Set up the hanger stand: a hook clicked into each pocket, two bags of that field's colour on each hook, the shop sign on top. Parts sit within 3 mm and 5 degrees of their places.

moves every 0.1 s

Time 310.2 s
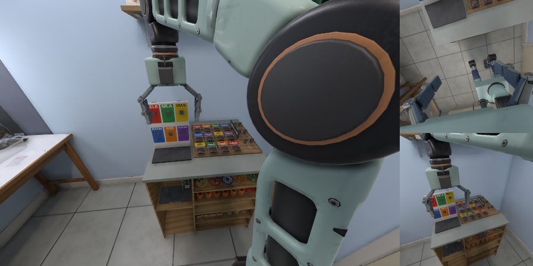C533 R479555345500600500599500512138e525511275

hold
B501499500
B505495500
B510489499
B515484499
B519479499
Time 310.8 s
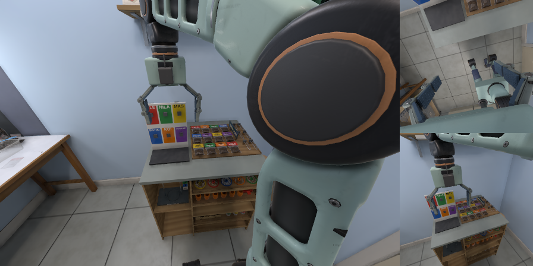C533 R479555345500600500599500512138e525511275

B523475499
B527471498
B530468498
B532465498
B533464498
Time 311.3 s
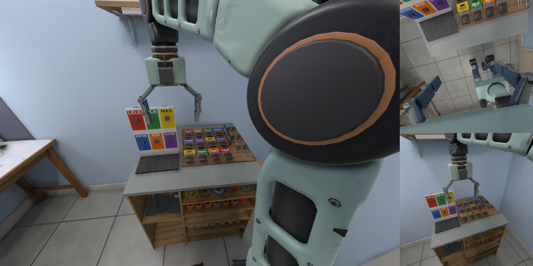C533 R479555345500600500599500512138e525511275

B534464498
B534464498
B533464498
B531466498
B529468498
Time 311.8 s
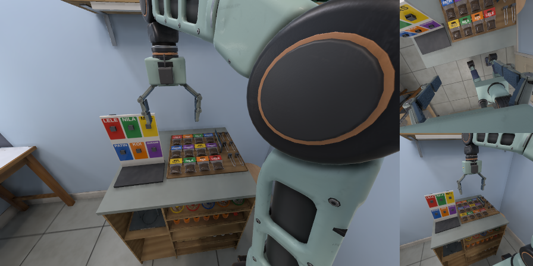C533 R479555345500600500599500512138e525511275

B527471498
B523475499
B520479499
B515484499
B510489499
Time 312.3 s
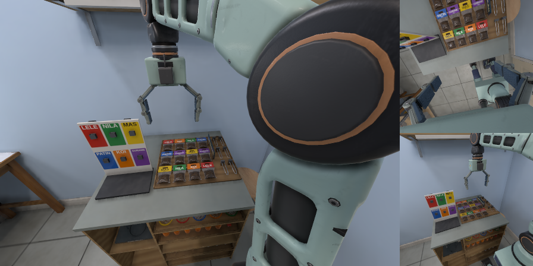C534 R479555345500600500599500512138e525511275

B505494500
hold
hold
hold
hold
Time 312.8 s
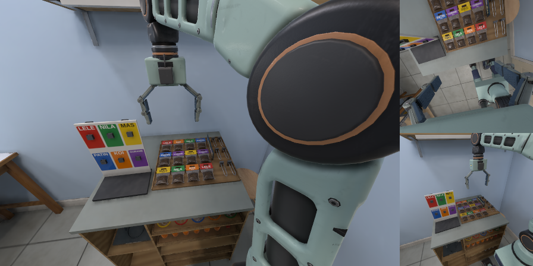C533 R479555345500600500599500512138e525511275

hold
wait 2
Re495500497
hold
hold
Re496500497
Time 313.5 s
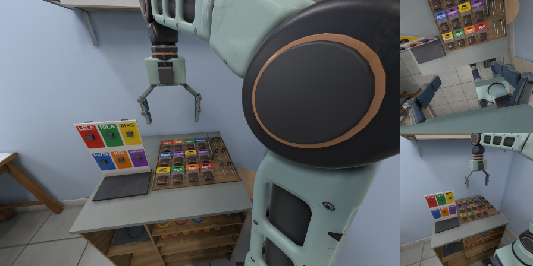C533 R479555345500600500599500512138e524511274

hold
hold
R505504502500500500460
R508511504501501500460
R514522508503502500460
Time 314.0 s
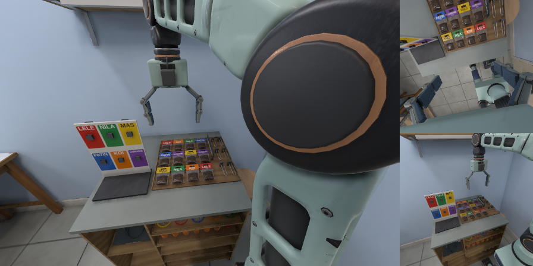C533 R480557346500600501599500511132e523510272

R519531512506504500460
R523539517509507501460
R523543522513508501460
R523542528516509500460
R523540532517509500460
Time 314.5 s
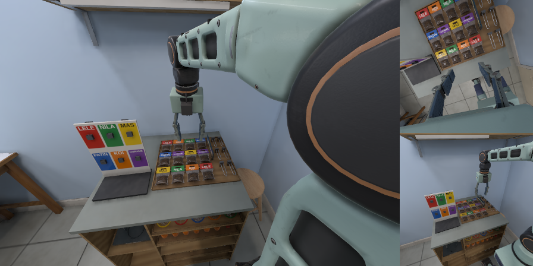C533 R492578357500598519600500499063e528509263

R524537534516507499469
R525536535516506499500
R525535536515505499500
R527534536514504499500
R529534536514503498500
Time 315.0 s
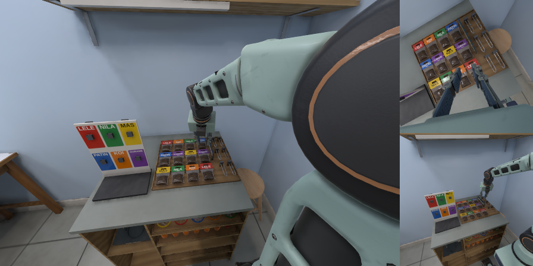C533 R506598375505589545599500488032e528509264

R531534534513501498500
R533534530512499499500
R536534525510498499500e494503521
R538534517508496499500
R536534511507494499500
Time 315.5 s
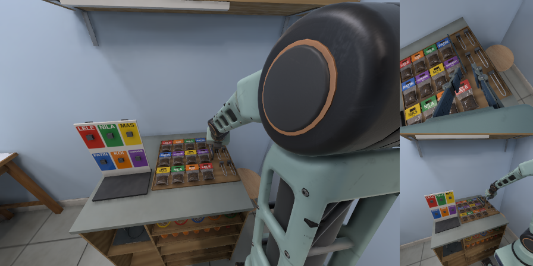C533 R524616390505579561600500491032e527511275

R532526503505495499500
R521516496502495500500
R515511493500496500500
R515512492500496500500
R514513492500496500500
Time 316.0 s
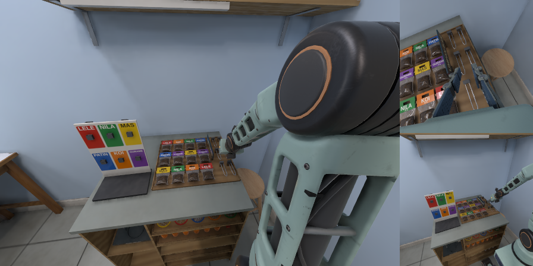C533 R535626388500576565600500500032e535512280

R513511492500496500500
R513511488499496500500
R513512484499495500500
R512512482499495500500
R510510484498496500500
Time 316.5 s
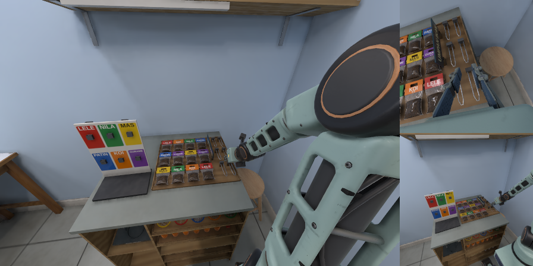C533 R542632381495577564600500508032e546513279

R507508487498497500500
R505505491499498500500
R502503496
hold
hold
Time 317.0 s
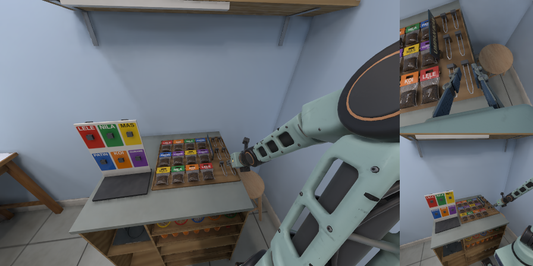C533 R544635377493578562599500512032e551513277

R500500501
R499504505499500500500
R498508509
R498510510499499500500
R498510509
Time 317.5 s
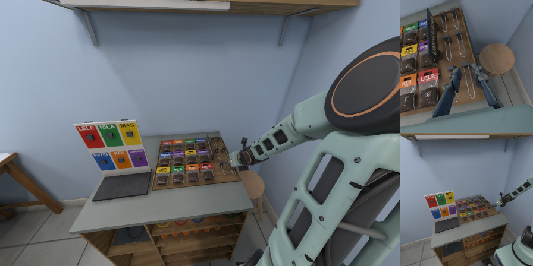C533 R544638380492579561599500512032e551514282

R499510508
R499508506500500499500
R500505504
R500502503
hold
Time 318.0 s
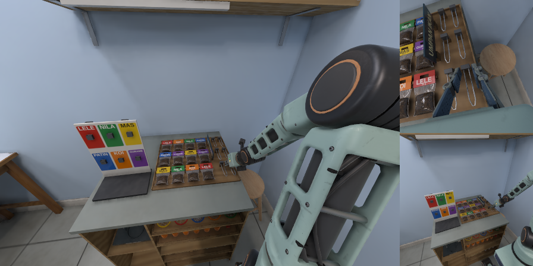C533 R543641383493579561599499513032e550516288

hold
hold
R500500500500500500478
hold
hold
hold
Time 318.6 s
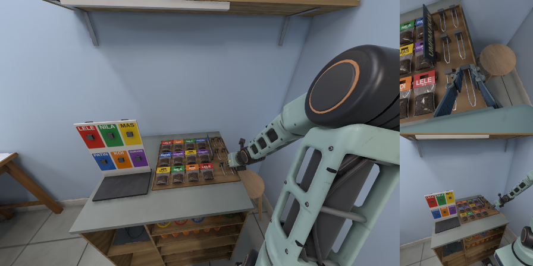C533 R543641383493579561599499513022e550516288

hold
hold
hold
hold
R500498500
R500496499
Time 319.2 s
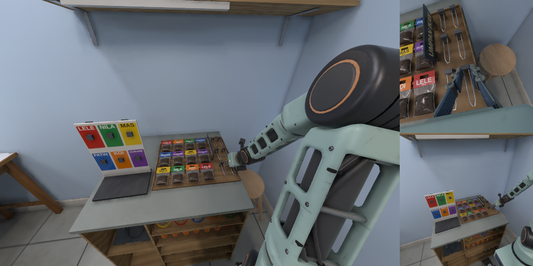C533 R543641383493579561599499513022e550516287

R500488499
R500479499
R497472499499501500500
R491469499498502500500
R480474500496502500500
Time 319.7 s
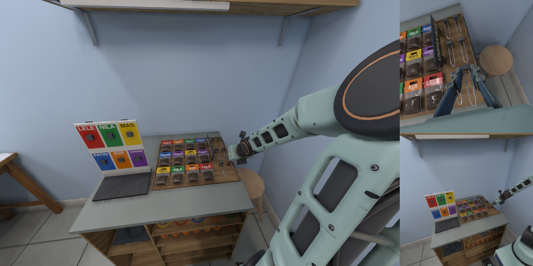C533 R541629383494580560599499511023e551513277

R467483499494503500500
R455492497492503500500
R448498494491503500500
R447502492491502500500
R446504489491500500500
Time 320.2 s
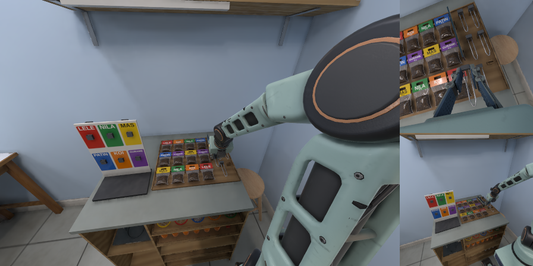C533 R518625380498588548600500505022e541512279

R447503488491499500500
R447502487492499500500
R447501487494498500500
R447500486495498500500
R448498485495498500500
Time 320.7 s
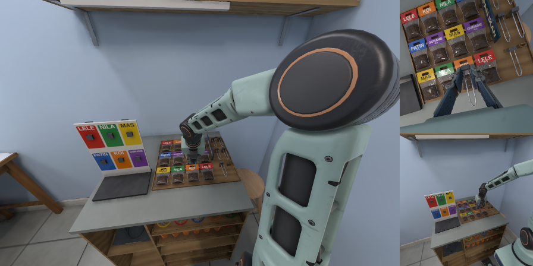C533 R490626373498593536600499507022e536514288

R447497485496498500500e490507519
R447495485497498501500
R448494486498497501500
R447492486
R448491486500498500500
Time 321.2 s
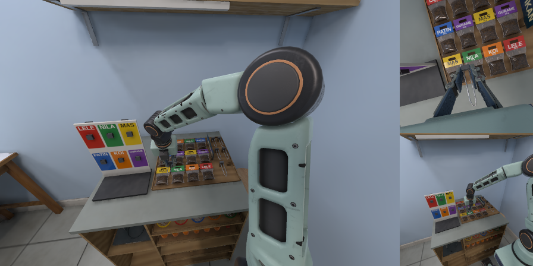C533 R461623365497595531599500511022e527518297

R448490486501498500500
R448489487501498501500e477509514
R448488489502498501500e476510513
R448487489503498501500e473511510
R448486489505498501500e470511506
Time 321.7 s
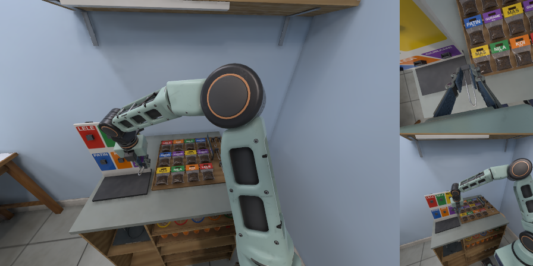C533 R433617358496594533599500514022e514523304

R449485491506498502500
R449485493506499502500
R448485494507500502500
R447484496508500502500
R447484498510500502500
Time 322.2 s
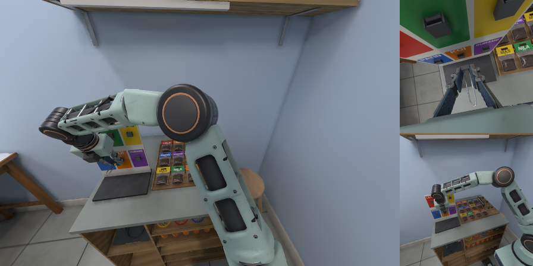C533 R405608354493590544599500515022e494531305

R452487502510500502500
R458491507510500502500e463522496
R469496510508501502500e473521499
R482502511e484514501
R493503508502499501500
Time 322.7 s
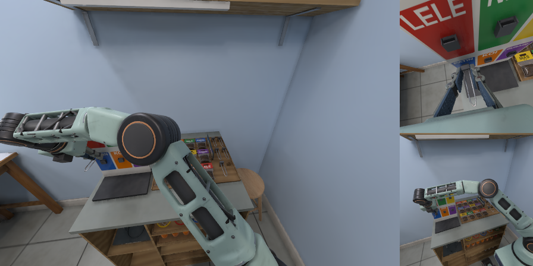C533 R385605358492582556599500514022e477542303

hold
R500500501
hold
hold
R500504503
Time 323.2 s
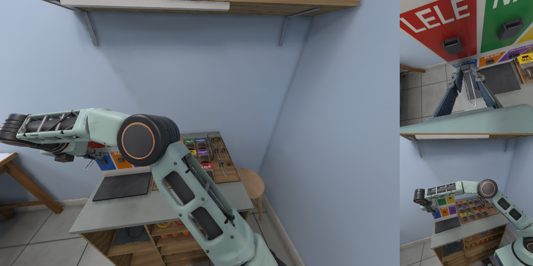C533 R385605359491582557599501515022e477542303

R499507506500501500500
R498509508
R498510506
R499512504
R500513502
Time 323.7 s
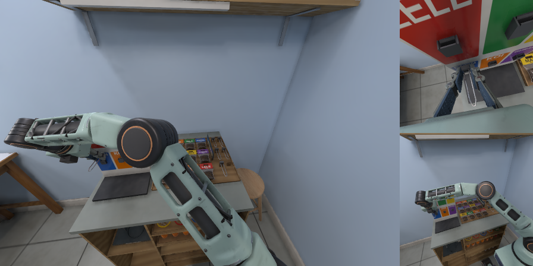C533 R384610362492582557599501514022e475544305

R501513501
R500515502
R500506501
hold
R500502501
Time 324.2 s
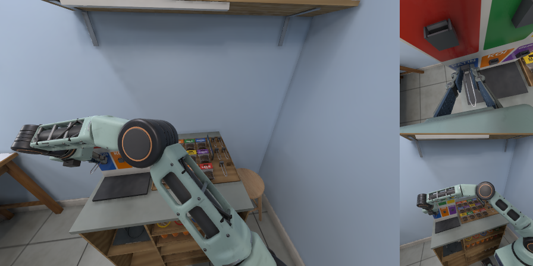C533 R384614362492582557599501514022e475545305

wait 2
R500506501
R500510501
R500514502
R500519502499500499500
R500521502
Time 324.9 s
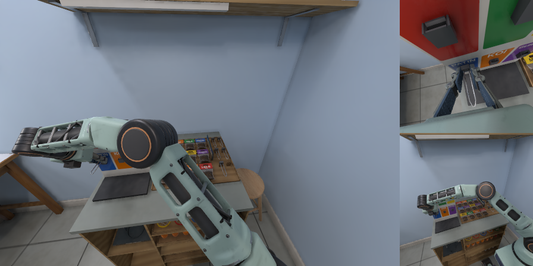C533 R383614362491581558599501514022e474545305

R500523502
hold
R500522502
R500517502
R500511502
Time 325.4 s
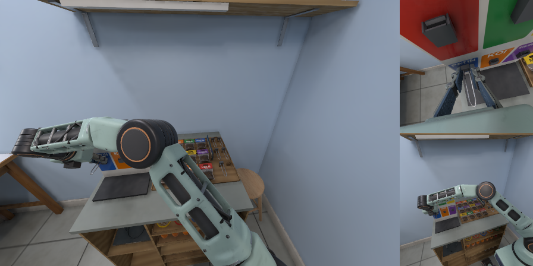C533 R383614362491580559599501514022e474545305

R500507502
R500503502
R500500502
R500499502
R500498502
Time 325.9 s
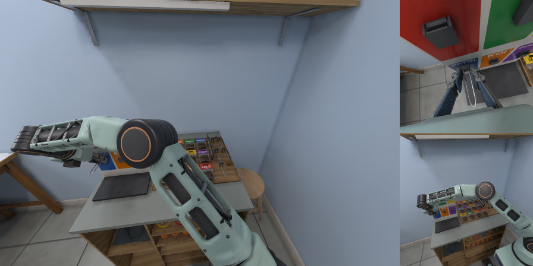C533 R384614362492582557599500514022e475545305

hold
hold
R500500501500500500510
hold
R500501500
hold
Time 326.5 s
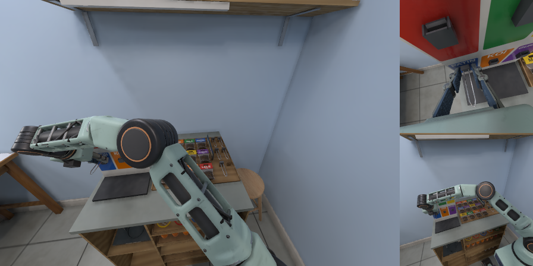C533 R384614362492581557599500514032e475545305

hold
R500499500
R500495497
R502490493500501500500
R506485487e507491496
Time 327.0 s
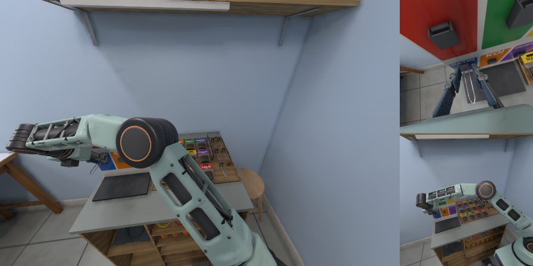C533 R385611360492582557599500513032e476543304

R512483483e513484495
R527485483e525473493
R542491485500501500500e536466491
R552497490500502500500e541467490
R554502495498502499500e541471489
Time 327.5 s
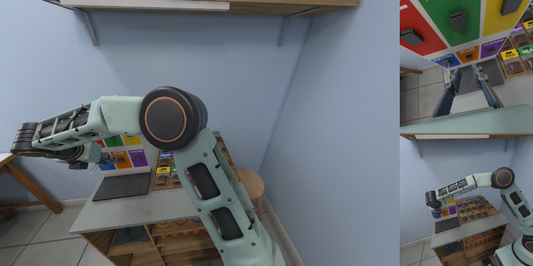C533 R404606352492581558599501512032e491529299

R555505502497502499500e540475489
R556505507496503499500e538479489
R555506512495503499500
R552507517495502499500
R552508522495502499500
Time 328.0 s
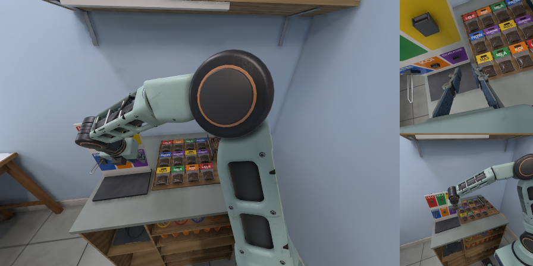C533 R433610358495585552600501509032e511518292

R550508524495501499500
R549509527495501499500
R547509528495501499500
R547509528496501499500e519500504
R548510527497501500500e520500505
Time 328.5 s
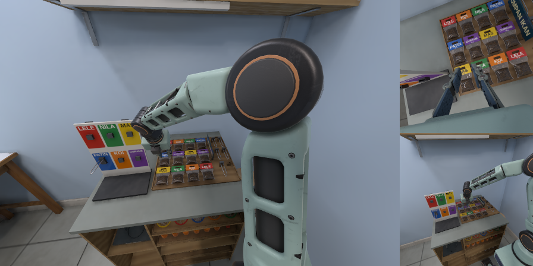C533 R460614373497589545600500507032e523515291

R549511525498500500500
R550511523
R551512518
R552513515501500500500
R554513510503499500500
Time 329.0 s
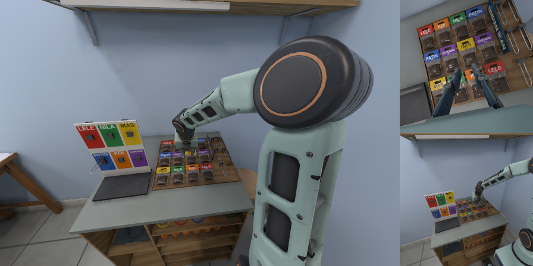C533 R488621383496589545600501508032e532514290

R554513505504499500500
R553513499505499500500
R554514496506499500500
R553515491507499500500
R551515488508499500500
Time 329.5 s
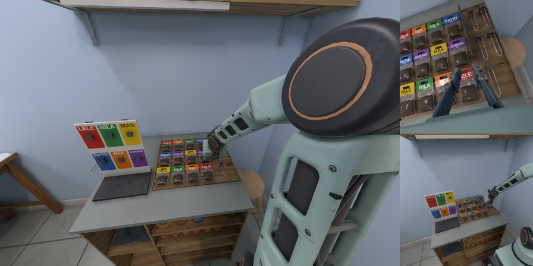C533 R516629381494584554599500510032e537512281

R547514487508499500500
R540512487507500501500
R527509491504500500500
R515506495502500500500
R507503498501500500500
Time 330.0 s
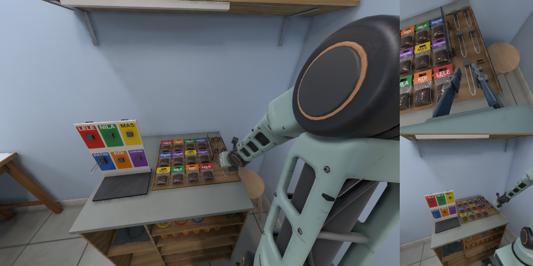C533 R532635376492578562599501512032e538511278

hold
hold
hold
R499504504500500499500
R499509507
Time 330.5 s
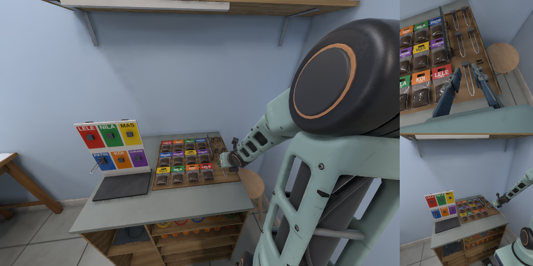C533 R532636378493578562599500512032e537512279

R499512509500499499500
R500511509
R499509508
R500508506
R500505504
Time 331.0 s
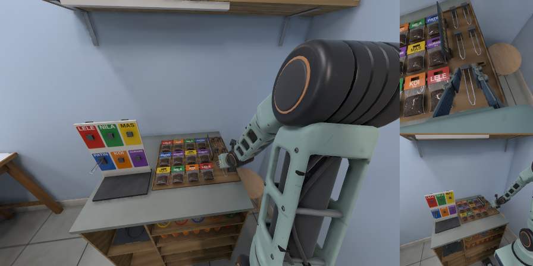C533 R532641381493578562599499512032e537514288

R499503502
R500501501
hold
hold
hold
R500500500500500499478
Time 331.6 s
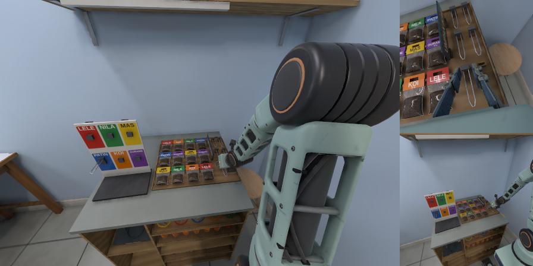C533 R532642382493578562599499512032e536514289

hold
R500500500500500500500
R500500500
hold
hold
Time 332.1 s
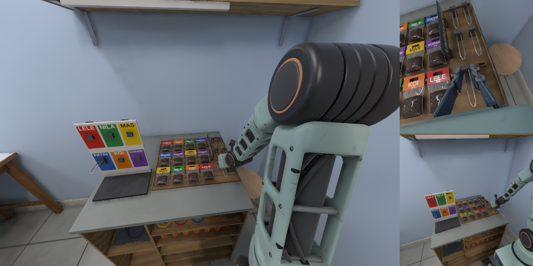C533 R532642382493578562599499512022e536514289

hold
hold
R500498500
R501495499
R500489499
R499483499
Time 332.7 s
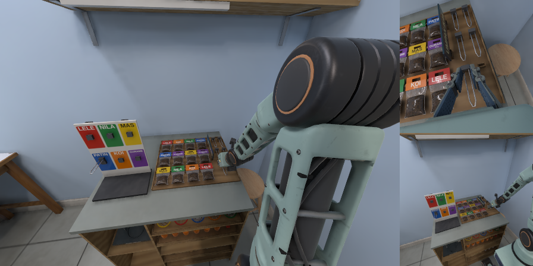C533 R532638382493578562599499512022e536514286

R494480498499501500500
R485482496496503500500
R472486494493505500500
R460489491491506499500
R451491489490506499500
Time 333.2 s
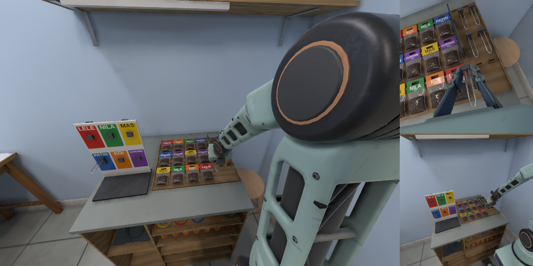C533 R518630378499584554600499505022e532511278

R448493488490505500500
R448494488491504501500
R447495487492503501500
R447494487494502501500e493503510
R448492487495500501500
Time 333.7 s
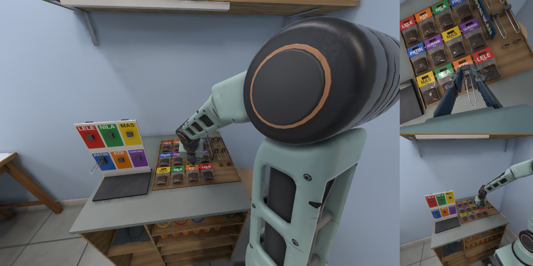C533 R490626371502591541600499498022e526512281

R449491487
R448491487499497501500
R449489489500496500500
R449487489501496500500
R448487490503496501500
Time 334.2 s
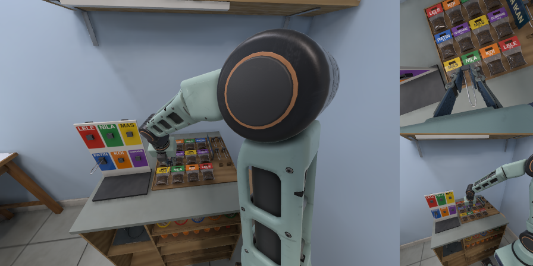C533 R462620365499591540600499503022e520513284

R448486490504495501500
R449485492505495501500
R449484493505495501500
R449485494505496501500
R449485495506497501500
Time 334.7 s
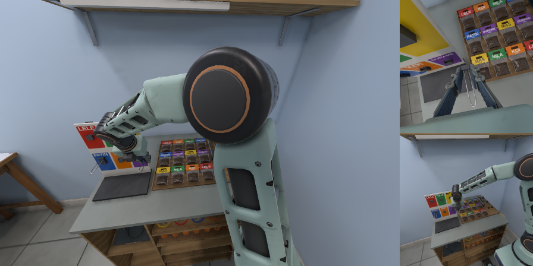C533 R434612361495588548599500511022e510516288

R448485497506497502500
R447486498506497502500e474514513
R450489501505498501500
R457492504505499501500
R467495505
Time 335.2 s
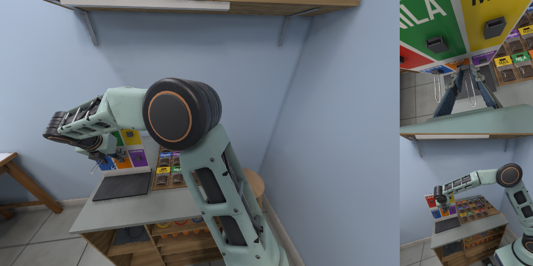C533 R408606361492583555599500514022e495524295

R480499506502500501500
R490502506
R497502503501500501500
R500500501
hold
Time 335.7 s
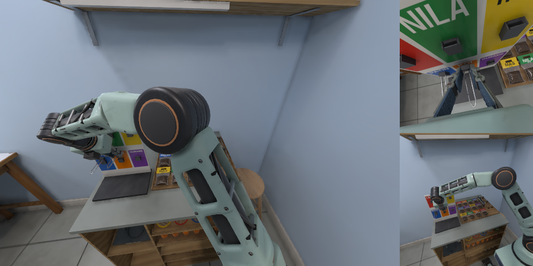C533 R404606363491582557599501514022e491527296

hold
R499503503500499500500
R499507505
R499511505
R500514503
R500515501
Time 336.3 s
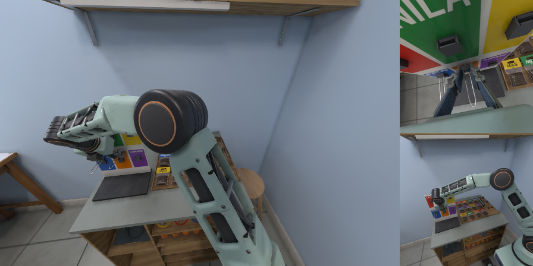C533 R404610365491582557599501515022e490529298

R500515500
R500514500
R500515500
R500518501
R500521501
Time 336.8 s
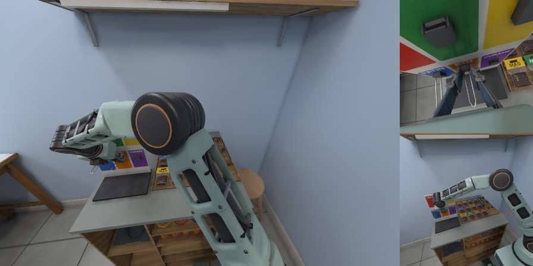C533 R403614365490581558599501515022e488530298

R500522501
R500521501
R500516501
R500510501
R500506501
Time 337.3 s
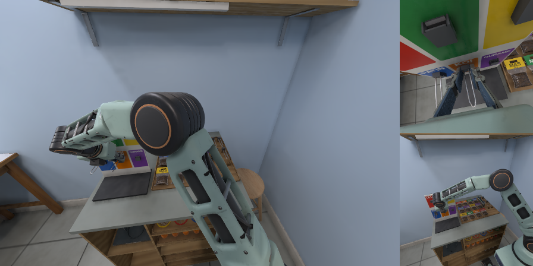C533 R403614365490580559599501515022e488529298

R500501501
R500499501
R500497501
hold
hold
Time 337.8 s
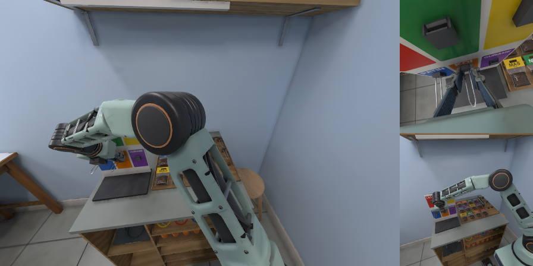C533 R404614365491582557599500515022e489529298

R500498500500500500510
R500499500
R500500500
hold
hold
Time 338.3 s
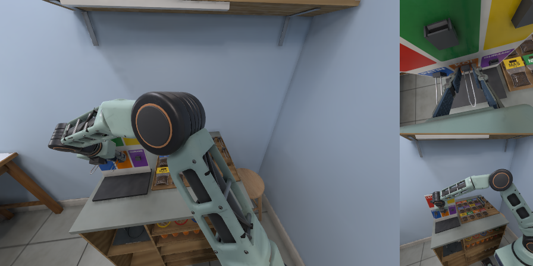C533 R404614365491581557599500515032e489529298

hold
R500497497
R501491493
R505484488
R510482486499500500500
R523488488497500499500
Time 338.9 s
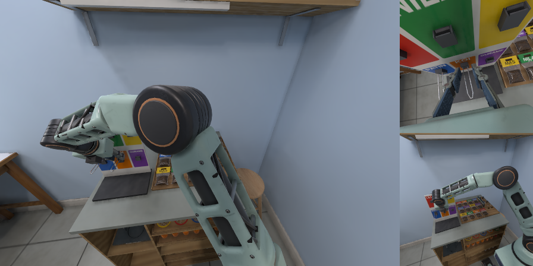C533 R406608360491582557599501515032e492526294

R537495491495500499500
R548501497494501499500e534483492
R552505502494501499500
R554508508495502499500
R553507511495502499500
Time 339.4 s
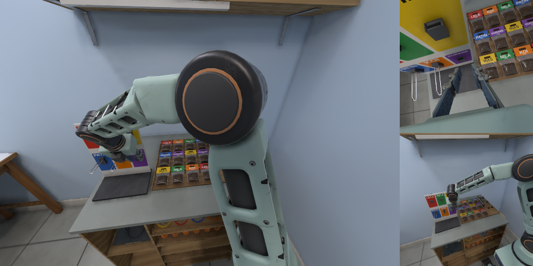C533 R431609359492587550599501514032e509517288

R552507514495502499500
R553506518496502499500
R551505519
R550504521499501499500
R549503523499502499500
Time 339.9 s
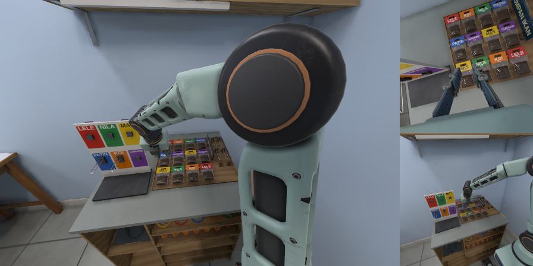C533 R459612369494589545599500511032e520513282

R549503525
R549502526501501500500
R549501526502502500500
R549501525503502500500
R549502526503501500500
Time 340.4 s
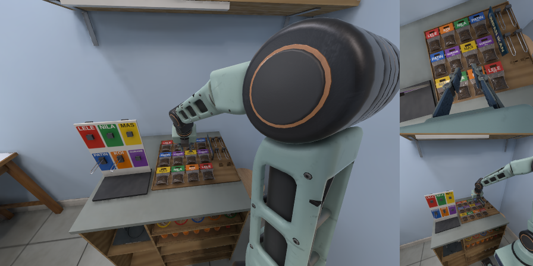C533 R486613383496588547600500509032e527512281

R548502525504501500500
R550504525505501500500
R550506523505500500500
R550508522506500500500
R549512519506499500500
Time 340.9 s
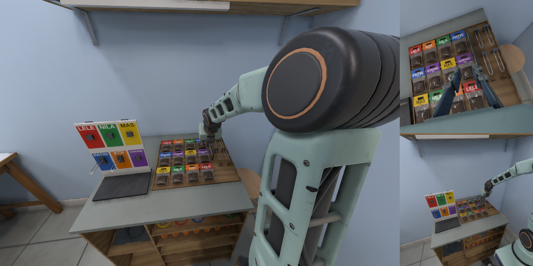C533 R512616396495584554600501508032e533513284

R549516516506499500500e523505512
R549521515505499500500
R545525513505499500500
R536529513504499500500
R527529512503499500500
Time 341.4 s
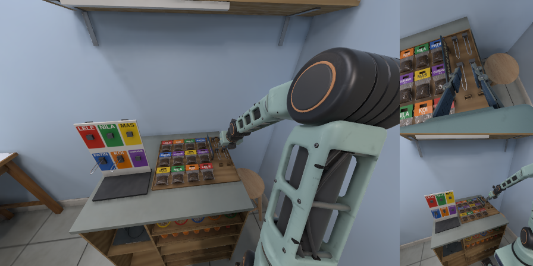C533 R536628404493579561599500511032e547517293

R515522511
R506513508
R500506504
hold
hold
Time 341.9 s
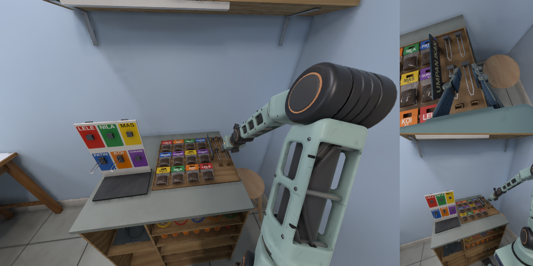C533 R540635408493578562599500511032e550521299

hold
R499504503500499500500
R499509506
R499511509501499500500
R498511509
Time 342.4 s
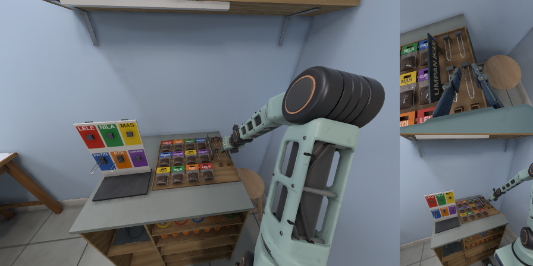C533 R540638410492578563599500512032e551523302

R498509508
R499508506
R500505503
R500503502
hold
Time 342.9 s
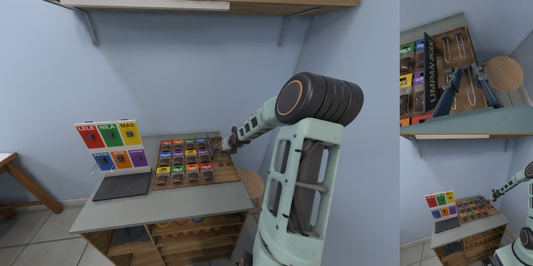C533 R540641413492577563599500513032e550525306

hold
hold
R500500500500500500478
hold
hold
hold
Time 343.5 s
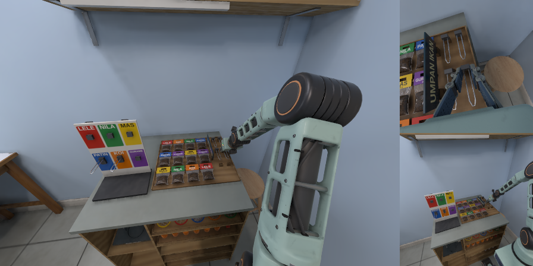C533 R539641413492577563599500513022e550525307

hold
hold
hold
hold
R500499500
R500497500
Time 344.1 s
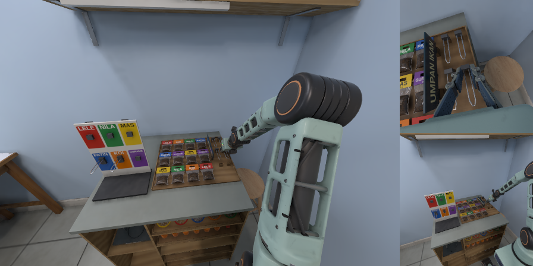C533 R539641413492577563599500513022e550525306

R500493499
R500484498
R499475497
R492466495499500500500
R484463492498501500500
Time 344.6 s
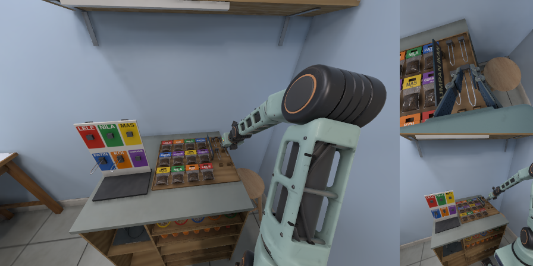C533 R538631411492578563599500512022e550521300

R471464488497502500500
R462471484496502500500
R456479481496502499500
R455485479495502499500
R454489478495501500500
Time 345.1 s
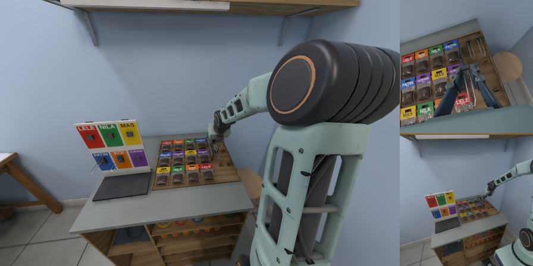C533 R518616402495582557600500509022e535514288

R453491476495500500500
R452494475495500500500
R452495475495499500500
R454495475496499500500
R454495475497499500500
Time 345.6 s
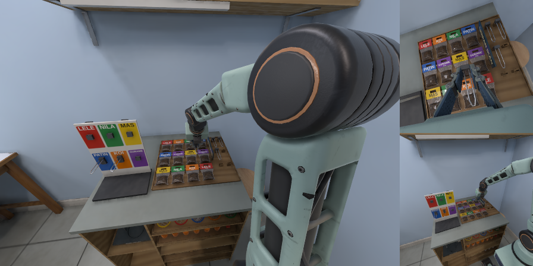C533 R493613389496586550600500509022e527512282

R453495475498499500500
R453495476498498500500
R453493476
R453493476500498501500
R452493477
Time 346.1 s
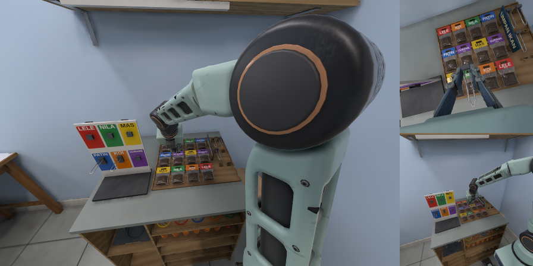C533 R467609375495587548599500511022e522512280

R452493478501498501500
R451493480502498501500
R451492482503498501500e487504509
R449493484504499501500
R450494488504499501500
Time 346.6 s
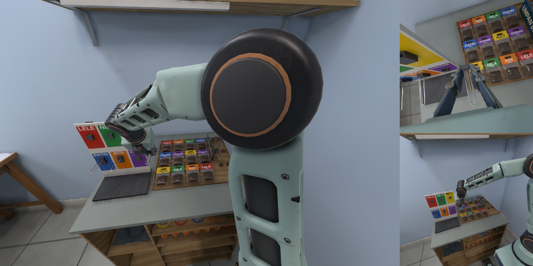C533 R440605365492585552599500514022e514514283

R456497493504499501500
R464501500504499501500
R477505505503499501500
R489506507
R496503505
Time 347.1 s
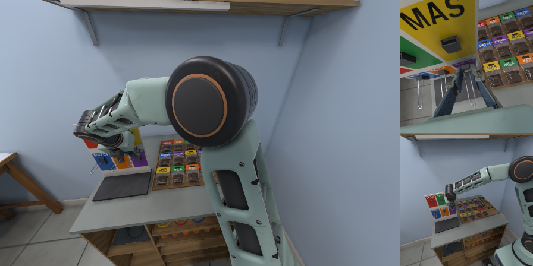C533 R424606365491582556599501515022e505518289

hold
hold
hold
R500504503501500499500
R500508506
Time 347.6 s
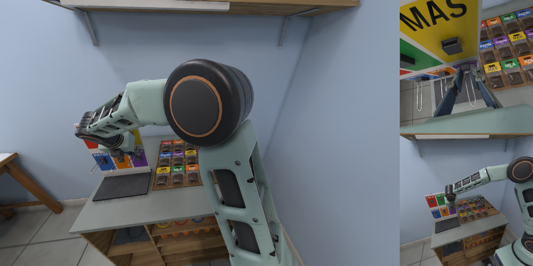C533 R424607366491582557599500515022e504519290

R499511506
R500513503
R500514501
R500516501
R500517501
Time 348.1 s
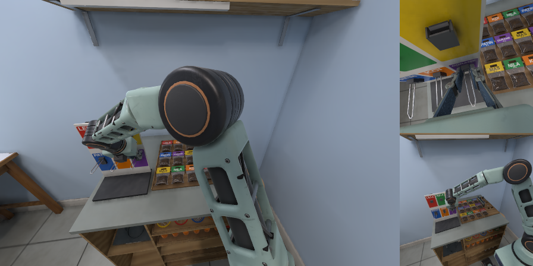C533 R423614367491581557599500515022e502521293

R500515501
R500518501
R500522501
hold
hold
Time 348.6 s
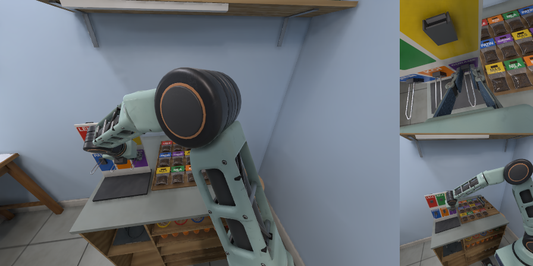C533 R423615368491579560599501515022e500521293

R500517501
R500511501
R500506501
R500502501
R500500501
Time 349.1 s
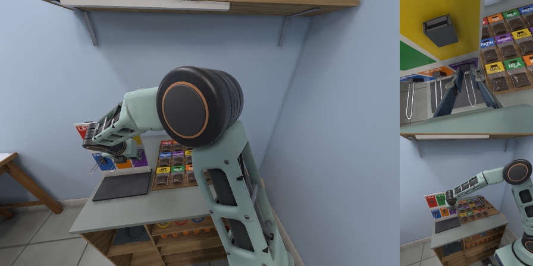C533 R423614367491581558599500515022e501520292

R500498501
hold
hold
R501499501500500500510
R501500500
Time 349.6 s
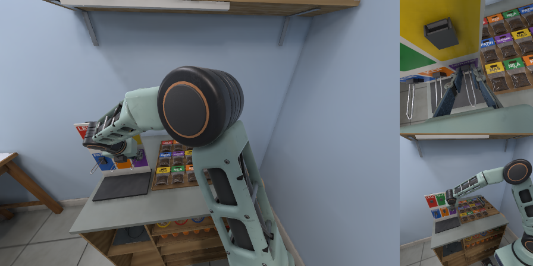C533 R424614368491581558599500515030e502521292

hold
hold
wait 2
R500496497
R501490493
R505485489
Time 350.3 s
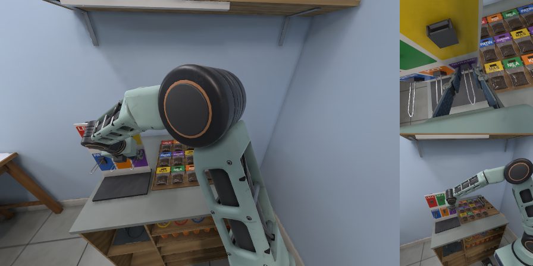C533 R424612366491581558599500515032e502520291

R511483488500501500500
R524487491
R536493496498502499500
R547499503
R551503508499503500500
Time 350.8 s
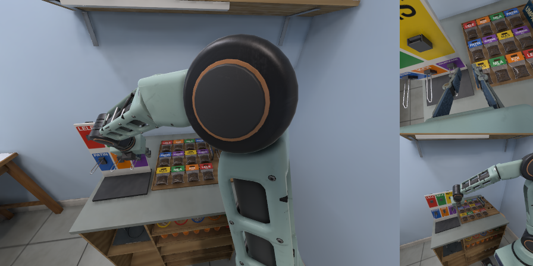C533 R439607363493582557599500513032e513514281

R553505511499503500500
R553505514499503500500
R553506516500503500500
R552506517501503500500
R551507518501503499500
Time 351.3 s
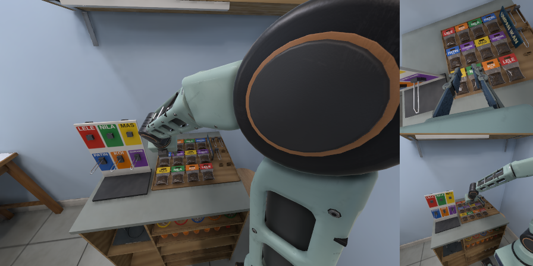C533 R467610371495582557600501508032e522510273

R551507519501503499500
R550507520502502500500
R550508521503502500500
R549509522503502500500
R549510523503502499500
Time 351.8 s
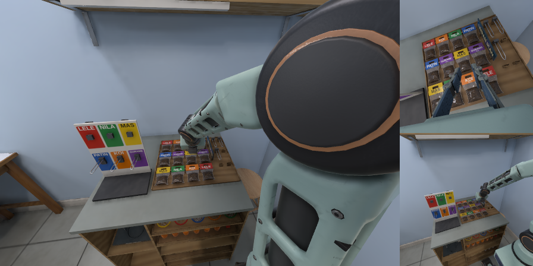C533 R495614382497580560600500504032e526510272

R549510523503502499500
R548511523503501500500
R548513525504500500500
R547515525504499500500
R540517524504498500500
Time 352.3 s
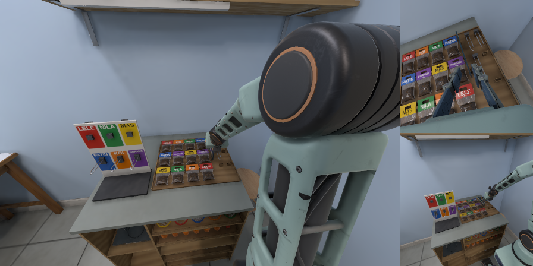C533 R520622395498576565600500503032e531512282

R534520523505497500500
R520525520504495500500
R506525515503494500500
R499520511e489510523
R497513508501498499500e488507515
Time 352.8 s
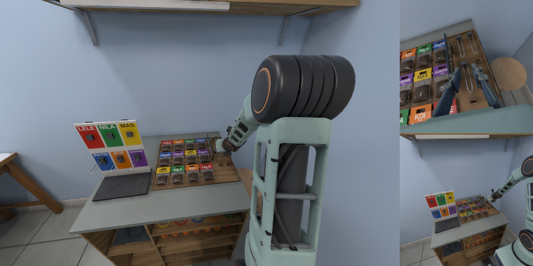C533 R530634404492572569599500511032e532518297

R497505504e493504507
R500501501
hold
R500500500
R500501501
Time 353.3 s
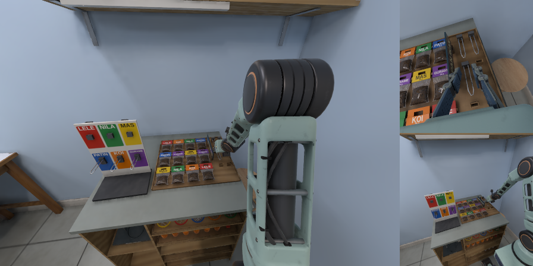C533 R529635405492572569599500512032e530519299

R499505504
R499509507500500501500
R498512509
R499511510
R498509509
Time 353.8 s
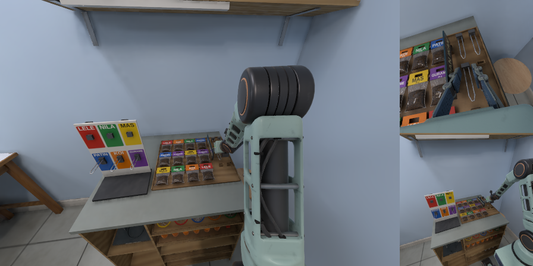C533 R528640409491572569599500512032e529522305

R499507507
R499505505
R500503503
hold
hold
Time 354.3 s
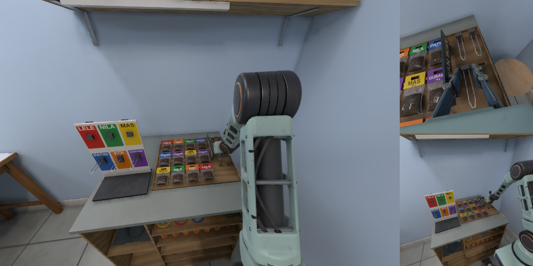C533 R528642412491572569599500512032e528524308

hold
R500500500500500500478
hold
hold
hold
hold
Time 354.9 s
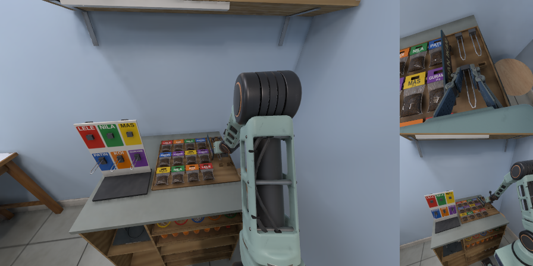C533 R528642412491572569599500512022e528524308

hold
hold
hold
R500498500
R500496499
R500489499
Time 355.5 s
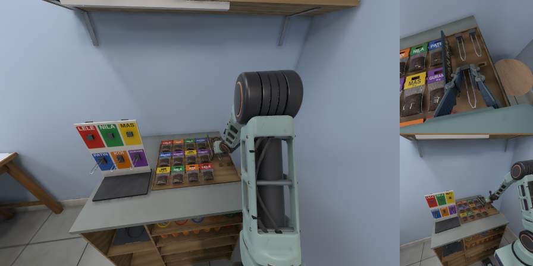C533 R528641411491572569599500512022e529523307

R501480498
R502470496501501500500
R505465492502504501500
R500465486502506501500
R490468479501505500500
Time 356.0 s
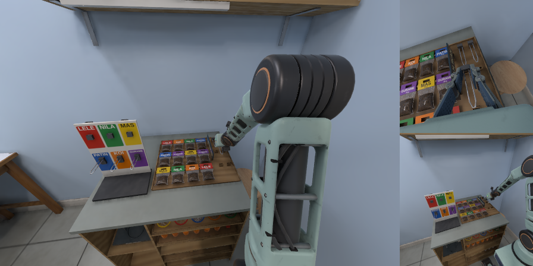C533 R529626408494570571600501507022e531516294

R478472474499504499500
R469476471497503500500
R462480470495502500500
R458483470495500500500
R455486472495499500500
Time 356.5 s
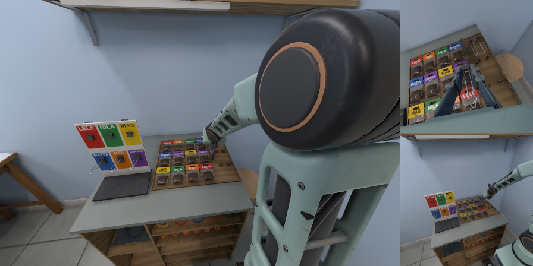C533 R512613392498574567600500502022e527510275

R454488473494499500500
R453488474494499500500
R453488475495498500500
R453488476496498500500
R452487477496498500500
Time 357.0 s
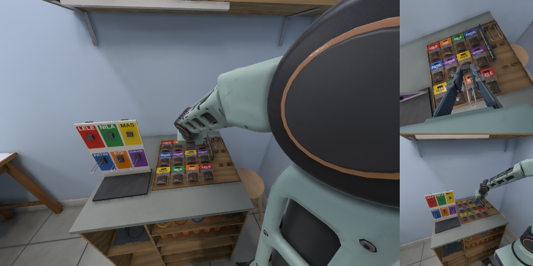C533 R488606378497579561600500504022e526509267

R451487478495497500500
R451488479496497500500
R451488480496497500500
R452487481497498500500
R451486481497498500500
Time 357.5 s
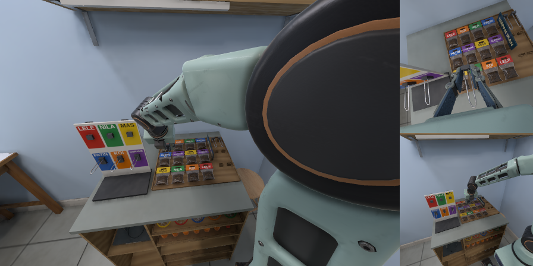C533 R461599367495584554600500508022e522510269

R450486482498497500500
R450485484498497500500
R451485486498498500500
R450484486499498500500
R451483487500498500500
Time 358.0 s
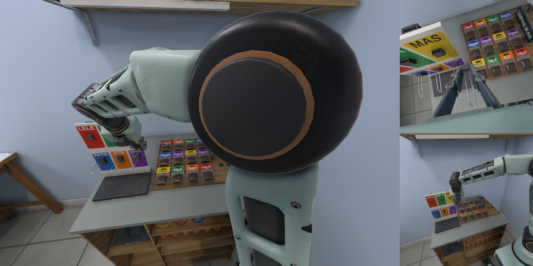C533 R434590358494586551599500512022e511513276

R450482489501498501500
R450482491501498501500
R450481492502498501500
R451479494504498501500
R451477498505499501500
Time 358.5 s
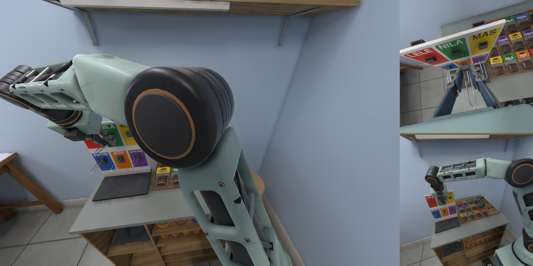C533 R407580353492584553599500515022e495520283

R451477502506499501500
R455478507507500501500
R462481512508500502500
R472488514507500502500
R485495514505500501500
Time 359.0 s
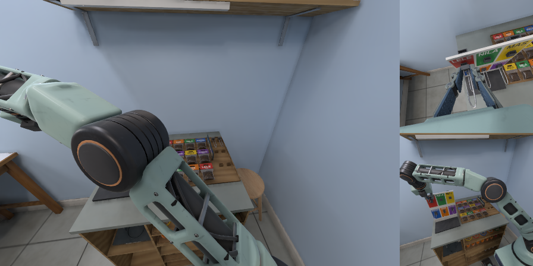C533 R386570357491578562599500515022e474535287

R494500511
hold
hold
hold
hold
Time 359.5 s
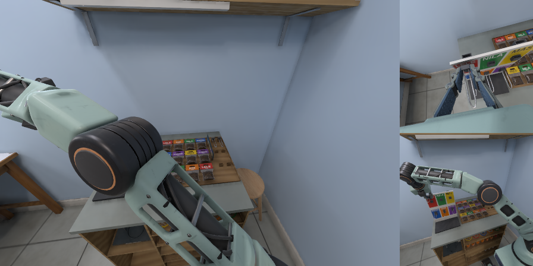C533 R384570359491577563599500515022e472537287

R499502503
R499505505500501501500
R500509506
R500510505
R500511503
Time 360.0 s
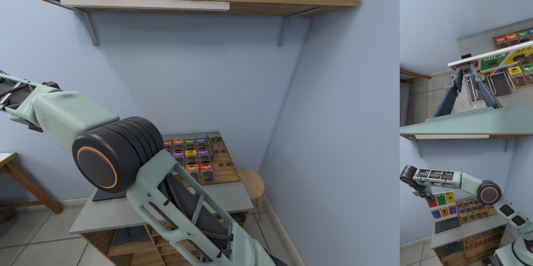C533 R384574362490577563599501514022e472537288

R500512501
R501511501
R500510501
hold
R500503501
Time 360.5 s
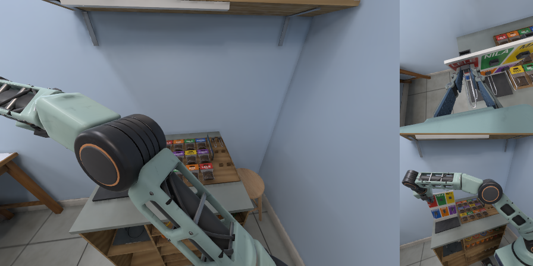C533 R384578362490577563599501514022e473536288

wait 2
R500504501
R500508501
R500513501
R500517501
R499520501
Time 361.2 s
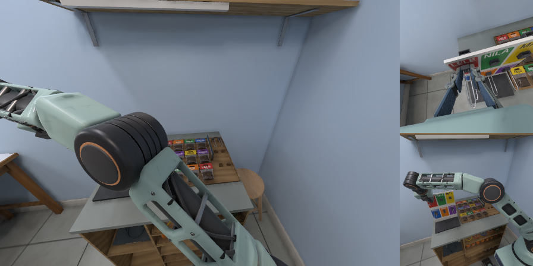C533 R384578362489575565599501515022e473535288

R499521501
R499522501
R499521501
R499516501
R500510501
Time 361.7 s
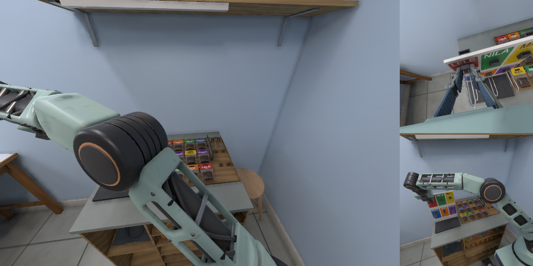C533 R383578362489575566599502515022e473535288

R500506501
R500501501
R500499501
R500497501
hold
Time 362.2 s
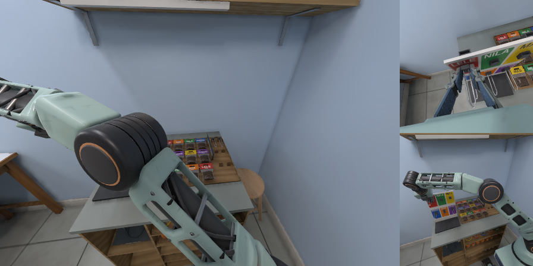C533 R384578362490576564599501515022e474536288

hold
R500497500
hold
R500497500500500500510
R500498500
R500500501
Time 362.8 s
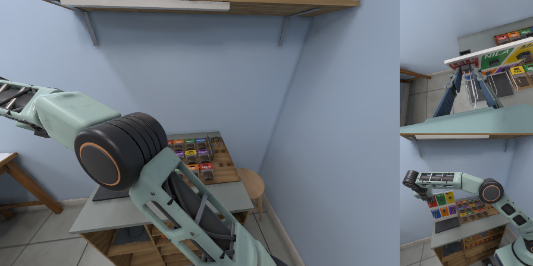C533 R384577362489576564599501515032e474536288

hold
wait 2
R500501501
R500497497
R502492493
R505485486
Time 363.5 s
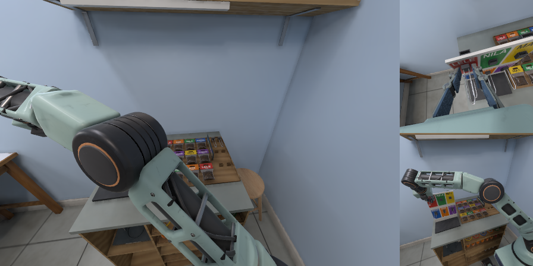C533 R385575360490576564599501515032e474535287

R511482482499501500500
R524487484496501500500
R537494488494501499500
R549502495492501499500e542473499
R553509498491501499500
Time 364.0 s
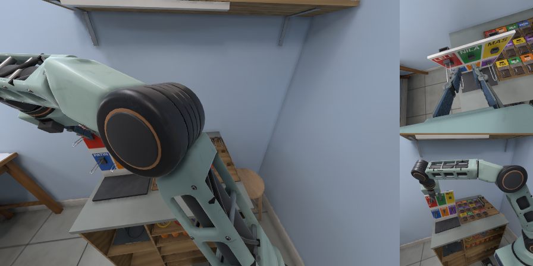C533 R403572353491582557599502513032e489523284

R554513504491501498500
R553515507491501498500
R552516511492500498500
R552516514493500499500
R551517517494500499500
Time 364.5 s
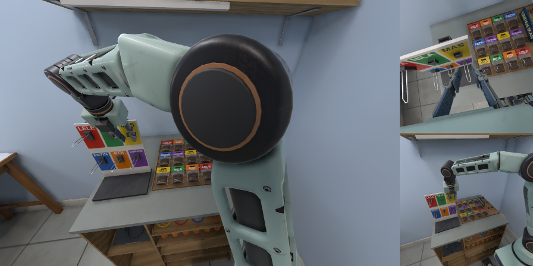C533 R431580359493589545599501513032e508514280

R550517519494500499500
R548517521495500499500
R547516523496500499500
R547517525
R547517526499500499500
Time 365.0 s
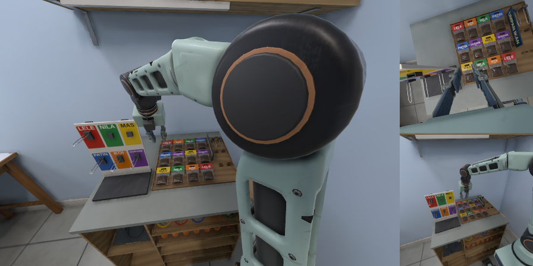C533 R457590371494592539599501513032e518512278

R546516528
R544516529500499499500
R544517530501499500500
R543517531502499500500
R543517532503500500500
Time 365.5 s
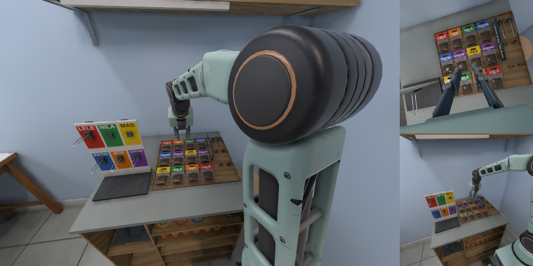C533 R481598387493591540599501515032e522512282

R543518532503500500500
R542518532504500500500
R541518533505500500500
R541518533506501500500
R542519533506501501500
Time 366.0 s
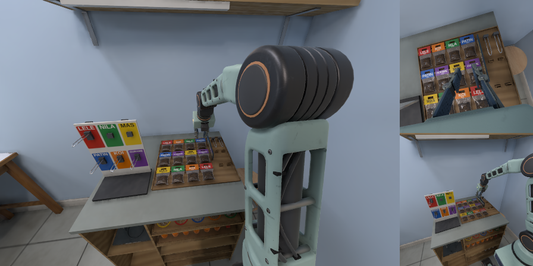C533 R504609405493588547599500515032e526515291

R540520532506501501500
R540520533506501500500
R539522533506501500500
R539524533507501501500
R537526533507501501500
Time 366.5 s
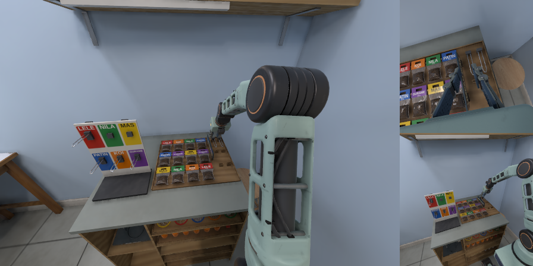C533 R525621423492582556599501513032e534522304

R534527532506501500500
R527527530505501500500
R520526526504501500500
R510520519503501500500
R503513512
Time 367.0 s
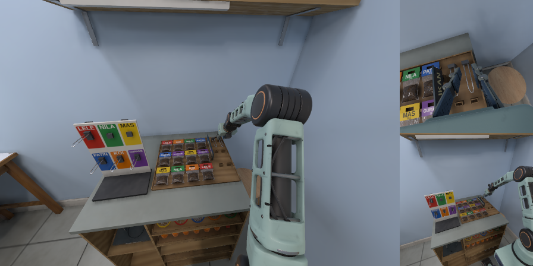C533 R537634436493578562599500511032e543532318

R499506505501500500500
R499502501
hold
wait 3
R499504503
R498509507
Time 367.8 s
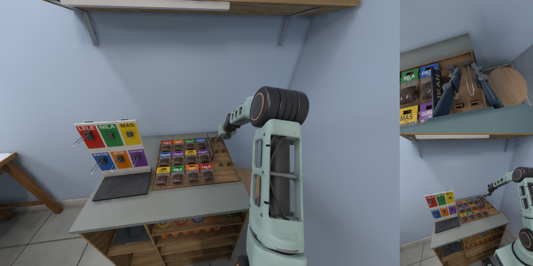C533 R537635438493578562599500512032e543534320

R498512509500499500500
R498511509
R499509508
R499508506
R500505504
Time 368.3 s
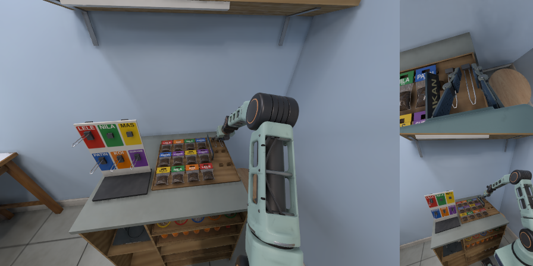C533 R536641442492578562599500512032e543539324

R500503502
hold
hold
R500500500500500500478
hold
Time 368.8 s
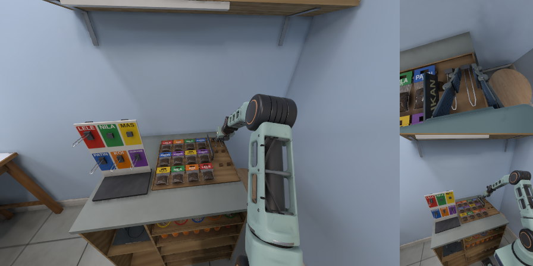C533 R536641442492578562599500512029e543540325

hold
hold
hold
hold
hold
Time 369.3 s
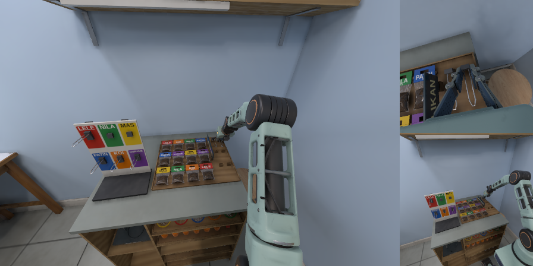C533 R536641442492578562599500512022e543540325

hold
R500499500
R500496500
R500492500
R500482499
R499472497
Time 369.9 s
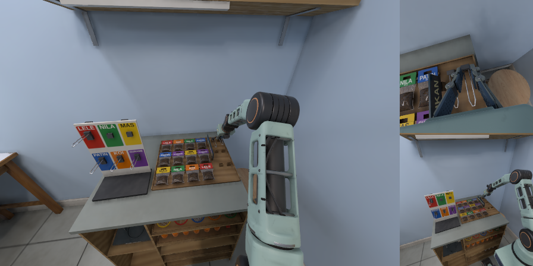C533 R536636442492578562599500512022e543538323

R492461493499500500500
R484456488498501500500
R474458482496501499500
R467465477494501499500
R462472473494501499500
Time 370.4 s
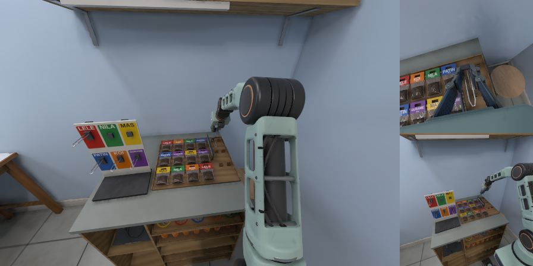C533 R523615433494582557599500511022e534527312

R459476470493500499500
R459481467493500500500
R459484466493500500500
R459486465493500499500
R459486464493499499500
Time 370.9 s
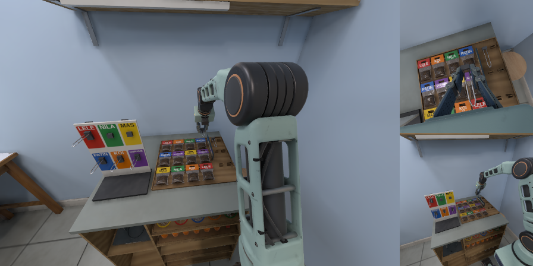C533 R501605415495588547599500511022e524520300

R461486463493499499500
R462486462494499500500
R461487462494499500500
R462486462495499500500
R463485462495499500500
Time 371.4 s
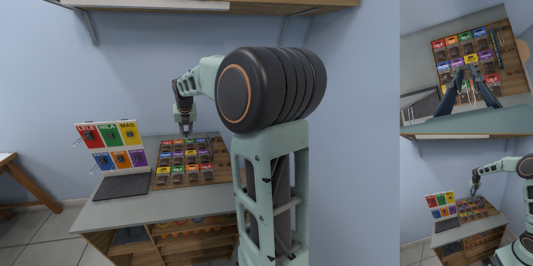C533 R480598394495592539599500513022e519515290

R463484461496498500500
R462482463
R462481464498499500500
R460480465499499500500
R460480467500499500500
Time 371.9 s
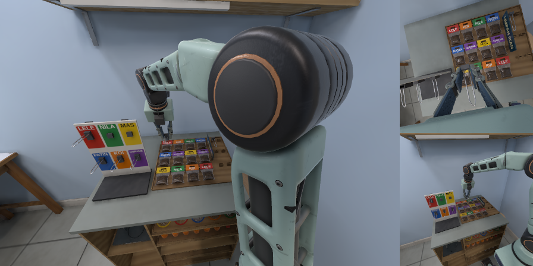C533 R460587374495593536599500515022e517513280

R459479470502498500500
R458479473503499501500
R455478475504499501500
R455479479505499501500
R452479482506500501500
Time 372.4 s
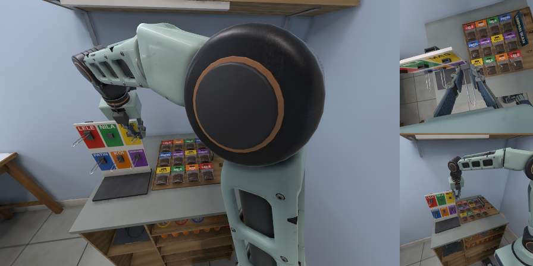C533 R436575361493590542599500516022e512513278

R450480486507501502500
R448482492508500502500
R448485498508500502500
R453492505507501501500
R460498511507501501500
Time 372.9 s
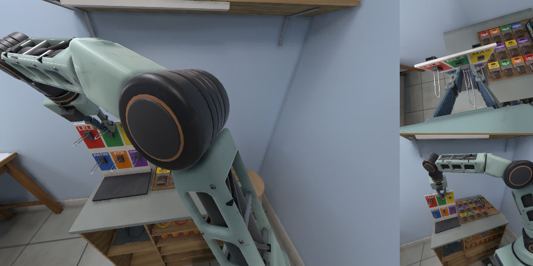C533 R409568359492584554599500514022e495520283

R475503513
R488505511503500501500
R497504507
hold
hold
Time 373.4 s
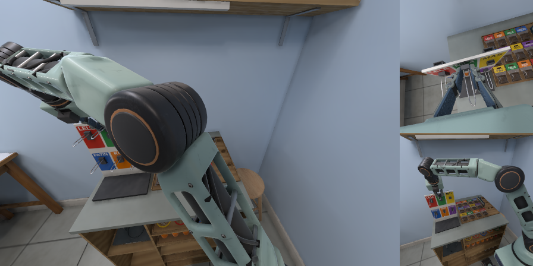C533 R404570363492582557599500514022e489524285

hold
R499503502
R499507505500499500500
R499511505
R499513503
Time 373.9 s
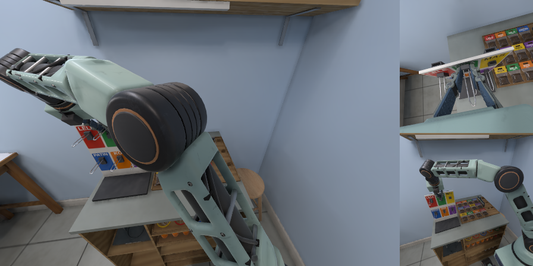C533 R404573364491582557599500515022e489524286

R500515501
R500515501
R500514500
R500515500499500501500
R500518501
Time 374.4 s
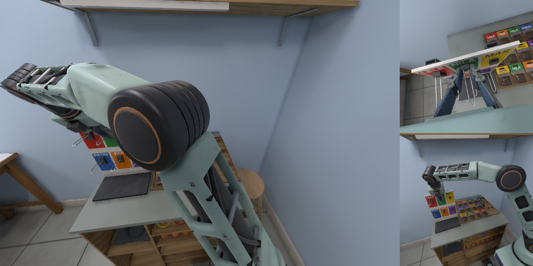C533 R403578365490581558599502515022e489524286

R500521501498500499500
hold
hold
R500516501
R500510501
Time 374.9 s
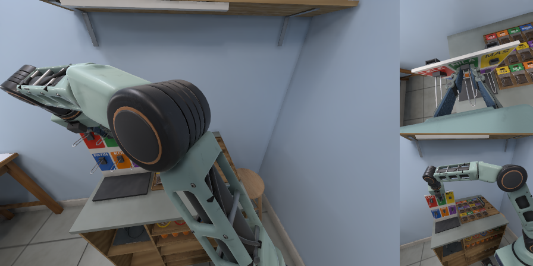C533 R403578365490580559599502515022e489523286

R500505501
R500501501
R500499501
R500498500
hold
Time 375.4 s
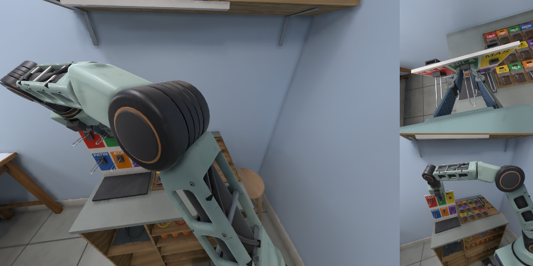C533 R404578364490582557599501515022e490524286

R500498500
hold
hold
R500498500500500500510
R500499500
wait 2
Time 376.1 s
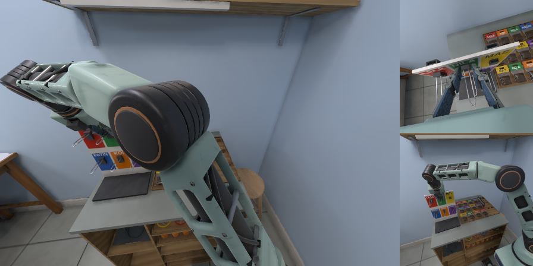C533 R404577364490582557599501515032e490524286

hold
R500500499
R501496496
R502490493
R506482490
R511476489
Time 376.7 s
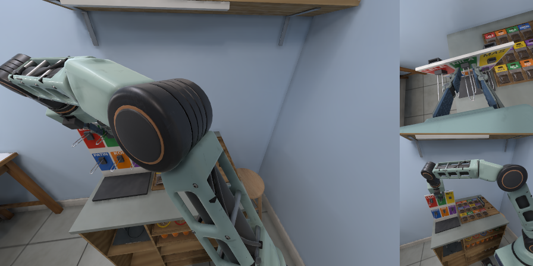C533 R405573362490582557599501515032e491522284

R524472493499499500500
R536471500499498500500
R544474508
R547479513499499500500
R549487519498499499500
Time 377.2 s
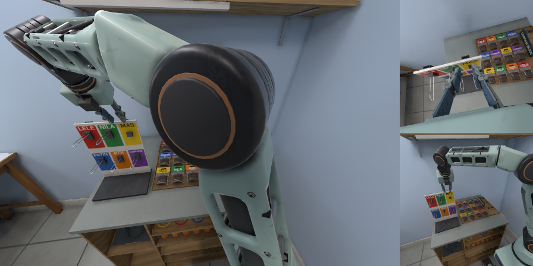C533 R424559363489582556598502518032e506515278

R549492522498499499500
R548499526
R547504528499500499500
R545510530
R543514530499500500500
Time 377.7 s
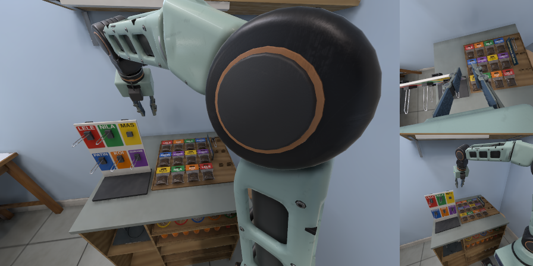C533 R450559377489584554598501519032e517512276

R541518529499500500500
R541522530499501499500
R539525529
R539527527500501500500
R539528525501502500500
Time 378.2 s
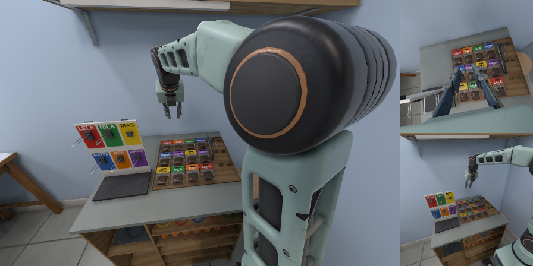C533 R472572393489585552598501518032e521512279

R540529524
R539530523502501500500
R540530521502502500500
R541531520502502500500
R541531519502502500500
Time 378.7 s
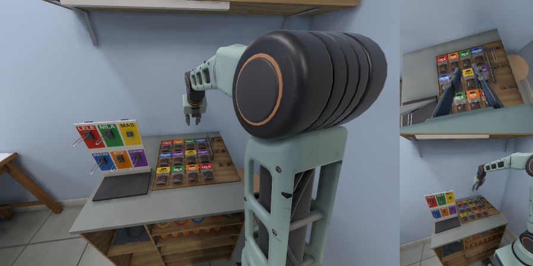C533 R493588405491583555599501515032e523513284

R542531519503502500500
R540531518503501500500
R539534519503501500500
R537536520503501500500
R533537522503501500500
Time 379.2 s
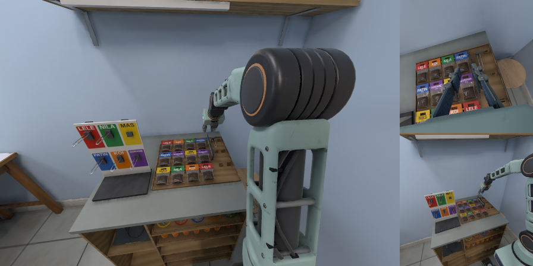C533 R515606415492580559599501513032e528516293

R528538525503501500500
R521541528
R514541530502501500500
R508538529
R502532525
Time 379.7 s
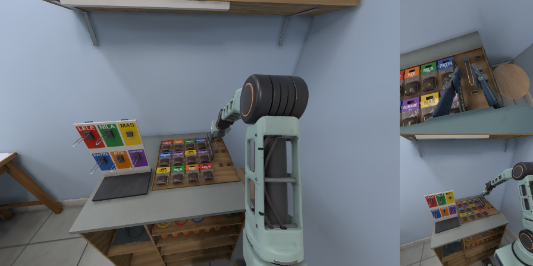C533 R525628430492578562599501511032e534527312

R499522518
R498513511
R499505505
hold
hold
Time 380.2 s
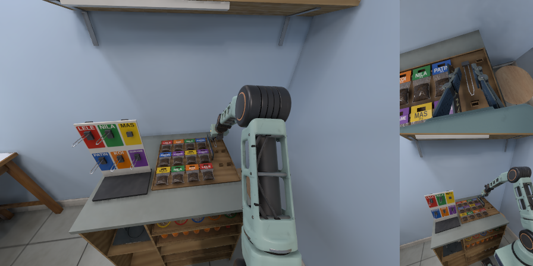C533 R525635436493578562599500511032e534532319

hold
R499505503501499499500
R499509506
R498512508
R499511509
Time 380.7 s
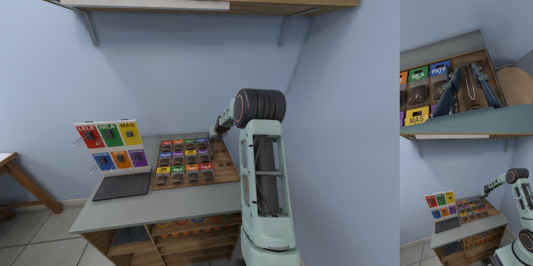C533 R525638439493578563599500512032e533535321

R499510508
R499508506
R499505504
R500503503
hold
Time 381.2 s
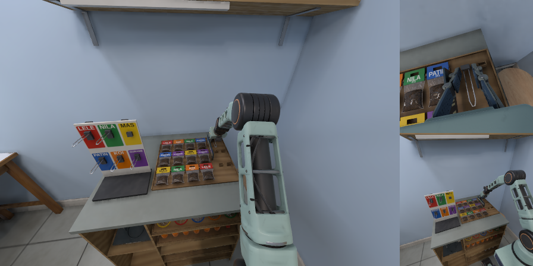C533 R524642441493578563599500512032e533538325

hold
hold
R500500500500500499478
hold
R499500500500500500500
hold
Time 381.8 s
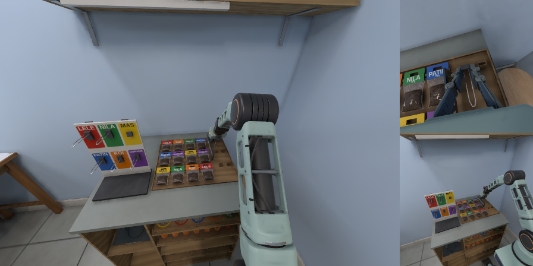C533 R524642441493578563599499512022e533538325

hold
hold
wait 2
R500498500
R500495499
R500488499
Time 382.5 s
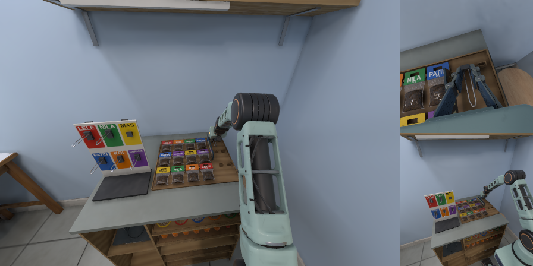C533 R524641441493578563599499512022e533537324

R501480498
R503471492498501500500
R506466482495503500500
R502464472493505500500e492476473
R494466463492504499500
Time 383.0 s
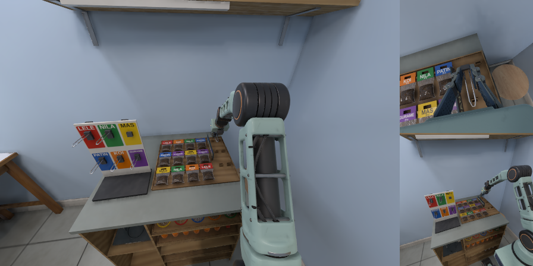C533 R526626434495581559600500508022e531529315

R484468459491503499500
R476472458491502499500
R471475459492500499500
R467476460493500500500
R465478462493499500500
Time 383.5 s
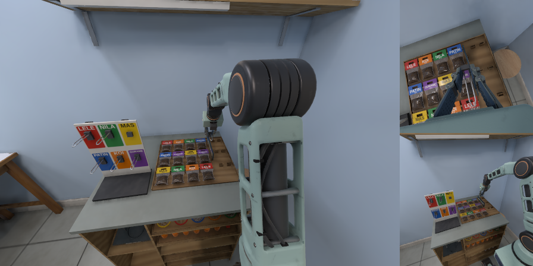C533 R513610412498588547600500506022e524518297

R462480463494498500500
R460481464495498500500
R459481465496498500500
R458482467497498500500
R457482469498498500500
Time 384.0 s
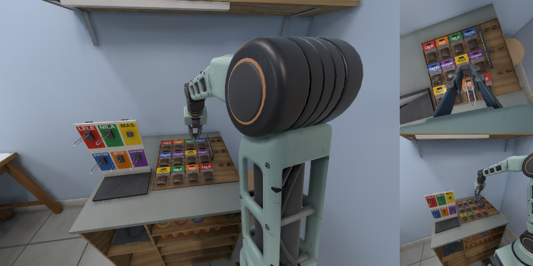C533 R492600393497591540600500509022e521513284

R456482470498498500500
R455481471499498500500
R455481472500498500500
R455481473501497501500
R454481475
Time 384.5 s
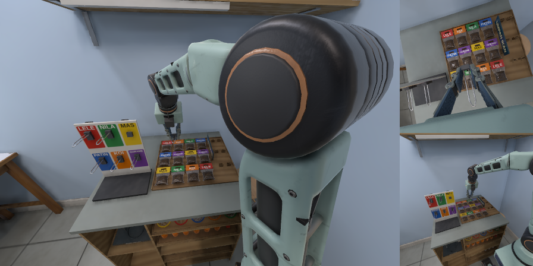C533 R468590377495592540599500513022e519511277

R453480475502498501500
R453480478503498500500
R453478479504498501500
R453478482505499501500
R452476485507500502500
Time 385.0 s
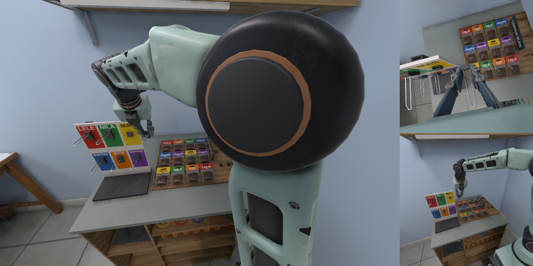C533 R442578365493589546599500516022e513512276

R454478491508500502500
R461480497508500502500
R472488503507501501500
R484496507505501501500
R493501508
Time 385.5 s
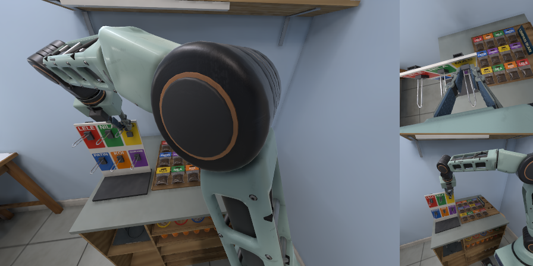C533 R424570364492582556599500514022e505515279

hold
hold
hold
hold
R500503503
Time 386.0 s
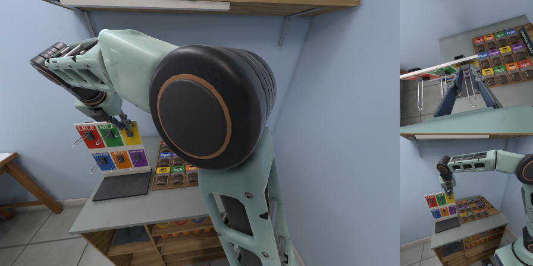C533 R424570365491582557599500514022e504515279

R500506505
R500509506500499500500
R499510505
R499511503
R500513501
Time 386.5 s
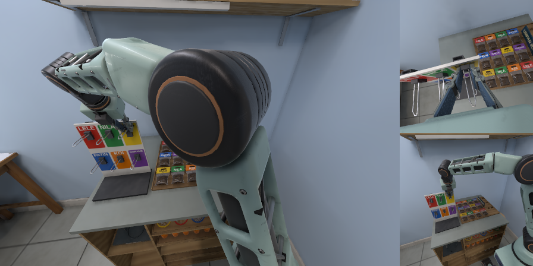C533 R424575368491582557599500515022e504516280

R500515500
R500514501
R500512500
R500516501
R500520501
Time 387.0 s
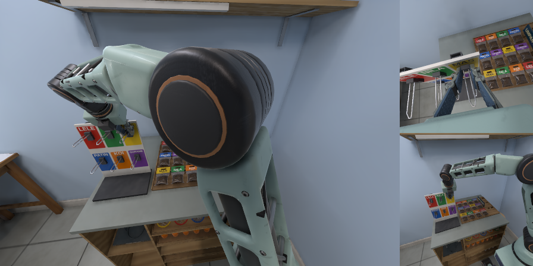C533 R423578368490580559599501515022e503516280

R500522501
R500522501
hold
R500516501
R500511501
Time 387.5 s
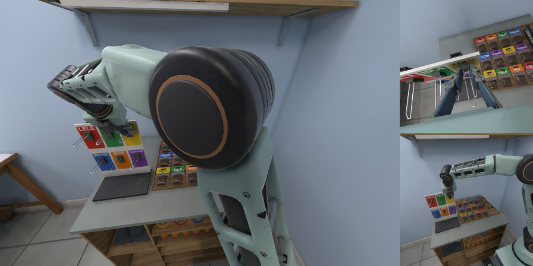C533 R423578368490580559599501516022e504515280

R500506501
R500502501
R500500501
R500499501
hold
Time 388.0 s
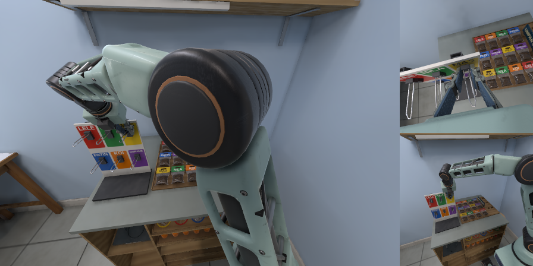C533 R424578368491581557599500515022e504516280

hold
R500498501
R500497501
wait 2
R500498500500500500540
R500500500500500500540
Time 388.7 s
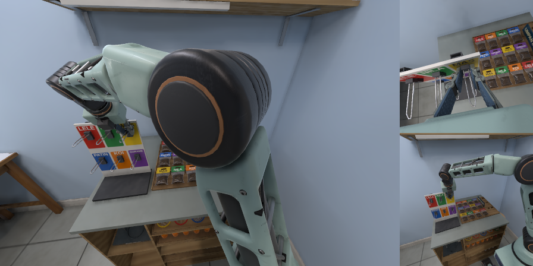C533 R424578367491581557599500515022e504516280

R500500500500500500540
R500501500500500500540
R500501500500500500533
R500499499
R500495496
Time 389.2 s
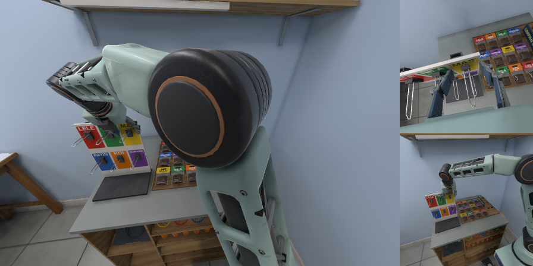C533 R424578367491581557599500515075e504516280

R501489493
R505481488499500500500
R510475485498500500500
R519476489496500499500
R529482495493500499500
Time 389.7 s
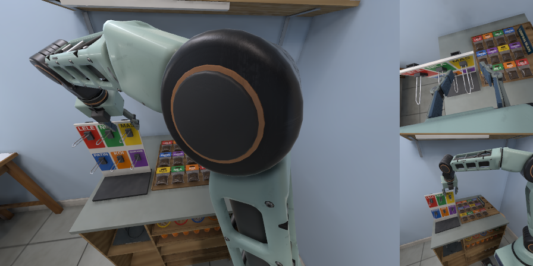C533 R428568362491583555599500515075e508513276

R540494502489500498500
R547506505486501498500
R547521508485501498500
R543531508485501497500
R539540508486501497500
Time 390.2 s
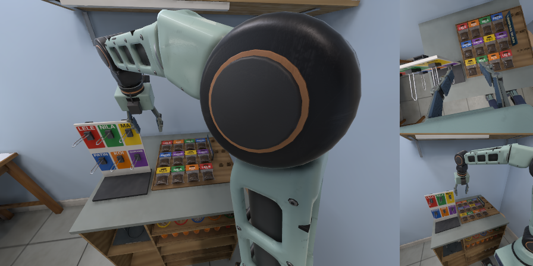C533 R451574364495594534599500514075e515512277

R535543507486501498500
R533544506487501498500
R532545506487501498500
R530547505487501498500
R530547505488501498500
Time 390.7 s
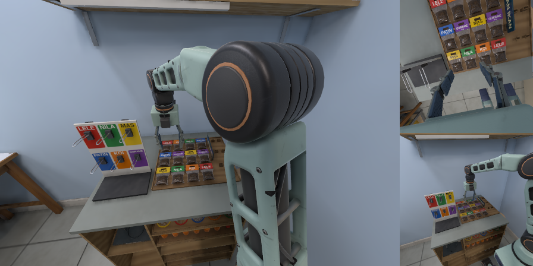C533 R469598367498600509599501513075e515515287

R530547505488501498500
R530545504488501498500
R531546504488500498500
R529546503489500498500
R525543502491500499500
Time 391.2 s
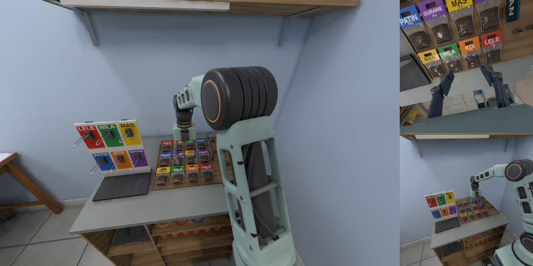C533 R485623370502599487599500512075e514522303

R519538500494500499500
R511528498497500499500
R504517498
R501508499500500500500
hold
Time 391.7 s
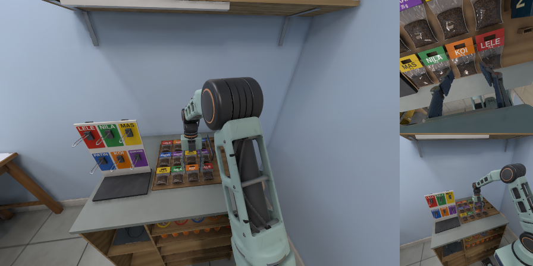C533 R491637369502598480599500512075e514527310

hold
hold
hold
R499505498
R499511497
R499514497499500500500
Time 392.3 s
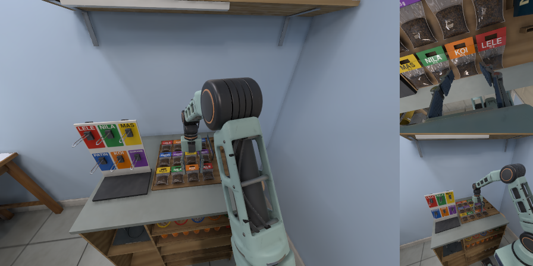C533 R491639369502598480599500512075e514527310

R500514497
R501513497
R501510497
R500506498
R500504500
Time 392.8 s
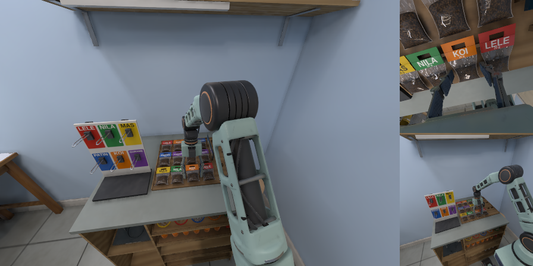C533 R491645367502598479599500512075e513528312

R500502500
hold
hold
hold
hold
Re512501504
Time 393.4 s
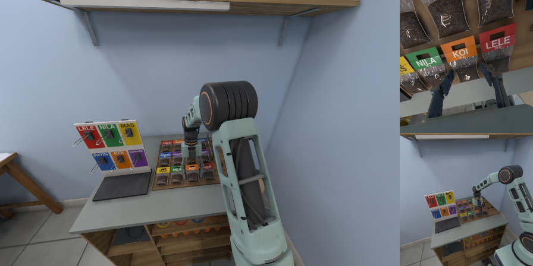C533 R491645367502598479599500512075e514529312

Re522502508
R501500500e524503509
Re523504509
Re524505509
Re524506510
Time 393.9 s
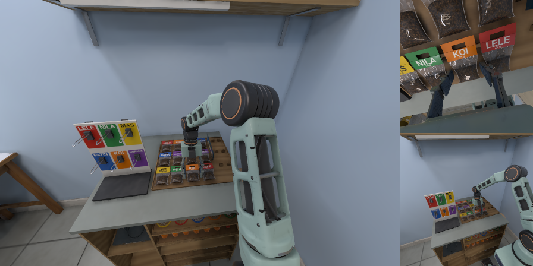C533 R491645367503598480599500512075e526530316

Re524508510
Re524510511
Re525511511
Re532516515
R502501501e529517514
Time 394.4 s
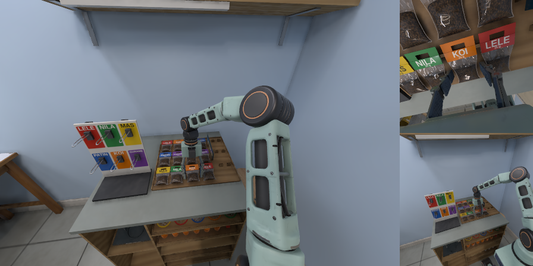C533 R491645367502598480599500512075e539535322

R499501499500500500500e524517512
Re524520513
Re525523513
Re524525513
Re523528514
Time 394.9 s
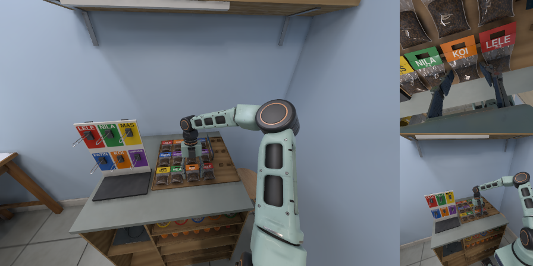C533 R491645367503598480599500512075e552546328

R500500500499500500483e520528513
Re512518508
R500501500500500500500
hold
hold
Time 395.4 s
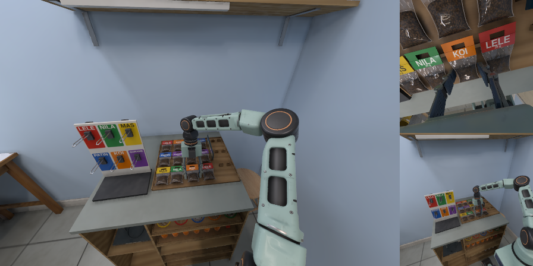C533 R491645367503598480599500512061e558554332

hold
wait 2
R500501500
R500499500
R500494500
R500486500
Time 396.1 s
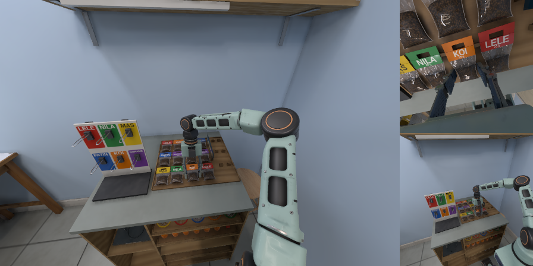C533 R491643367503598479599500512059e558553331

R499479499
R497479496502497500500e501490493
R494484492505494501500
R489486487508491502500
R484486483510489502500
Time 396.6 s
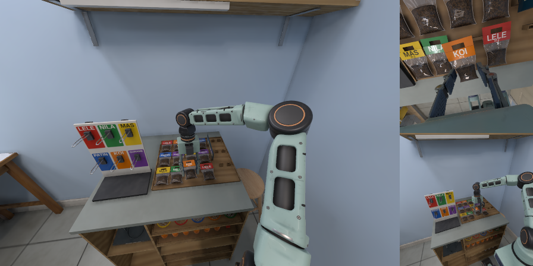C533 R487634363502599489598500522059e559546326

R482487482511487503500
R479488481511486504500e503484483
R478488481511486504500e503486484
R476488481511487505500e503486485
R476488482511487506500e504487486
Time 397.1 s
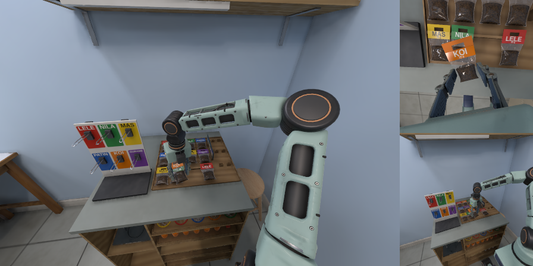C533 R476627353495599511589500546059e559537317

R474488482511486507500e504490487
R472489482510486507500e503492489
R470489481510486508500e501493491
R469488482510487508500e501494493
R467488482509487509500
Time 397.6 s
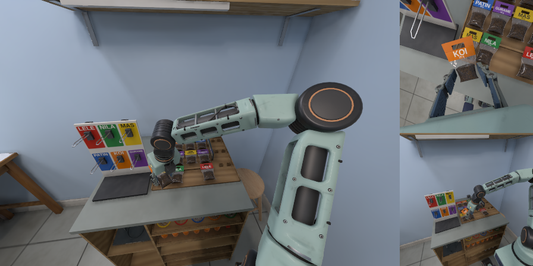C533 R460620343477593527574499567059e560532311

R464489482509487510500
R463489483509488511500
R459488482509488512500e491495497
R455488483509489512500e485493497
R452489484510491513500e476487492
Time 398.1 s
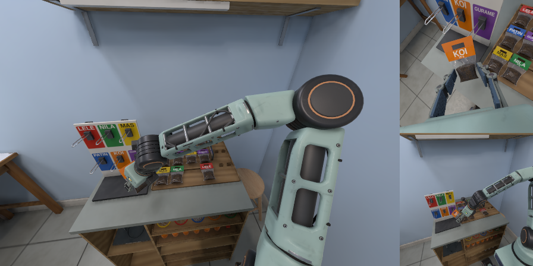C533 R437614333452581535558500581059e555528308

R450491485510494514500e468483487
R450494487509497514500e458479480
R452497490509501514500e454488491
R458500493509506513500
R464503497508510513500
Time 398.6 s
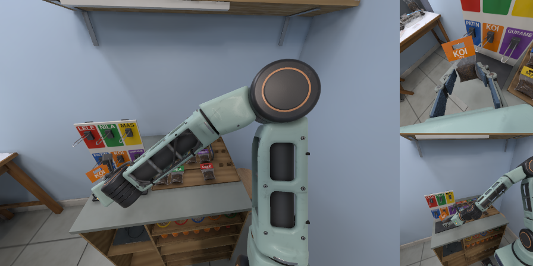C533 R412613327436560548559499580059e532522305

R472506500508513511500
R479509502508515509500
R486510503508517508500
R492511504508517507500
R496512504507517505500
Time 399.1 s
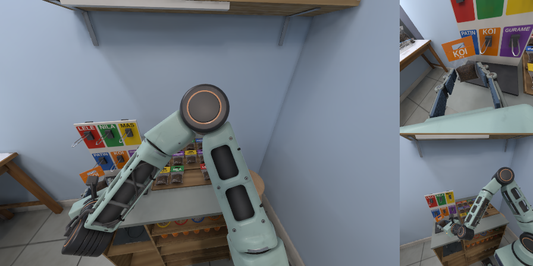C533 R404618328445542572580500560059e504533313

R499514505507517504500
R502515505507517504500
R504514505507517504500
R506514506508517503500
R507515507508517502500e463526489
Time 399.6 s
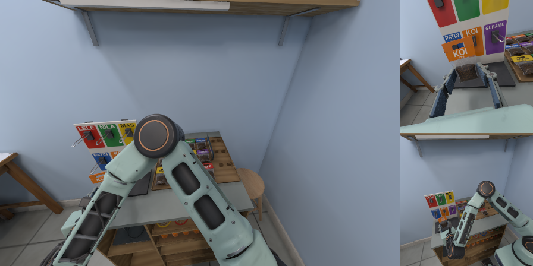C533 R405626331470528591595500532059e479547311

R508514509507515502500e469519485
R507512510505512501500e476512484
R505508511503509501500e485506488
R503504510502505501500e493502492
R501501506
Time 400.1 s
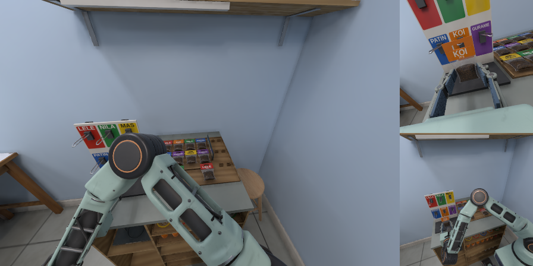C533 R408631336485520597599500515059e468554305

hold
hold
hold
R500501504
R499502509
R497502517500501500500
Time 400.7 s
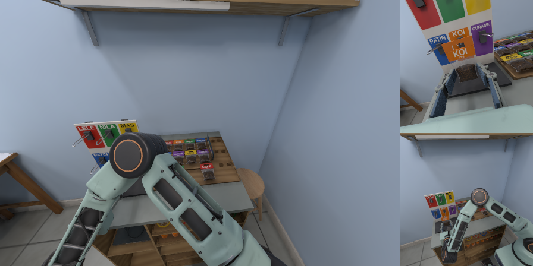C533 R408631338485520597599500515059e468554305

R496502523
R496502529
R496501531
R496501529
R496502526
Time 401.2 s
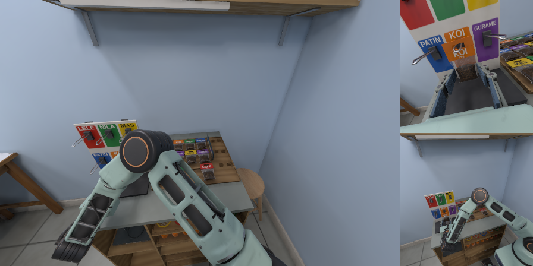C533 R405632353486520597599500514059e471554310

R497503519
R498503511
R499503504
R500503501
hold
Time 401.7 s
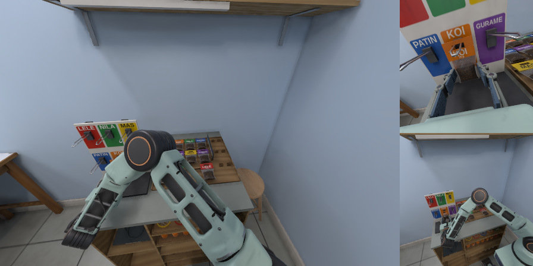C533 R404633359486520597599500514059e472556311

hold
R500501500499500500515
hold
R500501500500500500500
hold
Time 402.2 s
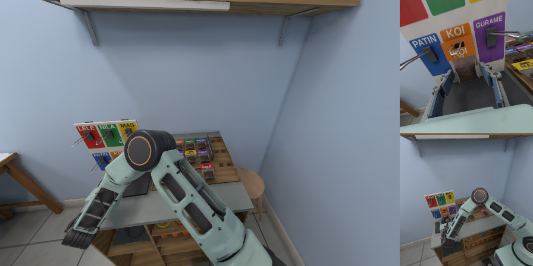C533 R404634359486521597599500514075e472556311

hold
hold
hold
hold
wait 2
R501500497
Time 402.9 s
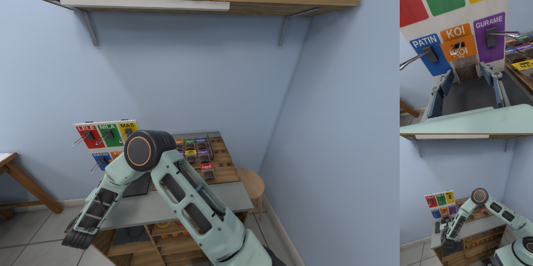C533 R405633359486521597599501514074e472556311

R502500492e500501500
R503499485e499500499
R506500481499500500500
R513500481496500499500
R525500485491500498500
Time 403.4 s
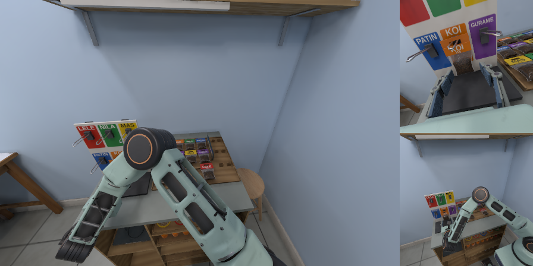C533 R409634350486525596599500515074e473554311

R536500491486499498500
R544500495483499498500
R547500498481500497500e555462506
R546500501480500496500e560464502
R543501505480500496500
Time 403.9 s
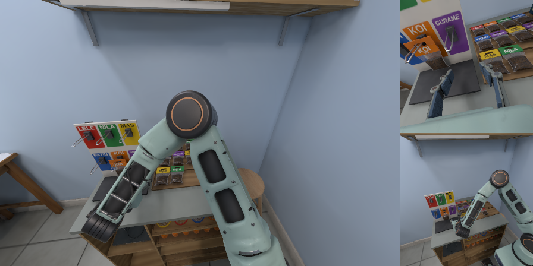C533 R432634348486555582599500517074e498535313

R541500508480501497500
R537500512480501497500
R532500516480501497500
R528499520480501497500e542493498
R525498524481502497500e537503508
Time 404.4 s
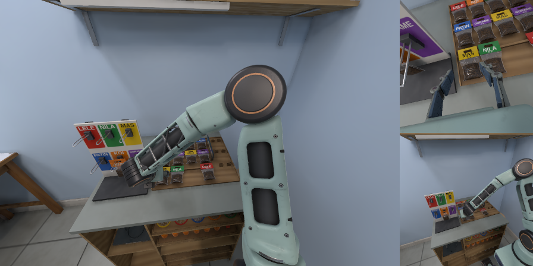C533 R450633357491581557599500515074e525524308

R522499529481502497500e532512518
R518499531481501497500e527520526
R515499533481501497500e521528533
R513500535481501497500
R512501536481500497500
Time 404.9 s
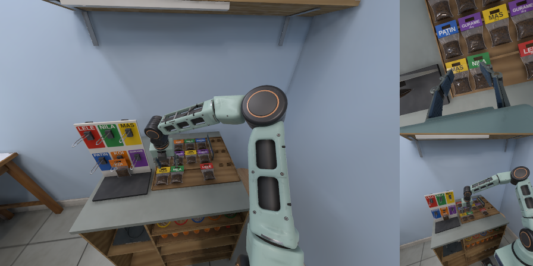C533 R459632374497597525599500512074e538536322

R512501536481500497500
R511502537481501497500
R510503538482501498500e479544530
R510504535483500498500e473545526
R510505530485500498500e466542521
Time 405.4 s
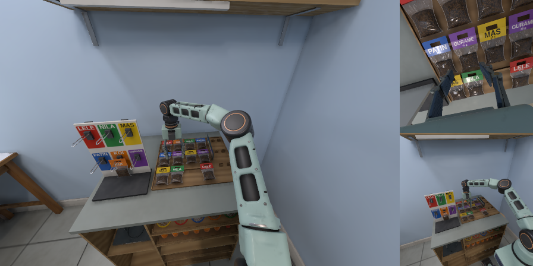C533 R465634393501599489599501512074e530558339

R507506522489500498500
R505508513494500498500
R503506506
R501503503500500499500
hold
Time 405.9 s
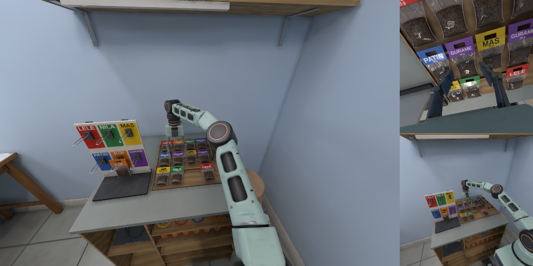C533 R467637398502598479599500512074e520570343

hold
hold
R500505499
R500510498
R500513498
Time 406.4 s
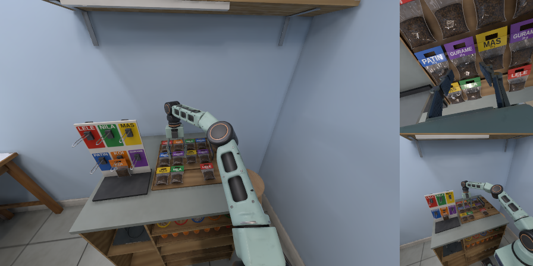C533 R467640398503598480599500512074e521570343

R500513497
R500511498
R501509498
R500506499
R500504499
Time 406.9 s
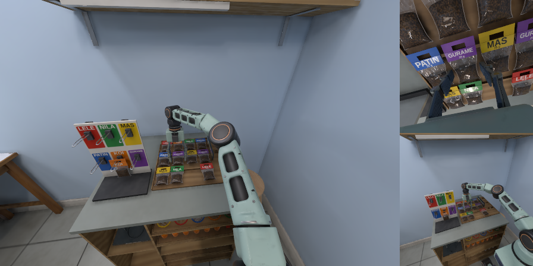C533 R467644397503598480599500512074e522571344

hold
hold
hold
R500500500501500500483
hold
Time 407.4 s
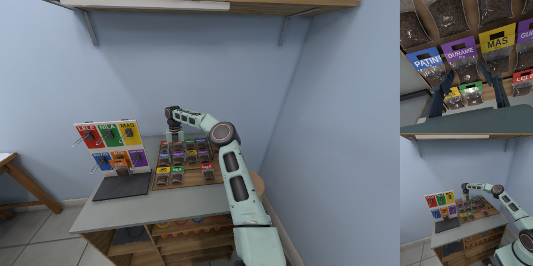C533 R467645397503598481599500512070e523571344

R501500500
hold
hold
hold
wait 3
R500498500
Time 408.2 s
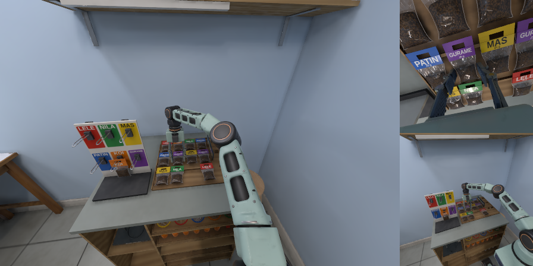C533 R468644397502598481599500512059e523571344

R500493500
R499483500
R499475498
R498473490502501500500e509483494
R495477480505502501500
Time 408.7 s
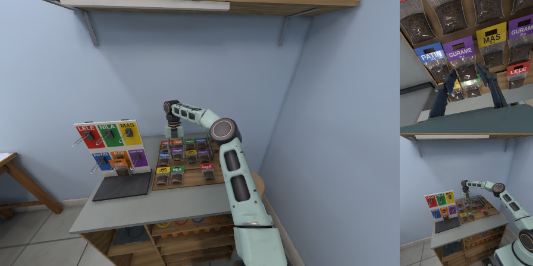C533 R467635395502598482599500511059e524566342

R491481466509503501500
R487486454511503501500
R484491448511504501500e522458473
R483496447511504501500e514462472
R482500448512504501500e504464471
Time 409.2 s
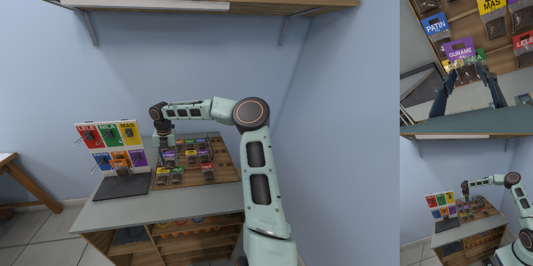C533 R460629371500600502600500505059e536543329

R481501447512504501500e495466470
R480504448512503500500e486469470
R478505449513503500500e478472470
R476507450514503500500e470475469
R475507452515503500500e463481470
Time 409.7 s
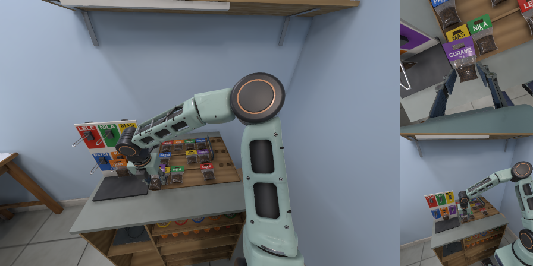C533 R448631344501596528600500498059e527527312

R474508457517502500500e458487473
R475508463519501500500e455495479
R478507473519500500500
R481505481519498500500
R484503488519497500500
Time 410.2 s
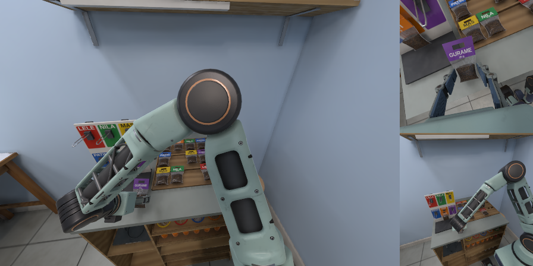C533 R436635326501581559600500498059e503525301

R486501494519497500500
R488500499519497500500
R491499504519496501500
R493497508519495501500
R494496511519495501500
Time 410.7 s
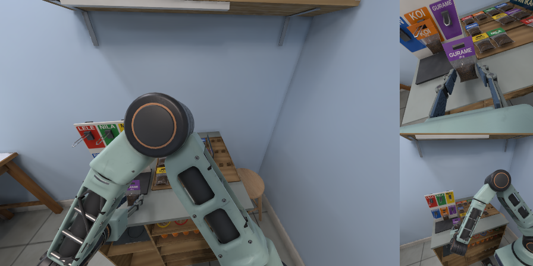C533 R430635326496554584600501505059e485532297

R495495514519496501500e477517500
R497494517518496502500e479518502
R498494519517495502500
R499494520515495502500
R499496517510497501500
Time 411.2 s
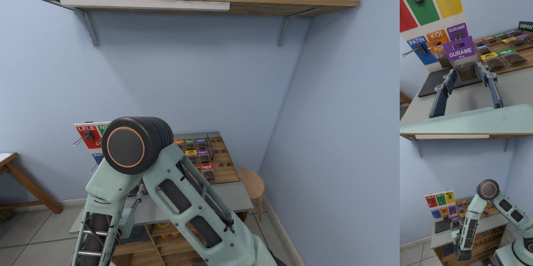C533 R428632335487525596599501514059e474540297

R499497514505499500500
R499499508
hold
R501500500500500500500
hold
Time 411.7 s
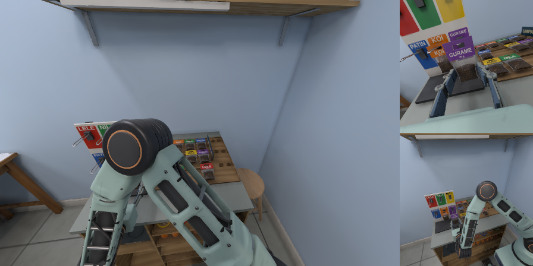C533 R428631339486520597599500515059e474541298

R500500500
R499501504501500500500
R498501509
R497500516501500501500
R497500523
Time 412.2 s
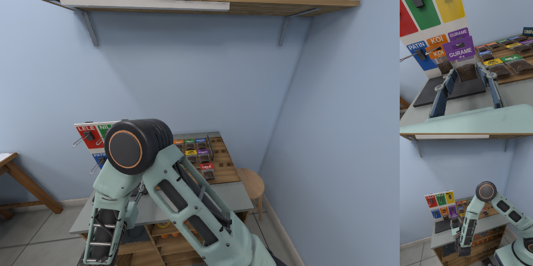C533 R427631343485519597599501515059e474542300

R496501529
R495501530500500500500
R496501529
R496502526
R498502519
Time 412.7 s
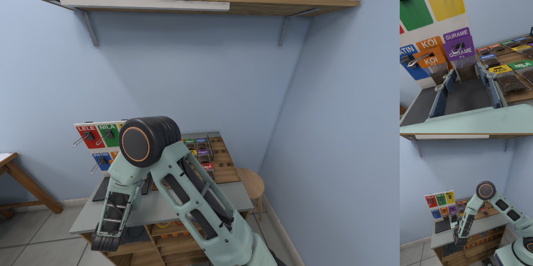C533 R425632359486518597599501514059e477543305

R498503510
R499503505
R500503502
hold
hold
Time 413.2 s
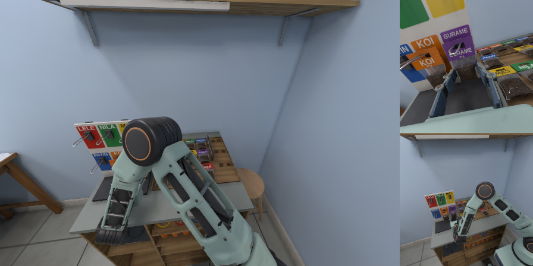C533 R425633362486518597599501514059e477544306

R500501500500500500510
hold
R500500500
hold
hold
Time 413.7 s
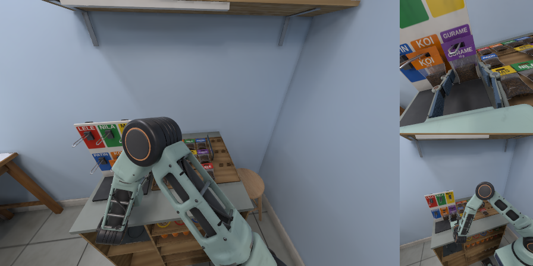C533 R425634361486518597599501514069e477545306

hold
hold
hold
R500499497
R501499492
R503500486
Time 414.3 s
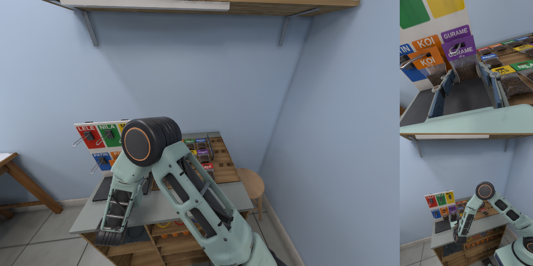C533 R425633360486518597599501514069e476544305

R504500481499500500500
R508499481495501499500
R513498485491502499500
R519498490487502498500
R524498493484503498500
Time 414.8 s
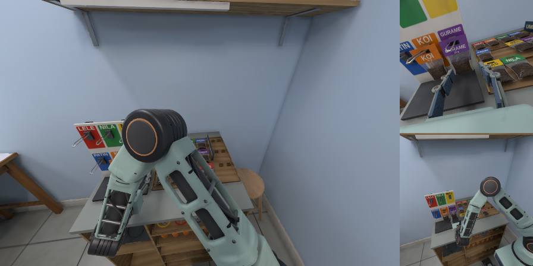C533 R431633351488530595599501513069e482537302

R528497497482503498500
R529498501481503498500
R530498506481504498500
R530499510481504498500
R530499516481503499500
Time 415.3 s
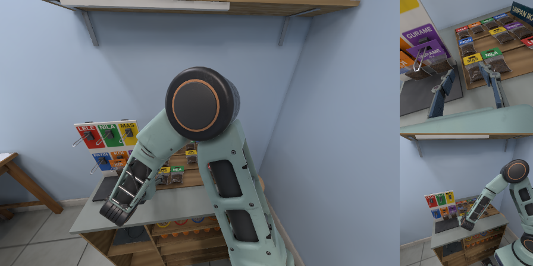C533 R446632353495561579600500506069e505521295

R529499522482503499500
R526500528482503499500e529494500
R521501535481503500500e525501512
R516502540481502500500e522509525
R509503541482500499500e519518538
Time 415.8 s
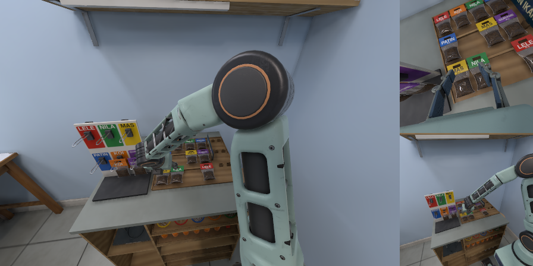C533 R459632370499584554600501501069e520519298

R501504541482499499500
R493504539482498499500
R486504535482497499500
R480505531482496499500
R477505524484495500500
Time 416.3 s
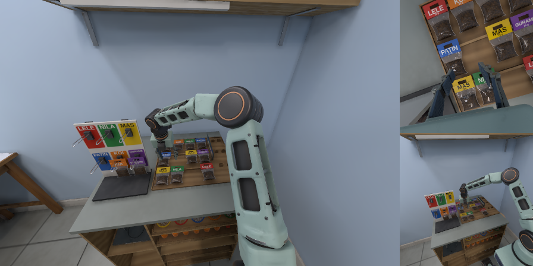C533 R455633389500598522600499504069e522538325

R477505517487496500500
R481504511490497499500
R487505506494498499500
R494504503498499500500
R498501501
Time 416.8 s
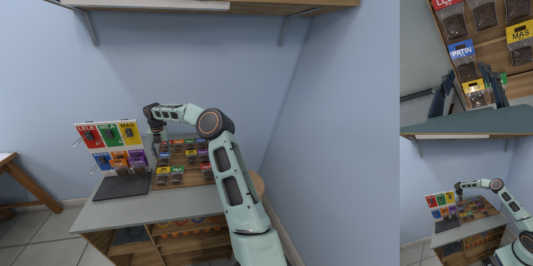C533 R447636395500600504600500510069e512554334

hold
R500499500500500500500
hold
hold
R499505498500500500505
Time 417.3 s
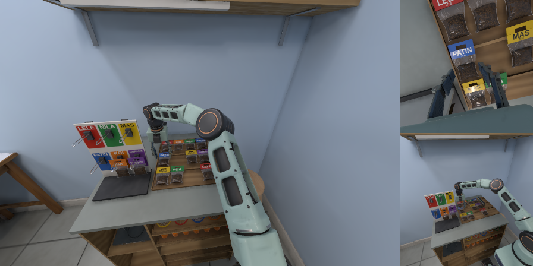C533 R446636395500600504600500510069e512554334

R499511496499501500500
R500514497
R500514499
R500512500e503505503
R501509501e504504503
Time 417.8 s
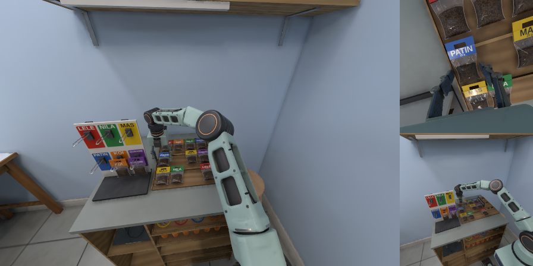C533 R446643394500600503600500509074e512556336

R505504501e505500501
R509502501e508498500
R511500501
R510500501
R504500501495500500500
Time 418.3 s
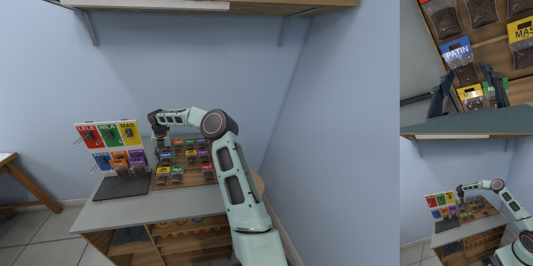C533 R450644394500600503600500509074e516555336

R499501502490500499500
R497503502487500499500
R498503501488500499500
R500502500493500499500
hold
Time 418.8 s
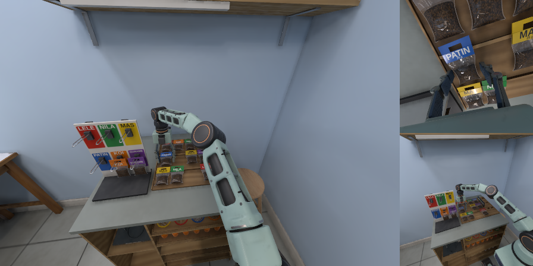C533 R450645395501599485600500509074e508568340

hold
hold
R500500500500498500500
R500499500500497500500
R500499500500496500500
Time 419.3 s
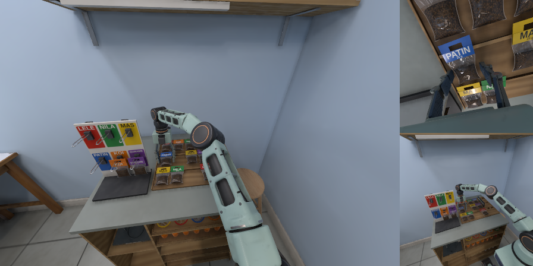C533 R450645395502599485599500511074e507569340

R500500501500496500500
R499500501500496500500
R499500500500497500500
R500500500
hold
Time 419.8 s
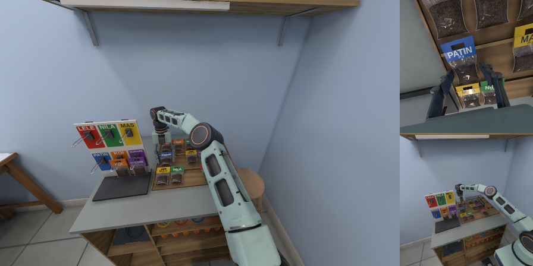C533 R450645395502599485599500517074e506569340

hold
hold
R499500500500500500483
R498500499
hold
hold
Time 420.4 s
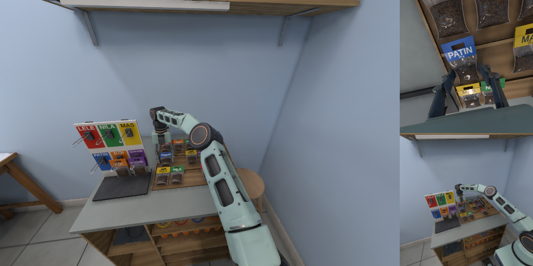C533 R449645395503599485599500517065e506569340

R500497500
R500493501
R500482500
R501472499500499500500
R503465495501498500500
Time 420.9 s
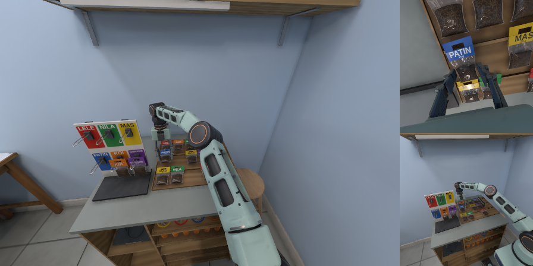C533 R450637395502599485598500517059e505567339

R506465489503497501500
R511470480506495501500e534458487
R514477471508492502500
R515486463509488503500
R515494458510486504500
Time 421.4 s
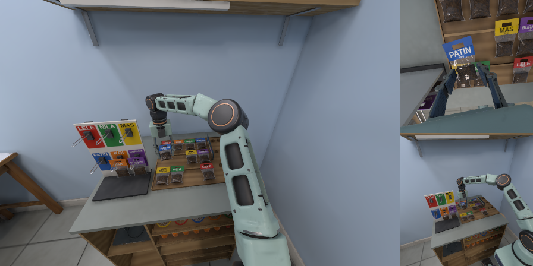C533 R455623382501600498595500530059e523543329

R512502457510485504500e538459465
R509505457510485505500e532466465
R505508459509485506500e526472465
R503509460509484506500e520476466
R499509462508484506500e516481469
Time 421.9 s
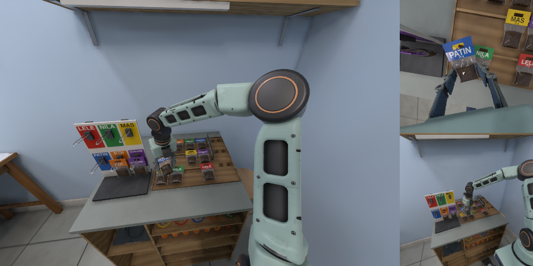C533 R459626360489598517583500556059e539525309

R495509464507484506500e513485473
R491509466507484507500e510488477
R488509467507484508500
R484508468506484508500
R480507471506484508500
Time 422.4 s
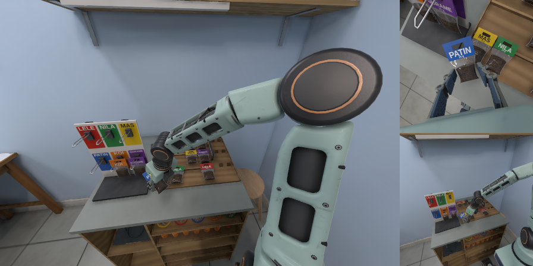C533 R454631342469592525563500578059e543518296

R475505473505484509500
R470504473505484510500
R463502475505484511500
R458500476504485511500
R457499482503487509500
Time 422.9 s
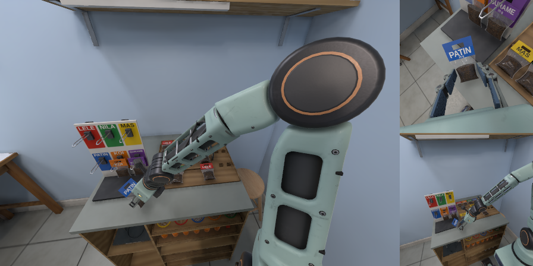C533 R436633328446582521537501593059e535516292

R458497486503490508500
R459496490502492508500
R458494492502494509500e467500493
R459493495502497508500e468502494
R455490497503499508500e467503494
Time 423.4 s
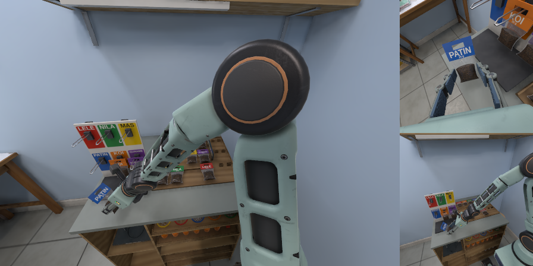C533 R413630322432572516523501597059e517516290

R452490499502502509500e464505493
R450490500502505510500e462507488
R451489502503509511500e461508484
R457490503504513510500e461508479
R466493504504516509500
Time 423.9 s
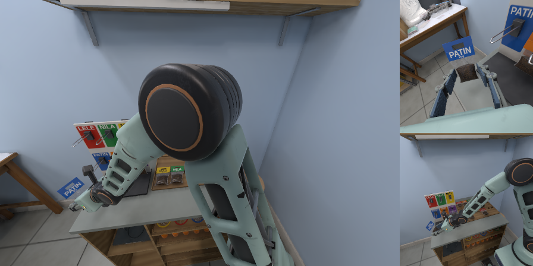C533 R388625322423558528535501594059e497519284

R474495504504517509500
R481496504505518508500
R488499504505519507500
R492501502505519507500
R496502503505518506500
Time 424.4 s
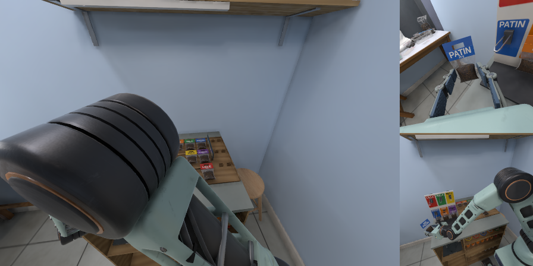C533 R378623325430543557563501577059e480525269

R500503502505518505500
R503504502505518505500
R505506502506518505500
R507506503506518504500
R509506502506519504500
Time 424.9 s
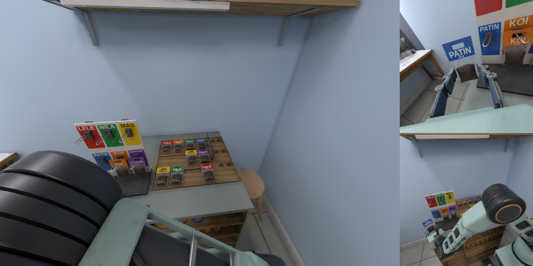C533 R380625326450530581585501552059e468534261

R511507503506519503500
R513509504507518503500
R514509506507517502500
R513508508506515502500
R510507511504512501500
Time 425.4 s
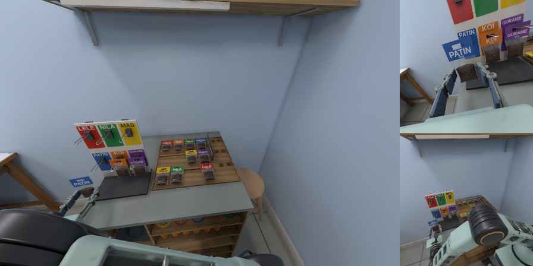C533 R386629329478518596597501522059e456548256

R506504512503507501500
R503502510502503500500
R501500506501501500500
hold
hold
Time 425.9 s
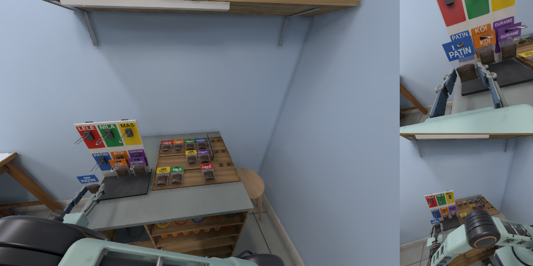C533 R388630333485515598599501515059e453552257

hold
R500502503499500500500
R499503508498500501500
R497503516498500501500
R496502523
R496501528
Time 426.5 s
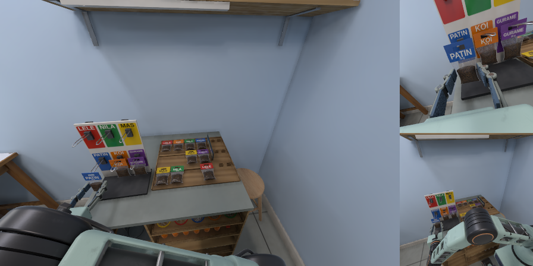C533 R387632340485517597599502515059e453553261

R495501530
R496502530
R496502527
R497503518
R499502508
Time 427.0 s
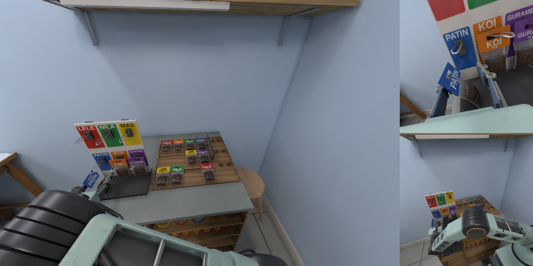C533 R385633354485517597599502515057e452556268

hold
hold
R501500496500500499479
R502501492499500499500
R504502489498500499500
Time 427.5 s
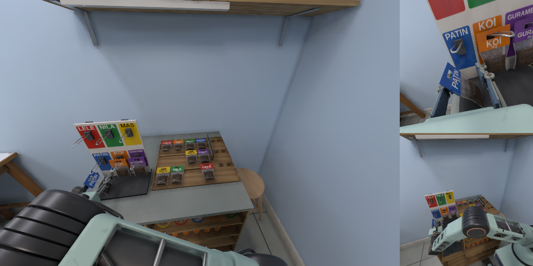C533 R385633352485518597599501515047e452555267

R505504489496500498500
R506505491495500498500
R506506493495500499500
R505506495495500500500
R504507495495500499500
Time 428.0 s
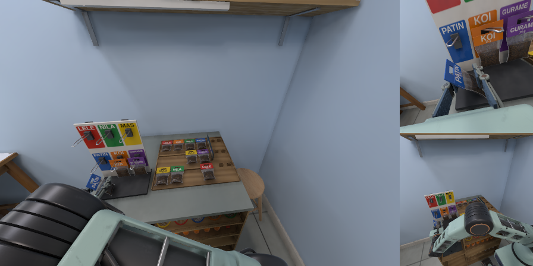C533 R388636348485526595599501515036e454551267

R503507496495500499500
R502507496495500499500
R502507497495501499500
R502510497495500499500
R501512497495500500500
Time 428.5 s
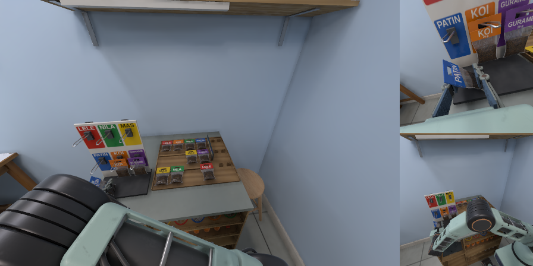C533 R389638346486533593599500515036e456549269

R501512497495500500500
R501512498
hold
hold
R501510498497500500500
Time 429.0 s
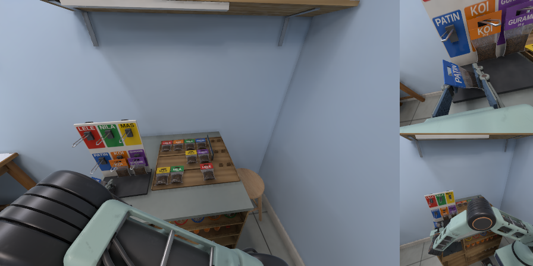C533 R389639346486535592599500515037e456548270

hold
hold
R503502499499499500500
R505495500499497500500
R506492501500495501500
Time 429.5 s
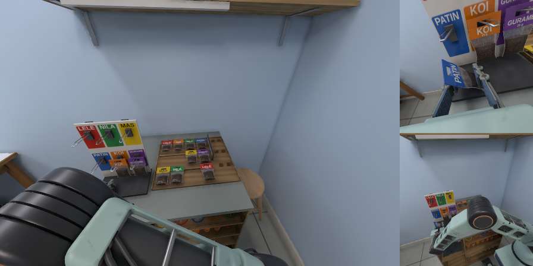C533 R391638346484537592598499517036e458546269

R507492502500494501500
R507495501499494501500
R507495501499494500500
R508497501500494500500
R508498501500494500500
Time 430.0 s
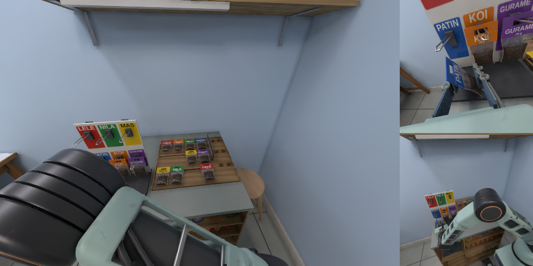C533 R394635346473537589596500529036e464539269

R507498501499494500500
R507498501499495500500
R506498500500495500500
R505499500500496500500
hold
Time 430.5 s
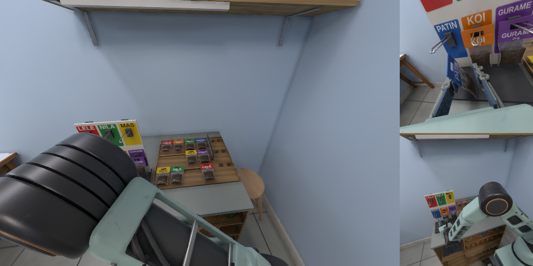C533 R398634346464537586592501538036e469534270

R501500500
hold
hold
R500500500500499500500
R502501501500497500500
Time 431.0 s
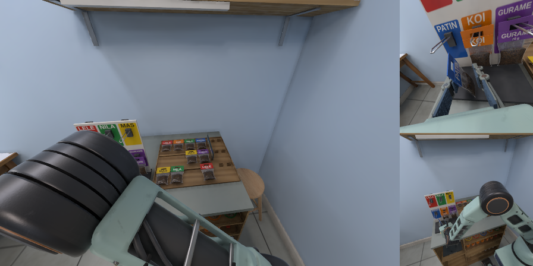C533 R398634346463537585592501540036e469534271

R505502501500495500500
R505503499500495500500
R503504498
R501505498
R501506498
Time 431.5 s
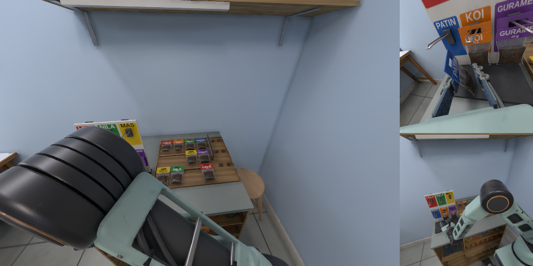C533 R400636346459537583590501544036e470533272

R501506498
R501506498
R501506498
R500505498
R499505498
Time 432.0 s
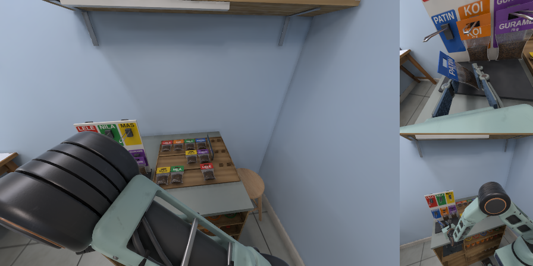C533 R400639345459538583590501544036e468535272

R499503499
hold
hold
R500500500501499498500
R500500500501498496500
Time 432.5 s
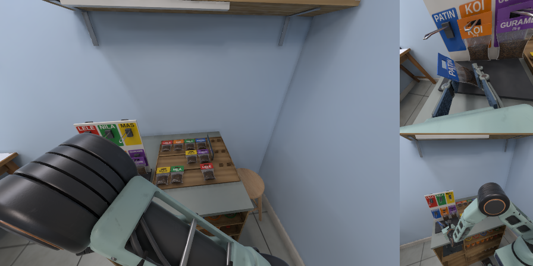C533 R400640345459538583589499545036e468536272

R500499501502497494500
R500498501504496492500
R500498501504495491500
R500498501504495491500
R500497501504496491500
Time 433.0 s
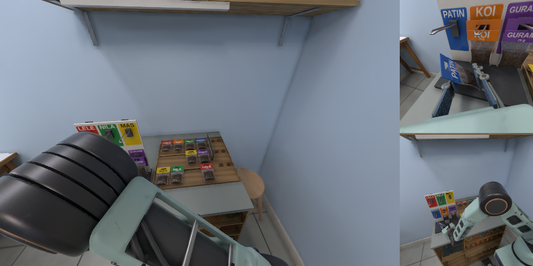C533 R400639345458539582584482551036e468535271

R500498501505496491500
R500498501505495491500e499500493
R500498501505495491500
R499498500504497493500
R500499500502498496500
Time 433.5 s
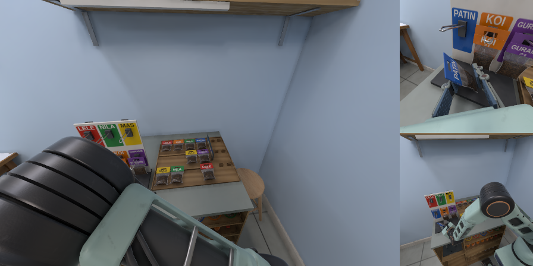C533 R400638345458538582576466555036e468534268

hold
hold
hold
hold
R500500500500500500483
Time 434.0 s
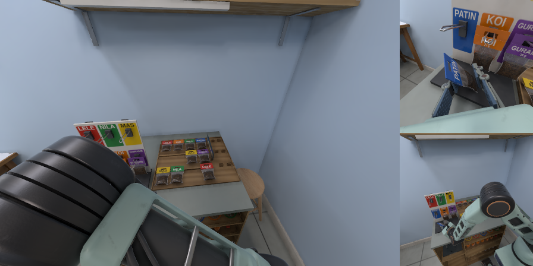C533 R400637345457538582575465556036e468534268

hold
hold
hold
hold
R500501500500500500497
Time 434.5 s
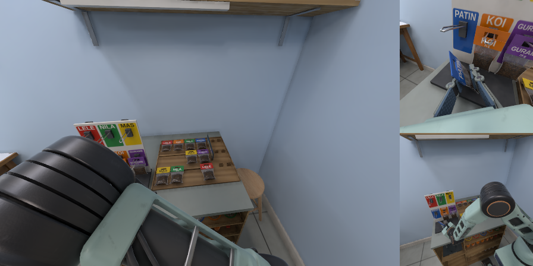C533 R400637346457538582575465556019e468534268

hold
R500500500
R500497499
R500494498
R501491495
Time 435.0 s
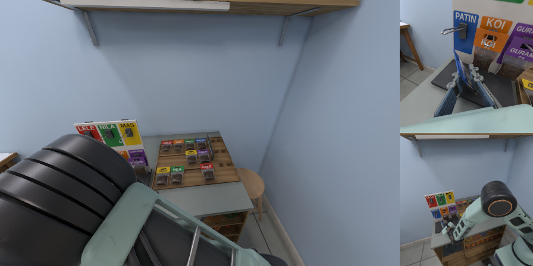C533 R400635345457538582575465556017e469533268

R502490491
R502491488500500500503
R502493487
R500496492
hold
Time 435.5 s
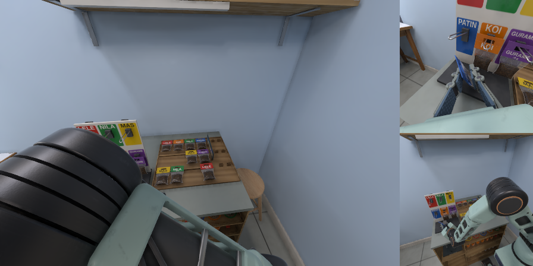C533 R401632340457538582575465556020e473530265

R500500500
hold
R500500500
hold
R500499500500500500489
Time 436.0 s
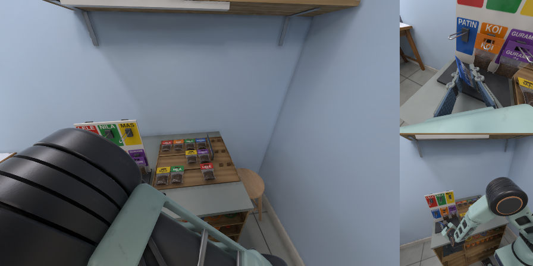C533 R401632340457538582575465556020e473530265

R501496500499501501500
R501494501498502502500
R502494503496505503500
R504495505494508505500
R505497505493509507500
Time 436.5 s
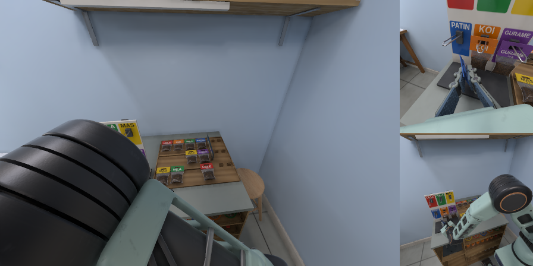C533 R402629341462541583582473551008e475528265

R506498505493509508500
R506498505494510508500
R506498504494510508500
R506499503495509509500
R507500503495509510500
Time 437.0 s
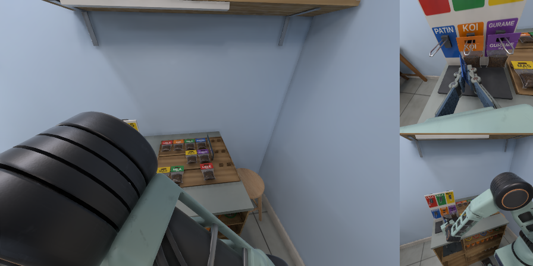C533 R405628343470545584593493537008e477527266

R508501502496509510500
R508502502497509510500
R507502501497509510500
R507502501497510510500
R507502501497510510500
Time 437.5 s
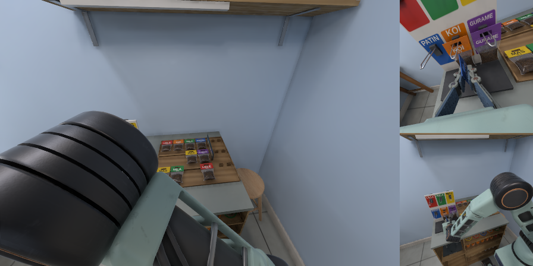C533 R410628345476545586597513520008e477527267

R507502501498509511500
R507502500499509511500
R507502500499509511500
R507502499499509511500
R508502498499509511500
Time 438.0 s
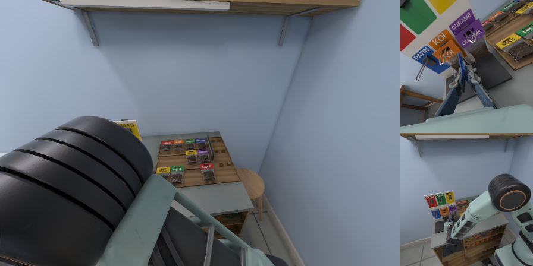C533 R414629344482543588594533503008e476528266

R507503497500509511500
R507504497500509511500
R507504497501509510500
R507503497501509510500
R506504496501509511500
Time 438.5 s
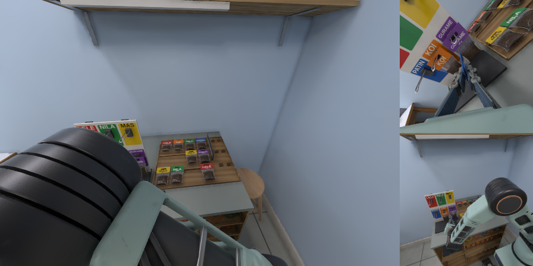C533 R418631343489539591585552488008e473530265

R506504495502509511500
R505505495502509511500
R505505495503509511500
R505505495503508510500
R505504495503507509500
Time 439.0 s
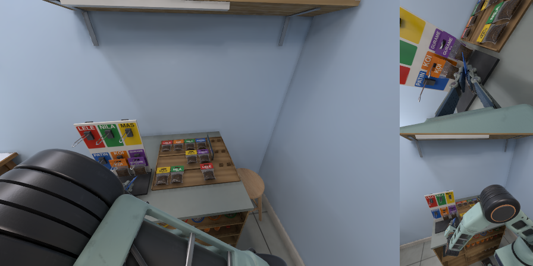C533 R420634340496534594570568478008e468535263

R504503497502505507500
R502502498501503504500
R501501499
hold
hold
R500500500501500502500
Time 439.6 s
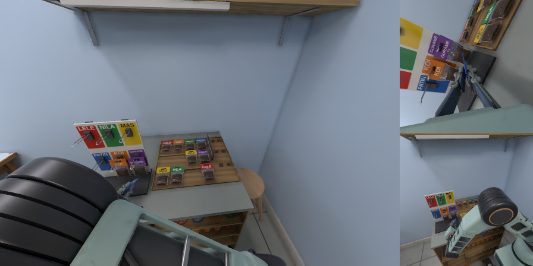C533 R421635339498532595565572477008e466536263

R500500500501500505500e499501495
R501501499502500507500
R501501499503500508500
R501501500503500509500
R501500499503500509500
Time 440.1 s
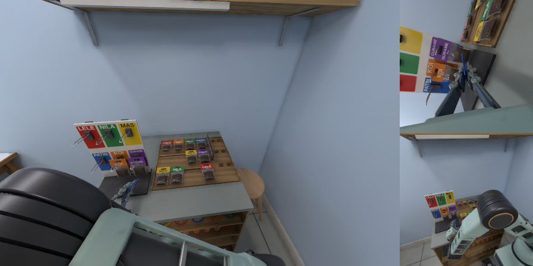C533 R422635339494528596555581480008e464538260

R501500498503500509500
R501501498503500509500
R501501496503500509500
R501501492502499508500
R501500485501499505500
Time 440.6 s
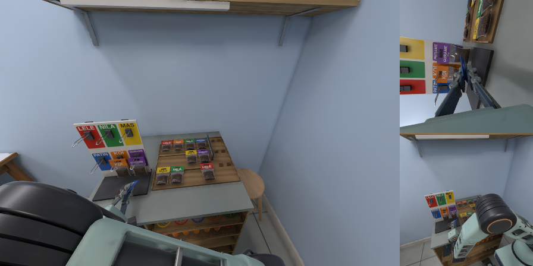C533 R422635337490522597541590484008e463540258

R502500478501498502500
R502500474501498501500
R503501473500498500500
R502505474500497500500
R502508476500497500500
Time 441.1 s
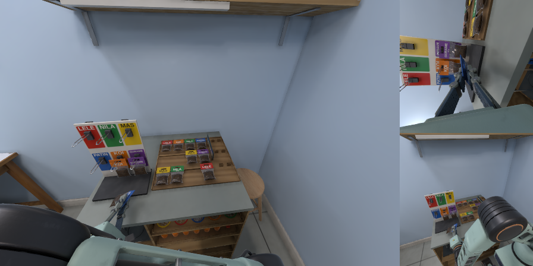C533 R423636323485521597540591487008e463539252

R501511484
R500512492
R500508499500500500500
R500503500
hold
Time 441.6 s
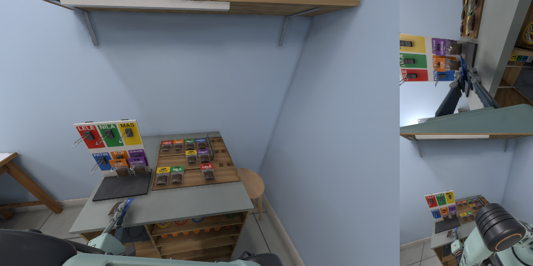C533 R424640319483521596540591488008e461542250

hold
hold
R505497500500500500524
R512493499
R521486498
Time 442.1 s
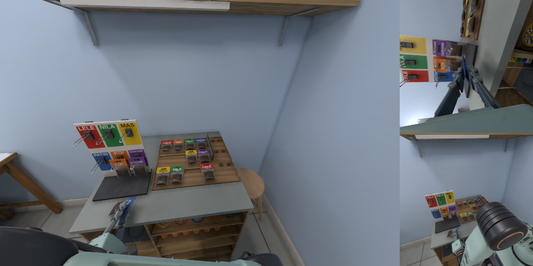C533 R426639319483521596540591487019e463540250

R528481498
R531476499
R528475501
R521480501
R512488501
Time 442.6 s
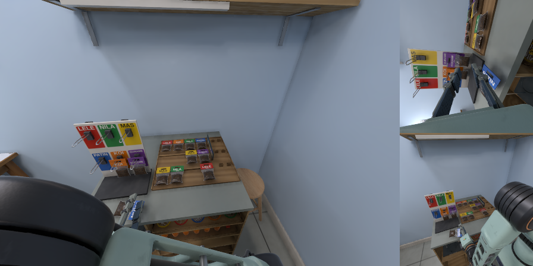C533 R440628318483521596540591487032e475528251

R505495501
hold
R500500500
hold
R500500500500500500540
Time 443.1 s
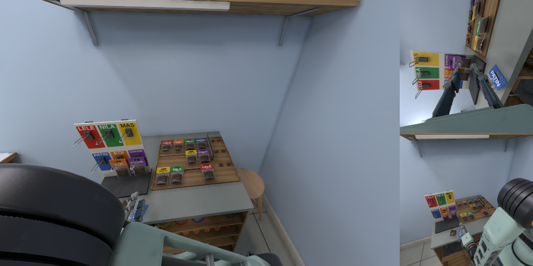C533 R442626319483521596540591488032e477527251

R499501500498501500540
R499501501496503501540
R497502502493505503536
R496504502490507504500
R496504501489507504500
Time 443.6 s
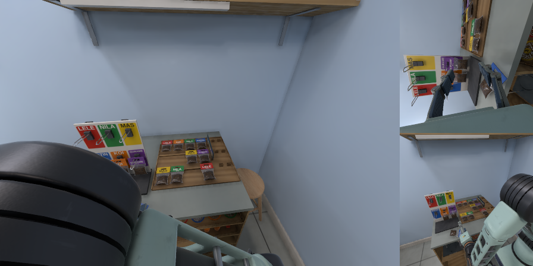C533 R441627319489530595536590476075e480524254

R496503501490505503500
R497503502491505503500
R497503502492505503500
R497503501492504503500
R497502501492504503500
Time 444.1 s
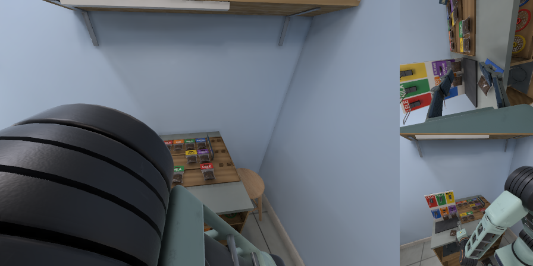C533 R439629320496545589527586458075e485521257

R497502502491505504500
R496503501491504504500
R497503501492504503500
R497503501492504503500
R497503502491504504500
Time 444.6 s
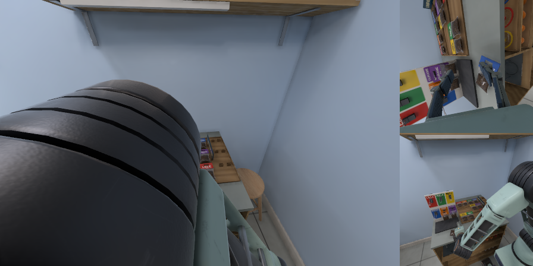C533 R437630321500558581518580443075e489519261

R497502502491504504500
R497502501492503504500
R497503501492503504500
R496503501491503504500
R496503502491504504500
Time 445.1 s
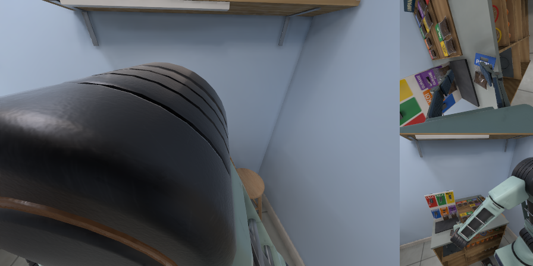C533 R435632321500571571508571430075e493517264

R496504502488505505500
R495505502485505507500
R493506502483505509500
R493505502483505509500
R493505502484504509500
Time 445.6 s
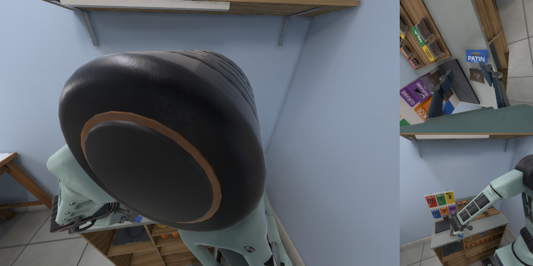C533 R432634322496587549492549413075e498515269

R493505502484503509500
R492505502484503510500
R493505503485503510500
R495504502487502509500
R496504502490501507500
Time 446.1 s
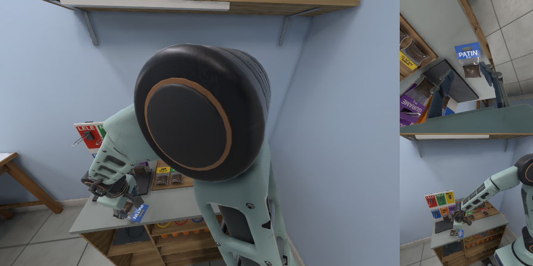C533 R429637324482595524481521404075e503515277

R496504502491500506500
R495503501490500507500
R495503502490501508500
R496502501491501507500
R497502501494500505500
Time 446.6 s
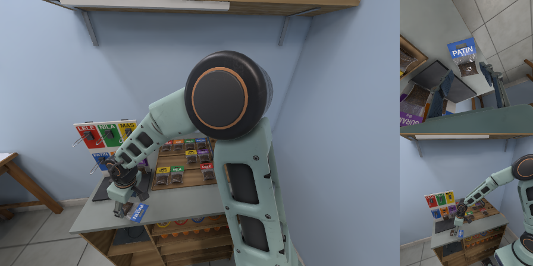C533 R426639324470595508479502402075e511518293

R499501501497500503500
hold
R500500500499500500500
hold
hold
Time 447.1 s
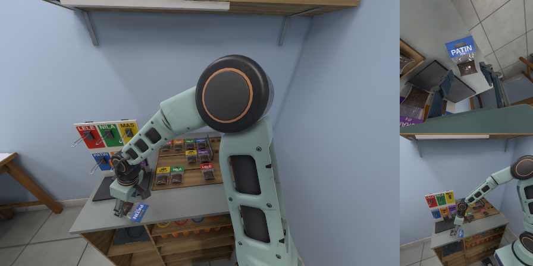C533 R426639325468594505479498402075e514519296

R500501500
R499506500
R498512500e498506511
R497514500e498508516
R496514500499500501500e497508515
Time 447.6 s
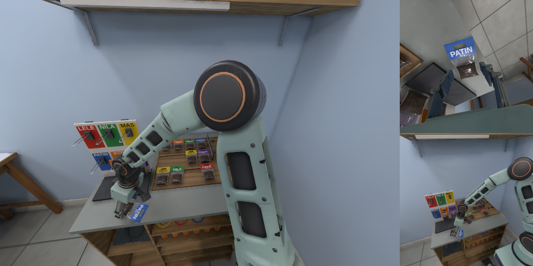C533 R425643325468595505479498402075e513521300

R495512500e496507512
R497510500e497506509
R498506500e498505506
R499503500e500503504
Re500502503
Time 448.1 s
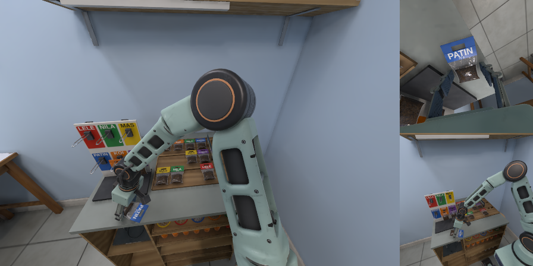C533 R423647325467594504479497402075e511524305

hold
hold
R500501500500500500483
hold
Re502502504
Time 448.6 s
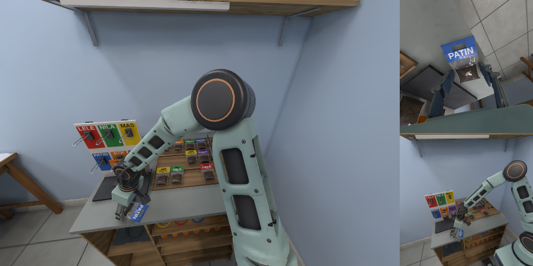C533 R423647325467594505479498402066e511524305

hold
hold
hold
hold
hold
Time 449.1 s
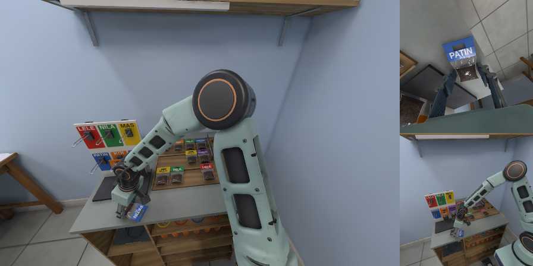C533 R423647325467594505479498402059e512525306

R500501499e502503504
R500499499e504503505
R500495499e506502505
R500487500e511499503
R499481500e513499503
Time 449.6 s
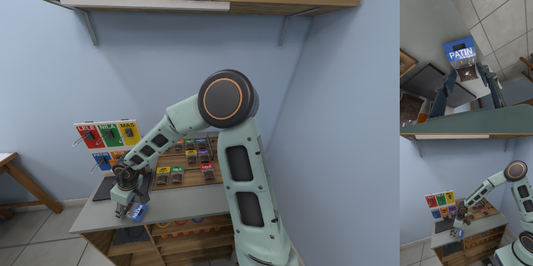C533 R423644325467594505479497402059e515525307

R497485499500497498500e507503507
R494493497499494495500e498509512
R490498496498491492500e488514516
R486498495499488490500e479517516
R485499493499487489500
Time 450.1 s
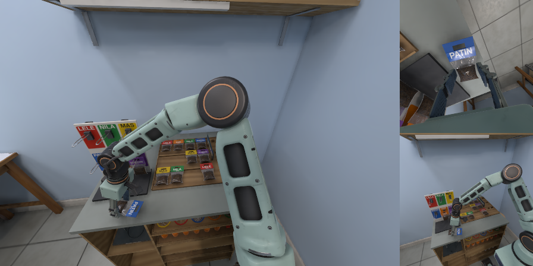C533 R419640323477597500492498400059e512530313

R485499492500486488500
R486498493501486488500
R487498493501485488500
R489498494502485489500
R489498494503485489500
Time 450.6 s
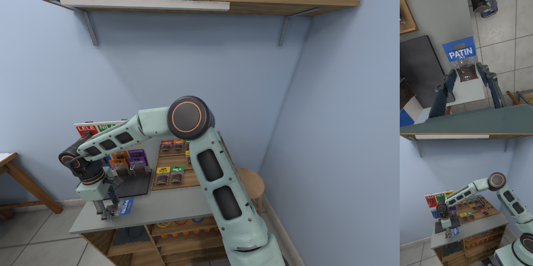C533 R412639319500600498518498402059e495540317

R489497494503485489500
R490496494504485490500
R491496495504485490500
R492496494505485490500
R493496495505485491500
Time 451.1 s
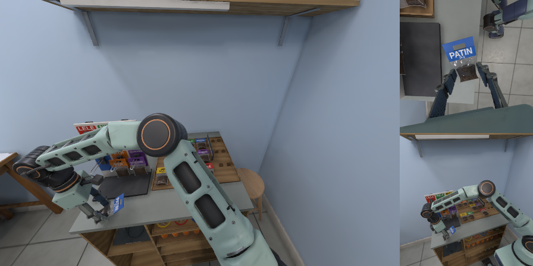C533 R407637316519598507545498411059e479548312

R495495496506485491500
R496494497507485492500
R496494497507484492500e483501481
R497494499507484492500e486499480
R497494499508485493500
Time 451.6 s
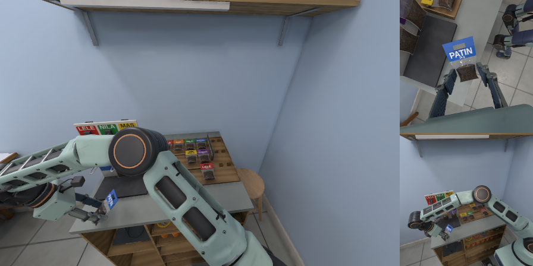C533 R404634315530592526568498427059e469550303

R498494501508485493500
R499494502509485493500
R499494503509485494500
R499494504510485494500
R499495505511485494500
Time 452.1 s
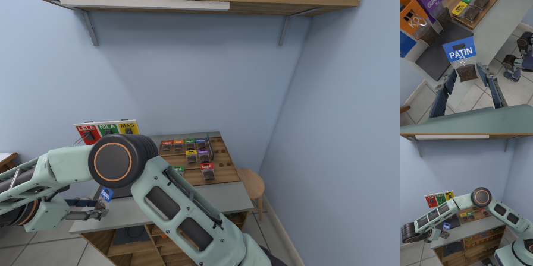C533 R404630316530582549586500449059e466548296

R497497506511486495500
R496497507511486495500
R495498509512487495500
R494498509513487496500
R492499509513487497500
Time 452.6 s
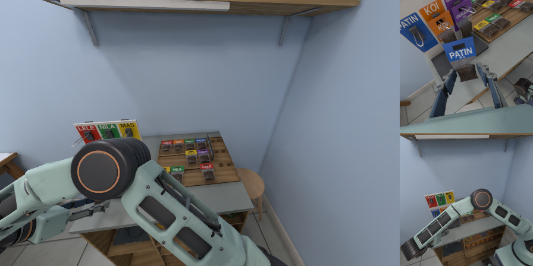C533 R401629320521566572596500473059e464547291

R491500510513487498500
R490501511514487498500
R489501511514488498500
R488501510514488499500
R486502512515488500500
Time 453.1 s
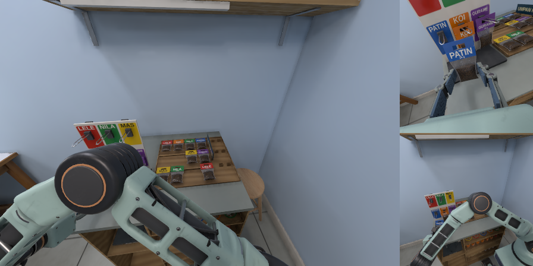C533 R396629326504544590600500496059e461548287

R486503512515489501500
R486503512513490501500
R487502511511491501500
R490502510508494501500
R494502507505496501500
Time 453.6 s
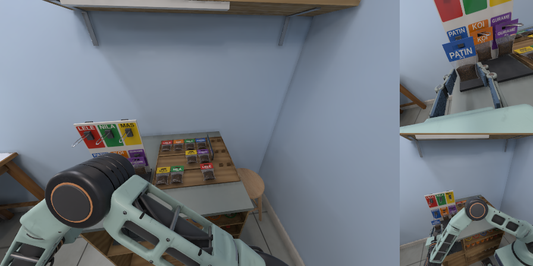C533 R389631332487523597599501513059e457553285

R498500504
R500500501
hold
hold
R499501504499500499500
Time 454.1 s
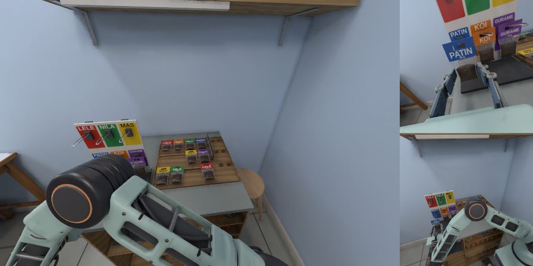C533 R388631333485521597599501515059e457554285

R498501509498501499500
R498500517499501499500
R497500524499500499500
R496501529
R495501531
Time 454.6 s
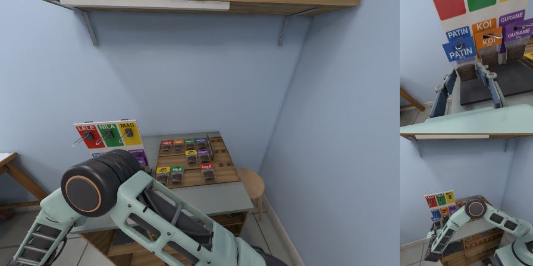C533 R386631345487523596599499514059e458555289

R495501530
R496501527
R498503519
R498504511
R499503505
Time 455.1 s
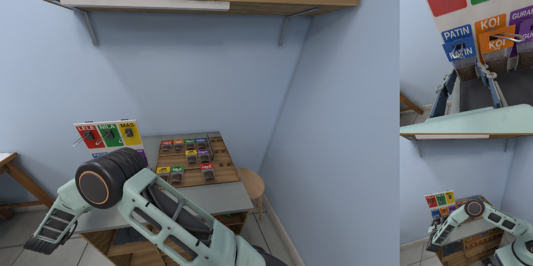C533 R384633356487523596599499514059e459557293

R500502502
hold
hold
R500501499500500500510
hold
hold
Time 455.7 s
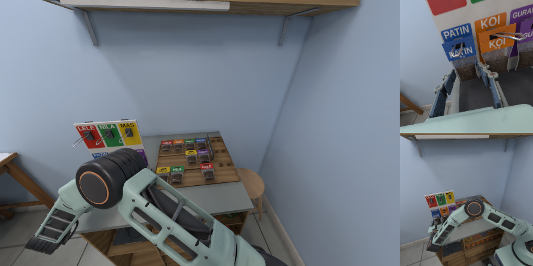C533 R385633356486523596599499514068e459558294

hold
hold
hold
hold
hold
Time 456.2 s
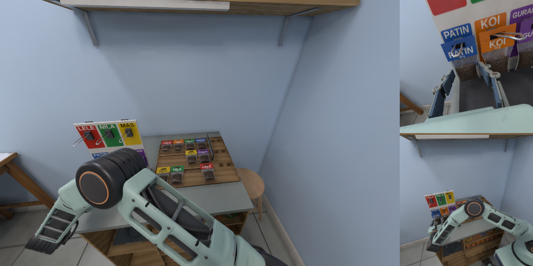C533 R385633356486523596599499514069e459558294

R500499497
R501499491
R503500485
R505501480499499500500
R508501480496496499500
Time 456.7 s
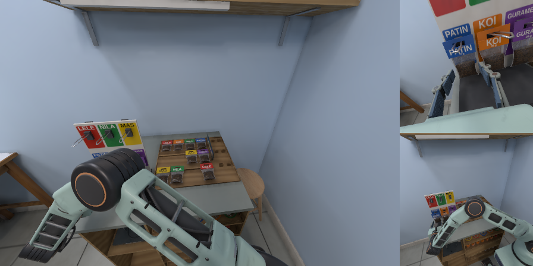C533 R386633350486523596599500515069e459556292

R513501484493492499500
R519501489491488499500
R523502491490486498500e537464512
R527502494489485497500e542463512
R529502496488485497500
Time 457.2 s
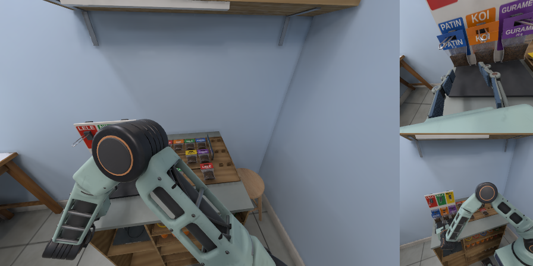C533 R396634343466539586593501537069e475539295

R531500497488485496500
R534500499488485495500
R538499501488486495500
R541499503487487494500
R545498506487488493500
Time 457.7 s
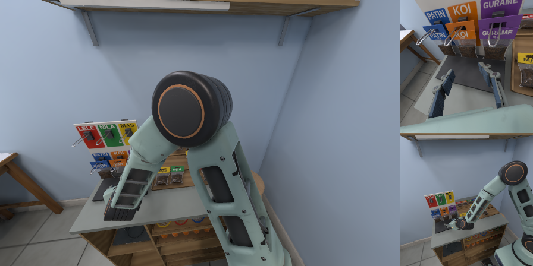C533 R415634343449559563580504560069e502521293

R551497509487489492500
R554497511486492491500
R554497514486496491500
R550496516487500491500
R546496517487503492500
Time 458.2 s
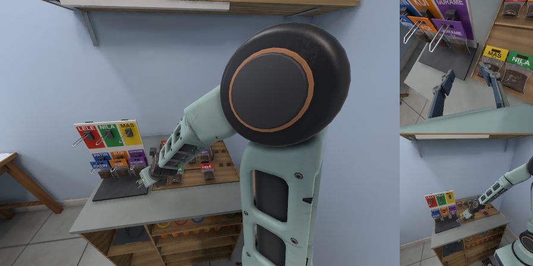C533 R444632349454579540573508568069e520512281

R542496516488506493500
R542498517488510492500
R539499517487512492500
R535499517487514493500
R530500516488515494500
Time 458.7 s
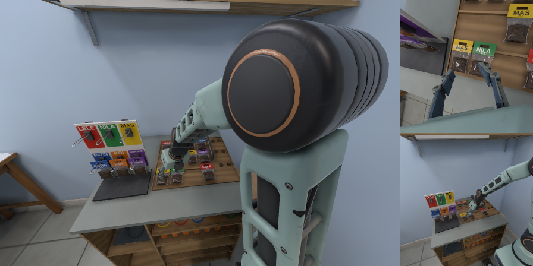C533 R466630358471592525585513551069e520512279

R524501514488515495500e497505517
R521503513488515496500
R519505512489516497500
R516506510489515497500
R513507508490514498500
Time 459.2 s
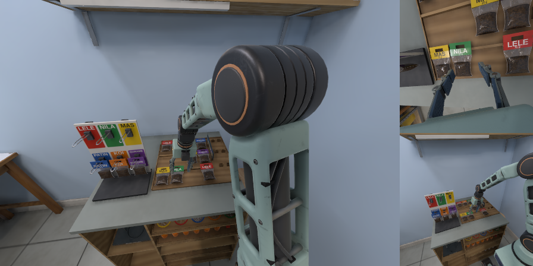C533 R477632365483598511596515522069e517515289

R509509507492512499500
R505510504494508500500
R502509502497504500500
R500505501
hold
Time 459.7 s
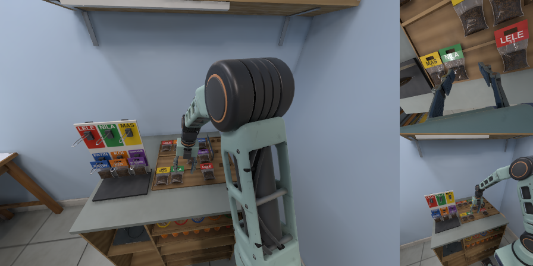C533 R480636367484599503599515508069e516518296

R499500500500500500500
R500500500
R500501500500500500505
R498506501
R496511502
R497512502
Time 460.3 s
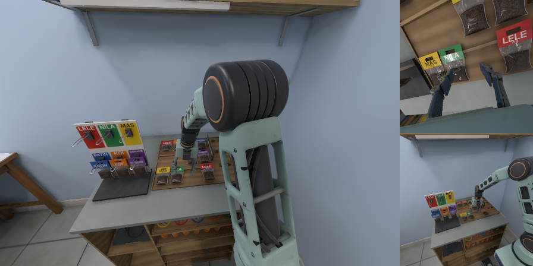C533 R479639367484599503599515507074e515519297

R499510500
R500508499
R501505500
R502502501
R503501501
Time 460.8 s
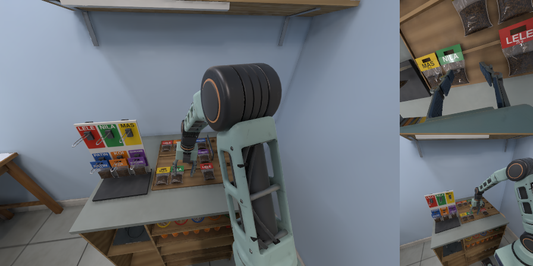C533 R479642367484599503598516508074e514520299

R505501501
R506501501
R505501500500500500500
R503500500
R502497500
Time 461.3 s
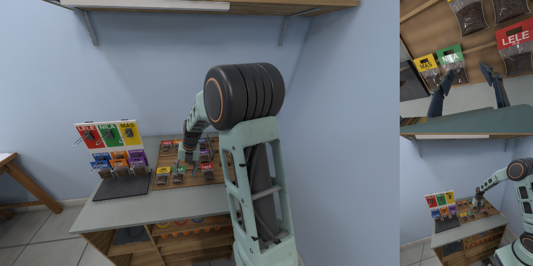C533 R481642367483599503598516508074e515520299

R500494500
R497491500500500499500
R494490499500500497500
R489492496500500495500
R485495494500500493500
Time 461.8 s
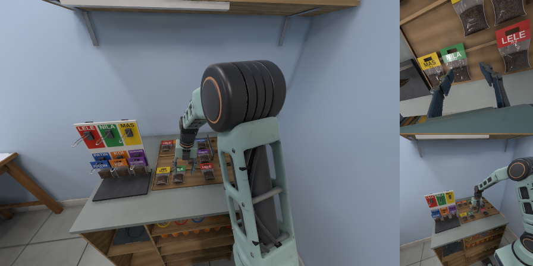C533 R479638367488599503599512508074e514519297

R483496494501500492500
R484497495501500492500
R489498496500500494500
R494499498500500497500
R498499499
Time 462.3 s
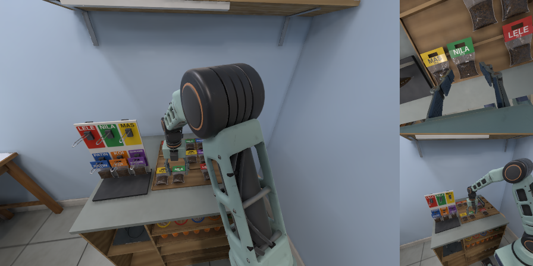C533 R472637364499600504600500508074e507520295

hold
hold
hold
R500506500
R500511501499499499500
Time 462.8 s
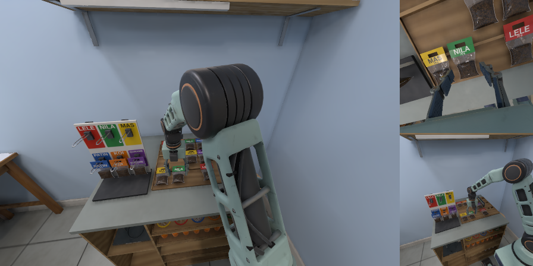C533 R472638364499600504600500508074e507520296

R500514501
R500514501
R500512500
R500510500
R500507500
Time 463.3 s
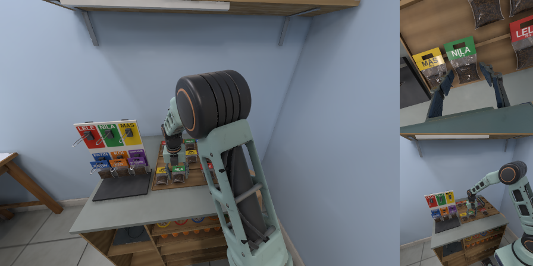C533 R472644364500600503600500508074e505523299

R500504500
hold
hold
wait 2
Re511500507
R501501500e519501512
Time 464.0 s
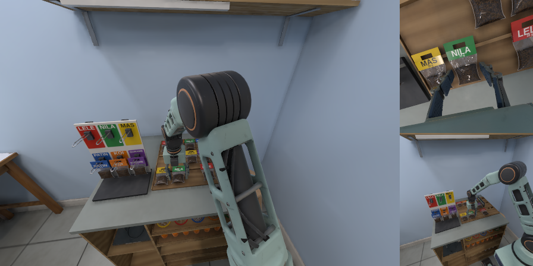C533 R472645364500600503600500509074e507523301

Re520502512
Re519502512
Re520503513
R500500500499500500500e520504513
Re520505513
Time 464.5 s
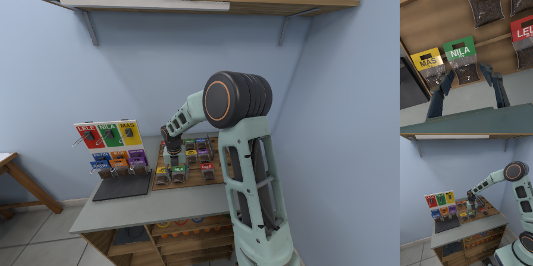C533 R472645364500600503600499508074e517524307

Re521506513
Re522507514
R500501500e522508514
Re522510515
Re523512516
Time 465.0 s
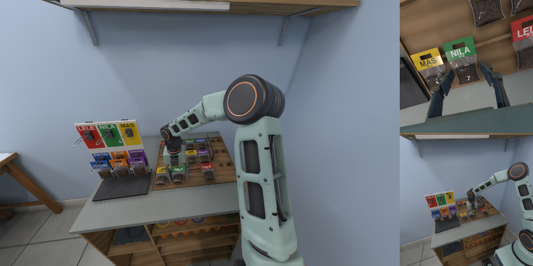C533 R472645364500600503600499509074e529528314

Re524514516
Re524517517
Re524520518
Re524522519
R500501499e524525520
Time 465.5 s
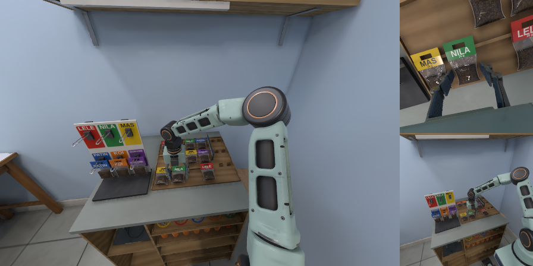C533 R472645365500600503600500508074e542538324

R499501499500500500483e520524517
R500500500e510514509
R500500500
hold
hold
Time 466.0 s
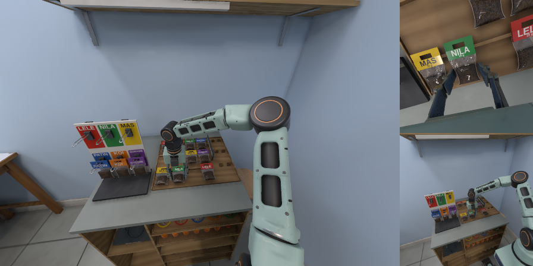C533 R472645365500600503600500508062e547544328

hold
hold
hold
R500500500
R500497500
R500490500
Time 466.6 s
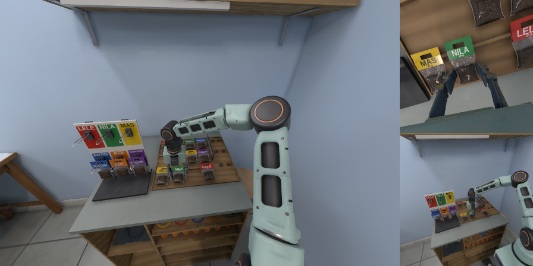C533 R472644364500600503600500508059e547544328

R500480500
R499472500501498500500
R498468499504495500500e505486487
R497467497506492501500e507484484
R495467494509489502500e508481479
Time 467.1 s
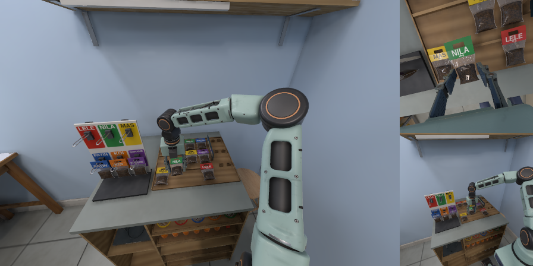C533 R471628364498600510599500517059e549537321

R492469492511486502500e508481477
R489472492511485503500
R487476491511485504500
R485479490511485505500
R483480488510485505500
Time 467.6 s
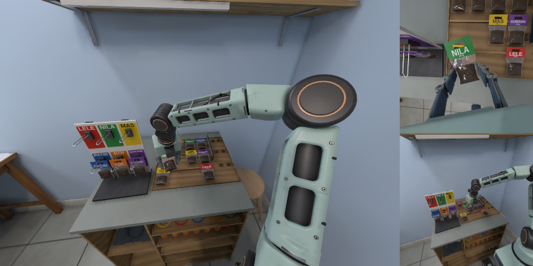C533 R464614358486595529590500544059e554528309

R481482488510485505500e512497489
R478484487510485506500
R475486486509485508500
R472487485509485508500
R469489482509486509500
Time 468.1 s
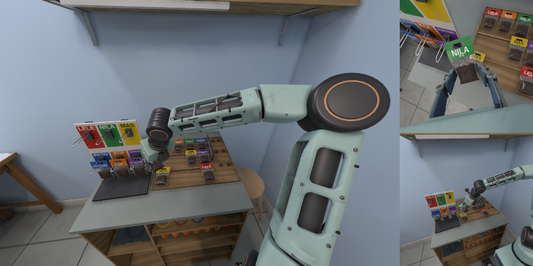C533 R451606350465585539574500567059e559527304

R464490479510486509500e500498497
R460492478510487510500
R455495477509488512500
R452497475509491513500e471481483
R453499476509495512500e461479478
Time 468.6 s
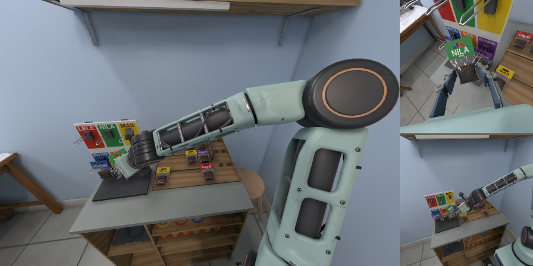C533 R428603338441568544559499581059e551522299

R456502476508499511500e456483481
R460503479508502511500e458495501
R464501483508506512500e458505518
R467500486509509512500
R473499488509511511500
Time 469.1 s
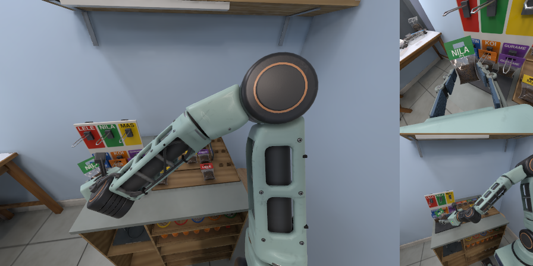C533 R408604328434547559566499575059e527520301

R480498491509513510500
R487497495509515509500
R491496497510515508500
R495495499510516507500
R498494502510516506500
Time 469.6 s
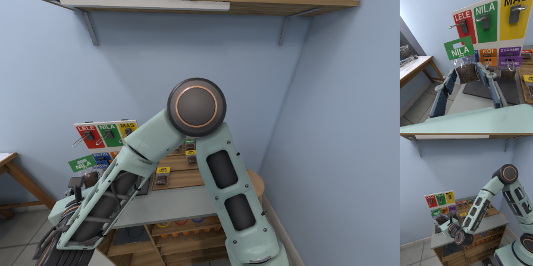C533 R402602326448526582585500553059e500528305

R502493504510516505500
R505492505510516505500
R507491507511516504500e469513488
R509490509511516504500e472507480
R509488511510514503500e478503478
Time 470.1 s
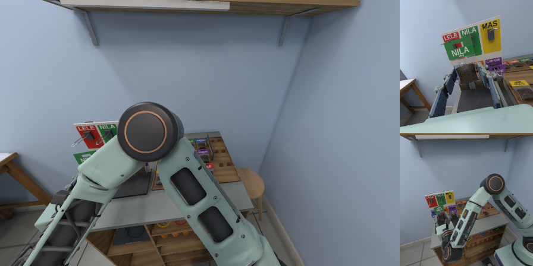C533 R406597330474505596596500526059e481536299

R509489514509513502500e483503482
R507492515507509501500e489503488
R504496513504505501500e495501493
R503498509502503501500e498500497
R501499504
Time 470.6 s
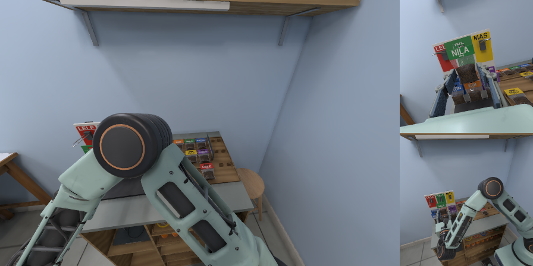C533 R408594336486496599599500514059e476536293

hold
hold
R499502504499499500500
R498503509e501497497
R497503517499500501500e501496495
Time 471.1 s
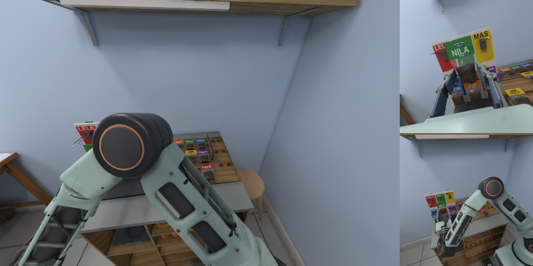C533 R408595339485496599599501515059e476536293

R495502522499500501500
R495502528
R495501531
R496501530
R496502527
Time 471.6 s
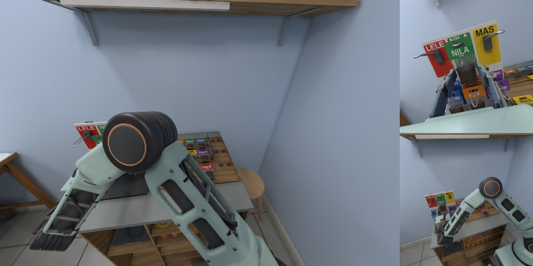C533 R405596354486497599599501514059e477537296

R497503519
R498503511
R499503504
R500503502
hold
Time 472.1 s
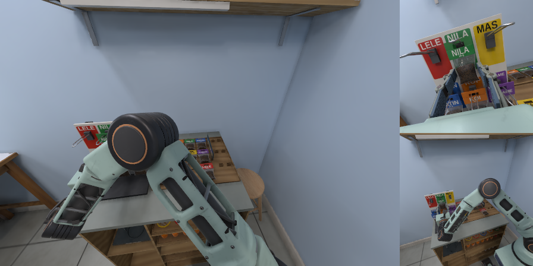C533 R404598359485497599599501515059e477538298

hold
hold
R500501499e503504510
Re506508519
Re507511522
Re506512522
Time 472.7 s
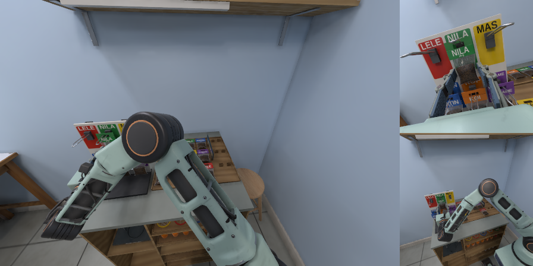C533 R404597359485497599599501515059e479541304

R500502501499500500515e505510518
R500501501e502503506
Re500499498
hold
hold
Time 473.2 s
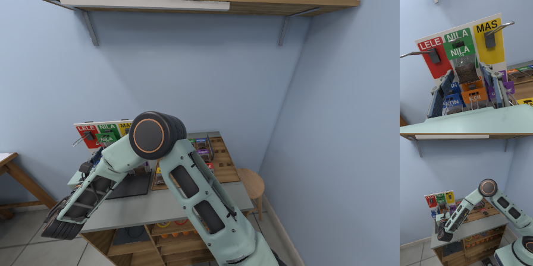C533 R404598359485498599599501515074e480543308

hold
hold
hold
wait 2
R500500498
R501500493
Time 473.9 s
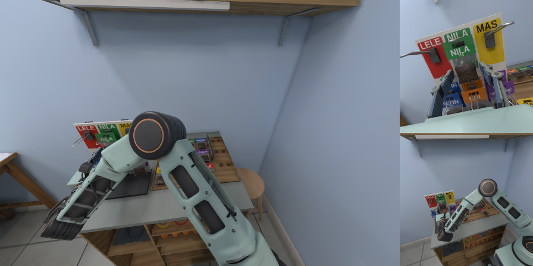C533 R404598358485498599599501515074e480543308

R503500487
R505499482
R509498482498500499500e505496500
R517496486493501499500e517488503
R527495494488502499500
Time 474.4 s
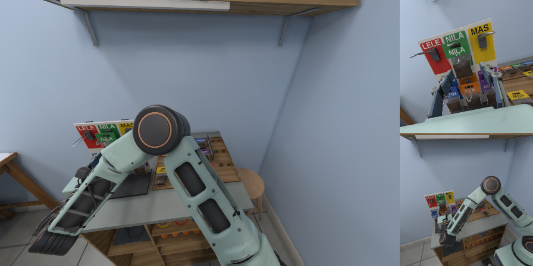C533 R410597350486505599599501514074e483540307

R533494498485502498500
R538495500483502497500
R541496501481502498500
R541498502481503498500e554470484
R540500503481503498500e551475480
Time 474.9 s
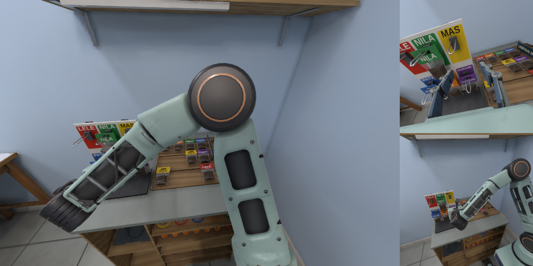C533 R431595350490537592599501511074e508523301

R539502504482503498500e548478475
R540503504482503498500e544482473
R539506504483503498500e539487478
R538510505483503498500e537495490
R540514506483503499500e538501499
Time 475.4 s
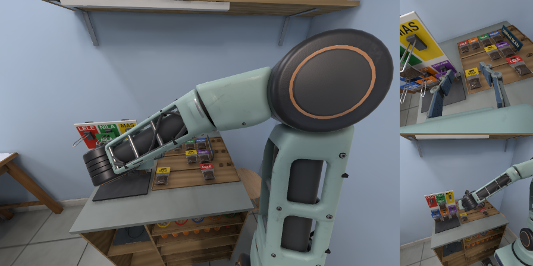C533 R452598352495565576600500506074e532514289

R543518508482503499500e543508511
R545520509482502499500e546515522
R547524510481501499500e549522526
R547527510482501499500e547525525
R545527511483500498500e543528522
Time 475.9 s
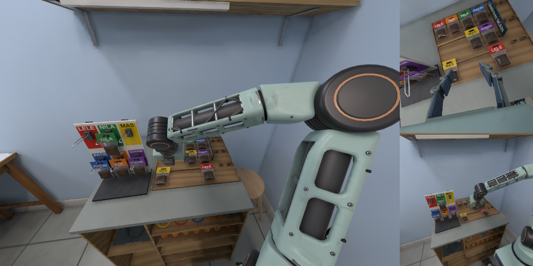C533 R476611357497586551600501504074e557523299

R545527512482498498500
R546527513482498498500
R545527513483497498500
R543527514483497498500e528532517
R543528514484497498500e524533517
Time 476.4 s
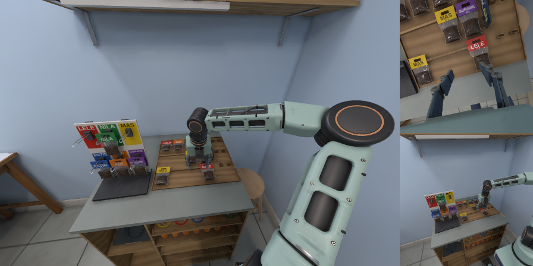C533 R500625364498598519600500509074e577540308

R537527512486497498500e517528515
R529525510489497498500
R519520507493498498500
R509514503497499499500
R503507501
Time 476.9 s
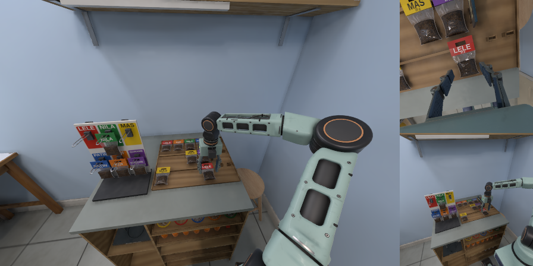C533 R512636368499600504599500513074e583551314

R500502501500500499500
hold
hold
R501505501
R501511502
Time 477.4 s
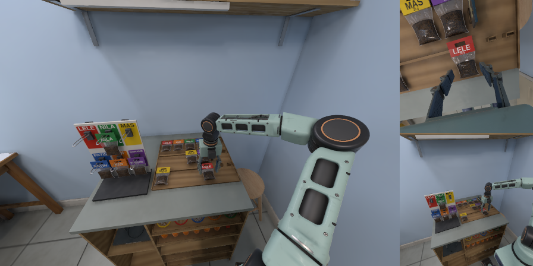C533 R512638369500600504599500513074e582551315

R501514502
R500513502e502509505
R500512501e502509505
R500510501e501505503
R500506500
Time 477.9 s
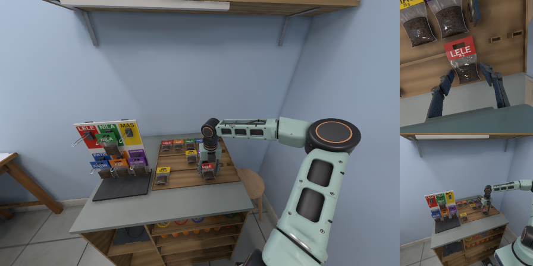C533 R512644369500600504599500513074e583555317

R500503500
hold
hold
R500500500500499500484
hold
hold
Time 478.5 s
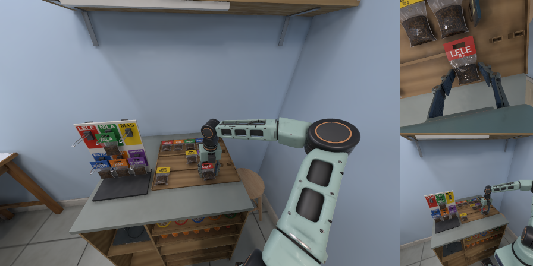C533 R512644369500600504599500514066e583555317

hold
hold
hold
R500501500500500500497
hold
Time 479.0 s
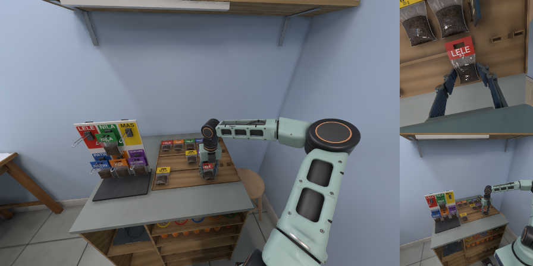C533 R512644369500600504599500514059e583555317

hold
R500498500
R500494500
R500485499
R500477496
R502471486e505487484
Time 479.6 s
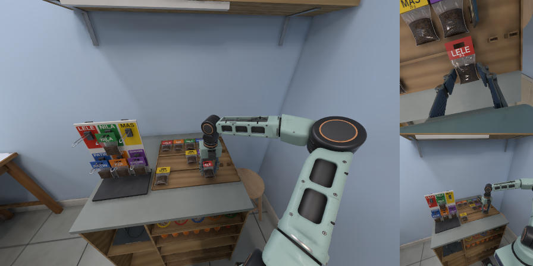C533 R512638369500600504599500514059e582552315

R504468475e509485477
R505466468e510482472
R505464465e510482469
R505464464e510484468
R506463463e510487468
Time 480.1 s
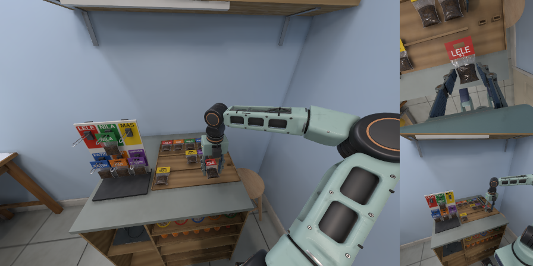C533 R515619352500600505599499514059e588543299

R506463463e510489469
R505464464e510493472
R504468467
R504473473
R503481481
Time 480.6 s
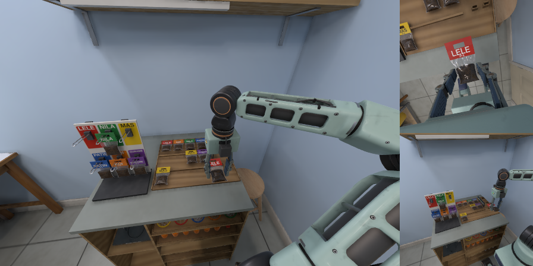C533 R517601334500600505599499514059e592539285

R502489489
R501495495
hold
hold
hold
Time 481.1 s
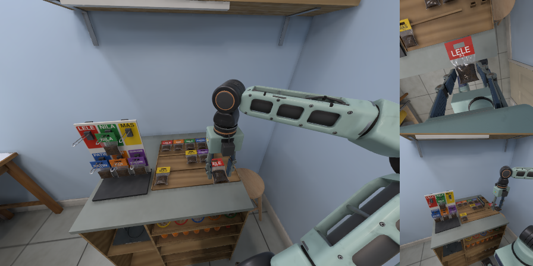C533 R518598331500600504599499514059e593538283

Re504506507
Re508516517
Re510523524
Re508525527
R499500500e507526528
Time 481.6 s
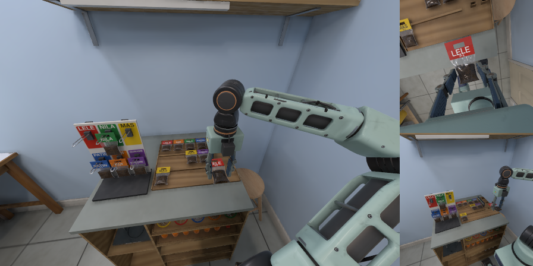C533 R518598331500600504599500514059e596547292

R496500500e501514518
R491500500e494497506
R479500500501501500500e486485504
R468500502502501501500
R458500503504500501500
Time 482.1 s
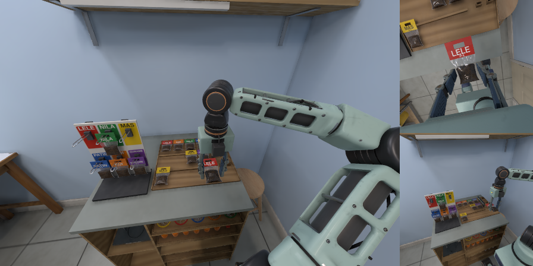C533 R509599331499600506599500513059e591546298

R451500504507501501500
R446500504510502501500e463474511
R446501505511502502500e460476509
R446502504511501502500e458475504
R446502503512501503500e456474498
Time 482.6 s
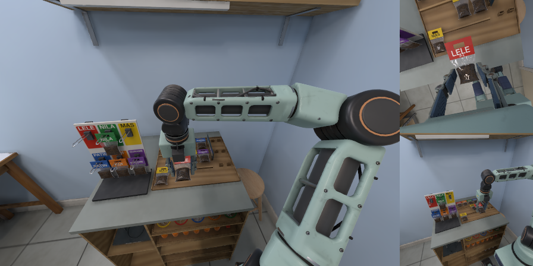C533 R481599333499598522599499511059e569531304

R447502502513502503500e453473492
R446503501514502503500e449473487
R446503499515501502500e445474480
R447504497515501502500e443477473
R451503495514501503500e447482471
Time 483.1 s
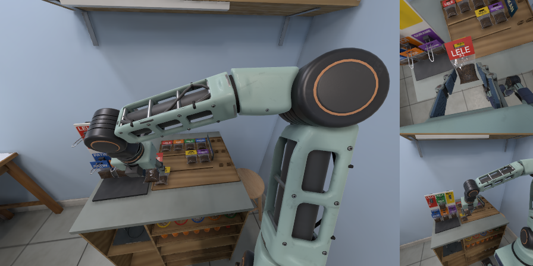C533 R453601333498589546600499507059e539517295

R458501495513500503500e455488475
R463501495512500502500e461497490
R463501494513499502500e462504503
R463501493514499502500e461508509
R462499492516499502500e457512509
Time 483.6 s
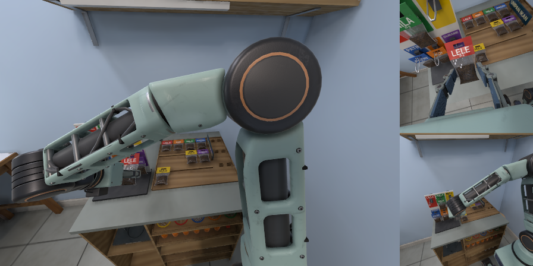C533 R432602330495575566600500507059e516516292

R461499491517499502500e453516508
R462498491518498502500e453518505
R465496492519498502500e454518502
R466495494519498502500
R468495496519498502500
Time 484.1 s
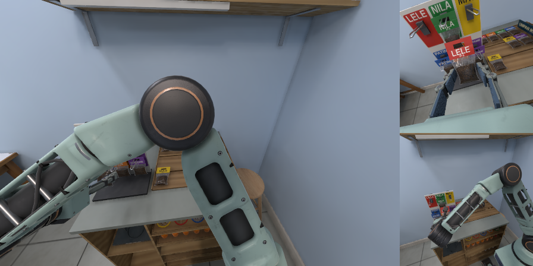C533 R412600326492549587600501509059e491526294

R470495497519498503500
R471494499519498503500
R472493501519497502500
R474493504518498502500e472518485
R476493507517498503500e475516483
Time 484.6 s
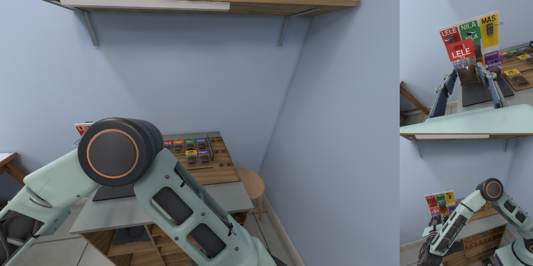C533 R396597326488516598599501512058e472538288

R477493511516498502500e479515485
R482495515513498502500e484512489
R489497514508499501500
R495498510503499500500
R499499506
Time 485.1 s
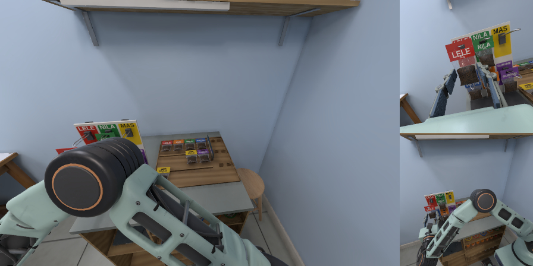C533 R388595332486496599599501514058e464543284

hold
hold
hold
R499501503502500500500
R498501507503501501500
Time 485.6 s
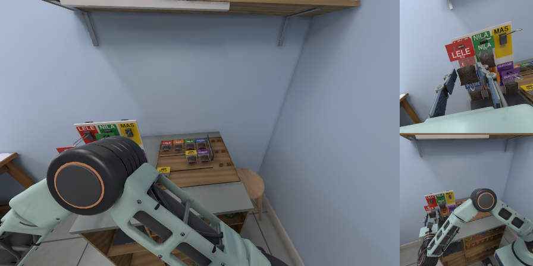C533 R388595333485495599599501515058e464544284

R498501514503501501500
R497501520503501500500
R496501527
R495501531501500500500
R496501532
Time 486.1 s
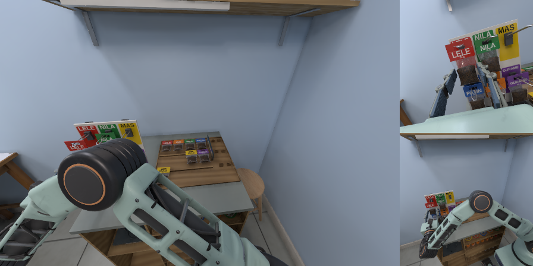C533 R386595345487491599599501513058e463547288

R496502530
R497502521
R498503513
R499504506
R500503502
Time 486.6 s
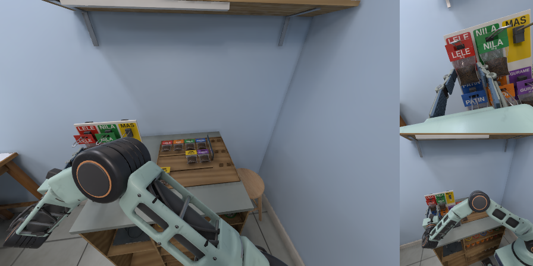C533 R385597356487491599599501513058e463549292

R500502499
hold
hold
R500500500
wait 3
R500500500500500500511
R500501499
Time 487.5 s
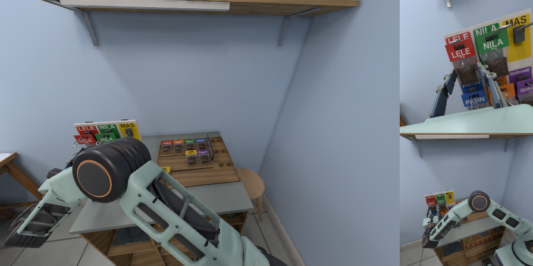C533 R385597356487491599599501513059e463549292

hold
hold
hold
hold
hold
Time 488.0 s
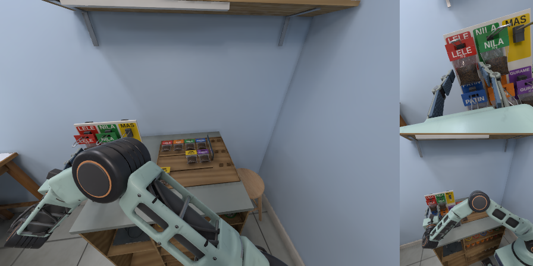C533 R385597355487491599599501513069e463549292

hold
R500499498
R501499493
R502500487
R505500482499500500500
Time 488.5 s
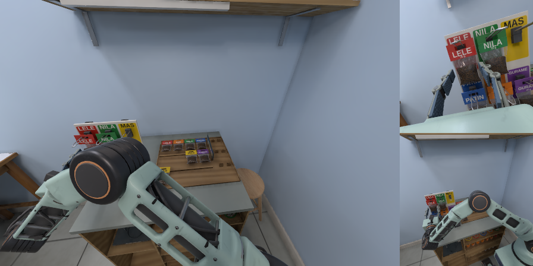C533 R385597352487491599599501513070e463549290

R511500481497500500500
R521499486493501499500
R532499492488502498500
R543499496484503498500
R549500499482503498500
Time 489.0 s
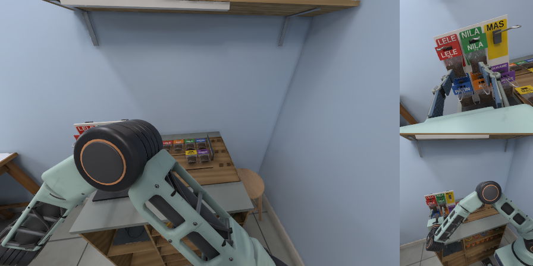C533 R399596346488508599599501512069e474536289

R550502501481504498500
R550503504480505499500
R549503506480505499500
R549504509481505499500
R548506513481504499500
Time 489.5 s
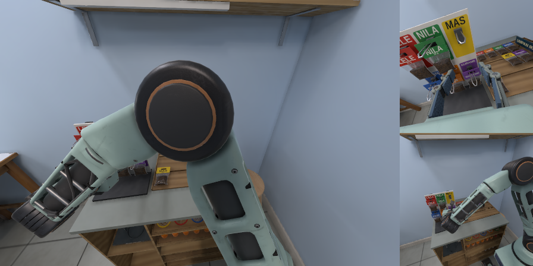C533 R425598348495541591600501505069e500518284

R546508518481504499500
R544509522481505499500
R540511528481504500500
R536513535481503500500
R531515540482502500500e512502518
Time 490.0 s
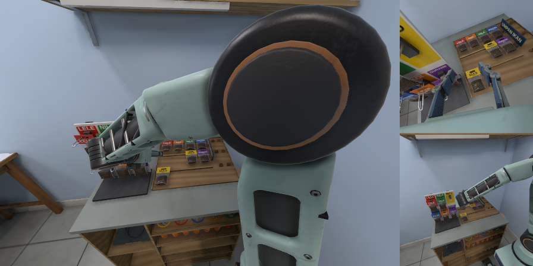C533 R448603362501570571600501498069e517512278

R526518544483501500500e509507531
R522519546484500500500
R517519547486498500500
R514519549487497500500
R511520549487497500500
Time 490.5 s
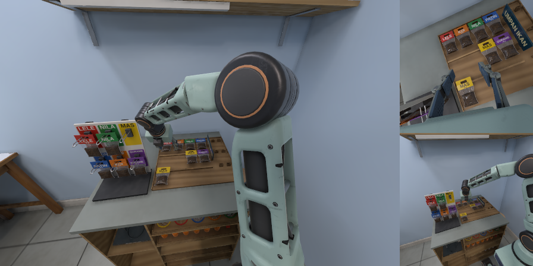C533 R459613387500588548600500499070e521520300

R508520548488496500500
R507521549488495500500e503541555
R505522549489495499500e499548553
R504524549489495499500
R503525545490495499500
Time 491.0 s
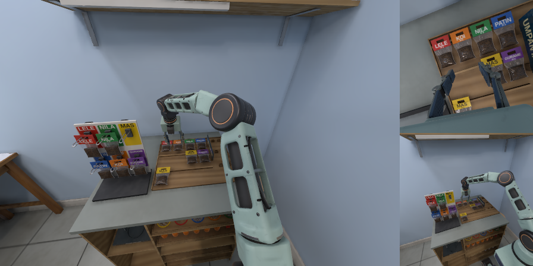C533 R463625413499597525600500507070e520544329

R502526538493496500500
R501524529496497500500
R501517517498498500500
R500510508
R500504503
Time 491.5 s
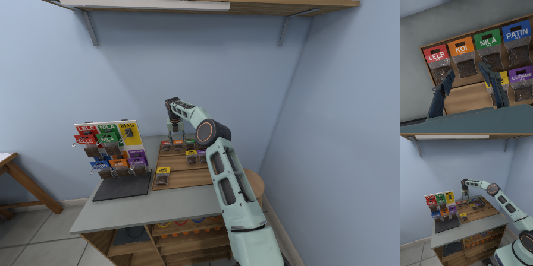C533 R464636426498599515599500512070e512565340

hold
hold
hold
hold
R499499496500500500505
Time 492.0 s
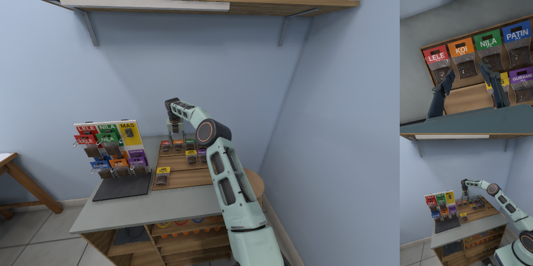C533 R464637426498599516599500512069e512565340

R497497489
R495494478499500500500
R493491468498500500500
R493489459497500499500
R495489453496500499500e514469483
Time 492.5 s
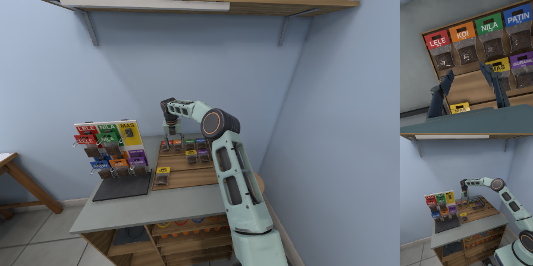C533 R461633413498599514599500512075e517552334

R496493448495499500500
R498497448495500500500
R496501448495500499500
R494503447496500499500
R491505449496501500500e503482483
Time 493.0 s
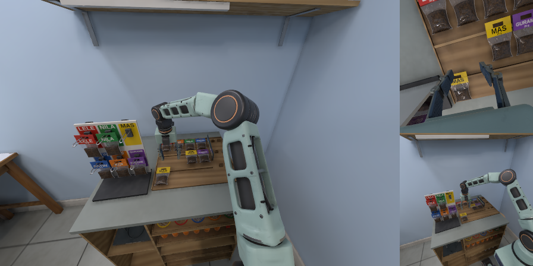C533 R459632384499600508599500512074e522537323

R487505451497502500500e500486486
R483506459497502500500
R482505467
R487506480499501500500
R492507489
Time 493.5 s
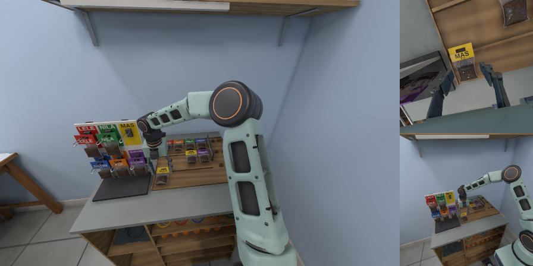C533 R451635364500600505600500509075e520531317

hold
hold
R500500500
hold
R500501499
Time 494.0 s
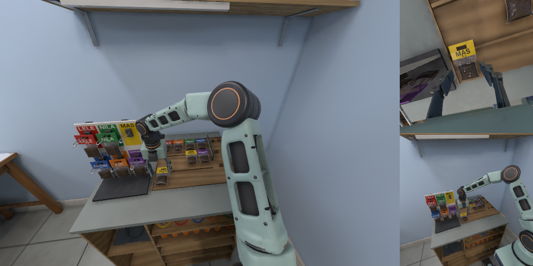C533 R450636363499600504600500509075e519532317

R500505497499500500500
R500510494
R500514495
R501514498
R501513501
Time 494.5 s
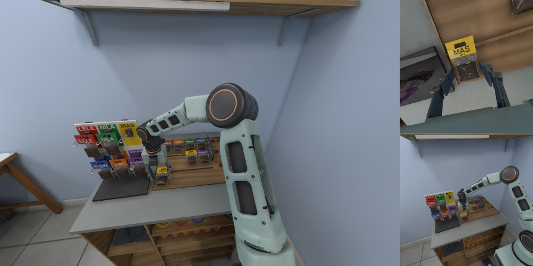C533 R451642361500600503600500509075e519533318

R501509501
R504505500
R508501501
R510500502
R508501501
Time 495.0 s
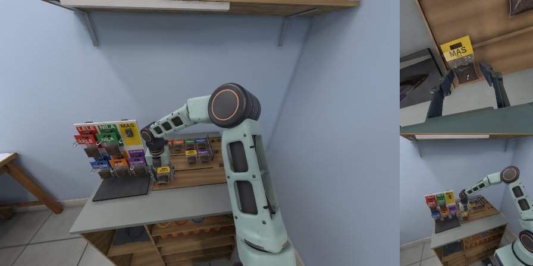C533 R454644362499600504600500509074e520533319

R503502500
R499502500
R498502500
hold
hold
hold
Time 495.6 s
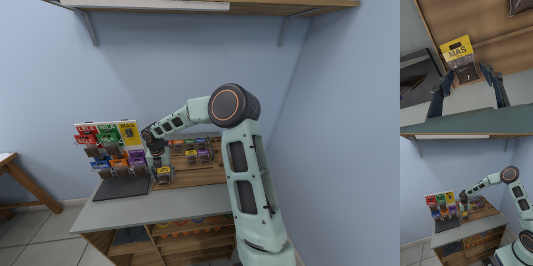C533 R454645362499600503600500509075e520533319

R500500500500498500500
R500500500500497500500
R500500501500496500500
R500500501500496500500
R500499501500496500500
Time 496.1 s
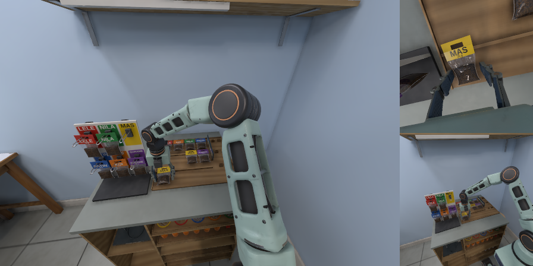C533 R454645362499600503599500515075e520533319

R499499501500496500500
hold
hold
hold
Re506506506
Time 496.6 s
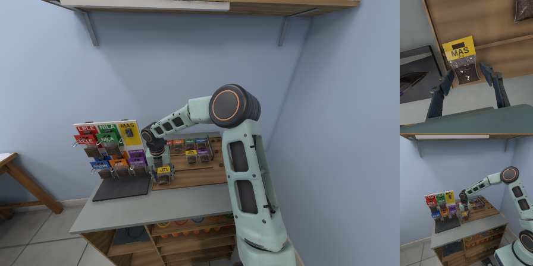C533 R454645363499600504598500518075e520534320

Re513512513
R501501500e517515517
Re517518519
R500501499499500499500e517521519
Re521529524
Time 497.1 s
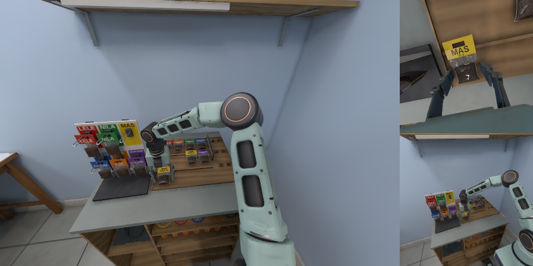C533 R454645362500600503598500518075e528541328

R501501502500500500483e520528521
R499500500e513519514
R498500500e505509507
hold
hold
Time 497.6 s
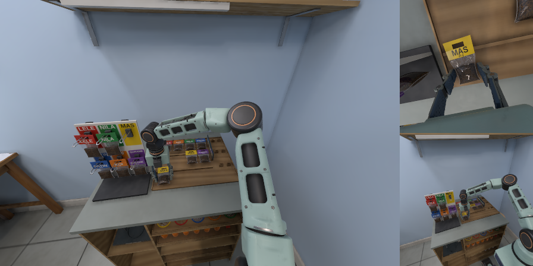C533 R453645363500600503598500518060e533550334

R500499500
R500496500
R500488500
R500478500
R502469500502500501500
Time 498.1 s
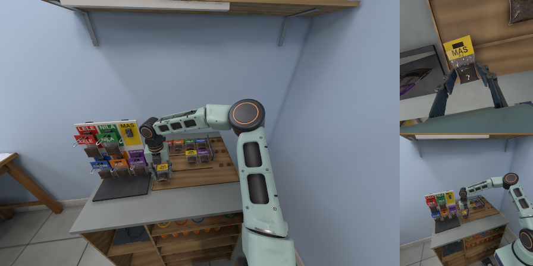C533 R453638363500600504598500518059e534547332

R505464502504500501500e510482486
R510462503508498502500e517478480
R515464504513497503500e523471471
R517468503516495503500e525470466
R515473502516494504500
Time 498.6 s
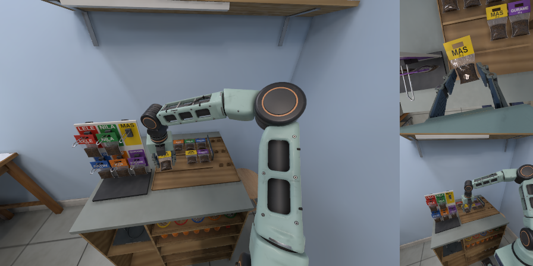C533 R460619364494597525597500524059e544533319

R512479501516493504500
R509482500516492504500
R505485497515490505500e521485470
R501486495514489505500e522491474
R495488493512489506500
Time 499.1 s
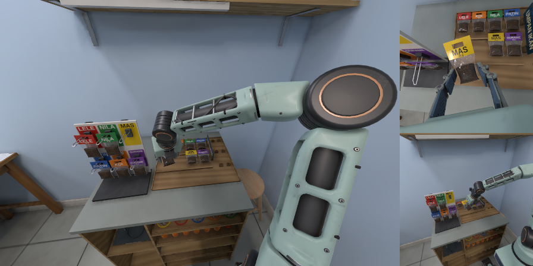C533 R463610363478585549591500541059e555523301

R489490490511488506500
R483491487511486506500
R477491484510485506500
R469492479508485506500
R461493475507486506500e492496500
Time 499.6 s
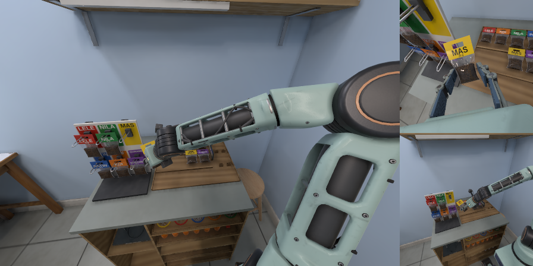C533 R450605354456571554577500563059e560522294

R456494471506488506500e483493500
R455495470505490506500e475491498
R457496470505493506500e473494503
R459495471506497506500e468495504
R465495473507502507500e463493498
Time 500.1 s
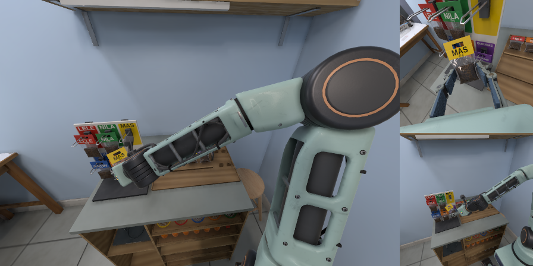C533 R427603337442560555569500572059e546518294

R471495476508507508500
R480494481509509508500
R488494486509510508500e460491479
R494494490509511508500e463496486
R497494493509512508500
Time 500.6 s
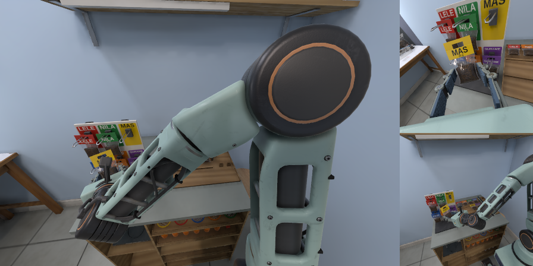C533 R419600329446540574581500559059e524514287

R501496495510513507500
R504496497511513506500
R507496499511513506500
R509495503512514506500
R510496505512514505500
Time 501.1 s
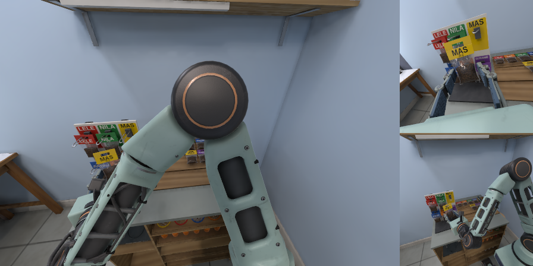C533 R422597329464518592593501537059e503521295

R512496508512514504500
R513496512513513503500e467517502
R512496516512512502500e473512496
R509496517509510502500e481508494
R505498516505506501500e491503495
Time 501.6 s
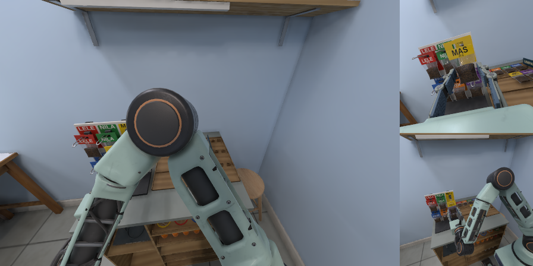C533 R428595337484498599599501516059e488529296

R502500513e497501497
R500499507e501499498
R500499502500500500500
hold
hold
R499501504500500501500
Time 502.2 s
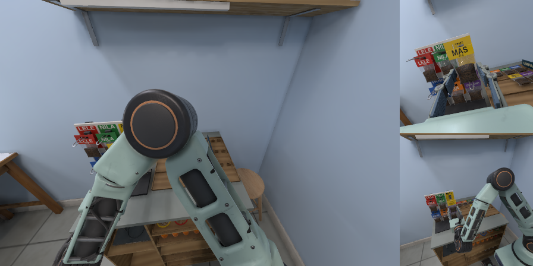C533 R428595339485497599599500515059e487529295

R498502509500501502500
R498502517500501502500
R497502523
R496501528
R495501530
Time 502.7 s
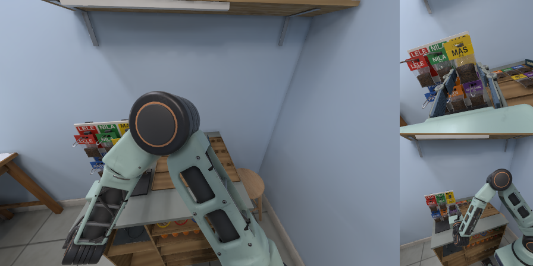C533 R426596349486496599599503514059e488530299

R496501530
R496502527
R497503519
R499503510
R499502505500499501500
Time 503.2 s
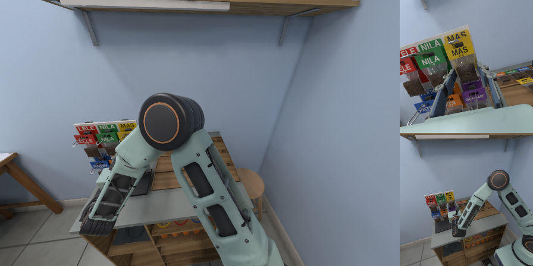C533 R425597361486496599599503514059e489532302

R500503502
hold
hold
R500501500499500500510
hold
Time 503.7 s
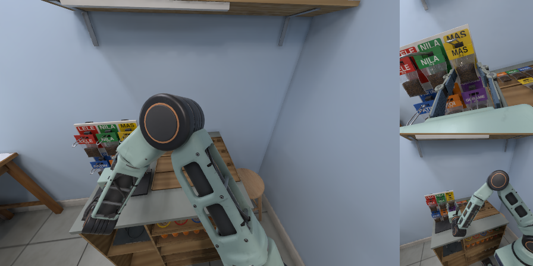C533 R425598362485496599599503515060e489532303

R500500500
R500499499
hold
R500500499
R501500494
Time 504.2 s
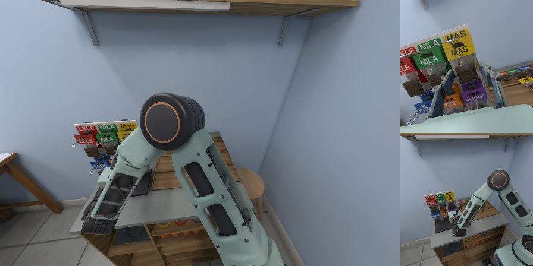C533 R425598361485497599599504515069e490532303

R501499488
R500498480
R496497474
R484493470498500499500
R472489469495499498500
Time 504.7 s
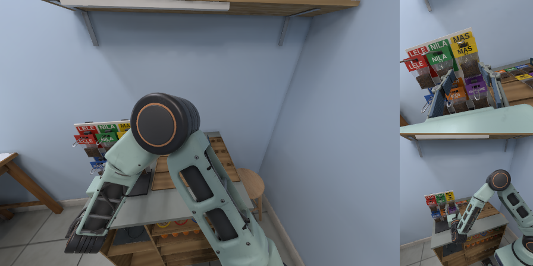C533 R422596350485498599599503515069e487531298

R464487468494499498500
R459485467495499498500e486504490
R457483469497499498500
R457482473498499498500
R459480480500500499500
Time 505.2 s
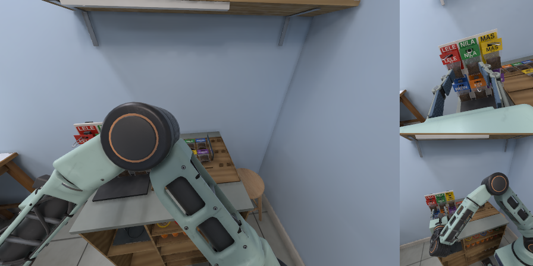C533 R400587333484507598599501516069e479533292

R465480489501501500500
R476485497501501500500
R486490502
R494495503501499500500
hold
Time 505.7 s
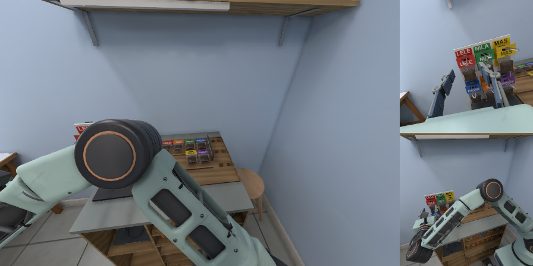C533 R389580331486506599599500514069e473537289

hold
hold
R499501506500499500469
R498502513
R497502523
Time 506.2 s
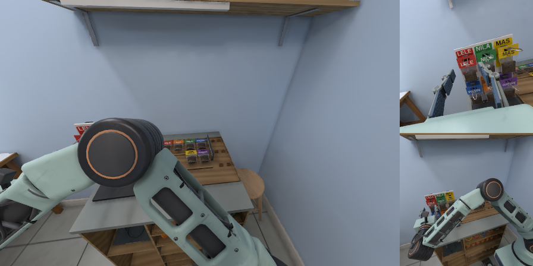C533 R388581334485505599599500515062e473537290

R495501530501500501500
R495500533e503505514
R495500531500499500500e504505514
R497500525
R498500516
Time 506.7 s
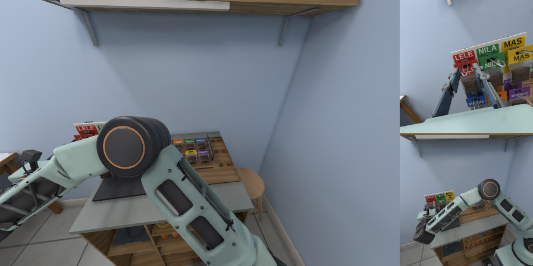C533 R386581350485505599599500515038e475539296

R498500508
R499500504
R500500502
R500500502
R500500502
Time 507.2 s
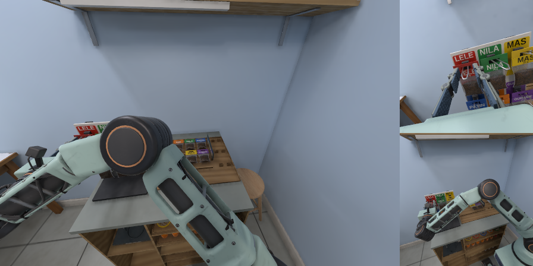C533 R385581352484505599599500516038e475539297

R500500502
hold
hold
hold
hold
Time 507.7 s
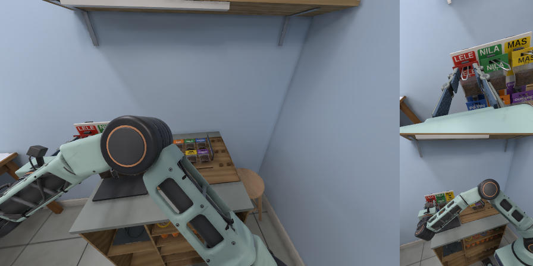C533 R385581353484505599599500516038e475539297

R501500494500500500536
R502500486
R504500473
R505500464
R505499461
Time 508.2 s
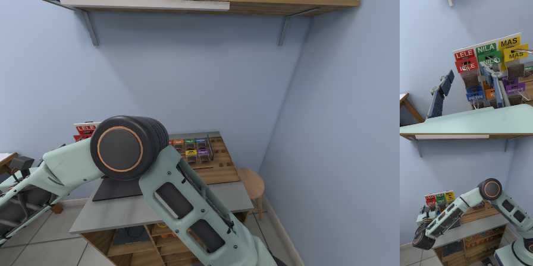C533 R387581341484505599599500516074e474538293

R508500465
R515501475497501500500e505492495
R525502486494502499500e516486501
R538503496490502498500e530477502
R549505502487503498500e543471501
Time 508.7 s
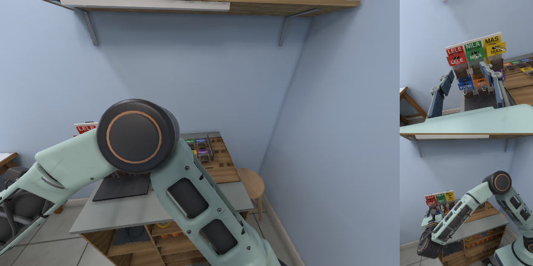C533 R401582331485516598599500515074e481531290

R554506507485503498500e549470498
R555509511483504498500
R554511515482505498500
R552513517482505498500
R549515520482505499500
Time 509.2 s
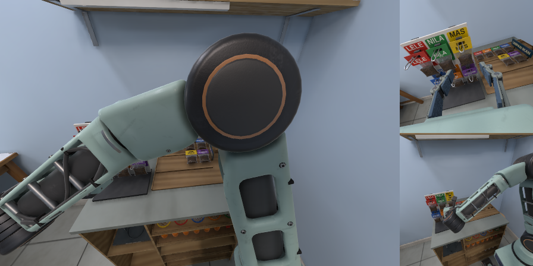C533 R430588338493545589600500508074e509515284

R549517524482505499500
R544519528482505499500
R539520532482504499500
R536522537483504500500
R532523540483503500500e510502518
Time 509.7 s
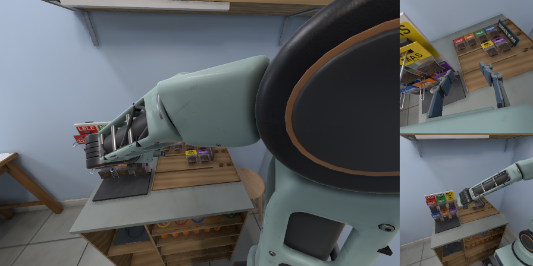C533 R452599356500571571600500500074e523510271

R527523542484502500500e511506535
R526523545485502500500e513510546
R522522545486500500500e514515551
R521521547486499500500e516520554
R519520548487499500500e516525555
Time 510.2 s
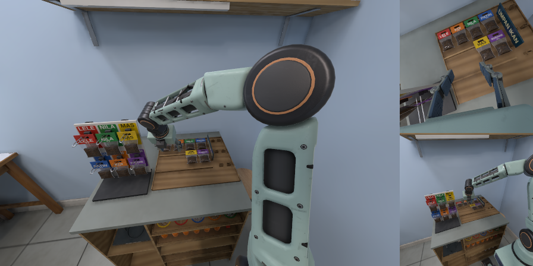C533 R465611380500588548600500499074e530517295

R518520548488498500500e514530553
R518520549488498500500e512535552
R518519548489497500500e508538548
R518518548490496499500e503541545
R518519549490496499500e497545543
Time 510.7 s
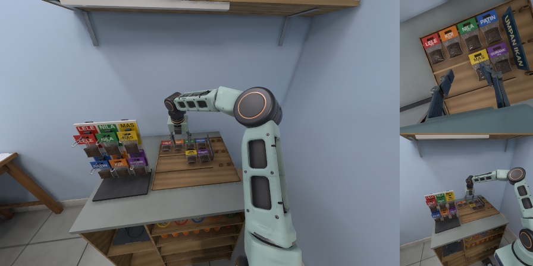C533 R474621407499597526600500504074e535537323

R518520548490496499500e490549540
R518522546491496499500
R517524541492496499500
R513523533494497500500
R508519520497498500500
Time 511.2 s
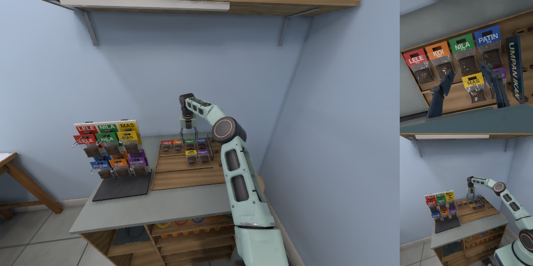C533 R484634427498600509599501511074e525565342

R504514510
R501505504
hold
hold
hold
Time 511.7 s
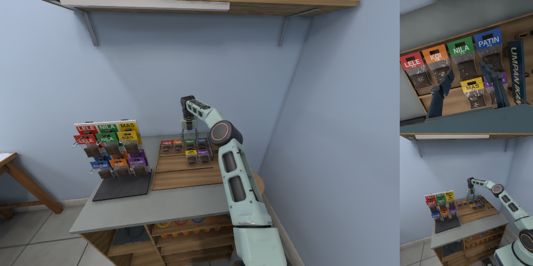C533 R484636429499600509599500512074e523569343

R500500501
hold
R499503500
R499508501500500499500
R499512502499500499500
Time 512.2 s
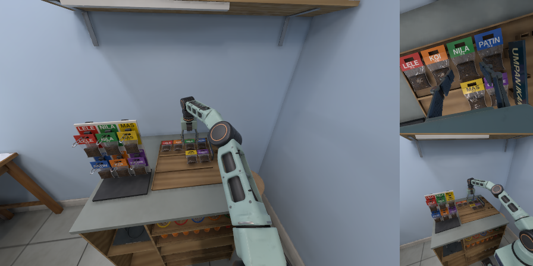C533 R484639429499600509599500511074e523570344

R499514503
R499513502
R500511501
R500508501
R500505501
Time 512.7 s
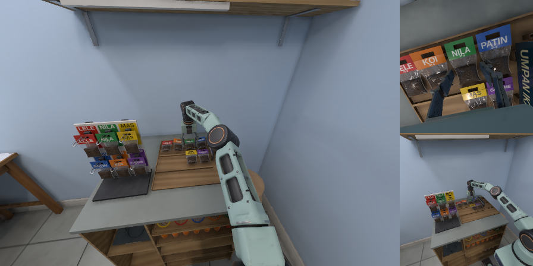C533 R483645430499600508599500511074e521574345

hold
R500501500
hold
hold
hold
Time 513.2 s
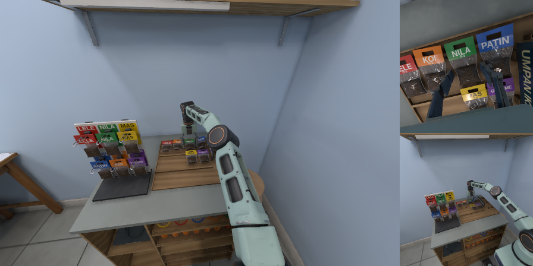C533 R483645430499600509599500511074e521574345

hold
hold
R500500500500500500483
R501500500
hold
hold
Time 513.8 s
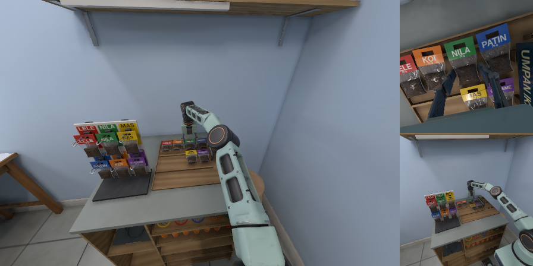C533 R484645430499600509599500511064e521574345

hold
hold
hold
hold
R500499500
R500496500
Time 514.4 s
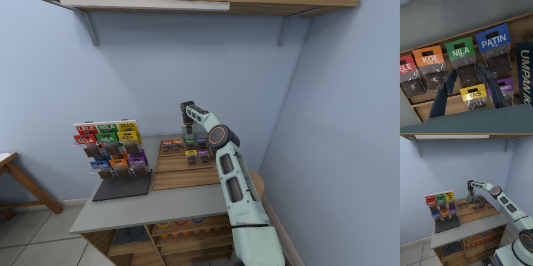C533 R484645430499600508599500511059e522574345

R500488500
R500478500
R498472500502499500500
R495471498505496501500
R492470497509493502500e525466489
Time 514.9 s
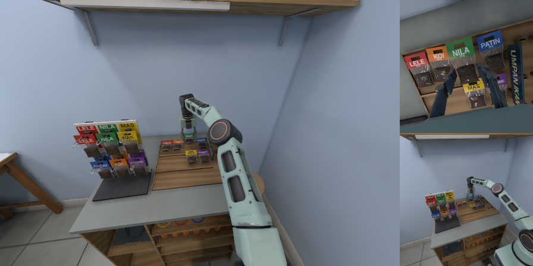C533 R482632430498599514599500515059e522567342

R489468496513491502500e531460484
R484469494515490503500
R481470492515489505500
R481471492514489505500
R480472492514489506500
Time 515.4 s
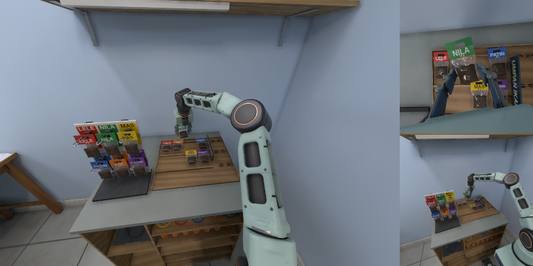C533 R473616426487591539594499534059e536547332

R477472491514489506500
R477471490514489507500
R475471489514488507500e517483481
R475470489513488508500
R473469488513489509500
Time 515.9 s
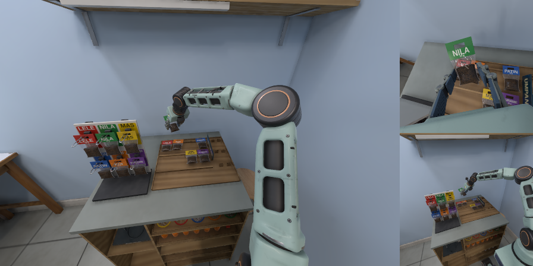C533 R460599421465575556585500553059e545535321

R472468488513489509500
R470468486512489510500
R469467486512488510500
R467466485512488510500
R466465483511489511500e506497494
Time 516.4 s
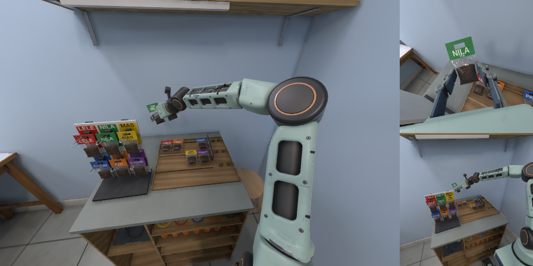C533 R443582412441553561572499570059e549530313

R464464481511489512500e503497495
R463462481510489512500
R462463479510490512500
R462464479509491512500
R461464477508491512500
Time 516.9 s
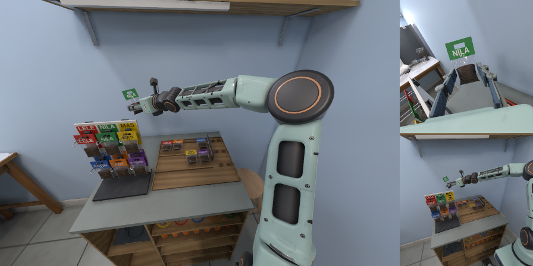C533 R422562401421527556558500582059e546526309

R463465478507492511500
R463466475507493511500
R462466474506494511500
R462467473506495510500
R464470473505496509500
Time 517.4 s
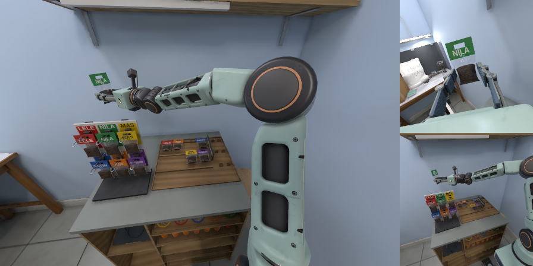C533 R402544387412505547547500588059e533521303

R463471469505497509500
R463473467504499508500
R464476464504501507500
R466480460504503507500
R470488458503506506500
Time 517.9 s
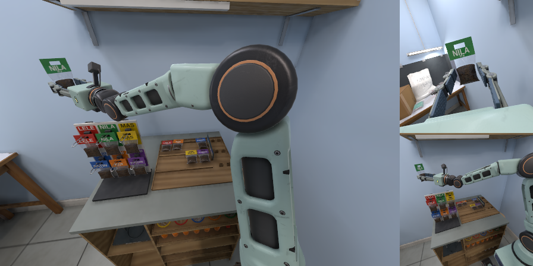C533 R383531368413489548548500588059e518517293

R476496457502509504500
R483506455501512503500
R492517456500516502500
R501529460500518500500
R508538464499519499500
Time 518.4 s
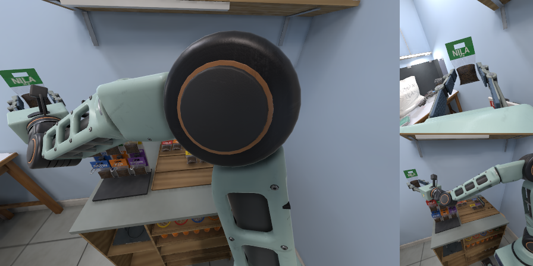C533 R378539345429484569570501572059e507514279

R515544470498520498500
R520546474498519498500
R523548478498518499500
R524548483498517500500
R525549486498516499500
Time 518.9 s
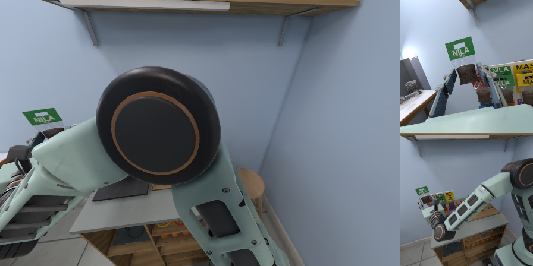C533 R390564333455488589589501545059e494519279

R527549489498516499500e467519509
R528549493498516500500e467522511
R528550498498515501500
R526545503499513501500
R523539509499511500500
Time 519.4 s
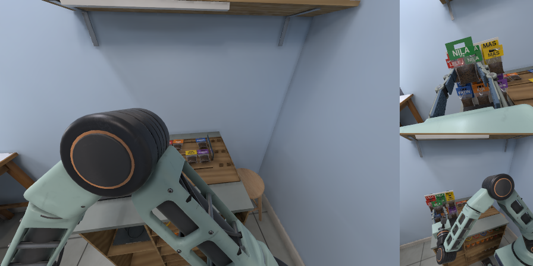C533 R405588331480491598598501520059e477530283

R516529513499508500500e484514503
R508516514e491507498
R502506510499502501500e497502498
hold
hold
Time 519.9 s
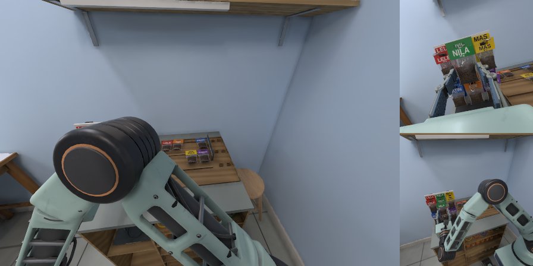C533 R408595336486492599599501514059e473534283

R500500500
hold
R500501502
R499502505501500499500
R498502512
R496502520
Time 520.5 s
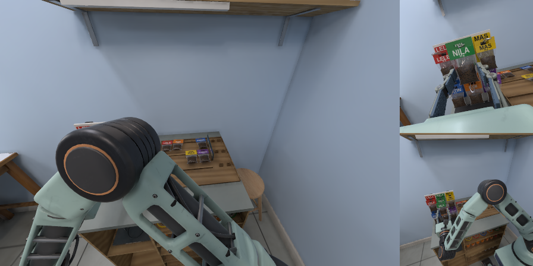C533 R408595338486491599599500514059e473535284

R496501526
R496500527
R497501522
R498502515
R499503508
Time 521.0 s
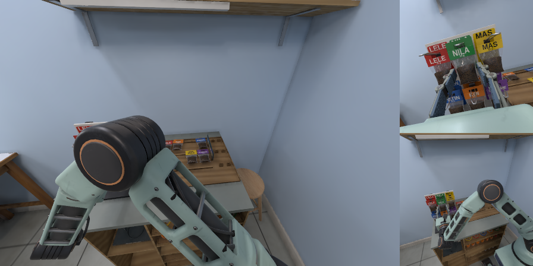C533 R406596351486491599599500514059e473536288

R500503503
R500502500
hold
hold
Re501503507
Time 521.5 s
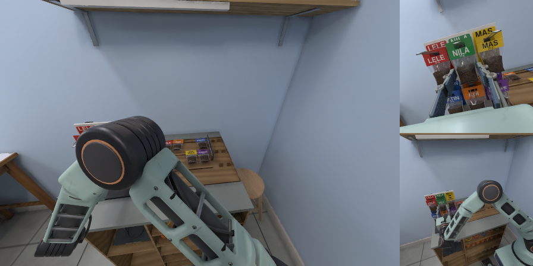C533 R406597351486491599599500514059e473537289

Re503507518
R500501501e505510526
Re506513529
R500501500e506515529
Re506516529
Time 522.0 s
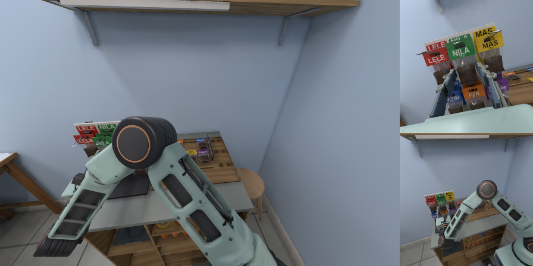C533 R406597351486491599599500514059e476542302

Re506518529
Re506521529
R500502500500500499516e506523528
Re504517518
hold
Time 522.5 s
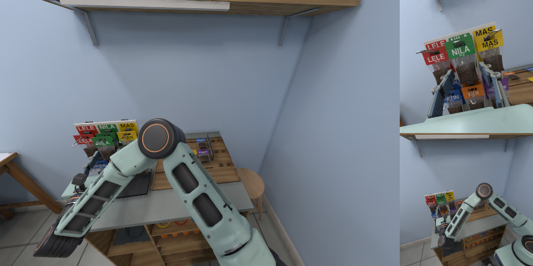C533 R406597351486491599599500514075e479552315

R500499500e499498498
hold
hold
Re499497495
Re498494492
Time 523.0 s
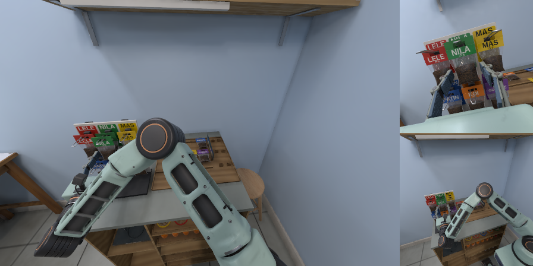C533 R406597351486491599599500514075e478551314

hold
R500500496e497494492
R501500491e496493489
R503499484e495491486
R506499480499500500500e496488483
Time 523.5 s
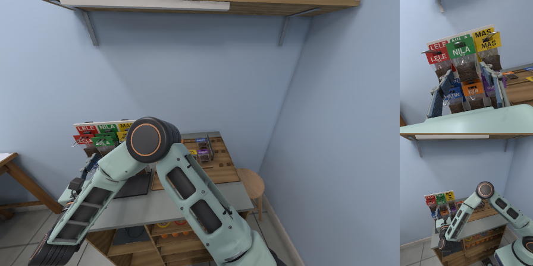C533 R407597346486491599599500514075e477547309

R511498481495499500500e505479483
R518496486490498500500e520471487
R527495495486498499500e537466494
R533497501483497498500e552463496
R537498506482496497500e562460492
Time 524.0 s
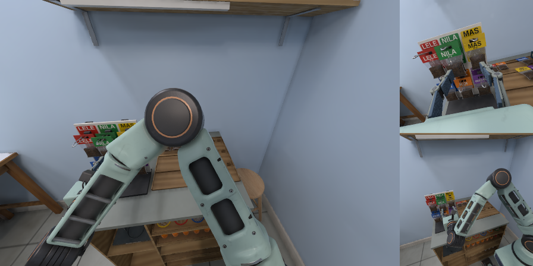C533 R420595342481514597598501519075e491531303

R538500509482495497500e567461483
R535502511484495498500e563466476
R530503512487496498500e552474472
R525504512489497498500e541480469
R524504513490497498500e534483463
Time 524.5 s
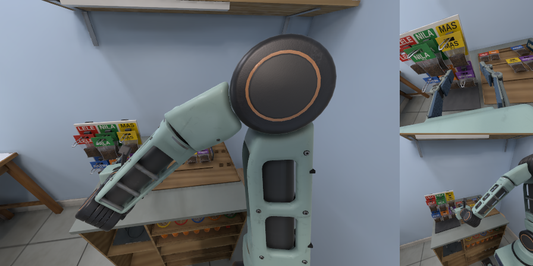C533 R436597348474538589596503527075e521515290

R523504514491497498500e528486463
R522507514492497498500e525493480
R521508515492497498500e531502506
R522507515492497499500e537508520
R527509522491497499500e542510518
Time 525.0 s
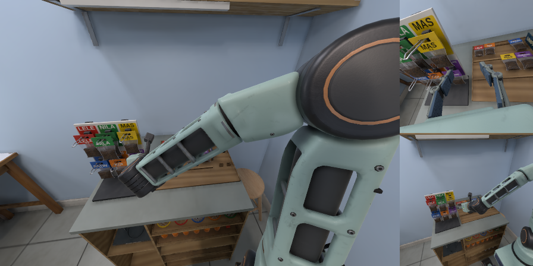C533 R448600356470552580594504533075e538513284

R534514529490496498500e546513518
R537518536489495497500
R535520538490495498500
R532522539491496498500
R530523540492498498500e521517521
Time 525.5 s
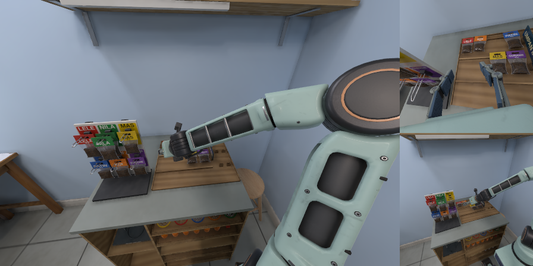C533 R467611376466567566592507539075e558521294

R526523541492499498500e517521527
R523524543492500499500
R520524545492501499500
R516524546492502498500
R512523548491504497500
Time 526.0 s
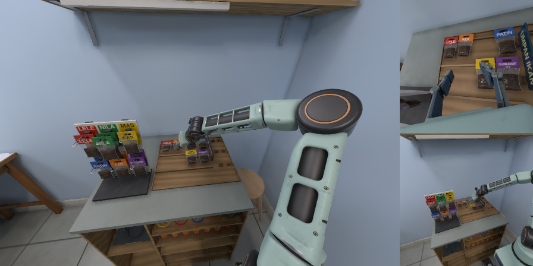C533 R478624400469578555593511536075e566535311

R508521548489507498500
R503518546487509498500
R498515542486510497500
R493510535485510497500
R490505528485510498500
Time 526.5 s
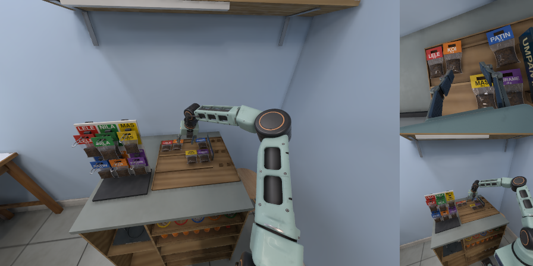C533 R477632422480591535597515517075e555555333

R489505522486510499500
R489506517488509499500
R491507511492506499500
R494508507496503500500
R498506504
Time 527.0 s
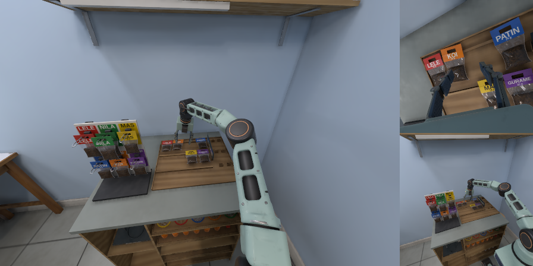C533 R473636429484597521599516504075e536568343

R500503502500501500500
hold
hold
R498504503
R495508505501501500500
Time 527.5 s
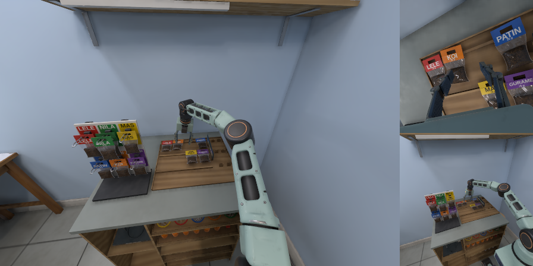C533 R472638430484596521599516503075e535569343

R495511504
R498509501
R501507500
R501505500
R502502500
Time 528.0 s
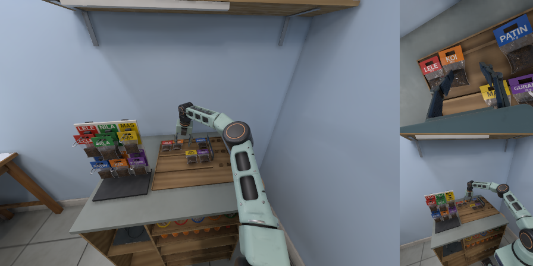C533 R472641430484596522599516502075e534571344

R504501500
R506501500
R505501500
R504501500
R503500500
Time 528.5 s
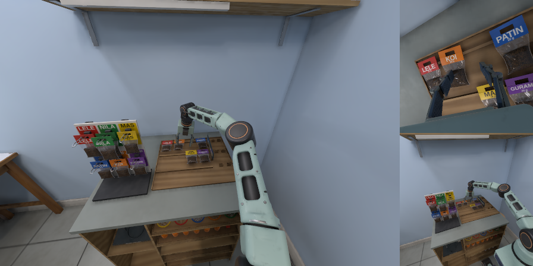C533 R474641430484596522599516502075e536571344

R502498501
R500495500500500499500
R497491499
R494489498500500497500
R490492496500500495500
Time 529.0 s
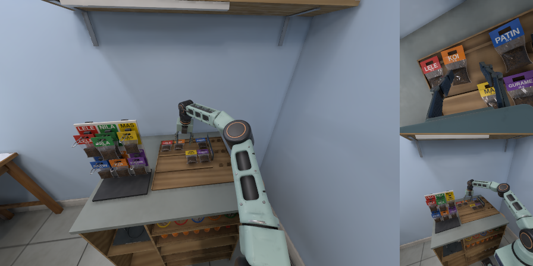C533 R473638430487597521599513502075e534569343

R485496494500500493500
R483497494501500492500
R483497494501500492500
R487498494500500494500
R493500497500500496500
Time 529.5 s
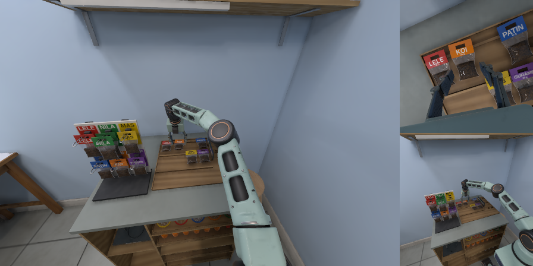C533 R465636427499598522600500502075e521569343

hold
R499500500
hold
hold
R500505501
R501511501499499501500
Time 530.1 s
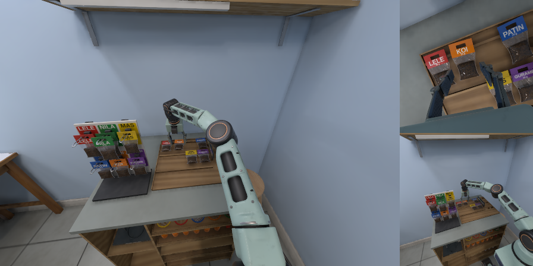C533 R464637427500598522600500502075e520569343

R501514502
R500514503
R499512502499500500500
R500510502
R501506502
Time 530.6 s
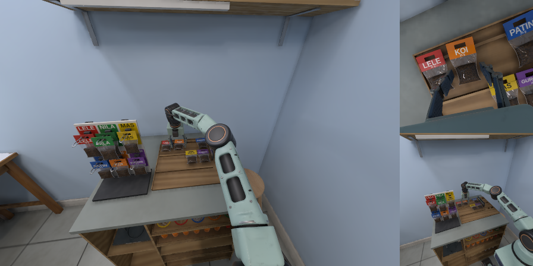C533 R465644428499598520600500503075e519573344

R500503501
hold
R500501500
hold
hold
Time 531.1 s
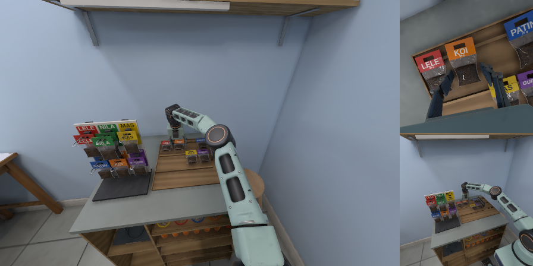C533 R465645428499598520600500503075e519574344

R500500500500500500483
hold
hold
hold
hold
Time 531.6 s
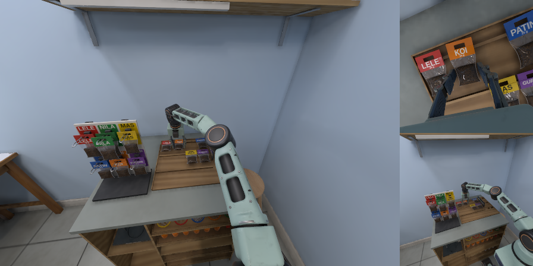C533 R465645428499598520600500503061e519574344

R500500500
R500500500500500500497
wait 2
R500498500
R500494500
R499485500
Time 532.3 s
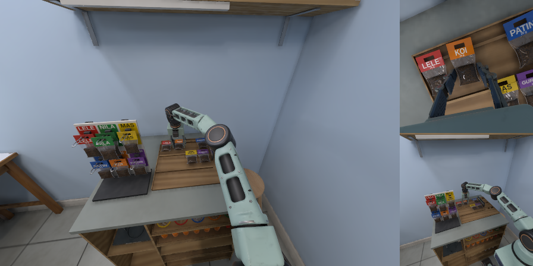C533 R465644428499598520600500503059e519573344

R499479498
R500477491
R502480482500499500500
R504488470500497500500
R505495459500497500500
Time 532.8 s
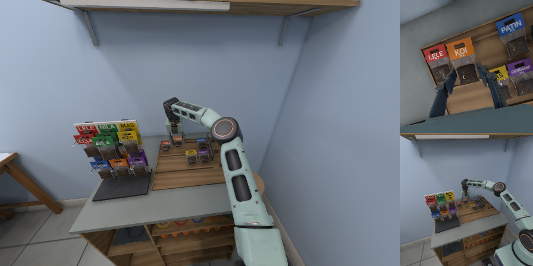C533 R465634420499598521600500505059e526564341

R505499452500497500500
R504501451499496500500
R503506459
R502511468499498500500
R501519481
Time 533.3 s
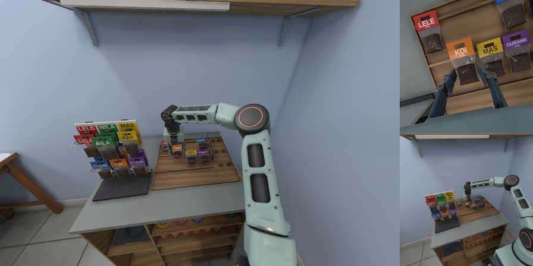C533 R467636398498598522599500511059e540551334

R501524492499499500500
R500521498
R500514499
hold
R500502500
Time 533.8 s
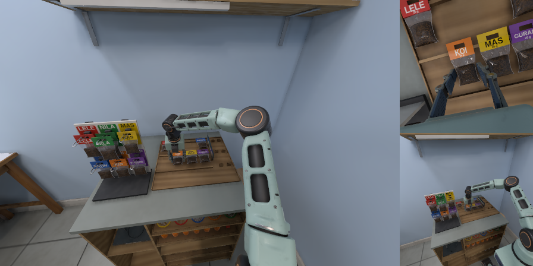C533 R467645395498598521599500511059e541554336

hold
hold
R500501501500500500516
hold
hold
hold
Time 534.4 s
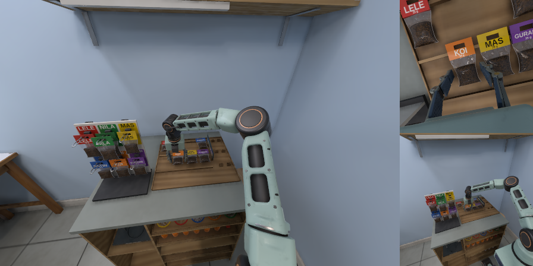C533 R467645396498598521599500512075e541554336

hold
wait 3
R500499500499500500500
R499500500497500500500
R499500501493500500500
R500500502489500499500
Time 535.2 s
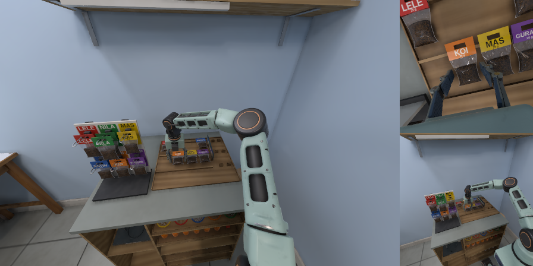C533 R467645396498599513599501512075e540556337

R500500502486500498500
R499501502484500498500
R499501502483500498500
R500501502484500498500
R499500501488500498500
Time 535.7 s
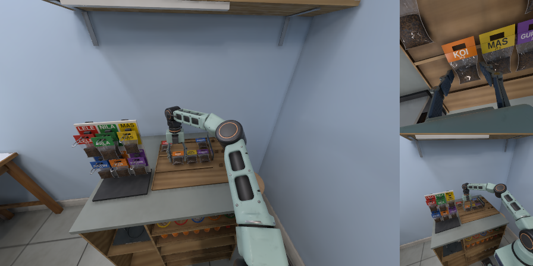C533 R467645397501599484599501511075e528569344

R500500501493500499500
R500500500496500499500
hold
R500501500
hold
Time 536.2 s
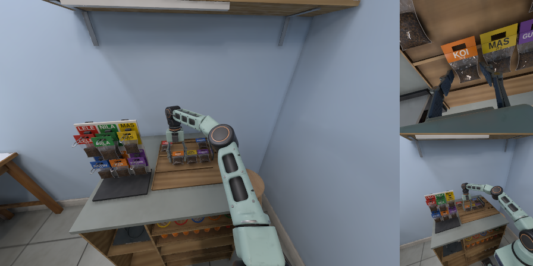C533 R467645397502598478599501511075e522574345

hold
R501500501500500500483
hold
R501500500
hold
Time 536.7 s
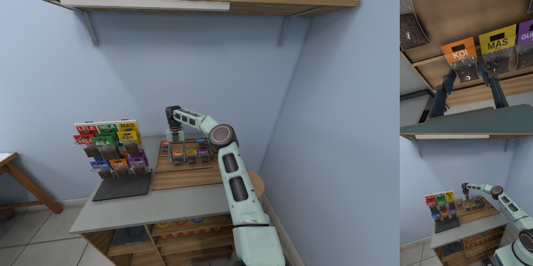C533 R467645397502598478599501511062e522574345

R500497500
R500494500
R500485500500500500497
R499479499501500500500
R497480493503500501500
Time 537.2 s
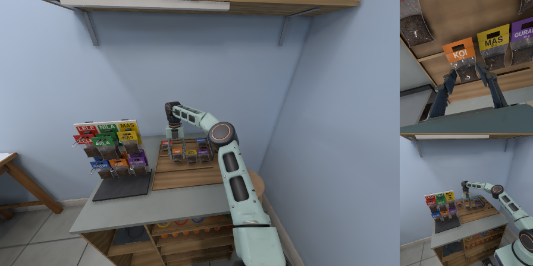C533 R467638397502598480599501511059e522571344

R495484485506501501500
R492487474510502501500
R489488465513502501500
R488488458516502502500
R487487454517502502500
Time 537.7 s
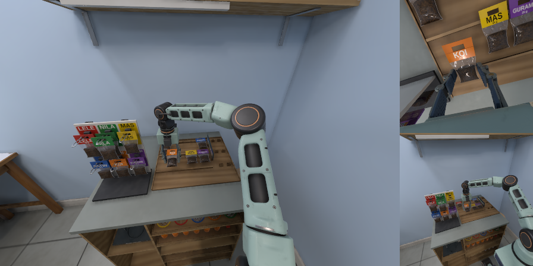C533 R462631380499600504600501508059e536552335

R486486450517502502500
R485486449517502502500
R486485451518502501500
R485484453518502501500
R483484455517501501500
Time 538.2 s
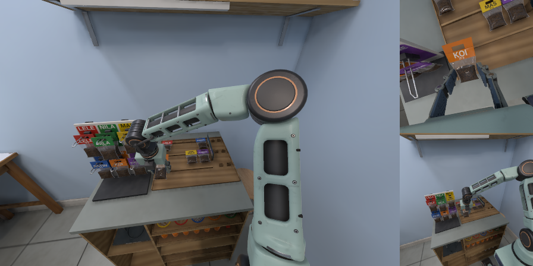C533 R454623354497592538600501505059e536526312

R482485459517501501500
R479488465518500501500
R477490470518500501500
R475494475517499501500
R473497479518499501500
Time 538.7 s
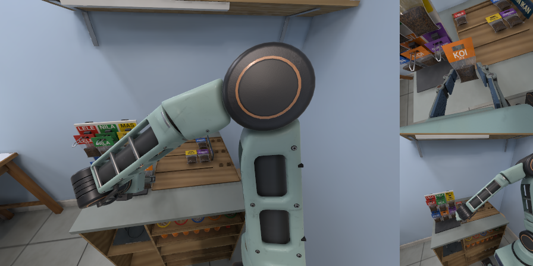C533 R441618336495574567600501506059e520517294

R471502485518498501500
R469506488518498502500
R467509492518497502500
R465512495518497502500
R464516498519497502500e440539510
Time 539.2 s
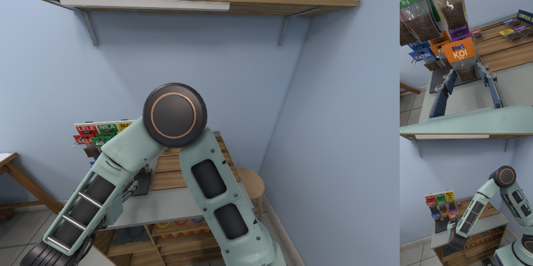C533 R424622332490547588599502510059e492528299

R464518501519497502500e443543505
R467519505517497502500e451542501
R470517508515497502500
R479512510510497502500
R488507510505498501500
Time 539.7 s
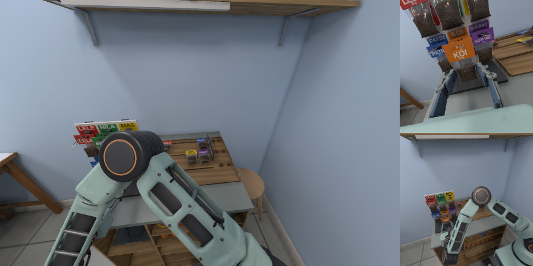C533 R409631335485522596599502515059e468549300

R496503508
hold
hold
hold
R499500503
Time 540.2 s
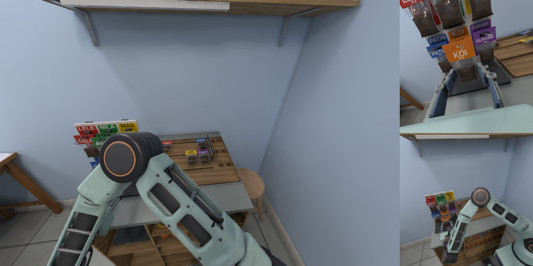C533 R408631337485522596599502515059e468550301

R498499508501500500500
R497499516
R496500523
R496500526
R496500524
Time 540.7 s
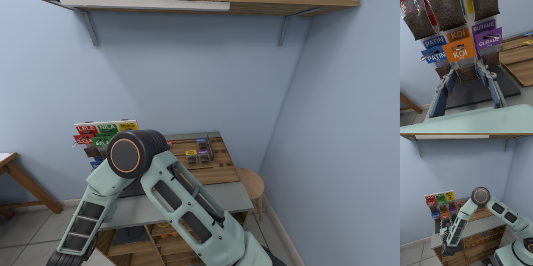C533 R406631347485521597599501515058e469550303

R497501517500499501500
R499503511
R500503505
R500503501
hold
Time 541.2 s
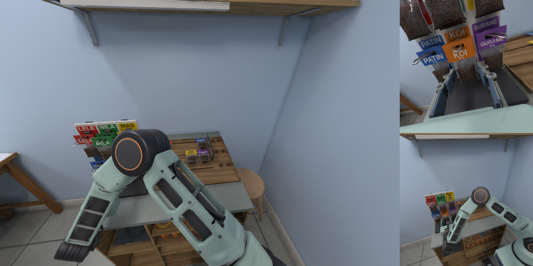C533 R406632351484520597599502516059e470551305

hold
R500501500500500500516
hold
hold
R500499500
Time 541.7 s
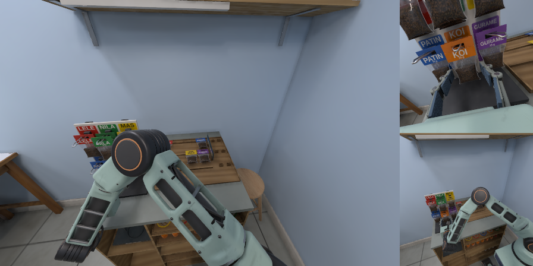C533 R406632351484520597599502516075e470551305

hold
hold
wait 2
R500500499
R501500494
R502500488
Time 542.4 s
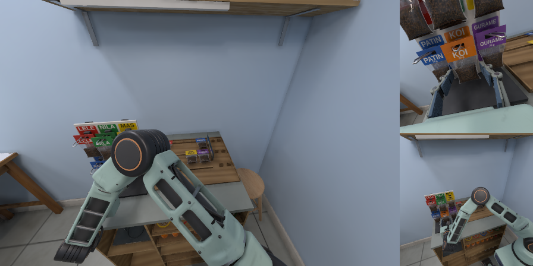C533 R406632350484520597599502516075e470551305

R503499482499500500500
R506500479498499499500e502496498
R511501483494497499500
R516502491490494498500
R521502498487492497500
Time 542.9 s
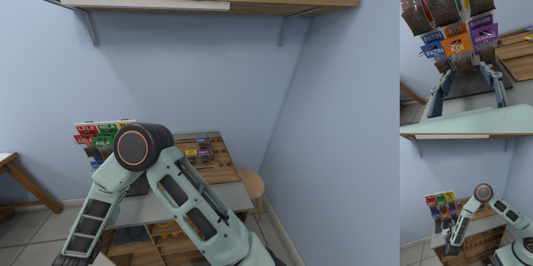C533 R411632342479529594598502521075e475545305

R524502503485490496500
R527501508485489495500
R530500511485488495500
R533500514485488495500
R536498517486487494500e561467483
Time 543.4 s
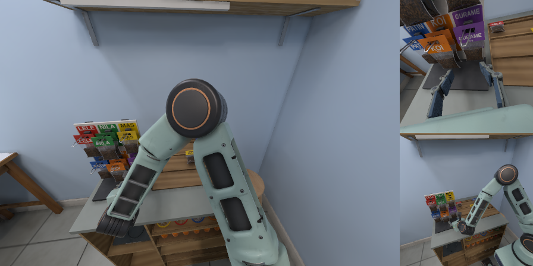C533 R426633346465554576592502540075e504526304

R539496521488487493500e557471475
R542495525489487493500e548475468
R544494527489488494500
R545493529491489494500
R545492531493491495500
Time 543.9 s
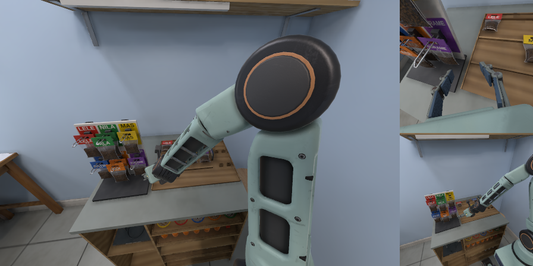C533 R448630360457572555580501560075e527514289

R544492532494494495500
R542492532494497495500
R539492532494500495500
R539493533494504495500
R539496534493508493500
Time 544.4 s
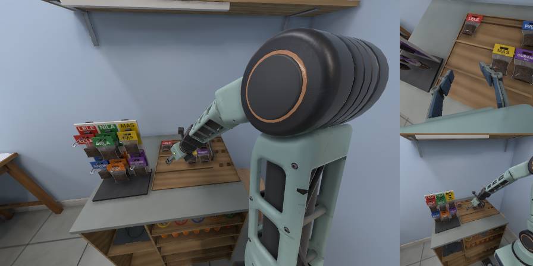C533 R471625378462581544577502564075e526513285

R534499531491512492500
R526501527490514492500
R519503523489515492500
R515505519489515493500
R510507515489515494500
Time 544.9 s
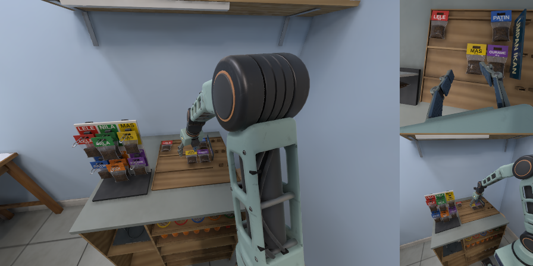C533 R485626391483593533590501543075e517518295

R507508512488514495500
R504510510487513495500
R503512509487513496500
R501514507488512497500
R501515505489510497500
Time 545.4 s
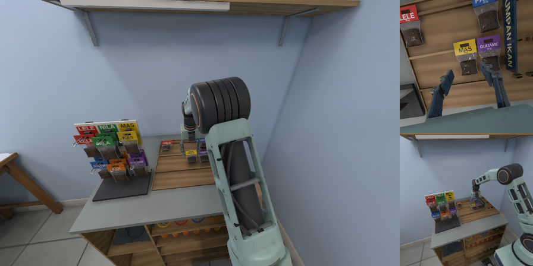C533 R487631397497599512598500519075e508528309

R500513503492507498500
R499511502496504500500
R500507501
R500503501500500500500
hold
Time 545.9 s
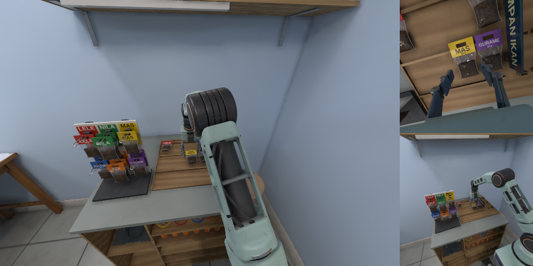C533 R487636398499600504599500512075e506534316

hold
R500505500
R500511500499499500500
R500515500
R500515500
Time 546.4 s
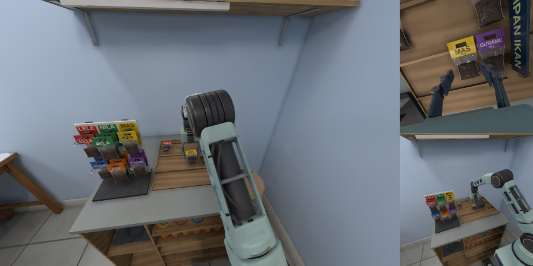C533 R487640398500600503599500513075e506535317

R500512500
R500509501
R500507500
R500504500
hold
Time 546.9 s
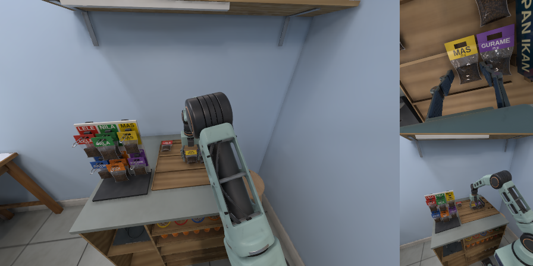C533 R487645398500600503599500513075e505537319

R500500500
hold
hold
R501500500500500500483
R503500501
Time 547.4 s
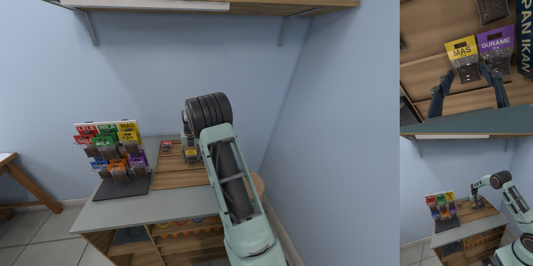C533 R487645398500600503599500513072e505537319

hold
R501500500
R500498500
R500493500
R500484500
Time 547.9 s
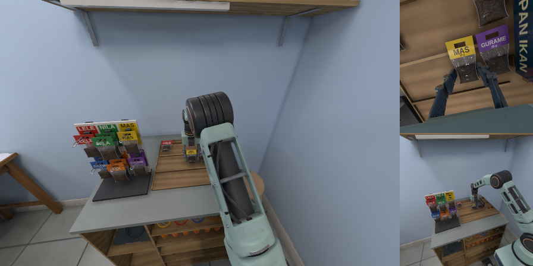C533 R488644398500600503599500513059e506536318

R500478500
R500478503503499501500
R500482506507497501500
R500488509512496502500
R499492512516496503500
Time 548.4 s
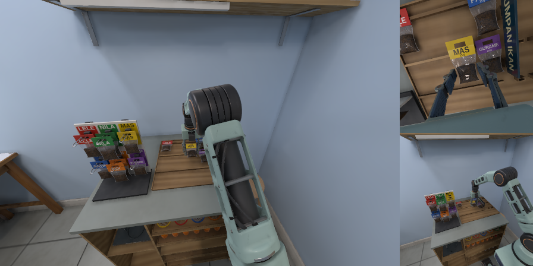C533 R488634401497599514599500517059e508530312

R499495513517497503500
R499497512518497503500
R498498512519498504500
R498498510519499504500
R497499509519500504500
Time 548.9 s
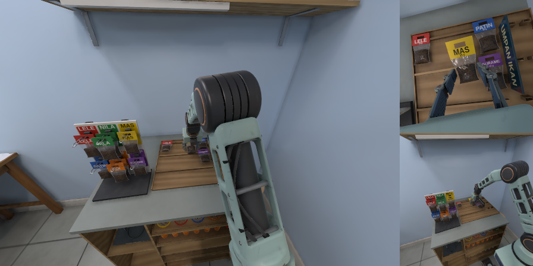C533 R487632407490589545598500521059e511523303

R496500507519501504500
R494499504519502504500
R492498500519503504500
R490497496518505503500
R488496491518506503500
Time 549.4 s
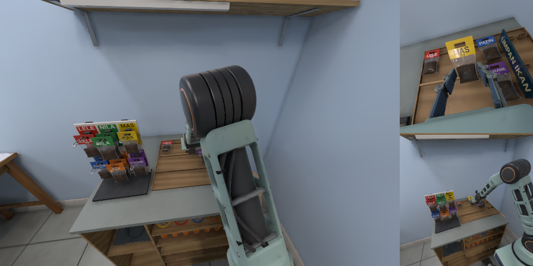C533 R483632408487567573599501517059e504522297

R485493484518507502500
R484490477517509502500
R479487468517509501500e464506468
R477485461516509500500
R477484456513508500500
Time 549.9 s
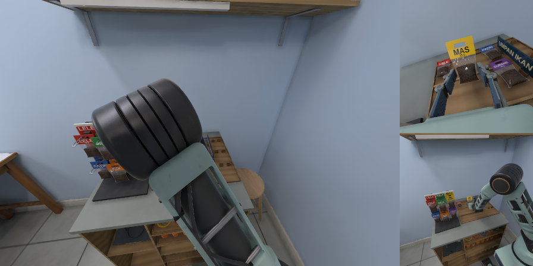C533 R474626394497540591600501502059e485525282

R475484454511507500500
R475484454509505500500
R474484453508503500500
R474483453508502500500
R473482454507501499500
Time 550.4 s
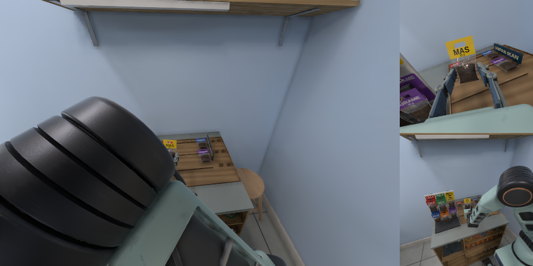C533 R461617368505524597600501494059e481524264

R472482456507499499500
R471482456507498500500
R470481456507497500500
R469480457507496500500
R468479459507494500500
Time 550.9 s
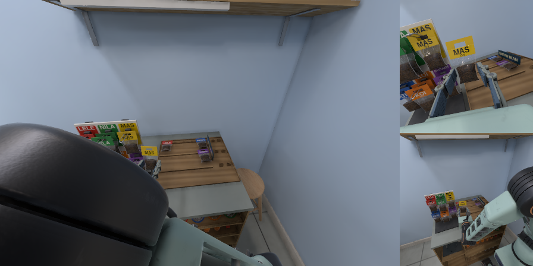C533 R447606344502511599600501498059e483523252

R466479463508492501500e502501481
R468480473508491501500e499503484
R470483484507492500500
R477487501505494500500
R483492513504495501500
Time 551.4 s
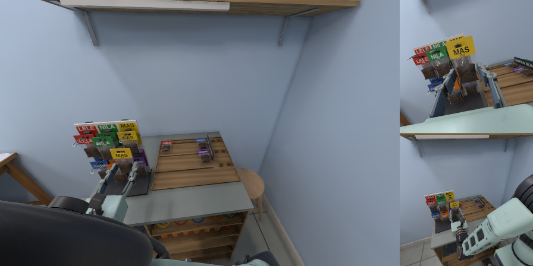C533 R431596333488499599599501512059e483523246

R490496518
R495498515501498500500
R498499508
hold
hold
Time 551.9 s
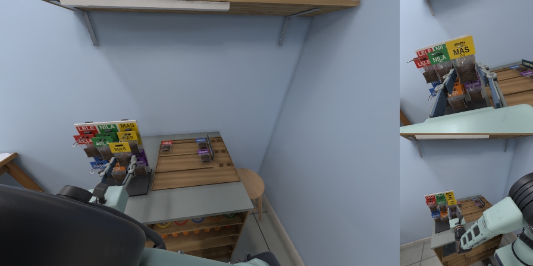C533 R428595339485496599599501515059e481524248

hold
R499501504500500499500
R498502508501500498500
R497502515501500498500
R497502521501500498500
R497501526
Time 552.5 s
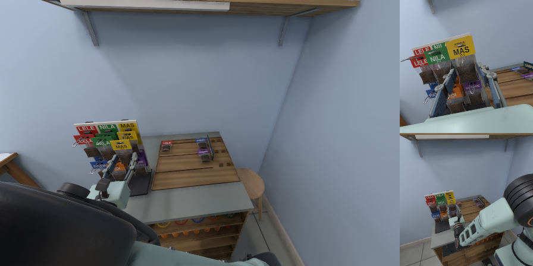C533 R427596345485495599599498515059e478526250

R496500526
R497501519
R498502511
R499503504
R500503501
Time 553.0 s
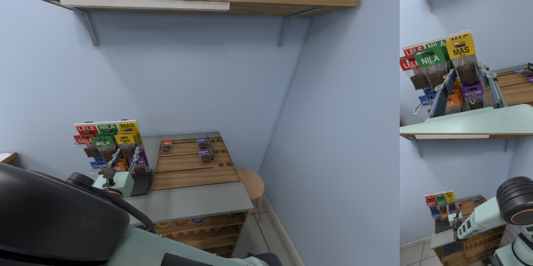C533 R426597354485495599599498515059e475528253

hold
hold
hold
Re502498505
Re504496513
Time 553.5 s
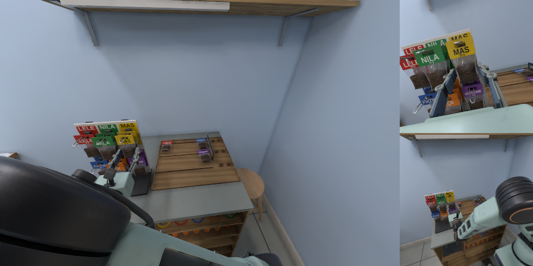C533 R426597354485495599599498515059e475528254

Re505496518
Re505496519
R500501501499500500510e505497517
Re503498510
R500500500500500500500
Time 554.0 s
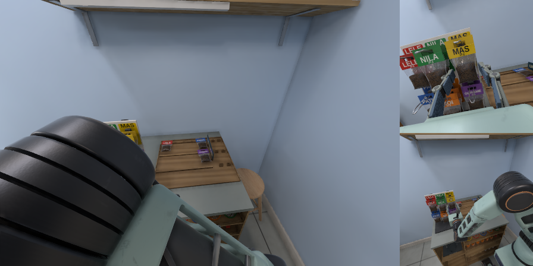C533 R426598354485496599599498515069e477526262

hold
hold
hold
hold
hold
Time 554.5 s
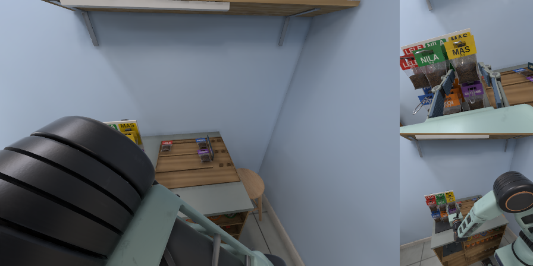C533 R426597354485496599599498515069e477526263

R500500499
R501500495
R502500488
R504500477
R506500469499501500500
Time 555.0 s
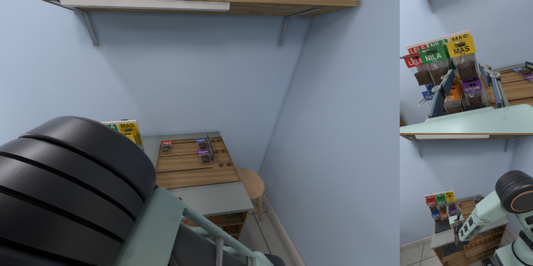C533 R427598346485496599599498515069e479525261

R510502467495502499500
R513505471492503498500
R519508481489505498500
R523512491485506498500
R527516506483505498500
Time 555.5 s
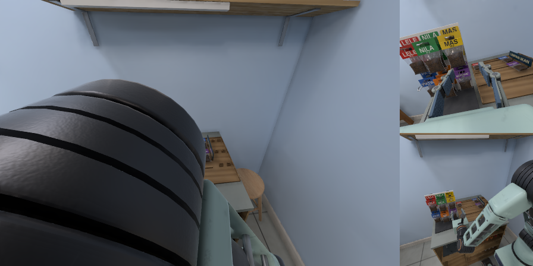C533 R437602336492516598600497508069e489519258

R530519518482505498500
R532520529483504497500
R531521535485503498500
R529521539487502498500
R528520542488501498500
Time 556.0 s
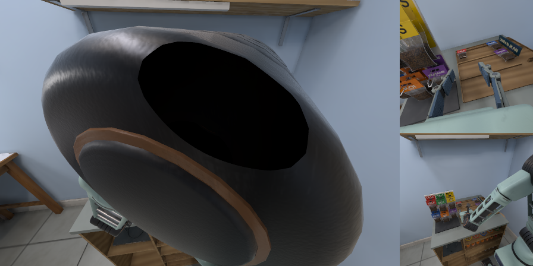C533 R453613354499543590600494504069e501514265

R525518543490499499500
R524517543491499499500
R523517544492498498500
R523516545493498498500
R522516545493498498500
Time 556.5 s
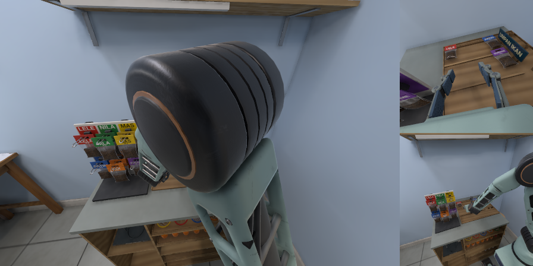C533 R466622378499556583599491507069e502515274

R521516546493497498500e490509522
R521515547493497498500
R521514546492497498500
R520512543492497498500
R518511540493497498500
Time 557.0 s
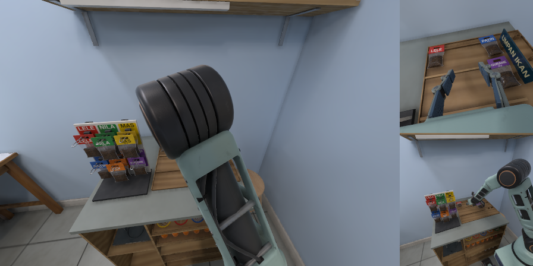C533 R477630402497568573598489514069e496521288

R515509537493498498500
R512506534493498498500
R507501531493498498500
R514503532491499497500
R515505535487499496500
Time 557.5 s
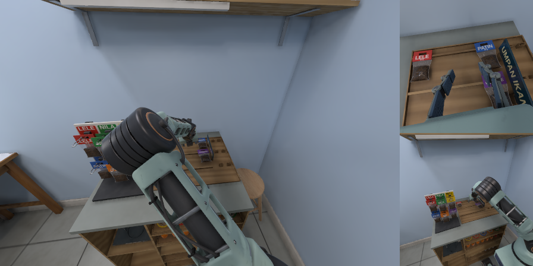C533 R485634420498579561597487519069e475539297

R515505533484500495500
R515504527482502495500
R512502520482503495500
R509500513483503496500
R506500508484504497500
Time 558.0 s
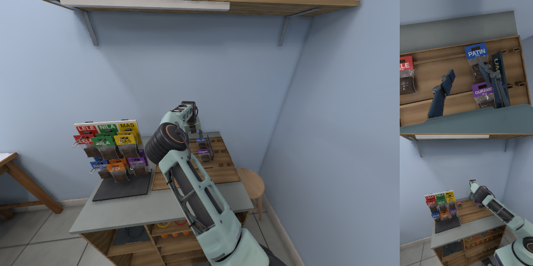C533 R492635432509595531597485519069e479559321

R504501504486504497500
R503503502489503497500
R502505501493502499500
R501505500496501500500
hold
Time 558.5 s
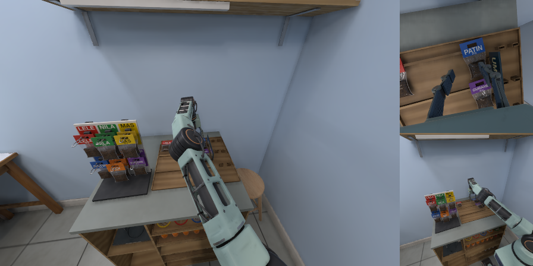C533 R494637432514598515597484516069e490571334

hold
hold
hold
R502506502500499500505
R503511504
R503513503500499500500
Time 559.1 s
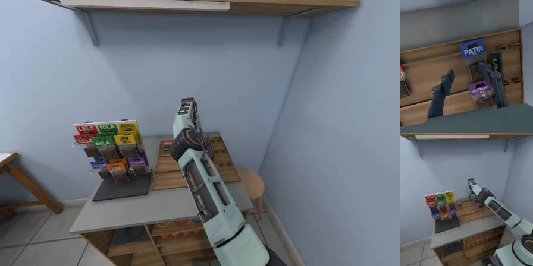C533 R494639433513598515597484517074e491572335

R501510501
R499507500
R498504500
R495503499
R490502498
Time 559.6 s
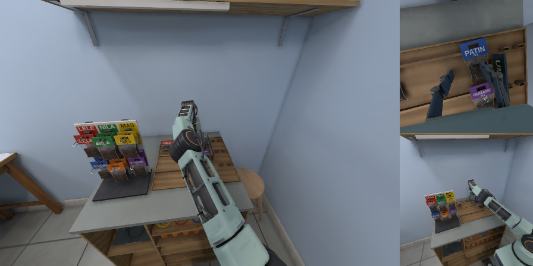C533 R494642433513598516597484518075e490573335

R486502498
R486502498
R488501498
R491501498
R496498499
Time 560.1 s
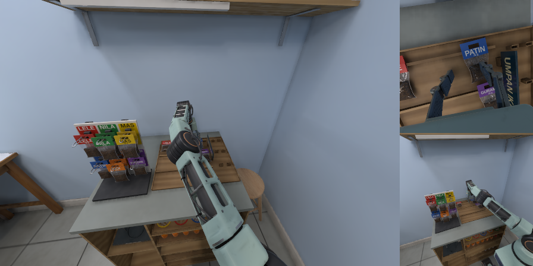C533 R488642432513598516597484518074e488574334

R499495500
R503491500500500502500
R506490499499500503500
R511492499498500505500e508495502
R515495499498500507500
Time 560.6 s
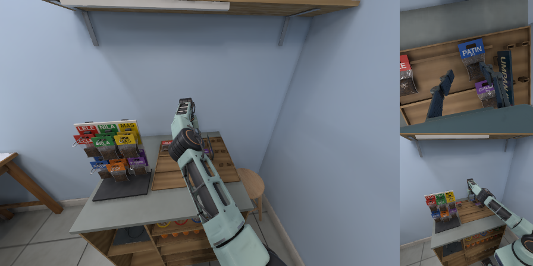C533 R490638432509599514598488518074e490572334

R519497498498500508500
R518497498498500507500
R513498499498500505500
R508499499499500503500
hold
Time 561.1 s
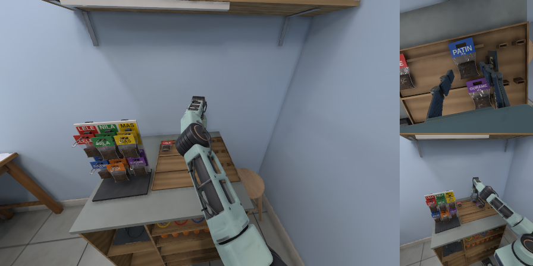C533 R498637431498599511598500518074e496567335

hold
hold
hold
R501505501499501500500
R501511501498501500500
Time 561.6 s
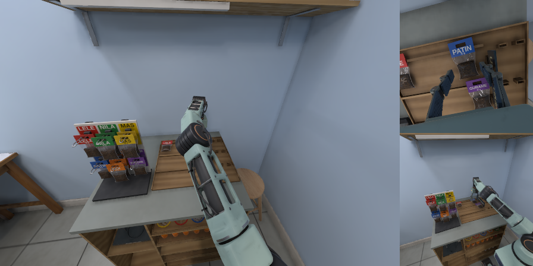C533 R498638431498599511598500518074e496568336

R500514502
R499514501
R499512501
R500509501
R500506501
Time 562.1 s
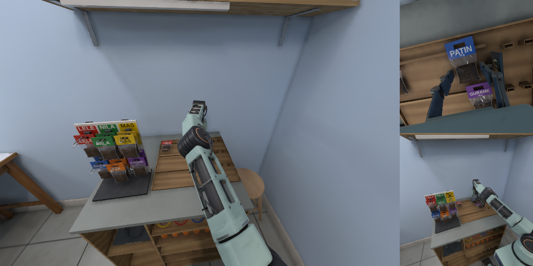C533 R498644432498600510599500517074e497572337

R500504500
R500502500
hold
hold
R500500500500500500483
hold
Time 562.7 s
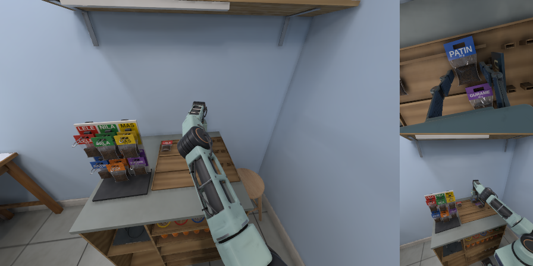C533 R498645432498600510599500517072e497572337

hold
hold
hold
hold
hold
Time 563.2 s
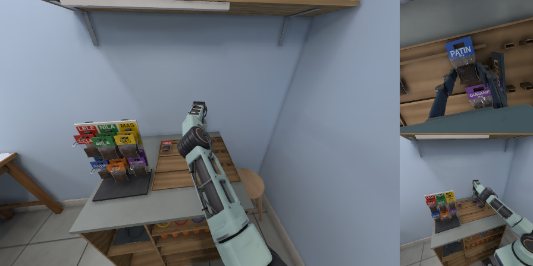C533 R498645432498600510599500517059e497572338

hold
R500499500
R500496500
R500489500
R500481500
R498477495
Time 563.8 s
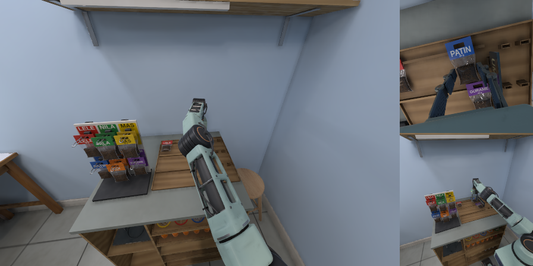C533 R498639432498599510599500517059e497570337

R496478486500501500500
R492484474e474475476
R488492463500502500500
R485497454500503500500
R485499450499503499500
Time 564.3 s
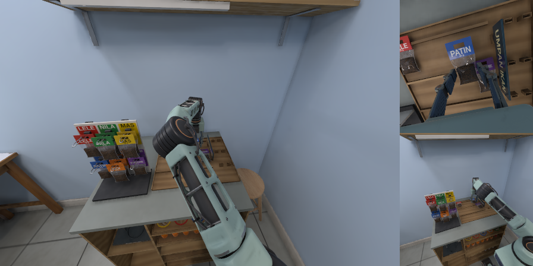C533 R492634414498599510599501514059e484555322

R486502453499502499500
R488508462499502499500e481485469
R492515474e485495481
R496522486499501500500e490504493
R499524494
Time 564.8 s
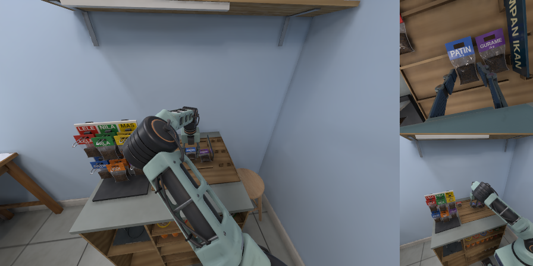C533 R488641398498599510599500511059e475548308

R500519499
R500510500
R500504500
hold
hold
R500500500500500500515
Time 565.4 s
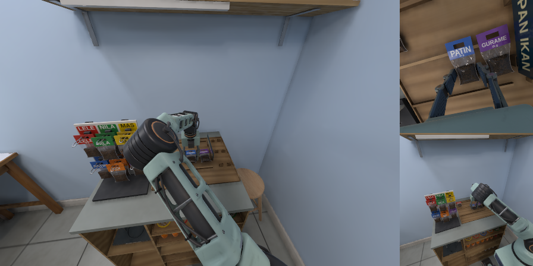C533 R487645398499600510599500511059e474550309

hold
hold
hold
hold
hold
R500500500499500500500
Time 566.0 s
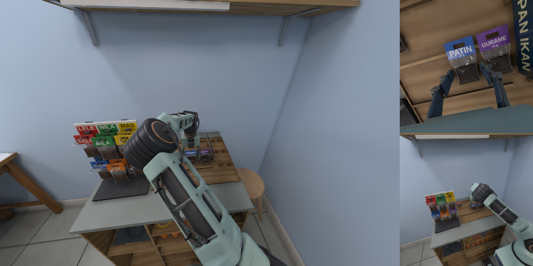C533 R487645398498600509599500511074e474550309

R500500500498500500500
R500500501495500499500
R499500501492500499500
R499501502490500499500
R499500502488499499500
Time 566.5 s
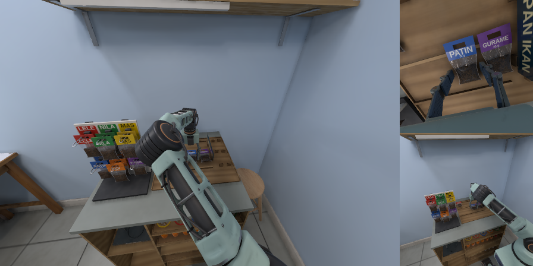C533 R487645399500600496599500511074e476555315

R500501501487499498500
R500501501488500499500
R500501501491500499500
R500500500494500500500
R500500500497500500500
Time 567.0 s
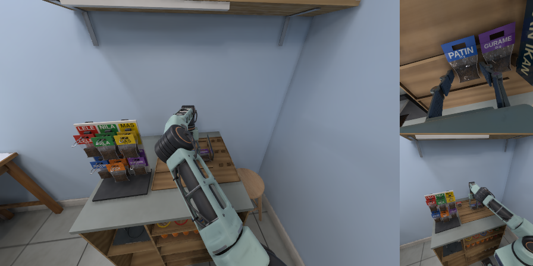C533 R487645399502598479599500512074e483564327

hold
hold
hold
hold
Re505495502
Re512488503
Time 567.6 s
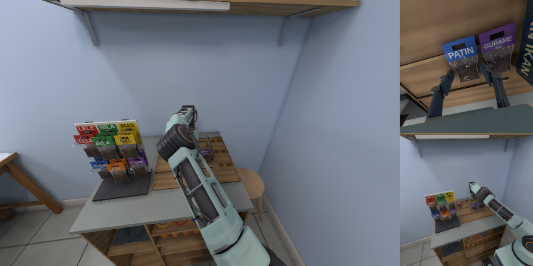C533 R487645399502598479599500512074e484564327

R501500500e517485504
Re519485504
Re519487504
Re518489504
R500500500e519491505
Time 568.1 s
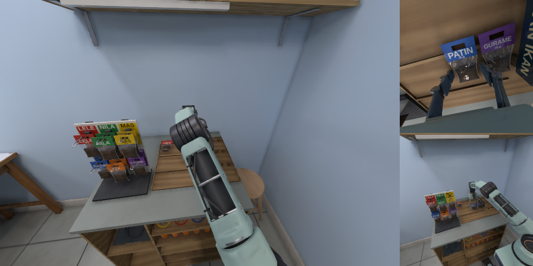C533 R487645399503598479599500512074e494557329

Re518492505
Re519494506
Re520495506
R499501499499501500500e526496508
Re535495510
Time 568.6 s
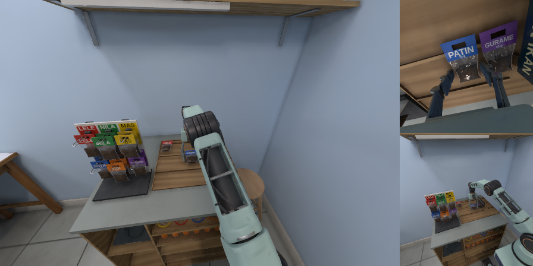C533 R487646399503598478599500511074e502554331

Re529496507
Re521499505
Re520501505
Re520502506
R500500500500500500483
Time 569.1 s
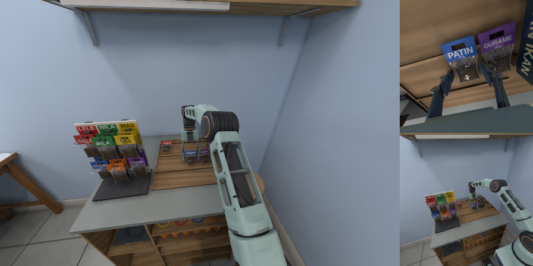C533 R487645399502598479599500511074e515554335

R501500500e508501502
hold
hold
R500501500
hold
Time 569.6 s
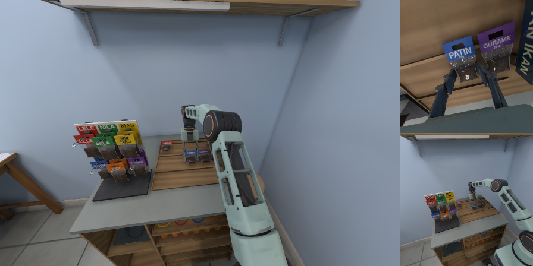C533 R487645399503598479599500511059e517554335

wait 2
R500500500
R500497500
R500489500
R500479500
R498474495501498500500
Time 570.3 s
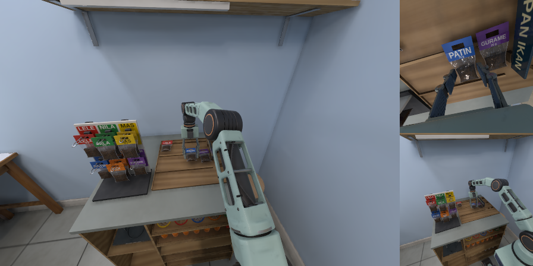C533 R487639399503598479599500511059e517553334

R494474487501497501500
R488478475503494501500
R482483463505492501500
R477488454506490501500
R475493452506489501500
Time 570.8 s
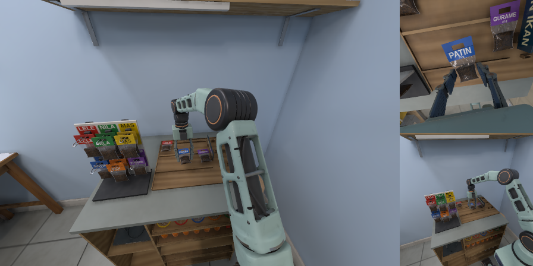C533 R479630382503599488597500525059e517534320

R474497453507489502500
R472499452508489503500
R472501453508489504500
R470503454508489505500
R469504455509489505500
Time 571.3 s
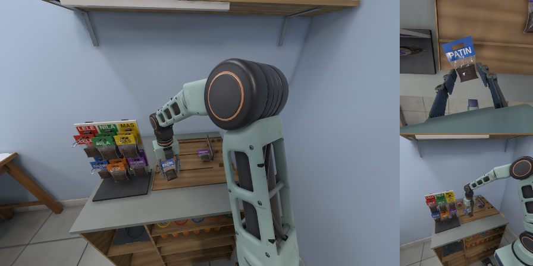C533 R463630356497600505589500545059e517519298

R467504455510490506500
R466504458511490507500
R464505459512490508500
R463506463513492509500
R462506467514494511500
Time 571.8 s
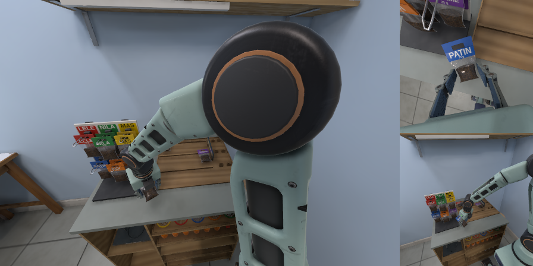C533 R444633334481595526580499560059e516513280

R464505474513495511500
R469504480511497510500
R474503486510499508500
R476503489509500508500
R476502492509501508500e484503495
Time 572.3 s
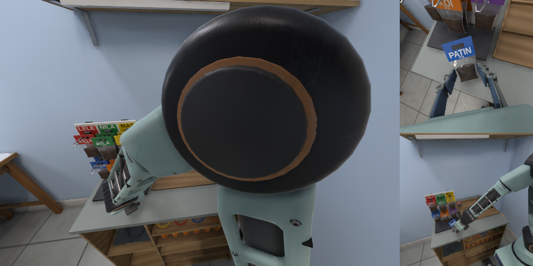C533 R428635325465583543578500563059e509513272

R477501495510502508500
R476501496511503509500
R471500497513504510500
R468498500514506511500
R468497502514508511500
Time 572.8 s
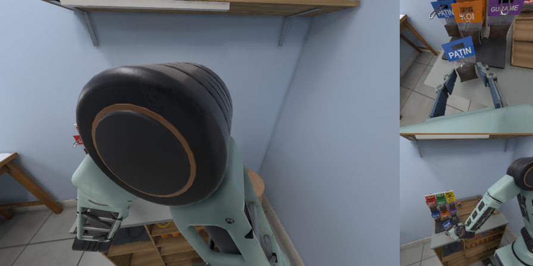C533 R413636324457564563583500556059e495517273

R471497504514509510500
R473497505514510509500
R474496506514511508500
R475495507514512507500
R477495508513513506500
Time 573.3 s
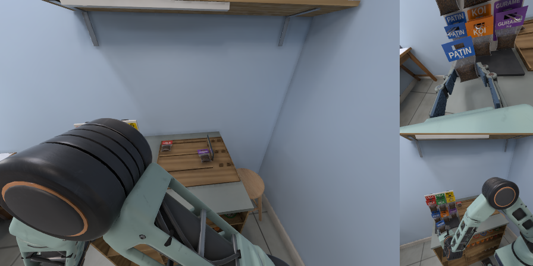C533 R399634327465539585593501538059e473531273

R478495508512514505500
R479495507512514504500e466534486
R480495507511512503500e471532484
R484495508508509502500e479526490
R490496510504506501500
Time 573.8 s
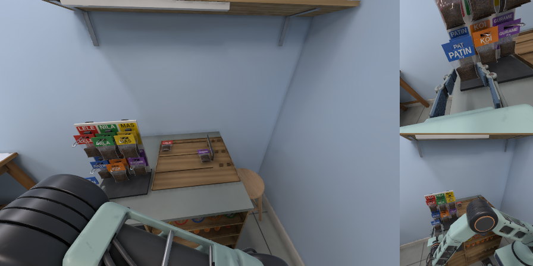C533 R389631331484521596599501516059e457548267

R495498508502503500500
hold
R500501501
hold
hold
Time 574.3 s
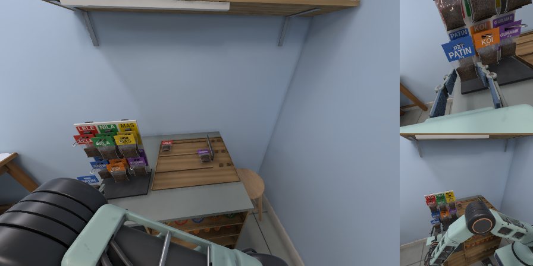C533 R388631333486520597599501514059e455550267

R499501504
R498502509
R497503517
R496502522499499501500
R496501526
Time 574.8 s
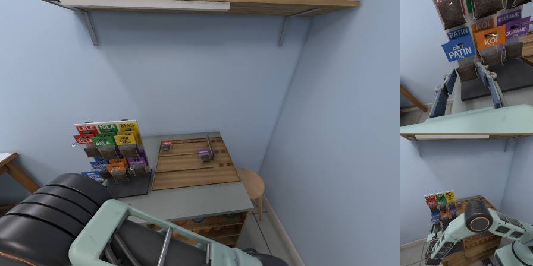C533 R387632341485521597599502515059e455551270

R497500526500500500500
R497501519
R498503511
R499503504
R500503502
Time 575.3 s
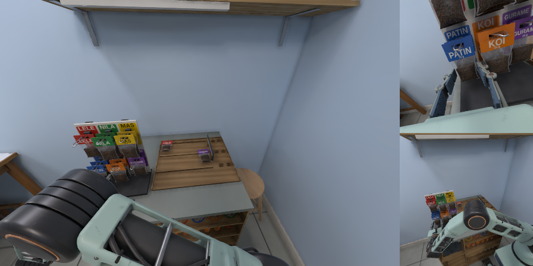C533 R385633348485521597599502515059e454553274

hold
hold
R500501500500500500511
hold
R500500500
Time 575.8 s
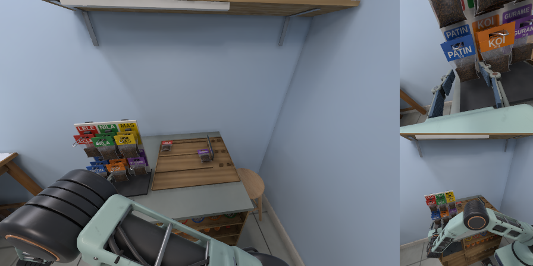C533 R386633348485520597599502515070e454554274

hold
hold
hold
hold
hold
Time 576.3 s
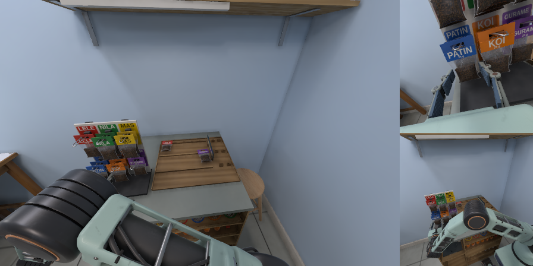C533 R386633348485520597599502515070e454553274

R500499497
R501499491
R503500485499500500500
R506500481
R514499482497501499500
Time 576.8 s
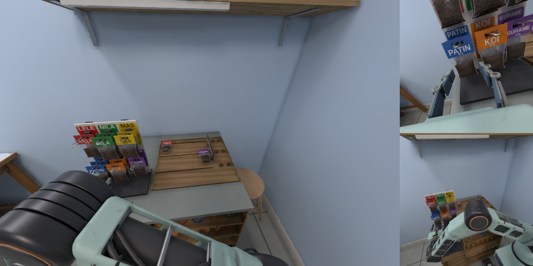C533 R388633342485522596599502515070e455552272

R526499487493501498500
R538497494488502498500
R547497498484503497500
R553498501482503496500
R555498504481504496500
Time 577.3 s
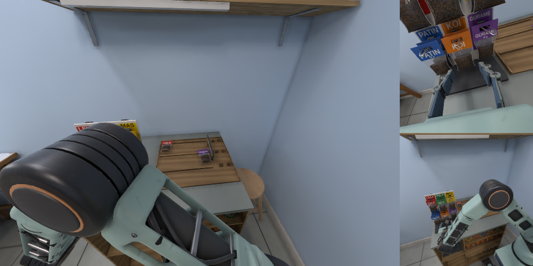C533 R411632339490546588599500512070e471533274

R554499506481504496500
R554499508481505496500
R554500512481505496500
R552500516481505496500
R550500519482505496500
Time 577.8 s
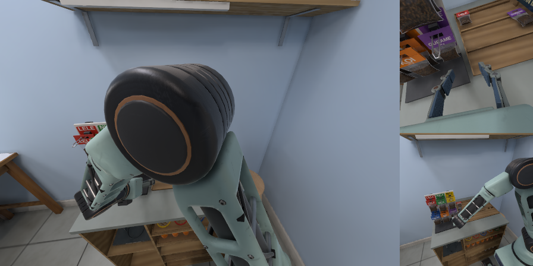C533 R439631345500573568600496505070e496518278

R548500523482505496500
R546500528483504497500
R544499533484503497500
R540499535485501497500
R538500537486500497500
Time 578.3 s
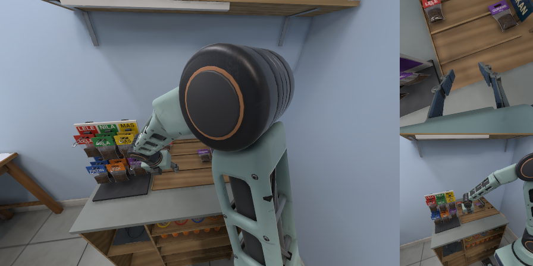C533 R463631362507590543600491502070e510515284

R536500538487499496500
R535499540488498496500
R535500541488498497500
R534500541489497497500
R533502541489496497500
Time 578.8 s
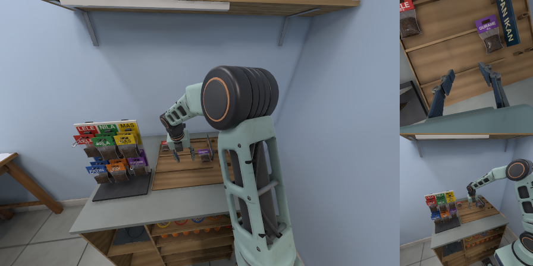C533 R482630384512597521599486508070e515521301

R534503541489496497500
R533507538490496498500
R529511532492496498500
R521513523495497498500
R512512513
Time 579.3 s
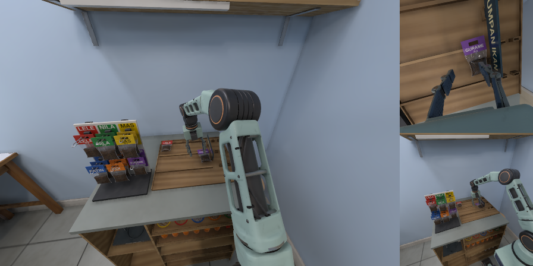C533 R497636401514599506598485516070e519534320

R505508505500500499500
hold
R500501500
hold
hold
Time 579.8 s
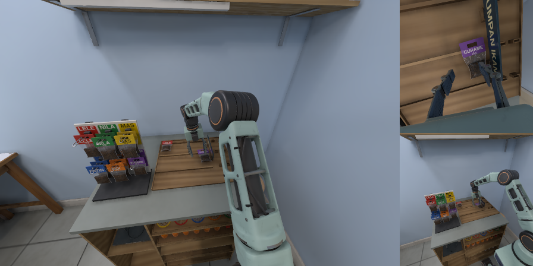C533 R498637402515599507597484516070e519536322

R501505501500499500505
R502510502500498500500
R503512501
R501510500
R500507500
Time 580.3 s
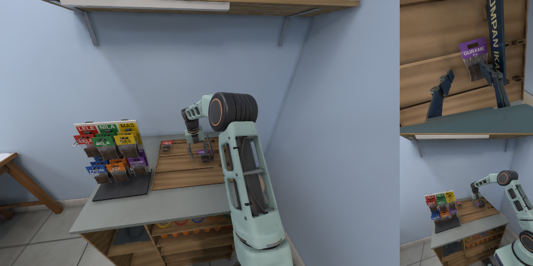C533 R498642402515599507597484518075e519537323

R498505500
R494503499
R490503498
R486502497
R486502497
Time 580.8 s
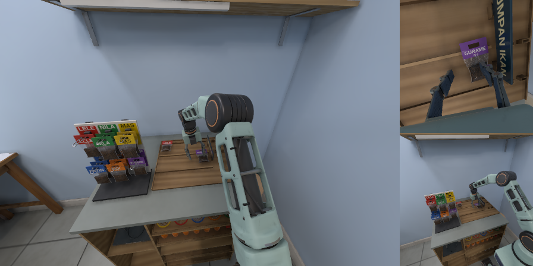C533 R494642401515599507597484518075e517538323

R488502498
R491501499500500501500
R495499499
R498496499
R502491500498500501500
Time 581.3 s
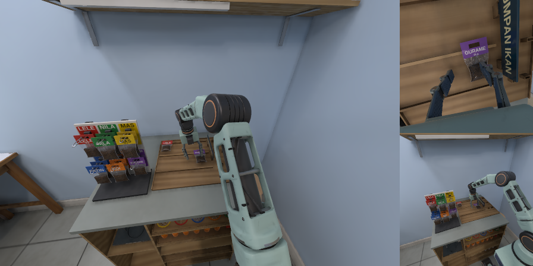C533 R491641401515599507597484518075e516538323

R506489502496500502500
R511492503492501504500
R514496503488501505500
R517498504487501506500
R516498503487501505500
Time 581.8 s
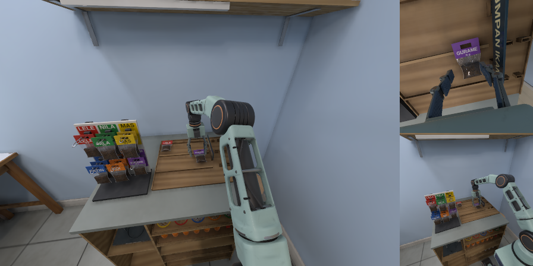C533 R499638402507599489598496518075e522544329

R513498502490501504500
R507499502494500502500
R503499501498500501500
hold
hold
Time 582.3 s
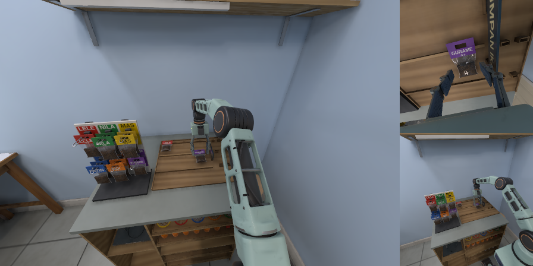C533 R501637403503598481598500518075e524551334

R500505499499502499500
R500510497499503499500
R500514497
R501513497500501500500
R501512497e504502502
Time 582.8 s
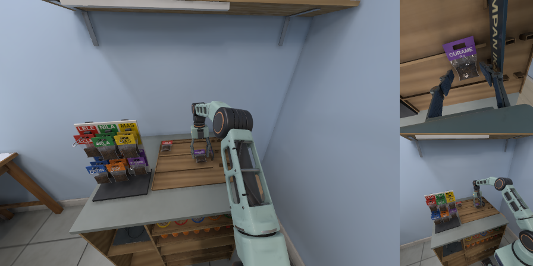C533 R501643402503598479599500515075e524552335

R500509498e504502502
R500506499
R501504499
hold
hold
hold
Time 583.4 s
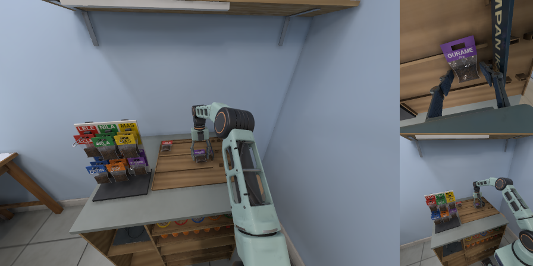C533 R502645401503598479599500515075e525552335

hold
Re507504503
Re515507505
Re522510507
Re529512508
Re537518511
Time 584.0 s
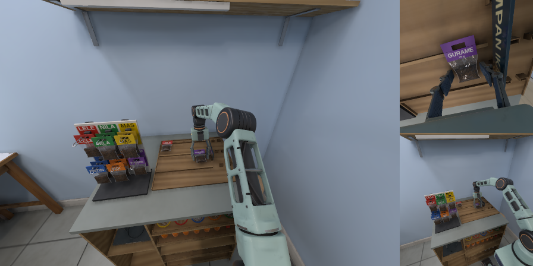C533 R501645401504598479599499515075e530554337

R502499502500501500500e529516508
Re523517508
Re520517506
Re516516505
R499501499e515516505
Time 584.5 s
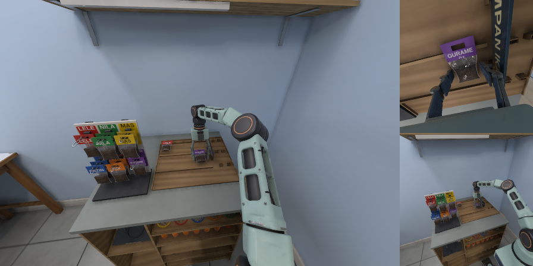C533 R502645401504598479599499514075e542562340

R499501499500500500483e512514504
hold
R500500500
hold
hold
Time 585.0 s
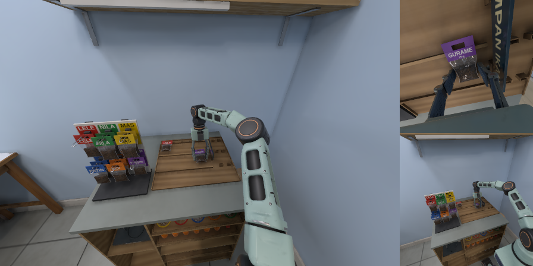C533 R502645401504598479599499514062e544565341

hold
R500500500500500500497
hold
R500499500
R500496500
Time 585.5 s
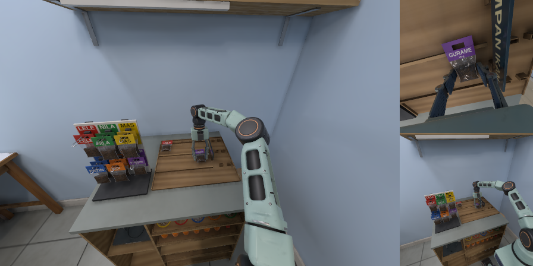C533 R502645401504598479599499514059e544565341

R500490500
R499482500
R499478497501499501500
R498480489502496501500
R496483480504493501500
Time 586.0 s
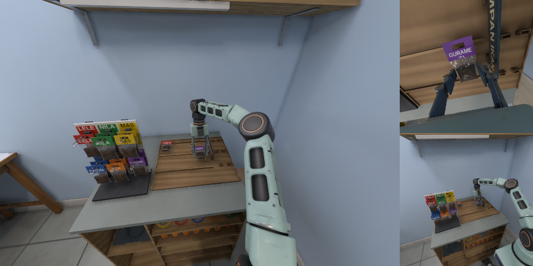C533 R501635398504598482598500518059e545560338

R491484469507490501500e524467476
R487485461509488503500e527464470
R484487457510486504500e524464467
R481489456510485504500e519467466
R478489458510485505500e515471468
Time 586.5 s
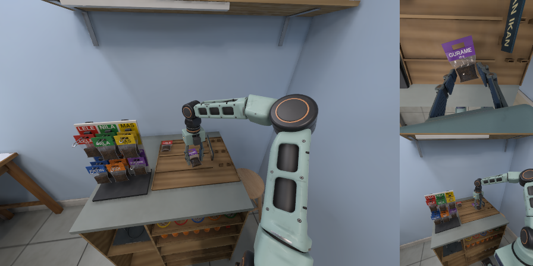C533 R492628377500600502591499542059e557541322

R475489459509485506500e512476469
R472489460509485507500e510479471
R470490462509486507500e509483475
R468490463509486508500e507487478
R464491463508486509500e505490481
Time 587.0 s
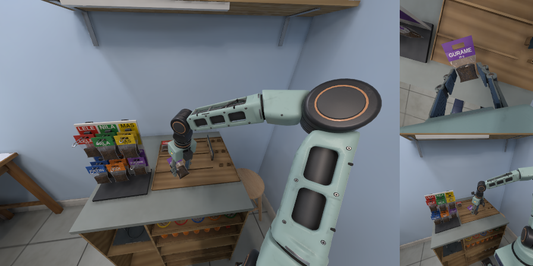C533 R476623355485597519576499565059e562529306

R462490465508486509500e503492485
R459490467508487509500e500493489
R457491468508488510500e496493492
R455491471508489511500e491492493
R453491474508490512500
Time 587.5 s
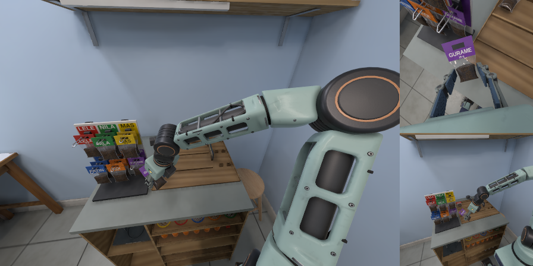C533 R453618338463589528560499580059e559524299

R451492476507491512500
R449493479507492512500
R451494483507495512500
R456495488506498511500e456479466
R460496492506499510500e450482457
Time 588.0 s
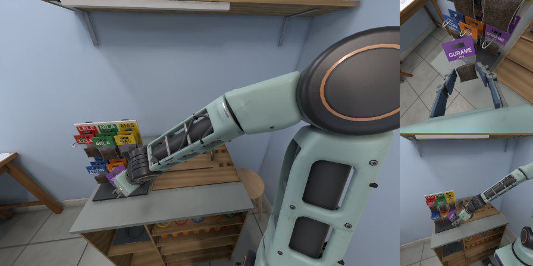C533 R428616328444575534552500585059e540514287

R468497495505500509500e456487459
R478497496504501507500e475495481
R486498500502502505500e492502510
R486499501502503505500e500507528
R485500501503503505500e499509532
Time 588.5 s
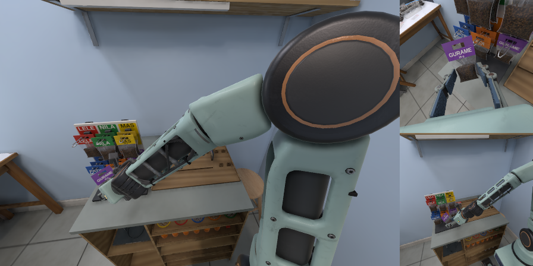C533 R418615326437567540554501584059e528512283

R485500499503503505500e496509527
R485500500504504505500e491511528
R482503502506508507500e482517538
R480506504507511509500
R485508504507514509500
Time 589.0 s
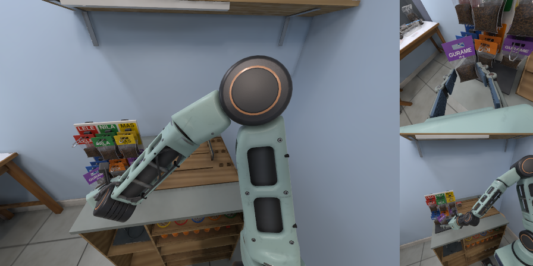C533 R408617327436554555566501576059e520520301

R493509504508515508500
R501510505508516507500
R506510507508516506500
R511510507508517505500
R515511506507517504500
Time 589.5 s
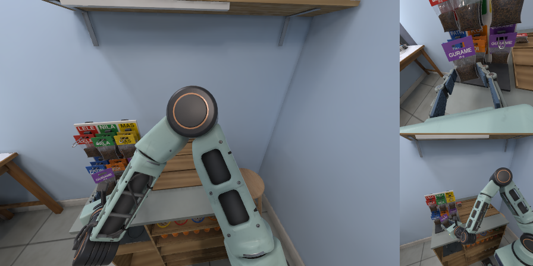C533 R411623330451538579585500553059e498533310

R519512506507517504500
R522512507508517503500
R525512507508518503500
R526512509507517502500
R525512511506515501500
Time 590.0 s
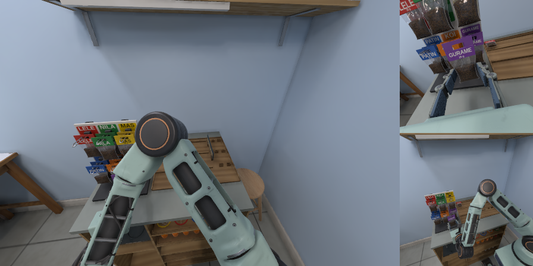C533 R423629334477525594597500524059e481545311

R521509512505512501500e485513498
R512506512503507501500e492503495
R505502511e498498495
R502501506500502500500
R501500502500501500500
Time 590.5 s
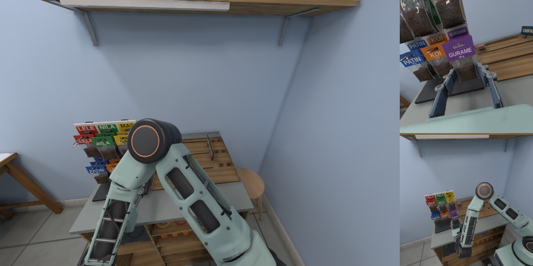C533 R428632339486520597599501514059e477548310

hold
hold
R499500503
R498500508
R497499516
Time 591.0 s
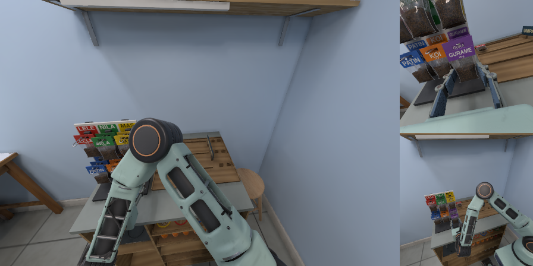C533 R428632342486520597599501514059e477548310

R496499523
R496500526
R497501525
R497502518
R498502511
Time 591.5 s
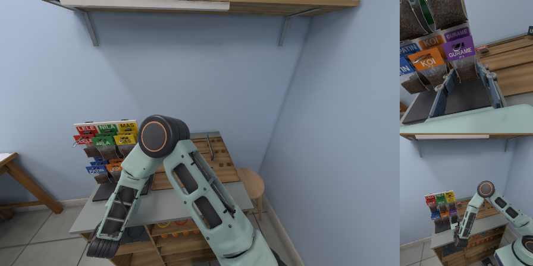C533 R426632354486520597599501514059e481548313

R499503504
R500503501
hold
hold
R500500500500500500511
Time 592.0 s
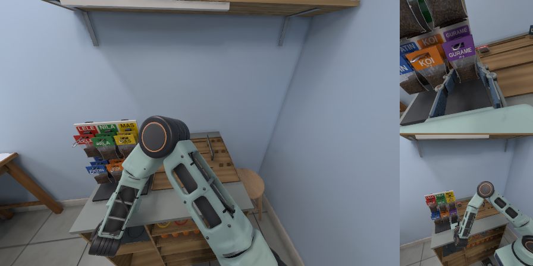C533 R425633354486520597599501514059e481548314

hold
hold
hold
hold
hold
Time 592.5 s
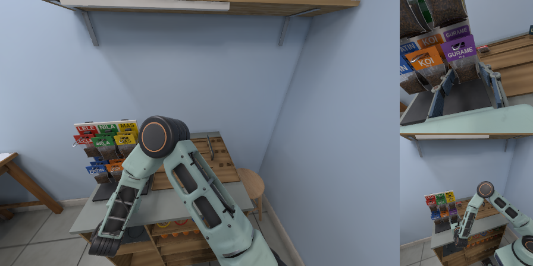C533 R426633354486520597599501514070e481548314

hold
hold
R500500499
R501500494
R502500488
R505500482499501500500
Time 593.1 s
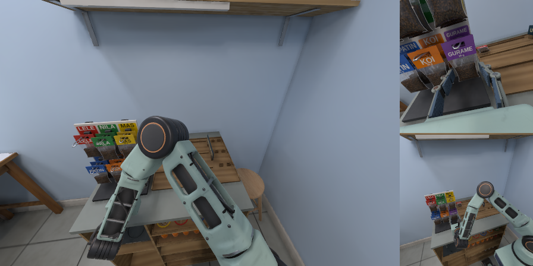C533 R426633352486520597599501514070e480548313

R508500479497502499500
R518499480494503499500
R528499485490505499500e519484501
R537499494486508499500e532477504
R541500502483509499500e544472503
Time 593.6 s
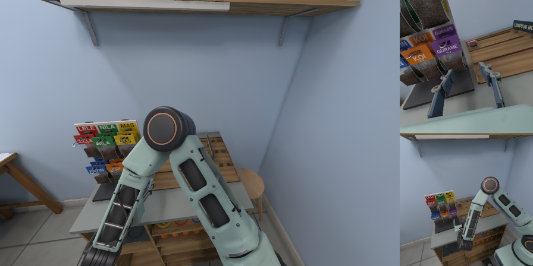C533 R438633343493535594600501507070e487541312

R541500512482508499500e553470501
R539500521482507500500e559471499
R534501533482505500500
R528502542482503500500
R519501549483502501500
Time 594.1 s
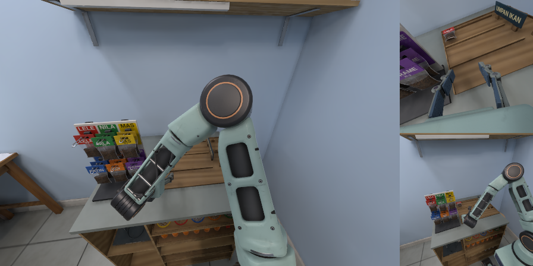C533 R457633357503563577600500496070e517527312

R512500553484500501500e538502509
R504500555486498500500e529511517
R499501554488497500500e520518523
R494500554488497500500e513525527
R490500554488496500500e506530530
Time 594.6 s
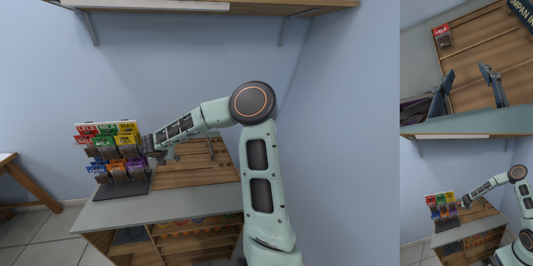C533 R459633386501582558600500498070e531534321

R486500552488496500500e498535532
R483500551489496500500e489539532
R481500548489495500500e480542529
R480500543489495500500e471543524
R481502536490496500500e464541519
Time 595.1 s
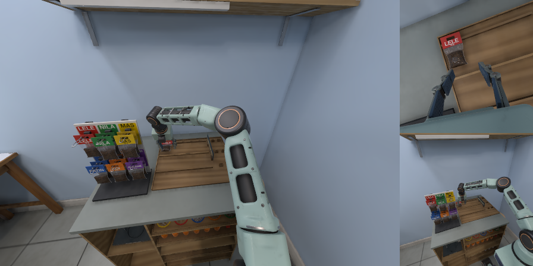C533 R450632413498593537600500506070e523556337

R483504529492497499500e461537511
R485504525494498499500
R489507519496499499500
R494509512498499500500
R498506506
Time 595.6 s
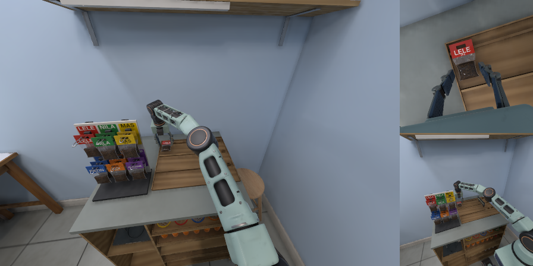C533 R444637424498597524600500510070e503574340

R499501503501500500500
hold
hold
R501500501
hold
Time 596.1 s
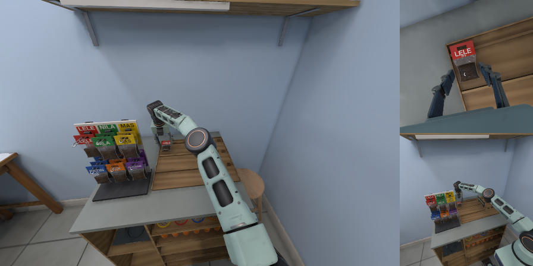C533 R443637425498597525600500510070e502575341

hold
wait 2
R500504500500501500504
R499508500501501500500
R499512501
R499513502
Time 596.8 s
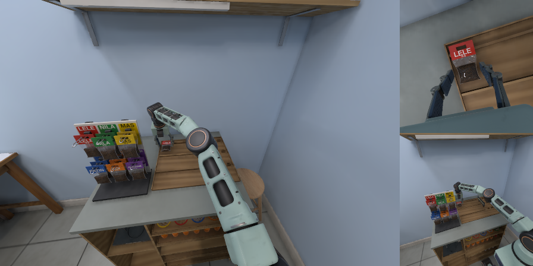C533 R443640425498597526600500509074e503575341

R499511503
R501507502
R504503501
R508501501
R510500501
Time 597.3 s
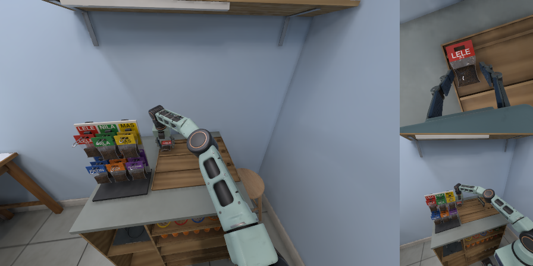C533 R445644426498597526600500509074e504576342

R509501500
R504503499
R499505497
hold
hold
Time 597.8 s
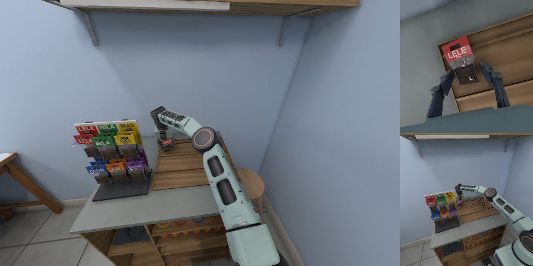C533 R447645425498597526600500509074e508575342

hold
hold
hold
R499500500
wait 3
R500501500500498500500
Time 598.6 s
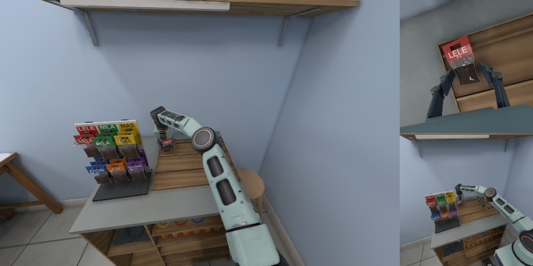C533 R446645425498597526600500509074e507575342

R500501500500497500500
R499501501500496500500
R499500501500495501500
R499500501500495501500
R500500501500496500500
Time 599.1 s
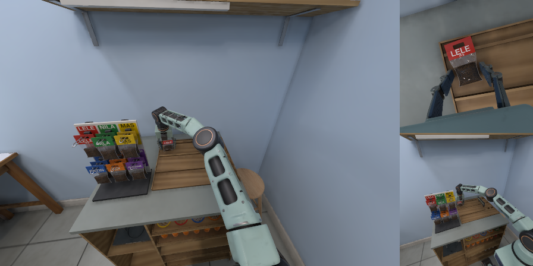C533 R446645426495597526599501516074e509575343

hold
hold
hold
R501500500500500500484
R502500500
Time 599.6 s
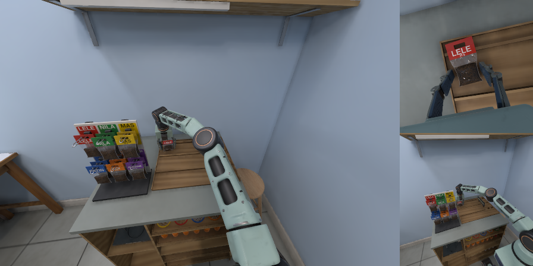C533 R446645426495597525598500518071e509576343

R502500501
hold
R500498500
R500494500
R500483500500500500497
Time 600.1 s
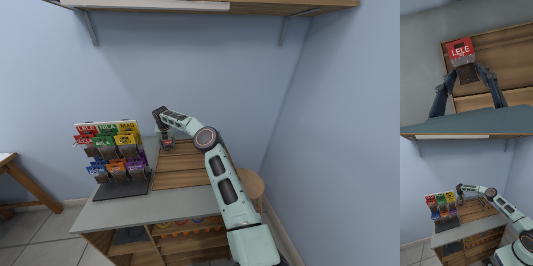C533 R447644426495597525598500518059e509575343

R500473500e497493497
R500466500e494492496
R500465500e491491494
R499471500e491494494
R499481500e493497495
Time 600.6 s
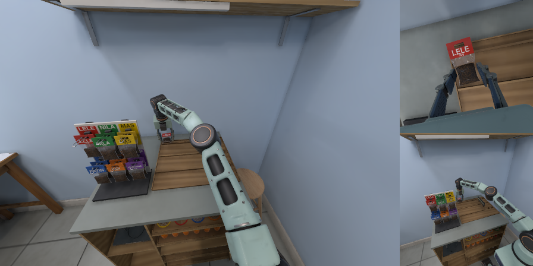C533 R447628426495597526598501518059e506571341

R500493500
hold
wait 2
R500500500
R500499500
R498497500501499500500
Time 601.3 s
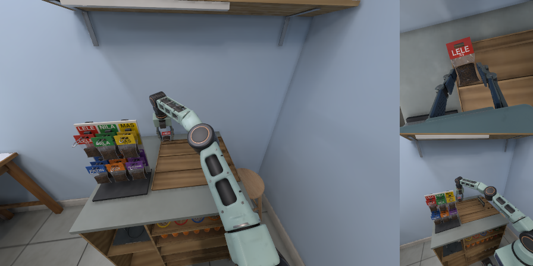C533 R447626426495597525598500518059e504570340

R494493500502496501500
R491488501504493501500e504486495
R490484501506491502500e507477494
R491482500507490502500e511472491
R495483501508490503500e514468489
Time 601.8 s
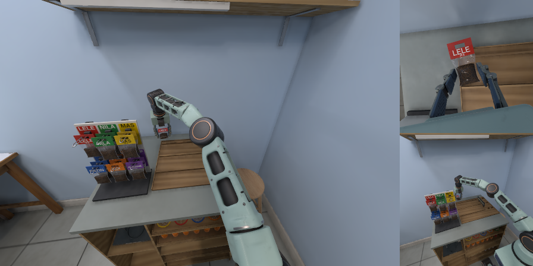C533 R442619426489594532595500531059e507562337

R500484501508491503500e517464485
R509485503509492504500e520461482
R518486505509494505500e520461478
R529485508510498505500e518461474
R541481511511501505500e516461470
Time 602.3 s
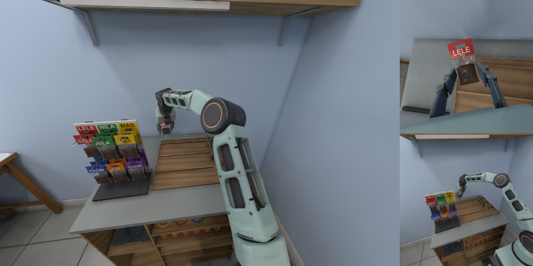C533 R449611428478586546591500542059e517541326

R553478514511505505500e514464468
R564475516510508504500e513469469
R570472516510510503500e511474470
R573470514509512503500e509478472
R572470510508513502500e507482475
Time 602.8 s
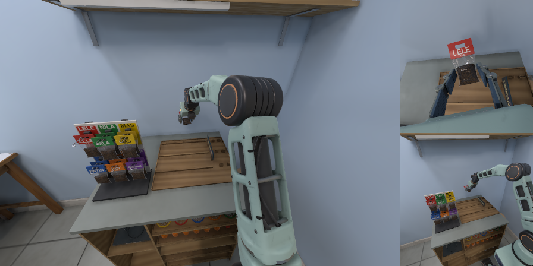C533 R483598436481573565596500528059e524525310

R564472506507512501500e505486478
R552477503505510501500e503490483
R539484501503508500500e501493488
R524490501502505500500e500496493
R510496500
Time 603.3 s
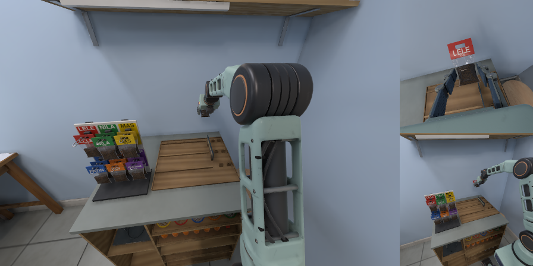C533 R509587438490567574599501512059e526520301

R503498500500501499500
R500500500
hold
hold
R497501499501500500500
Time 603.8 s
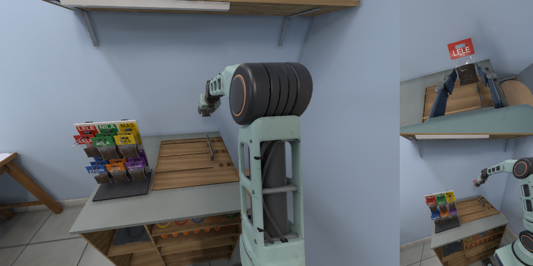C533 R510587438492567574599500512059e525520301

R492504498502500501500
R484512498505499501500
R476523500509498501500
R469533499512498501500
R466539496515499502500
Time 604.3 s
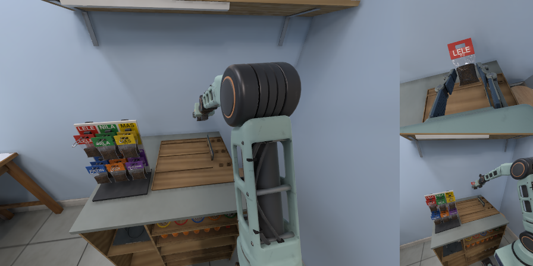C533 R500596437489557581599500514059e520520301

R465540487517500503500
R468538478517503503500e451514500
R474532468516505502500e454513495
R479525460513507501500
R481518454511507501500
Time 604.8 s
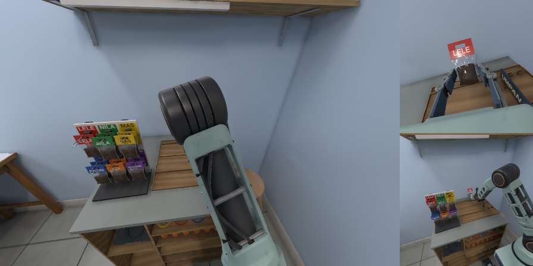C533 R484615423492531595600501508059e495527299

R482513451509508501500
R483508449508508501500
R483504448507507500500
R483501448506507500500
R481499447505506500500
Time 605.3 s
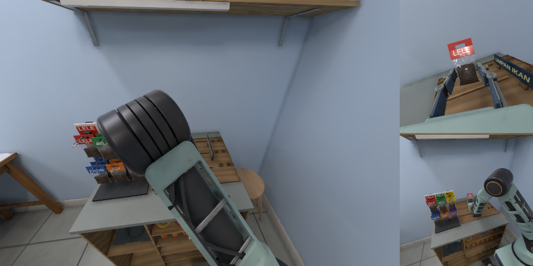C533 R475619395505517598600502495059e482529287

R479496447504505500500
R478494449504505501500
R475493450504504501500
R473493451504503500500
R472491452504502500500
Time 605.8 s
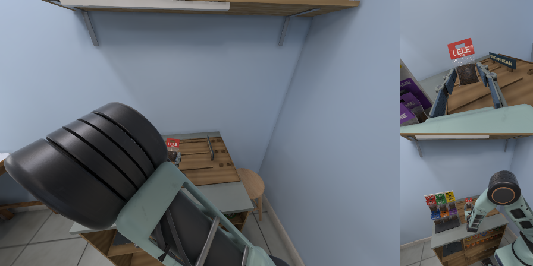C533 R464615367513509599599502487059e477528272

R469490453504502500500
R466489455504501501500
R463489457504499501500
R461488459505498500500
R459487461505498500500e490508478
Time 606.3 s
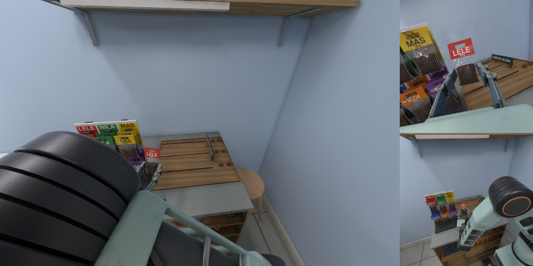C533 R447609343514501599599503486059e473529261

R456487464505497500500
R454487467506496500500
R453488472507494500500
R451488476507493500500
R448487481507492500500
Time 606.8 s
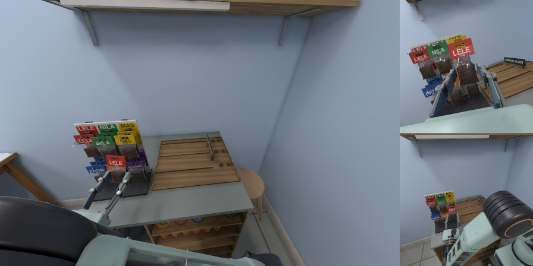C533 R423602326506490599600504494059e466536252

R445488487508492500500
R445489496508491500500
R445491505508490500500
R452492515507491500500e485520501
R462495523505492500500
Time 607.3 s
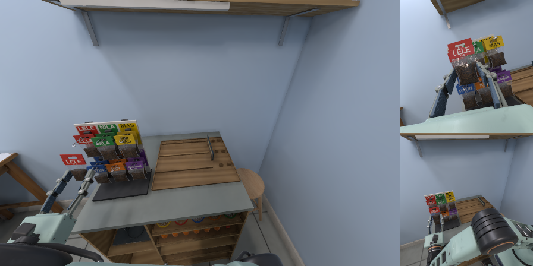C533 R394597325492477597600504509059e457547250

R476497524503494500500
R489499521502497500500
R496500513
R499500505500499500500
hold
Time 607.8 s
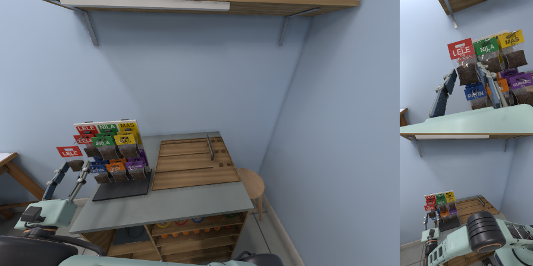C533 R387596334488474596599504514059e455551253

hold
R500500501
R500500504501500499500
R500501507503500498500
R499502513504500498500
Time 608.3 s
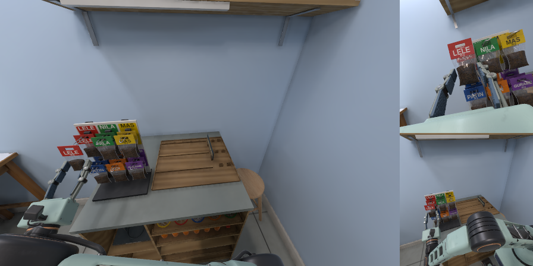C533 R387596335487472595599502514059e454551254

R498501518503499498500
R497501525
R497500527
R497501522
R498502514
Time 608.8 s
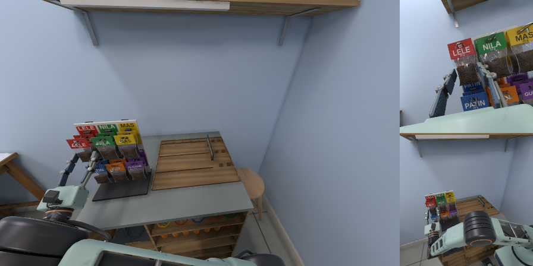C533 R386597347486470594599500515059e452554259

R499503506
R500503502500500500500
hold
hold
R500500499
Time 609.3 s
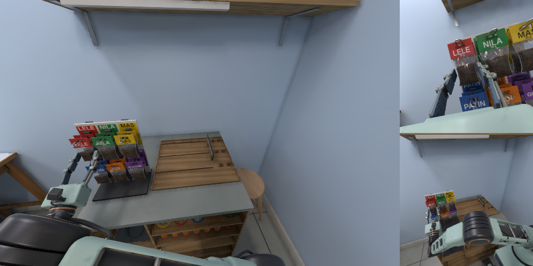C533 R386598349486470594599500515059e452555260

hold
hold
hold
R500500500500500500511
hold
hold
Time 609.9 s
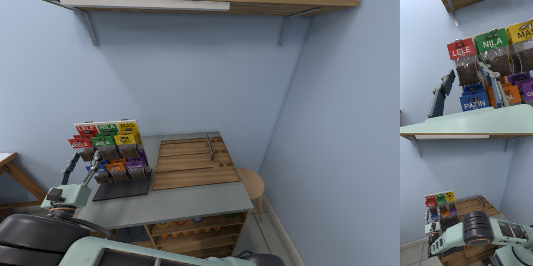C533 R386598349486470594599500515070e452555260

hold
hold
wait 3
R500500498
R501500492
R503500485
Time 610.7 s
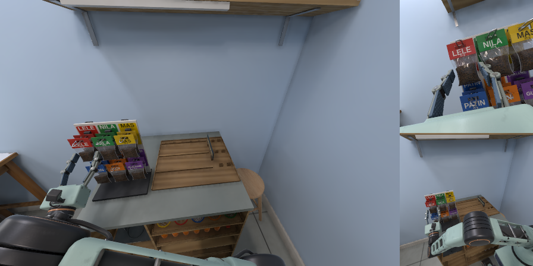C533 R386598347486470594599500515070e452555259

R507500479500501500500
R516502477499502500500
R529503479497503500500
R540504482494505500500
R548506486493506499500
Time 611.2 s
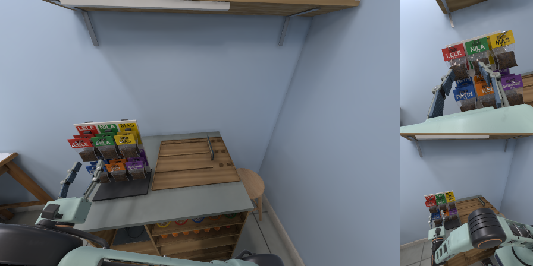C533 R398599336489474596599500511070e457547255

R552507490492507499500e519476494
R553508494492508500500
R554509499491508500500
R554511505491509500500
R554512510491509501500
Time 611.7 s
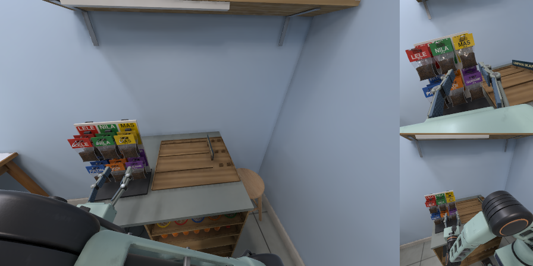C533 R426604334501489599600500499070e467535254

R551513514490508501500
R549513521490508501500
R545512527490507501500
R541513534490506501500
R537513538490505502500
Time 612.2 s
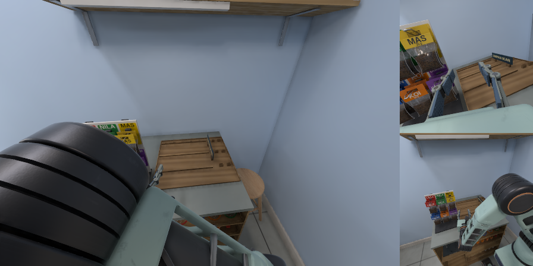C533 R451611346513507599599500487070e477526263

R531512541490503501500
R528511544491502501500
R525510545491501502500
R522509548491499502500e514494518
R522508548491497501500
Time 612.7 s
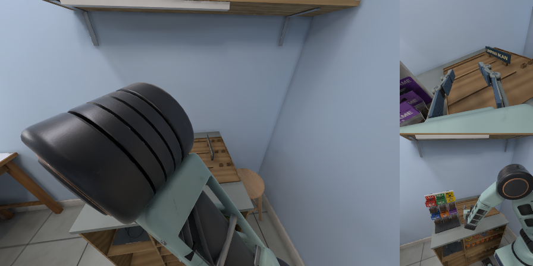C533 R466617370516524596599500484070e485523273

R522507547491496501500
R524505547491496502500
R526504546491495501500
R529503544491494501500
R533503541490493501500
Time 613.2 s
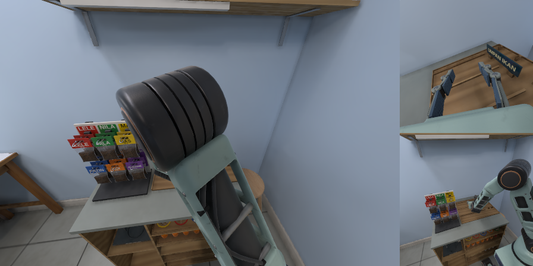C533 R480620395508540591600500491070e495520284

R537502537490492501500
R541502533490492501500
R544502528490492500500
R547504522490493500500
R547506516491494500500
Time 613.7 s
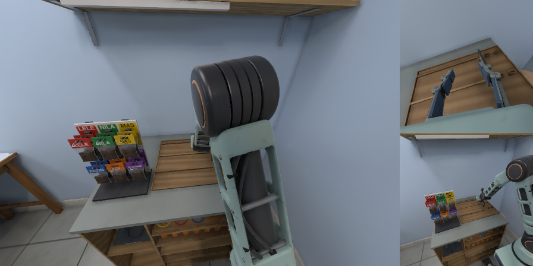C533 R503622412496557582600500505070e513518294

R542508511492494499500e541500514
R532509506494495499500e531502511
R520509503e519503509
R509507501499499500500
R502504500
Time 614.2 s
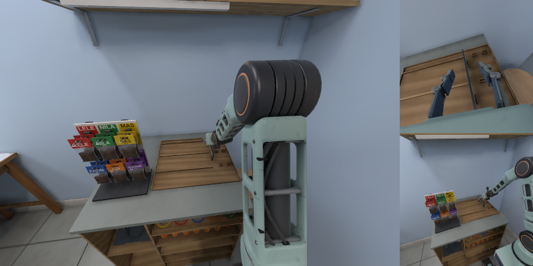C533 R517626415491564576599500511070e527519300

hold
hold
hold
R500506499499500498460
R499512499499500497460
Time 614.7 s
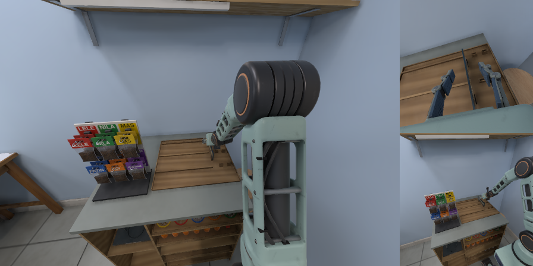C533 R517627415492564576599499511069e526519300

R498515499500500497460
R500515499500500498462
R501513499
R501511500
R500507500
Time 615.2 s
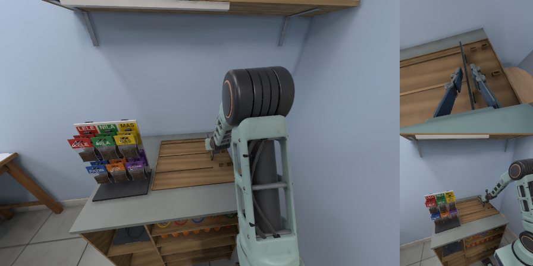C533 R517635415493565576599497512024e522522305

R500504500
R500502500
hold
hold
hold
R500499500500500500476
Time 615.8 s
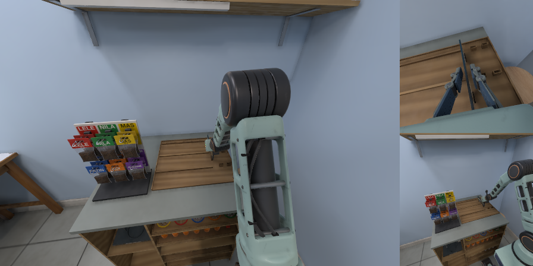C533 R517636415493565576599497512024e522523306

hold
hold
hold
hold
hold
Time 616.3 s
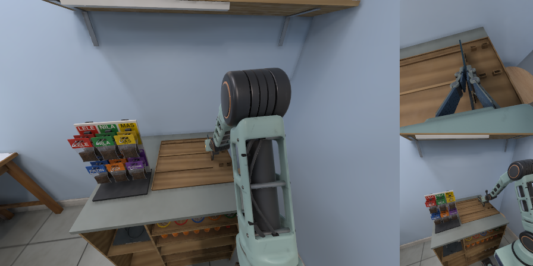C533 R517636415493565576599497512004e522523305

hold
hold
R501499500
R501496500
R500488500
R500477500
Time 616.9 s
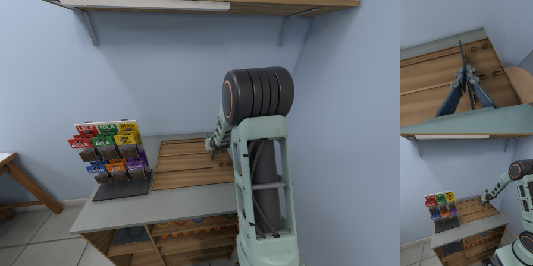C533 R517633415493565576599497512004e523522304

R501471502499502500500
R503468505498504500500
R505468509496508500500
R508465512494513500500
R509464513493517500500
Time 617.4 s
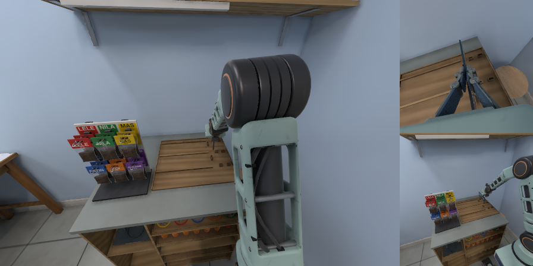C533 R519617418502570572600497500004e519518296

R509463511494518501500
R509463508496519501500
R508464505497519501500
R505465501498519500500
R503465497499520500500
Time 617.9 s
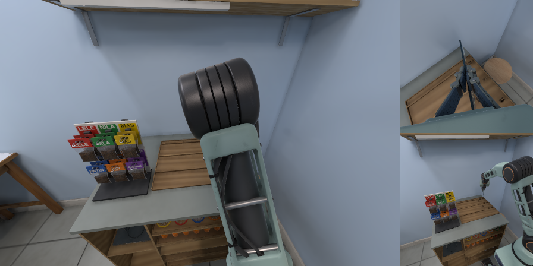C533 R524597421523576561594498466004e505520294

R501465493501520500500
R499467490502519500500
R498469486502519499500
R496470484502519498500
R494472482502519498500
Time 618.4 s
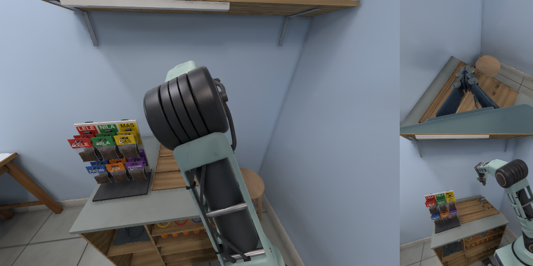C533 R523579415544574551576499435000e496523292

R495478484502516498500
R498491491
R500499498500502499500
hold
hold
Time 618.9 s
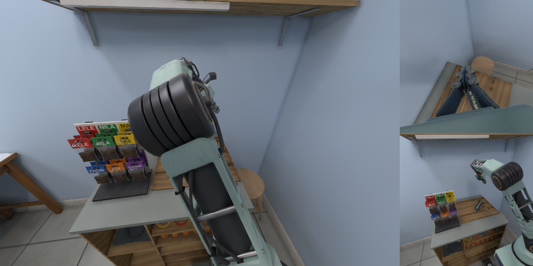C533 R522573411553572545566499425000e492525292

R500500500
hold
R500500500500500500540
R499504500500500500540
R497509499500500501540
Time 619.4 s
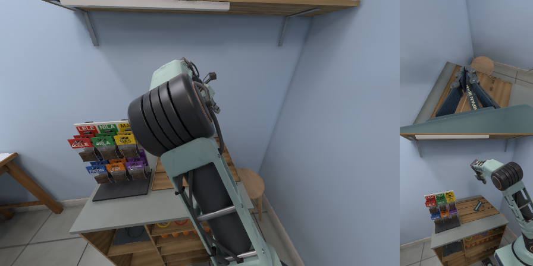C533 R522574411553572545566499425008e492525292

R493519498498499503540
R490529497496499505540
R487540498493498509530
R483547498491497512500
R483550496490497514500
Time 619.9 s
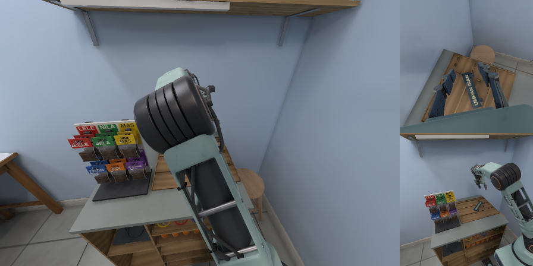C533 R516591410542582539568501426064e493526295

R482551493490496514500
R481550491490496515500
R480548489489496515500
R481546487489496515500
R482545485489495514500
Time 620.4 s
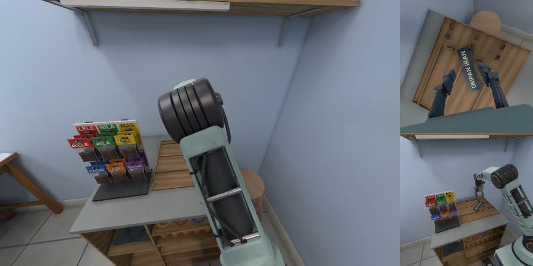C533 R505618404516596523572505431064e498528303

R485541486490495512500
R487538489491496511500
R492529494493498507500
R496519497496499504500
R498509499
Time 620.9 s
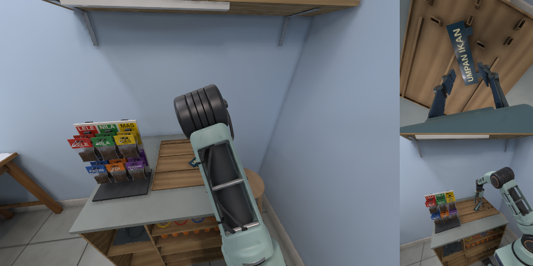C533 R500635399499600510575507434064e502532311

hold
hold
hold
hold
R501503501
R501507501
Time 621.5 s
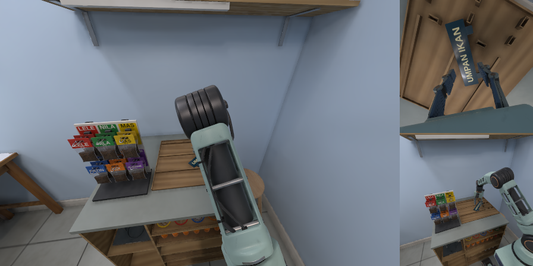C533 R500637400499600510575507434064e502533312

R501512501499500500500
R500514501
R500513501
R500509501500500501500
R500504501
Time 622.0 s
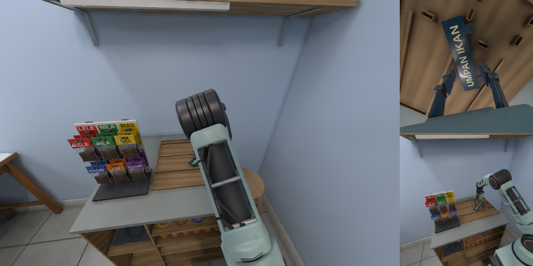C533 R500643400498600509575507434064e501535315

hold
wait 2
R500501500
R500504499
R500505499
R500505499
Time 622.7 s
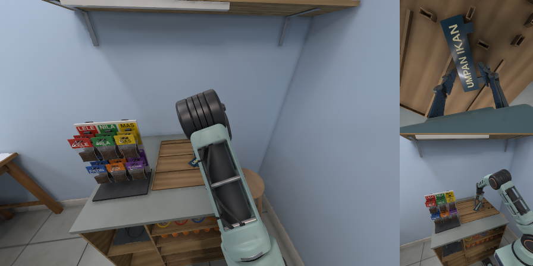C533 R500644400498600509575507434064e501535315

R500504500
hold
hold
hold
R500500500500500500460
R500500500500500500460
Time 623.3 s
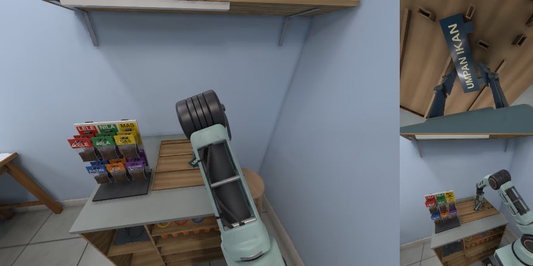C533 R500645400498600509575507434064e501536316

R500500500500500500460
R500500500500500500460
R500500500500500500490
R500500500500500500490
R500500500500500500490
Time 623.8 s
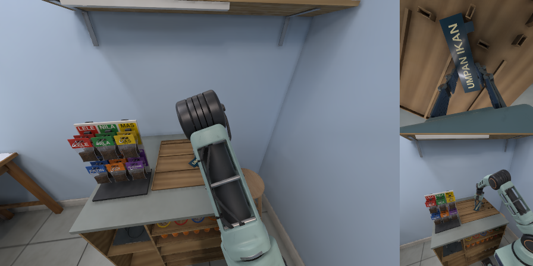C533 R500645400498600509575507434049e501536316

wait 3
R500499500
R500496500e496501498
R500489500e497498496
R499479499
R498474497
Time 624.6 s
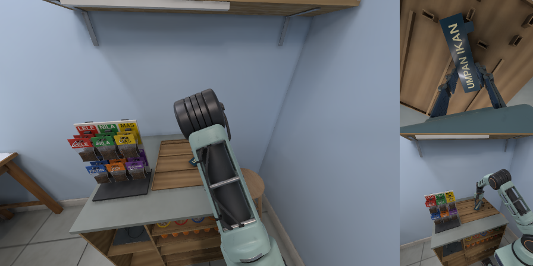C533 R500641400498600509575507434048e501534314

R494476492499498500500
R488481483499495500500
R481484471498492500500
R475487460498489500500
R473491454497488500500
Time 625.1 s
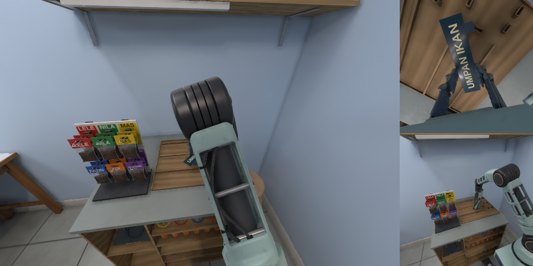C533 R492630388497600507582506443048e502526303

R473493451497487500500
R474495451497487500500
R475496449497487500500
R476497450497487500500
R476497449497487500500
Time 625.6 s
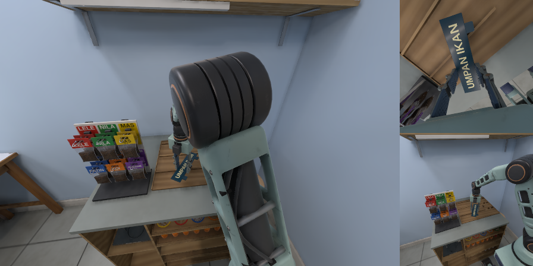C533 R478628361496600502593505464048e506517286

R477497450498487500500
R477498450498487499500
R475498450498486499500
R473499451499486499500
R473501452499486499500
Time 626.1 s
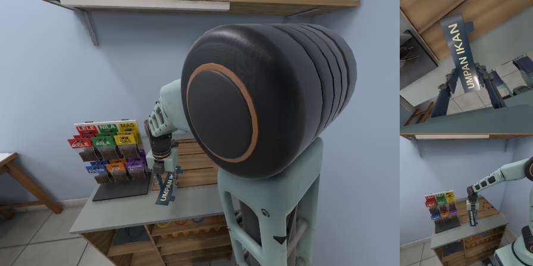C533 R465627334497600499599503489048e512512273

R472507455500486499500
R473515461500487499500
R477522470500489500500
R484530481500493500500
R491529491500497500500
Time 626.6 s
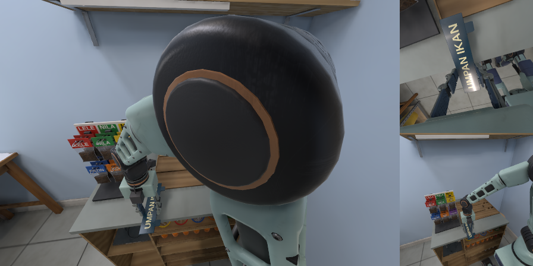C533 R452636315500600500599501510048e507513271

R496522496
R499513499501499501500
R500505500
R501501500500500500500
hold
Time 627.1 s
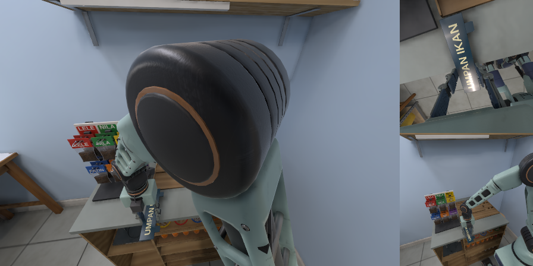C533 R451643314499600500599501512048e503514273

hold
R500504500
R500508500
R500510500
R500509500e493502500
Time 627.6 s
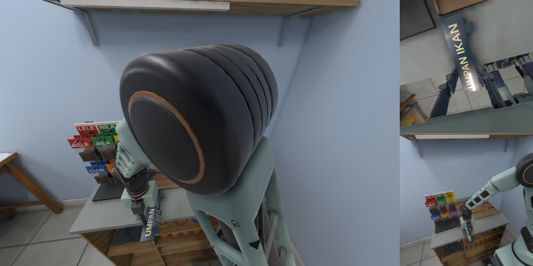C533 R451646314499600500599501512048e501515274

R500505500e495501499
Re498500499
hold
R500500500
R500501500
R500503500500500501500
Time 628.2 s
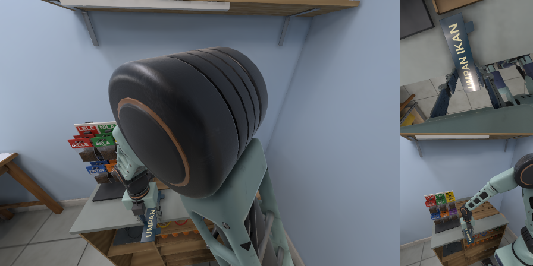C533 R451647314499600500599501512048e499516274

R499504500
R500505500
R500500500
hold
hold
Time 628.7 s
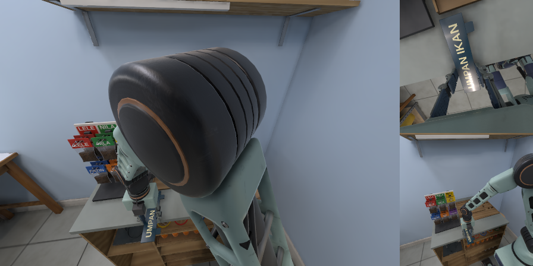C533 R451648314498600500599502512048e499516274

hold
hold
hold
R500500500500500500515
R500499500
hold
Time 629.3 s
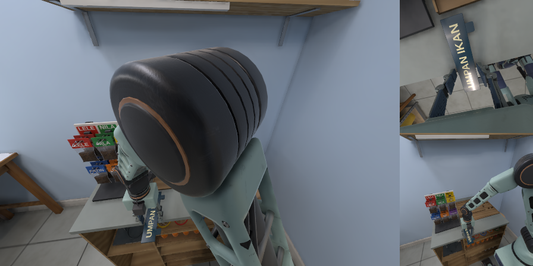C533 R451648314498600500599502512064e499516274

hold
hold
hold
R500496500
R500491500
R500484500
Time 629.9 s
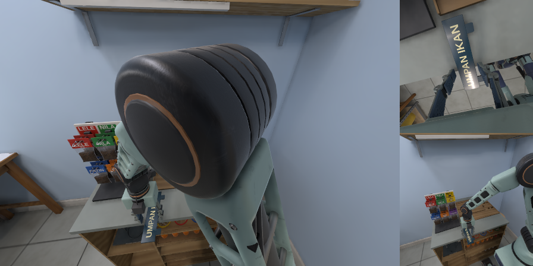C533 R451645314498600500599502512064e501515273

R500479499501500499500
R501478495502498495500
R501480491503496490500
R501483489504495487500
R500485487505494485500
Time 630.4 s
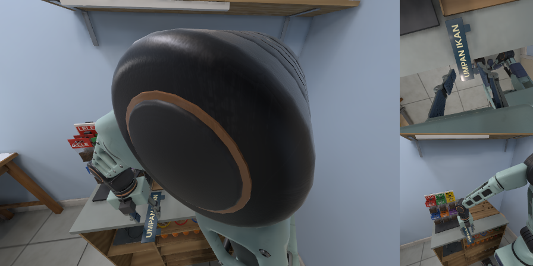C533 R451634310513599506598486517064e503514269

R498487487506493484500
R496490488507492484500
R495493489507492484500
R494495489507492484500
R493498490507492485500
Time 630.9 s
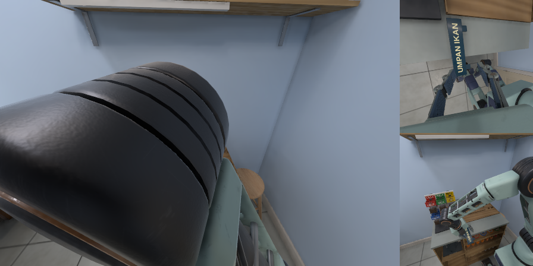C533 R449630304539589522586456527064e492518265

R493500491508491485500
R492502492508491485500
R491503493508491486500
R491504494508491487500
R491506495509491487500
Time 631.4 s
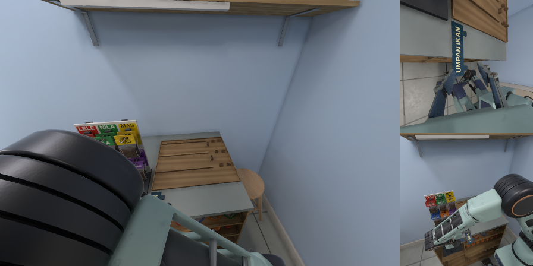C533 R444631300555572543566431531064e476527259

R491508496509490487500
R490509497509490487500
R491510498509490487500
R491511499509489487500
R492512500509489488500e480527479
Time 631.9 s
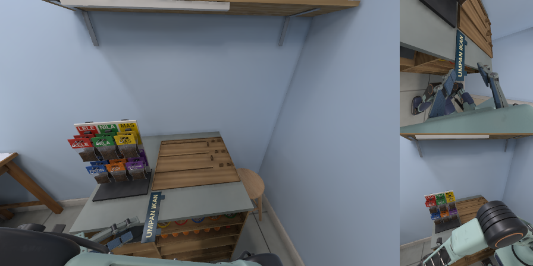C533 R439636299560548564540413528064e462541250

R493513501510489489500
R494514502510489489500
R494515503510489490500
R495515503510488491500
R497515504510487490500
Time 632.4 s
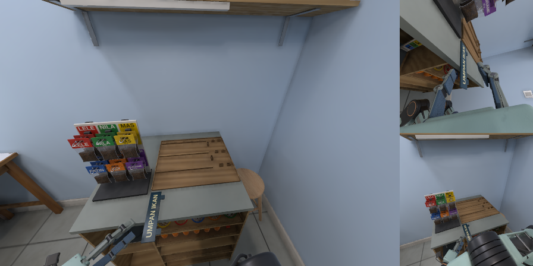C533 R436644300551523583517403516064e453556240

R499516505510487491500
R501517506510487492500
R504515506509488493500
R506512505507490494500
R507508504505493496500
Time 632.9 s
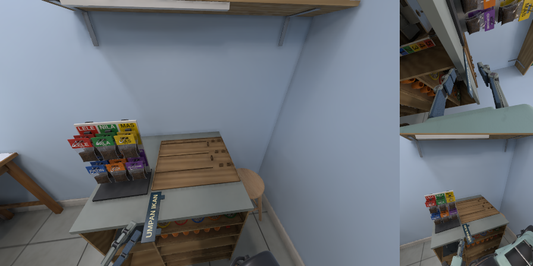C533 R438652303534502594501400501064e450570231

R507504503503496498500
R505502502
hold
R500500500
hold
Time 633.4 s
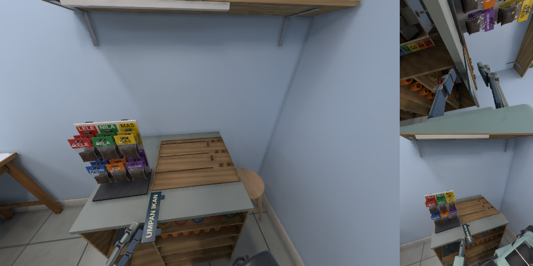C533 R439653304532500595500400500064e450572229

R501500499500500500470
R506501499
R511501499499499500500
R514501500e501492504
R514501501e500493506
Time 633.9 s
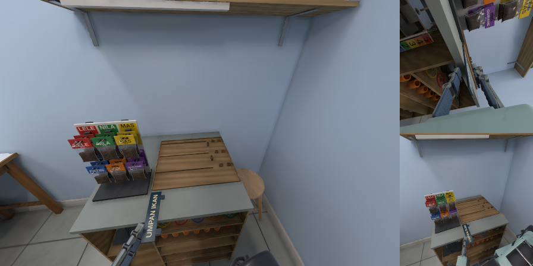C533 R444653304531501595500400501034e450570229

R513501502
R510500501
R506500500
R504500500
hold
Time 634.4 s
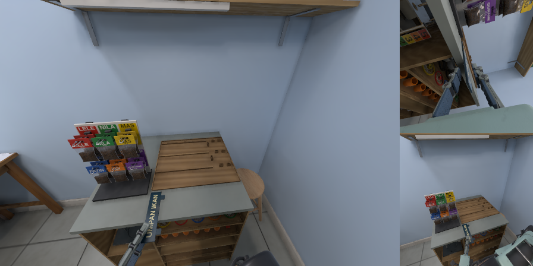C533 R448653304531501595500400501034e450569229

hold
hold
Re499498506
Re496497516
Re493497525
Re493498528
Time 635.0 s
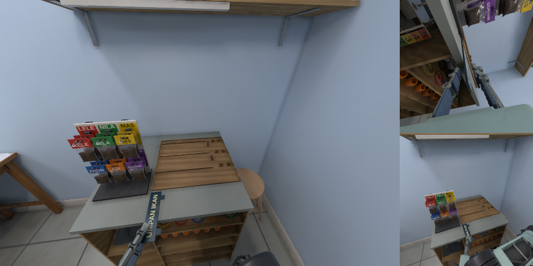C533 R448653304531501595500400501034e449568236

R500501501500500499466e494499528
Re496500519
R500500500500500500500
hold
hold
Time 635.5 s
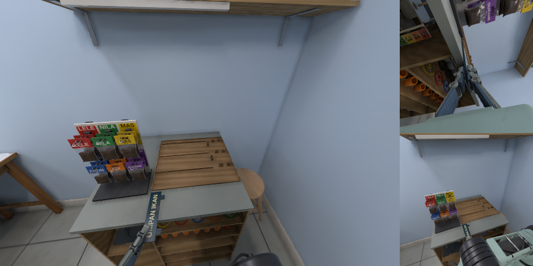C533 R448653304531501595500400501005e447567243

hold
hold
hold
hold
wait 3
R500500500
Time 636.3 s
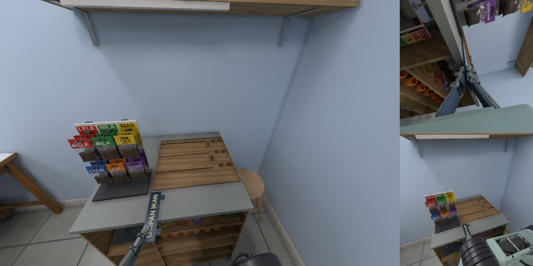C533 R448653304531501595500400501004e447567243

R500498500
R500494500
R500485500
R500475500
R501463502500501501500
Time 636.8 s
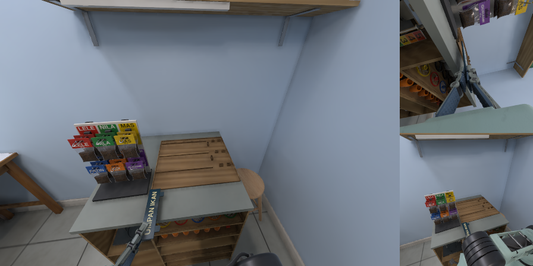C533 R448645304531502595500400502004e450561244

R501454505500501501500
R502449509499502503500
R502449513498502504500
R502449517498503505500
R502449519498503505500
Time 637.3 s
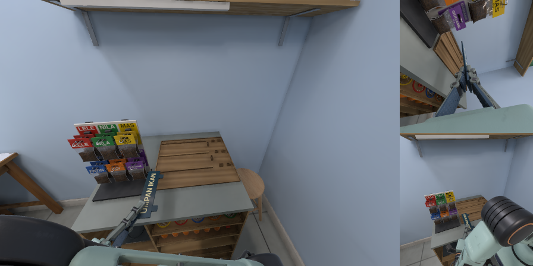C533 R449617311534508594508400506004e465537250

R502451520497503506500
R501452522497503507500
R500452524496503507500
R499453525496502508500
R499454526496502509500
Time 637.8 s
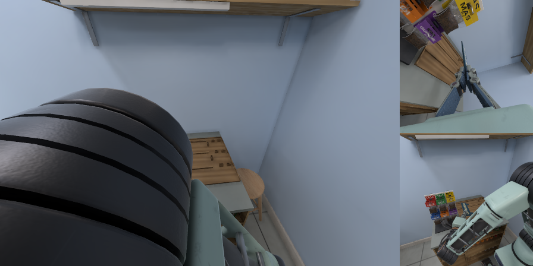C533 R449591324537521591522403514004e488520258

R497454527496502509500
R495455528496501509500
R494456529496501510500
R493457530495500511500
R491458530495499512500
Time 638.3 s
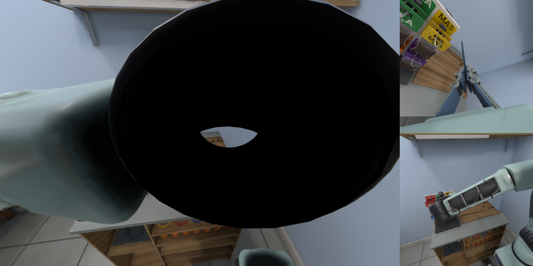C533 R446567340533537587541411523004e504513262

R490457531495499512500
R488458531495498512500
R485460532495497513500
R483460532494496515500
R480462532494494515500
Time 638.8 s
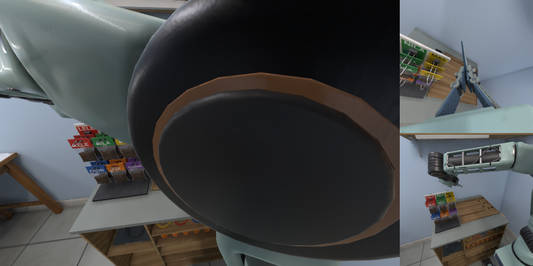C533 R439545357518555582560428535004e507512265

R478465531494492515500
R476469530494491515500
R475473527494490515500
R475478523495489515500
R476483520495488514500
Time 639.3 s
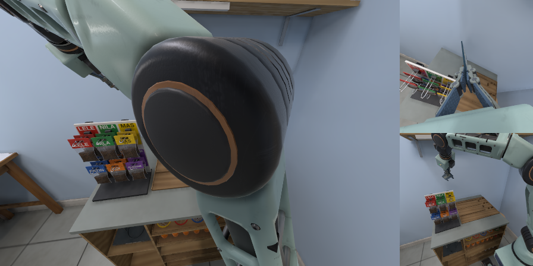C533 R426530371488565575568451554004e504514273

R476488516495487513500
R477492513495486512500
R479495510496485512500
R481498508496485511500
R483501505495485510500
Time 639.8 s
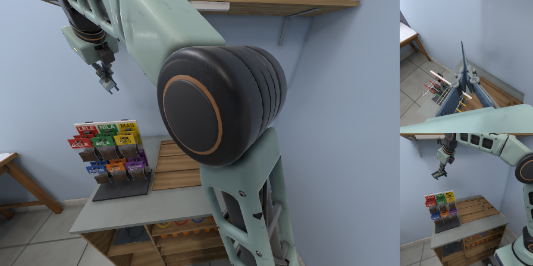C533 R415526377455566561559471575004e505515280

R484505502495484510500
R487506500496484510500
R490508498496484509500
R493511496496483508500
R495513495496483508500
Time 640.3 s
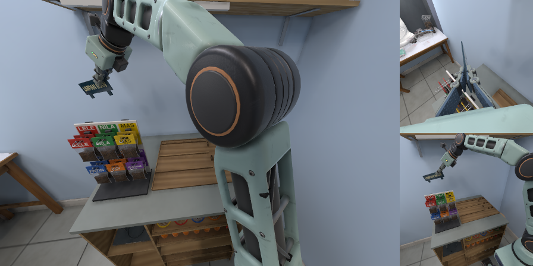C533 R409530377429560538537486592004e511515285

R498513493496483508500
R501515493497483508500
R505518492497483508500
R508519491496483507500
R512520492496483506500
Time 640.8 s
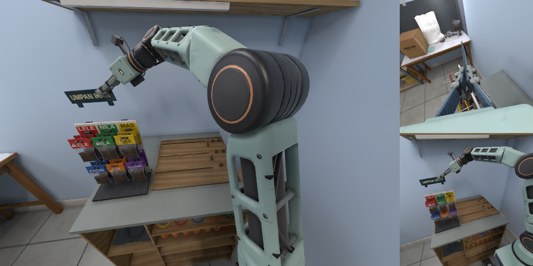C533 R412539373414550509508495600004e517516291

R515523494496482506500
R517523498497484506500e504510523
R516523503497488505500
R510518506498492503500
R505513509499496501500
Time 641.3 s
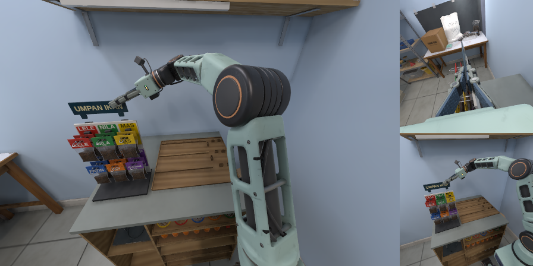C533 R419550374410542487486500599004e520521303

R501507506
hold
hold
hold
hold
R499501500
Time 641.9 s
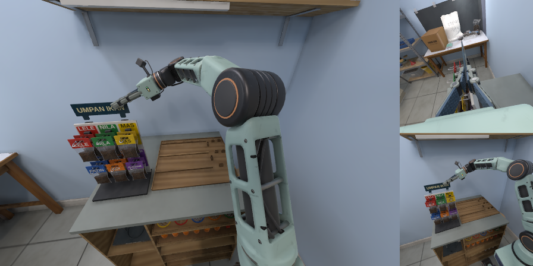C533 R419551375410543487485500599004e520523305

R499502501500499501500
R498504502499499501500
R499505502
R499505501
R500504501
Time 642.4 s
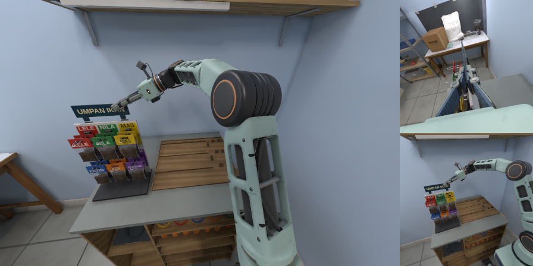C533 R418554376410542486485501599004e520524306

R500505501
R500505501
R500505501
R501506500
R501506500
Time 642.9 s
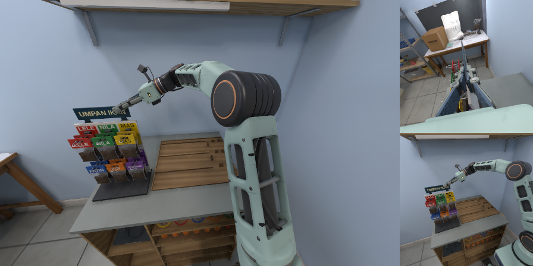C533 R419557376410542486485501599004e520524307

R500506500
R500505500
R500506500
R500505500
R500504500
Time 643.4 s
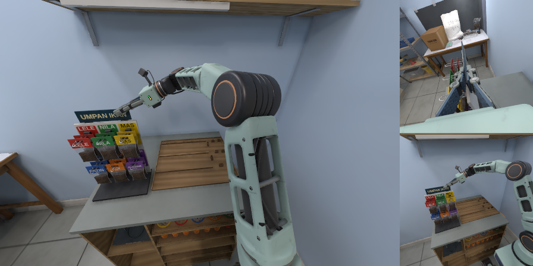C533 R418559376410542486485501599004e520524307

hold
hold
R500500500500500500510
hold
hold
hold
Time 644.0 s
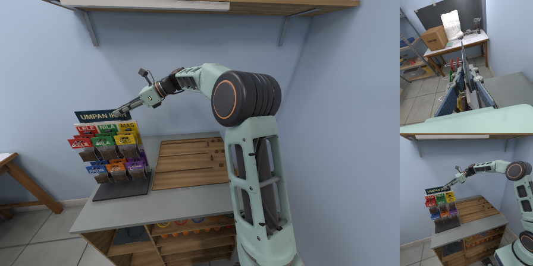C533 R418559376410542486485500599016e520524307

hold
R500499500
R500494500
R500488500
R500481499
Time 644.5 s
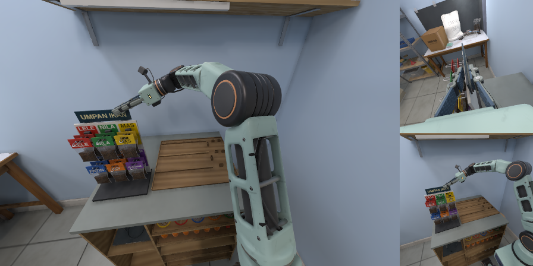C533 R418557376410542486485501599016e520524307

R501476498
R505483490
R509492480
R513497472
R515499470
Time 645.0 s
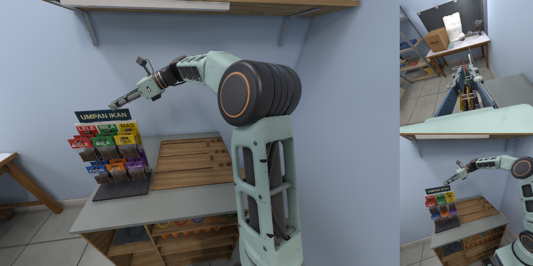C533 R422550368410542486485500599016e523519298

R512499475
R507500484
R503501493
hold
hold
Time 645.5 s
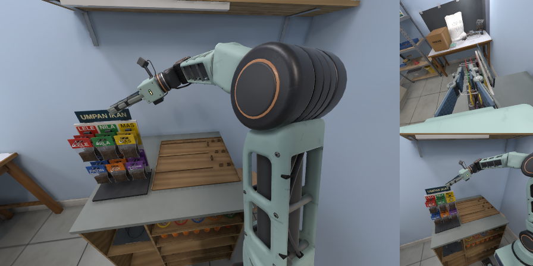C533 R426550361410542486485500599016e525515290

hold
R502499496500500500540
R505499490500500500540
R510499480500500500540
R513499472500500500540
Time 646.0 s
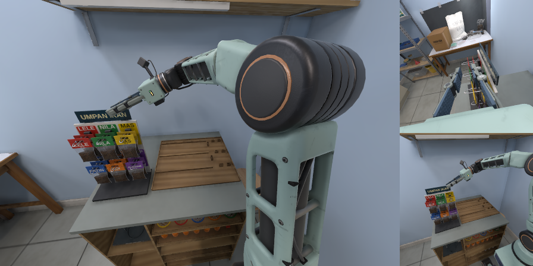C533 R428550356410542486485501599035e526513285

R515499467500500500540
R515499469
R511500477
R506500486
R502500494
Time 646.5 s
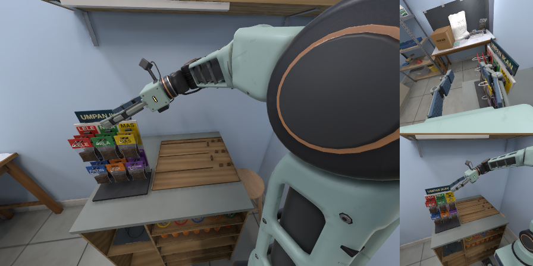C533 R434549342410541486485500599075e527510270

R501500499
hold
hold
hold
hold
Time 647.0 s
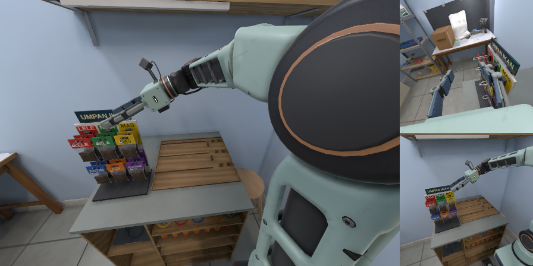C533 R435549342410542486485501599075e528510270

hold
hold
hold
hold
hold
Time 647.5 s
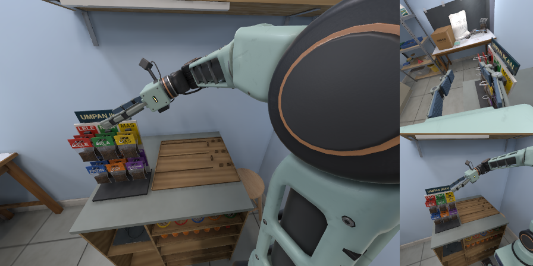C533 R435549342410542486485501599075e528510270

done
